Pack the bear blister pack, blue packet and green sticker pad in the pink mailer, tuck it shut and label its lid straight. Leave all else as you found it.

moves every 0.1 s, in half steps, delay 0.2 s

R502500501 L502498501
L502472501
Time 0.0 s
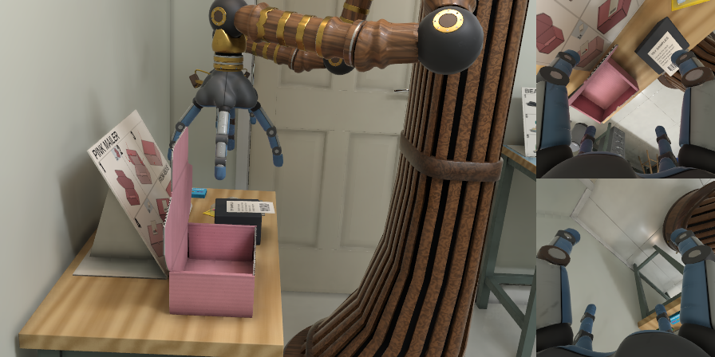C518 R466597737500600500498500400195t500390679i609500679m500609679r391500679e560535694 L483575533500600500502500600195t500610679i610500679m500390679r390500679e576508487

R502498501 L503432503e488490490
L503408503e480484484
L503404500e467464465
L503404500e460450454
L502402501e460460467
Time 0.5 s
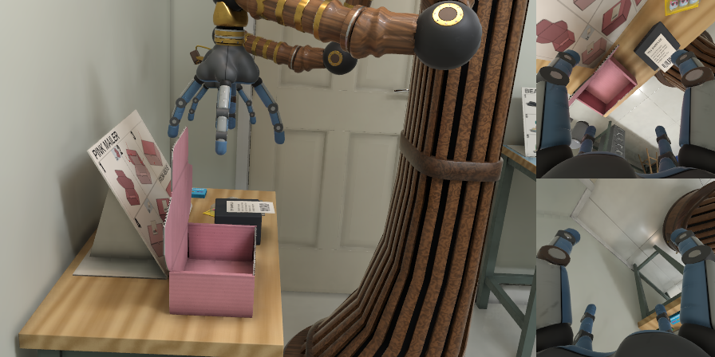C518 R466597737500600500498500400195t500390679i609500679m500609679r391500679e560535694 L483560533500600500502500600195t500610679i610500679m500390679r390500679e574506485

L502402501e461474481
L502404501e455454466
L502428501e459444462
L502468501e476466478
hold
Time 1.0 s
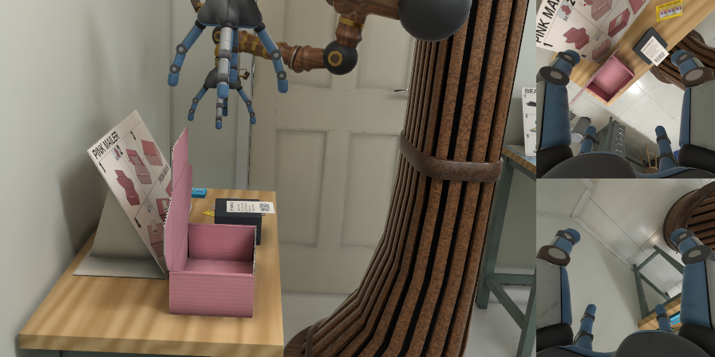C518 R466597737500600500498500400195t500390679i609500679m500609679r391500679e560535694 L483534533500600500502500600195t500610679i610500679m500390679r390500679e565494475

hold
L503498503
hold
hold
L505496504
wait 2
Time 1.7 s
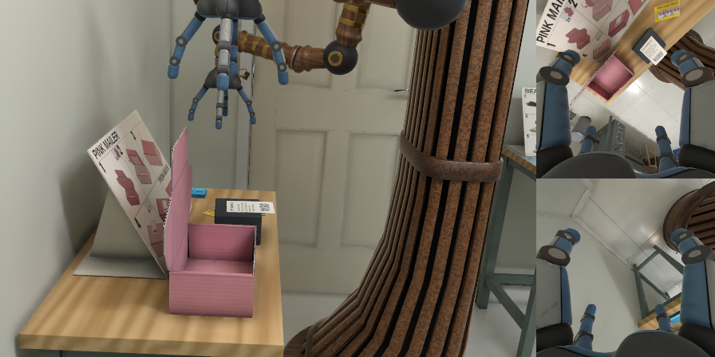C518 R466597737500600500498500400195t500390679i609500679m500609679r391500679e560535694 L483532533500600500502500600195t500610679i610500679m500390679r390500679e562490473

hold
Rt500500498i493500501m500493501r507500501
Rt500500499i482500505m500482505r518500505
Rt500501499i482500505m500482505r518500505
Rt500505501i482500504m500482504r518500504
Ri482500503m500482503r518500503
Rt500505501i482500502m500482502r518500502
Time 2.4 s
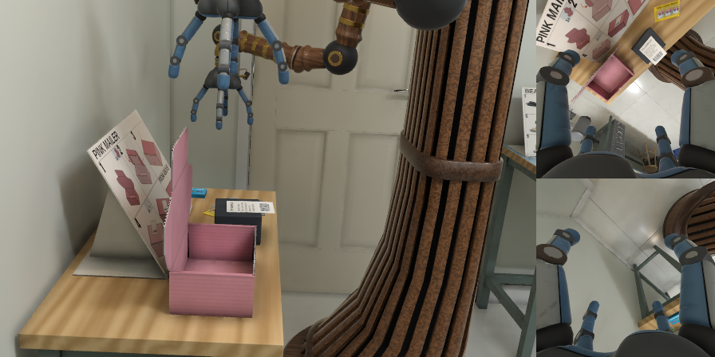C518 R466597737500600500498500400185t500391678i596500683m500596683r404500683e560535694 L483532533500600500502500600195t500610679i610500679m500390679r390500679e562490473

Rt500506500i482500501m500482501r518500501
Rt500508500i482500500m500482500r518500500
Rt500510500i482500499m500482499r518500499
Rt500510500i482500499m500482499r518500499
Ri482500498m500482498r515500498
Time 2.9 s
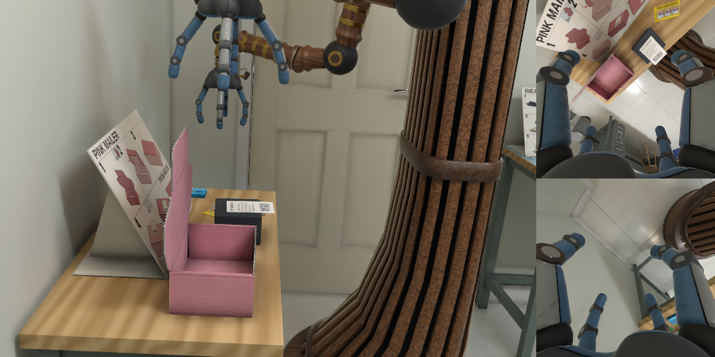C518 R466597737500600500498500400149t500401679i570500686m500570686r430500686e560535694 L483532533500600500502500600195t500610679i610500679m500390679r390500679e562490473

Rt500503500i482500497m500482497r511500498
Ri483500496m500484496r507500497
Ri483500495m500488496r505500497
R503500503i483500494m500492496r505500497
R505498504i484500494m500495498r505500497
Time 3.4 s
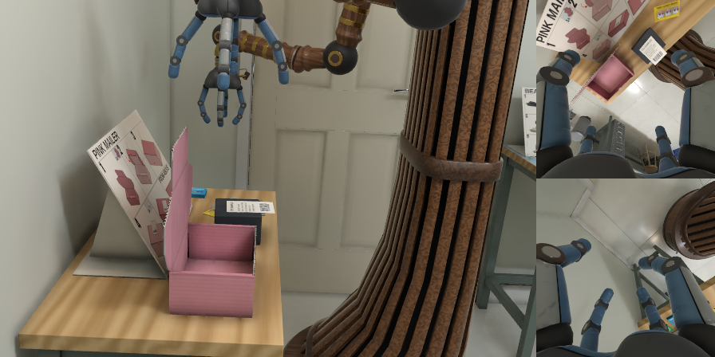C518 R466597737500600500498500400113t500410679i543500682m500543682r451500683e560535694 L483532533500600500502500600195t500610679i610500679m500390679r390500679e562490473

Ri484500493
Ri485500492m500499500
Ri485500492
Ri486500491
Ri486500490 Lt500496501i494500501m500506501r506500501
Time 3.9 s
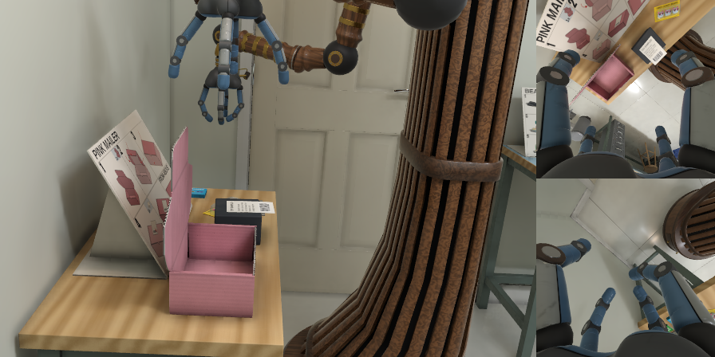C518 R466596738500600500498500400105t500410679i519500673m500535679r457500679e560535694 L483532533500600500502500600195t500610679i610500679m500390679r390500679e562490473

Ri487500490 Lt500472508i482500505m500518505r518500505
Ri487500489 Lt500472508i482500505m500518505r518500505
Ri488500489 Lt500472506i482500504m500518504r518500504
Ri489500488 Lt500471503i482500503m500518503r518500503
Ri489500488 Lt500471501i482500502m500518502r518500502
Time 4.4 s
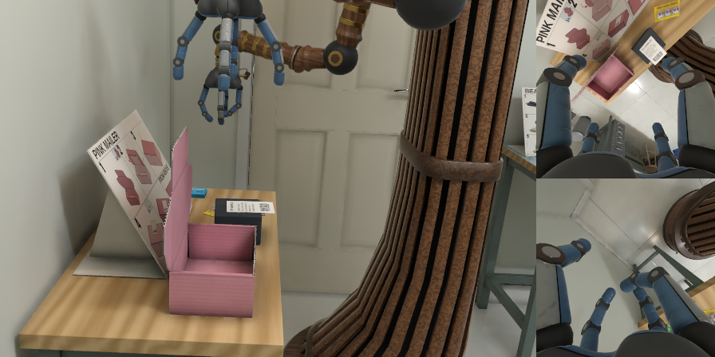C518 R466596738500600500498500400105t500410679i499500659m500535679r458500679e560535694 L483532533500600500502500600165t500588685i597500682m500404683r404500682e562490473

Ri490500487 Lt500476499i482500501m500518501r518500501
Ri491500487 Lt500486497i482500500m500518500r518500500
Ri491500487 Lt500490497i482500500m500518500r518500500
Ri492500486 Lt500489496i482500499m500518499r518500499
Ri493500486 Lt500488495i482500498m500518498r515500498
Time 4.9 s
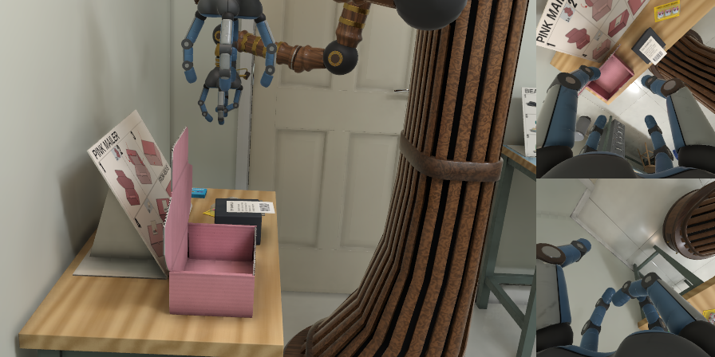C518 R466596738500600500498500400105t500410679i482500640m500535679r458500679e560535694 L483532533500600500502500600102t500551687i571500685m500430685r430500685e562490473

Ri496500489 Lt500490494i482500497m500518497r511500498
Ri498500491 Lt500494496i483500496m500517496r508500497
Ri499500493 Li483500495m500513496r506500497 B499502500
Ri500500494 Li483500494m500509496r505500497 B497510500
Ri501500494 Li484500494r505500497 B493520501
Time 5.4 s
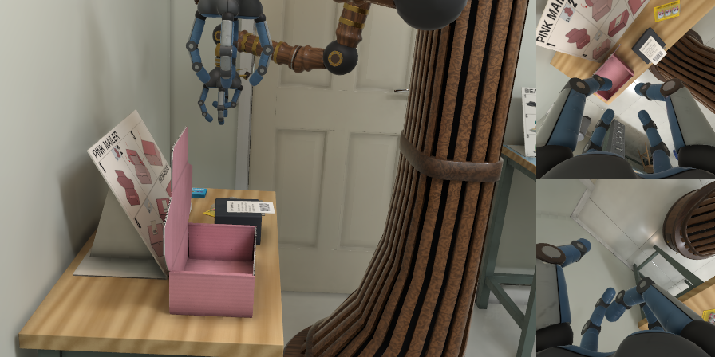C518 R466596738500600500498500400105t500410679i474500622m500535679r458500679e560535694 L483532533500600500502500600060t500535679i544500682m500456682r450500683e562490473

Li484500493 B489531502
Li485500492m500501500 B486540502
Ri500500499 Li485500492 B483547502
Li486500491 B481551503
Li486500490 B480554503
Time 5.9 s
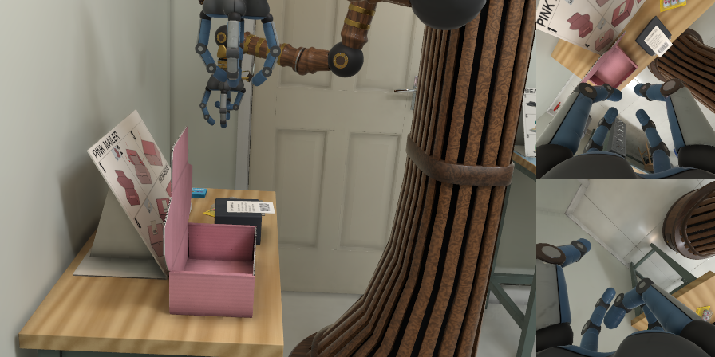C518 R470597725500600500498500400105t500410679i474500614m500535679r458500679e564535681 L487532521500600500502500600050t500535679i520500673m500465679r457500679e568490459

Li487500490 B480555502
Li487500489 B481554502
R502500501 Li488500489 B482551503
Li489500488 B484546503
Li489500488 B486539502
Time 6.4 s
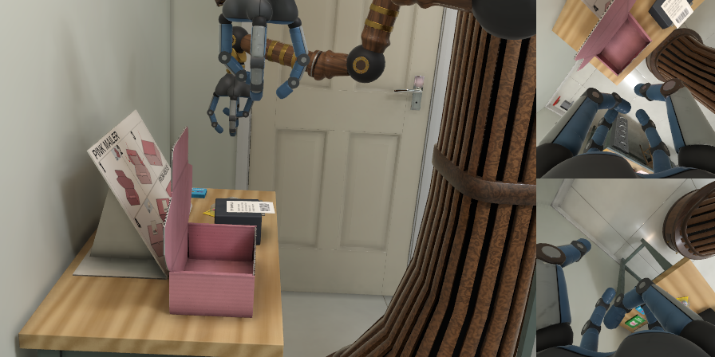C518 R479596693500600500499500400105t500410679i474500614m500535679r458500679e574535651 L499532489500600500501500600050t500535679i499500659m500465679r457500679e579490429

Li490500487 B489530501
Li491500487 B493520501
Li492500487 B497510501
Li492500486
Li493500486
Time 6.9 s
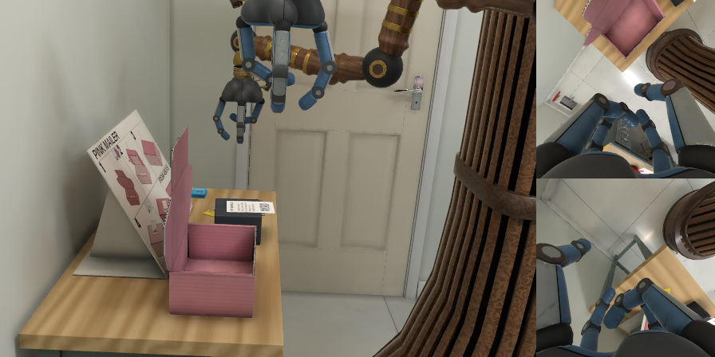C518 R485596672500600501500501400105t500410679i474500614m500535679r458500679e580535631 L506532468500600501500499600050t500535679i483500640m500465679r457500679e586490410

Li494500487
Li497500490
Li499500492
Li500500494
Li501500495
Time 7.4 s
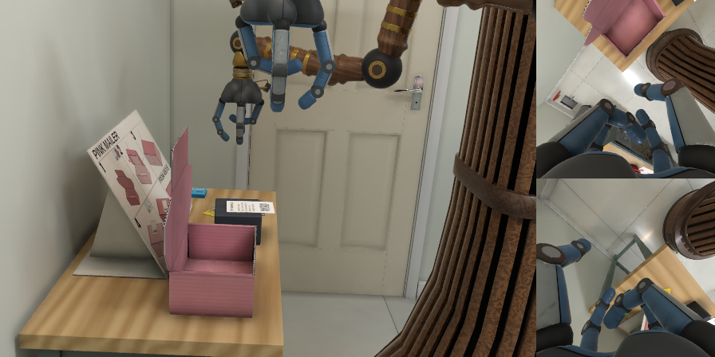C518 R485597672500600500500500400105t500410679i474500614m500535679r458500679e580535630 L506532468500600500500500600050t500535679i474500621m500465679r457500679e587490409

hold
hold
R490462502
R479422501
R473406501
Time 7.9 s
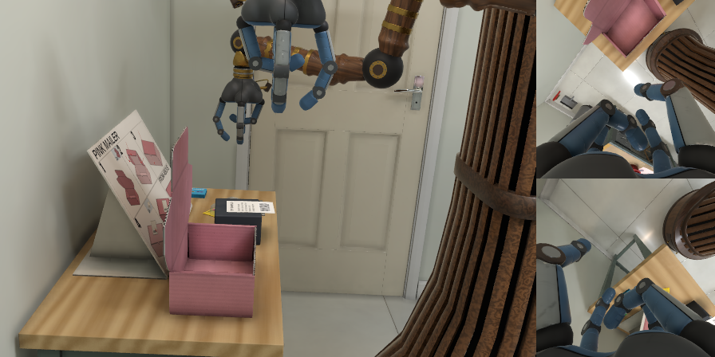C518 R485596672500600500500500400105t500410679i474500614m500535679r458500679e580535630 L506532468500600500500500600050t500535679i474500614m500465679r457500679e587490409

R474414500
R482436500
R490462502
R496474502
R494474501
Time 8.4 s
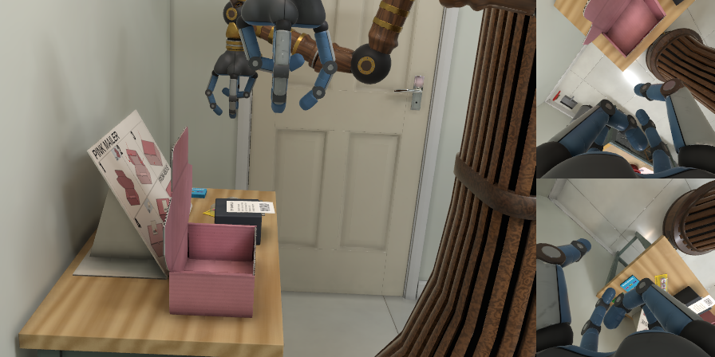C518 R478575672500600501500501400105t500410679i474500614m500535679r458500679e572532634 L506532468500600500500500600050t500535679i474500614m500465679r457500679e587490409

R493474502
R493474502e486492520
R492472501e492492535
R486472501500498503500e495490547
R482476500499498504500e499488556
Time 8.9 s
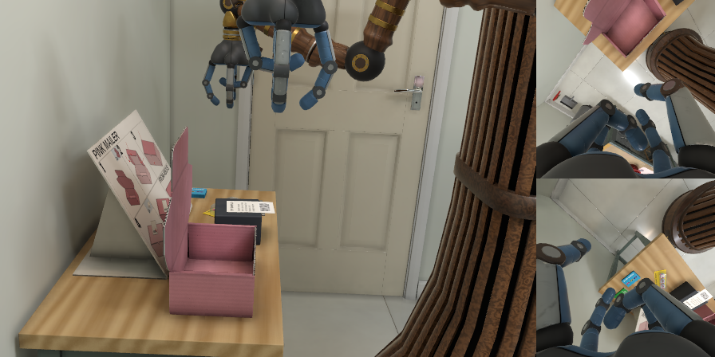C518 R476568671500600500500500400105t500410679i474500614m500535679r458500679e569531637 L506532468500600500500500600050t500535679i474500614m500465679r457500679e587490409

R489482501e503486559
R500490503e510486560
R513500503497500497500e518486561
R519504502e515488548
R510500503498502499500e504492527
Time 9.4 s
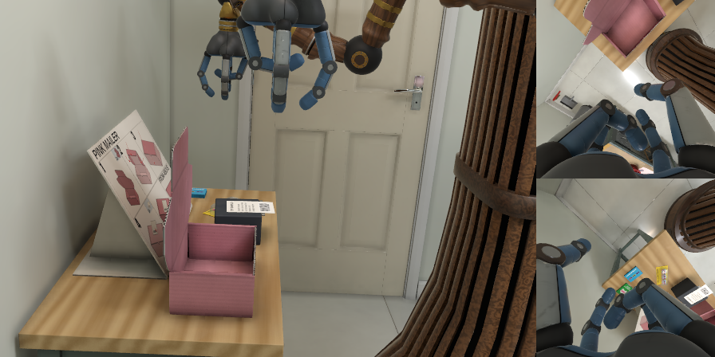C518 R473563671498600501501501400105t500410679i474500614m500535679r458500679e570528651 L506532468500600500500500600050t500535679i474500614m500465679r457500679e587490409

R502492501e493494515
R500490500
R500490500
R498490499
R497490500e492490519
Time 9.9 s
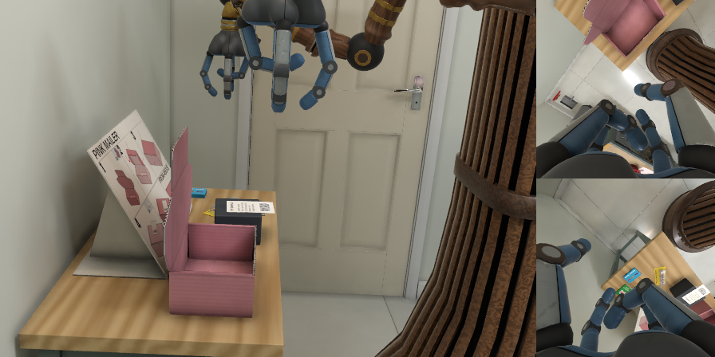C518 R475562672500600500500500400105t500410679i474500614m500535679r458500679e572527658 L506532468500600500500500600050t500535679i474500614m500465679r457500679e587490409

R499490502e495488525
R500490503e495488525
R502490501e495490522
R500492503e495490522
R499492502e495488519
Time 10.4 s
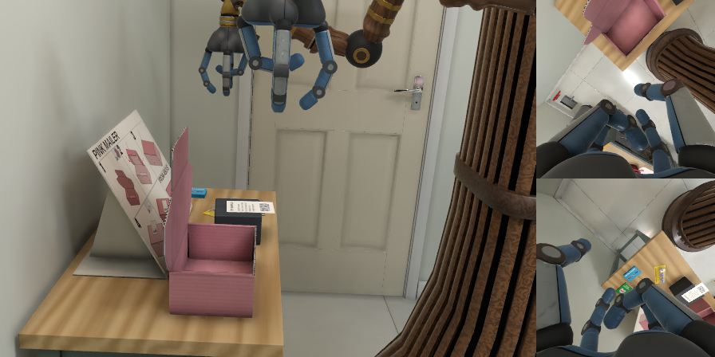C518 R474560672500600500500500400105t500410679i474500614m500535679r458500679e572525662 L506532468500600500500500600050t500535679i474500614m500465679r457500679e587490409

R500490500e493490515
R500490500e493492515
R500490500e492490516
R499490502e493490515
R502494501e494492511
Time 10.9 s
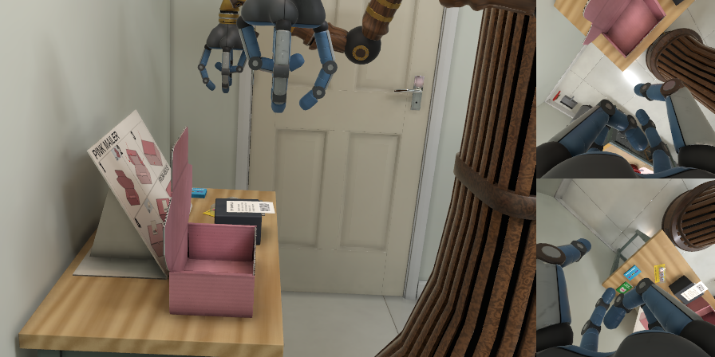C518 R473558672500600500500500400105t500410679i474500614m500535679r458500679e571523666 L506532468500600500500500600050t500535679i474500614m500465679r457500679e587490409

hold
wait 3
R503498500
hold
hold
hold
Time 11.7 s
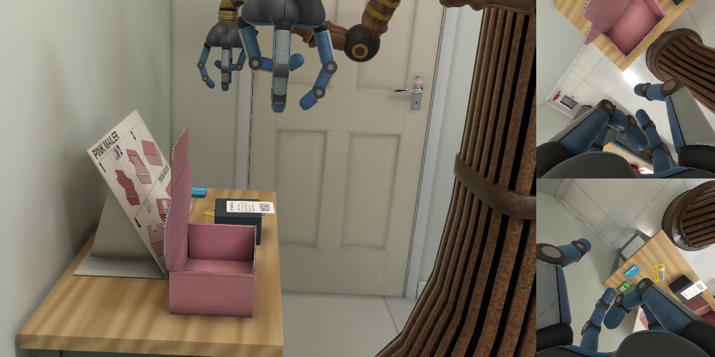C518 R473556672500600500500500400105t500410679i474500614m500535679r458500679e571522668 L506532468500600500500500600050t500535679i474500614m500465679r457500679e587490409

Re497492513
Re499484533
Re502476545
Re502472548
Re501470547
Re499468548
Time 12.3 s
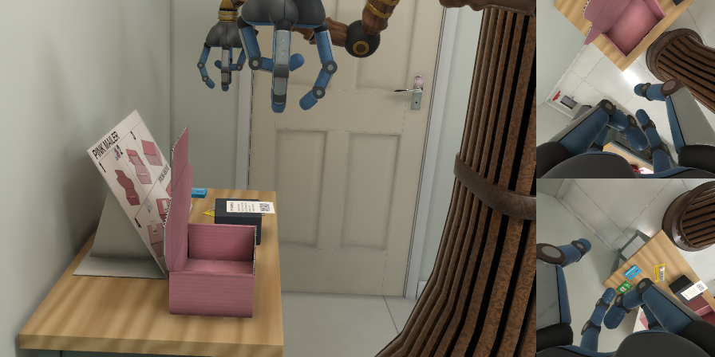C518 R473556671500600501500501400105t500410679i474500614m500535679r458500679e572519674 L506532468500600500500500600050t500535679i474500614m500465679r457500679e587490409

Re498464550
Re498462550
Re496460549
Re495458547
Re493454546
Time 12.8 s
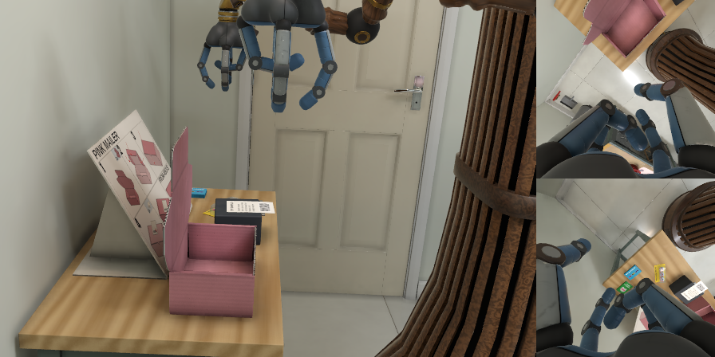C518 R473557672500600501500501400105t500410679i474500614m500535679r458500679e573510687 L506532468500600500500500600050t500535679i474500614m500465679r457500679e587490409

Re492452548
Re491448546
Re489446542
Re486444540
Re484444539
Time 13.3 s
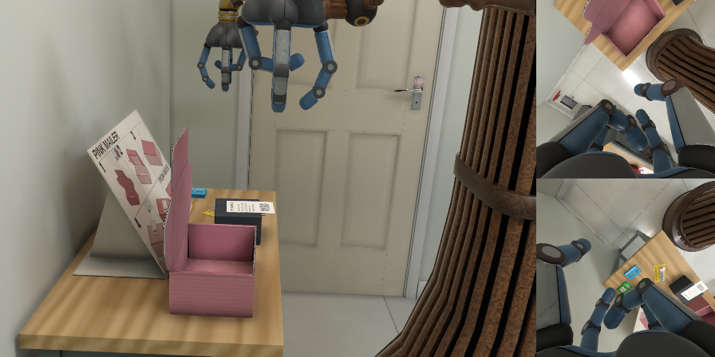C518 R473557672500600501500501400105t500410679i474500614m500535679r458500679e573497701 L506532468500600500500500600050t500535679i474500614m500465679r457500679e587490409

Re482442537
Re481440533
Re479438529
Re479438526
Re485460516
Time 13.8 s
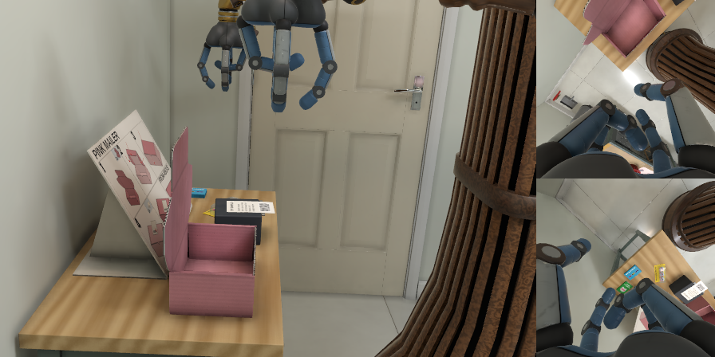C518 R473557672500600501500501400105t500410679i474500614m500535679r458500679e569481711 L506532468500600500500500600050t500535679i474500614m500465679r457500679e587490409

hold
hold
hold
hold
L506502499
L507506501501502498500
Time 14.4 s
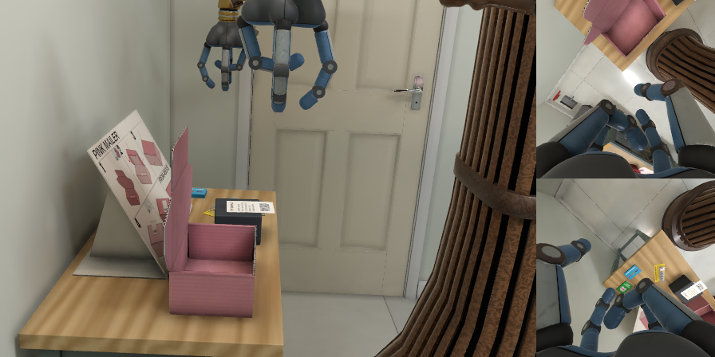C518 R473556672500600500500500400105t500410679i474500614m500535679r458500679e567473715 L506532468500600500500500600050t500535679i474500614m500465679r457500679e587490409

L512510502503502497500
L516514503503502497500
L519518505503504497500
L523522506502504494500
L528524507504504493500e512516510
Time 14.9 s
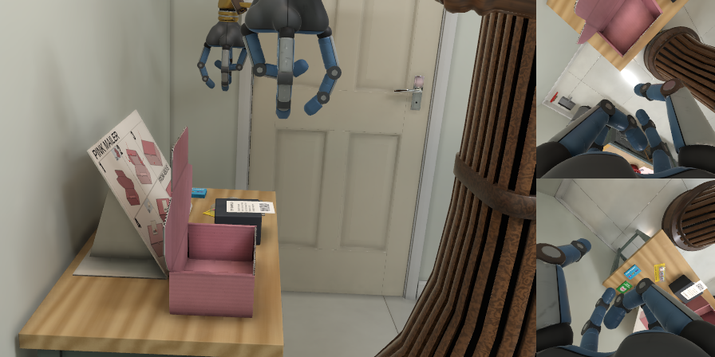C518 R473557672500600500500500400105t500410679i474500614m500535679r458500679e567473715 L509535469502600502502498600050t500535679i474500614m500465679r457500679e589491409

L531528510506506492500e517520514
L534532512506506492500e520520514
L537534515508506491500e521520515
L540536517509508489500e520520516
L544538523509510489500e523522519
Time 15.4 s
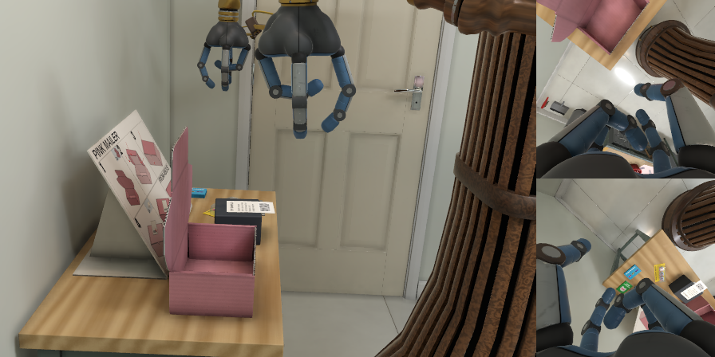C518 R473557672500600500500500400105t500410679i474500614m500535679r458500679e567473715 L517543472510599506507493600050t500535679i474500614m500465679r457500679e595495412

L547540528510510490500e526524521
L550540530512510489500e528524523
L552542534513510487500e528528526
L554542539514512489500e530528530
L556540545516512490500e532530534
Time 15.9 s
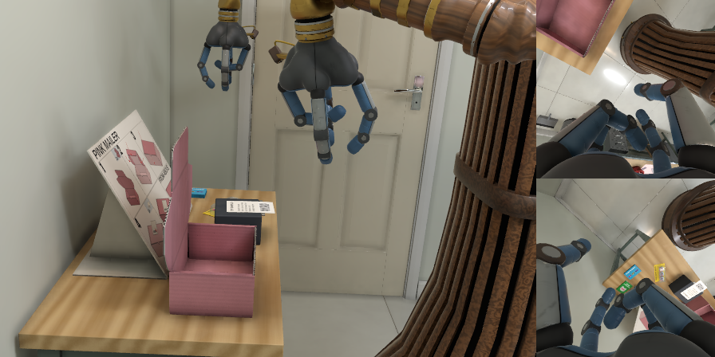C518 R473556672500600500500500400105t500410679i474500614m500535679r458500679e567473715 L530554480521597514515482597050t500535679i474500614m500465679r457500679e604501417

L556538551519514490500e531530535
L555536555519514490500e530532540
L556534561520514491500e530532542
L555530568522516492500e530532545
L553528571523516493500e529532550
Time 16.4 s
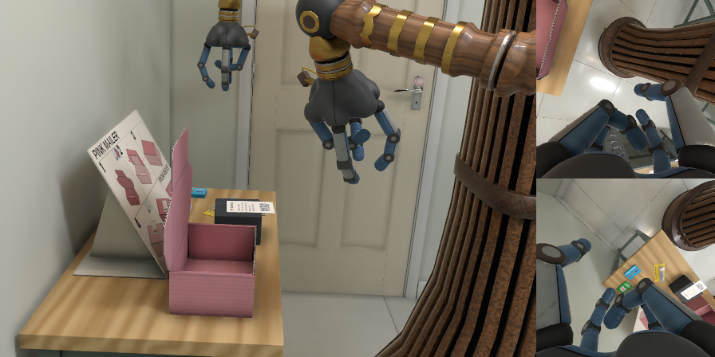C518 R473556672500600500500500400105t500410679i474500614m500535679r458500679e567473715 L545565494532591527524465590050t500535679i474500614m500465679r457500679e614509426

L551524577525516495500e527532553
L550518582527516496500e524532556
L546514586528518497500e522532559
L542508591528518500500e519532562
L539504594528518500500e518530564
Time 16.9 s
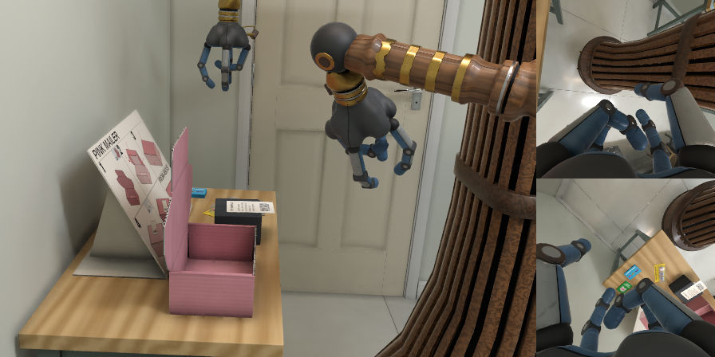C518 R473557672500600500500500400105t500410679i474500614m500535679r458500679e567473715 L559572517542581541535444575050t500535679i474500614m500465679r457500679e622518440

L535498596530518501500e514530565
L529492598532518505500e510528567
L523488599532518508500e507526568
L519482598532518508500e501524568
L514476597534518509500e497524567
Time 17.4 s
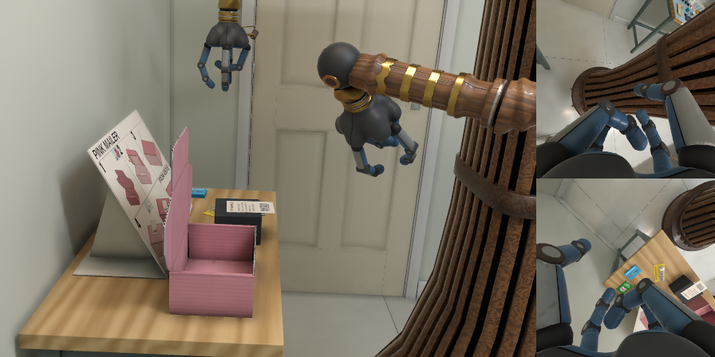C518 R473557672500600500500500400105t500410679i474500614m500535679r458500679e567473715 L569571545549569554549427548050t500535679i474500614m500465679r457500679e627525457

L510472596534518512500e493522566
L505468595531518515500e488520565
L501464591531518515500e484518564
L498462588532518518500e478516562
L493460585532518521500e475514559
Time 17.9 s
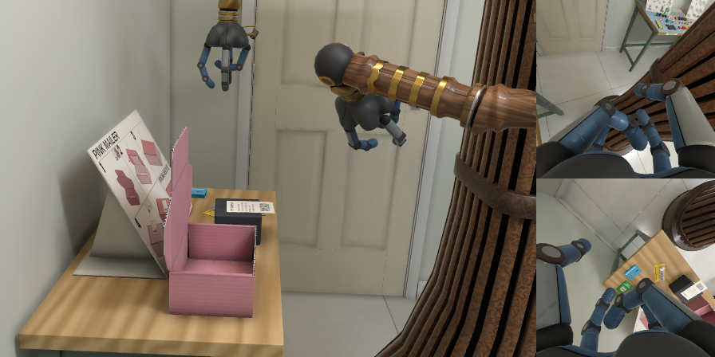C518 R473557672500600500500500400105t500410679i474500614m500535679r458500679e567473715 L571563573552556564563424515050t500535679i474500614m500465679r457500679e626532475

L491458578531518522500e470512556
L488456572529518521500e467512553
L486456568528516523500e462510549
L484458561527516524500e462508544
L483460556525518526500e457506540
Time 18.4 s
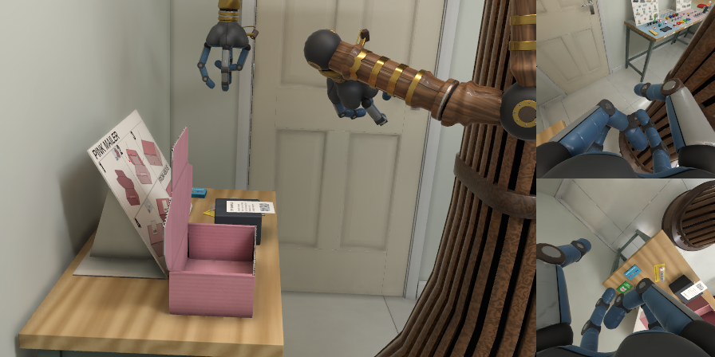C518 R473557672500600500500500400105t500410679i474500614m500535679r458500679e567473715 L568552596555548569577439482050t500535679i474500614m500465679r457500679e618535491

L481462552525518526500e455504536
L481464546524516527500e455502530
L481468539521516528500e451502525
L482470535520518526500e450500521
L482474529519518528500e449498518
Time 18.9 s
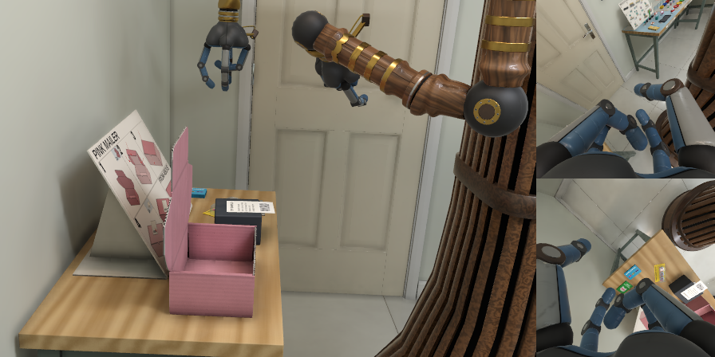C518 R473557672500600500500500400105t500410679i474500614m500535679r458500679e567473715 L563541611555546570583467456050t500535679i474500614m500465679r457500679e607537502

L481480523517516527500
L482486519515516525500
L484488513513518526500
L484492507511518527500e449496500
L483498505511516524500e449496492
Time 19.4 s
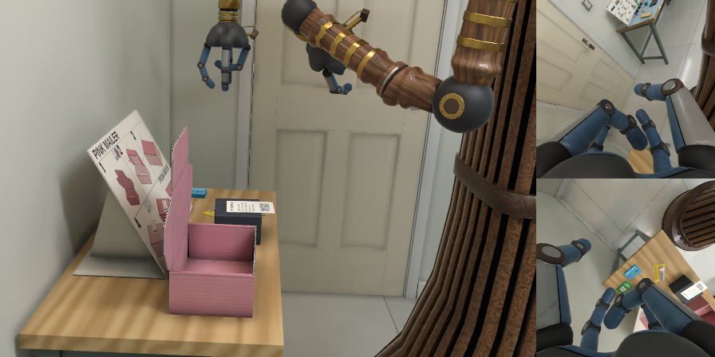C518 R473557672500600500500500400105t500410679i474500614m500535679r458500679e567473715 L557536619555549568579496439050t500535679i474500614m500465679r457500679e593537506

L482504500510518526500e446494487
L483508496508520525500e447492485
L486512491505518522500e453492485
L488514490504516521500e457492483
L489516486503516518500e460492480
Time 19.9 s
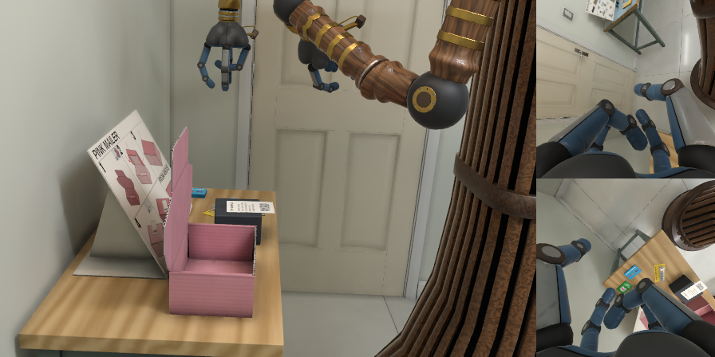C518 R473557672500600500500500400105t500410679i474500614m500535679r458500679e567473715 L552537620554556562565518426050t500535679i474500614m500465679r457500679e581535504

L488520483503516518500e459490477
L490522481502514517500e462490474
L491522477500514516500e462490474
L492524475501516514500e465490474
L493526474500514513500e466490475
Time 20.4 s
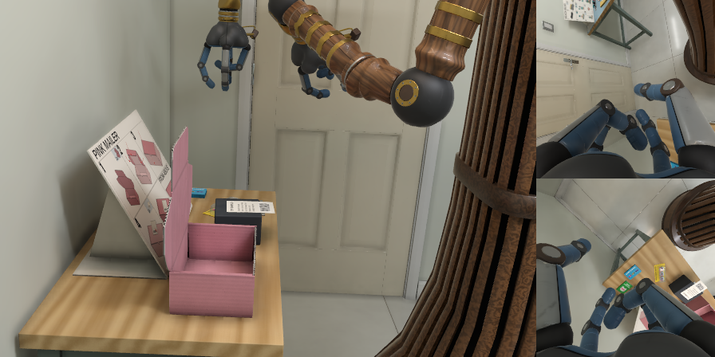C518 R473557672500600500500500400105t500410679i474500614m500535679r458500679e567473715 L548543616553564556549531419050t500535679i474500614m500465679r457500679e572533499

L493526474498512512500e469488475
L496526473500512510500e471488476
L496526473498512509500e473488476
L497524472498512509500e474490479
L497522472498512509500e476490478
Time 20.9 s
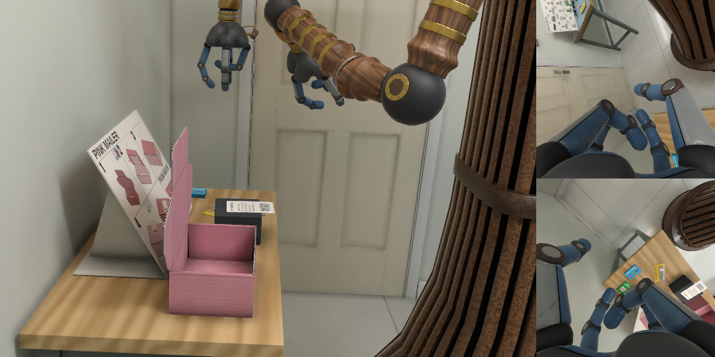C518 R473557672500600500500500400105t500410679i474500614m500535679r458500679e567473715 L545551609552570549535536413050t500535679i474500614m500465679r457500679e566531492

L499522473498510506500e480490481
L499522476498508506500e481490482
L501520477498508506500e483492483
L501516477497506503500e484494485
L501514480497506503500e486494489
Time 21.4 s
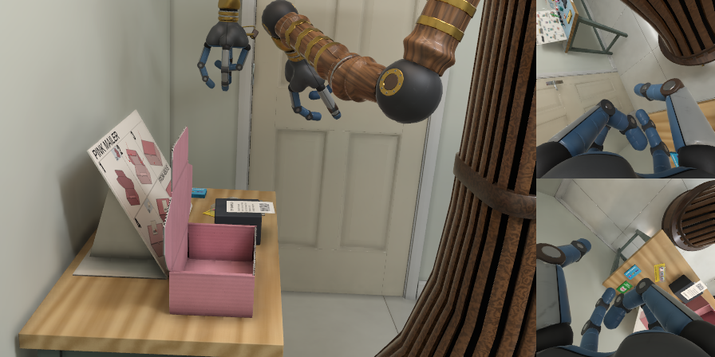C518 R473557672500600500500500400105t500410679i474500614m500535679r458500679e567473715 L544558602551574543524536410050t500535679i474500614m500465679r457500679e563529486

L501512483497506503500e489494491
L501510486499504502500e491494492
L502506488499502502500e492496494
L502504491499502502500e493496496
L502502494e493496499
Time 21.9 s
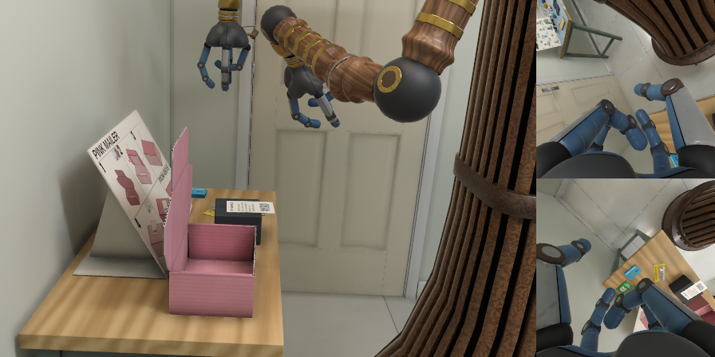C518 R473557672500600500500500400105t500410679i474500614m500535679r458500679e567473715 L544562598552576540519535408050t500535679i474500614m500465679r457500679e561528482

Le493498499
hold
hold
hold
hold
hold
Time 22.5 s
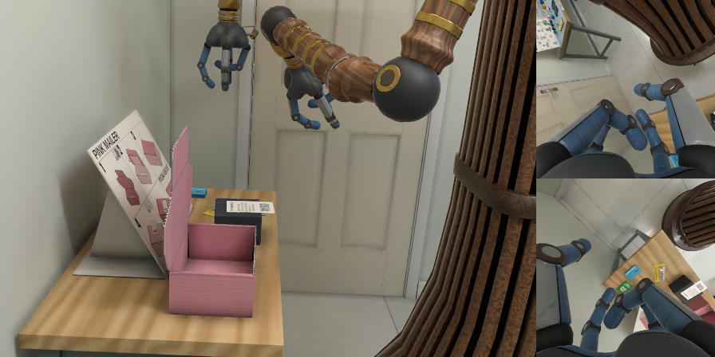C518 R473557672500600500500500400105t500410679i474500614m500535679r458500679e567473715 L544562597552576539518535408050t500535679i474500614m500465679r457500679e560528481

L504500493
hold
L502500494
hold
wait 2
Le485492493
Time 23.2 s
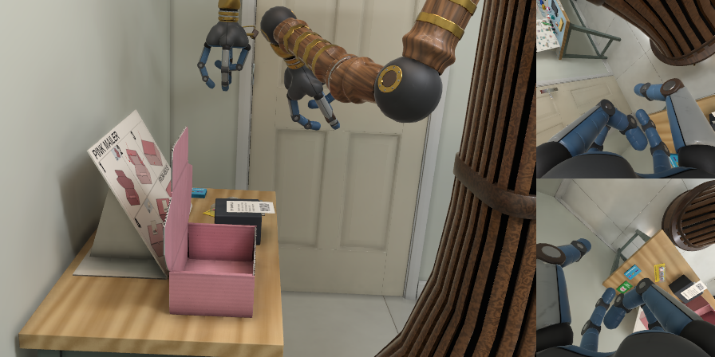C518 R473557672500600500500500400105t500410679i474500614m500535679r458500679e567473715 L544563596552576539518535408050t500535679i474500614m500465679r457500679e561528481

Le464482481
Le452474474
L503498497e447470473
Le447466473
Le448464475
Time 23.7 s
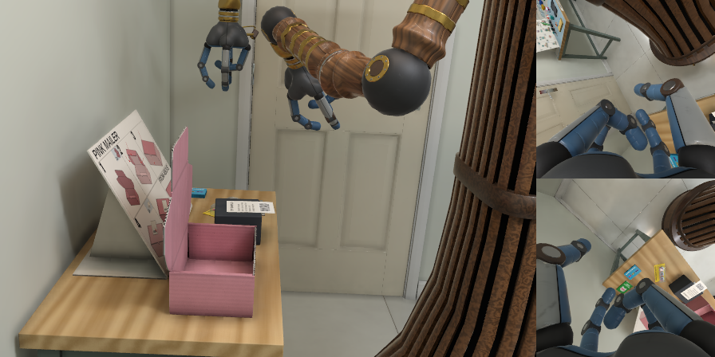C518 R473557672500600500500500400105t500410679i474500614m500535679r458500679e567473715 L544563597551576539518535408050t500535679i474500614m500465679r457500679e555525477

Le448464478
Le450462480
Le450460482
Le449458484
Le449458487
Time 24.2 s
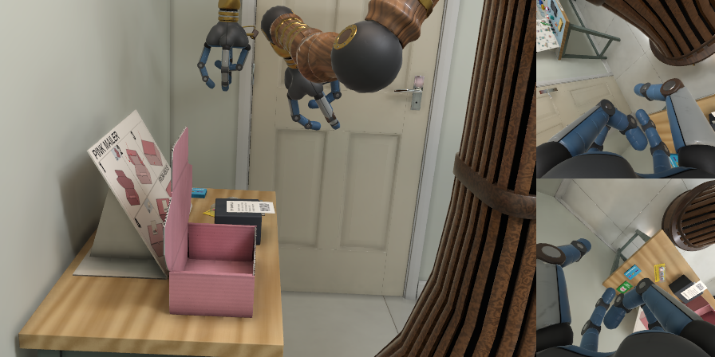C518 R473557672500600500500500400105t500410679i474500614m500535679r458500679e567473715 L544563597551577539518535408050t500535679i474500614m500465679r457500679e541515470

L503498497e451456491
Le452454492
Le453452495
Le454452499
Le456450500
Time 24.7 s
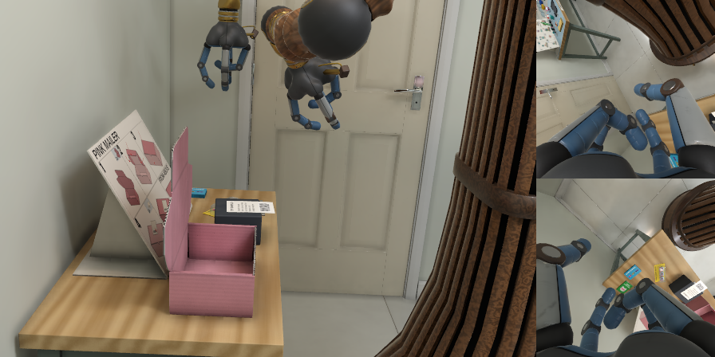C518 R473557672500600500500500400105t500410679i474500614m500535679r458500679e567473715 L544563597551576539518535408050t500535679i474500614m500465679r457500679e527503467

Le456450503
Le457450506
Le460450508
Le471462507
hold
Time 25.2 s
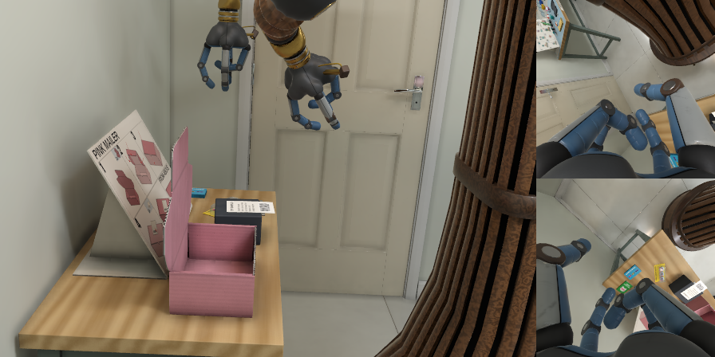C518 R473557672500600500500500400105t500410679i474500614m500535679r458500679e567473715 L544563596551576539518535408050t500535679i474500614m500465679r457500679e514489467

hold
hold
Rr507500501
hold
Rr516500494
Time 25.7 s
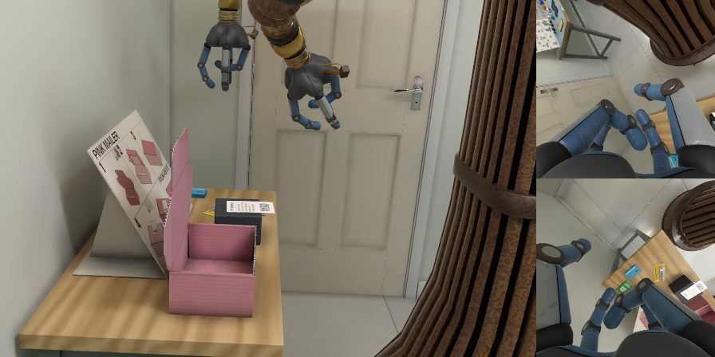C518 R473557672500600500500500400105t500410679i474500614m500535679r458500679e567473715 L544562596551576539518535408050t500535679i474500614m500465679r457500679e511484467

Rr516500494
Rr516500493
Rr515500492
Rr515500492
Rr514500491
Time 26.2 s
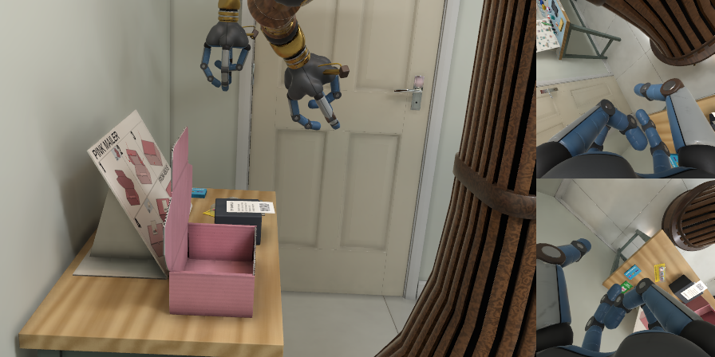C518 R473557672500600500500500400105t500410679i474500614m500535679r478500673e567473715 L544563596552576539518535408050t500535679i474500614m500465679r457500679e511484467

Rr514500490
Rr513500490
Rr512500489
Rr512500489
Rr511500488
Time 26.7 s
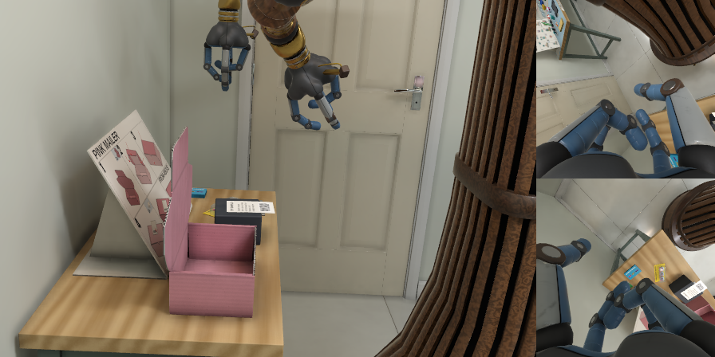C518 R473557672500600500500500400105t500410679i474500614m500535679r499500659e567473715 L544563596552576539518535408050t500535679i474500614m500465679r457500679e511484467

Rr510500488
R503496497r510500487
R502496494r509500487
Rr509500487
Rr508500487
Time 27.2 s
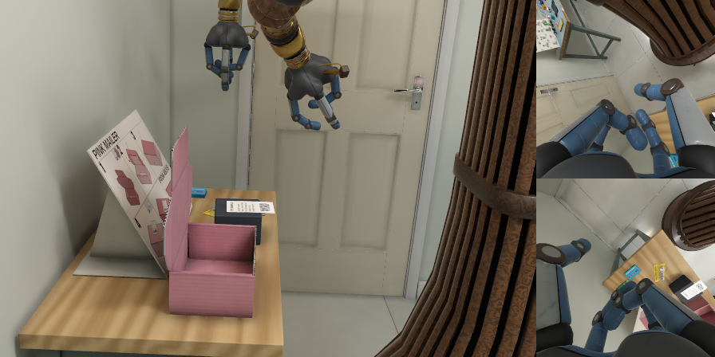C518 R473556672500600500500500400105t500410679i474500612m500535679r513500644e567473715 L544563596552576539518535408050t500535679i474500614m500465679r457500679e511484467

Rr508500487
hold
Rr508500488 Lr507500501
Lr509500500
Lr516500494
Lr516500494
Rr508500487 Lr516500493
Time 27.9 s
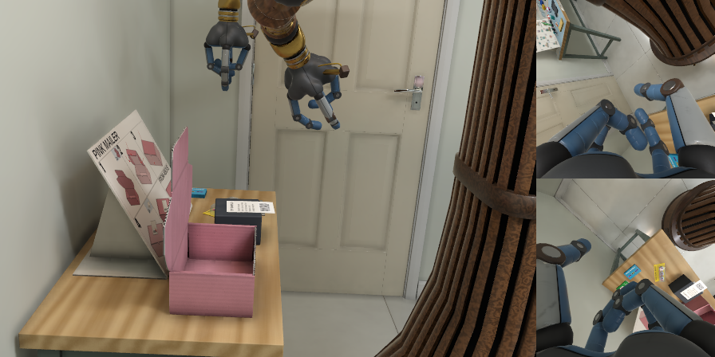C518 R473556671500600500500500400105t500410679i473500610m500535679r515500640e567473715 L544563596552576539518535408050t500535679i474500614m500465679r462500680e511484467

Lr515500492
Lr515500492
Lr514500491
Lr513500490
Lr513500490
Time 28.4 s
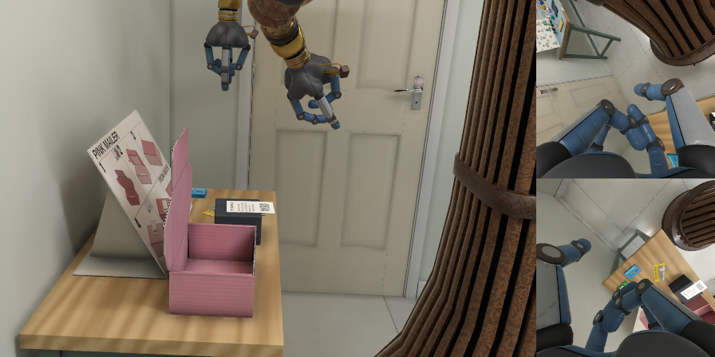C518 R473556671500600500500500400105t500410679i473500610m500535679r516500640e567473715 L544563596552576539518535408050t500535679i474500614m500465679r485500669e511484467

Lr512500489
Lr512500489
Lr511500488
R504500498 L503502497r510500488
R504510498e493510499 L503512497r510500487e497512503
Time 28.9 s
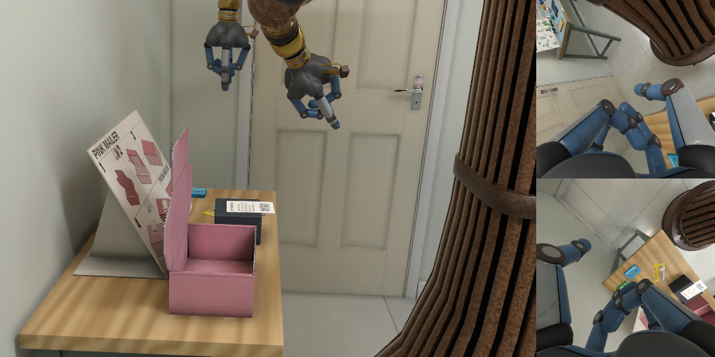C518 R473556671500600500500500400105t500410679i473500610m500535679r516500640e567473715 L544563596552576539518535408050t500535679i474500614m500465679r504500654e511484467

R503524497e491524498 L504524498r509500487e497526503
R500534497e493538496 L503534500i500500501r509500487e500538503
R501544498e494544495 L501544498t500499499r508500487e502544504
R503550497e494546495 L501552498t500497498r508500487e503548503
R503544497e494544495 L503546497t500496497e500544503
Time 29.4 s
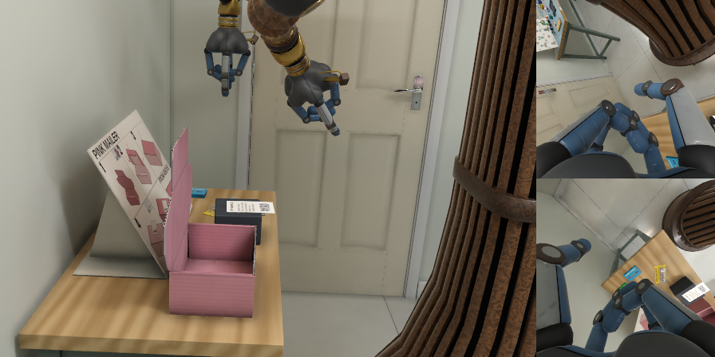C518 R473562671500600500500500400105t500410679i473500610m500535679r516500640e567478715 L544568597551576539518535408050t500535679i473500610m500465679r515500641e511489468

R503536497e494542498 L503538497r508500488e499540502
R504536498e494542498 L503538497e499542502
R501538498e494542498 L501538498e500542503
R501538498e493540496 L501538498r508500487e500540503
R503536497e494538498 L503538500e500540503
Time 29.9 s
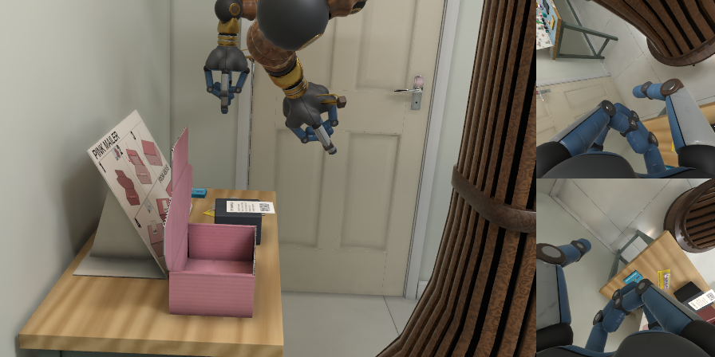C518 R473575671500600500500500400105t500410679i473500610m500535679r516500640e567490715 L544581596552576539518535408046t500531676i473500610m500465679r515500640e511501468

R503534497e494540498 L504538498e499540502
R501538498e494542498 L503540497e499540502
R501540498e494542498 L503540497e499540502
R503538497e494542498 L501538498e500542503
R504530498e494538498 L501532498e499538502
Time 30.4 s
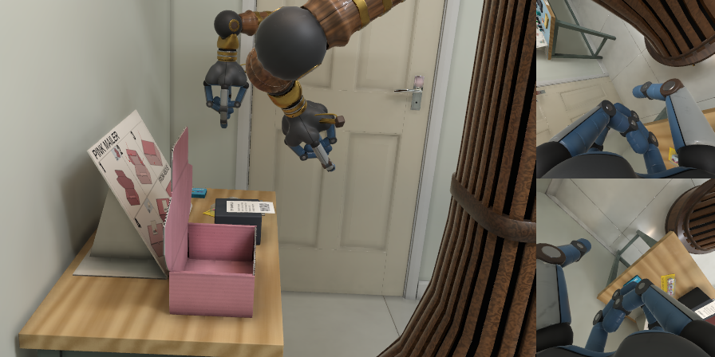C518 R473586671500600500500500400105t500410679i473500610m500535679r516500640e567501715 L544592596552576539518535408046t500531676i473500610m500465679r515500640e511512468

R504520498e494532501 L501522498e494530501
R501508498
L504500498
L503500497
hold
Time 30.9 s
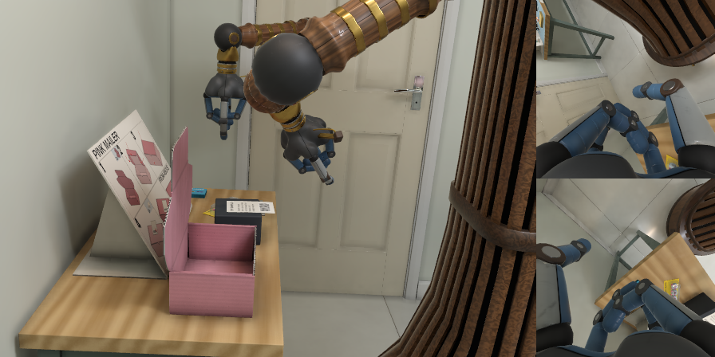C518 R473593671500600500500500400105t500410679i473500610m500535679r516500640e567510716 L544599597552576539518535408046t500531676i473500610m500465679r515500640e510521467

hold
R498504493498520499500 L486490457505506507500
R492508488498542499500 L471482415508512512500
R490508481500550497500 L464480396510514513500e518462409
R490506481498552499500 L465482397509514515500e518458414
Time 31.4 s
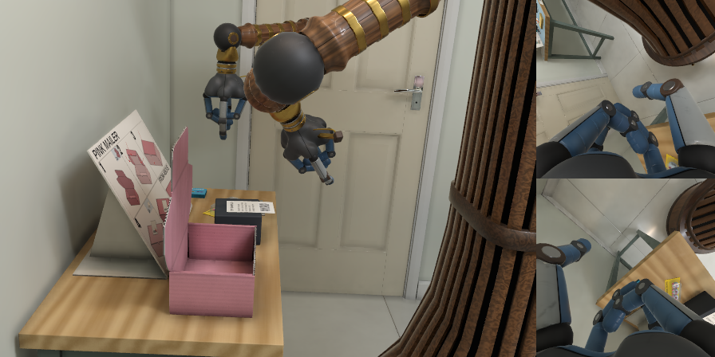C518 R472594671500600499494499400105t500410679i473500610m500535679r516500640e567510715 L543599593551577539516536408046t500531676i473500610m500465679r515500640e511520464

R489508486498552499500 L464480401507514513500e526460418
R489508488498550499500 L466480403507514513500e532462420
R490510487498550499500 L466480403507514513500e536460421
R491510485498550499500 L467480401508516512500e539460423
R490508484500550497500 L466480400508516512500e542460429
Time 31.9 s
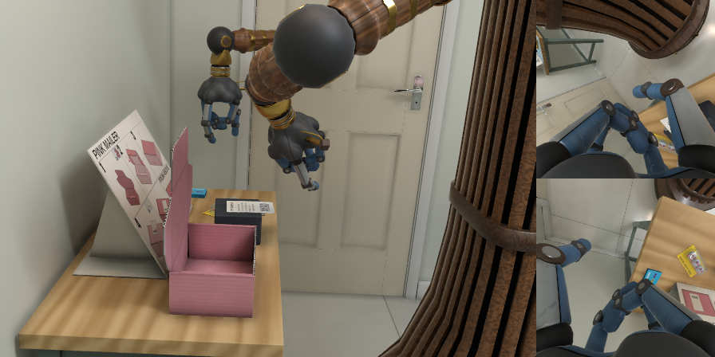C518 R469596667501600497447498415105t500410679i473500610m500535679r516500640e564519709 L532593566545580540499545411046t500531676i473500610m500465679r515500640e519509439

R489508486500550497500 L466482400507514513500e547464433
R490508484500550497500 L466482400507514513500e550464435
R490508484500550497500 L466480403508514512500e551466441
R490508487500548497500 L466480403508514512500e554470446
R489508488500548497500 L466480403507514513500e555472452
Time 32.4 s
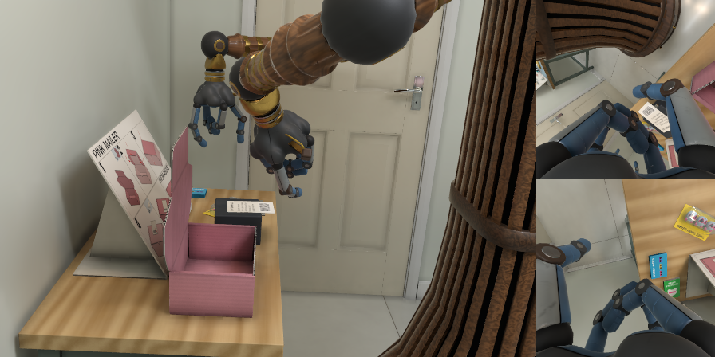C518 R465599663502600495413500451105t500410679i473500610m500535679r516500640e562526703 L522588538539582541481551416046t500531676i473500610m500465679r515500640e532498418

R489508486500550497500 L466480403507514513500e554472456
R489510486501550498500 L465482404507512513500e553476460
R490510487500550497500 L465482404507512513500e551480466
R490508487498550499500 L465480404510514513500e550484471
R490508487498550499500 L464480401510514513500e546486475
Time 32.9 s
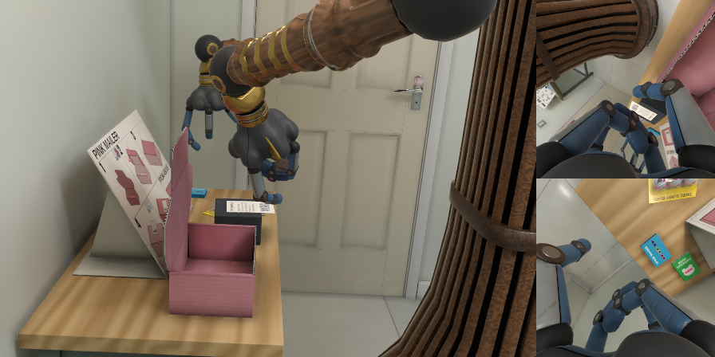C518 R462602660503600493400503497105t500410679i473500610m500535679r516500640e559533696 L511583511534583544464554424046t500531676i473500610m500465679r515500640e549490403

R490510487500550497500 L466482403507514513500e540486479
R489508488500550497500 L466482405507514513500e534490484
R490510487500550497500 L465482404507514513500e531492487
R489510488500550497500 L465480404507512513500e526494490
R490508487500550497500 L466480405507512513500e522496492
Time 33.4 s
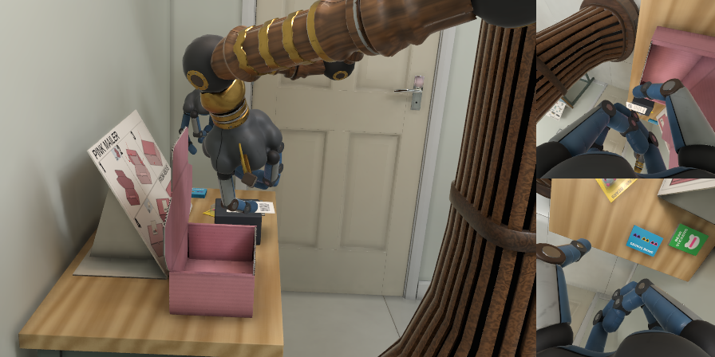C518 R458605656502600491411506545105t500410679i473500610m500535679r516500640e558539689 L501578484529584547447555435046t500531676i473500610m500465679r515500640e563486396

R492508488500550497500 L466480405507514513500e515498494
R490510487498548496500 L465480404507514513500e507500498
R489510488498548496500 L465480404507512513500e503502500
R489508488498550496500 L468482412507512513500e497498500
R489510488498550496500 L483490448504508508500
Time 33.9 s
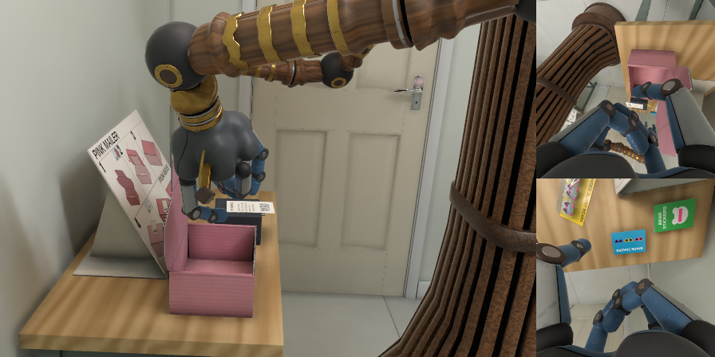C518 R455608652501599489442510581105t500410679i473500610m500535679r516500640e556544682 L490572457524583550432551447046t500531676i473500610m500465679r515500640e570485394

R490508490500550497500
R492510488498550496500e491508477 L502498504
R492510491498546496500
R494504495500528497500
L502498501500500500500
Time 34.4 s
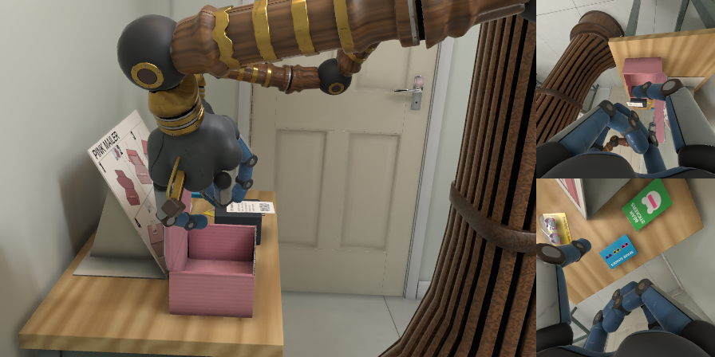C518 R451611648500599487488513598105t500410679i473500610m500535679r516500640e554548675 L486570444522582552426549453046t500531676i473500610m500465679r516500640e571484393

L502498501
hold
hold
hold
R502500504 L502498504
L502496507
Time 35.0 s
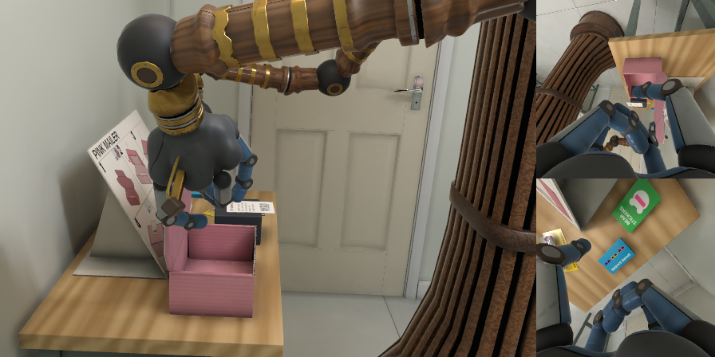C518 R450611647500599487501513599105t500410679i473500610m500535679r516500640e553548673 L485570445522583552427549453046t500531676i473500610m500465679r516500640e571484393

R502500504 L502496507
hold
hold
Rm500495500
Rm500493501
Rm500493500
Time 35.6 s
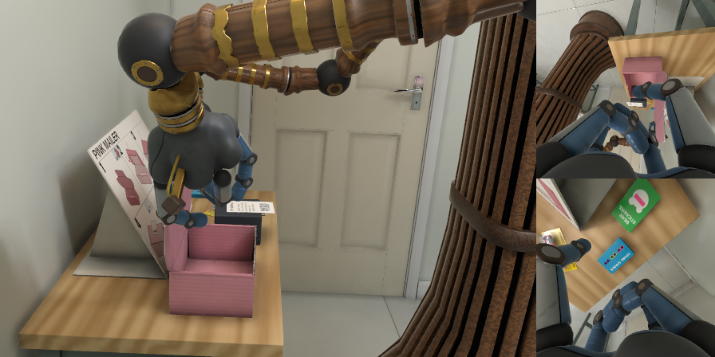C518 R450611648500599487501513599105t500410679i473500610m500535679r516500640e553548673 L485570445522583552427549453046t500531676i473500610m500465679r516500640e570484393

Rm500493500
Rm500491499
Rm500491499
Rm500490498
Rm500489496
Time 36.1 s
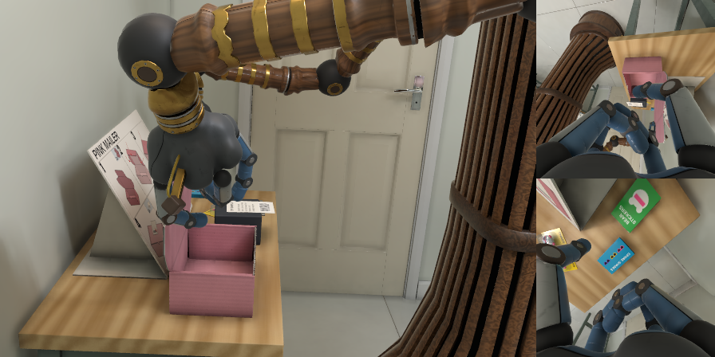C518 R450611648500599487500513599096t500410679i473500610m500526679r516500640e553548673 L485570445522583552427549453046t500531676i473500610m500465679r516500640e570484393

Rm500488495
Rm500488495
Rm500489495
Rm500489495
R503506503m500492496r506500490
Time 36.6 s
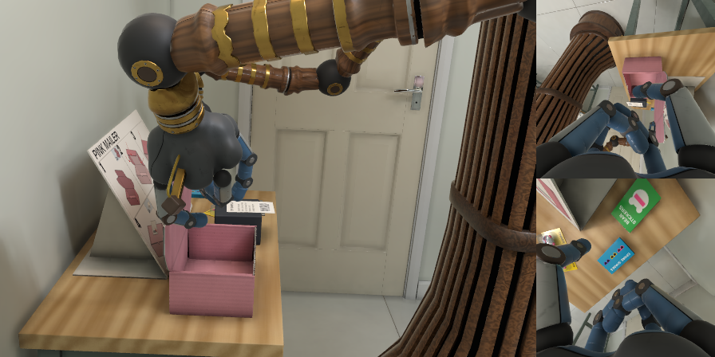C518 R450611648500599487500513599079t500410679i473500610m500509674r516500640e553548673 L485570445522583552427549453046t500531676i473500610m500465679r516500640e570484393

R506536502m500494497
R510564503500502500500t500502500
R509566502e507512488
R506554502e502506491
R503544503500500503500t500501500e499504492
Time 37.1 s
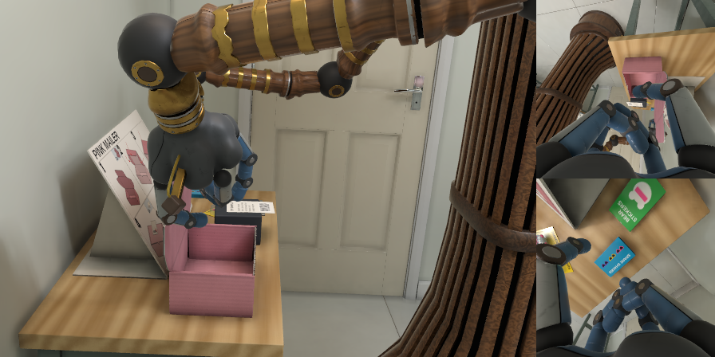C518 R451619648501599487501513599068t500410679i473500610m500498669r515500640e555550671 L485570445522583552427549453046t500531676i473500610m500465679r516500640e570484393

R503536500
R502526501
R502518501
R502508501
R503502503
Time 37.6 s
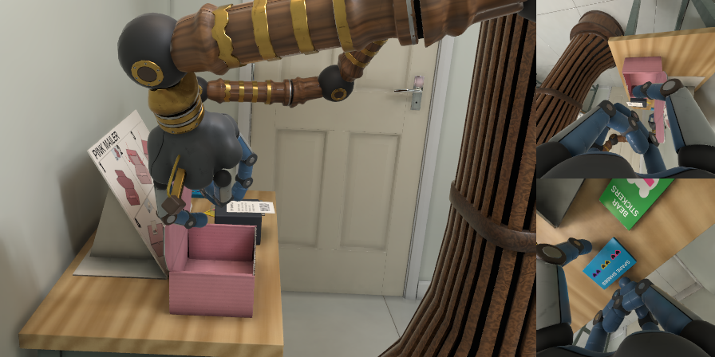C518 R451631648500599487501513599065t500412679i473500610m500497669r515500640e555552669 L485570445522583552427549453046t500531676i473500610m500465679r516500640e570484393

hold
hold
Rt500508500m500495495
Rt500521502
Rt500521501
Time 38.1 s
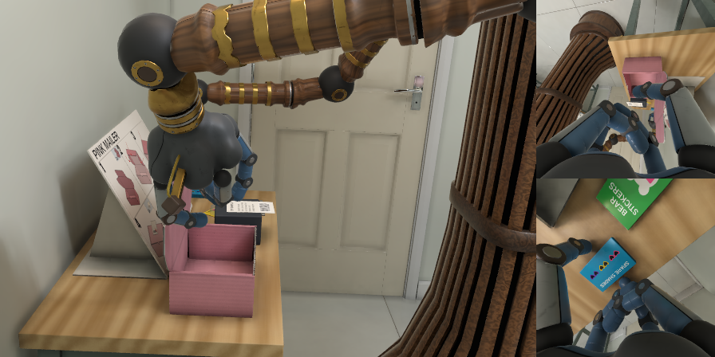C518 R451632648499599487501513599065t500412679i473500610m500497669r515500640e556552669 L485570445522583552427549453046t500531676i473500610m500465679r516500640e570484393

Rt500518500m500497497
Rt500520499m500496496
Rt500520499m500493494
Rt500520499m500491492
Rt500520499m500490491
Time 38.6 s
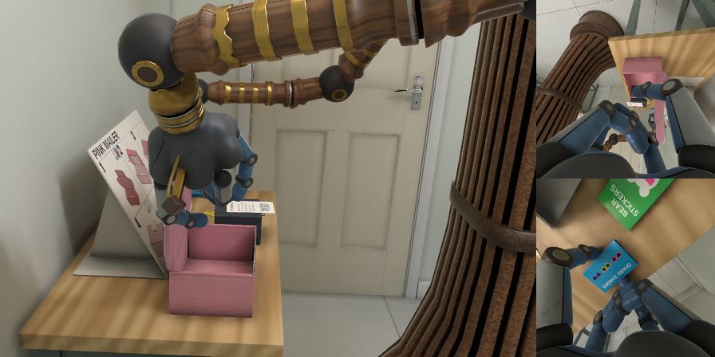C518 R451632648499599486501514599047t500429681i473500610m500496666r515500640e556552669 L486570445522583552427549453046t500531676i473500610m500465679r516500640e570484393

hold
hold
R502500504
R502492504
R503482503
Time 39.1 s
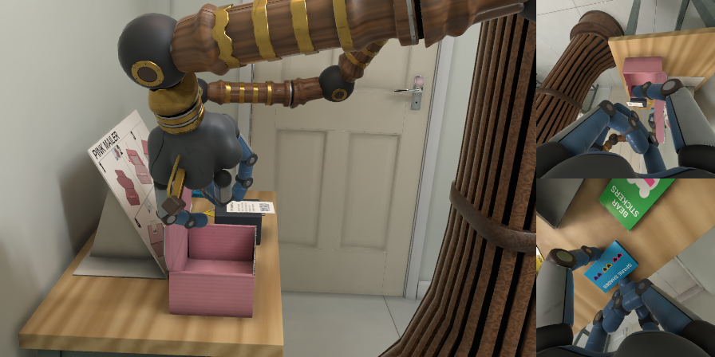C518 R451632648499599485501515599046t500430682i473500610m500496666r515500640e556552669 L485570445522583552427549453046t500531676i473500610m500465679r516500640e570484393

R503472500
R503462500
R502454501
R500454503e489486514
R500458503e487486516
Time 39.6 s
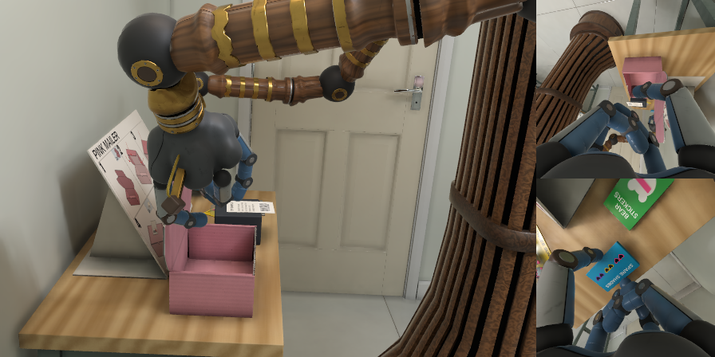C518 R451625648499599487501513599046t500434682i473500610m500499668r515500640e556552670 L485570445522583552427549453046t500531676i473500610m500465679r516500640e570484393

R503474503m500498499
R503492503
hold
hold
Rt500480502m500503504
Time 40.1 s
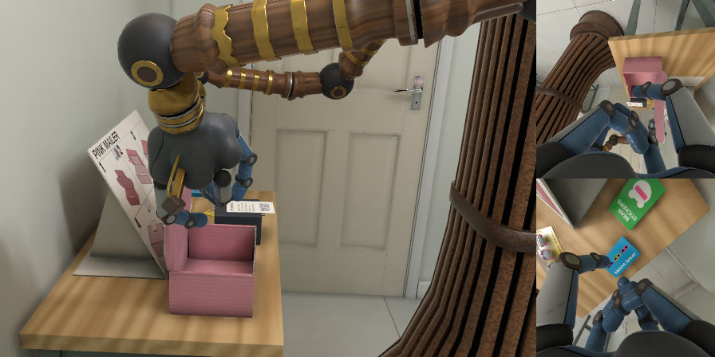C518 R451617648499599487501513599024t500449680i473500610m500493664r515499640e556550672 L485570445522583552427549453046t500531676i473500610m500465679r516500640e570484393

hold
Rt500481501m500503504
Rt500484499
Rt500486498
Rt500487497
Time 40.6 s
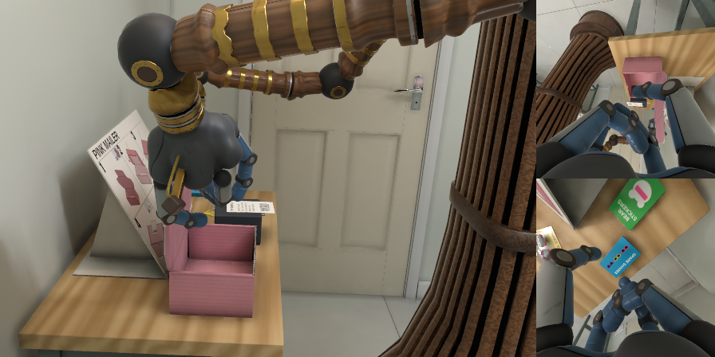C518 R451617648499599487501513599048t500428682i473500610m500496668r515500640e556550672 L485570445522583552427549453046t500531676i473500610m500465679r516500640e570484393

Rt500492498
hold
hold
R492520509500494500500
R486542517500490500500
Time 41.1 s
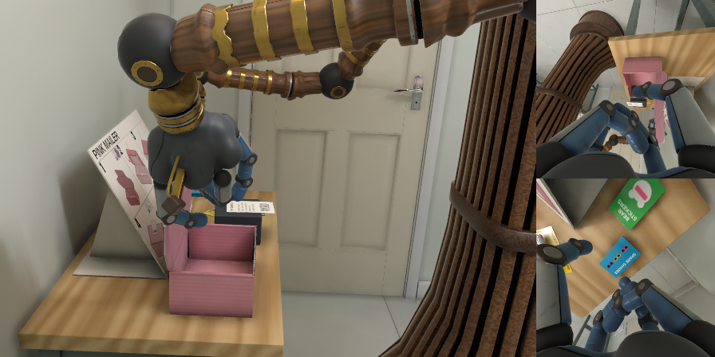C518 R451618648499599487501513599064t500413679i473500610m500497669r515500640e556550672 L485570445522583552427549453046t500531676i473500610m500465679r516500640e570484393

R489548514
R496540505
R503532503
R503526503
R503520503
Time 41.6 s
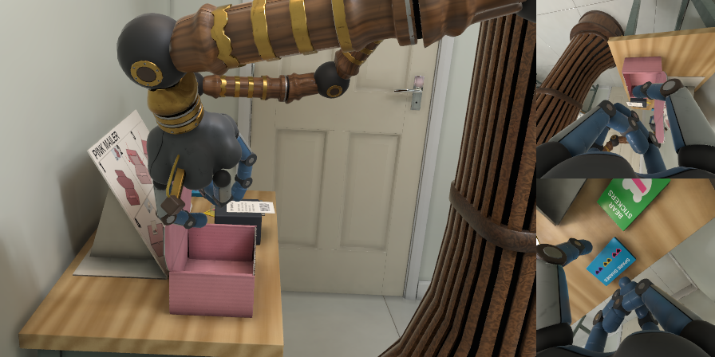C518 R449628650501599487497513599064t500413679i473500610m500497669r515500640e552549671 L485570445522583552427549453046t500531676i473500610m500465679r516500640e570484393

R502514501e492494501
R502508501500498500500
hold
R503500500
hold
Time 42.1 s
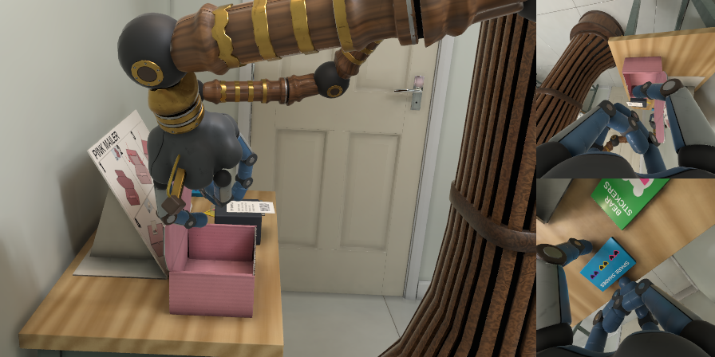C518 R449633650501599487496513599064t500413679i473500610m500497669r515500640e552549670 L485570445522583552427549453046t500531676i473500610m500465679r516500640e570484393

hold
hold
Rt500518502m500496496
Rt500520502
Rt500518501m500496496
Rt500520500m500497497
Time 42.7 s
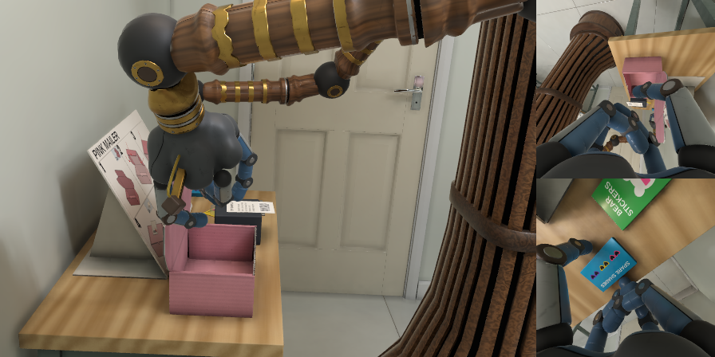C518 R449633650500599487496513599061t500416680i473500610m500496668r515500640e552550670 L485570445522583552427549453046t500531676i473500610m500465679r516500640e571484393

Rt500521500m500496496
Rt500520499m499495494
Rt500519499m499492493
Rt500517499m499490492
Rm500490492
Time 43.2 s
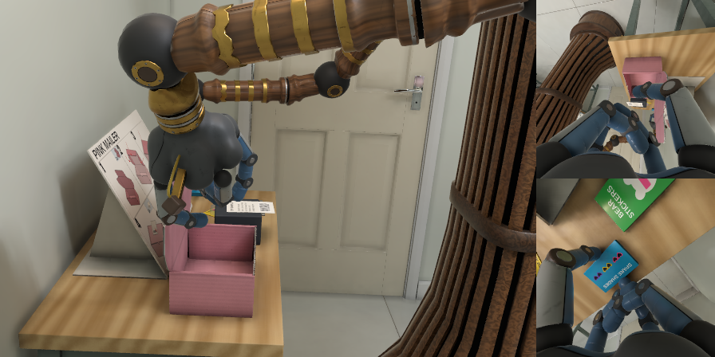C518 R449632650500599485496515599047t500430682i473500610m500497667r515500640e552549670 L486570445522583552427549453046t500531676i473500610m500465679r516500640e570484393

Rm500490491
Rm501490491
hold
R502504504
R502500504
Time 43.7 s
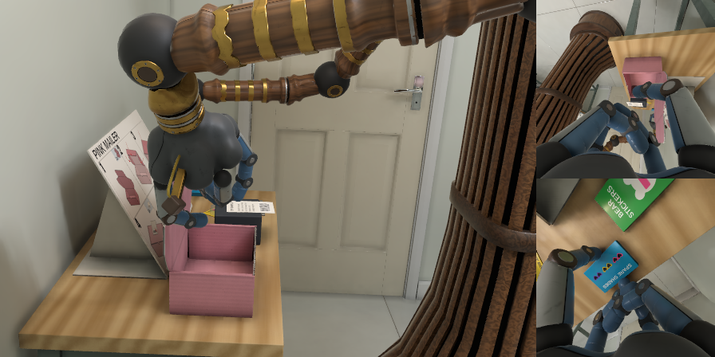C518 R449632650500599485496515599047t500430683i473500610m500496666r515500640e552549670 L485570445522583552427549453046t500531676i473500610m500465679r516500640e570484393

R502494504
R502482504
R503472503
R504462501
R503456500
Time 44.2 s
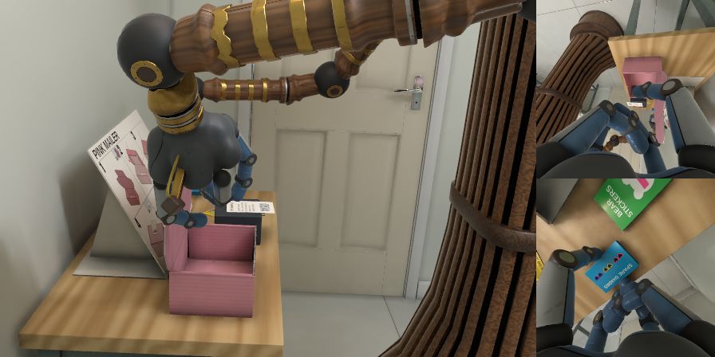C518 R449630650500599486496514599046t500432683i473500610m500498667r515500640e552549671 L485570445522583552427549453046t500531676i473500610m500465679r516500640e570484393

R502452501
R500456503e491488514
R500474503e491488511
hold
hold
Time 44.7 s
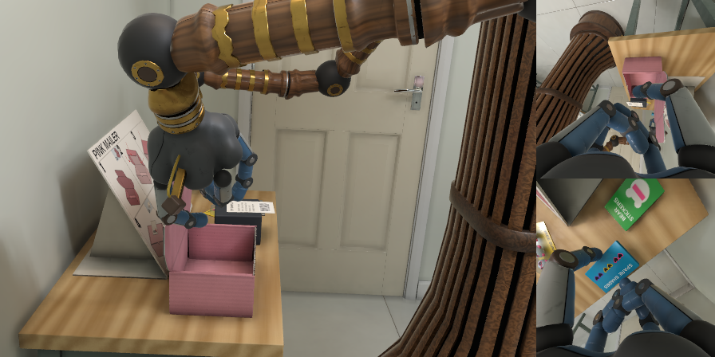C518 R449618650500599487496513599046t500432683i473500610m500498667r515500640e553548673 L485570445522583552427549453046t500531676i473500610m500465679r516500640e571484393

hold
R515494476502484501500
R525490451502470501500
R529488439502464501500
R530488442502464501500e501502498
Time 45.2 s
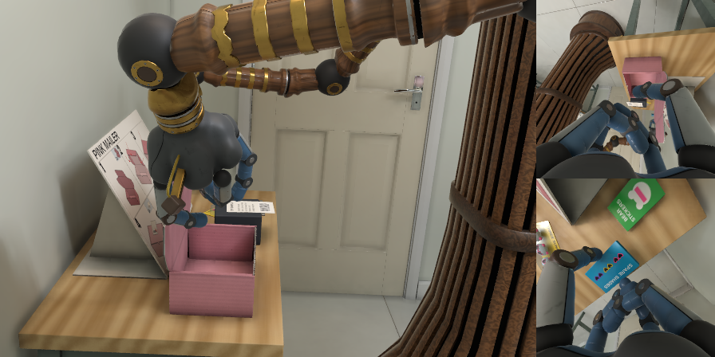C518 R450617648501599487491513599046t500432683i473500610m500498667r515500640e553548673 L485570445522583552427549453046t500531676i473500610m500465679r516500640e570484393

R530490442500464503500
R528488443500462503500
R528488443502462501500
R528490443502464501500e490496497
R528490440502464501500e488494498
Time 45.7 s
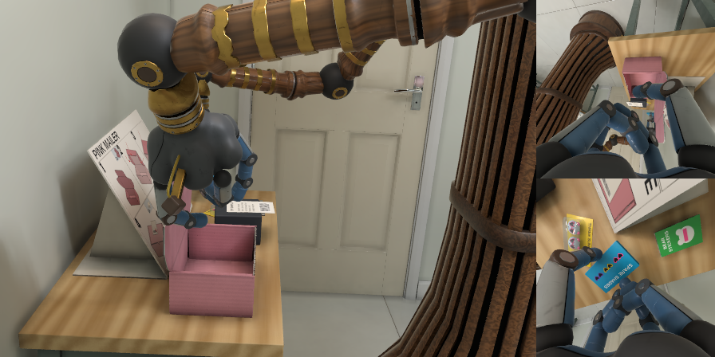C518 R458614631502599490457510590046t500432683i473500610m500498667r515500640e555551672 L485570445522582552427549453046t500531676i473500610m500465679r516500640e570484393

R528488443502464501500e485494496
R528488443502464501500e484496495
R528490443502464501500e482494493
R530490442502464501500e481494492
R528488440502464501500e479492491
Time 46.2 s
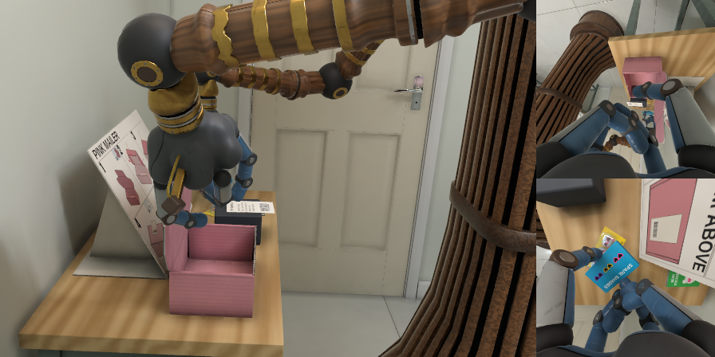C518 R465611615503600494428506570046t500432683i473500610m500498667r515500640e554550671 L485570445522583552427549453046t500531676i473500610m500465679r516500640e570484393

R528488440500464500500e476492491
R528488443502464501500e476490491
R528488443500466503500e475490490
R528490443502464501500
R528490443502464501500
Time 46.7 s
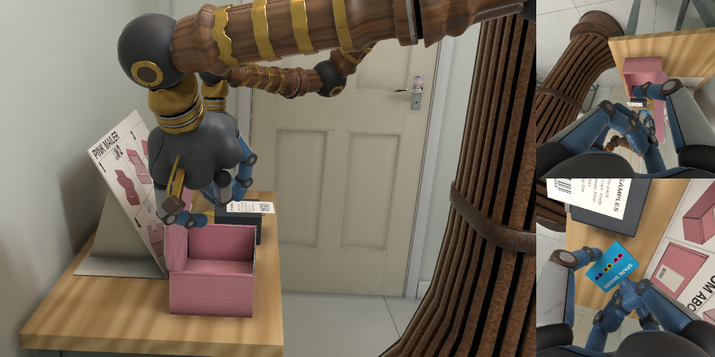C518 R472608598503600497409504540046t500432683i473500610m500498667r515500640e549548669 L485570445522583552427549453046t500531676i473500610m500465679r516500640e570484393

R527490442500464500500
R524490442500464500500
R521490440501464498500e456482475
R519492438501464498500e452480471
R515494440500464500500e454482468
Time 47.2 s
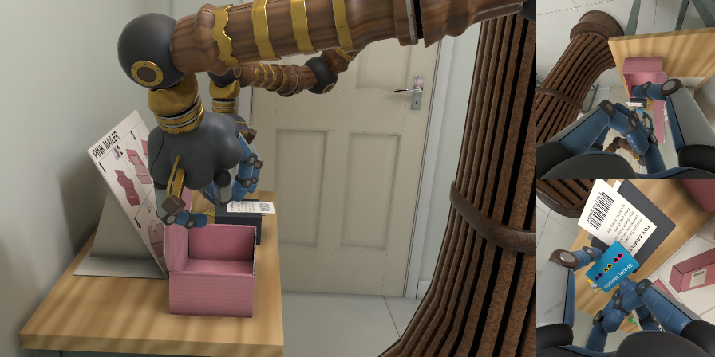C518 R479606582502600499400502507046t500432683i473500610m500498667r515500640e541546665 L485570445522583552427549453046t500531676i473500610m500465679r516500640e570484393

R514494439500464500500e456482462
R509494438500464500500e454480458
R508496437500464500500e454478452
R506498435500464500500e455478448
R503498436500464500500e456476446
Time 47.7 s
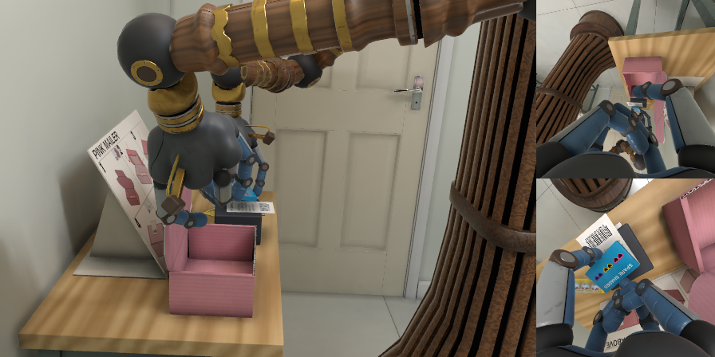C518 R483604564503600502404503472046t500432683i473500610m500498667r515500640e529540655 L485570445522583552427549453046t500531676i473500610m500465679r516500640e570484393

R502498437501464498500
R501498436501464498500
R501498436501464498500
R502498437501464498500
R502498437501464498500
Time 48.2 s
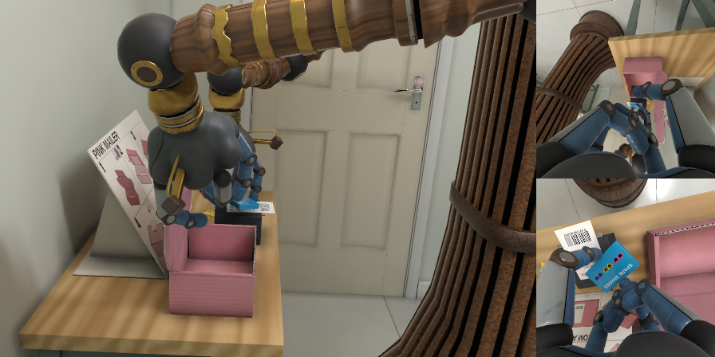C518 R483604545503600505420506440046t500432683i473500610m500498667r515500640e517534640 L485570445522583552427549453046t500531676i473500610m500465679r516500640e570484393

R502496434500464497500e470468432
R502498434500464497500e472468430
R502498437501464498500e478472428
R502498437501464498500e484474428
R501496436500464500500e488472426
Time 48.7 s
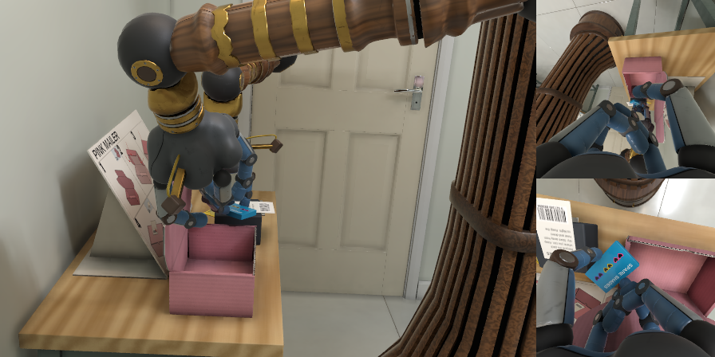C518 R483604527503600509446509417046t500432683i473500610m500498667r515500640e509526621 L485570445522583552427549453046t500531676i473500610m500465679r516500640e570484393

R502498437500464500500e491472423
R503498436501464498500
R502498434501464498500
R502496437501464498500
R501496442500466500500
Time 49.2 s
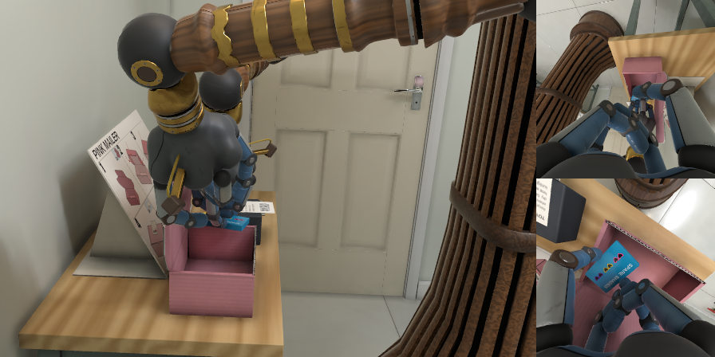C518 R483604509502599512478512403046t500432683i473500610m500498667r515500640e506519601 L485570445522583552427549453046t500531676i473500610m500465679r516500640e571484393

R502496466498480499500
R505498491
R502498504499500502500
hold
hold
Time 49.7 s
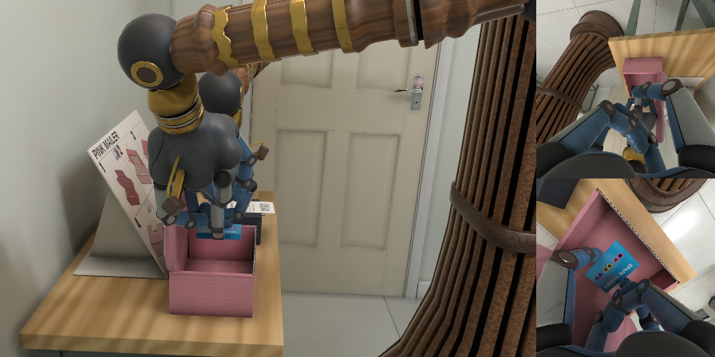C518 R483604496501599514501513401046t500432683i473500610m500498667r515500640e507514587 L485570445522582552427549453046t500531676i473500610m500465679r516500640e570484393

hold
R503522503
R502548504500498500500
R503560505e516516480
R502560504499500502500
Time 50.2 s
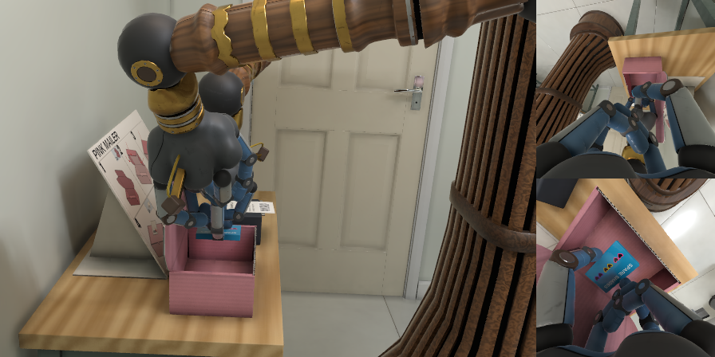C518 R483606496500599513501513401046t500432683i473500610m500498667r515500640e508515587 L485570445522583552427549453046t500531676i473500610m500465679r516500640e570484393

R502562501
R503562503
R503552503
R503540503
R503528503
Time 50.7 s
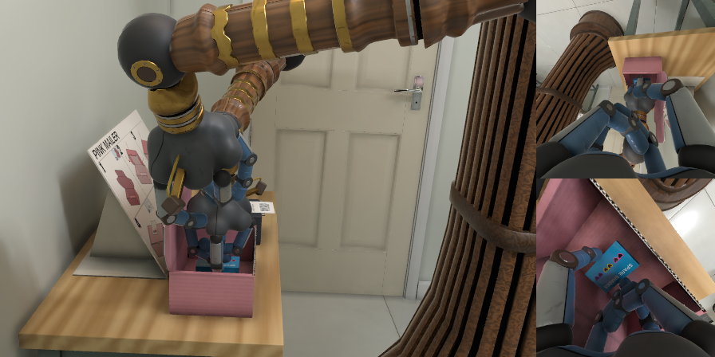C518 R483624497501599513502513401046t500432683i473500610m500498667r515500640e513521582 L485570445522583552427549453046t500531676i473500610m500465679r516500640e570484393

R502518504
R500508503
hold
Rm499491494
hold
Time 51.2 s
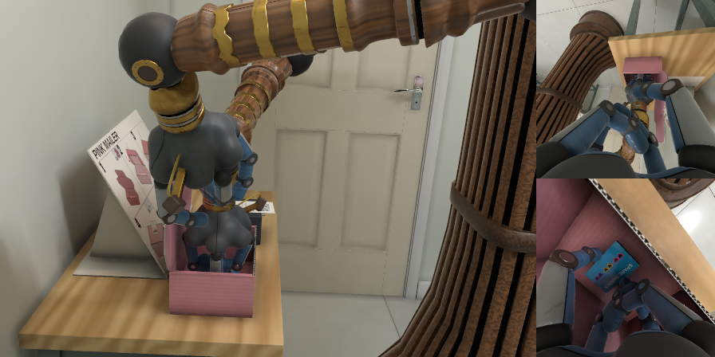C518 R483631497500599515502515401046t500432683i473500610m500498667r515500640e516523579 L486570445522583552426549453046t500531676i473500610m500465679r516500640e570484393

Rt500487499m499494499
Rt500481499
hold
Rt500489499m499500502
Rt500493498m500502501
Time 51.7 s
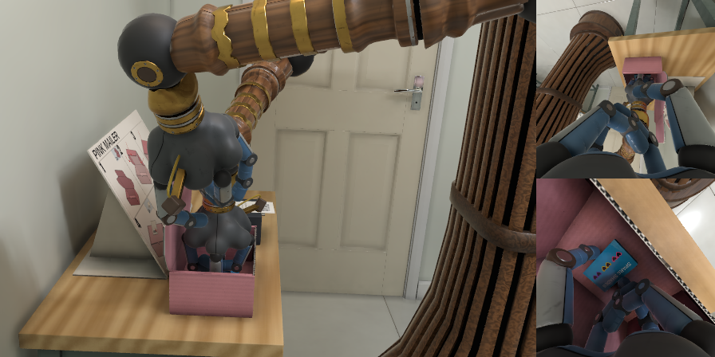C518 R483631497500599515502515401052t500422683i473500610m500494666r515500640e516523579 L485570445522583552427549453046t500531676i473500610m500465679r516500640e570484393

Rt500491498m500503502
Rt500491498m501503501
hold
hold
hold
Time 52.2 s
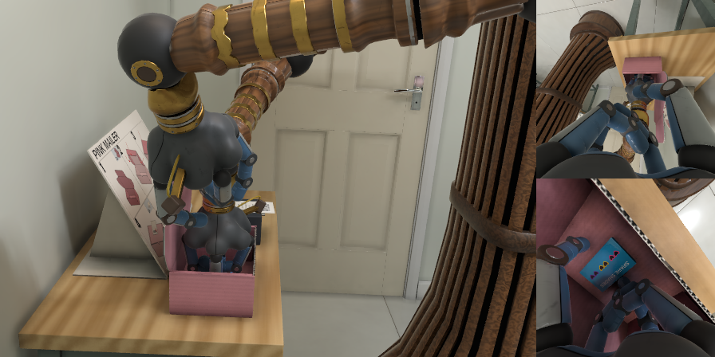C518 R483632497500599513502513401070t500406680i473500610m499496668r515500640e516524580 L485570445522583552427549453046t500531676i473500610m500465679r516500640e570484393

R503474500r508500488
R503446500e481476505
R502418501
R503400503
R508394506500506500500
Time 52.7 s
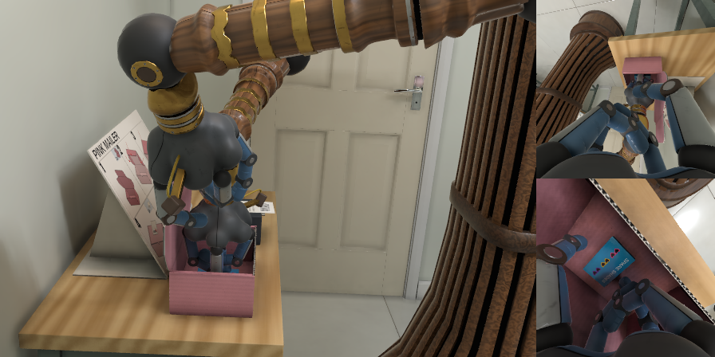C518 R483626496500599513502513401074t500403680i473500610m500497669r516500640e514522582 L485570445522582552427549453046t500531676i473500610m500465679r516500640e570484393

R517394511500514500500e473468524
R537402518500526500500e476476532
R554408526499536502500e484492539
R556418535497544503500e491506546
R545426549497550503500e495510550
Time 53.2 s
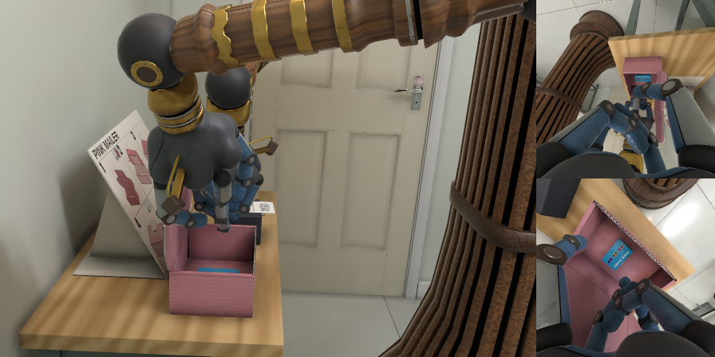C518 R487599498499599511491511401074t500403680i473500610m500497669r516500640e505515593 L485570445522582552427549453046t500531676i473500610m500465679r516500640e570484393

R520448570499552502500e501518565
R495468589497552500500e505524579
R476486599497550500500e498508591
R465496603499548502500e494492593
R461500605500546500500e505500592
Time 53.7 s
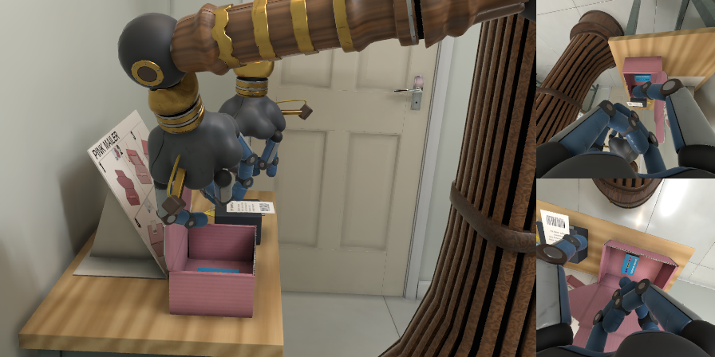C518 R494582514500600507447506415074t500403680i473500610m500497669r516500640e505519613 L485570445522582552427549453046t500531676i473500610m500465679r516500640e570484393

R462500603498544499500e519516588
R464500602497544500500e527520584
R461498602499546502500e520500586
R462500603499546502500e515484587
R462500603499546502500e521492582
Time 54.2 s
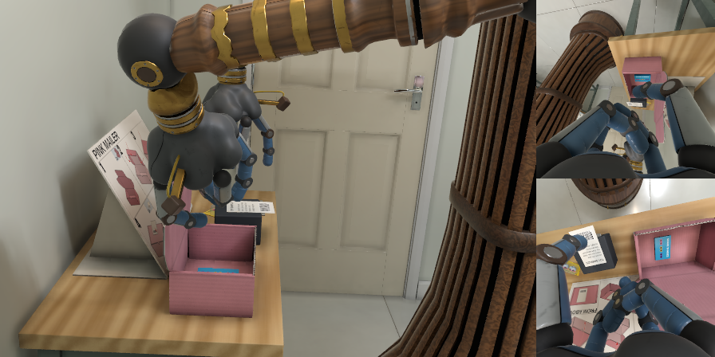C518 R484581542501600504416503446074t500403680i473500610m500497669r516500640e508522640 L485570445522582552427549453046t500531676i473500610m500465679r516500640e571484393

R462498603497544500500e534508572
R462498601497544500500e539512566
R462498601497546500500e540512558
R464498602498546499500e540512553
R462498603498544499500e538508549
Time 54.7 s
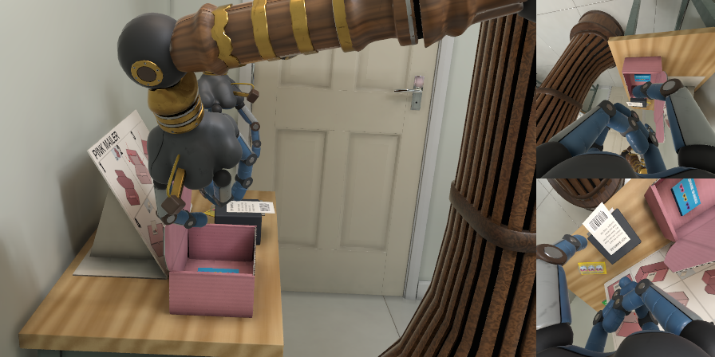C518 R472582570501600500401501488074t500403680i473500610m500497669r516500640e517522664 L485570445522583552427549453046t500531676i473500610m500465679r516500640e571484393

R462500603497544500500e536506545
R462500603498546499500
R464500602498544499500
R462498601498544499500e527502530
R461498602498546499500e524498527
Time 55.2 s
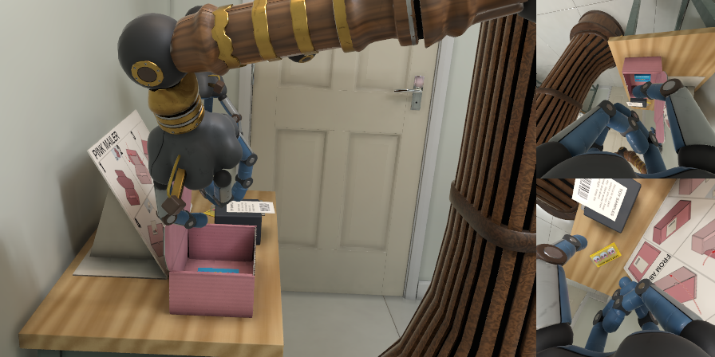C518 R461582598502600497405503531074t500403680i473500610m500497669r516500640e529525678 L485570445522583552427549453046t500531676i473500610m500465679r516500640e571484393

R462498603498546499500e522498523
R464500602498544499500e518498520
R460506596498546499500e511498514
R456516588498548499500e503500505
R453536567497550497500e493504489
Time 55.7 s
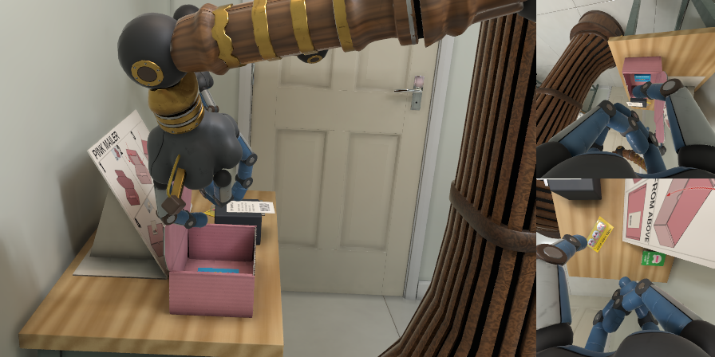C518 R450582626502600493427506568074t500403680i473500610m500497669r516500640e537526686 L485570445522583552427549453046t500531676i473500610m500465679r516500640e571484393

R449556544497552497500
R447574514498550499500
R449586492498548499500
R451592481498546499500
R455586479498542499500
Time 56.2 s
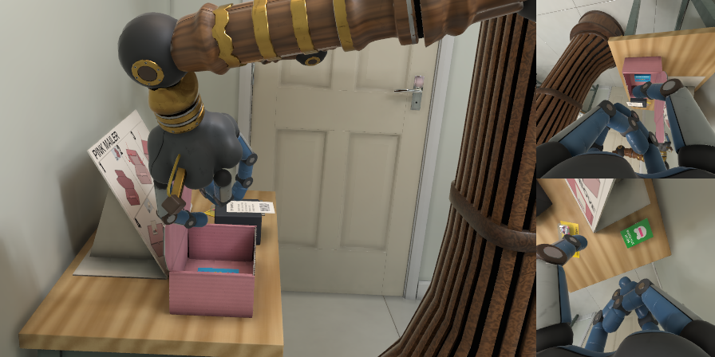C518 R436594641502599489468511594074t500403680i473500610m500497669r516500640e535528682 L485570445522583552427549453046t500531676i473500610m500465679r516500640e571484393

R476552485500524500500
R494516495 L503498503
hold
R504498501500500503500
hold
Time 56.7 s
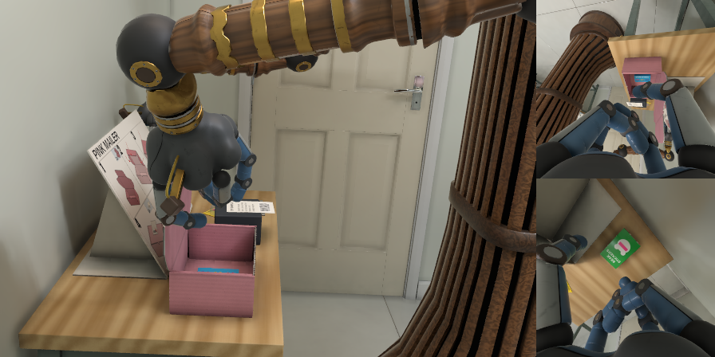C518 R427611638502599487497513599074t500403680i473500610m500497669r516500640e528531670 L485570445522583552427549453046t500531676i473500610m500465679r516500640e571484393

R501506498r506500490
R501536498
R503564500
R504568501
R504556501
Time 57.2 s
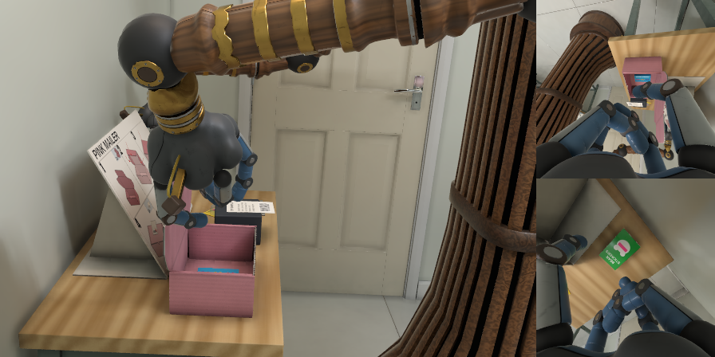C518 R427614637501599487497513599074t500403680i473500610m500497669r516500640e528532669 L485570445522583552427549453046t500531676i473500610m500465679r516500640e571484393

R503542503
R502534501
R502526501
R503518503
R503508503
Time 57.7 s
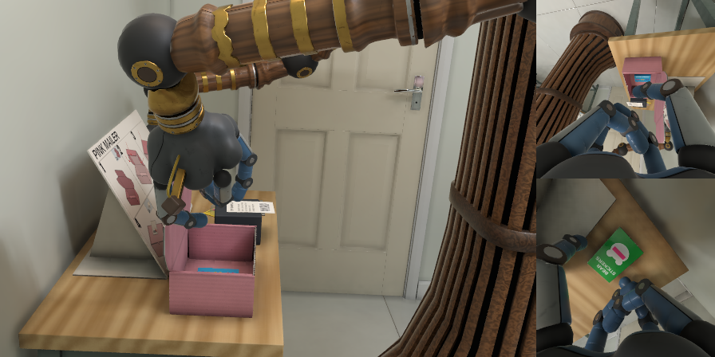C518 R427630637501599487497513599074t500403680i473500610m500497669r516500640e527535663 L485570445522583552427549453046t500531676i473500610m500465679r516500640e571484393

hold
hold
R503500500
hold
Rt500511502m500496496
Rt500516503
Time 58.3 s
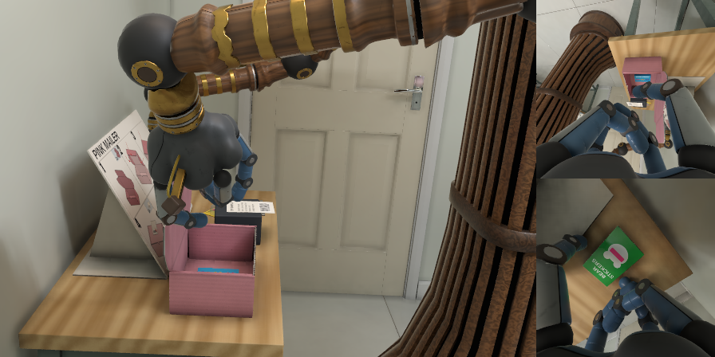C518 R427632637501599487497513599074t500403680i473500610m500497669r516500640e527535662 L485570445522583552427549453046t500531676i473500610m500465679r516500640e571484393

Rm500496496
R503498503t500511501m500497496
Rt500510501
Rt500510500
Rt500509500
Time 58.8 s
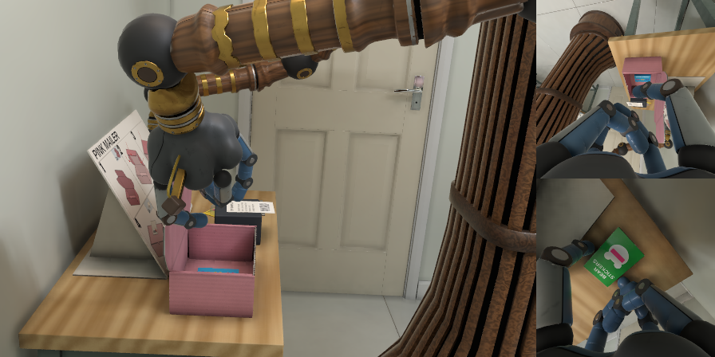C518 R427632637500599487497513599057t500417682i473500610m500494665r516500640e527535662 L485570445522583552427549453046t500531676i473500610m500465679r516500640e571484393

hold
hold
hold
R503496503e492492501
R503490503e493490505
R502480504e496492505
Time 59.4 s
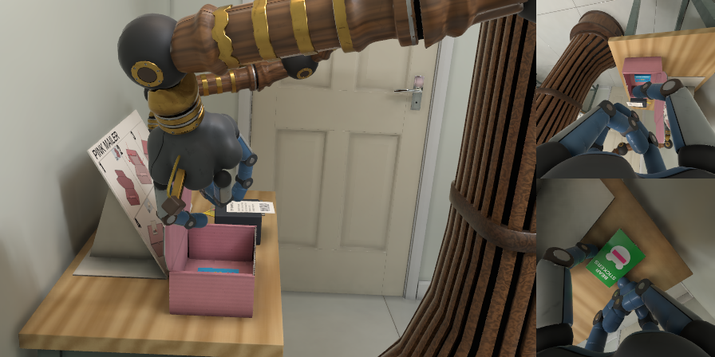C518 R427632637500599486497514599052t500422682i473500610m500494664r516500640e527535662 L485570445522583552427549453046t500531676i473500610m500465679r516500640e571484393

R503468503t500505500m499494495e496492505
R503460503t500506500m499491493
R502454501t500507499m499491492
R502452501m500490492
R502456501m500490491
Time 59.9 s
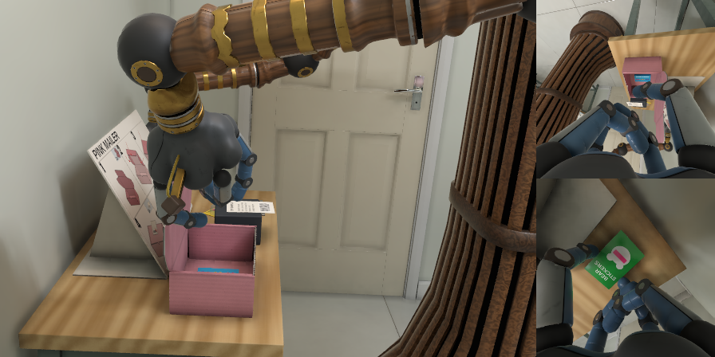C518 R427626637500599487497513599051t500424682i473500610m500494665r516500640e528534665 L485570445522583552427549453046t500531676i473500610m500465679r516500640e571484393

R502474501t500507500m501490491
hold
hold
hold
hold
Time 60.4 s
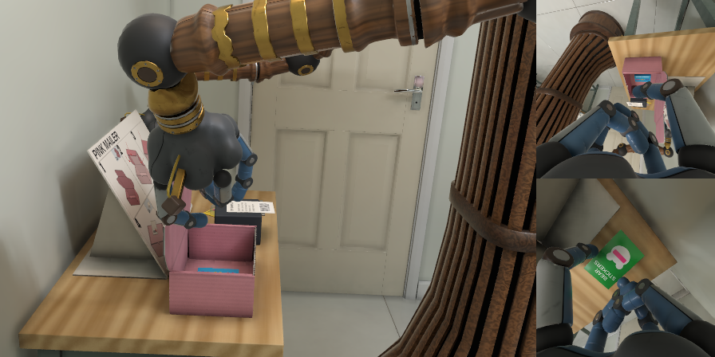C518 R427617637500599487497513599050t500423682i473500610m500494664r516500640e529533668 L485570445522583552427549453046t500531676i473500610m500465679r516500640e571484393

R536484501500484503500
R568470502502468504500e551520542
R581466504502464504500e556518545
R580466503502464501500e552516537
R578468502502464501500e549514532
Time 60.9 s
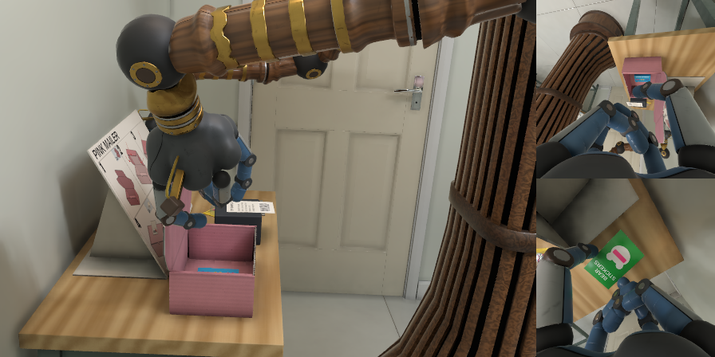C518 R436613637500599489482511598050t500423682i473500610m500494664r516500640e536536673 L485570445522582552427549453046t500531676i473500610m500465679r516500640e571484393

R577470501503464500500e547510531
R578470502503462500500e546506529
R578468502503462500500e546502532
R578468502503464500500e544500531
R577470498501464498500e538498529
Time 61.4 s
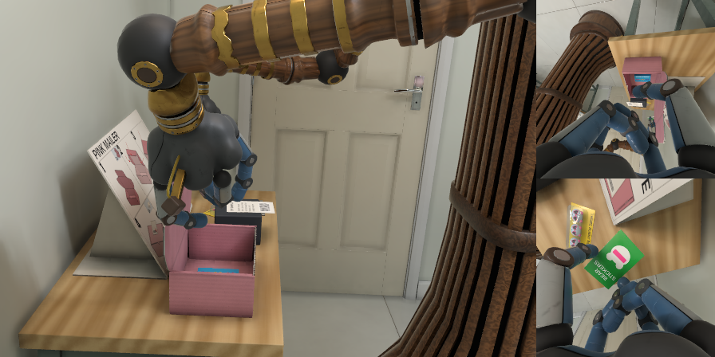C518 R457604637500600492448507585050t500423682i473500610m500493664r516500640e552541683 L485570445522582552427549453046t500531676i473500610m500465679r516500640e571484393

R569472492501462498500e530492527
R561474485501462498500e521490522
R553480473501464498500e509490515
R543486463503464500500e495490509
R532490451503462500500e480488502
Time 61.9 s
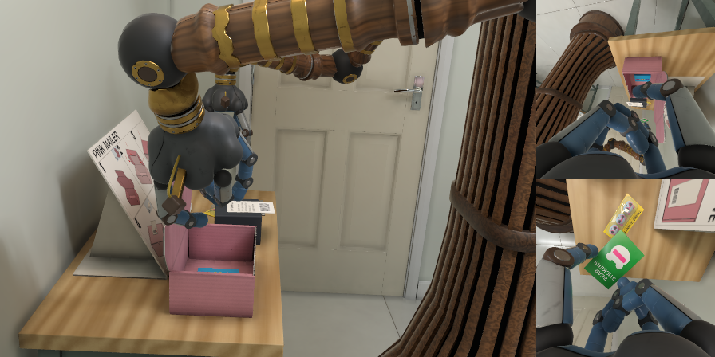C518 R476597635500600494422504563050t500423682i473500610m500493664r516500640e564541691 L485570445522583552427549453046t500531676i473500610m500465679r516500640e570484393

R522494441501462498500e467490493
R514500432501464498500e456492485
R509504425503464500500e446492477
R505504421502464501500e440490472
R503504420500464500500
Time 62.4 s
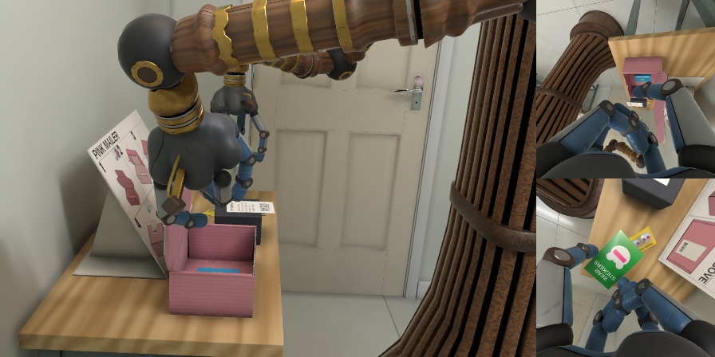C518 R482595618501600497405502531050t500423682i473500610m500493664r516500640e559538691 L485570445522583552427549453046t500531676i473500610m500465679r516500640e570484393

R503504420500464500500
R503504420502464501500
R503504420502464501500
R502504419502464501500e435484453
R502504419500462500500
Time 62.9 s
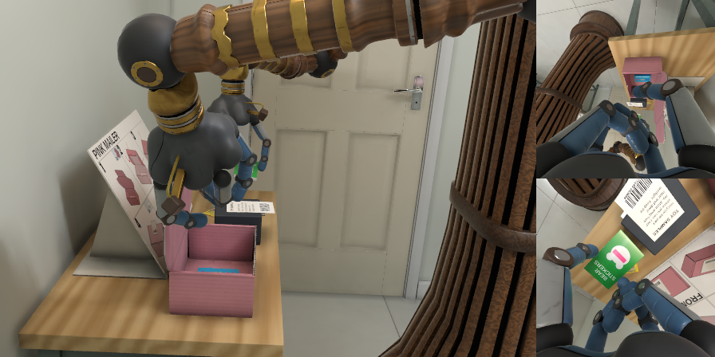C518 R482597595501600500400501497050t500423682i473500610m500493664r516500640e544536681 L485570445522583552427549453046t500531676i473500610m500465679r516500640e570484393

R503504420501462498500
R503504420501464498500
R502504422500464500500e445482437
R502504422500464500500e447480436
R503504420500464500500e450482431
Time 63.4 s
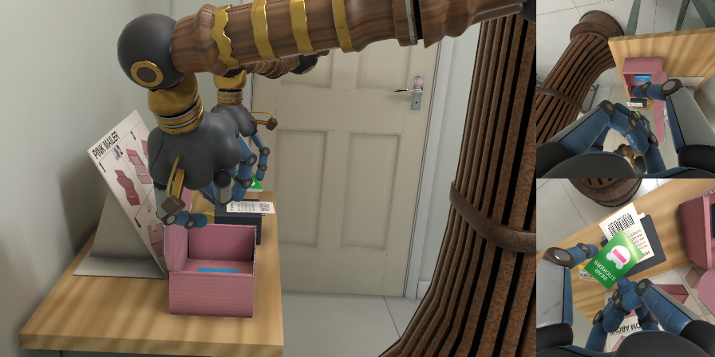C518 R482599572502600503408503462050t500423682i473500610m500493664r516500640e527532666 L485570445522583552427549453046t500531676i473500610m500465679r516500640e570484393

R503504420500464500500e454482427
R503504420500464500500e458480425
R503504420501464498500
R503502420501464498500
R503502420501464498500
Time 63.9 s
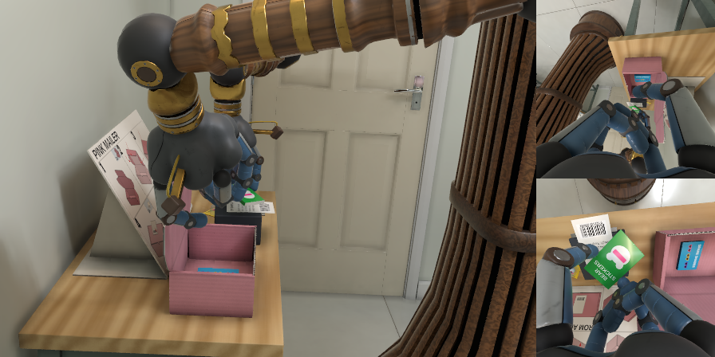C518 R483600550502600506427506432050t500423682i473500610m500493664r516500640e514527647 L485570445522583552427549453046t500531676i473500610m500465679r516500640e570484393

R503504420501464498500
R500504420501464498500e474474415
R503504420500464497500e478472413
R503504420500464497500e488476410
R503502420501464498500e493476407
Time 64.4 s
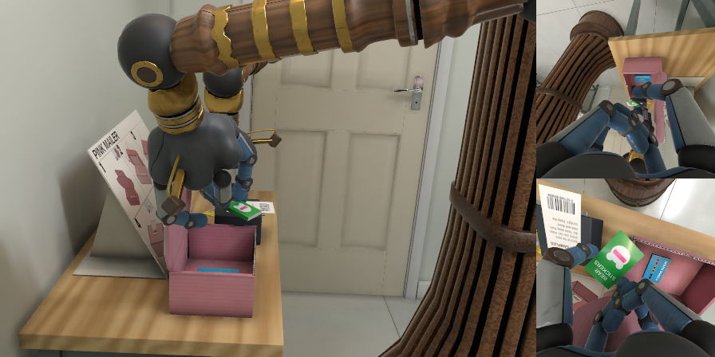C518 R483602527502599510455510411050t500423682i473500610m500493664r516500640e505521624 L485570445522583552427549453046t500531676i473500610m500465679r516500640e570484393

R502502422501464498500e497476405
R503502420500464500500e505478406
R503504420500464500500e510478402
R503502427501466498500
R503500456498478499500
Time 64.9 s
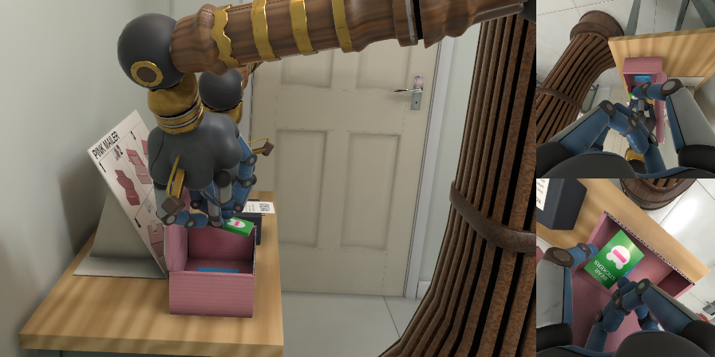C518 R483604504501599513489513401050t500423682i473500610m500493664r516500640e504514598 L485570445522583552427549453046t500531676i473500610m500465679r516500640e570484393

hold
hold
hold
hold
hold
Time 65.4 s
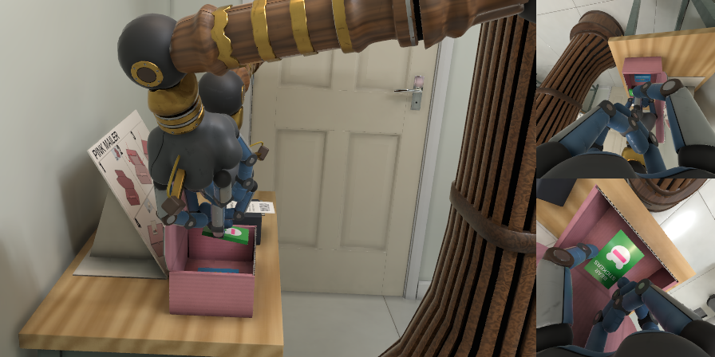C518 R483604496500599512502512401050t500423682i473500610m500493664r516500640e506512587 L485570445522583552427549453046t500531676i473500610m500465679r516500640e570484393

R503526500
R502556501502500501500
R503570503
R503568503e524522473
R502564504e523518475
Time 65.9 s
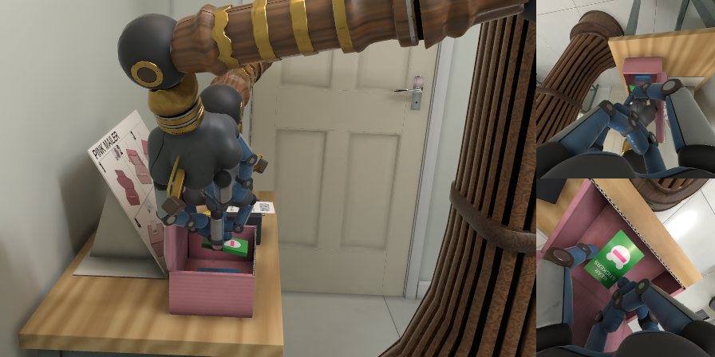C518 R483613496500599513502513401050t500423682i473500610m500493664r516500640e508514585 L485570445522583552427549453046t500531676i473500610m500465679r516500640e571484393

R503554503
R503538503
R503522503
R502508501
Rm500499500r506501490
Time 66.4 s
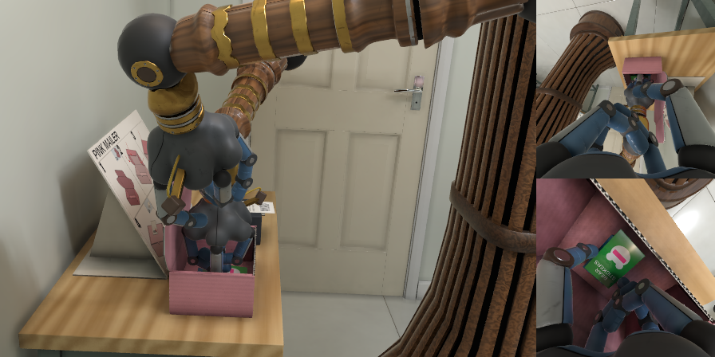C518 R483628496500599513502513401050t500424682i473500610m500493664r516500640e513520580 L485570445522583552427549453046t500531676i473500610m500465679r516500640e570484393

Rt500504500
Rt500505500
Rt500489499m500504505
Rt500485498
R502500504
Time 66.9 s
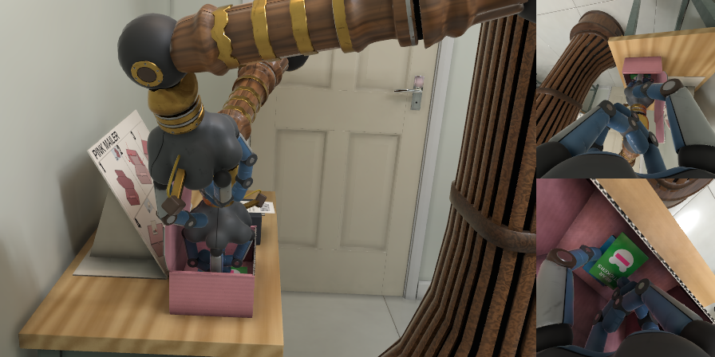C518 R483628496500599513502513401043t500430682i473500610m500493664r516499640e514520579 L485570445522583552427549453046t500531676i473500610m500465679r516500640e570484393

Rt500486497m499503503
Rm499504502
Rt500494499m499503501
Rt500499500m500502499
Rm500499499
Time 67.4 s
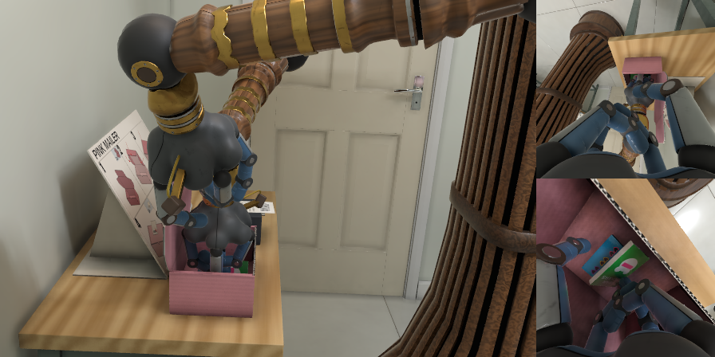C518 R483628496500599513502513401070t500409679i473500610m500498670r516500640e514521580 L485570445522583552427549453046t500531676i473500610m500465679r516500640e570484393

hold
hold
Rm501497499
Rm501496499
Rm501497499
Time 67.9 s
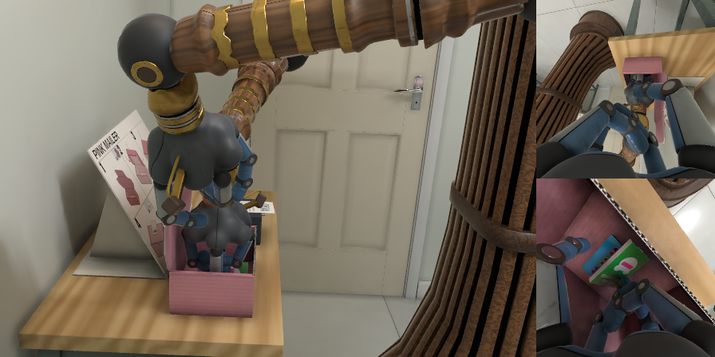C518 R483628496500599513502513401070t500409679i473500610m500498669r516500640e514521580 L485570445522583552427549453046t500531676i473500610m500465679r516500640e570484393

Rm501498498
hold
Rm500502499
Rm499504501
Rm498506503
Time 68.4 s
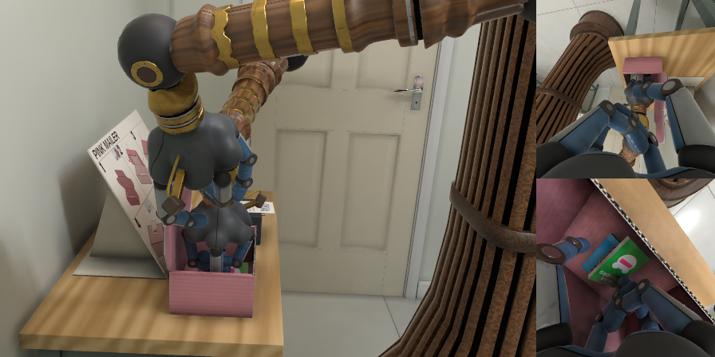C518 R483628496500599513502513401066t500409679i473500610m501495667r516500640e514521580 L485570445522583552427549453046t500531676i473500610m500465679r516500640e570484393

Rm499503502
Rm500500501
Rm501497500
Rm501495499
R503502503m501495499
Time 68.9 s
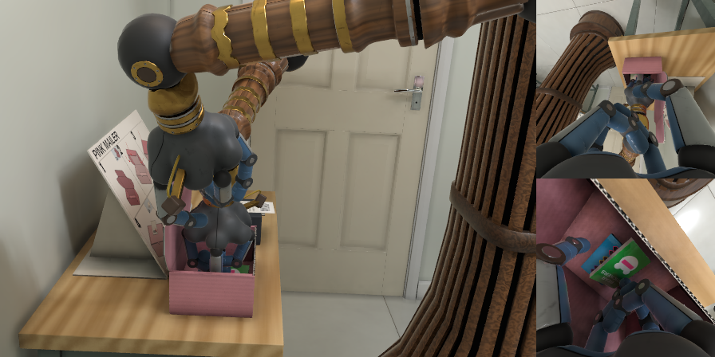C518 R483628496500599513502513401070t500409679i473500610m500498669r516500640e514521580 L485570445522583552427549453046t500531676i473500610m500465679r516500640e570484393

R502504501m501495499
R499502502499500504500m501499500
R495500503499500507500m500503501
R492500504500500510500m499505502
R490498502500500510500m498505502
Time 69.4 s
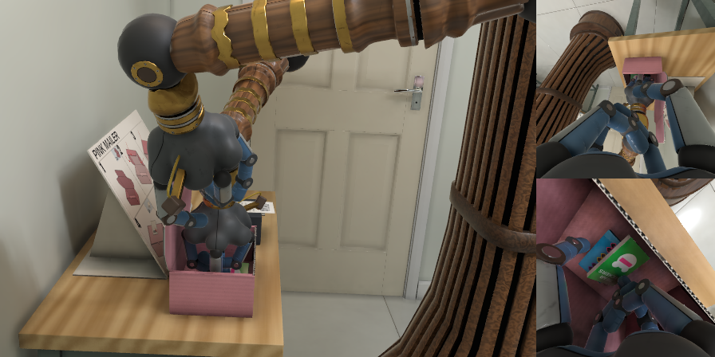C518 R482629496498599513502513401065t500409679i473500610m501493668r516500640e514521579 L485570445522583552427549453046t500531676i473500610m500465679r516500640e570484393

R490498502500500510500m497506501
R492498501500500510500m497506501
R496498502499500507500m498504501
Rm501500500
Rm502497499
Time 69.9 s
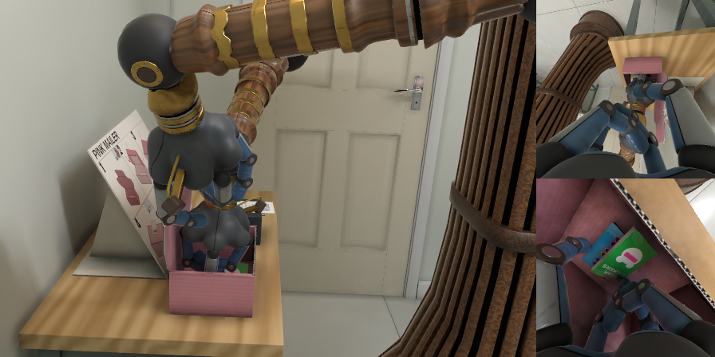C518 R479629496489599513501513401072t500409679i473500610m498501669r516500640e514521580 L485570445522583552427549453046t500531676i473500610m500465679r516500640e570484393

Rm502496499
hold
R503496503m501497499
R503490500m501496499
R507482501500500497500m501496499
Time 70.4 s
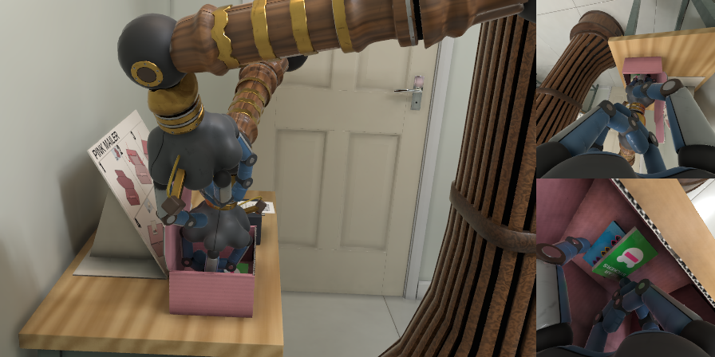C518 R479629496489599513501513401070t500409679i473500610m500498669r516500640e514521581 L485570445522583552427549453046t500531676i473500610m500465679r516500640e570484393

R513474506499500492500m500499500
R520470511500500487500m500501500
R523472516501500486500e491490508
R522480518500500487500e491492508
hold
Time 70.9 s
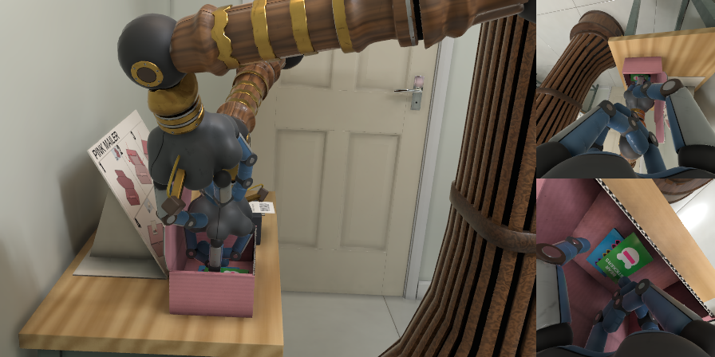C518 R482624497495599513502513401067t500409679i473500610m500495668r516500640e512520583 L485570445522582552427549453046t500531676i473500610m500465679r516500640e570484393

Rm500501500
hold
hold
Rt500512501
hold
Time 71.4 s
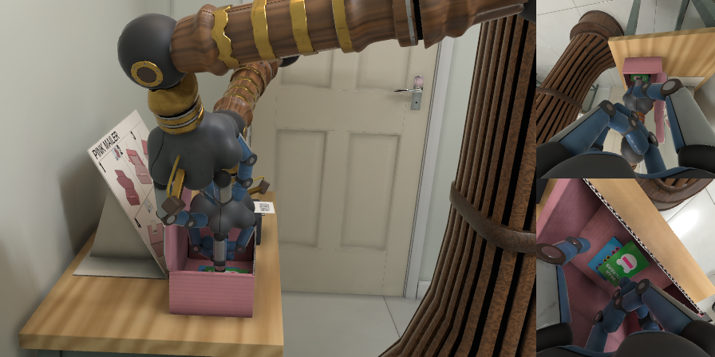C518 R484622498500599513502513401068t500409679i473500610m500497668r516500640e510519586 L485570445522583552427549453046t500531676i473500610m500465679r516500640e570484393

Rt500511501
Rt500507500
Rt500506499
hold
Rt500504499
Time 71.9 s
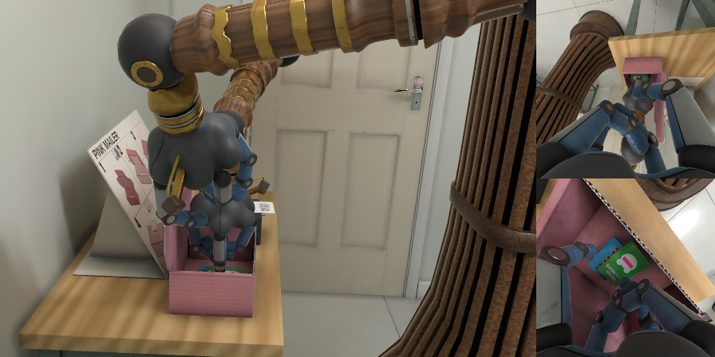C518 R484622498500599513502513401054t500423680i473500610m500497668r516500640e510519585 L485570445522583552427549453046t500531676i473500610m500465679r516500640e570484393

Rt500504499
Rt500504499
Rt500504499
Rt500503499
hold
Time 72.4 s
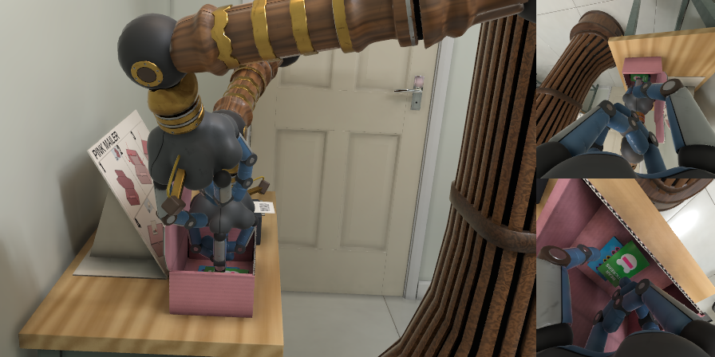C518 R484622498500599513502513401047t500430678i473500610m500497668r516500640e510519585 L485570445522583552427549453046t500531676i473500610m500465679r516500640e570484393

R503498505
R504504521507500501500
R504512537516500500500t500499500
R504516537518500500500
R503514525517500501500
R503512515510500500500
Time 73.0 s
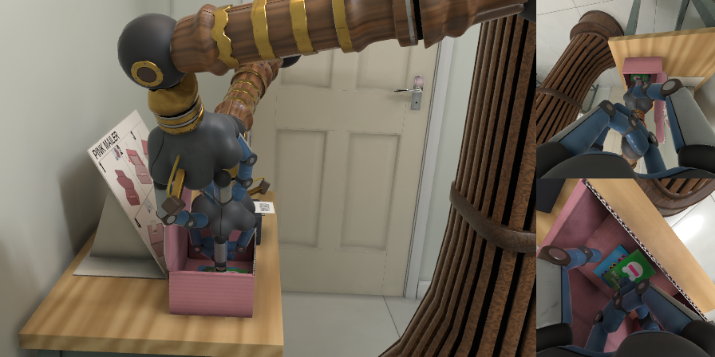C518 R484624503500598520502520402045t500432677i473500610m500497668r516500640e511519585 L485570445522583552427549453046t500531676i473500610m500465679r516500640e570484393

R502510507504500501500
R496506505502500504500
R493502502499500507500
R490500502500500510500m499501502
R489498504500500510500
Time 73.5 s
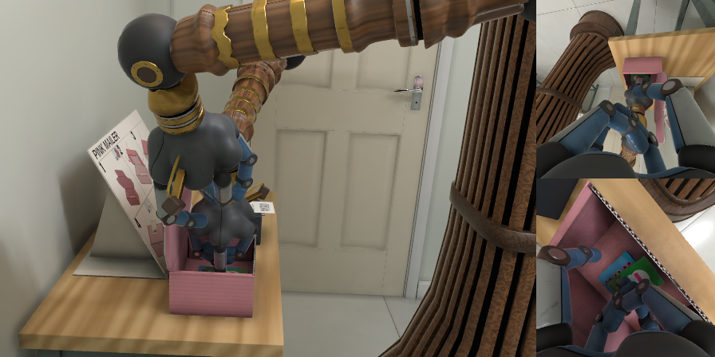C518 R483627506498596527501527404045t500431677i473500610m501496668r516500640e513520581 L485570445522583552427549453046t500531676i473500610m500465679r516500640e570484393

R487498503498500512500m497503504
R489498504500500510500m497505504
R493492505499500507500m497506504
R500484503m499507504
R508472496493500496500m501506502
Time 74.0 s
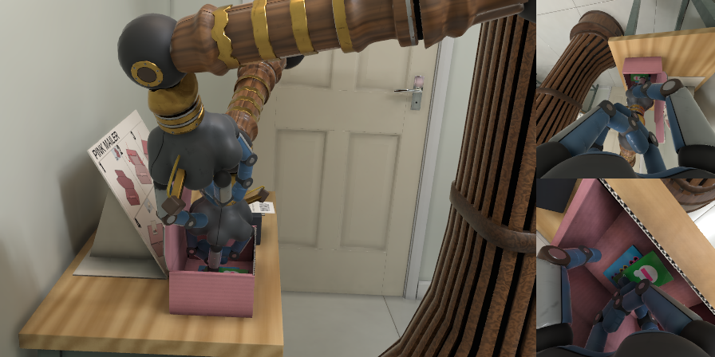C518 R480627506489596526499526404045t500431677i473500610m499496669r516500640e512519582 L485570445522583552427549453046t500531676i473500610m500465679r516500640e570484393

R516464487486498491500m502499499e484488520
R512476492491498492500m502496497
R504490498m501495497
hold
hold
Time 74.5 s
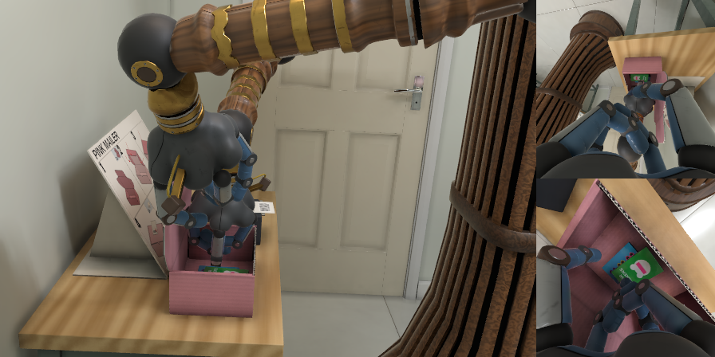C518 R482621504493598520501520402048t500431677i473500610m500499670r516500640e509518587 L485570445522583552427549453046t500531676i473500610m500465679r516500640e570484393

R503484500t500499501r508500488
R503464500
R503438503t500499500
R507424511
R523438532e478480539
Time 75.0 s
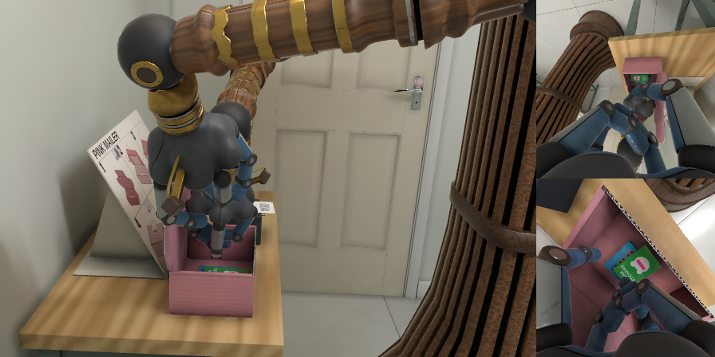C518 R482616504493598520501520402047t500430678i473500610m500497669r516500640e508516588 L485570445522582552427549453046t500531676i473500610m500465679r516500640e570484393

R541464554e483496559
R551486567e490508566
R554496573
R557500572
R554500567
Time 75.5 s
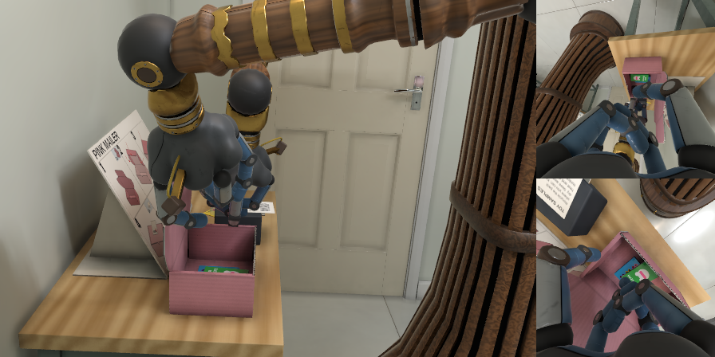C518 R490604516492598519501519402047t500430677i473500610m500497669r516500640e503514603 L485570445522582552427549453046t500531676i473500610m500465679r516500640e570484393

R536500542
hold
hold
R502500501
B500501500
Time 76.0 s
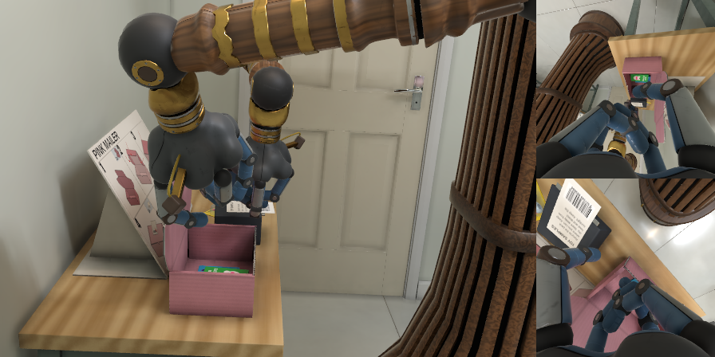C518 R499604527493598519501520402047t500430677i473500610m500497669r516500640e503517616 L485570445522583552427549453046t500531676i473500610m500465679r516500640e571484393

B496505500
B491513500
B484523499
B478532499
B474540500
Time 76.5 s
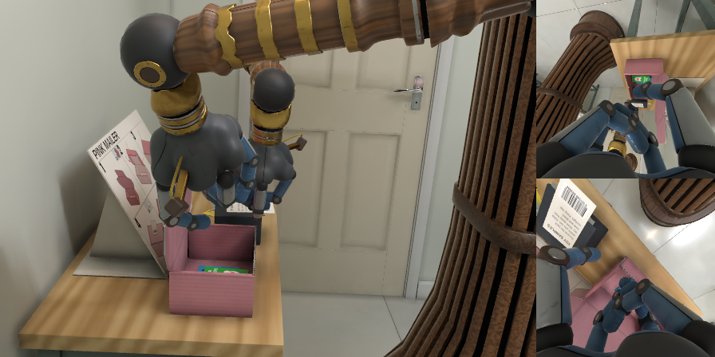C518 R501604524493598520501520402047t500430677i473500610m500497669r516500640e505517613 L487570442522583552427549453046t500531676i473500610m500465679r516500640e572484391

B471545500
B469547499
B468547499
B469546499
B471542499
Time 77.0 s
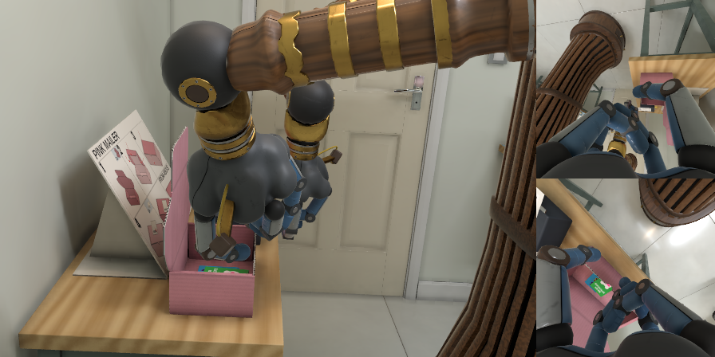C518 R517604499493598520501520402047t500430677i473500610m500497669r516500640e520517591 L503570418522582552426549453046t500531676i473500610m500465679r516500640e587484369

B475537499
B479531500
B485523500
B492513500
hold
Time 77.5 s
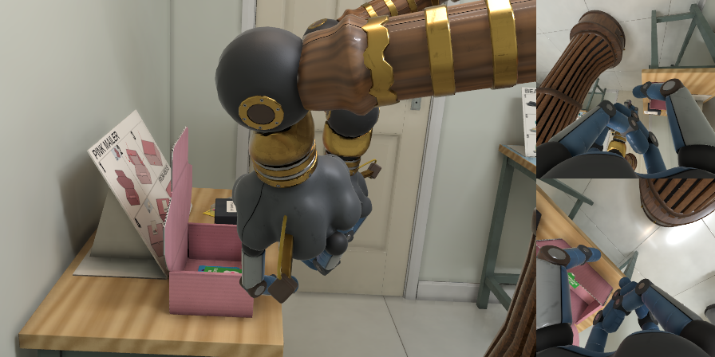C518 R531604479493598520500520402047t500430677i473500610m500497669r516500640e535517570 L517570398522582552426549454046t500531676i473500610m500465679r516500640e601484347

hold
hold
hold
hold
hold
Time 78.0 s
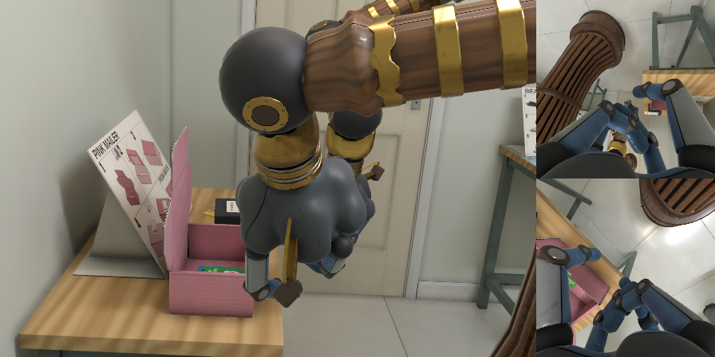C518 R531605478493598520500520402047t500430677i473500610m500497669r516500640e537517567 L517570397522583552426549453046t500531676i473500610m500465679r516500640e602484344

hold
hold
hold
R485500547500490500500 L472498534502508510500
R471502590500480500500 L442500561503516518500
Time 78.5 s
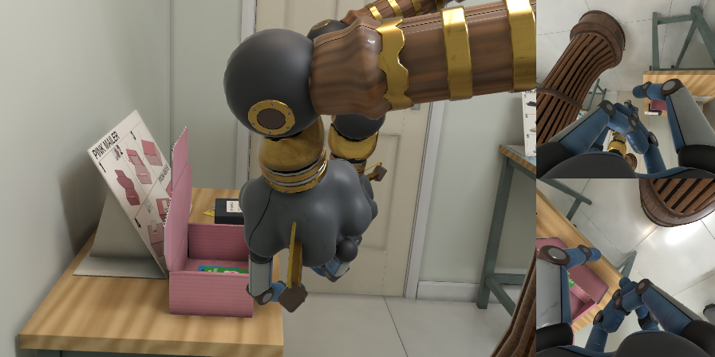C518 R532604477493598520500520402047t500430677i473500610m500497669r516500640e537517566 L518570396522582552426549453046t500531676i473500610m500465679r516500640e603484344

R464504607500478497500e494480599 L430500577504518521500e436520528
R464504607500478497500e497472593 L431498578504518521500e438514529
R464502605500476497500 L432498574505516522500e442516530
R465502603501476498500 L435500571505516522500
R466502602501478498500 L436502569504518524500
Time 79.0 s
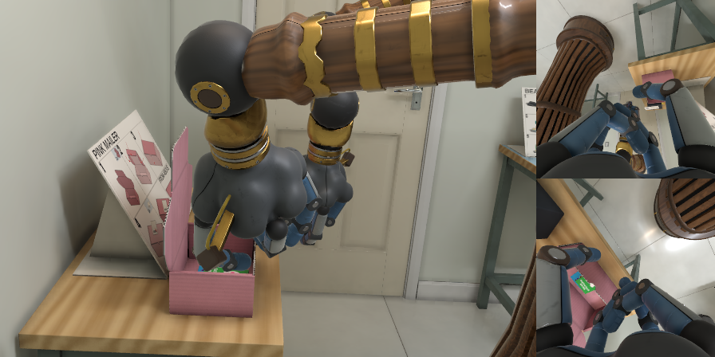C518 R523606502491598518519520404047t500430677i473500610m500497669r516500640e536513587 L501570413516584552413538467046t500531676i473500610m500465679r516500640e591488349

R465502603501478498500 L432500571504518524500e442522540
R464504605501478498500 L431500572505516522500e439516543
R464504605501478498500 L431498575505516522500e439516546
R465502606500478497500 L432500574504516524500e442520549
R467502604500478497500 L432500574504516524500e443518551
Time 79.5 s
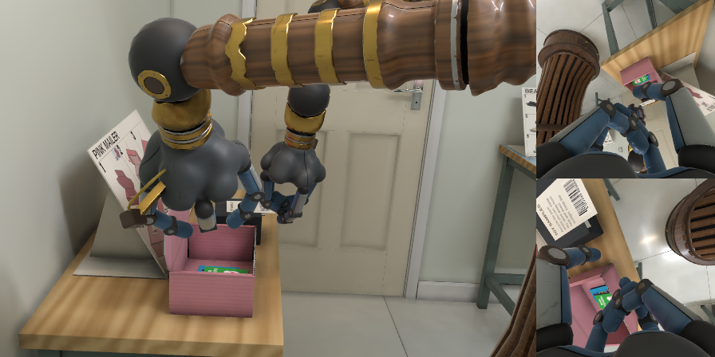C518 R513607530488598516540520411047t500430677i473500610m500497669r516500640e540505613 L482571432509584554403520485046t500531676i474500610m500465679r516500640e575493359

R465502603501478498500 L433500572505516522500e442514556
R465504603501476498500 L437500568505516522500e445512555
R464502605501476498500 L462498541503510515500
R464502605500478497500 L489498514
R466502602498478499500e526466544
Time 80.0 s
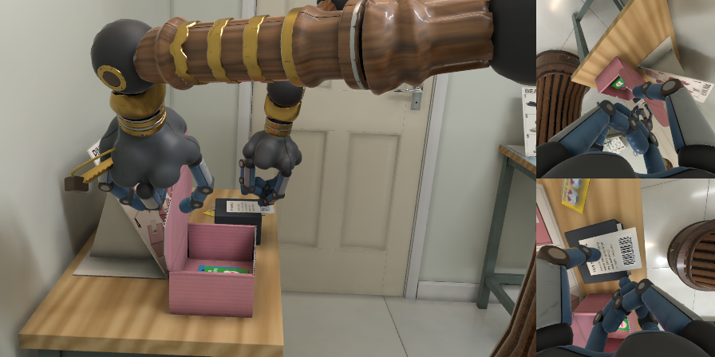C518 R502608558487598514560519422047t500430677i473500610m500497669r516500640e548494633 L463572451502582557400502501046t500531676i473500610m500465679r516500640e559497372

R466502602500478500500
R465500603500478500500
R464504605501478498500
R464504602501478498500
R467502594500480500500e516480521
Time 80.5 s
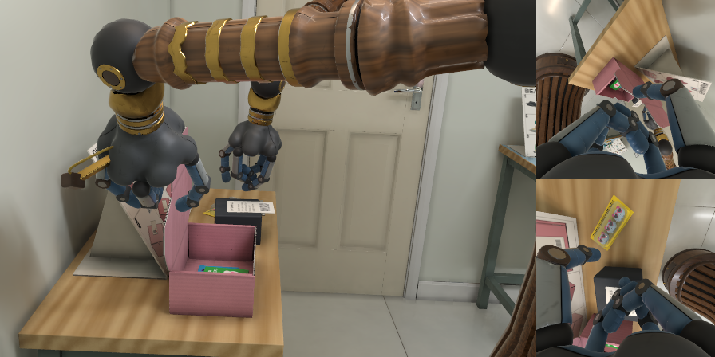C518 R492609587486598511576518437047t500430677i473500610m500497669r516500640e557485647 L462571451501582557400500501046t500531676i473500610m500465679r516500640e559497373

R482500560500488500500e510490510
R496498520500496500500
hold
hold
R503498497
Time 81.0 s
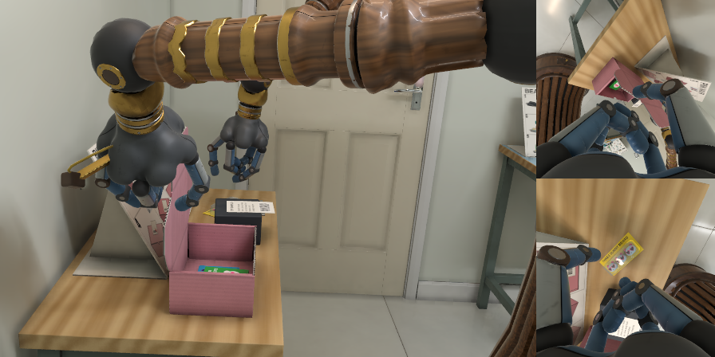C518 R486610603486599509583517447047t500430677i473500610m500497669r516500640e562481653 L462571452501582557400500501046t500531676i473500610m500465679r516500640e559497373

hold
R503498497 L503498500
R502498494 L504498498
hold
hold
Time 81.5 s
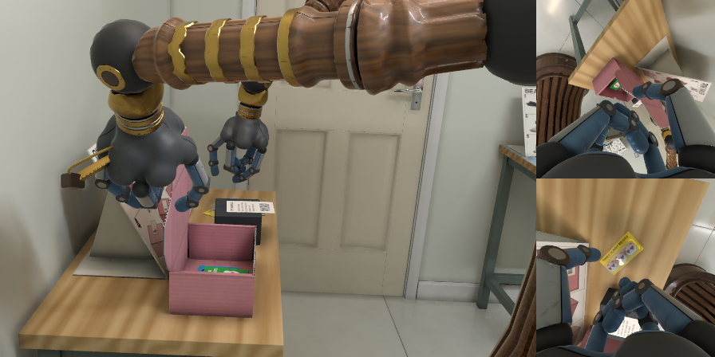C518 R486610603486599509583517447047t500430677i473500610m500497669r516500640e561481653 L462572451501582557400500501046t500531676i473500610m500465679r516500640e559497373

hold
R505536504t500502500r505500493
R506570505t500502500
R505570504t500502500
R502554501t500501500e489538478
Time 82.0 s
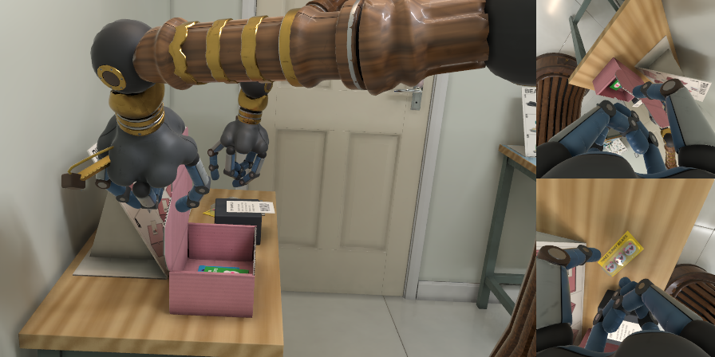C518 R486616603486599509583517447047t500431677i474500610m500497669r516500640e561483652 L463572451501582557400500501046t500531676i473500610m500465679r516500640e559497373

R503544500t500500499
R503534500
R503524500
R503518500 L503498500
R502510501
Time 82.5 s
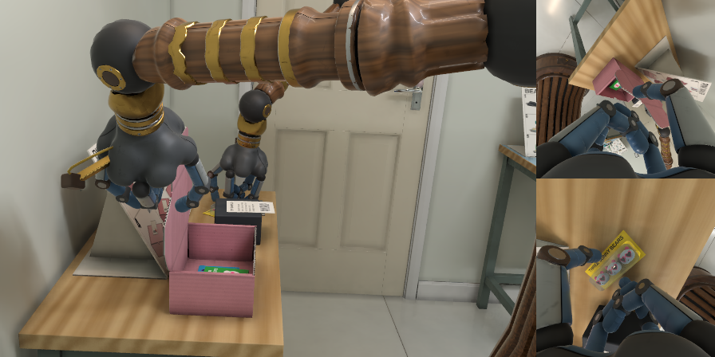C518 R486629603486599509583517447046t500432677i474500610m500497669r516500641e560493648 L462572451501582557400500501046t500531676i473500610m500465679r516500640e559497373

R503502500
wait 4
R502498501
hold
hold
hold
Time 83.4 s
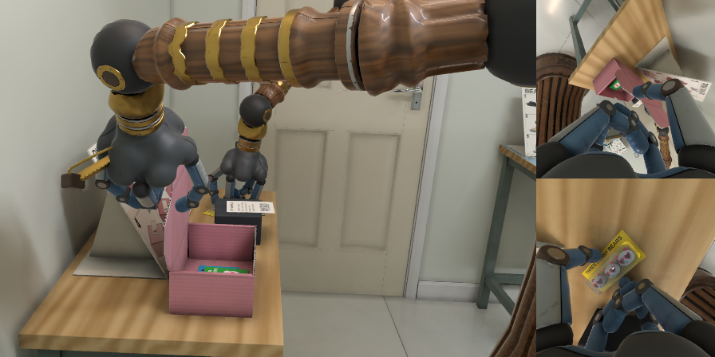C518 R486631603486599509583517447046t500432676i474500610m500497669r516500641e560496647 L462572451501582557400500501046t500531676i473500610m500465679r516500640e559497373

Rt500513499m500496496
Rt500512500
Rt500511500m500496496
Rt500511500m500496496
Rt500513498m500494495
Rt500513498m501493494
Rt500511497
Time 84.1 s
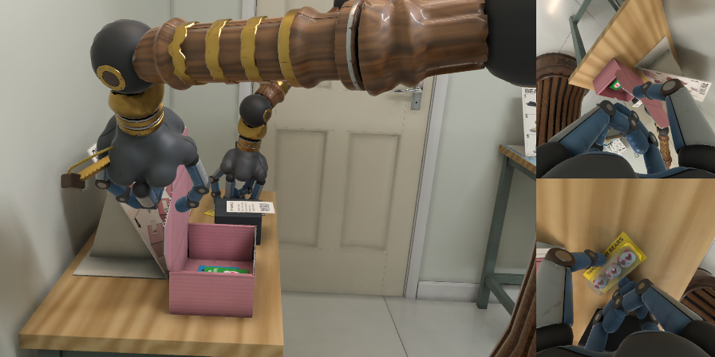C518 R486631603486599509583517447033t500443677i474500610m500495666r516500641e560495647 L462572451501582557400500501046t500531676i473500610m500465679r516500640e559497373

hold
hold
R503494500
R503488500
R502478501
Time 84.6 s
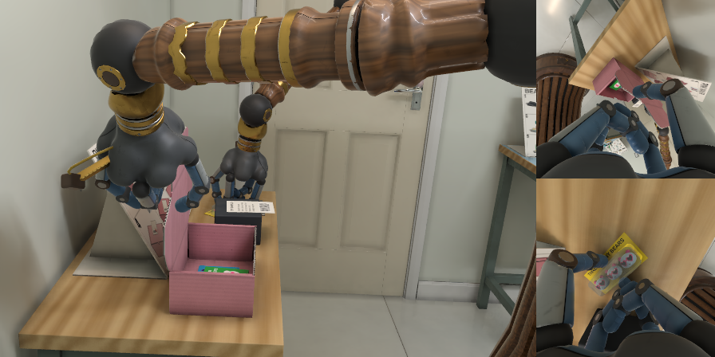C518 R486631603485599509583517447032t500445677i474500610m500497667r516500641e560495647 L462572451501582557400500501046t500531676i473500610m500465679r516500640e559497373

R502470501
R502460501
R503454500
R500452500e493468505
R500456500e495472503
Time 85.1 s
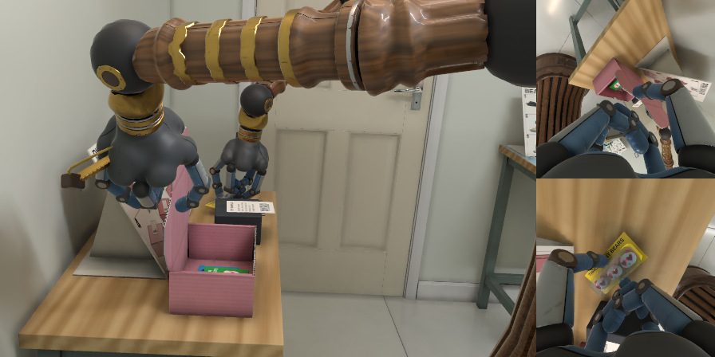C518 R487623603485599509583517447032t500445677i474500610m501497667r516500641e561491649 L462572451501582557400500501046t500531676i473500610m500465679r516500640e559497373

R503474500e493482499
Re495498496
R503498500
hold
R507496495500502500500
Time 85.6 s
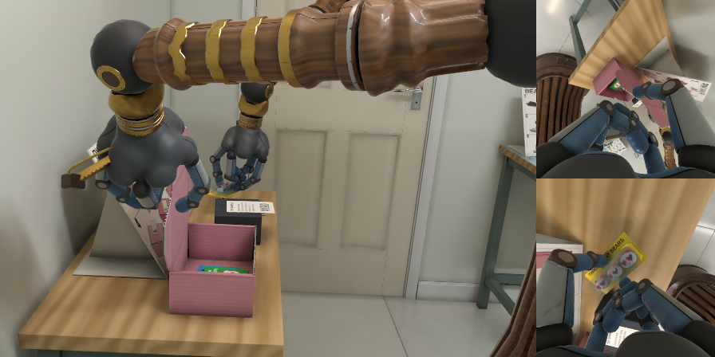C518 R486616603486599509583517447032t500445677i474500610m501497667r516500641e561485652 L462572451501582557400500501046t500531676i473500610m500465679r516500640e559497373

R531478471500510500500
R557458446498520499500
R567452431498526499500
R560456423500528500500
R544468412500528497500e470510470
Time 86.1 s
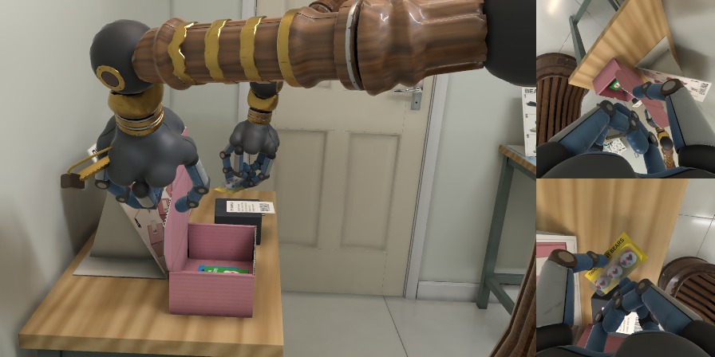C518 R495610595487599510577516438032t500445677i474500610m501497667r516500641e562483653 L462572451501582557400500501046t500531676i473500610m500465679r516500640e559497373

R526480402500526497500e454520452
R511490395500526497500e447530439
R503496392500526500500e446540427
R499498393500526500500e445536422
R499500393500524500500
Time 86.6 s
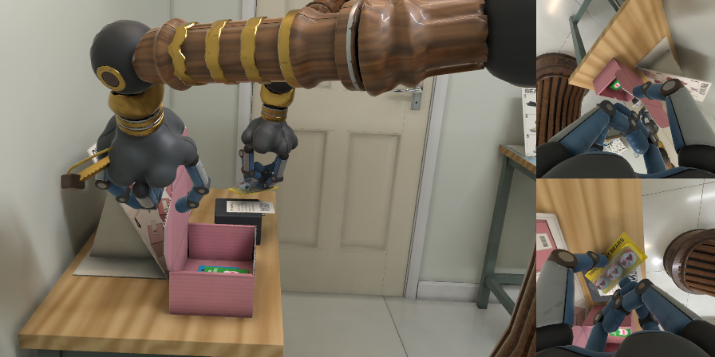C518 R503604569491599512558515420032t500445677i474500610m501497667r516500641e555487645 L462572451501582557400500501046t500531676i473500610m500465679r516500640e559497373

R499498393500524500500
R499498393500524500500
R498500395500524500500
R497500397500526500500e463528406
R492498396499526502500e466522403
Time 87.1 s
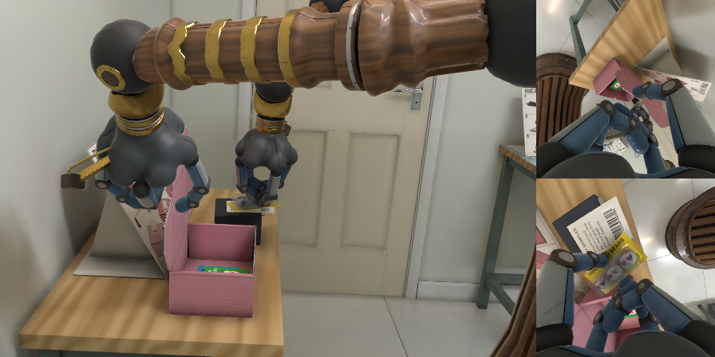C518 R502604540494599515537516409032t500445677i474500610m501497667r516500641e542497623 L462572451501582557400500501046t500531676i473500610m500465679r516500640e559497373

R484498399499526502500e470518401
R464498408499526502500
R443498418500526503500
R431498426500524503500
R428498436499522502500
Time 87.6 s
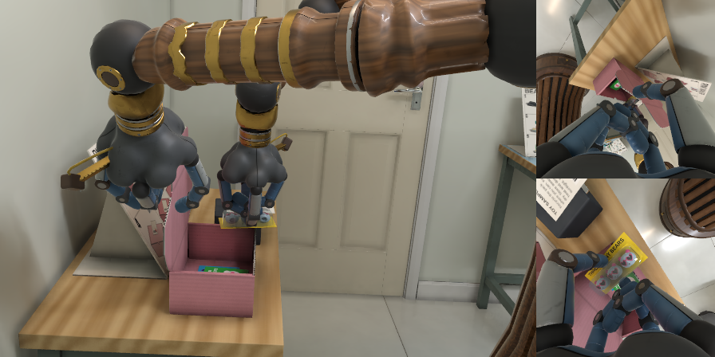C518 R495604512498599516513516402032t500445677i474500610m501497667r516500641e533503596 L462572451501582557400500501046t500531676i473500610m500465679r516500640e559497373

R454496465499514502500
hold
R501496506
hold
hold
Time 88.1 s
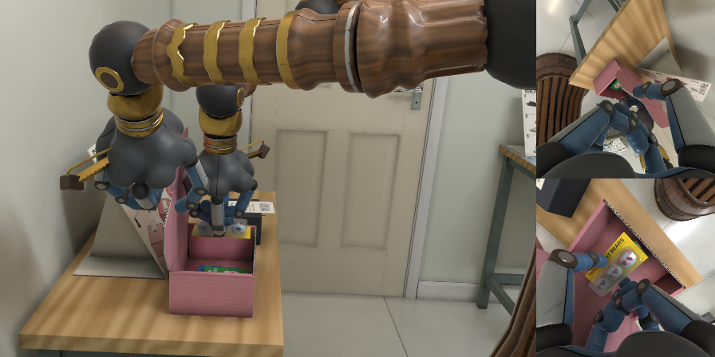C518 R483604500501599517499517401032t500445677i474500610m501497667r516500641e531504577 L462572451501582557400500501046t500531676i473500610m500465679r516500640e559497373

hold
hold
R500500503
hold
hold
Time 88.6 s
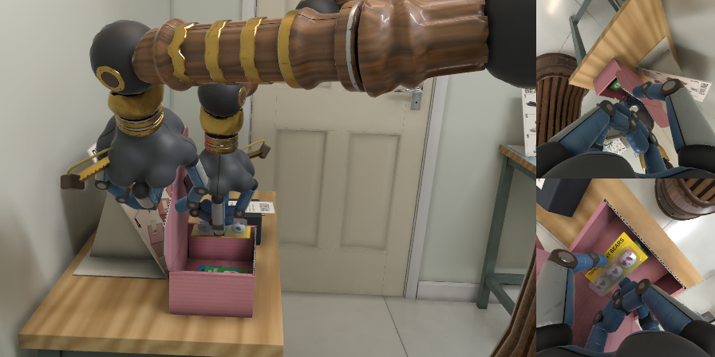C518 R483604501500599516499516401032t500445677i474500610m501497667r516500641e531504578 L462572451501582557400500501046t500531676i473500610m500465679r516500640e559497373

hold
hold
R502522501e501506480
R502548501
R502560501
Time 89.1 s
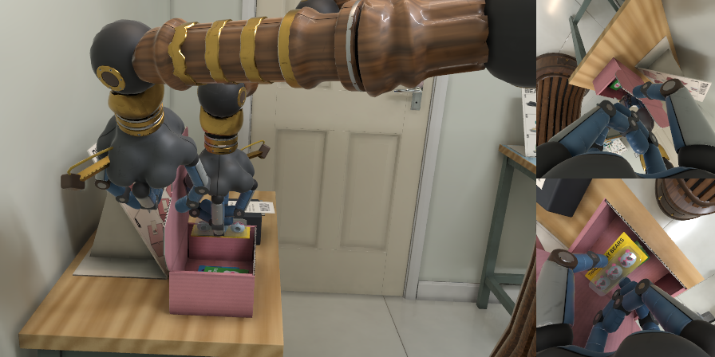C518 R483605501500599516499516401032t500445677i474500610m501497667r516500641e531504578 L462572451501582557400500501046t500531676i473500610m500465679r516500640e559497373

R503562503
R502554504
R503544503
R503528503
R503518503
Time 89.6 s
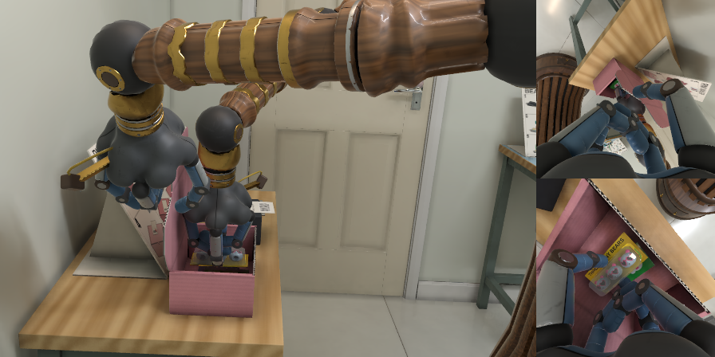C518 R483621501501599517499517401032t500445677i474500610m501497667r516500641e534511572 L462572451501582557400500501046t500531676i473500610m500465679r516500640e559497373

hold
hold
hold
hold
hold
R504498501
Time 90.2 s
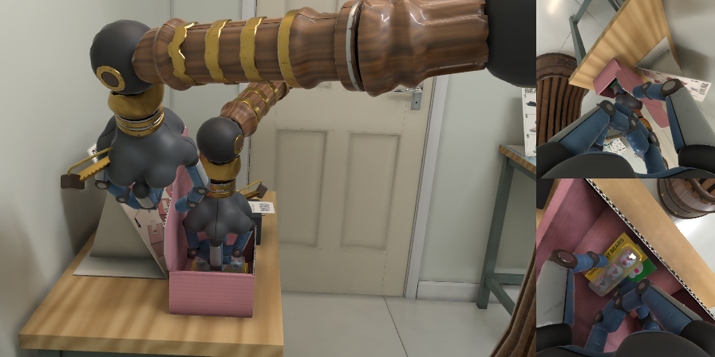C518 R483625501500599516499516401032t500445677i474500610m501497667r516500641e535514571 L462572451501582557400500501046t500531676i473500610m500465679r516500640e559497373

Re496494489
hold
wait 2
Rt500486502m500500501
hold
Rt500485501
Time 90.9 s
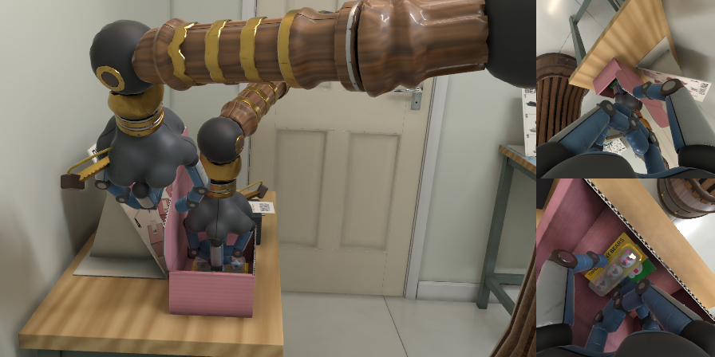C518 R483625501500599517499517401032t500445677i474500610m501497667r516500641e534513570 L462572451501582557400500501046t500531676i473500610m500465679r516500640e559497373

Rt500490499m499501501
Rt500498498
Rt500502499
Rt500505499
Rt500505499
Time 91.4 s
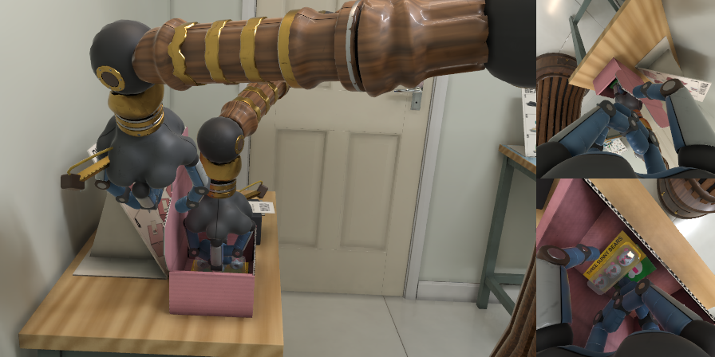C518 R483625501500599516499516401048t500429677i474500610m500497668r516500641e534513570 L462572451501582557400500501046t500531676i473500610m500465679r516500640e559497373

hold
hold
R502476501t500499501r508500487
R503452500
R502424501500498500500
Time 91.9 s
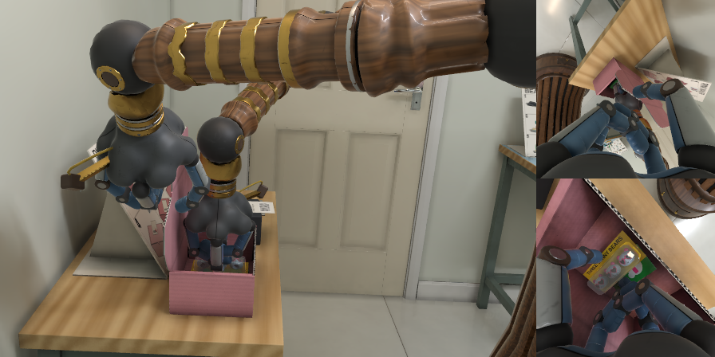C518 R483625501500599517499517401043t500434676i474500610m500497668r516500641e534513570 L462572451501582557400500501046t500531676i473500610m500465679r516500640e559497373

R504406508498496499500r508500487e482458529
R505404525493484499500e487454564
R509416546486470501500e495462591
R512430559482460500500
R514438565479456501500
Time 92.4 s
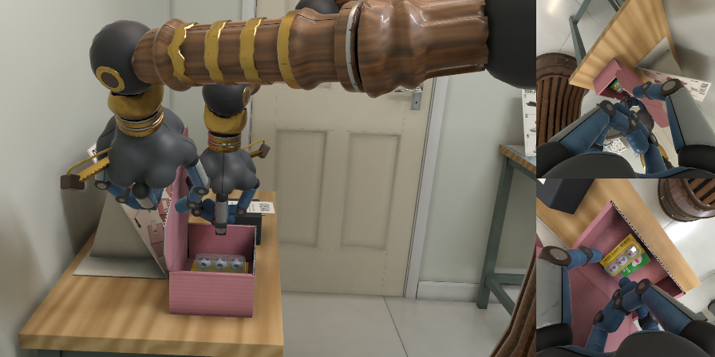C518 R484603504498599513508513401044t500433677i474500610m500497668r516500640e531503582 L462572451501582557400500501046t500531676i473500610m500465679r516500640e559497373

R514442565479454501500
R512442564479454501500e532476603
R511442563479454504500e537474600
R508444563479454504500
R504450562479454506500
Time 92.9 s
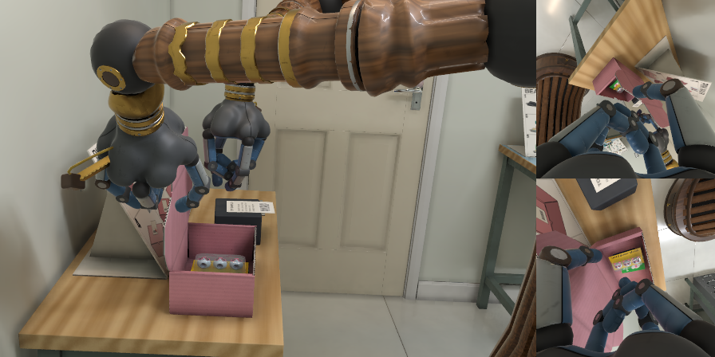C518 R486586520494599491549495413044t500433677i474500610m500497668r516500640e537496614 L462572451501582557400500501046t500531676i473500610m500465679r516500640e559497373

R495456563480454509500
R484466564478456511500
R472474563478456511500
R460482558478456511500e532512531
R450490558480456512500e520518514
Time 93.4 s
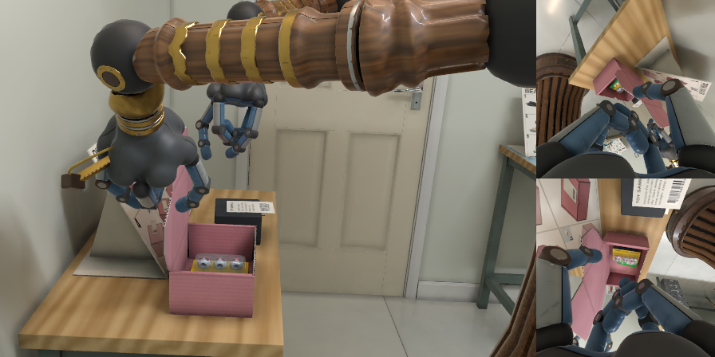C518 R484574536494595469582487444044t500433677i474500610m500497668r516500640e551493638 L463572451501582557400500501046t500531676i473500610m500465679r516500640e559497373

R443496557480456515500e516528503
R440500554478458518500e511536493
R439500556478458521500e500534484
R443500551479462519500e490530474
R466498529487478513500e489518478
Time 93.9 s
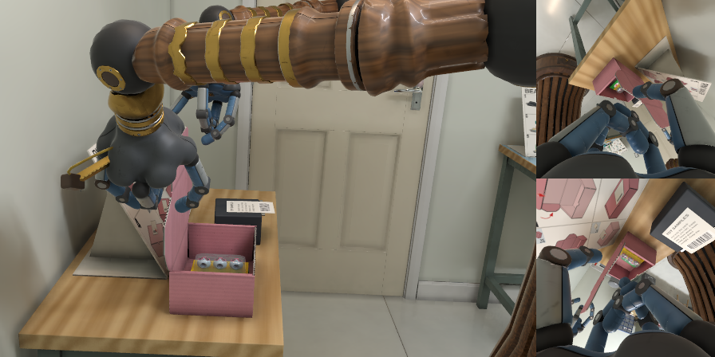C518 R469572551499586449599493485044t500433677i474500610m500497668r516500640e558498643 L462572451501582557400500501046t500531676i473500610m500465679r516500640e559497373

R491500508
hold
R506496499502500501500
Rt500505500m500507506
Rt500519501m500507502
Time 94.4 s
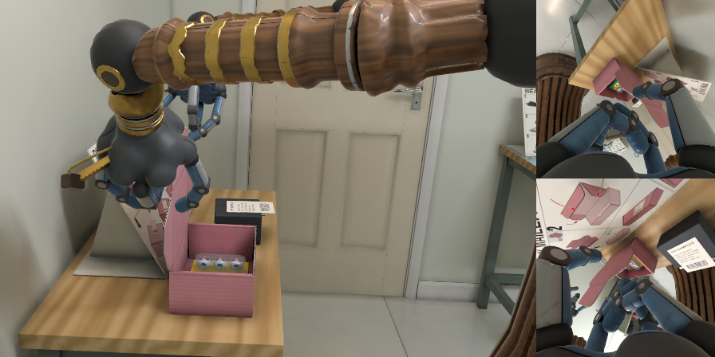C518 R463572556500582442600499500044t500433677i474500610m500497668r516500640e558502641 L462572451501582557400500501046t500531676i473500610m500465679r516500640e559497373

R502500501m500507501
Rt500518500m500507501
Rt500519498m500507501
Rt500518498m500509502
Rm500509502
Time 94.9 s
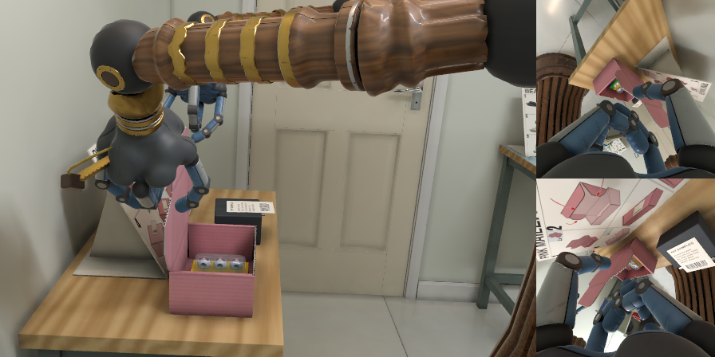C518 R463572556500582443600499500032t500454678i474500610m500506671r516500640e558502641 L462572451501582557400500501046t500531676i473500610m500465679r516500640e559497373

Rt500505499m500510503
Rm500511504
Rm500512504
Rm500512504
Rm500512503
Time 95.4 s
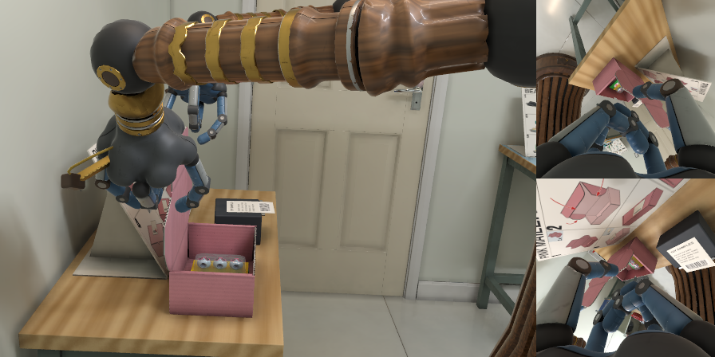C518 R463572556500582443600500500030t500469676i474500610m500519675r516500640e558502641 L462572451501582557400500501046t500531676i473500610m500465679r516500640e559497373

Rm500510502
R503502497 L503502503
R503520484m500503501 L503520515
R501540470 L503540528500498500500
R501546464 L502546533
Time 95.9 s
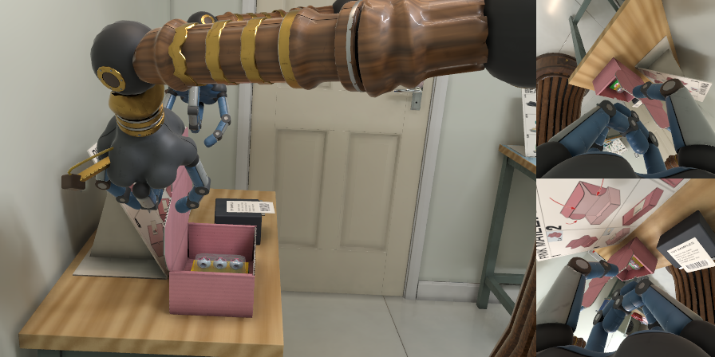C518 R463573556500582443600500500045t500469676i474500610m500534678r516500640e557502641 L462572452501582557400500501046t500531676i473500610m500465679r516500640e559497373

R500540469e486516470 L502540530e487520526
R502532478 L502530523e488512521
R504522483 L502522517e489512520
R503520484 L502520517e491514521
R501518486 L502518517e488510521
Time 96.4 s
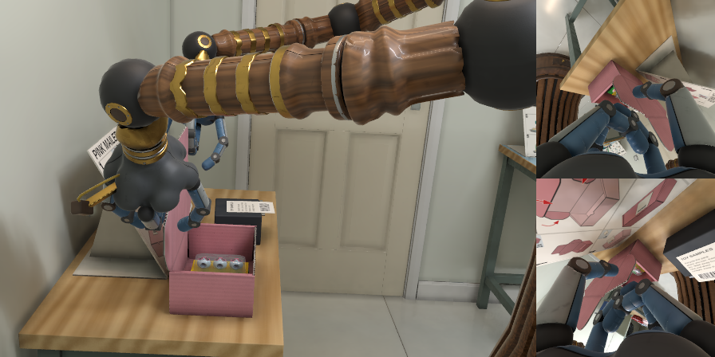C518 R462584548501582443600499500046t500469676i474500610m500535679r516500640e555508635 L462584459500582557400500500046t500531676i473500610m500465679r516500640e557503378

R502510491 L502510510
L502502501
hold
hold
Rt500511501m500493501
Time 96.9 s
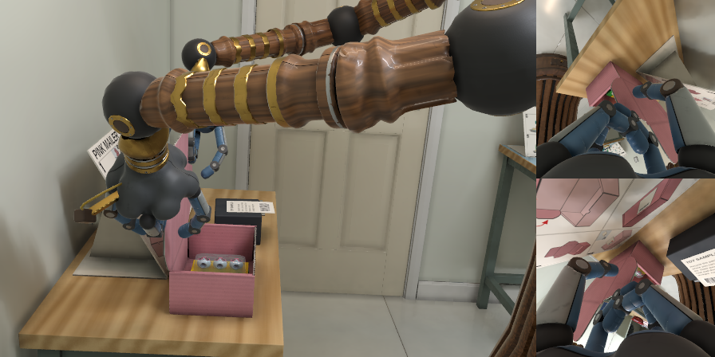C518 R462587545500582443600499500046t500469676i474500610m500535679r516500640e554509632 L462587462500582557400500500046t500531676i473500610m500465679r516500640e556505380

Rt500507505
R502500501t500507505m500493501
Rt500510501m500493500
Rt500516496m500493500
Rt500519493m500493500
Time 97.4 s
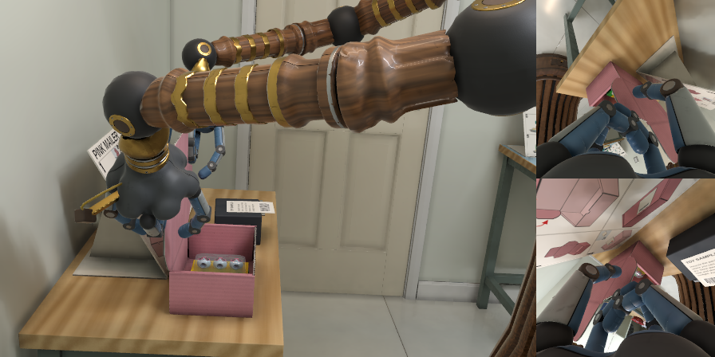C518 R462587545500582443600499500031t500477681i474500610m500528680r516500640e554510632 L462587462500582557400500500046t500531676i473500610m500465679r516500640e556505380

Rt500514494m500492500
Rt500508496m500491498
Rt500507495m500489497
Rt500505495m500488495
Rm500487494
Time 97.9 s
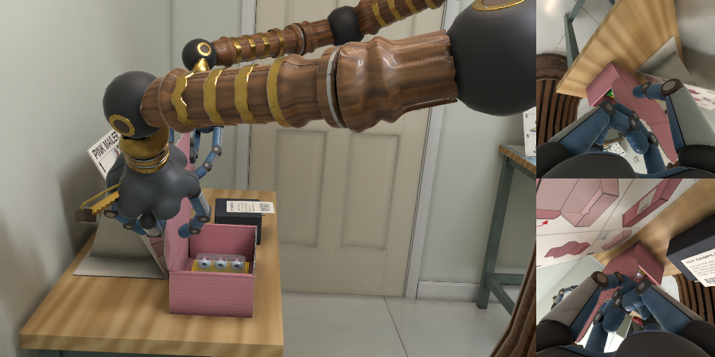C518 R462587545500582443600500500000t500498674i474500610m500518680r516500640e554510632 L462587462500582557400500500046t500531676i473500610m500465679r516500640e556505380

hold
Rt500507494 Lt500489501m500507501
Rt500509493 Lt500493505
Lt500493504m500507500
Rt500508494 Lt500490501m500507500
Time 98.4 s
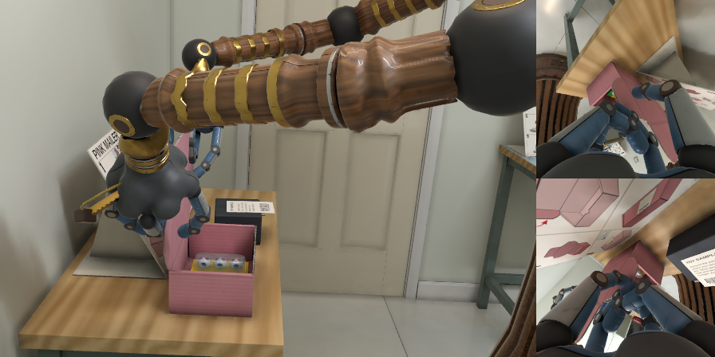C518 R462587545500582443600499500000t500497673i474500610m500515680r516500640e554510632 L462587462500582557400500500038t500526677i473500610m500468680r516500640e556505380

Lt500485496m500507500
Lt500482494m500507500
Lt500486494m500507499
Lt500491496m500508499
Lm500509498
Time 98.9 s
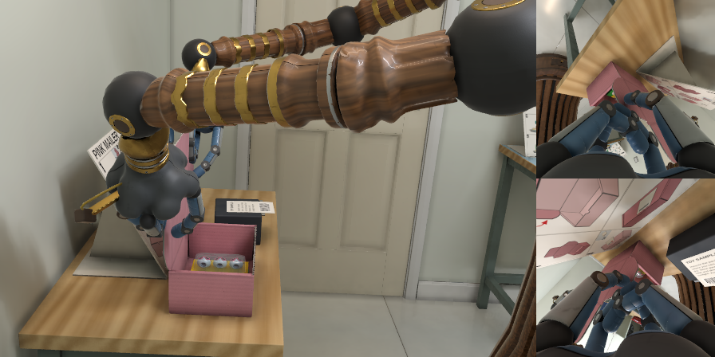C518 R462587545500582443600499500000t500497672i474500610m500515680r516500640e554510632 L462587462500582557400500500009t500507676i473500610m500478680r516500640e556505380

Lt500495495m500510497
Lm500511496
Lm500511495
Lt500493494m500511496
L503498500500496500500t500491492
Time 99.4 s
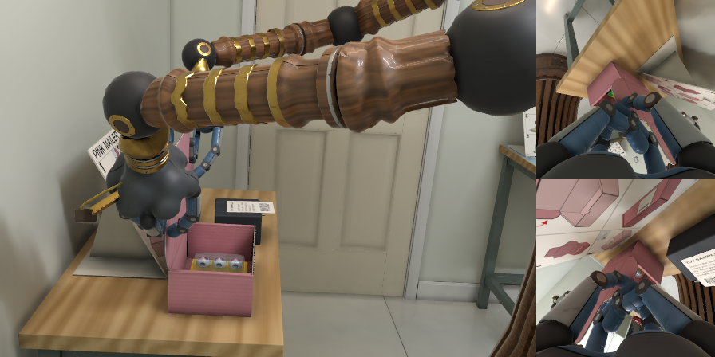C518 R462587545500582443600499500000t500498672i474500610m500515680r516500640e554510632 L462587462500582557400500500000t500503673i473500610m500485680r516500640e556505380

R507498501500514500500 L507498501500484500500t500490493
R510498500500530500500 L511498499500470500500
R513496503499536502500 L514496501500464503500
R514496501500534503500e527504527 L514496501500464503500e530500470
R514498499502534501500e522500523 L514498501500464500500e523494475
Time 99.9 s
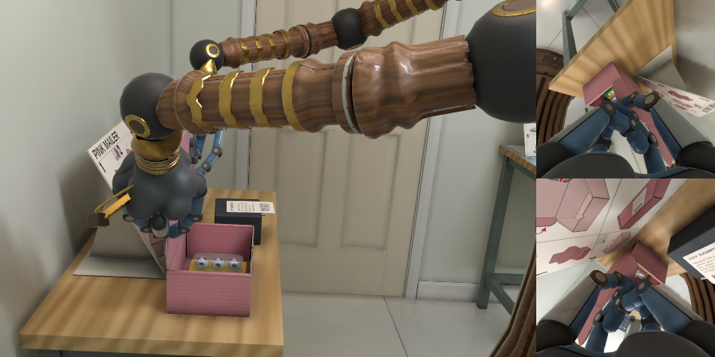C518 R463587545492582443599499485000t500498672i474500610m500515680r516500640e558511635 L463587461492582556401500485000t500503673i473500610m500485680r516500640e560506377

R513498497500536500500e522502520 L514498501500466500500e522496479
R517500495497536500500e525506517 L517498504502466501500e521498481
R522498495499536502500e524510515 L521498506502464501500
R525498492500536500500 L524498512500464500500
R526498487500536500500 L526498513500464500500
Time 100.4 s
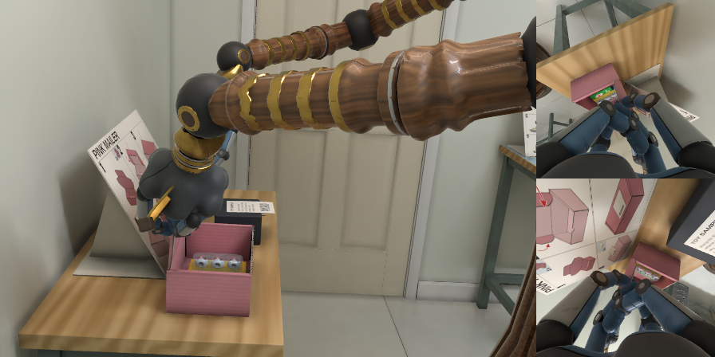C518 R466587545474582449588500453000t500496673i474500610m501515679r516500640e566511644 L466587461473582550412500453000t500503673i473500610m502485681r516500640e568504368

R525498485500536500500 L526500516500464500500
R527500483500536500500 L526500519500464500500
R529500477502536501500 L528500526500464500500
R531502471502536501500 L533500529499464502500
R532502464500526500500 L533502535499474502500
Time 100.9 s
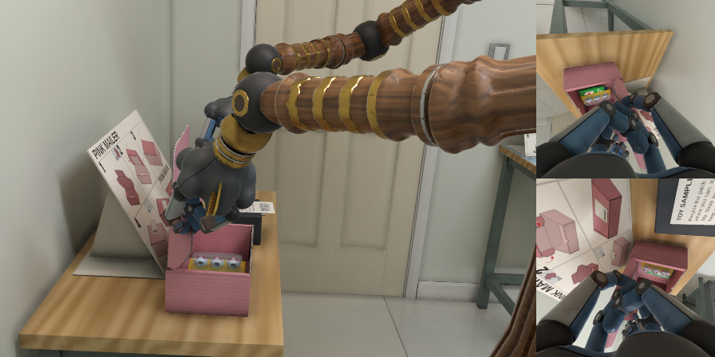C518 R472587543458582461567499426000t500497673i474500610m501515679r516500640e574518645 L472587464458582539433501426000t500503673i473500610m501485681r516500640e575508365

R530502460500516503500 L528502541500484503500
R524504458499512507500 L521504543501488506500
R521506458497510510500 L519508544502490510500
R527516470497506516500 L526516534503494518500
R535526482498500524500t500505497 L536526519503498525500t500496496
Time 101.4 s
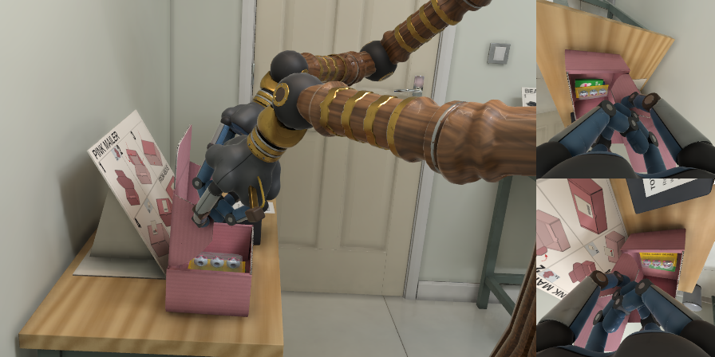C518 R478588533448580469551500414000t500498672i474500610m498515680r516500640e578531638 L479587474448580530449500414000t500502672i473500610m498485681r516500640e580522371

R539532490499498530500t500509494 L541532510502502530500
R538536498499496530500t500512491 L539536503500504528500t500497497
R534542499499496527500t500512492 L533540501500504526500t500495495
R530546501498496524500t500510493 L528544500500504526500t500493494
R527548501501496524500t500508494 L525548497498504524500t500490492
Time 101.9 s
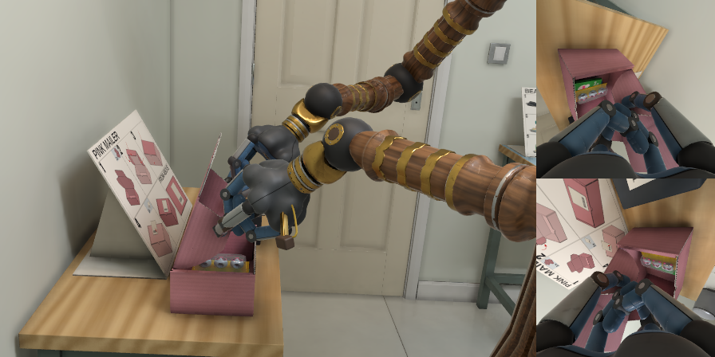C518 R486594530431564468549510414000t500499672i474500610m496518681r516500640e597544635 L487594477431565532451490413000t500503672i473500610m497484681r516500640e599538375

R523550503503496525500 L524550496498504524500
R520552504500496528500 L520552498500504528500
R517548501499496527500 L517548498502504530500
R511530499499496517500e547526471 L512530502500502518500e554536541
R507514498e512508492 Le513512516
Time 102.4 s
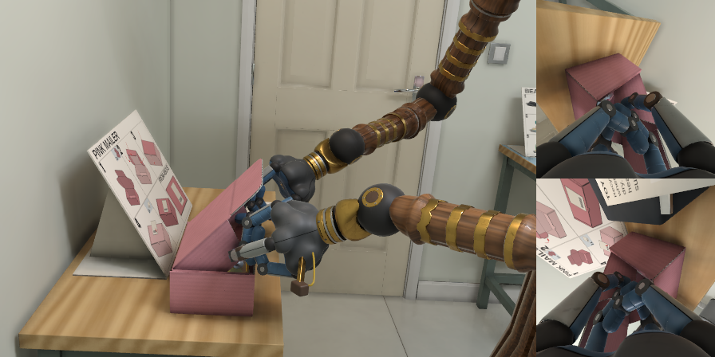C518 R492606531418545465548521415000t500500671i474500610m496518681r516500640e619555630 L492606477418545534452478415000t500501670i474500610m497484681r516500640e623551382

Re497500500 L500506503
hold
Rt500498502m504495497 L502502501499502502500
Rt500487504m508507500
Rm512507500
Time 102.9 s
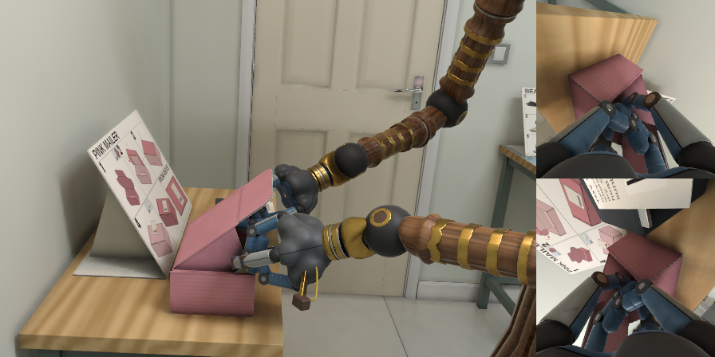C518 R493608530416540464548523415000t500501670i474500610m496519681r516500640e626559626 L493608477416541535453476415000t500501670i474500610m496483682r516500640e630556387

R502502501502500501500t500487504m512507500
Rt500487503m501505500
Rt500487502m497507500
Rt500487502m493508500
Rt500489501m491506499
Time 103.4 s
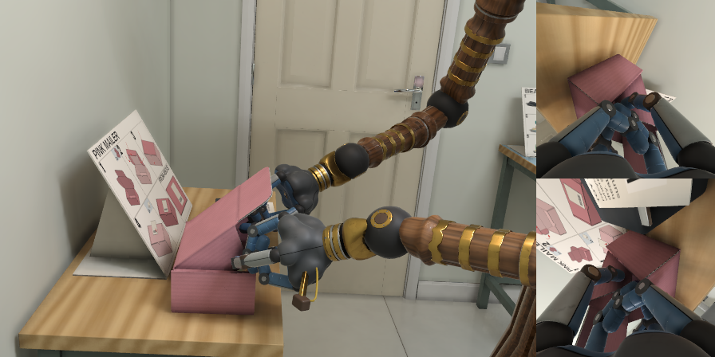C518 R493608530416540464547524415021t500482676i474500610m504523680r516500640e626559626 L493608477416540535453476415000t500501670i473500610m497483682r516500640e631556388

Rt500497502m492500498
Rt500503501m499495499
Rt500507500m504494500
Rm506495500
Rt500504498m504497500
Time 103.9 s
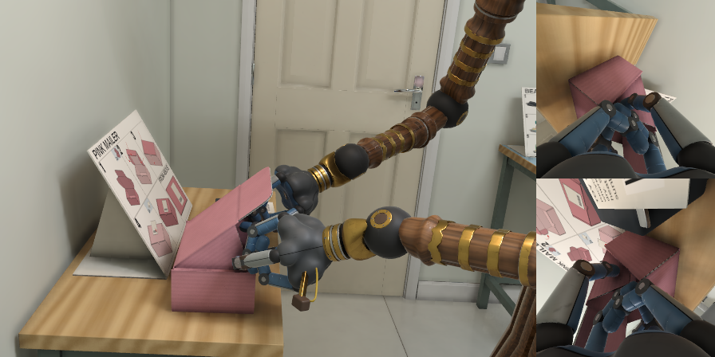C518 R493609530416540464548524415033t500473678i474500610m495526679r516500640e626559626 L493608477416540535453476415000t500500669i473500610m497483682r516500640e631556388

Rt500507495
hold
hold
R501498498t500499498
Rt500493500
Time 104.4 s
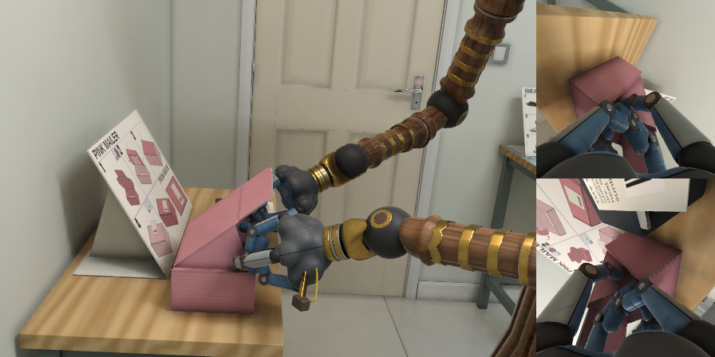C518 R493609531416540464547524415023t500480675i474500610m500523679r516500640e626559626 L493608477416540535453476415000t500500669i473500610m497483682r516500640e630556388

Rt500488502
Rt500489501
Rt500502498
Rt500511495 Lt500511502m500501500
Rt500514494 Lt500512504m502493500
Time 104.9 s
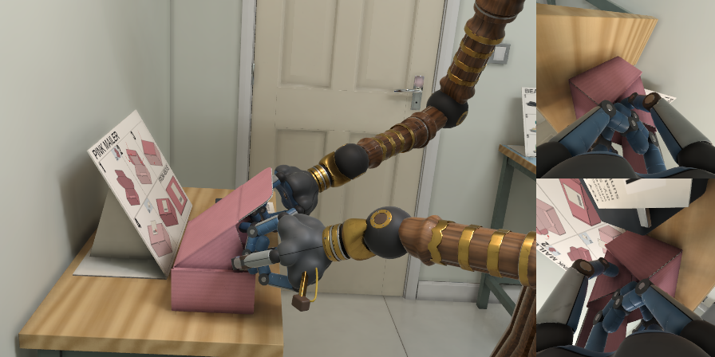C518 R493609530416540464548524415034t500469675i474500610m500523679r516500640e626559626 L493608477416540535453476415000t500500669i473500610m497483682r516500640e630556388

Rt500510495 Lt500512504m504493501
Rt500506496 L501498498t500512503m504493500
R501500498t500504496 Lt500512502m502496499
Rt500501497 Lt500506500m500499498
Rt500502497 Lt500499498m499501498
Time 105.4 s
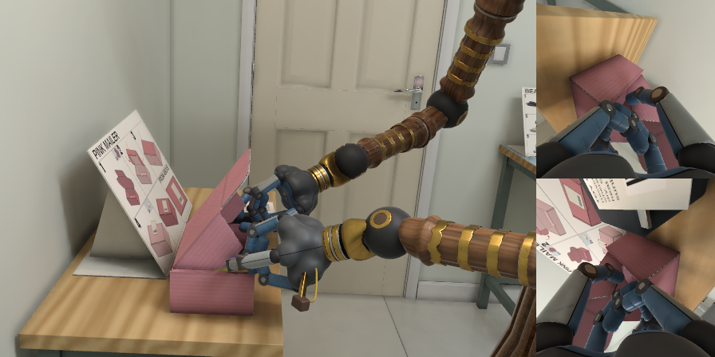C518 R493609530416540464548524415019t500484668i474500610m500523679r516500640e626559626 L493609477416541535453476415019t500516673i474500610m500477682r516500640e630556388

Rt500501499 Lt500495496
Rt500501500 Lm500501499
hold
Rt500500501
Rt500500501
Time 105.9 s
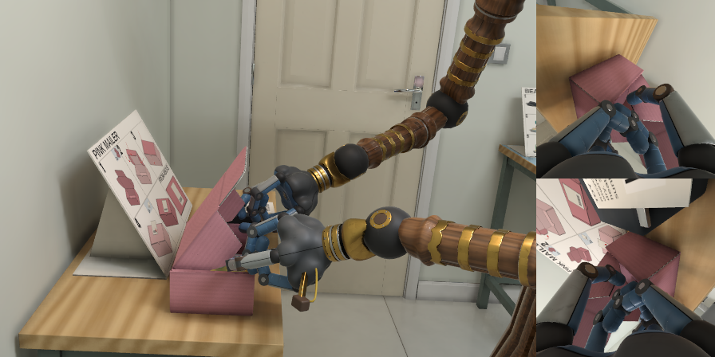C518 R493609530416540464548524415016t500486665i474500610m500522679r516500640e626559626 L493609477416540535453476415018t500516670i473500610m500478679r516500640e630556387

Lt500501501
R507496504t500499501 L510496498e496494492
R527486511t500499501 L529486490t500501502e502478468
R545478518t500499502e518478538 L545476480500498497500t500501502e499458445
R552472519503498500500e503464557 L542472467500496490500t500500501e481444428
R548464511507496498500e488460560 L523474456501494480500t500499497
R538450492515492497500t500499502 L487482453502490468500t500500498
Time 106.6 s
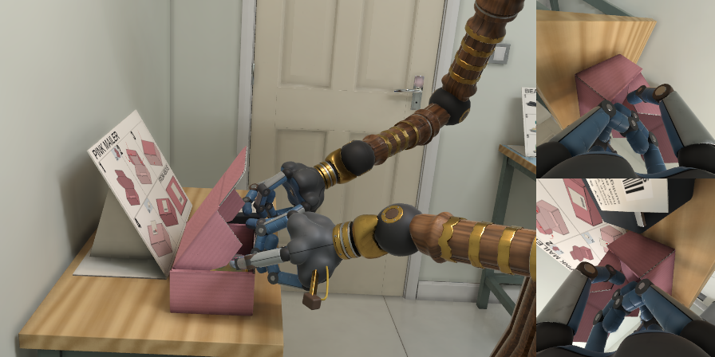C518 R498606532416540464547524415017t500485667i474500610m500522679r516500640e629556630 L498606474416541535453476415019t500517672i473500610m500478679r516500640e631551381

R530438476521488496500 L460490454503486461500t500500498
R525430466527486496500t500499502 L446494456500484456500t500499497
R524420461532484495500t500499502e400454524 L443492453498482455500t500498497
R528414456533482494500e392456510 L439488461498480452500t500498497
R532412454535480495500t500501497e384460496 L436488471496478451500
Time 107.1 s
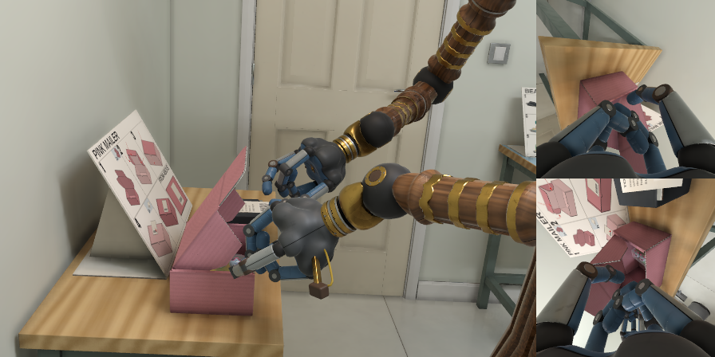C518 R508592530420548465555536424019t500484670i474500610m500522679r516500640e617545644 L494603461428564527458491410018t500516669i474500610m500478679r516500640e608531364

R531410453535480495500t500500498e378464478 L432490488494476451500t500499499
R529410452536480493500t500500498e375466460 L427492505494476451500
R518422450536478493500t500502497 L425492519494478454500e377470585
R503438446533478494500 L432492527494478459500e401506600
R490450443532478492500 L439496530493478464500e414520608
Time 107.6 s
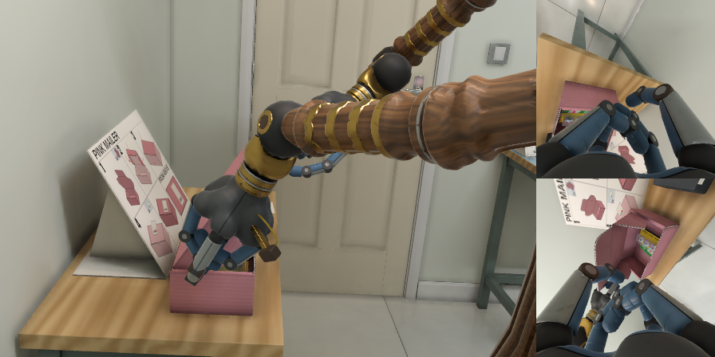C518 R516569518429563469569553450019t500484669i474500610m500522679r516500640e586534641 L476602454460591512478503403016t500514666i474500610m500478679r516500640e570509370

R476466444528480494500 L446498528492480465500t500501501e421512613
R465482445525482495500 L450498526492482468500e422494615
R458490447522482495500 L457498524493484474500
R447494441523480493500 L476496514494490488500t500500501
R444496439525478492500 L496498505497498497500t500500501
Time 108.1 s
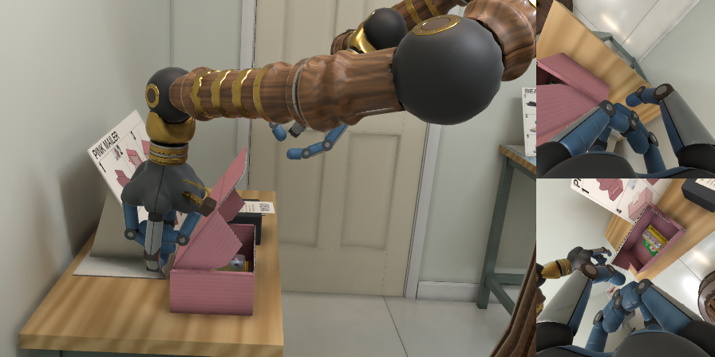C518 R511559503439575477579558482016t500486666i474500610m500522679r516500640e556522622 L460602462494600503498502400016t500514666i473500610m500478679r516500640e546510398

R469494459515486497500 L503498497499500502500t500501501
Rt500499501 Lt500501501
Lt500501502
Lt500501502
Rt500500501 Lt500501502
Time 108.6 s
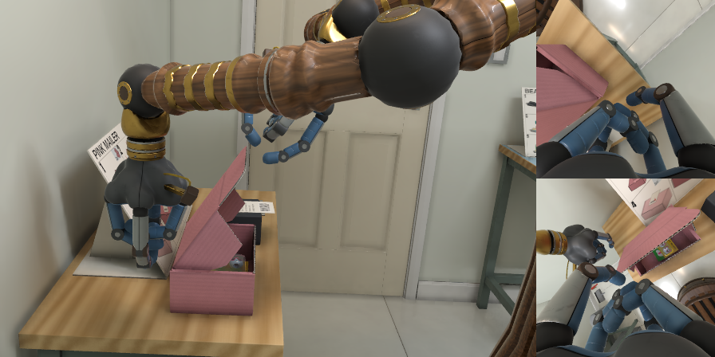C518 R500558491445582482583556502017t500486666i474500610m500522679r516500640e542512608 L456602463501600500503500400017t500515668i473500610m500478679r516500640e541508406

R499500502t500500501 Lt500501502
R499500502t500499501
Rt500499501 L502498501t500498497
R503500503t500499502 Lt500499498
Rt500499502 Lt500499498
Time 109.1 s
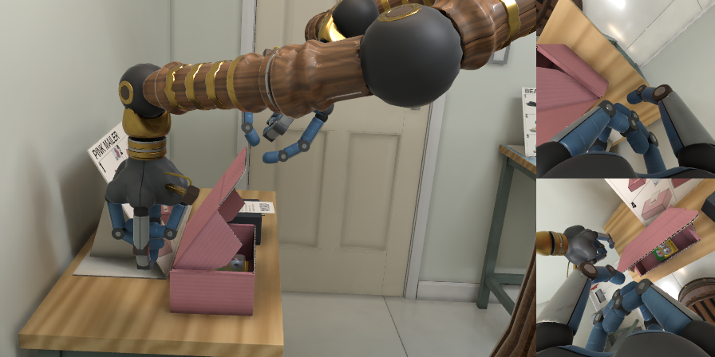C518 R500558492445581481583556502017t500485668i474500610m500522679r516500640e542512608 L456602463500600500502500400019t500517671i473500610m500478679r516500640e541508406

Rt500499502 Lt500499497
Rt500499502 Lt500496497m500496500
Lt500499498m500493500
Rt500502497 Lm500491501
Rt500500498 Lm500486504
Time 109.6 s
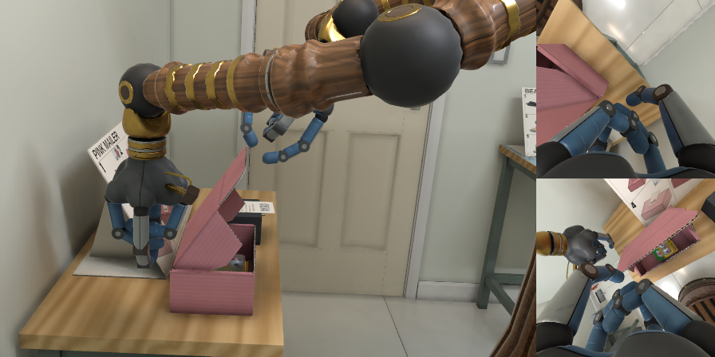C518 R500559492445581481583556502019t500483671i474500610m500522679r516500640e542512609 L456602463500600500503500400017t500514667i473500610m500478679r516500640e541508406

Rt500500498 Lm500485504
Rt500501498 Lm500485503
Rt500502497 Lm500487502
Lm500487501
Lm500487501
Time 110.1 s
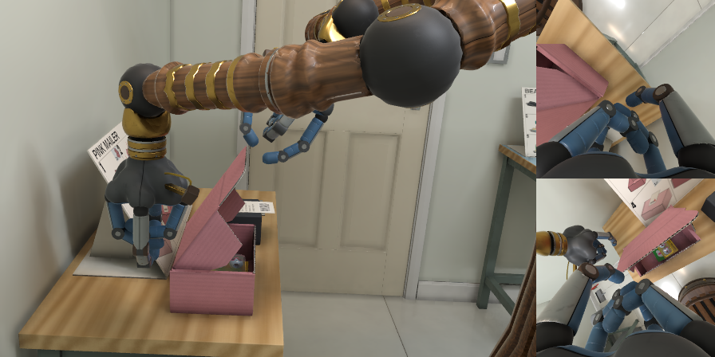C518 R500559492445581481583556502019t500484669i474500610m500522679r516500640e542512609 L456602463500600500503500400035t500514666i473500610m500460683r516500640e541508406

Lt500500501m500487500
Lm500487500
Lt500501501m500487499
Lt500501501m500487499
Lt500501501m500487499
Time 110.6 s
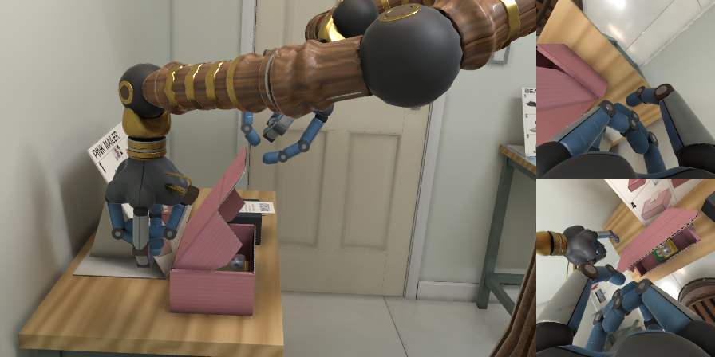C518 R500559492445581481583556502017t500486666i474500610m500522679r516500640e542512609 L456602463500600500503500400054t500514667i473500610m500441684r516500640e541508406

Lt500501502m500486499
Rt500500501 Lm500487498
Lt500501502m500487497
L504496501t500501502m500488497
Rt500499501 Lt500501502m500490497
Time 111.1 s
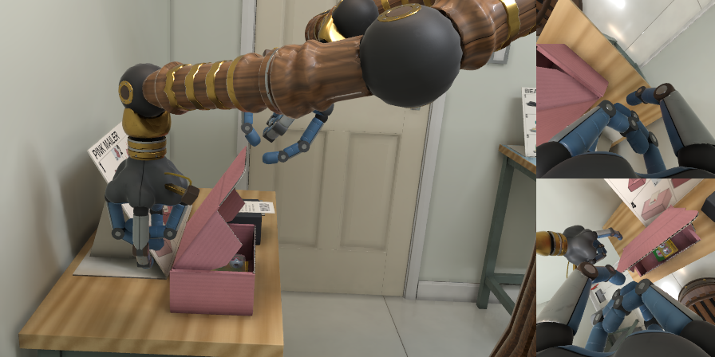C518 R500559492445581481583556502017t500486667i474500610m500522679r516500640e542512609 L456602463500600500502500400075t500516669i473500610m500421682r516500640e541508406

Rt500499501 L503498500t500502502
Rt500499502 Lt500502502m500497499
R500502500 L504502501t500503503
R485516496500500497500t500499502 L506518502t500503503
R475528490t500499502 L507534501
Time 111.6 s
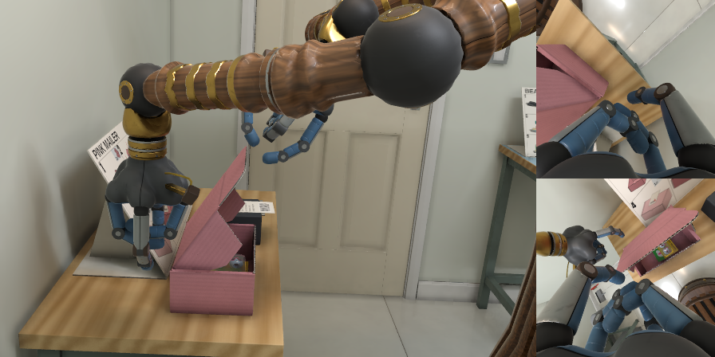C518 R500559492445581481583556502018t500485669i474500610m500522679r516500640e542512609 L456602463500600500503500400090t500518672i473500610m500408679r516500640e541508406

R475530490t500498502 L509542502t500499499
R481528492500500500500t500498502 L510540500500502500500t500498498
R487526494t500499501 L510536500
R490524497t500502497 L513532500
R498522499499500504500t500501498 L514518501t500501501e501506506
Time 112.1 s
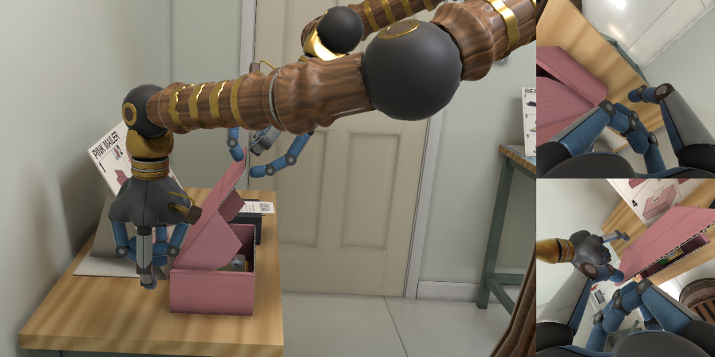C518 R494566490446582482584555502020t500482672i474500610m500522679r516500640e542514606 L458611463501600500502500400091t500519674i473500610m500408679r516500640e543513408

R503518500499500507500t500501498 L513504500t500502502
R506508499t500501498 L507496501t500502502
R504502501t500502497 Lt500502502
Lt500498498
Rt500499498
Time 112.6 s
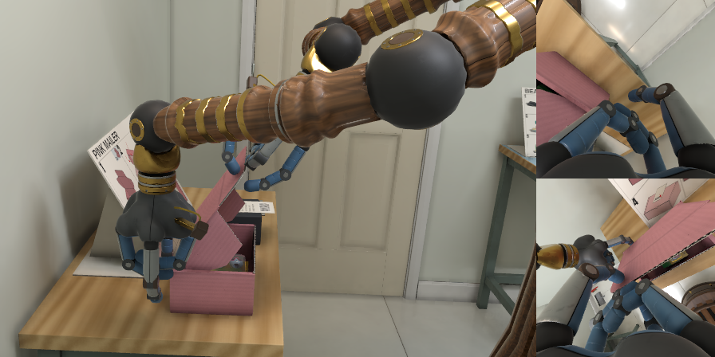C518 R493571489444581481582557502019t500484669i474500610m500522679r516500640e543516605 L460616463500600500502500400092t500520675i473500610m500408679r516500640e544515408

Rt500496499 Lt500498498
hold
R504496501t500502498 Lt500501501
R506496499 Lt500502502
Rt500504499 Lt500502502
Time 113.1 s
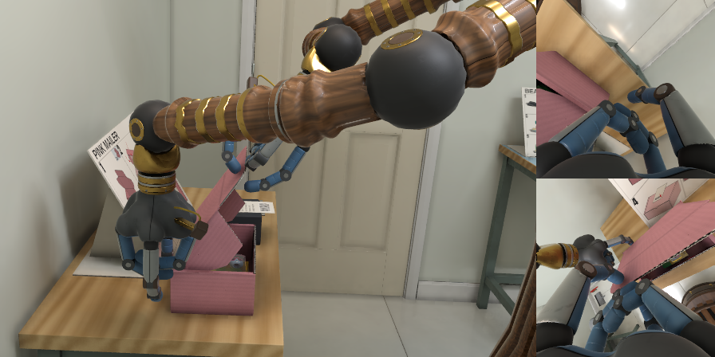C518 R493571489444581481582558502021t500482667i474500610m500522679r516500640e543517606 L460616463501600500502500400090t500518673i473500610m500408679r516500640e544515408

Lt500503502
Rt500504498 Lt500503502
Rt500507496m500497500 Lt500502502
Rt500506500m500490497
Rt500509505m500489497
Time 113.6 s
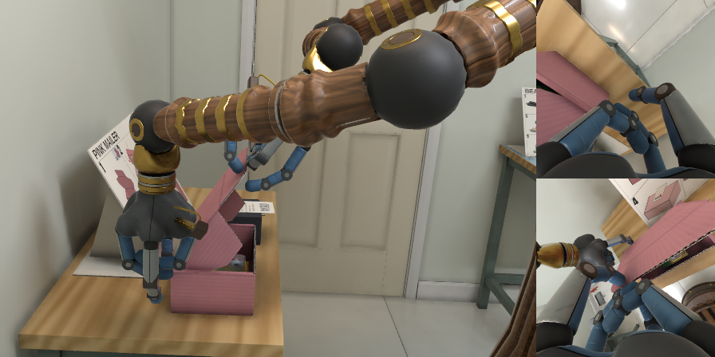C518 R493571489444581481582558502017t500486665i474500610m500522679r516500640e543516605 L460616463501600500502500400094t500522676i473500610m500408679r516500640e544515408

Rt500509505m500488496
Rt500508504m500489495
Rt500508503m500487494
Rt500507502m500486493
Rt500505501
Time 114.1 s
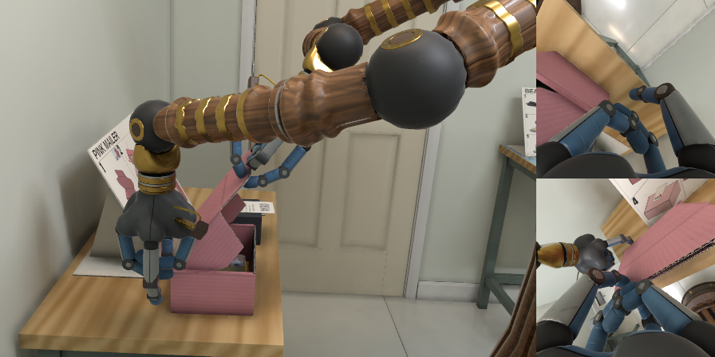C518 R493571489444581481582557502000t500497670i474500610m500514678r516500640e543516605 L460615463501600500502500400095t500523677i473500610m500408679r516500640e544515408

Rt500501500
Rt500495501
Rt500487504
hold
R502498501t500501497
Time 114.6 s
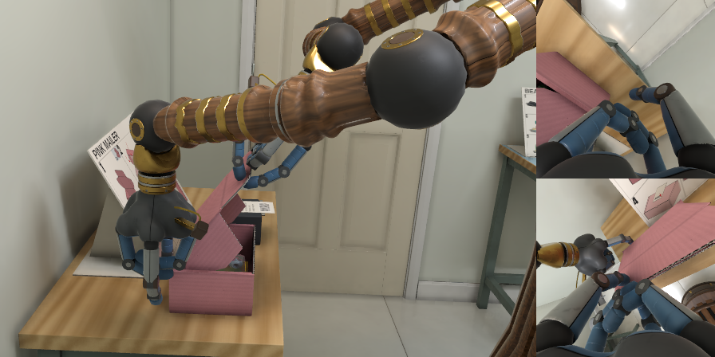C518 R493571489444581481582557502000t500495676i474500610m500513678r516500640e543516605 L460616463501600500502500400095t500523677i473500610m500408679r516500640e544515408

Rt500508495m500493496
R504500501500500503500t500513492m500493495
R512512502499500517500t500517490
R519524502500500531500t500519488
R522528502499502536500t500518489m500492496
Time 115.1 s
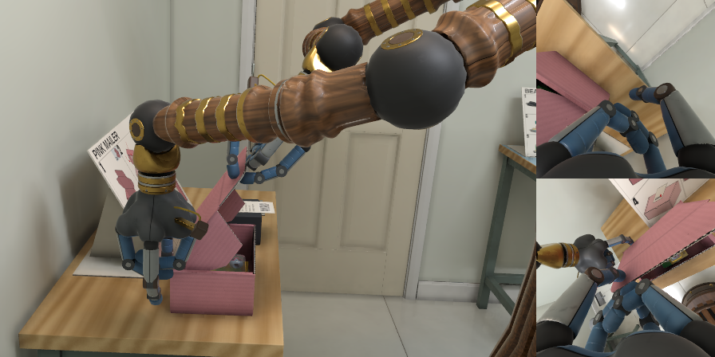C518 R493571489443580482581558502000t500487678i474500610m500505674r516500640e543517605 L460615463501600500502500400095t500523677i473500610m500408679r516500640e544515408

R520528501498502537500
R519530502500500538500
R513532503500500538500 Lm501499500
R510534503500500538500 Lm503499501
R507534504501500537500 Lm506499501
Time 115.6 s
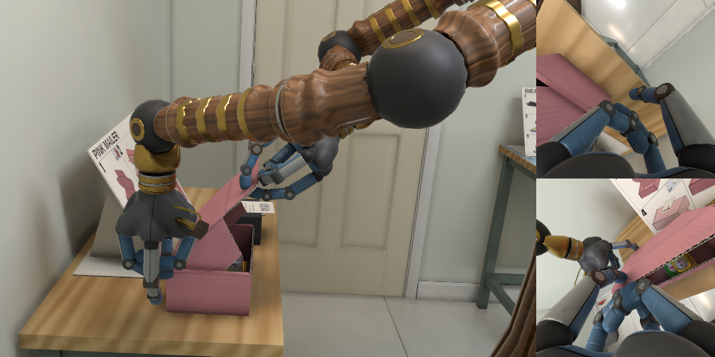C518 R498577489421558481559581501000t500491676i474500610m499507675r516500640e549525605 L460615463500600500502500400095t500523677i473500610m499408679r516500640e544515408

R503534503501502537500 Lm510499501
R499538502498502537500t500501498 L506500502m512500500
R493542502498500537500t500498499 Lm512501500
R486546504499500536500t500498500 Lm512502499
R479546504500500531500t500503497 Lm512503498
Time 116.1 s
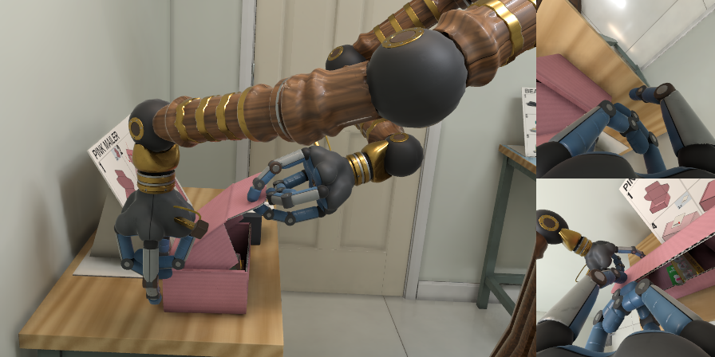C518 R500584489406527481528596500000t500490676i473500610m499506674r516500640e553533600 L460615463500600500504500400096t500523677i473500610m496407679r516500640e544515408

R476544501500500526500t500511494m500494496 Lm512502498
R473538501501500521500t500518490m500493495 Lm512502498
R475532503500500516500 Lm512501499
R482520503t500516492 Lm512501501
R493506502t500522487 L507498504500506500500m512502502
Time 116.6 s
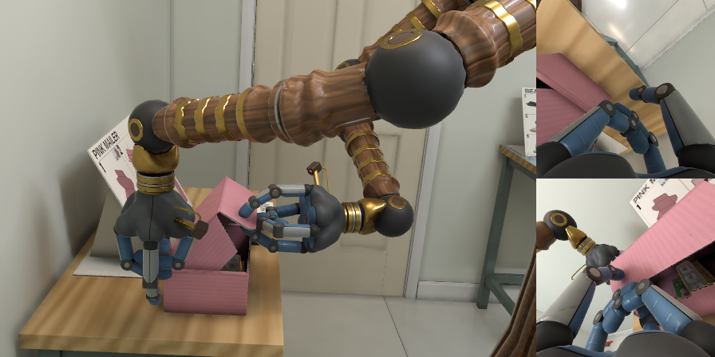C518 R496594489402500481500600500004t500484678i473500609m500508676r516500640e557540591 L460616463500600500504500400095t500523677i473500610m499408678r516500640e544515408

R505488504500500490500t500524485 Lm512505503
R513474503501500486500t500524485 Lm512504503
R513464503500500484500t500523486
R512460502500500484500t500518489 Lm510502500
R509456502500500484500 Lm507501498
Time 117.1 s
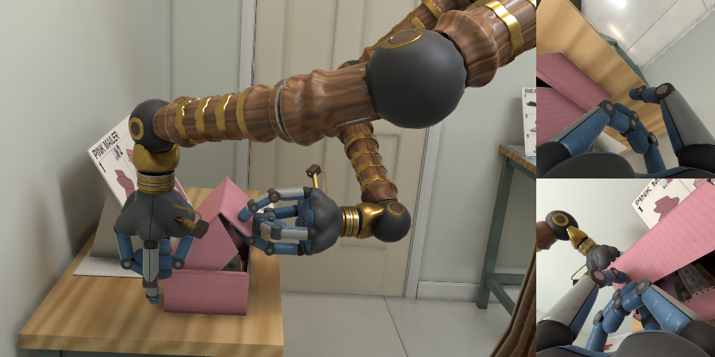C518 R496593489402499481499600500002t500493675i473500609m501514679r516500640e557540591 L460615463500600500504500400094t500523677i473500610m501409680r516500640e544515408

R506460502500500487500 Lm503495496
R503474503 Lm496494496
R502490501498500499500 Lm490493496
Lm488495497
Lm496500501
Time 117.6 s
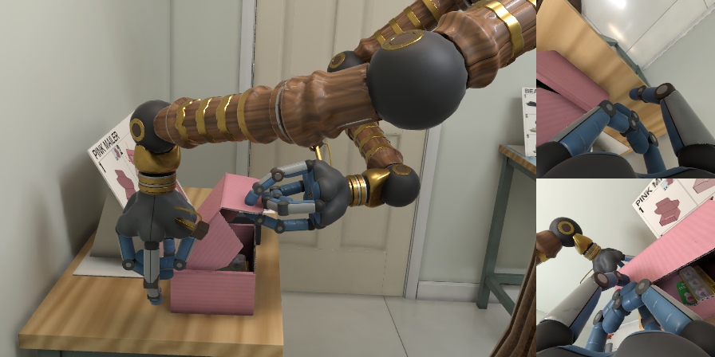C518 R498583489402510481510599501000t500497674i473500609m501513679r516500640e554535597 L460616463500600500502500400096t500523677i473500610m506407678r516500640e544515408

Lm501503502
Lm504504503
hold
R500500503
hold
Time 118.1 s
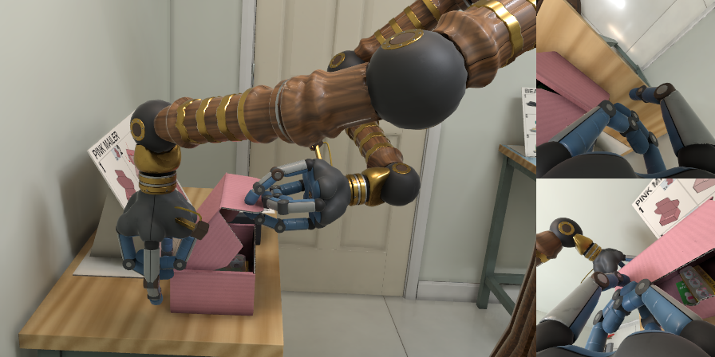C518 R498583489402510481511599500000t500498674i473500609m501514679r516500640e554535597 L460616463500600500502500400097t500523677i473500610m499406678r516500640e544515408

hold
Rt500494502m499487492
Rt500489501m500507500
Rt500488502
Rt500487503
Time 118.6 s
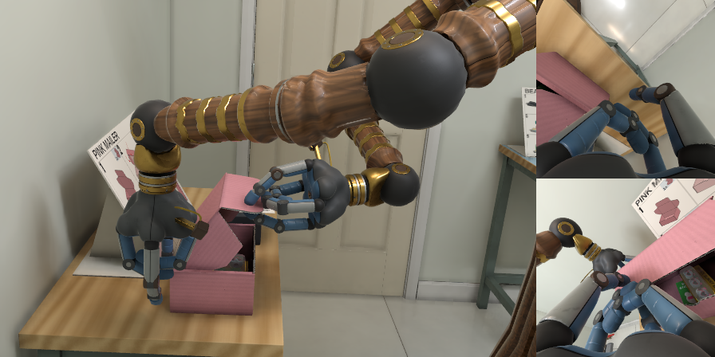C518 R498583489402510481511599500000t500497674i473500609m500513679r516500640e554535597 L460616463500600500502500400096t500523677i473500610m499407679r516500640e544515408

Rt500487502m500509501
Rt500487501m500504500
Rt500487501m500502500
Rt500487500
Rt500487500
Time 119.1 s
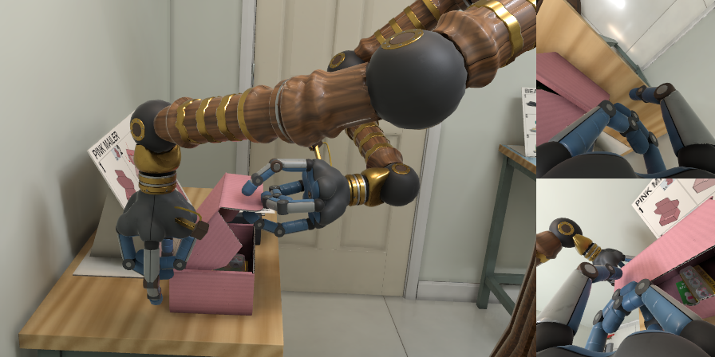C518 R498583489402510481511599500026t500477677i473500609m500523678r516500640e554535597 L460616463500600500502500400096t500523677i473500610m499407679r516500640e544515408

Rt500487499m500499500
Rt500488499
hold
hold
R530498501
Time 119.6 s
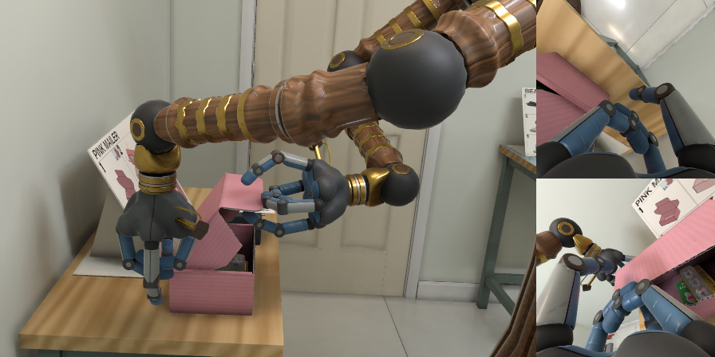C518 R498583489402510481511599500046t500457676i473500609m500523679r516500640e554535597 L460616463500600500502500400096t500523677i473500610m499407679r516500640e544515408

R554494503501500496500 L500498500500498500500
R556474504502504478500
R543450504503506461500
R524440502506506451500
R505442504507508447500
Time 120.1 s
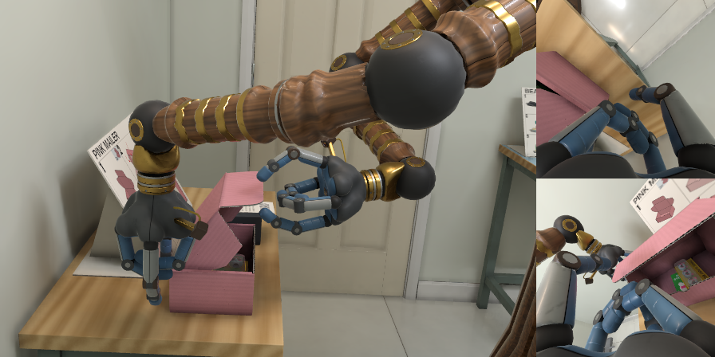C518 R506582489403518482518598501050t500453676i473500609m500522678r516500640e556536599 L460616463501600500502500400096t500523677i473500610m499407679r516500640e544515408

R487452503507508447500
R473464501506508448500
R457478499506508448500
R446488500507508447500
R440492500507508447500
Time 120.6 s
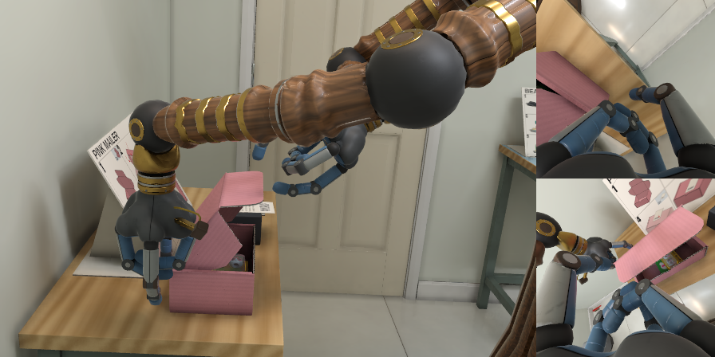C518 R507570490422562490562578504050t500453676i473500609m500522678r516500640e553533600 L460616463500600500502500400096t500523677i473500610m499407679r516500640e544515408

R443492500505508450500
R467494499501504470500
R493496502500500490500
hold
hold
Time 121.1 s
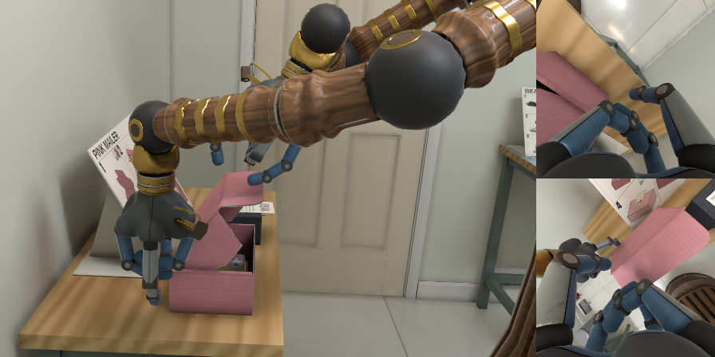C518 R493569490456590499590544502050t500453676i473500609m500522678r516500640e545527590 L460616463501600500502500400096t500523677i473500610m499407679r516500640e544515408

hold
L502498501
R499510502
R496524502499502502500
R497534503500504503500
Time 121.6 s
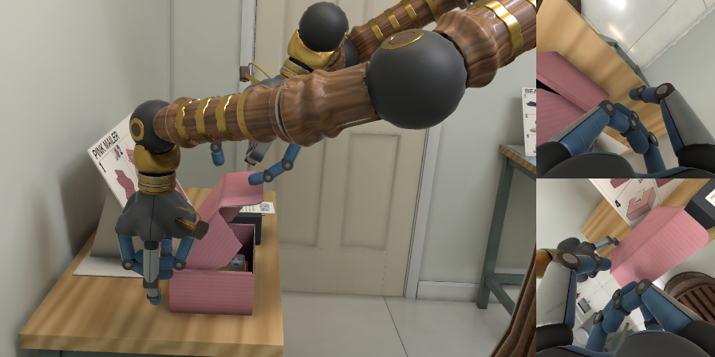C518 R494569490457590499590543502050t500453676i473500609m500522678r516500640e545527590 L460615463500600500502500400096t500523677i473500610m499407679r516500640e544515408

R503534503499502504500
R510532500499500507500
R513532503499500507500m499501501
R512532502499500507500m499502502
R512534502499500507500m499504503
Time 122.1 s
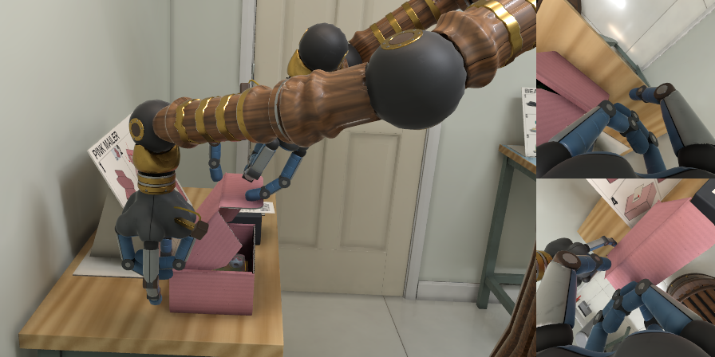C518 R493578490454589500589546501049t500453676i473500609m500521678r516500640e548531591 L460615463500600500502500400096t500523677i473500610m499407679r516500640e544515408

R512534502499500507500m499506503
R512534502499500507500m499506503
R512534502501500508500m499506502
R512534502501500508500
R509532502499500507500m500503500
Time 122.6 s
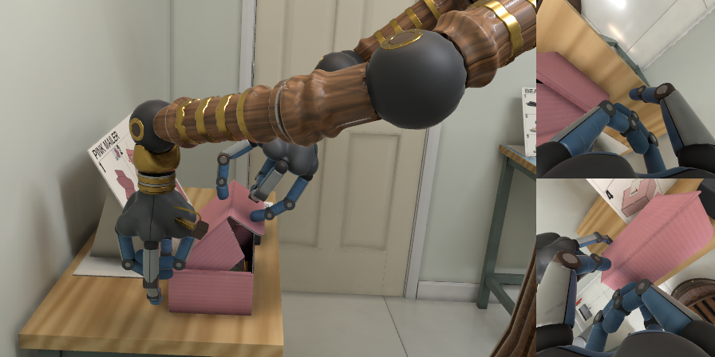C518 R496587490449586499586551501050t500453676i473500609m499523680r516500640e553535592 L460615463500600500502500400096t500523677i473500610m499407679r516500640e544515408

R509534502500500510500m501500499
R500524503500500516500m501498498
R487506503499500523500m502496499 Lm502501500
R477496502500500526500m502496499 Lm503501500
R476496501498500524500m501495500 Lm506502500
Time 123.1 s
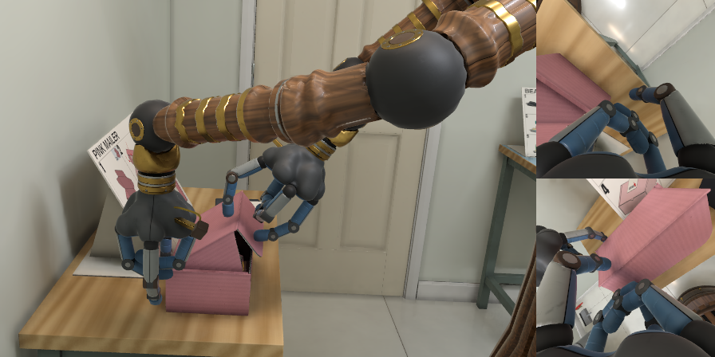C518 R497595490440580500580560501051t500453676i473500609m500524678r516500640e556539593 L460615463500600500503500400096t500523677i473500610m499407679r516500640e544515408

R482502500499498520500m500496501 Lm507502500
R492514501500498513500 Lm509502500
R499524502499500507500m498503503 Lm510502500
R503528503501500506500m497509504
R503526503499500507500m496512503 Lm507500500
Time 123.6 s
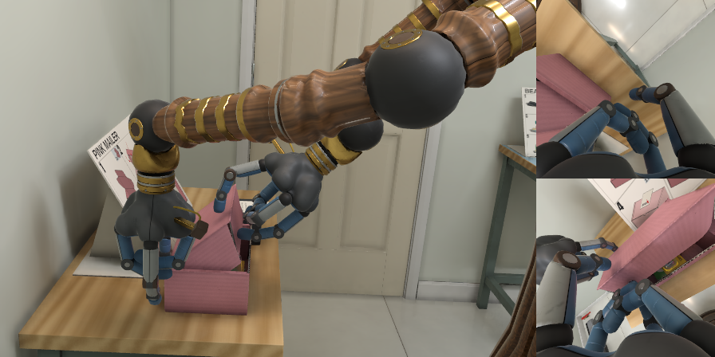C518 R492596490427568499568573501044t500453676i473500609m501516678r516500640e557540594 L460615463500600500503500400095t500523677i473500610m500408679r516500640e544515408

R506526502499500507500m497508501 Lm502498500
R506520502499500507500t500503498m499507500 Lm497497500
Rt500507496m502503499 Lm493495500
R502502501t500508496m504498497 Lm491495500
Rt500509495m506492496 Lm494497499
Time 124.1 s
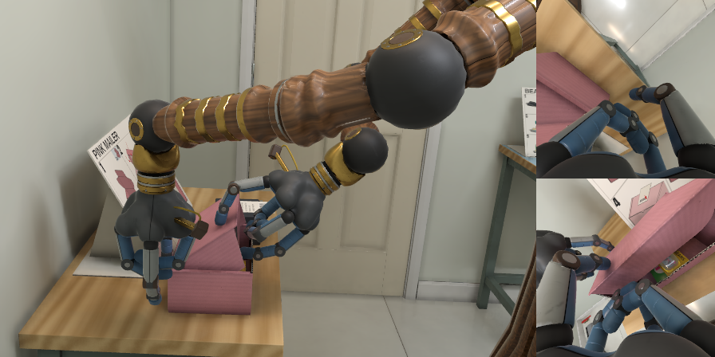C518 R493603490423563499563577501055t500452676i473500609m498527680r516500640e560542593 L460615463500600500503500400094t500523677i473500610m503409679r516500640e544515408

Rt500509495m507488496 Lm500501500
Rt500518498m505492499 Lm504503500
Rt500519497m502493500
Rm497493500
Rm493492499
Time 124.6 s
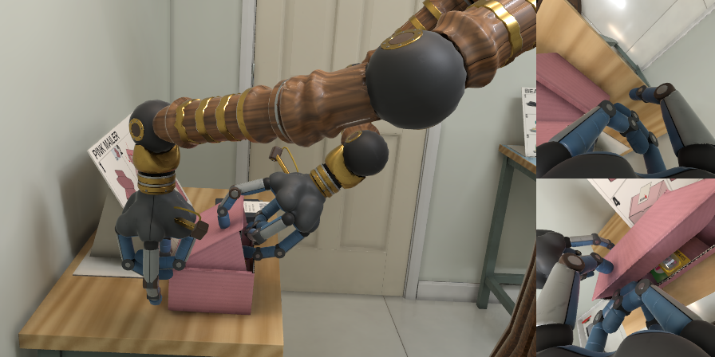C518 R493603490423563499563577501044t500460672i473500609m504524678r516500640e560542593 L460616463500600500502500400097t500523677i473500610m498406679r516500640e544515408

Rt500508496m489490497
Rm488490495
Rm489493495
hold
hold
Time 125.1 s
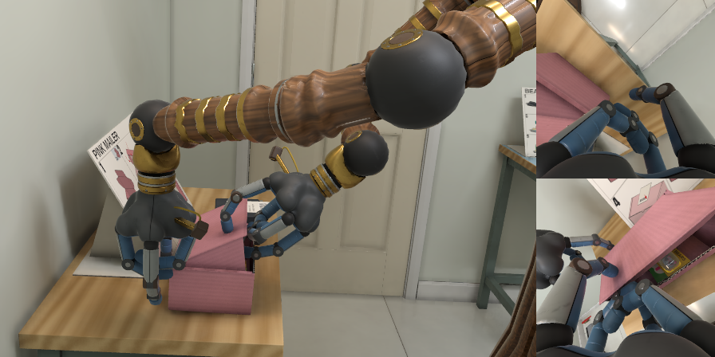C518 R493603490423563499563577501031t500469673i473500609m496520680r516500640e560542593 L460615463500600500502500400096t500523677i473500610m500407679r516500640e544515408

hold
R506500502500500487500
R507500504500500472500
R507500504501500467500
R510502503501500467500
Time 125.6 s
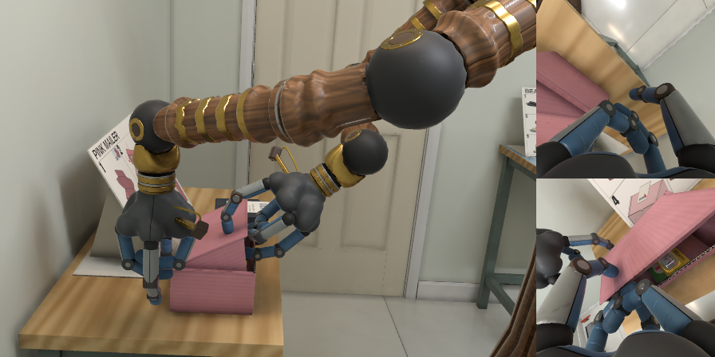C518 R493603490425566499566575501029t500470672i473500609m491519678r516501640e559542593 L460615463500600500502500400096t500523677i473500610m500407679r516500640e544515408

R512504502499500466500m512505502
R512506502501500464500m512508502
R512508502501500464500m512510502
R510506503501500464500m512505500
R510506503499500466500t500505498m508499499
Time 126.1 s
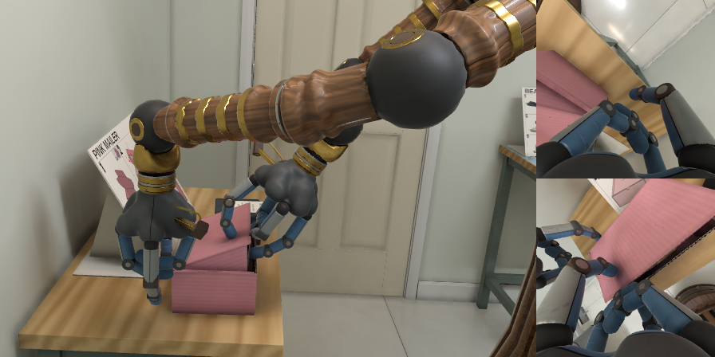C518 R496604490448586499586552502034t500471672i473500609m497524680r516501640e556539592 L460615463500600500502500400096t500523677i473500610m500407679r516500640e544515408

R509506502500500469500t500505498m500495499
R507502501501500480500m494494499
R504500501t500503499m493495499
hold
Rm498499500
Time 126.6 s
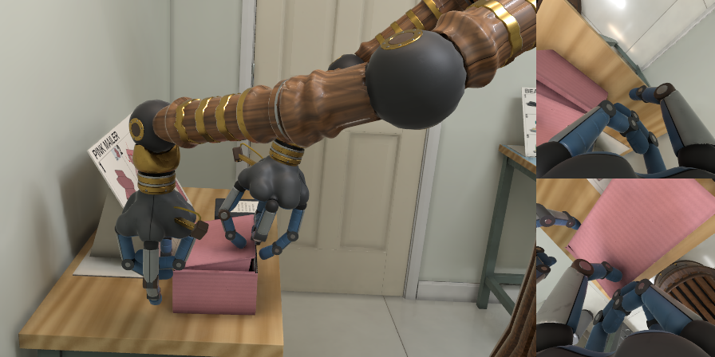C518 R499607490474597500596526502027t500478668i473500609m504525679r516500640e553537589 L460615463500600500502500400096t500523677i473500610m500407679r516500640e544515408

hold
R500506503500500490500
R497514503501498477500
R495516503500498472500
R495516503500498474500
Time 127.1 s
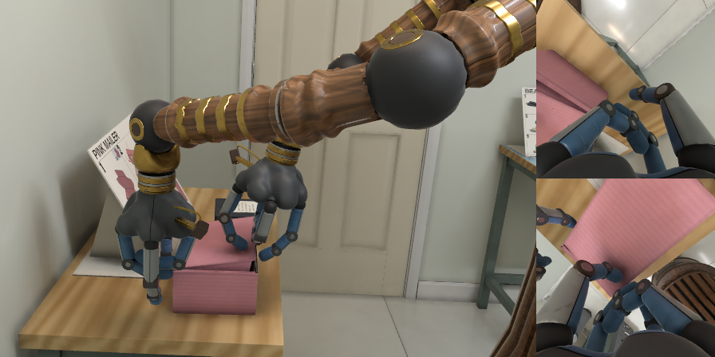C518 R499608490480598500598520503023t500480668i473500609m500523679r516500640e553536588 L460615463500600500502500400096t500523677i473500610m500407679r516500640e544515408

R497516503500500482500
R502514501499500489500
R502512501501500493500
R503512503499500494500
R503508503500500497500
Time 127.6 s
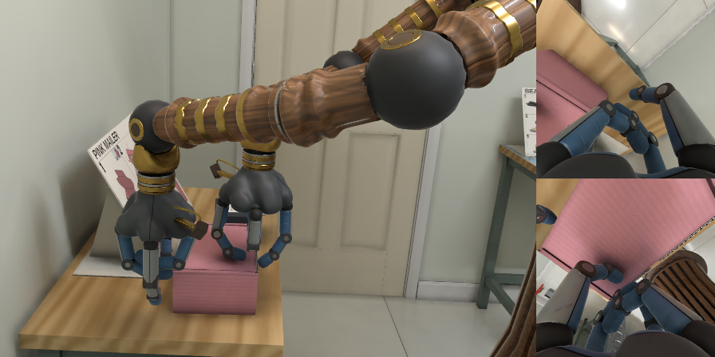C518 R499612491498600500600502504022t500481667i473500609m500523679r516500640e550534583 L460616463500600500502500400096t500523677i473500610m500407679r516500640e544515408

hold
hold
R504494501 L494484501
R505478504 L489466501
R503452505499500502500 L492444501497500500500
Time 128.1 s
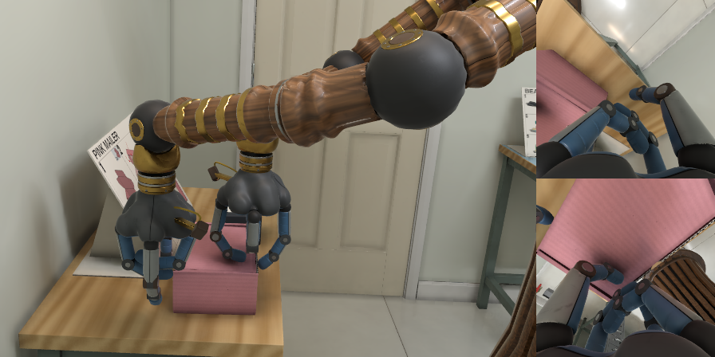C518 R499613491500600500600500504021t500482666i473500609m500523679r516500640e549534582 L460615463501600500502500400096t500523677i473500610m500407679r516500640e544515408

R504438514499500504500 L503428503494500501500
R512454546499498514500 L528428507490500500500e490466484
R519480578498496524500 L552438512486498499500e491466482
R522494593497496529500e549516607 L568452514478498498500e494478492
R519498593498496532500e533484615 L577464516474498497500e492484504
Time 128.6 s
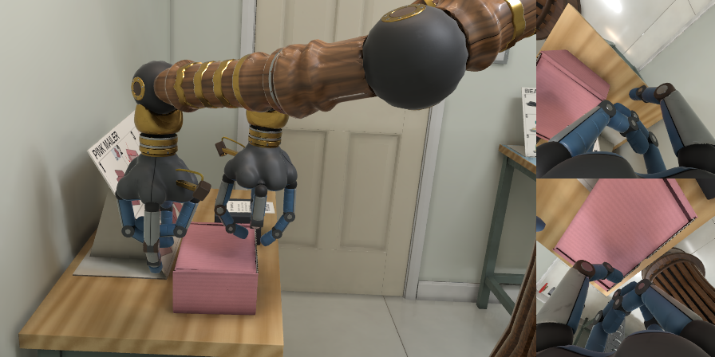C518 R500602497491600499600509505023t500480668i473500609m500523679r516500640e550533589 L462599463500600495503495400096t500523677i473500610m500407679r516500640e542508404

R519502593498496532500e533470615 L559478510478498498500
R521504597499496530500e554484611 L526492503
R523504596498496532500
R523502596498496532500
R523502599498496532500 L503498500
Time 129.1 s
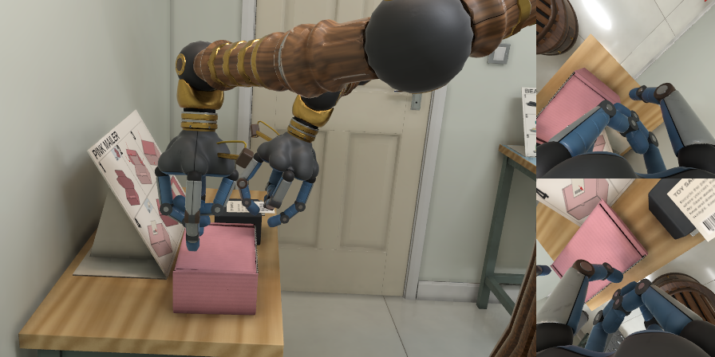C518 R504602523462592495592539508023t500480668i473500609m500523679r516500640e564532622 L475593465500598479504479402096t500523677i474500610m500407679r516500640e541504401

R523504599496496533500
R523504601495496535500e609480588
R523504601497496536500e619480579
R523504599498496534500e622480566
R521504597496496533500e626484554
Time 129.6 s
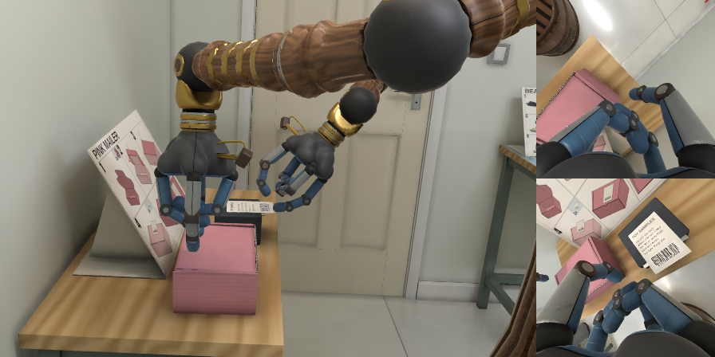C518 R509602551434575490574566509023t500480668i473500609m500523679r516500640e591528650 L475593465501598479504479402096t500523677i474500610m500407679r516500640e541504401

R517504581497496529500e610490536
R511502540
hold
hold
R498498499
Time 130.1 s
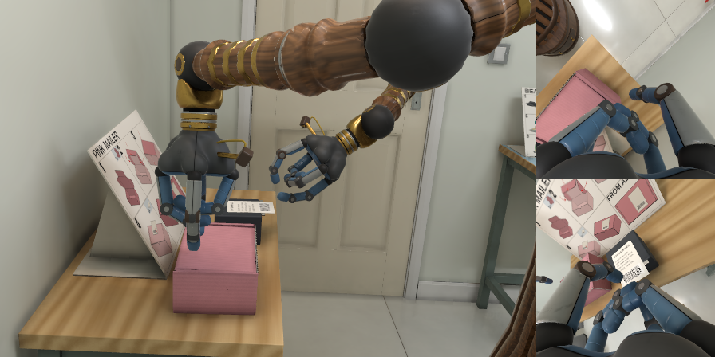C518 R513603570420558486557581510023t500480668i473500609m500523679r516500640e620524662 L475592465501598479504479402096t500523677i474500610m500407679r516500640e541504402

hold
R503496500499500502500
R503496497
L504498498
hold
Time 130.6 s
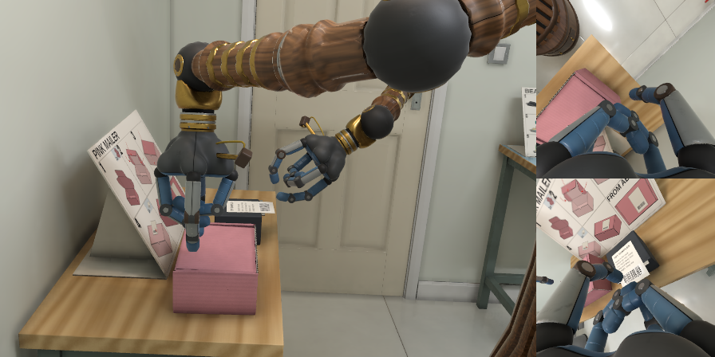C518 R512602570420558486557582509023t500480668i473500609m500523679r516500640e620524662 L475593465501598479504479402096t500523677i474500610m500407679r516500640e541504402

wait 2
Rt500496500
Rt500488501
hold
Rt500488500
Rt500488500
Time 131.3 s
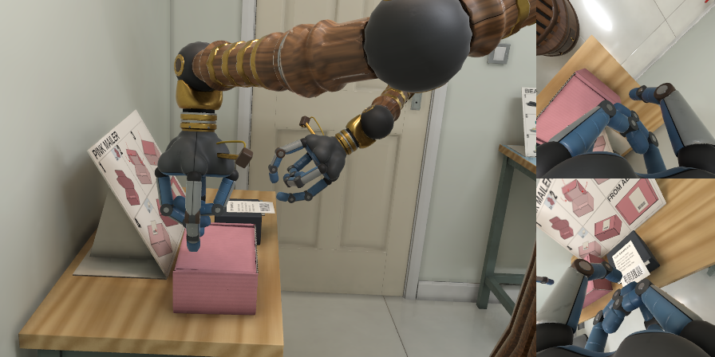C518 R512602570419558486557582509027t500476668i473500609m500523679r516500640e620524662 L475593465501598479504479402096t500523677i474500610m500407679r516500640e541504402

Rt500489501
hold
hold
Rt500499501
Rt500499501
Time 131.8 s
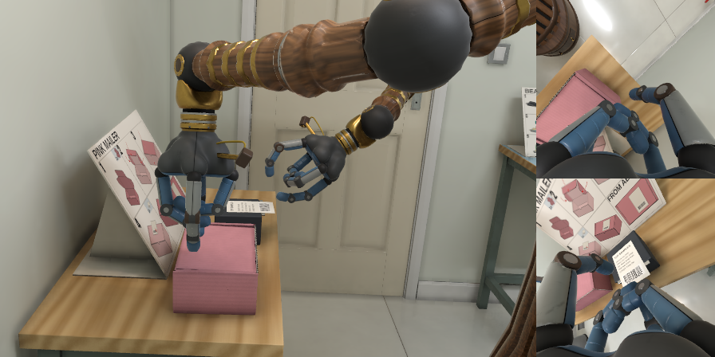C518 R512602570419558486557582509045t500458669i473500609m500523679r516500640e620524662 L475593465501598479504479402096t500523677i474500610m500407679r516500640e541504402

Rt500499501
Rt500498502
Rt500498502
Rt500498502
R503498497t500498502
Rt500497502
R503500497t500497503
Rt500497503
Rt500497502
hold
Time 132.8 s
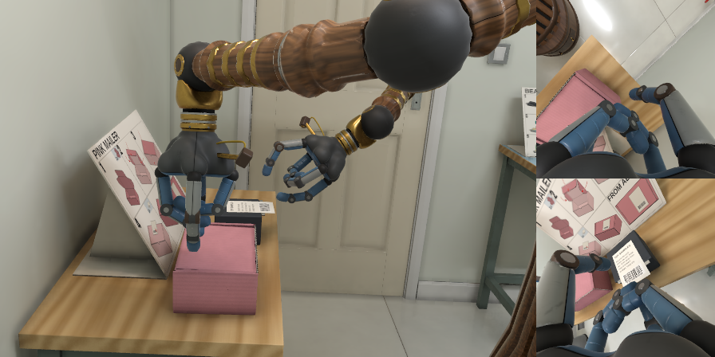C518 R512603569420558486557582509051t500452675i473500609m500523679r516500640e620524662 L475593465501598479504479402096t500523677i474500610m500407679r516500640e541504402

R503508500t500501499r505500492
R503526497502502501500
R503538497r505500493
R503540497500502500500
R498532499e501524483
R490518497500502500500
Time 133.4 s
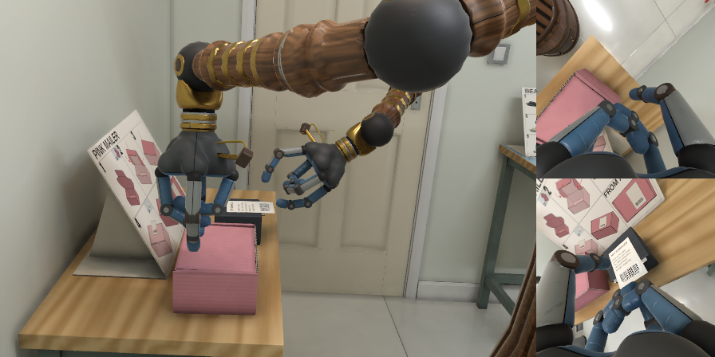C518 R512608569419557487557582509052t500451676i473500609m500523679r516500640e621527660 L475593465501598479504479402096t500523677i474500610m500407679r516500640e541504402

R484508497
R483502496
R483500496
R484496497
R488496498
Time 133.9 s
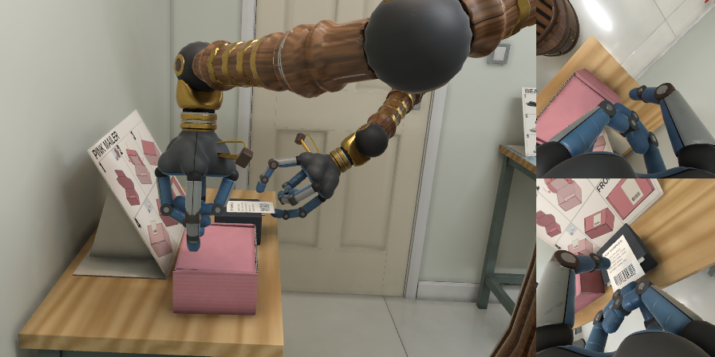C518 R509613569419557488557582508052t500451675i473500609m500523679r516500640e619531657 L475593465501598479504479402096t500523677i474500610m500407679r516500640e541504402

R496498499
hold
hold
Rt500503504m500496500
hold
Rt500503504m500496500
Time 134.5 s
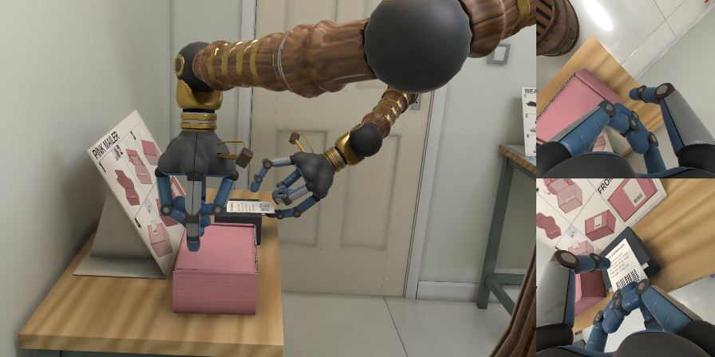C518 R506613569419558488557582508052t500451675i473500609m500523679r516500640e617531656 L475593465501598479504479402096t500523677i474500610m500407679r516500640e541504402

Rt500503503m500497500
Rt500503503
Rt500505502
Rt500507501
Rt500510499
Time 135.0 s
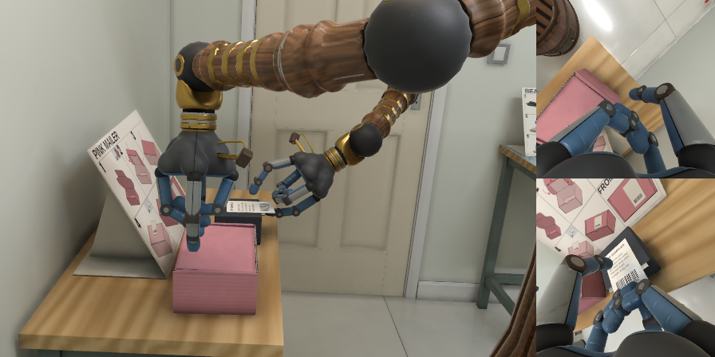C518 R506613569419558488557582508043t500456681i473500609m500518679r516500640e617531656 L475593465501598479504479402096t500523677i474500610m500407679r516500640e541504402

Rt500511498
Rt500512497
Rt500512497
Rt500512497
Rt500511496
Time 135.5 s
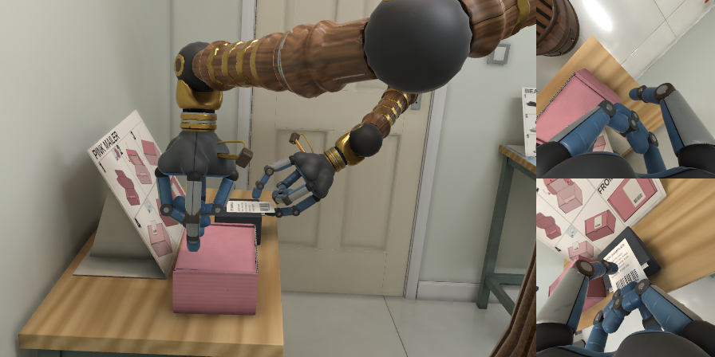C518 R506613569419558488557582508028t500469681i473500609m500518679r516500640e617531656 L475593465501598479504479402096t500523677i474500610m500407679r516500640e541504402

Rt500512496
Rt500512495
Rt500511495
Rt500513493
Rt500513493
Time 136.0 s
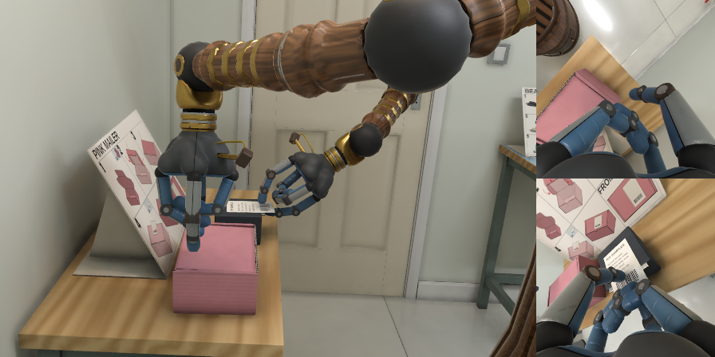C518 R506613569419557488557582508010t500488675i473500609m500518679r516500640e617531656 L475593465501598479504479402096t500523677i474500610m500407679r516500640e541504402

Rt500512492
Rt500511493
Rt500512491
Rt500512491m500498499
Rt500512491m500495498
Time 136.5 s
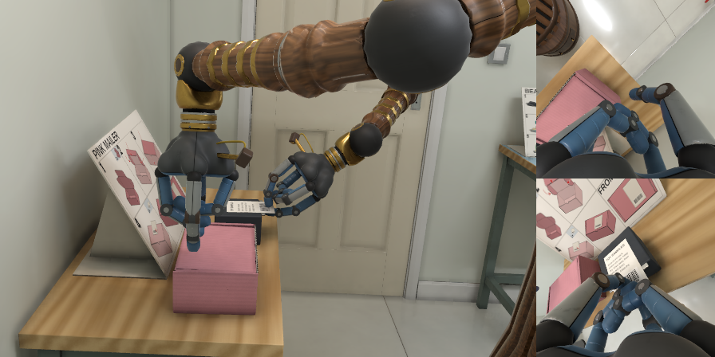C518 R506613569419557488557582508000t500504666i473500609m500519680r516500640e617531656 L475593465501598479504479402096t500523677i474500610m500407679r516500640e541504402

R504498498t500511491m500493496
R504492498m500491496
R503486500t500508493
R503478500t500503497m499491496
R504470498t500502498
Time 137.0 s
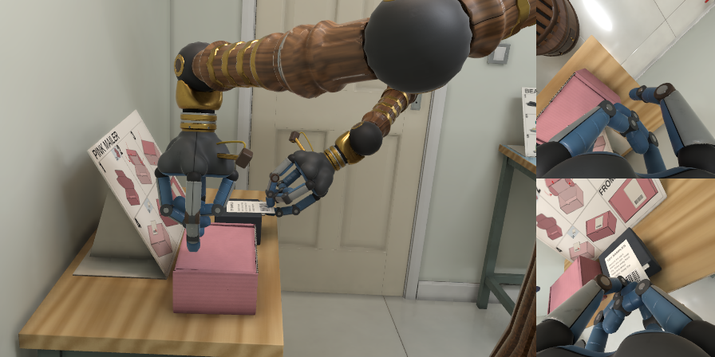C518 R506612569419558488557582508000t500509664i473500609m500521680r516502640e617531657 L475593465501598479504479402096t500523677i474500610m500407679r516500640e541504402

R507464498e495484509
R507458498t500503497e496482512
R506458499e493480512
R506458499m499492496e491480514
R506458499t500504496e493482512
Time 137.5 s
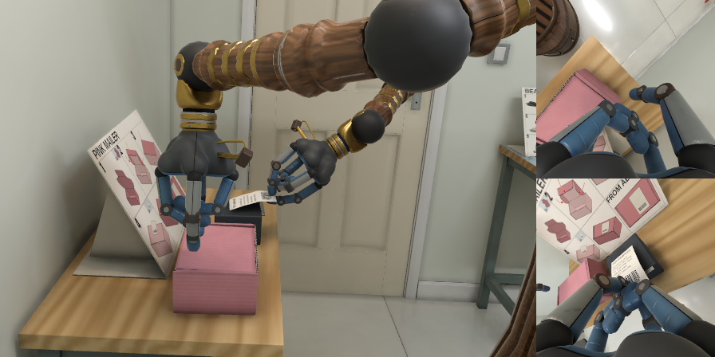C518 R507604568419557488557582508000t500508665i473500609m500519680r516502640e616527659 L475592465501598479504479402096t500523677i474500610m500407679r516500640e541504402

R504472498t500503497m499491496e494488508
R503488500t500502498e494496501
Re496500499
hold
R501498496
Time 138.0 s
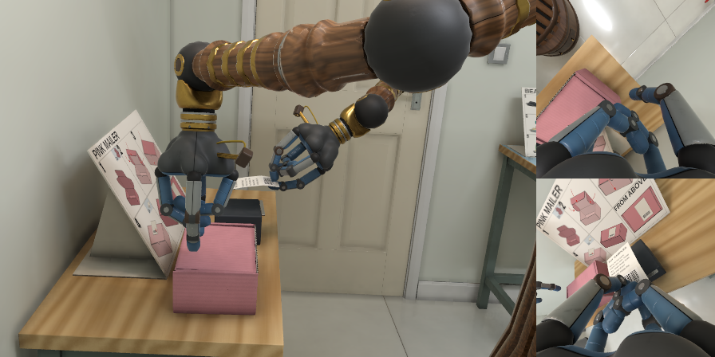C518 R508596569419558488557582508000t500508665i473500609m499519680r516501640e615522662 L475592465501598479504479402096t500523677i474500610m500407679r516500640e541504402

R491496467501500496500t500502498
R479494431502502488500e421524464
R473496413501502486500e406532447
R471494409501502483500e407530440
R472492410501502483500t500504496e409530434
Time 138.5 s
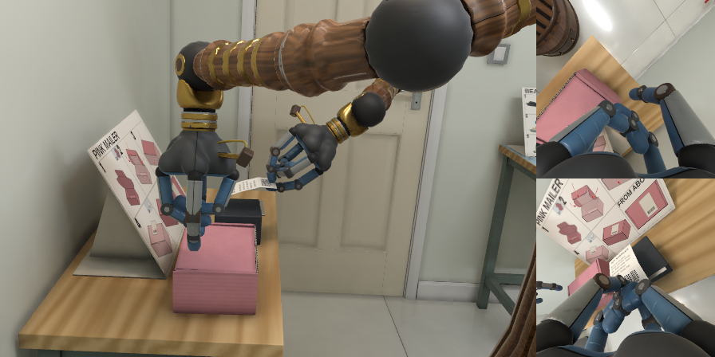C518 R505595562421561488560579508000t500507664i473500609m499518680r516501640e607525658 L475592465501598479504479402096t500523677i474500610m500407679r516500640e541504402

R475494410501502486500t500505496e414530428
R475492410501502486500t500505495e418526426
R474492412501502486500m499491496e424522420
R473494413501502486500t500505495e426520417
R471494412501502486500e430516415
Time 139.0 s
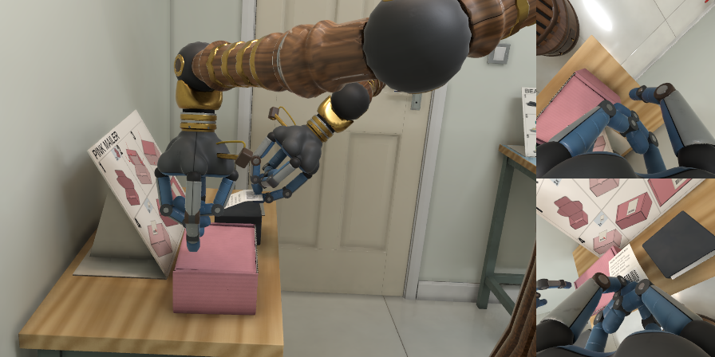C518 R497594537432572490572569508000t500508664i473500609m499518680r516501640e584533640 L475593465501598479504479402096t500523677i474500610m500407679r516500640e541504401

R471492412500500487500t500504496
R474492415500500487500
R484494443499502492500
R496496479
hold
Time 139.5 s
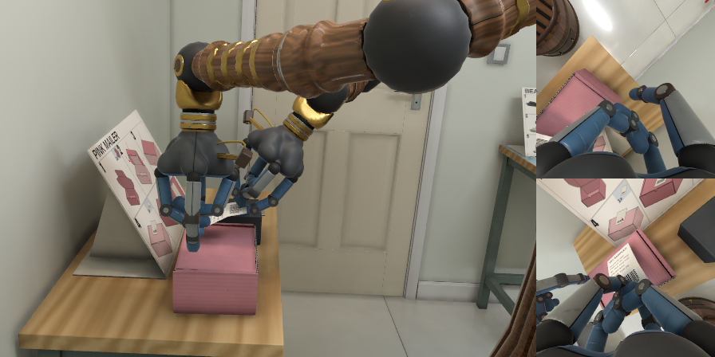C518 R489594513443582492581558508000t500508663i473500609m499518680r516501640e565536617 L475593465501598479504479402096t500523677i474500610m500407679r516500640e541504401

hold
Rt500504496
hold
hold
R500500503t500505495
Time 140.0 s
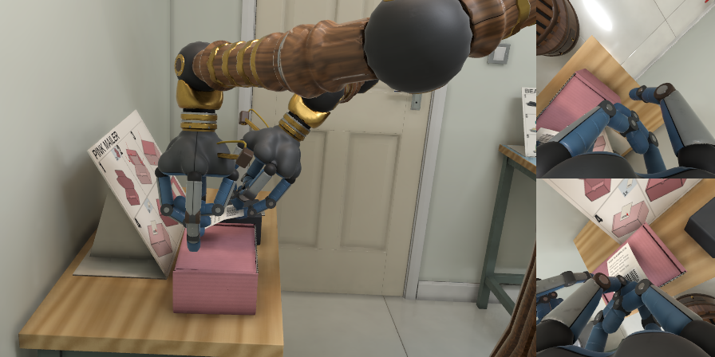C518 R489593510443582492582557507000t500508663i473500609m499518680r516501640e563536614 L475592465501598479504479402096t500523677i474500610m500407679r516500640e541504401

hold
Rt500506495
hold
hold
R502500501m499491495 L502498504
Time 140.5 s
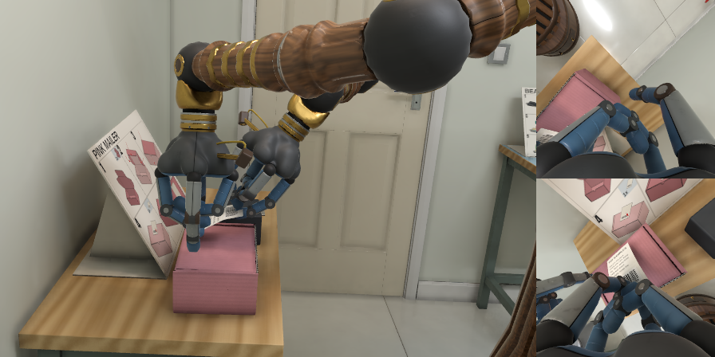C518 R488593510443582492582557507000t500508663i473500609m499518680r516501640e563536614 L475593465501598479504479402096t500523677i474500610m500407679r516500640e541504401

R502512501t500504496 L501500524
R502524501 L501500547
R502526504 L500500557
R503524503 L500500557
R504522501 L500502557
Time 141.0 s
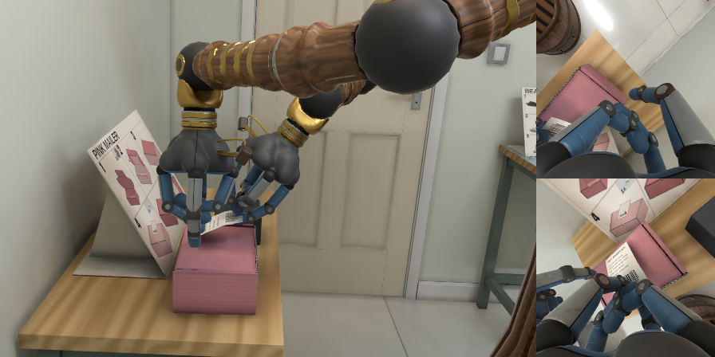C518 R488597510443582492582557507000t500508663i473500609m498518680r516501640e564537614 L475593472501598479504479402096t500523677i474500610m500407679r516500640e540504405

R507520501 L500502554e480496550
R507518501t500504496 L500508544e483500546
R506516499 L499514536
R504510498t500505496 L502524520
R503502500t500505495 L502526507
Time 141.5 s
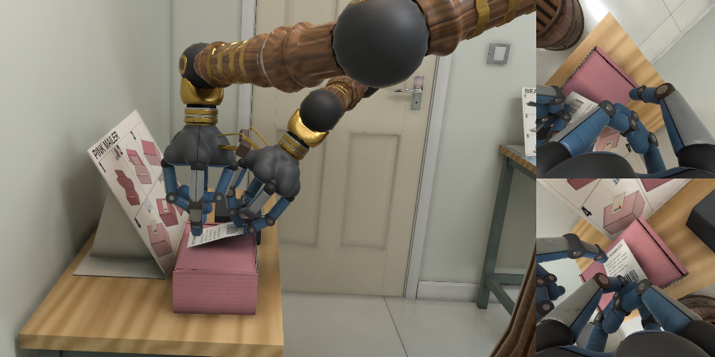C518 R489603511443582492582557507000t500508663i473500609m498518680r516501640e566539614 L474595486501598479504479402096t500523677i474500610m500407679r516500640e535505417

L503518500
Rt500505495
hold
Rt500505496 L503498500
Rt500506495
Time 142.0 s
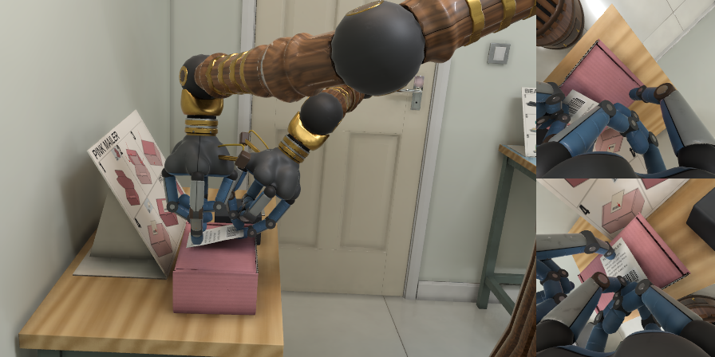C518 R489604511443582492582557507000t500508663i473500609m498518680r516501640e566539614 L474600488501598479504479402096t500523677i474500610m500407679r516500640e535508421

Rt500505496
Rt500504496
L500500500
hold
L503498500
hold
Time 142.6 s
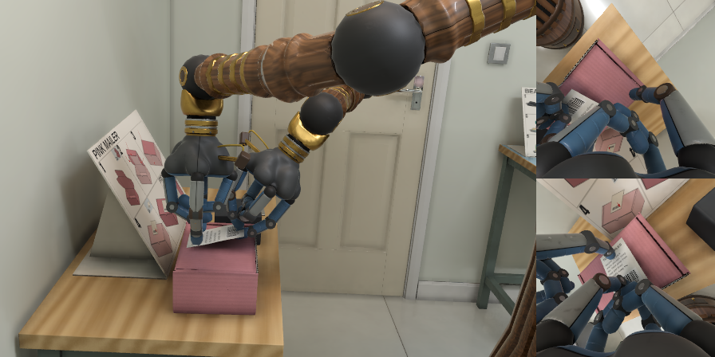C518 R489604511443582492582557507000t500508663i473500609m498518680r516501640e566539614 L474600488501598479504479402096t500523677i473500610m500407679r516500640e535508421

hold
Rt500505496 L503510500
L503522500
Rt500505495 L503522500
L502516501
Rt500505495 L503514500
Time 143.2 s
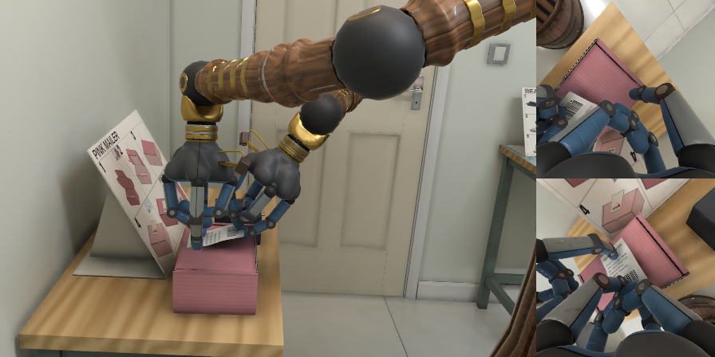C518 R489604511443582492582557507000t500508663i473500609m498518680r516501640e566539614 L474603488501598479504479402096t500523677i474500610m500407679r516500640e536509422

L504516498
L503516497
Rt500506495 Lm501497500
Lm500496501
hold
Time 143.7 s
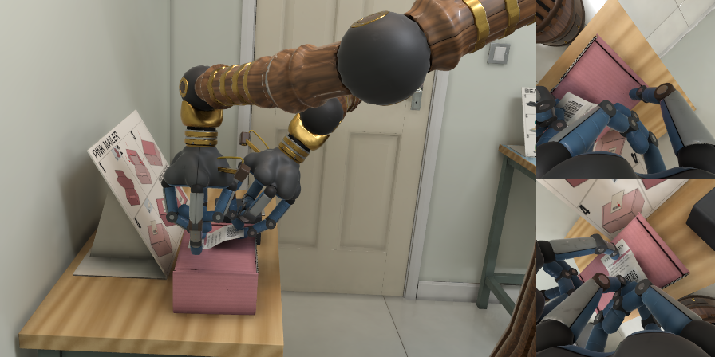C518 R489604511443582492582557507000t500508663i473500609m498518680r516501640e566539613 L474605488500598483504483402094t500523677i474500610m500409678r516500640e537511421

Rt500493506m500499500 Lm499497501
Rt500494503m500499500 Lm498496501
Rt500494503m500499500 Lm497495501
Rt500494503m500501500
Rt500494503 Lm497493500
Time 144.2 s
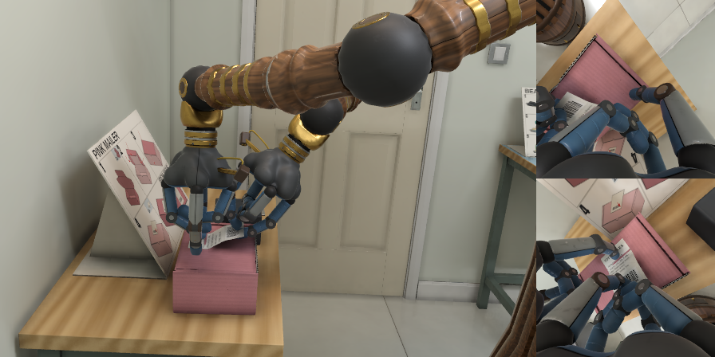C518 R489604511443582492582557507000t500503666i473500609m498517680r516501640e566539613 L474605488500599483504483401094t500523677i474500610m500409679r516500640e537511420

Rt500494503 Lm497492499
Rt500494502 Lm497491498
Rt500494502 Lm497490497
Rt500493502 Lm497489497
Rt500493502 Lm497489497
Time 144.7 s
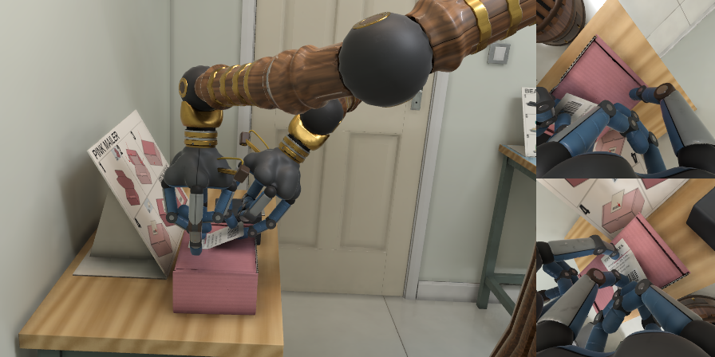C518 R489604511443582492582557507004t500495670i473500609m498518680r516501640e566539613 L474605488500599484504484401094t500523677i474500610m500408679r516500640e537511420

Rt500493502 Lm498489498
Rt500493502 Lm498492499
Rt500493501 Lm498496501
Rt500493501 Lm498499502
R509500502t500493502 Lm498502503
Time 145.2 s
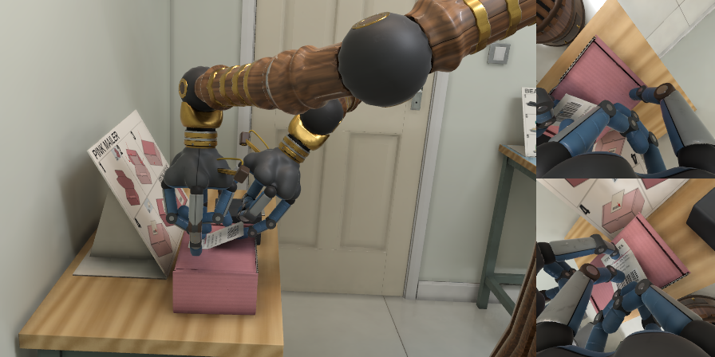C518 R489604511443582492582557507015t500484673i473500609m498518680r516501640e566539613 L474605487500599483504483402095t500523677i473500610m500408677r516500640e537511420

R517500501t500493502 Lm498503503
R523498501t500495502
R527496499t500497502 Lm498499502
R527496499t500498502 Lm497497501
R527496499t500498502m499500500 Lm494494500
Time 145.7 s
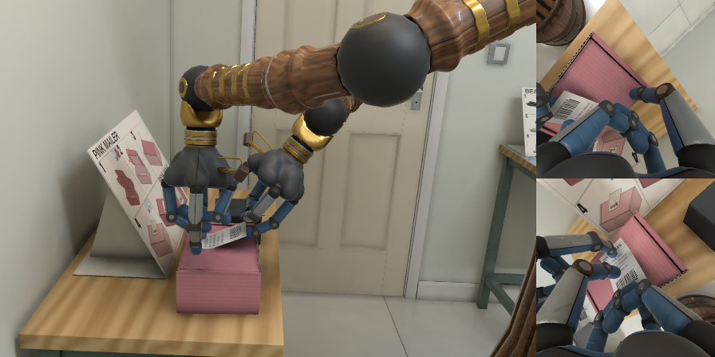C518 R492605511443582492582557507024t500474675i473500609m499518680r516501640e567540614 L474605488500599484503484401092t500523677i473500610m501411680r516500640e537511420

R531494500 Lm491492498
R534492499t500499501 Lm489492497
R536490503e512506507 L503512497m490495497
R538486510e516504513 Lm494501499
R531480528e516494528 Lm500507502
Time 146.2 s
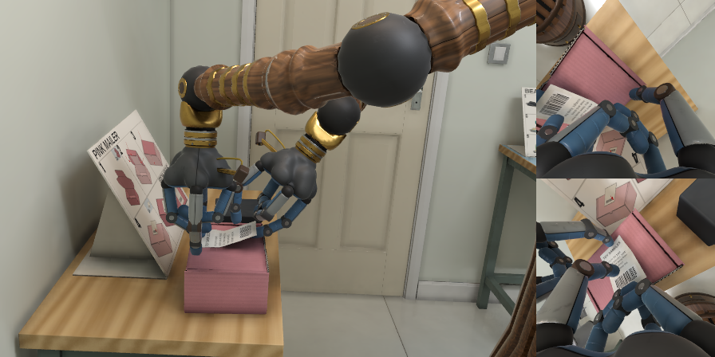C518 R498603512443582492581558507026t500472678i473500609m499517681r516501640e569541616 L474605488501599484503484401101t500523677i474500610m497402677r516500640e537511420

R521476543501500498500e516486541 Lm505511504
R520476552e519482546 Lm510509504
R516478549e517482545 Lm512509504
R510486529 Lm512510503
R505494507 Lm512512503
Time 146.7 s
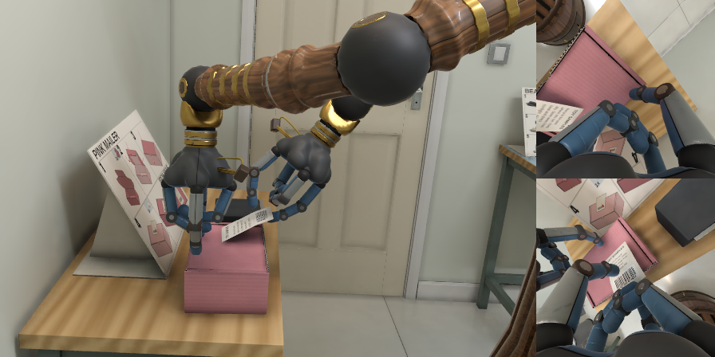C518 R505598522443582492582557507026t500471678i473500609m498518680r516501640e575539625 L473605488500599483504483401099t500523677i474500610m498404678r516500640e537511421

Lm512514502
Lm510516502
Lm507517502
Lm501516501
Lm496515501
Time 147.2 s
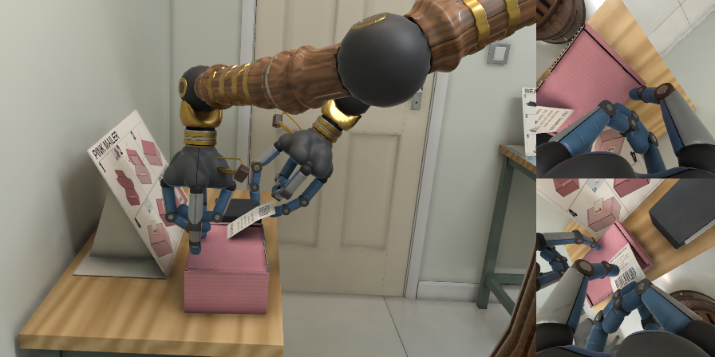C518 R506597524444582492582557507026t500471678i473500609m498518680r516501640e576537629 L473605489500599484505484401095t500523677i474500610m505408679r516500640e537511420

Lm491513501
Lm488508502
Lm488503502
Lm488501502
Lm491499501
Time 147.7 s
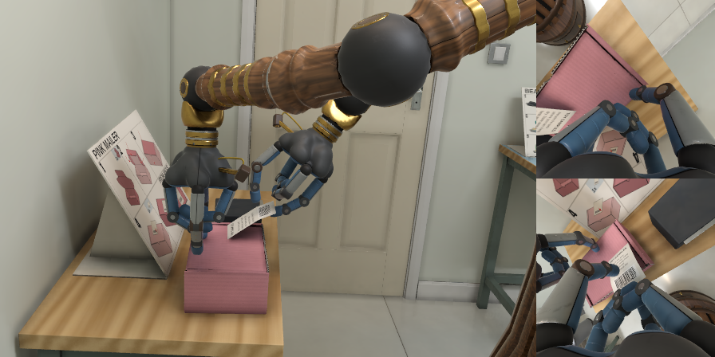C518 R506597524444582492582557507026t500471678i473500609m498518680r516501640e576537629 L474605489500599483504483401090t500523677i473500610m500413679r516500640e537511421

R501496498 L499504494t500498499m498498501r505500493
R501490498 L501494498m501496500
R500484500 L497486500493502499500m503493499e486482520
R503482500 L492478501498512499500m505493498
R504482498 L484478495504524498500m503498499
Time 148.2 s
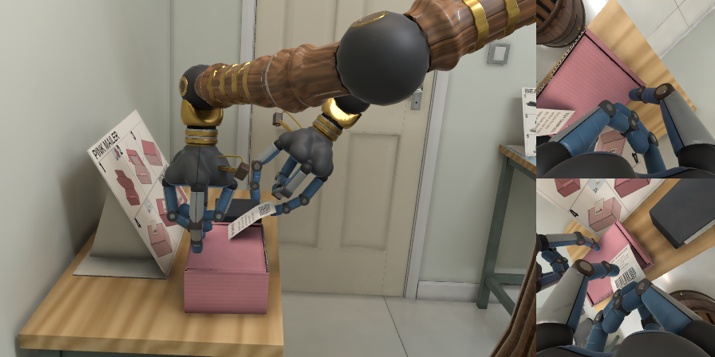C518 R506596524444582492582557507026t500471678i473500609m498518680r516501640e576537629 L474604488501598482503482402092t500521677i474500610m497409680r515500641e537511421

R504484498 L479486485511534496500m500502500
R503488500 L471492479515540494500
R501494498 L469496478515544494500
L469496478517544495500
L470494480517544495500
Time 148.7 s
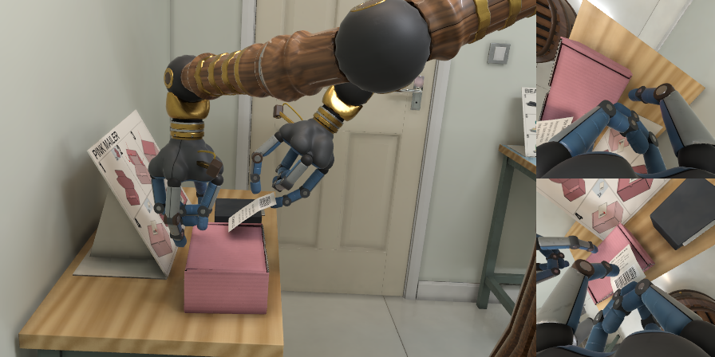C518 R506592524444582492582557507026t500471678i473500609m498518680r516501640e575536629 L467600486501599490473490404094t500521676i474500610m500407679r515500641e536507418

L468494479517544495500e496490499
L470496480515542497500e495492503
L477496484513532497500e494496508
L491496492506516499500
hold
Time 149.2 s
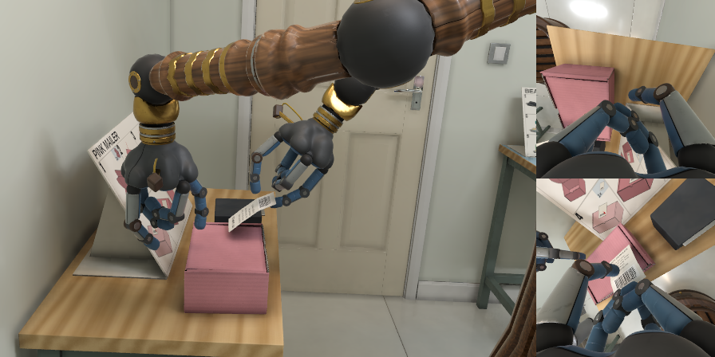C518 R506592524444582492582557507026t500471678i473500609m498518680r516501640e575536629 L458600481504600504437506423094t500521676i474500610m500407679r515500641e536505415

hold
hold
R486500486
R470502473
R465502467
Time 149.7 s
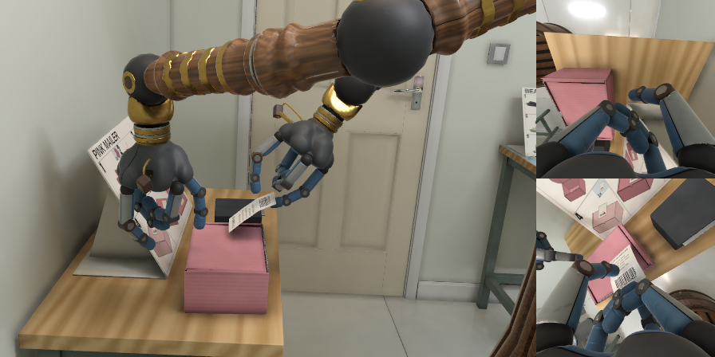C518 R506592524444582492582557507026t500471678i473500609m498518680r516501640e575536629 L458599480505600505434507426094t500521676i474500610m500407679r515500641e536504415

R465500467
R465500467e476504463
R467500471
R475506477
R481510485
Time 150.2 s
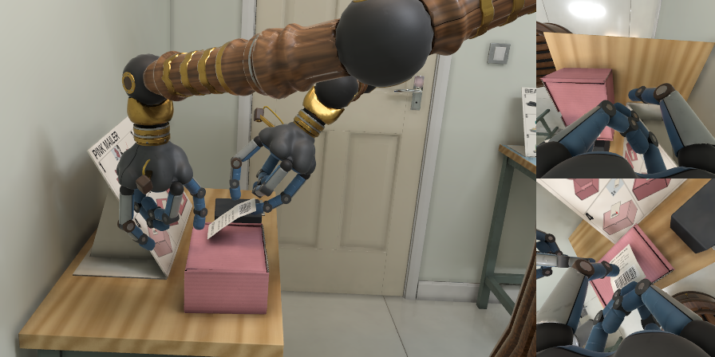C518 R495593515444583493582556507026t500471678i473500609m498518680r516501640e567537620 L457600480505600505434507425094t500521676i474500610m500407679r515500641e536504415

R491514492
R498516499 L504498501
R507518501 L511502509
R510518500 L520506516
R510518500 L525506520
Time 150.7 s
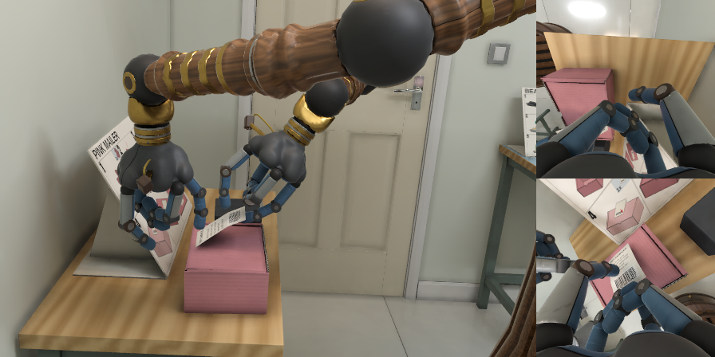C518 R492596512444582493582557507026t500471678i473500609m498518680r516501640e565537615 L458600480504600505434507425094t500521676i474500610m500407679r515500641e536504415

R512520502 L525506517
R510520500 L521510515
R507518501 L520514514
R506518502 L517518511
R507516501 L514518509
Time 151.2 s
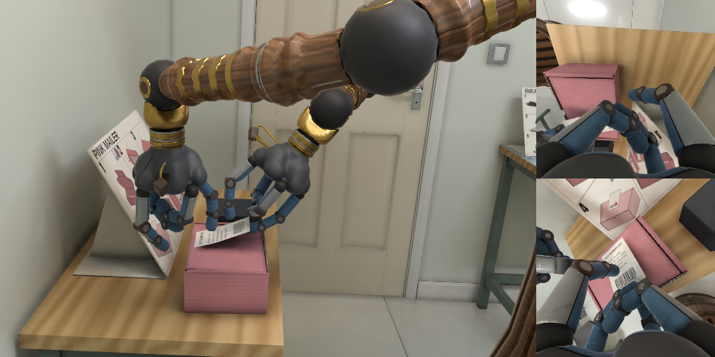C518 R494602512444582492582557507026t500471678i473500609m498518680r516501640e567539615 L463602485504600505434507425094t500521676i474500610m500407679r515500641e537507414

R506510499 L509510505
hold
hold
hold
R504498501
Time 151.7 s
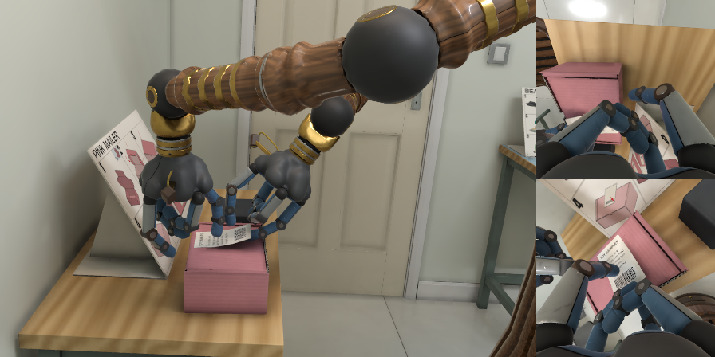C518 R495605512444582492582557507026t500471678i473500609m498518680r516501640e568540615 L465606487505600505434507425094t500521676i474500610m500407679r515500641e538509415

R507498501
R510498500
R510498500
R507498501
R507498501
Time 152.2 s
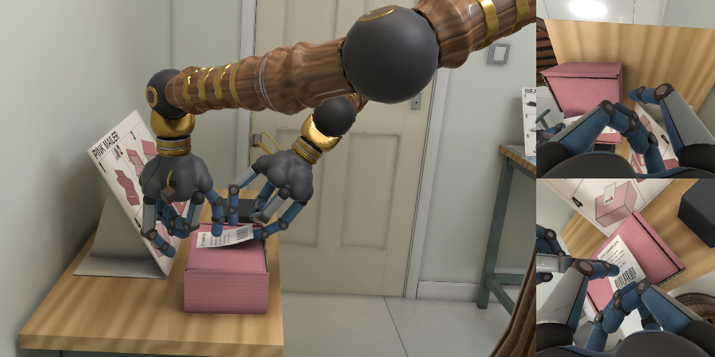C518 R496605512444582492582557507026t500471678i473500609m498518680r516501640e569541616 L465606487505600505434507425094t500521676i474500610m500407679r515500641e538509415

hold
hold
hold
L502508501
L502518504
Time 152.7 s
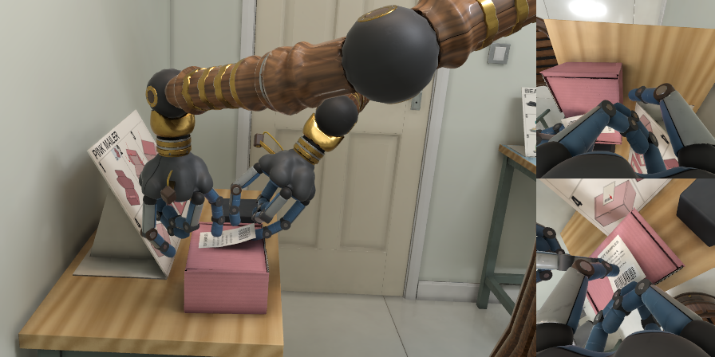C518 R497605512444582492582557507026t500471678i473500609m498518680r516501640e569541616 L465606487505600505434507425094t500521676i474500610m500407679r515500641e538509415

L502520504
L502516501
L500512500
R503498500 L498508499
L495504496
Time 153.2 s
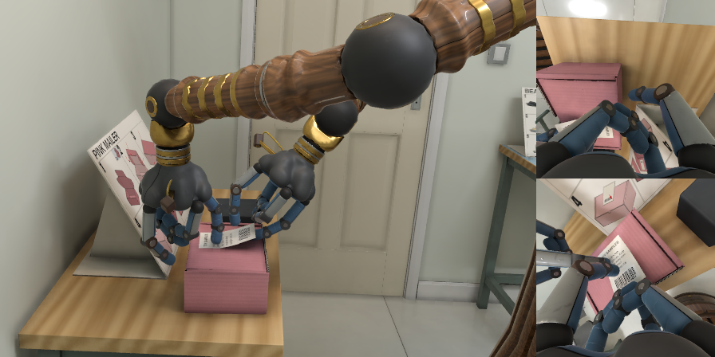C518 R497605512444582492582557507026t500471678i473500609m498518680r516501640e569541616 L465610487505600505434507425094t500521676i474500610m500407679r515500641e538511417

L493502496
L488500496
R502498501500502497500 L485500496
R499500502500502487500 L484500495m500502500
R497500500502500476500 L485500493
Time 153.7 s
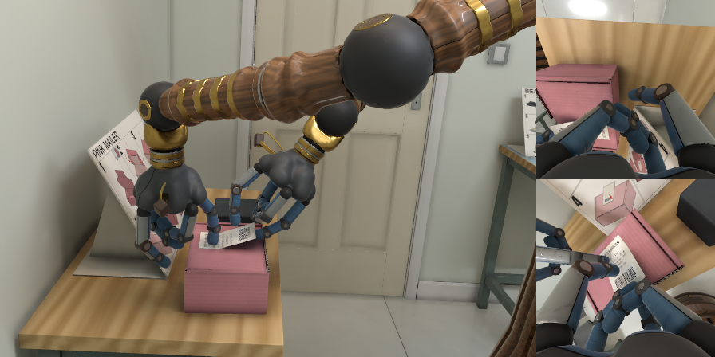C518 R497605512444582493582557507026t500471678i473500609m498518680r516501640e569541616 L463611486505600506434508426097t500521676i474500610m501404678r515500641e538511419

R496500499501500470500e471486479
R494500501502500468500 Lm500502500
R496500499502500468500
R496500499502500468500
R496500499501500470500t500502498 Lm500502500
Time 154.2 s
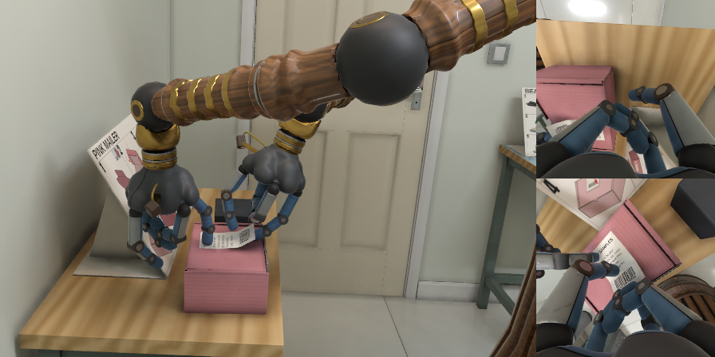C518 R496606512466594494593535507027t500471678i473500609m498518680r516501640e563538612 L460611485505600506434508426099t500521676i474500610m501403677r515500641e537511421

R494500501501500470500t500503498
R494502501502500468500
R494502501502500468500t500503498 Lm500501500
R493502499501500470500
R493502499501500470500
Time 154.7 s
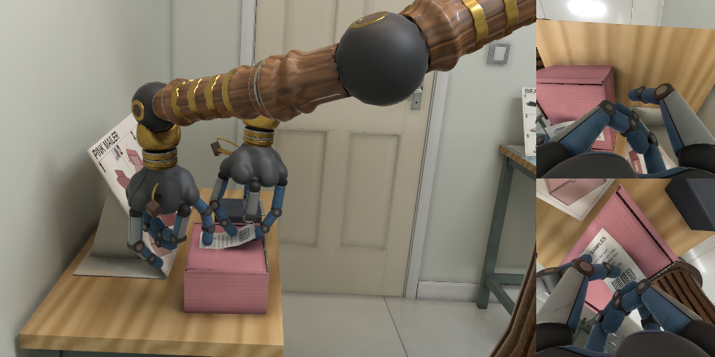C518 R495607512495600496600505508024t500474676i473500609m498518680r516501640e555533604 L460611485505600505434507426099t500521676i474500610m501402677r515500641e537511421

R494502501501500470500
R496502499500500472500
R497500500501500483500
hold
R502498501500500500500
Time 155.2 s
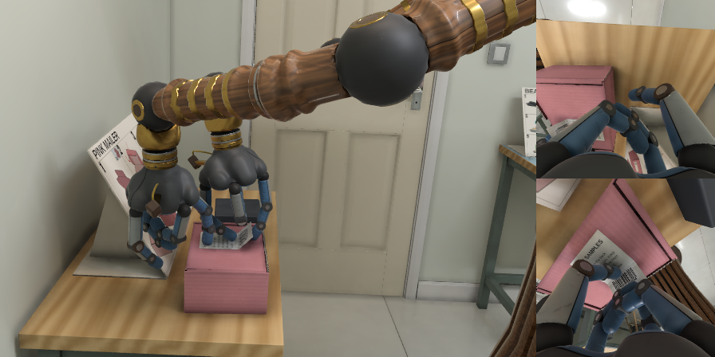C518 R494608511523597497597478508022t500476674i473500609m498518680r516501640e547528593 L460611485505600505434507426099t500521676i474500610m501402677r515500641e537511421

hold
Lm500501500
Rm502504500
hold
Rm502504500
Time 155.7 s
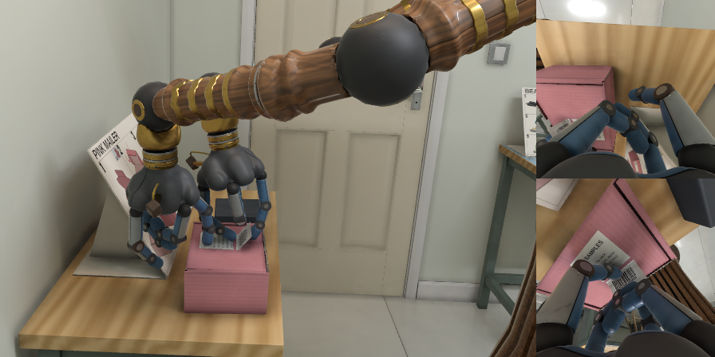C518 R494608512524597497597477508022t500476674i473500609m498518680r516501640e546527592 L460611485505600505434507425099t500521676i474500610m501402676r515500641e537511421

Rm501504500
Rm500504500
Rm500504500
Rm500504500
Rm500504500
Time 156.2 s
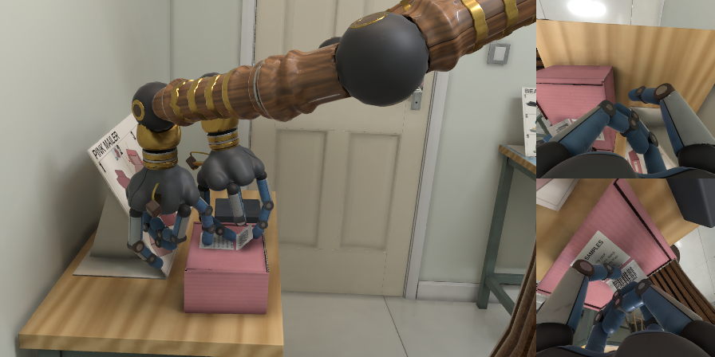C518 R494608512523597498597477508028t500476674i473500609m500524680r516501640e546527592 L460611485505600505434507426099t500521676i474500610m501402676r515500641e537511421

Rm500504500
Rm500504500
Rm500504500
Rm500504500
Rm500504500
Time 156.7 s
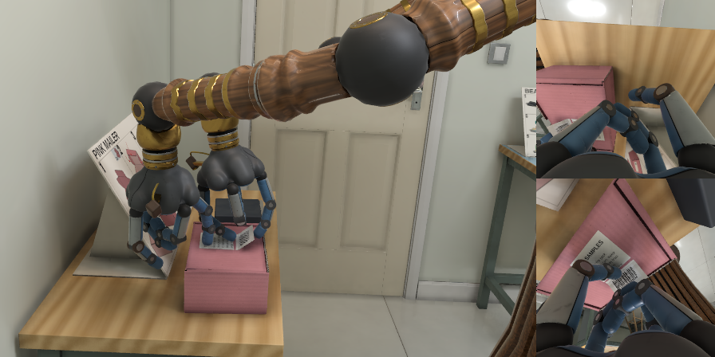C518 R494608512523597498597477508033t500476674i473500609m500529680r516501640e546527592 L460611485505600505434507426099t500521676i474500610m501402676r515500641e537511421

Rm500504500
Rm500504500
R504498501m500504500
Rm500504499
R503498503m500504499
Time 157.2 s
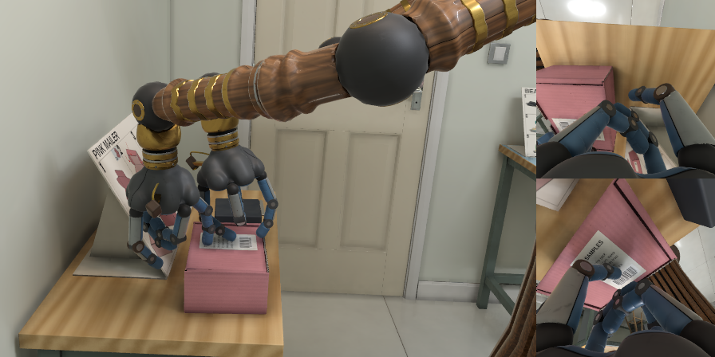C518 R494608512523597498597477508039t500476674i473500609m500535680r516501640e546527592 L460611485505600505434507426099t500521676i474500610m501402676r515500641e537511421

Rm500504499
Rm500504499
Rm500505500
R506500499m500505500
R513500500
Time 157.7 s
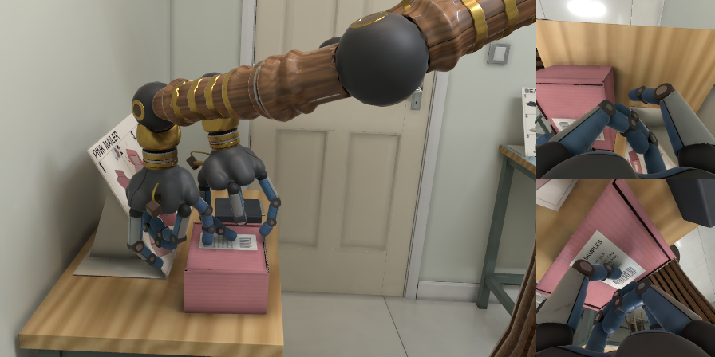C518 R494608512523597498597477508044t500476674i473500609m500540679r516501640e546527592 L460611485505600505434507426099t500521676i474500610m501402676r515500641e537511421

R519500502
R520500504
R522498502
R522498502
R522500502
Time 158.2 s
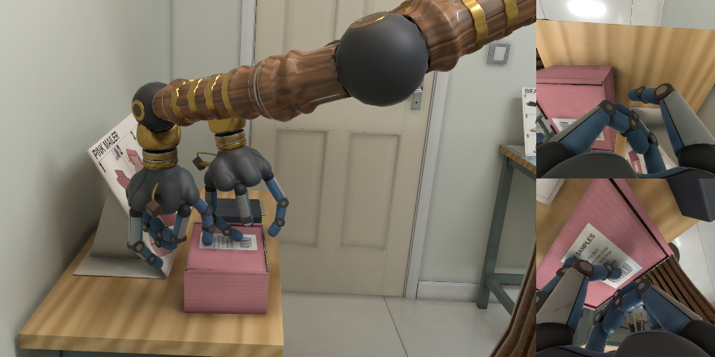C518 R498608512523597497597477508049t500476674i473500609m500545679r516501640e548529594 L460611485505600505434507426099t500521676i474500610m501402676r515500641e537511421

R523500503
R524500502
R523500501
R517498501
hold
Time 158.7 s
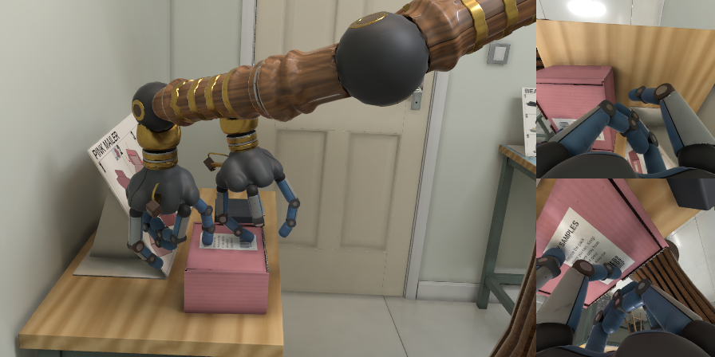C518 R504609512523597497597477508049t500476674i473500609m500545679r516501640e551532597 L460611485505600505434507426099t500521676i474500610m501402676r515500641e537511421

R504490501
R502472501
R500456516499500504500 L503490500e491490508
R500450541500500510500 L503474500
R499450561500500513500e513486560 L511458493
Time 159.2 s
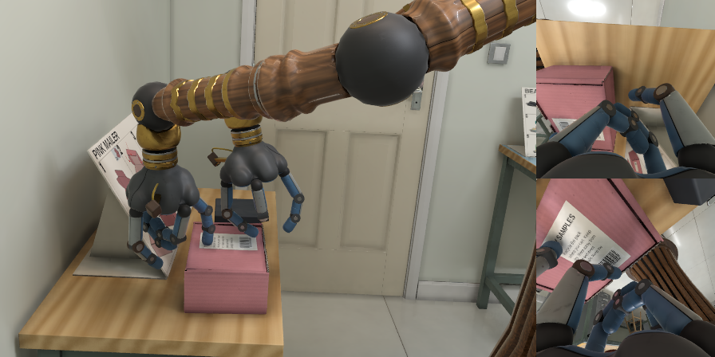C518 R505605513523597497597478508049t500476674i473500609m500545679r516501640e551532598 L460611485505600505434507426099t500521676i474500610m501402676r515500641e537511421

R497452573500500513500e518484566 L524448483
R498454576499500514500e525486567 L535444469
R497456573499500514500 L543446460
R497456573500500516500 L547446455
R496456574501500514500 L548446457
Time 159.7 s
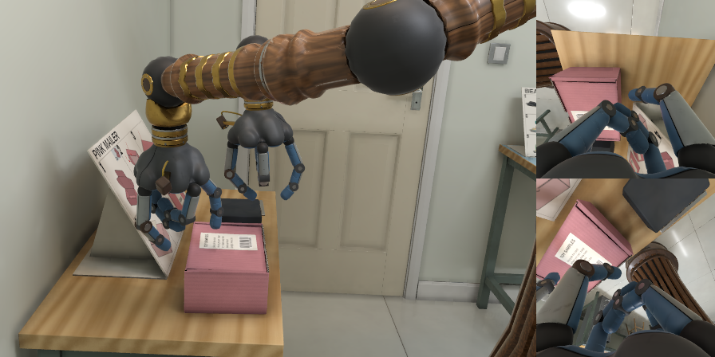C518 R503591531509600496599491508049t500476674i473500609m500545679r516501640e557529616 L465599481504600505434506425099t500521676i474500610m501403676r515500641e538506410

R497464557501500511500 L548446457
R500484526 L547446458e522480448
L537460468e515480463
R501500498 L517482483
L505496497
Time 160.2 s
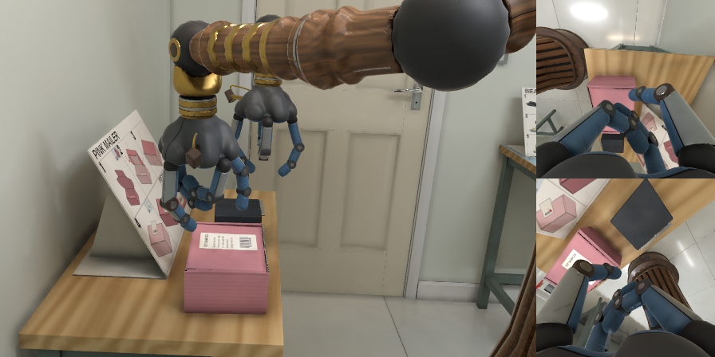C518 R502583544499600496600502508049t500476674i473500609m500545679r516501640e565526630 L478584469503600505434506425098t500521676i474500610m501403676r515500641e546501391

hold
hold
hold
R502488510t500492504i515500535m500488500r484499519 L503488490t500516501i514500532m499528505r485500517
R500478518t500486504i563500569m500494500r452499535 L504480480t500521502i566500568m499554503r449500536
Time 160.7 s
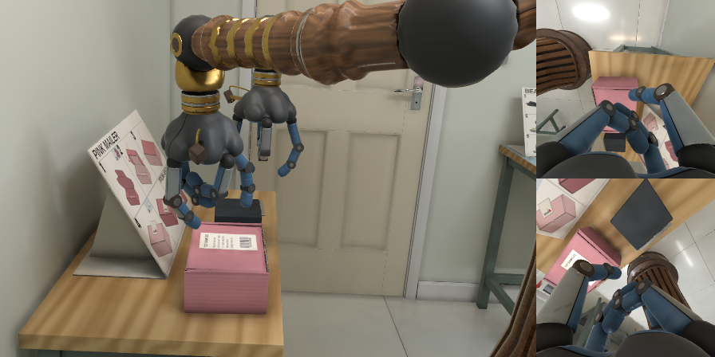C518 R502584544499600496600501508049t500476674i473500609m500545679r516501640e565526630 L479583468504600505434507425098t500521676i474500610m501403676r515500641e547500389

R501476521t500482504i569500566m500501500 L503476477t500524501i573500565m499544501r436500535
R502476523t500482501i563500542m500512500r459500518 L505476478t500520500i570500543m499520498r454500519
R501476524t500482500i543500512m500517500r466500507 L503474477t500518500i546500512m500495498r464500506
R499476523t500482500i528500503m500518500r469500504 L503474477t500518501i529500503m500485500r474500502
R501478521t500482500i524500501m500519500r473500502 L502476478t500520501i523500501m500482500r475500501
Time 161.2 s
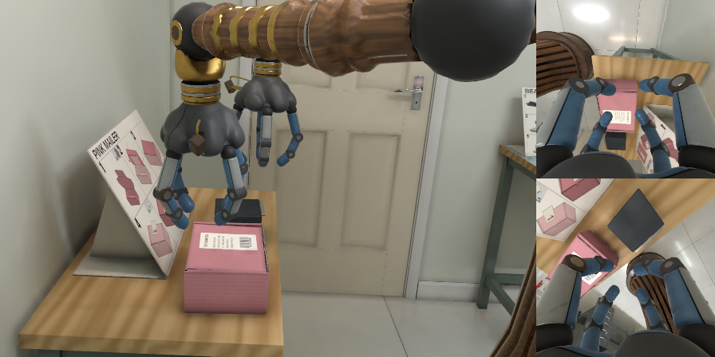C518 R502578550499600496600501508070t500455679i538500677m500545679r466500676e566524633 L479578463504600505434507425082t500549678i543500677m500448679r457500678e549498385

R502478523t500482500i521500500m500519500r477500500e492468522 L502478478t500520501i521500500m500482500r478500500
R501476524t500481500i520500500m500519500r480500500e489452530 L505478478t500519500i520500500m500481500r480500500
R501476521t500481500i519500500m500519500r480500500e492462522 L504478480t500518500i519500500m500481500r481500500
R501486511t500482500i519500500m500519500r481500500 L503484487t500518500i519500500m500481500r481500500
R502494504t500482500i519500500m500519500r481500500 Lt500519500i519500500m500482500r482500500
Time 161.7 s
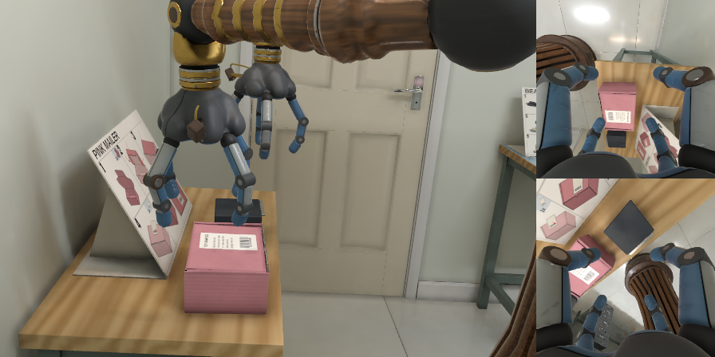C518 R501572556499600496600501508127t500426679i573500679m500573679r427500679e566517639 L479572456504600505434507425138t500579679i578500679m500422679r422500679e551495380

Rt500481500i519500500m500519500r482500500 Lt500516499i518500499m500482499r482500499
Rt500484500i518500500m500518499r482500500 Lt500513500i517500499m500483499r483500499
Rt500487500i516500499m500516499r483500499
Rt500492500 Lt500506501i506500500
Rt500494500i505500500r495500500 Lt500504499
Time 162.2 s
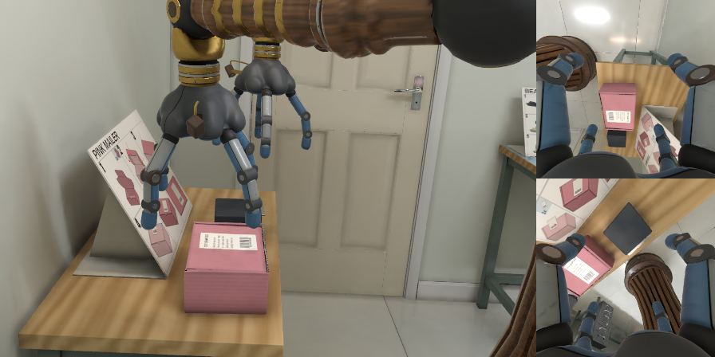C518 R501571557499600496600501508184t500398679i602500679m500602679r398500679e566515641 L479571455505600505434507425192t500605679i607500679m500393679r393500679e552494379

Lt500502499
hold
hold
hold
hold
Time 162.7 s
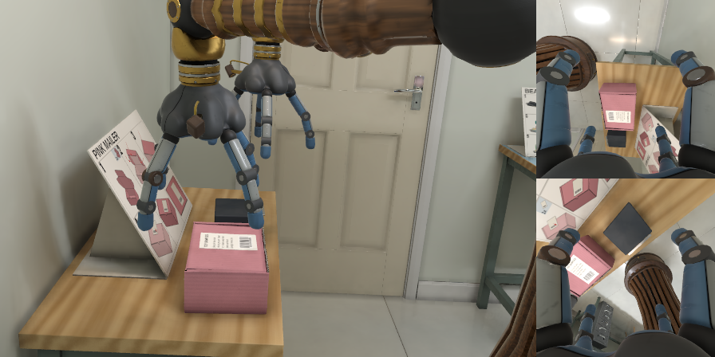C518 R501571557499600496600501508195t500390679i610500679m500610679r390500679e566515641 L479571455505600505434507425195t500609679i610500679m500390678r390500679e552494379

hold
hold
hold
hold
hold
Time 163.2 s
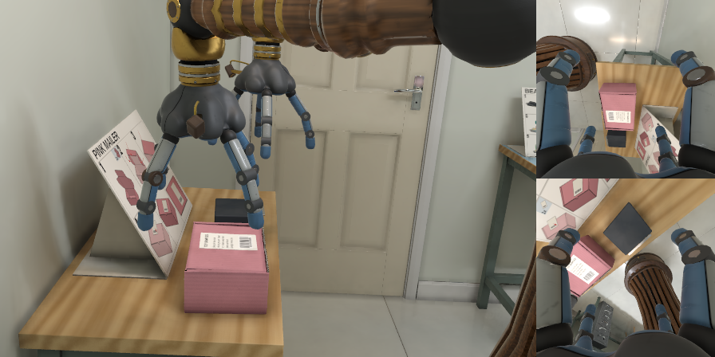C518 R501571557499600496600501508195t500390679i610500679m500610679r390500679e566515641 L479571455505600505434507425195t500609678i610500679m500390678r390500679e552494379

hold
hold
hold
hold
hold
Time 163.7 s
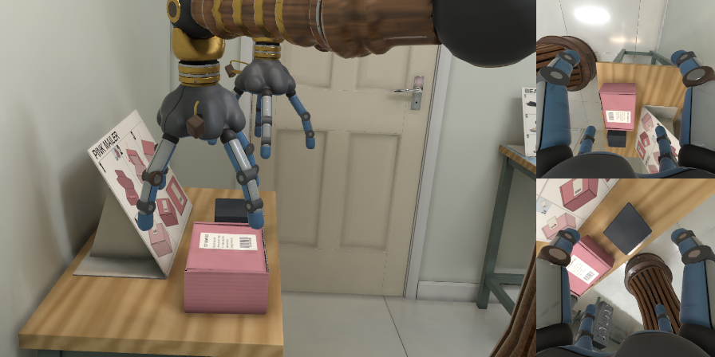C518 R501571557499600496600501508195t500390679i610500679m500610679r390500679e566515641 L479571455505600505434507425195t500609678i610500679m500390678r390500679e552494379

done
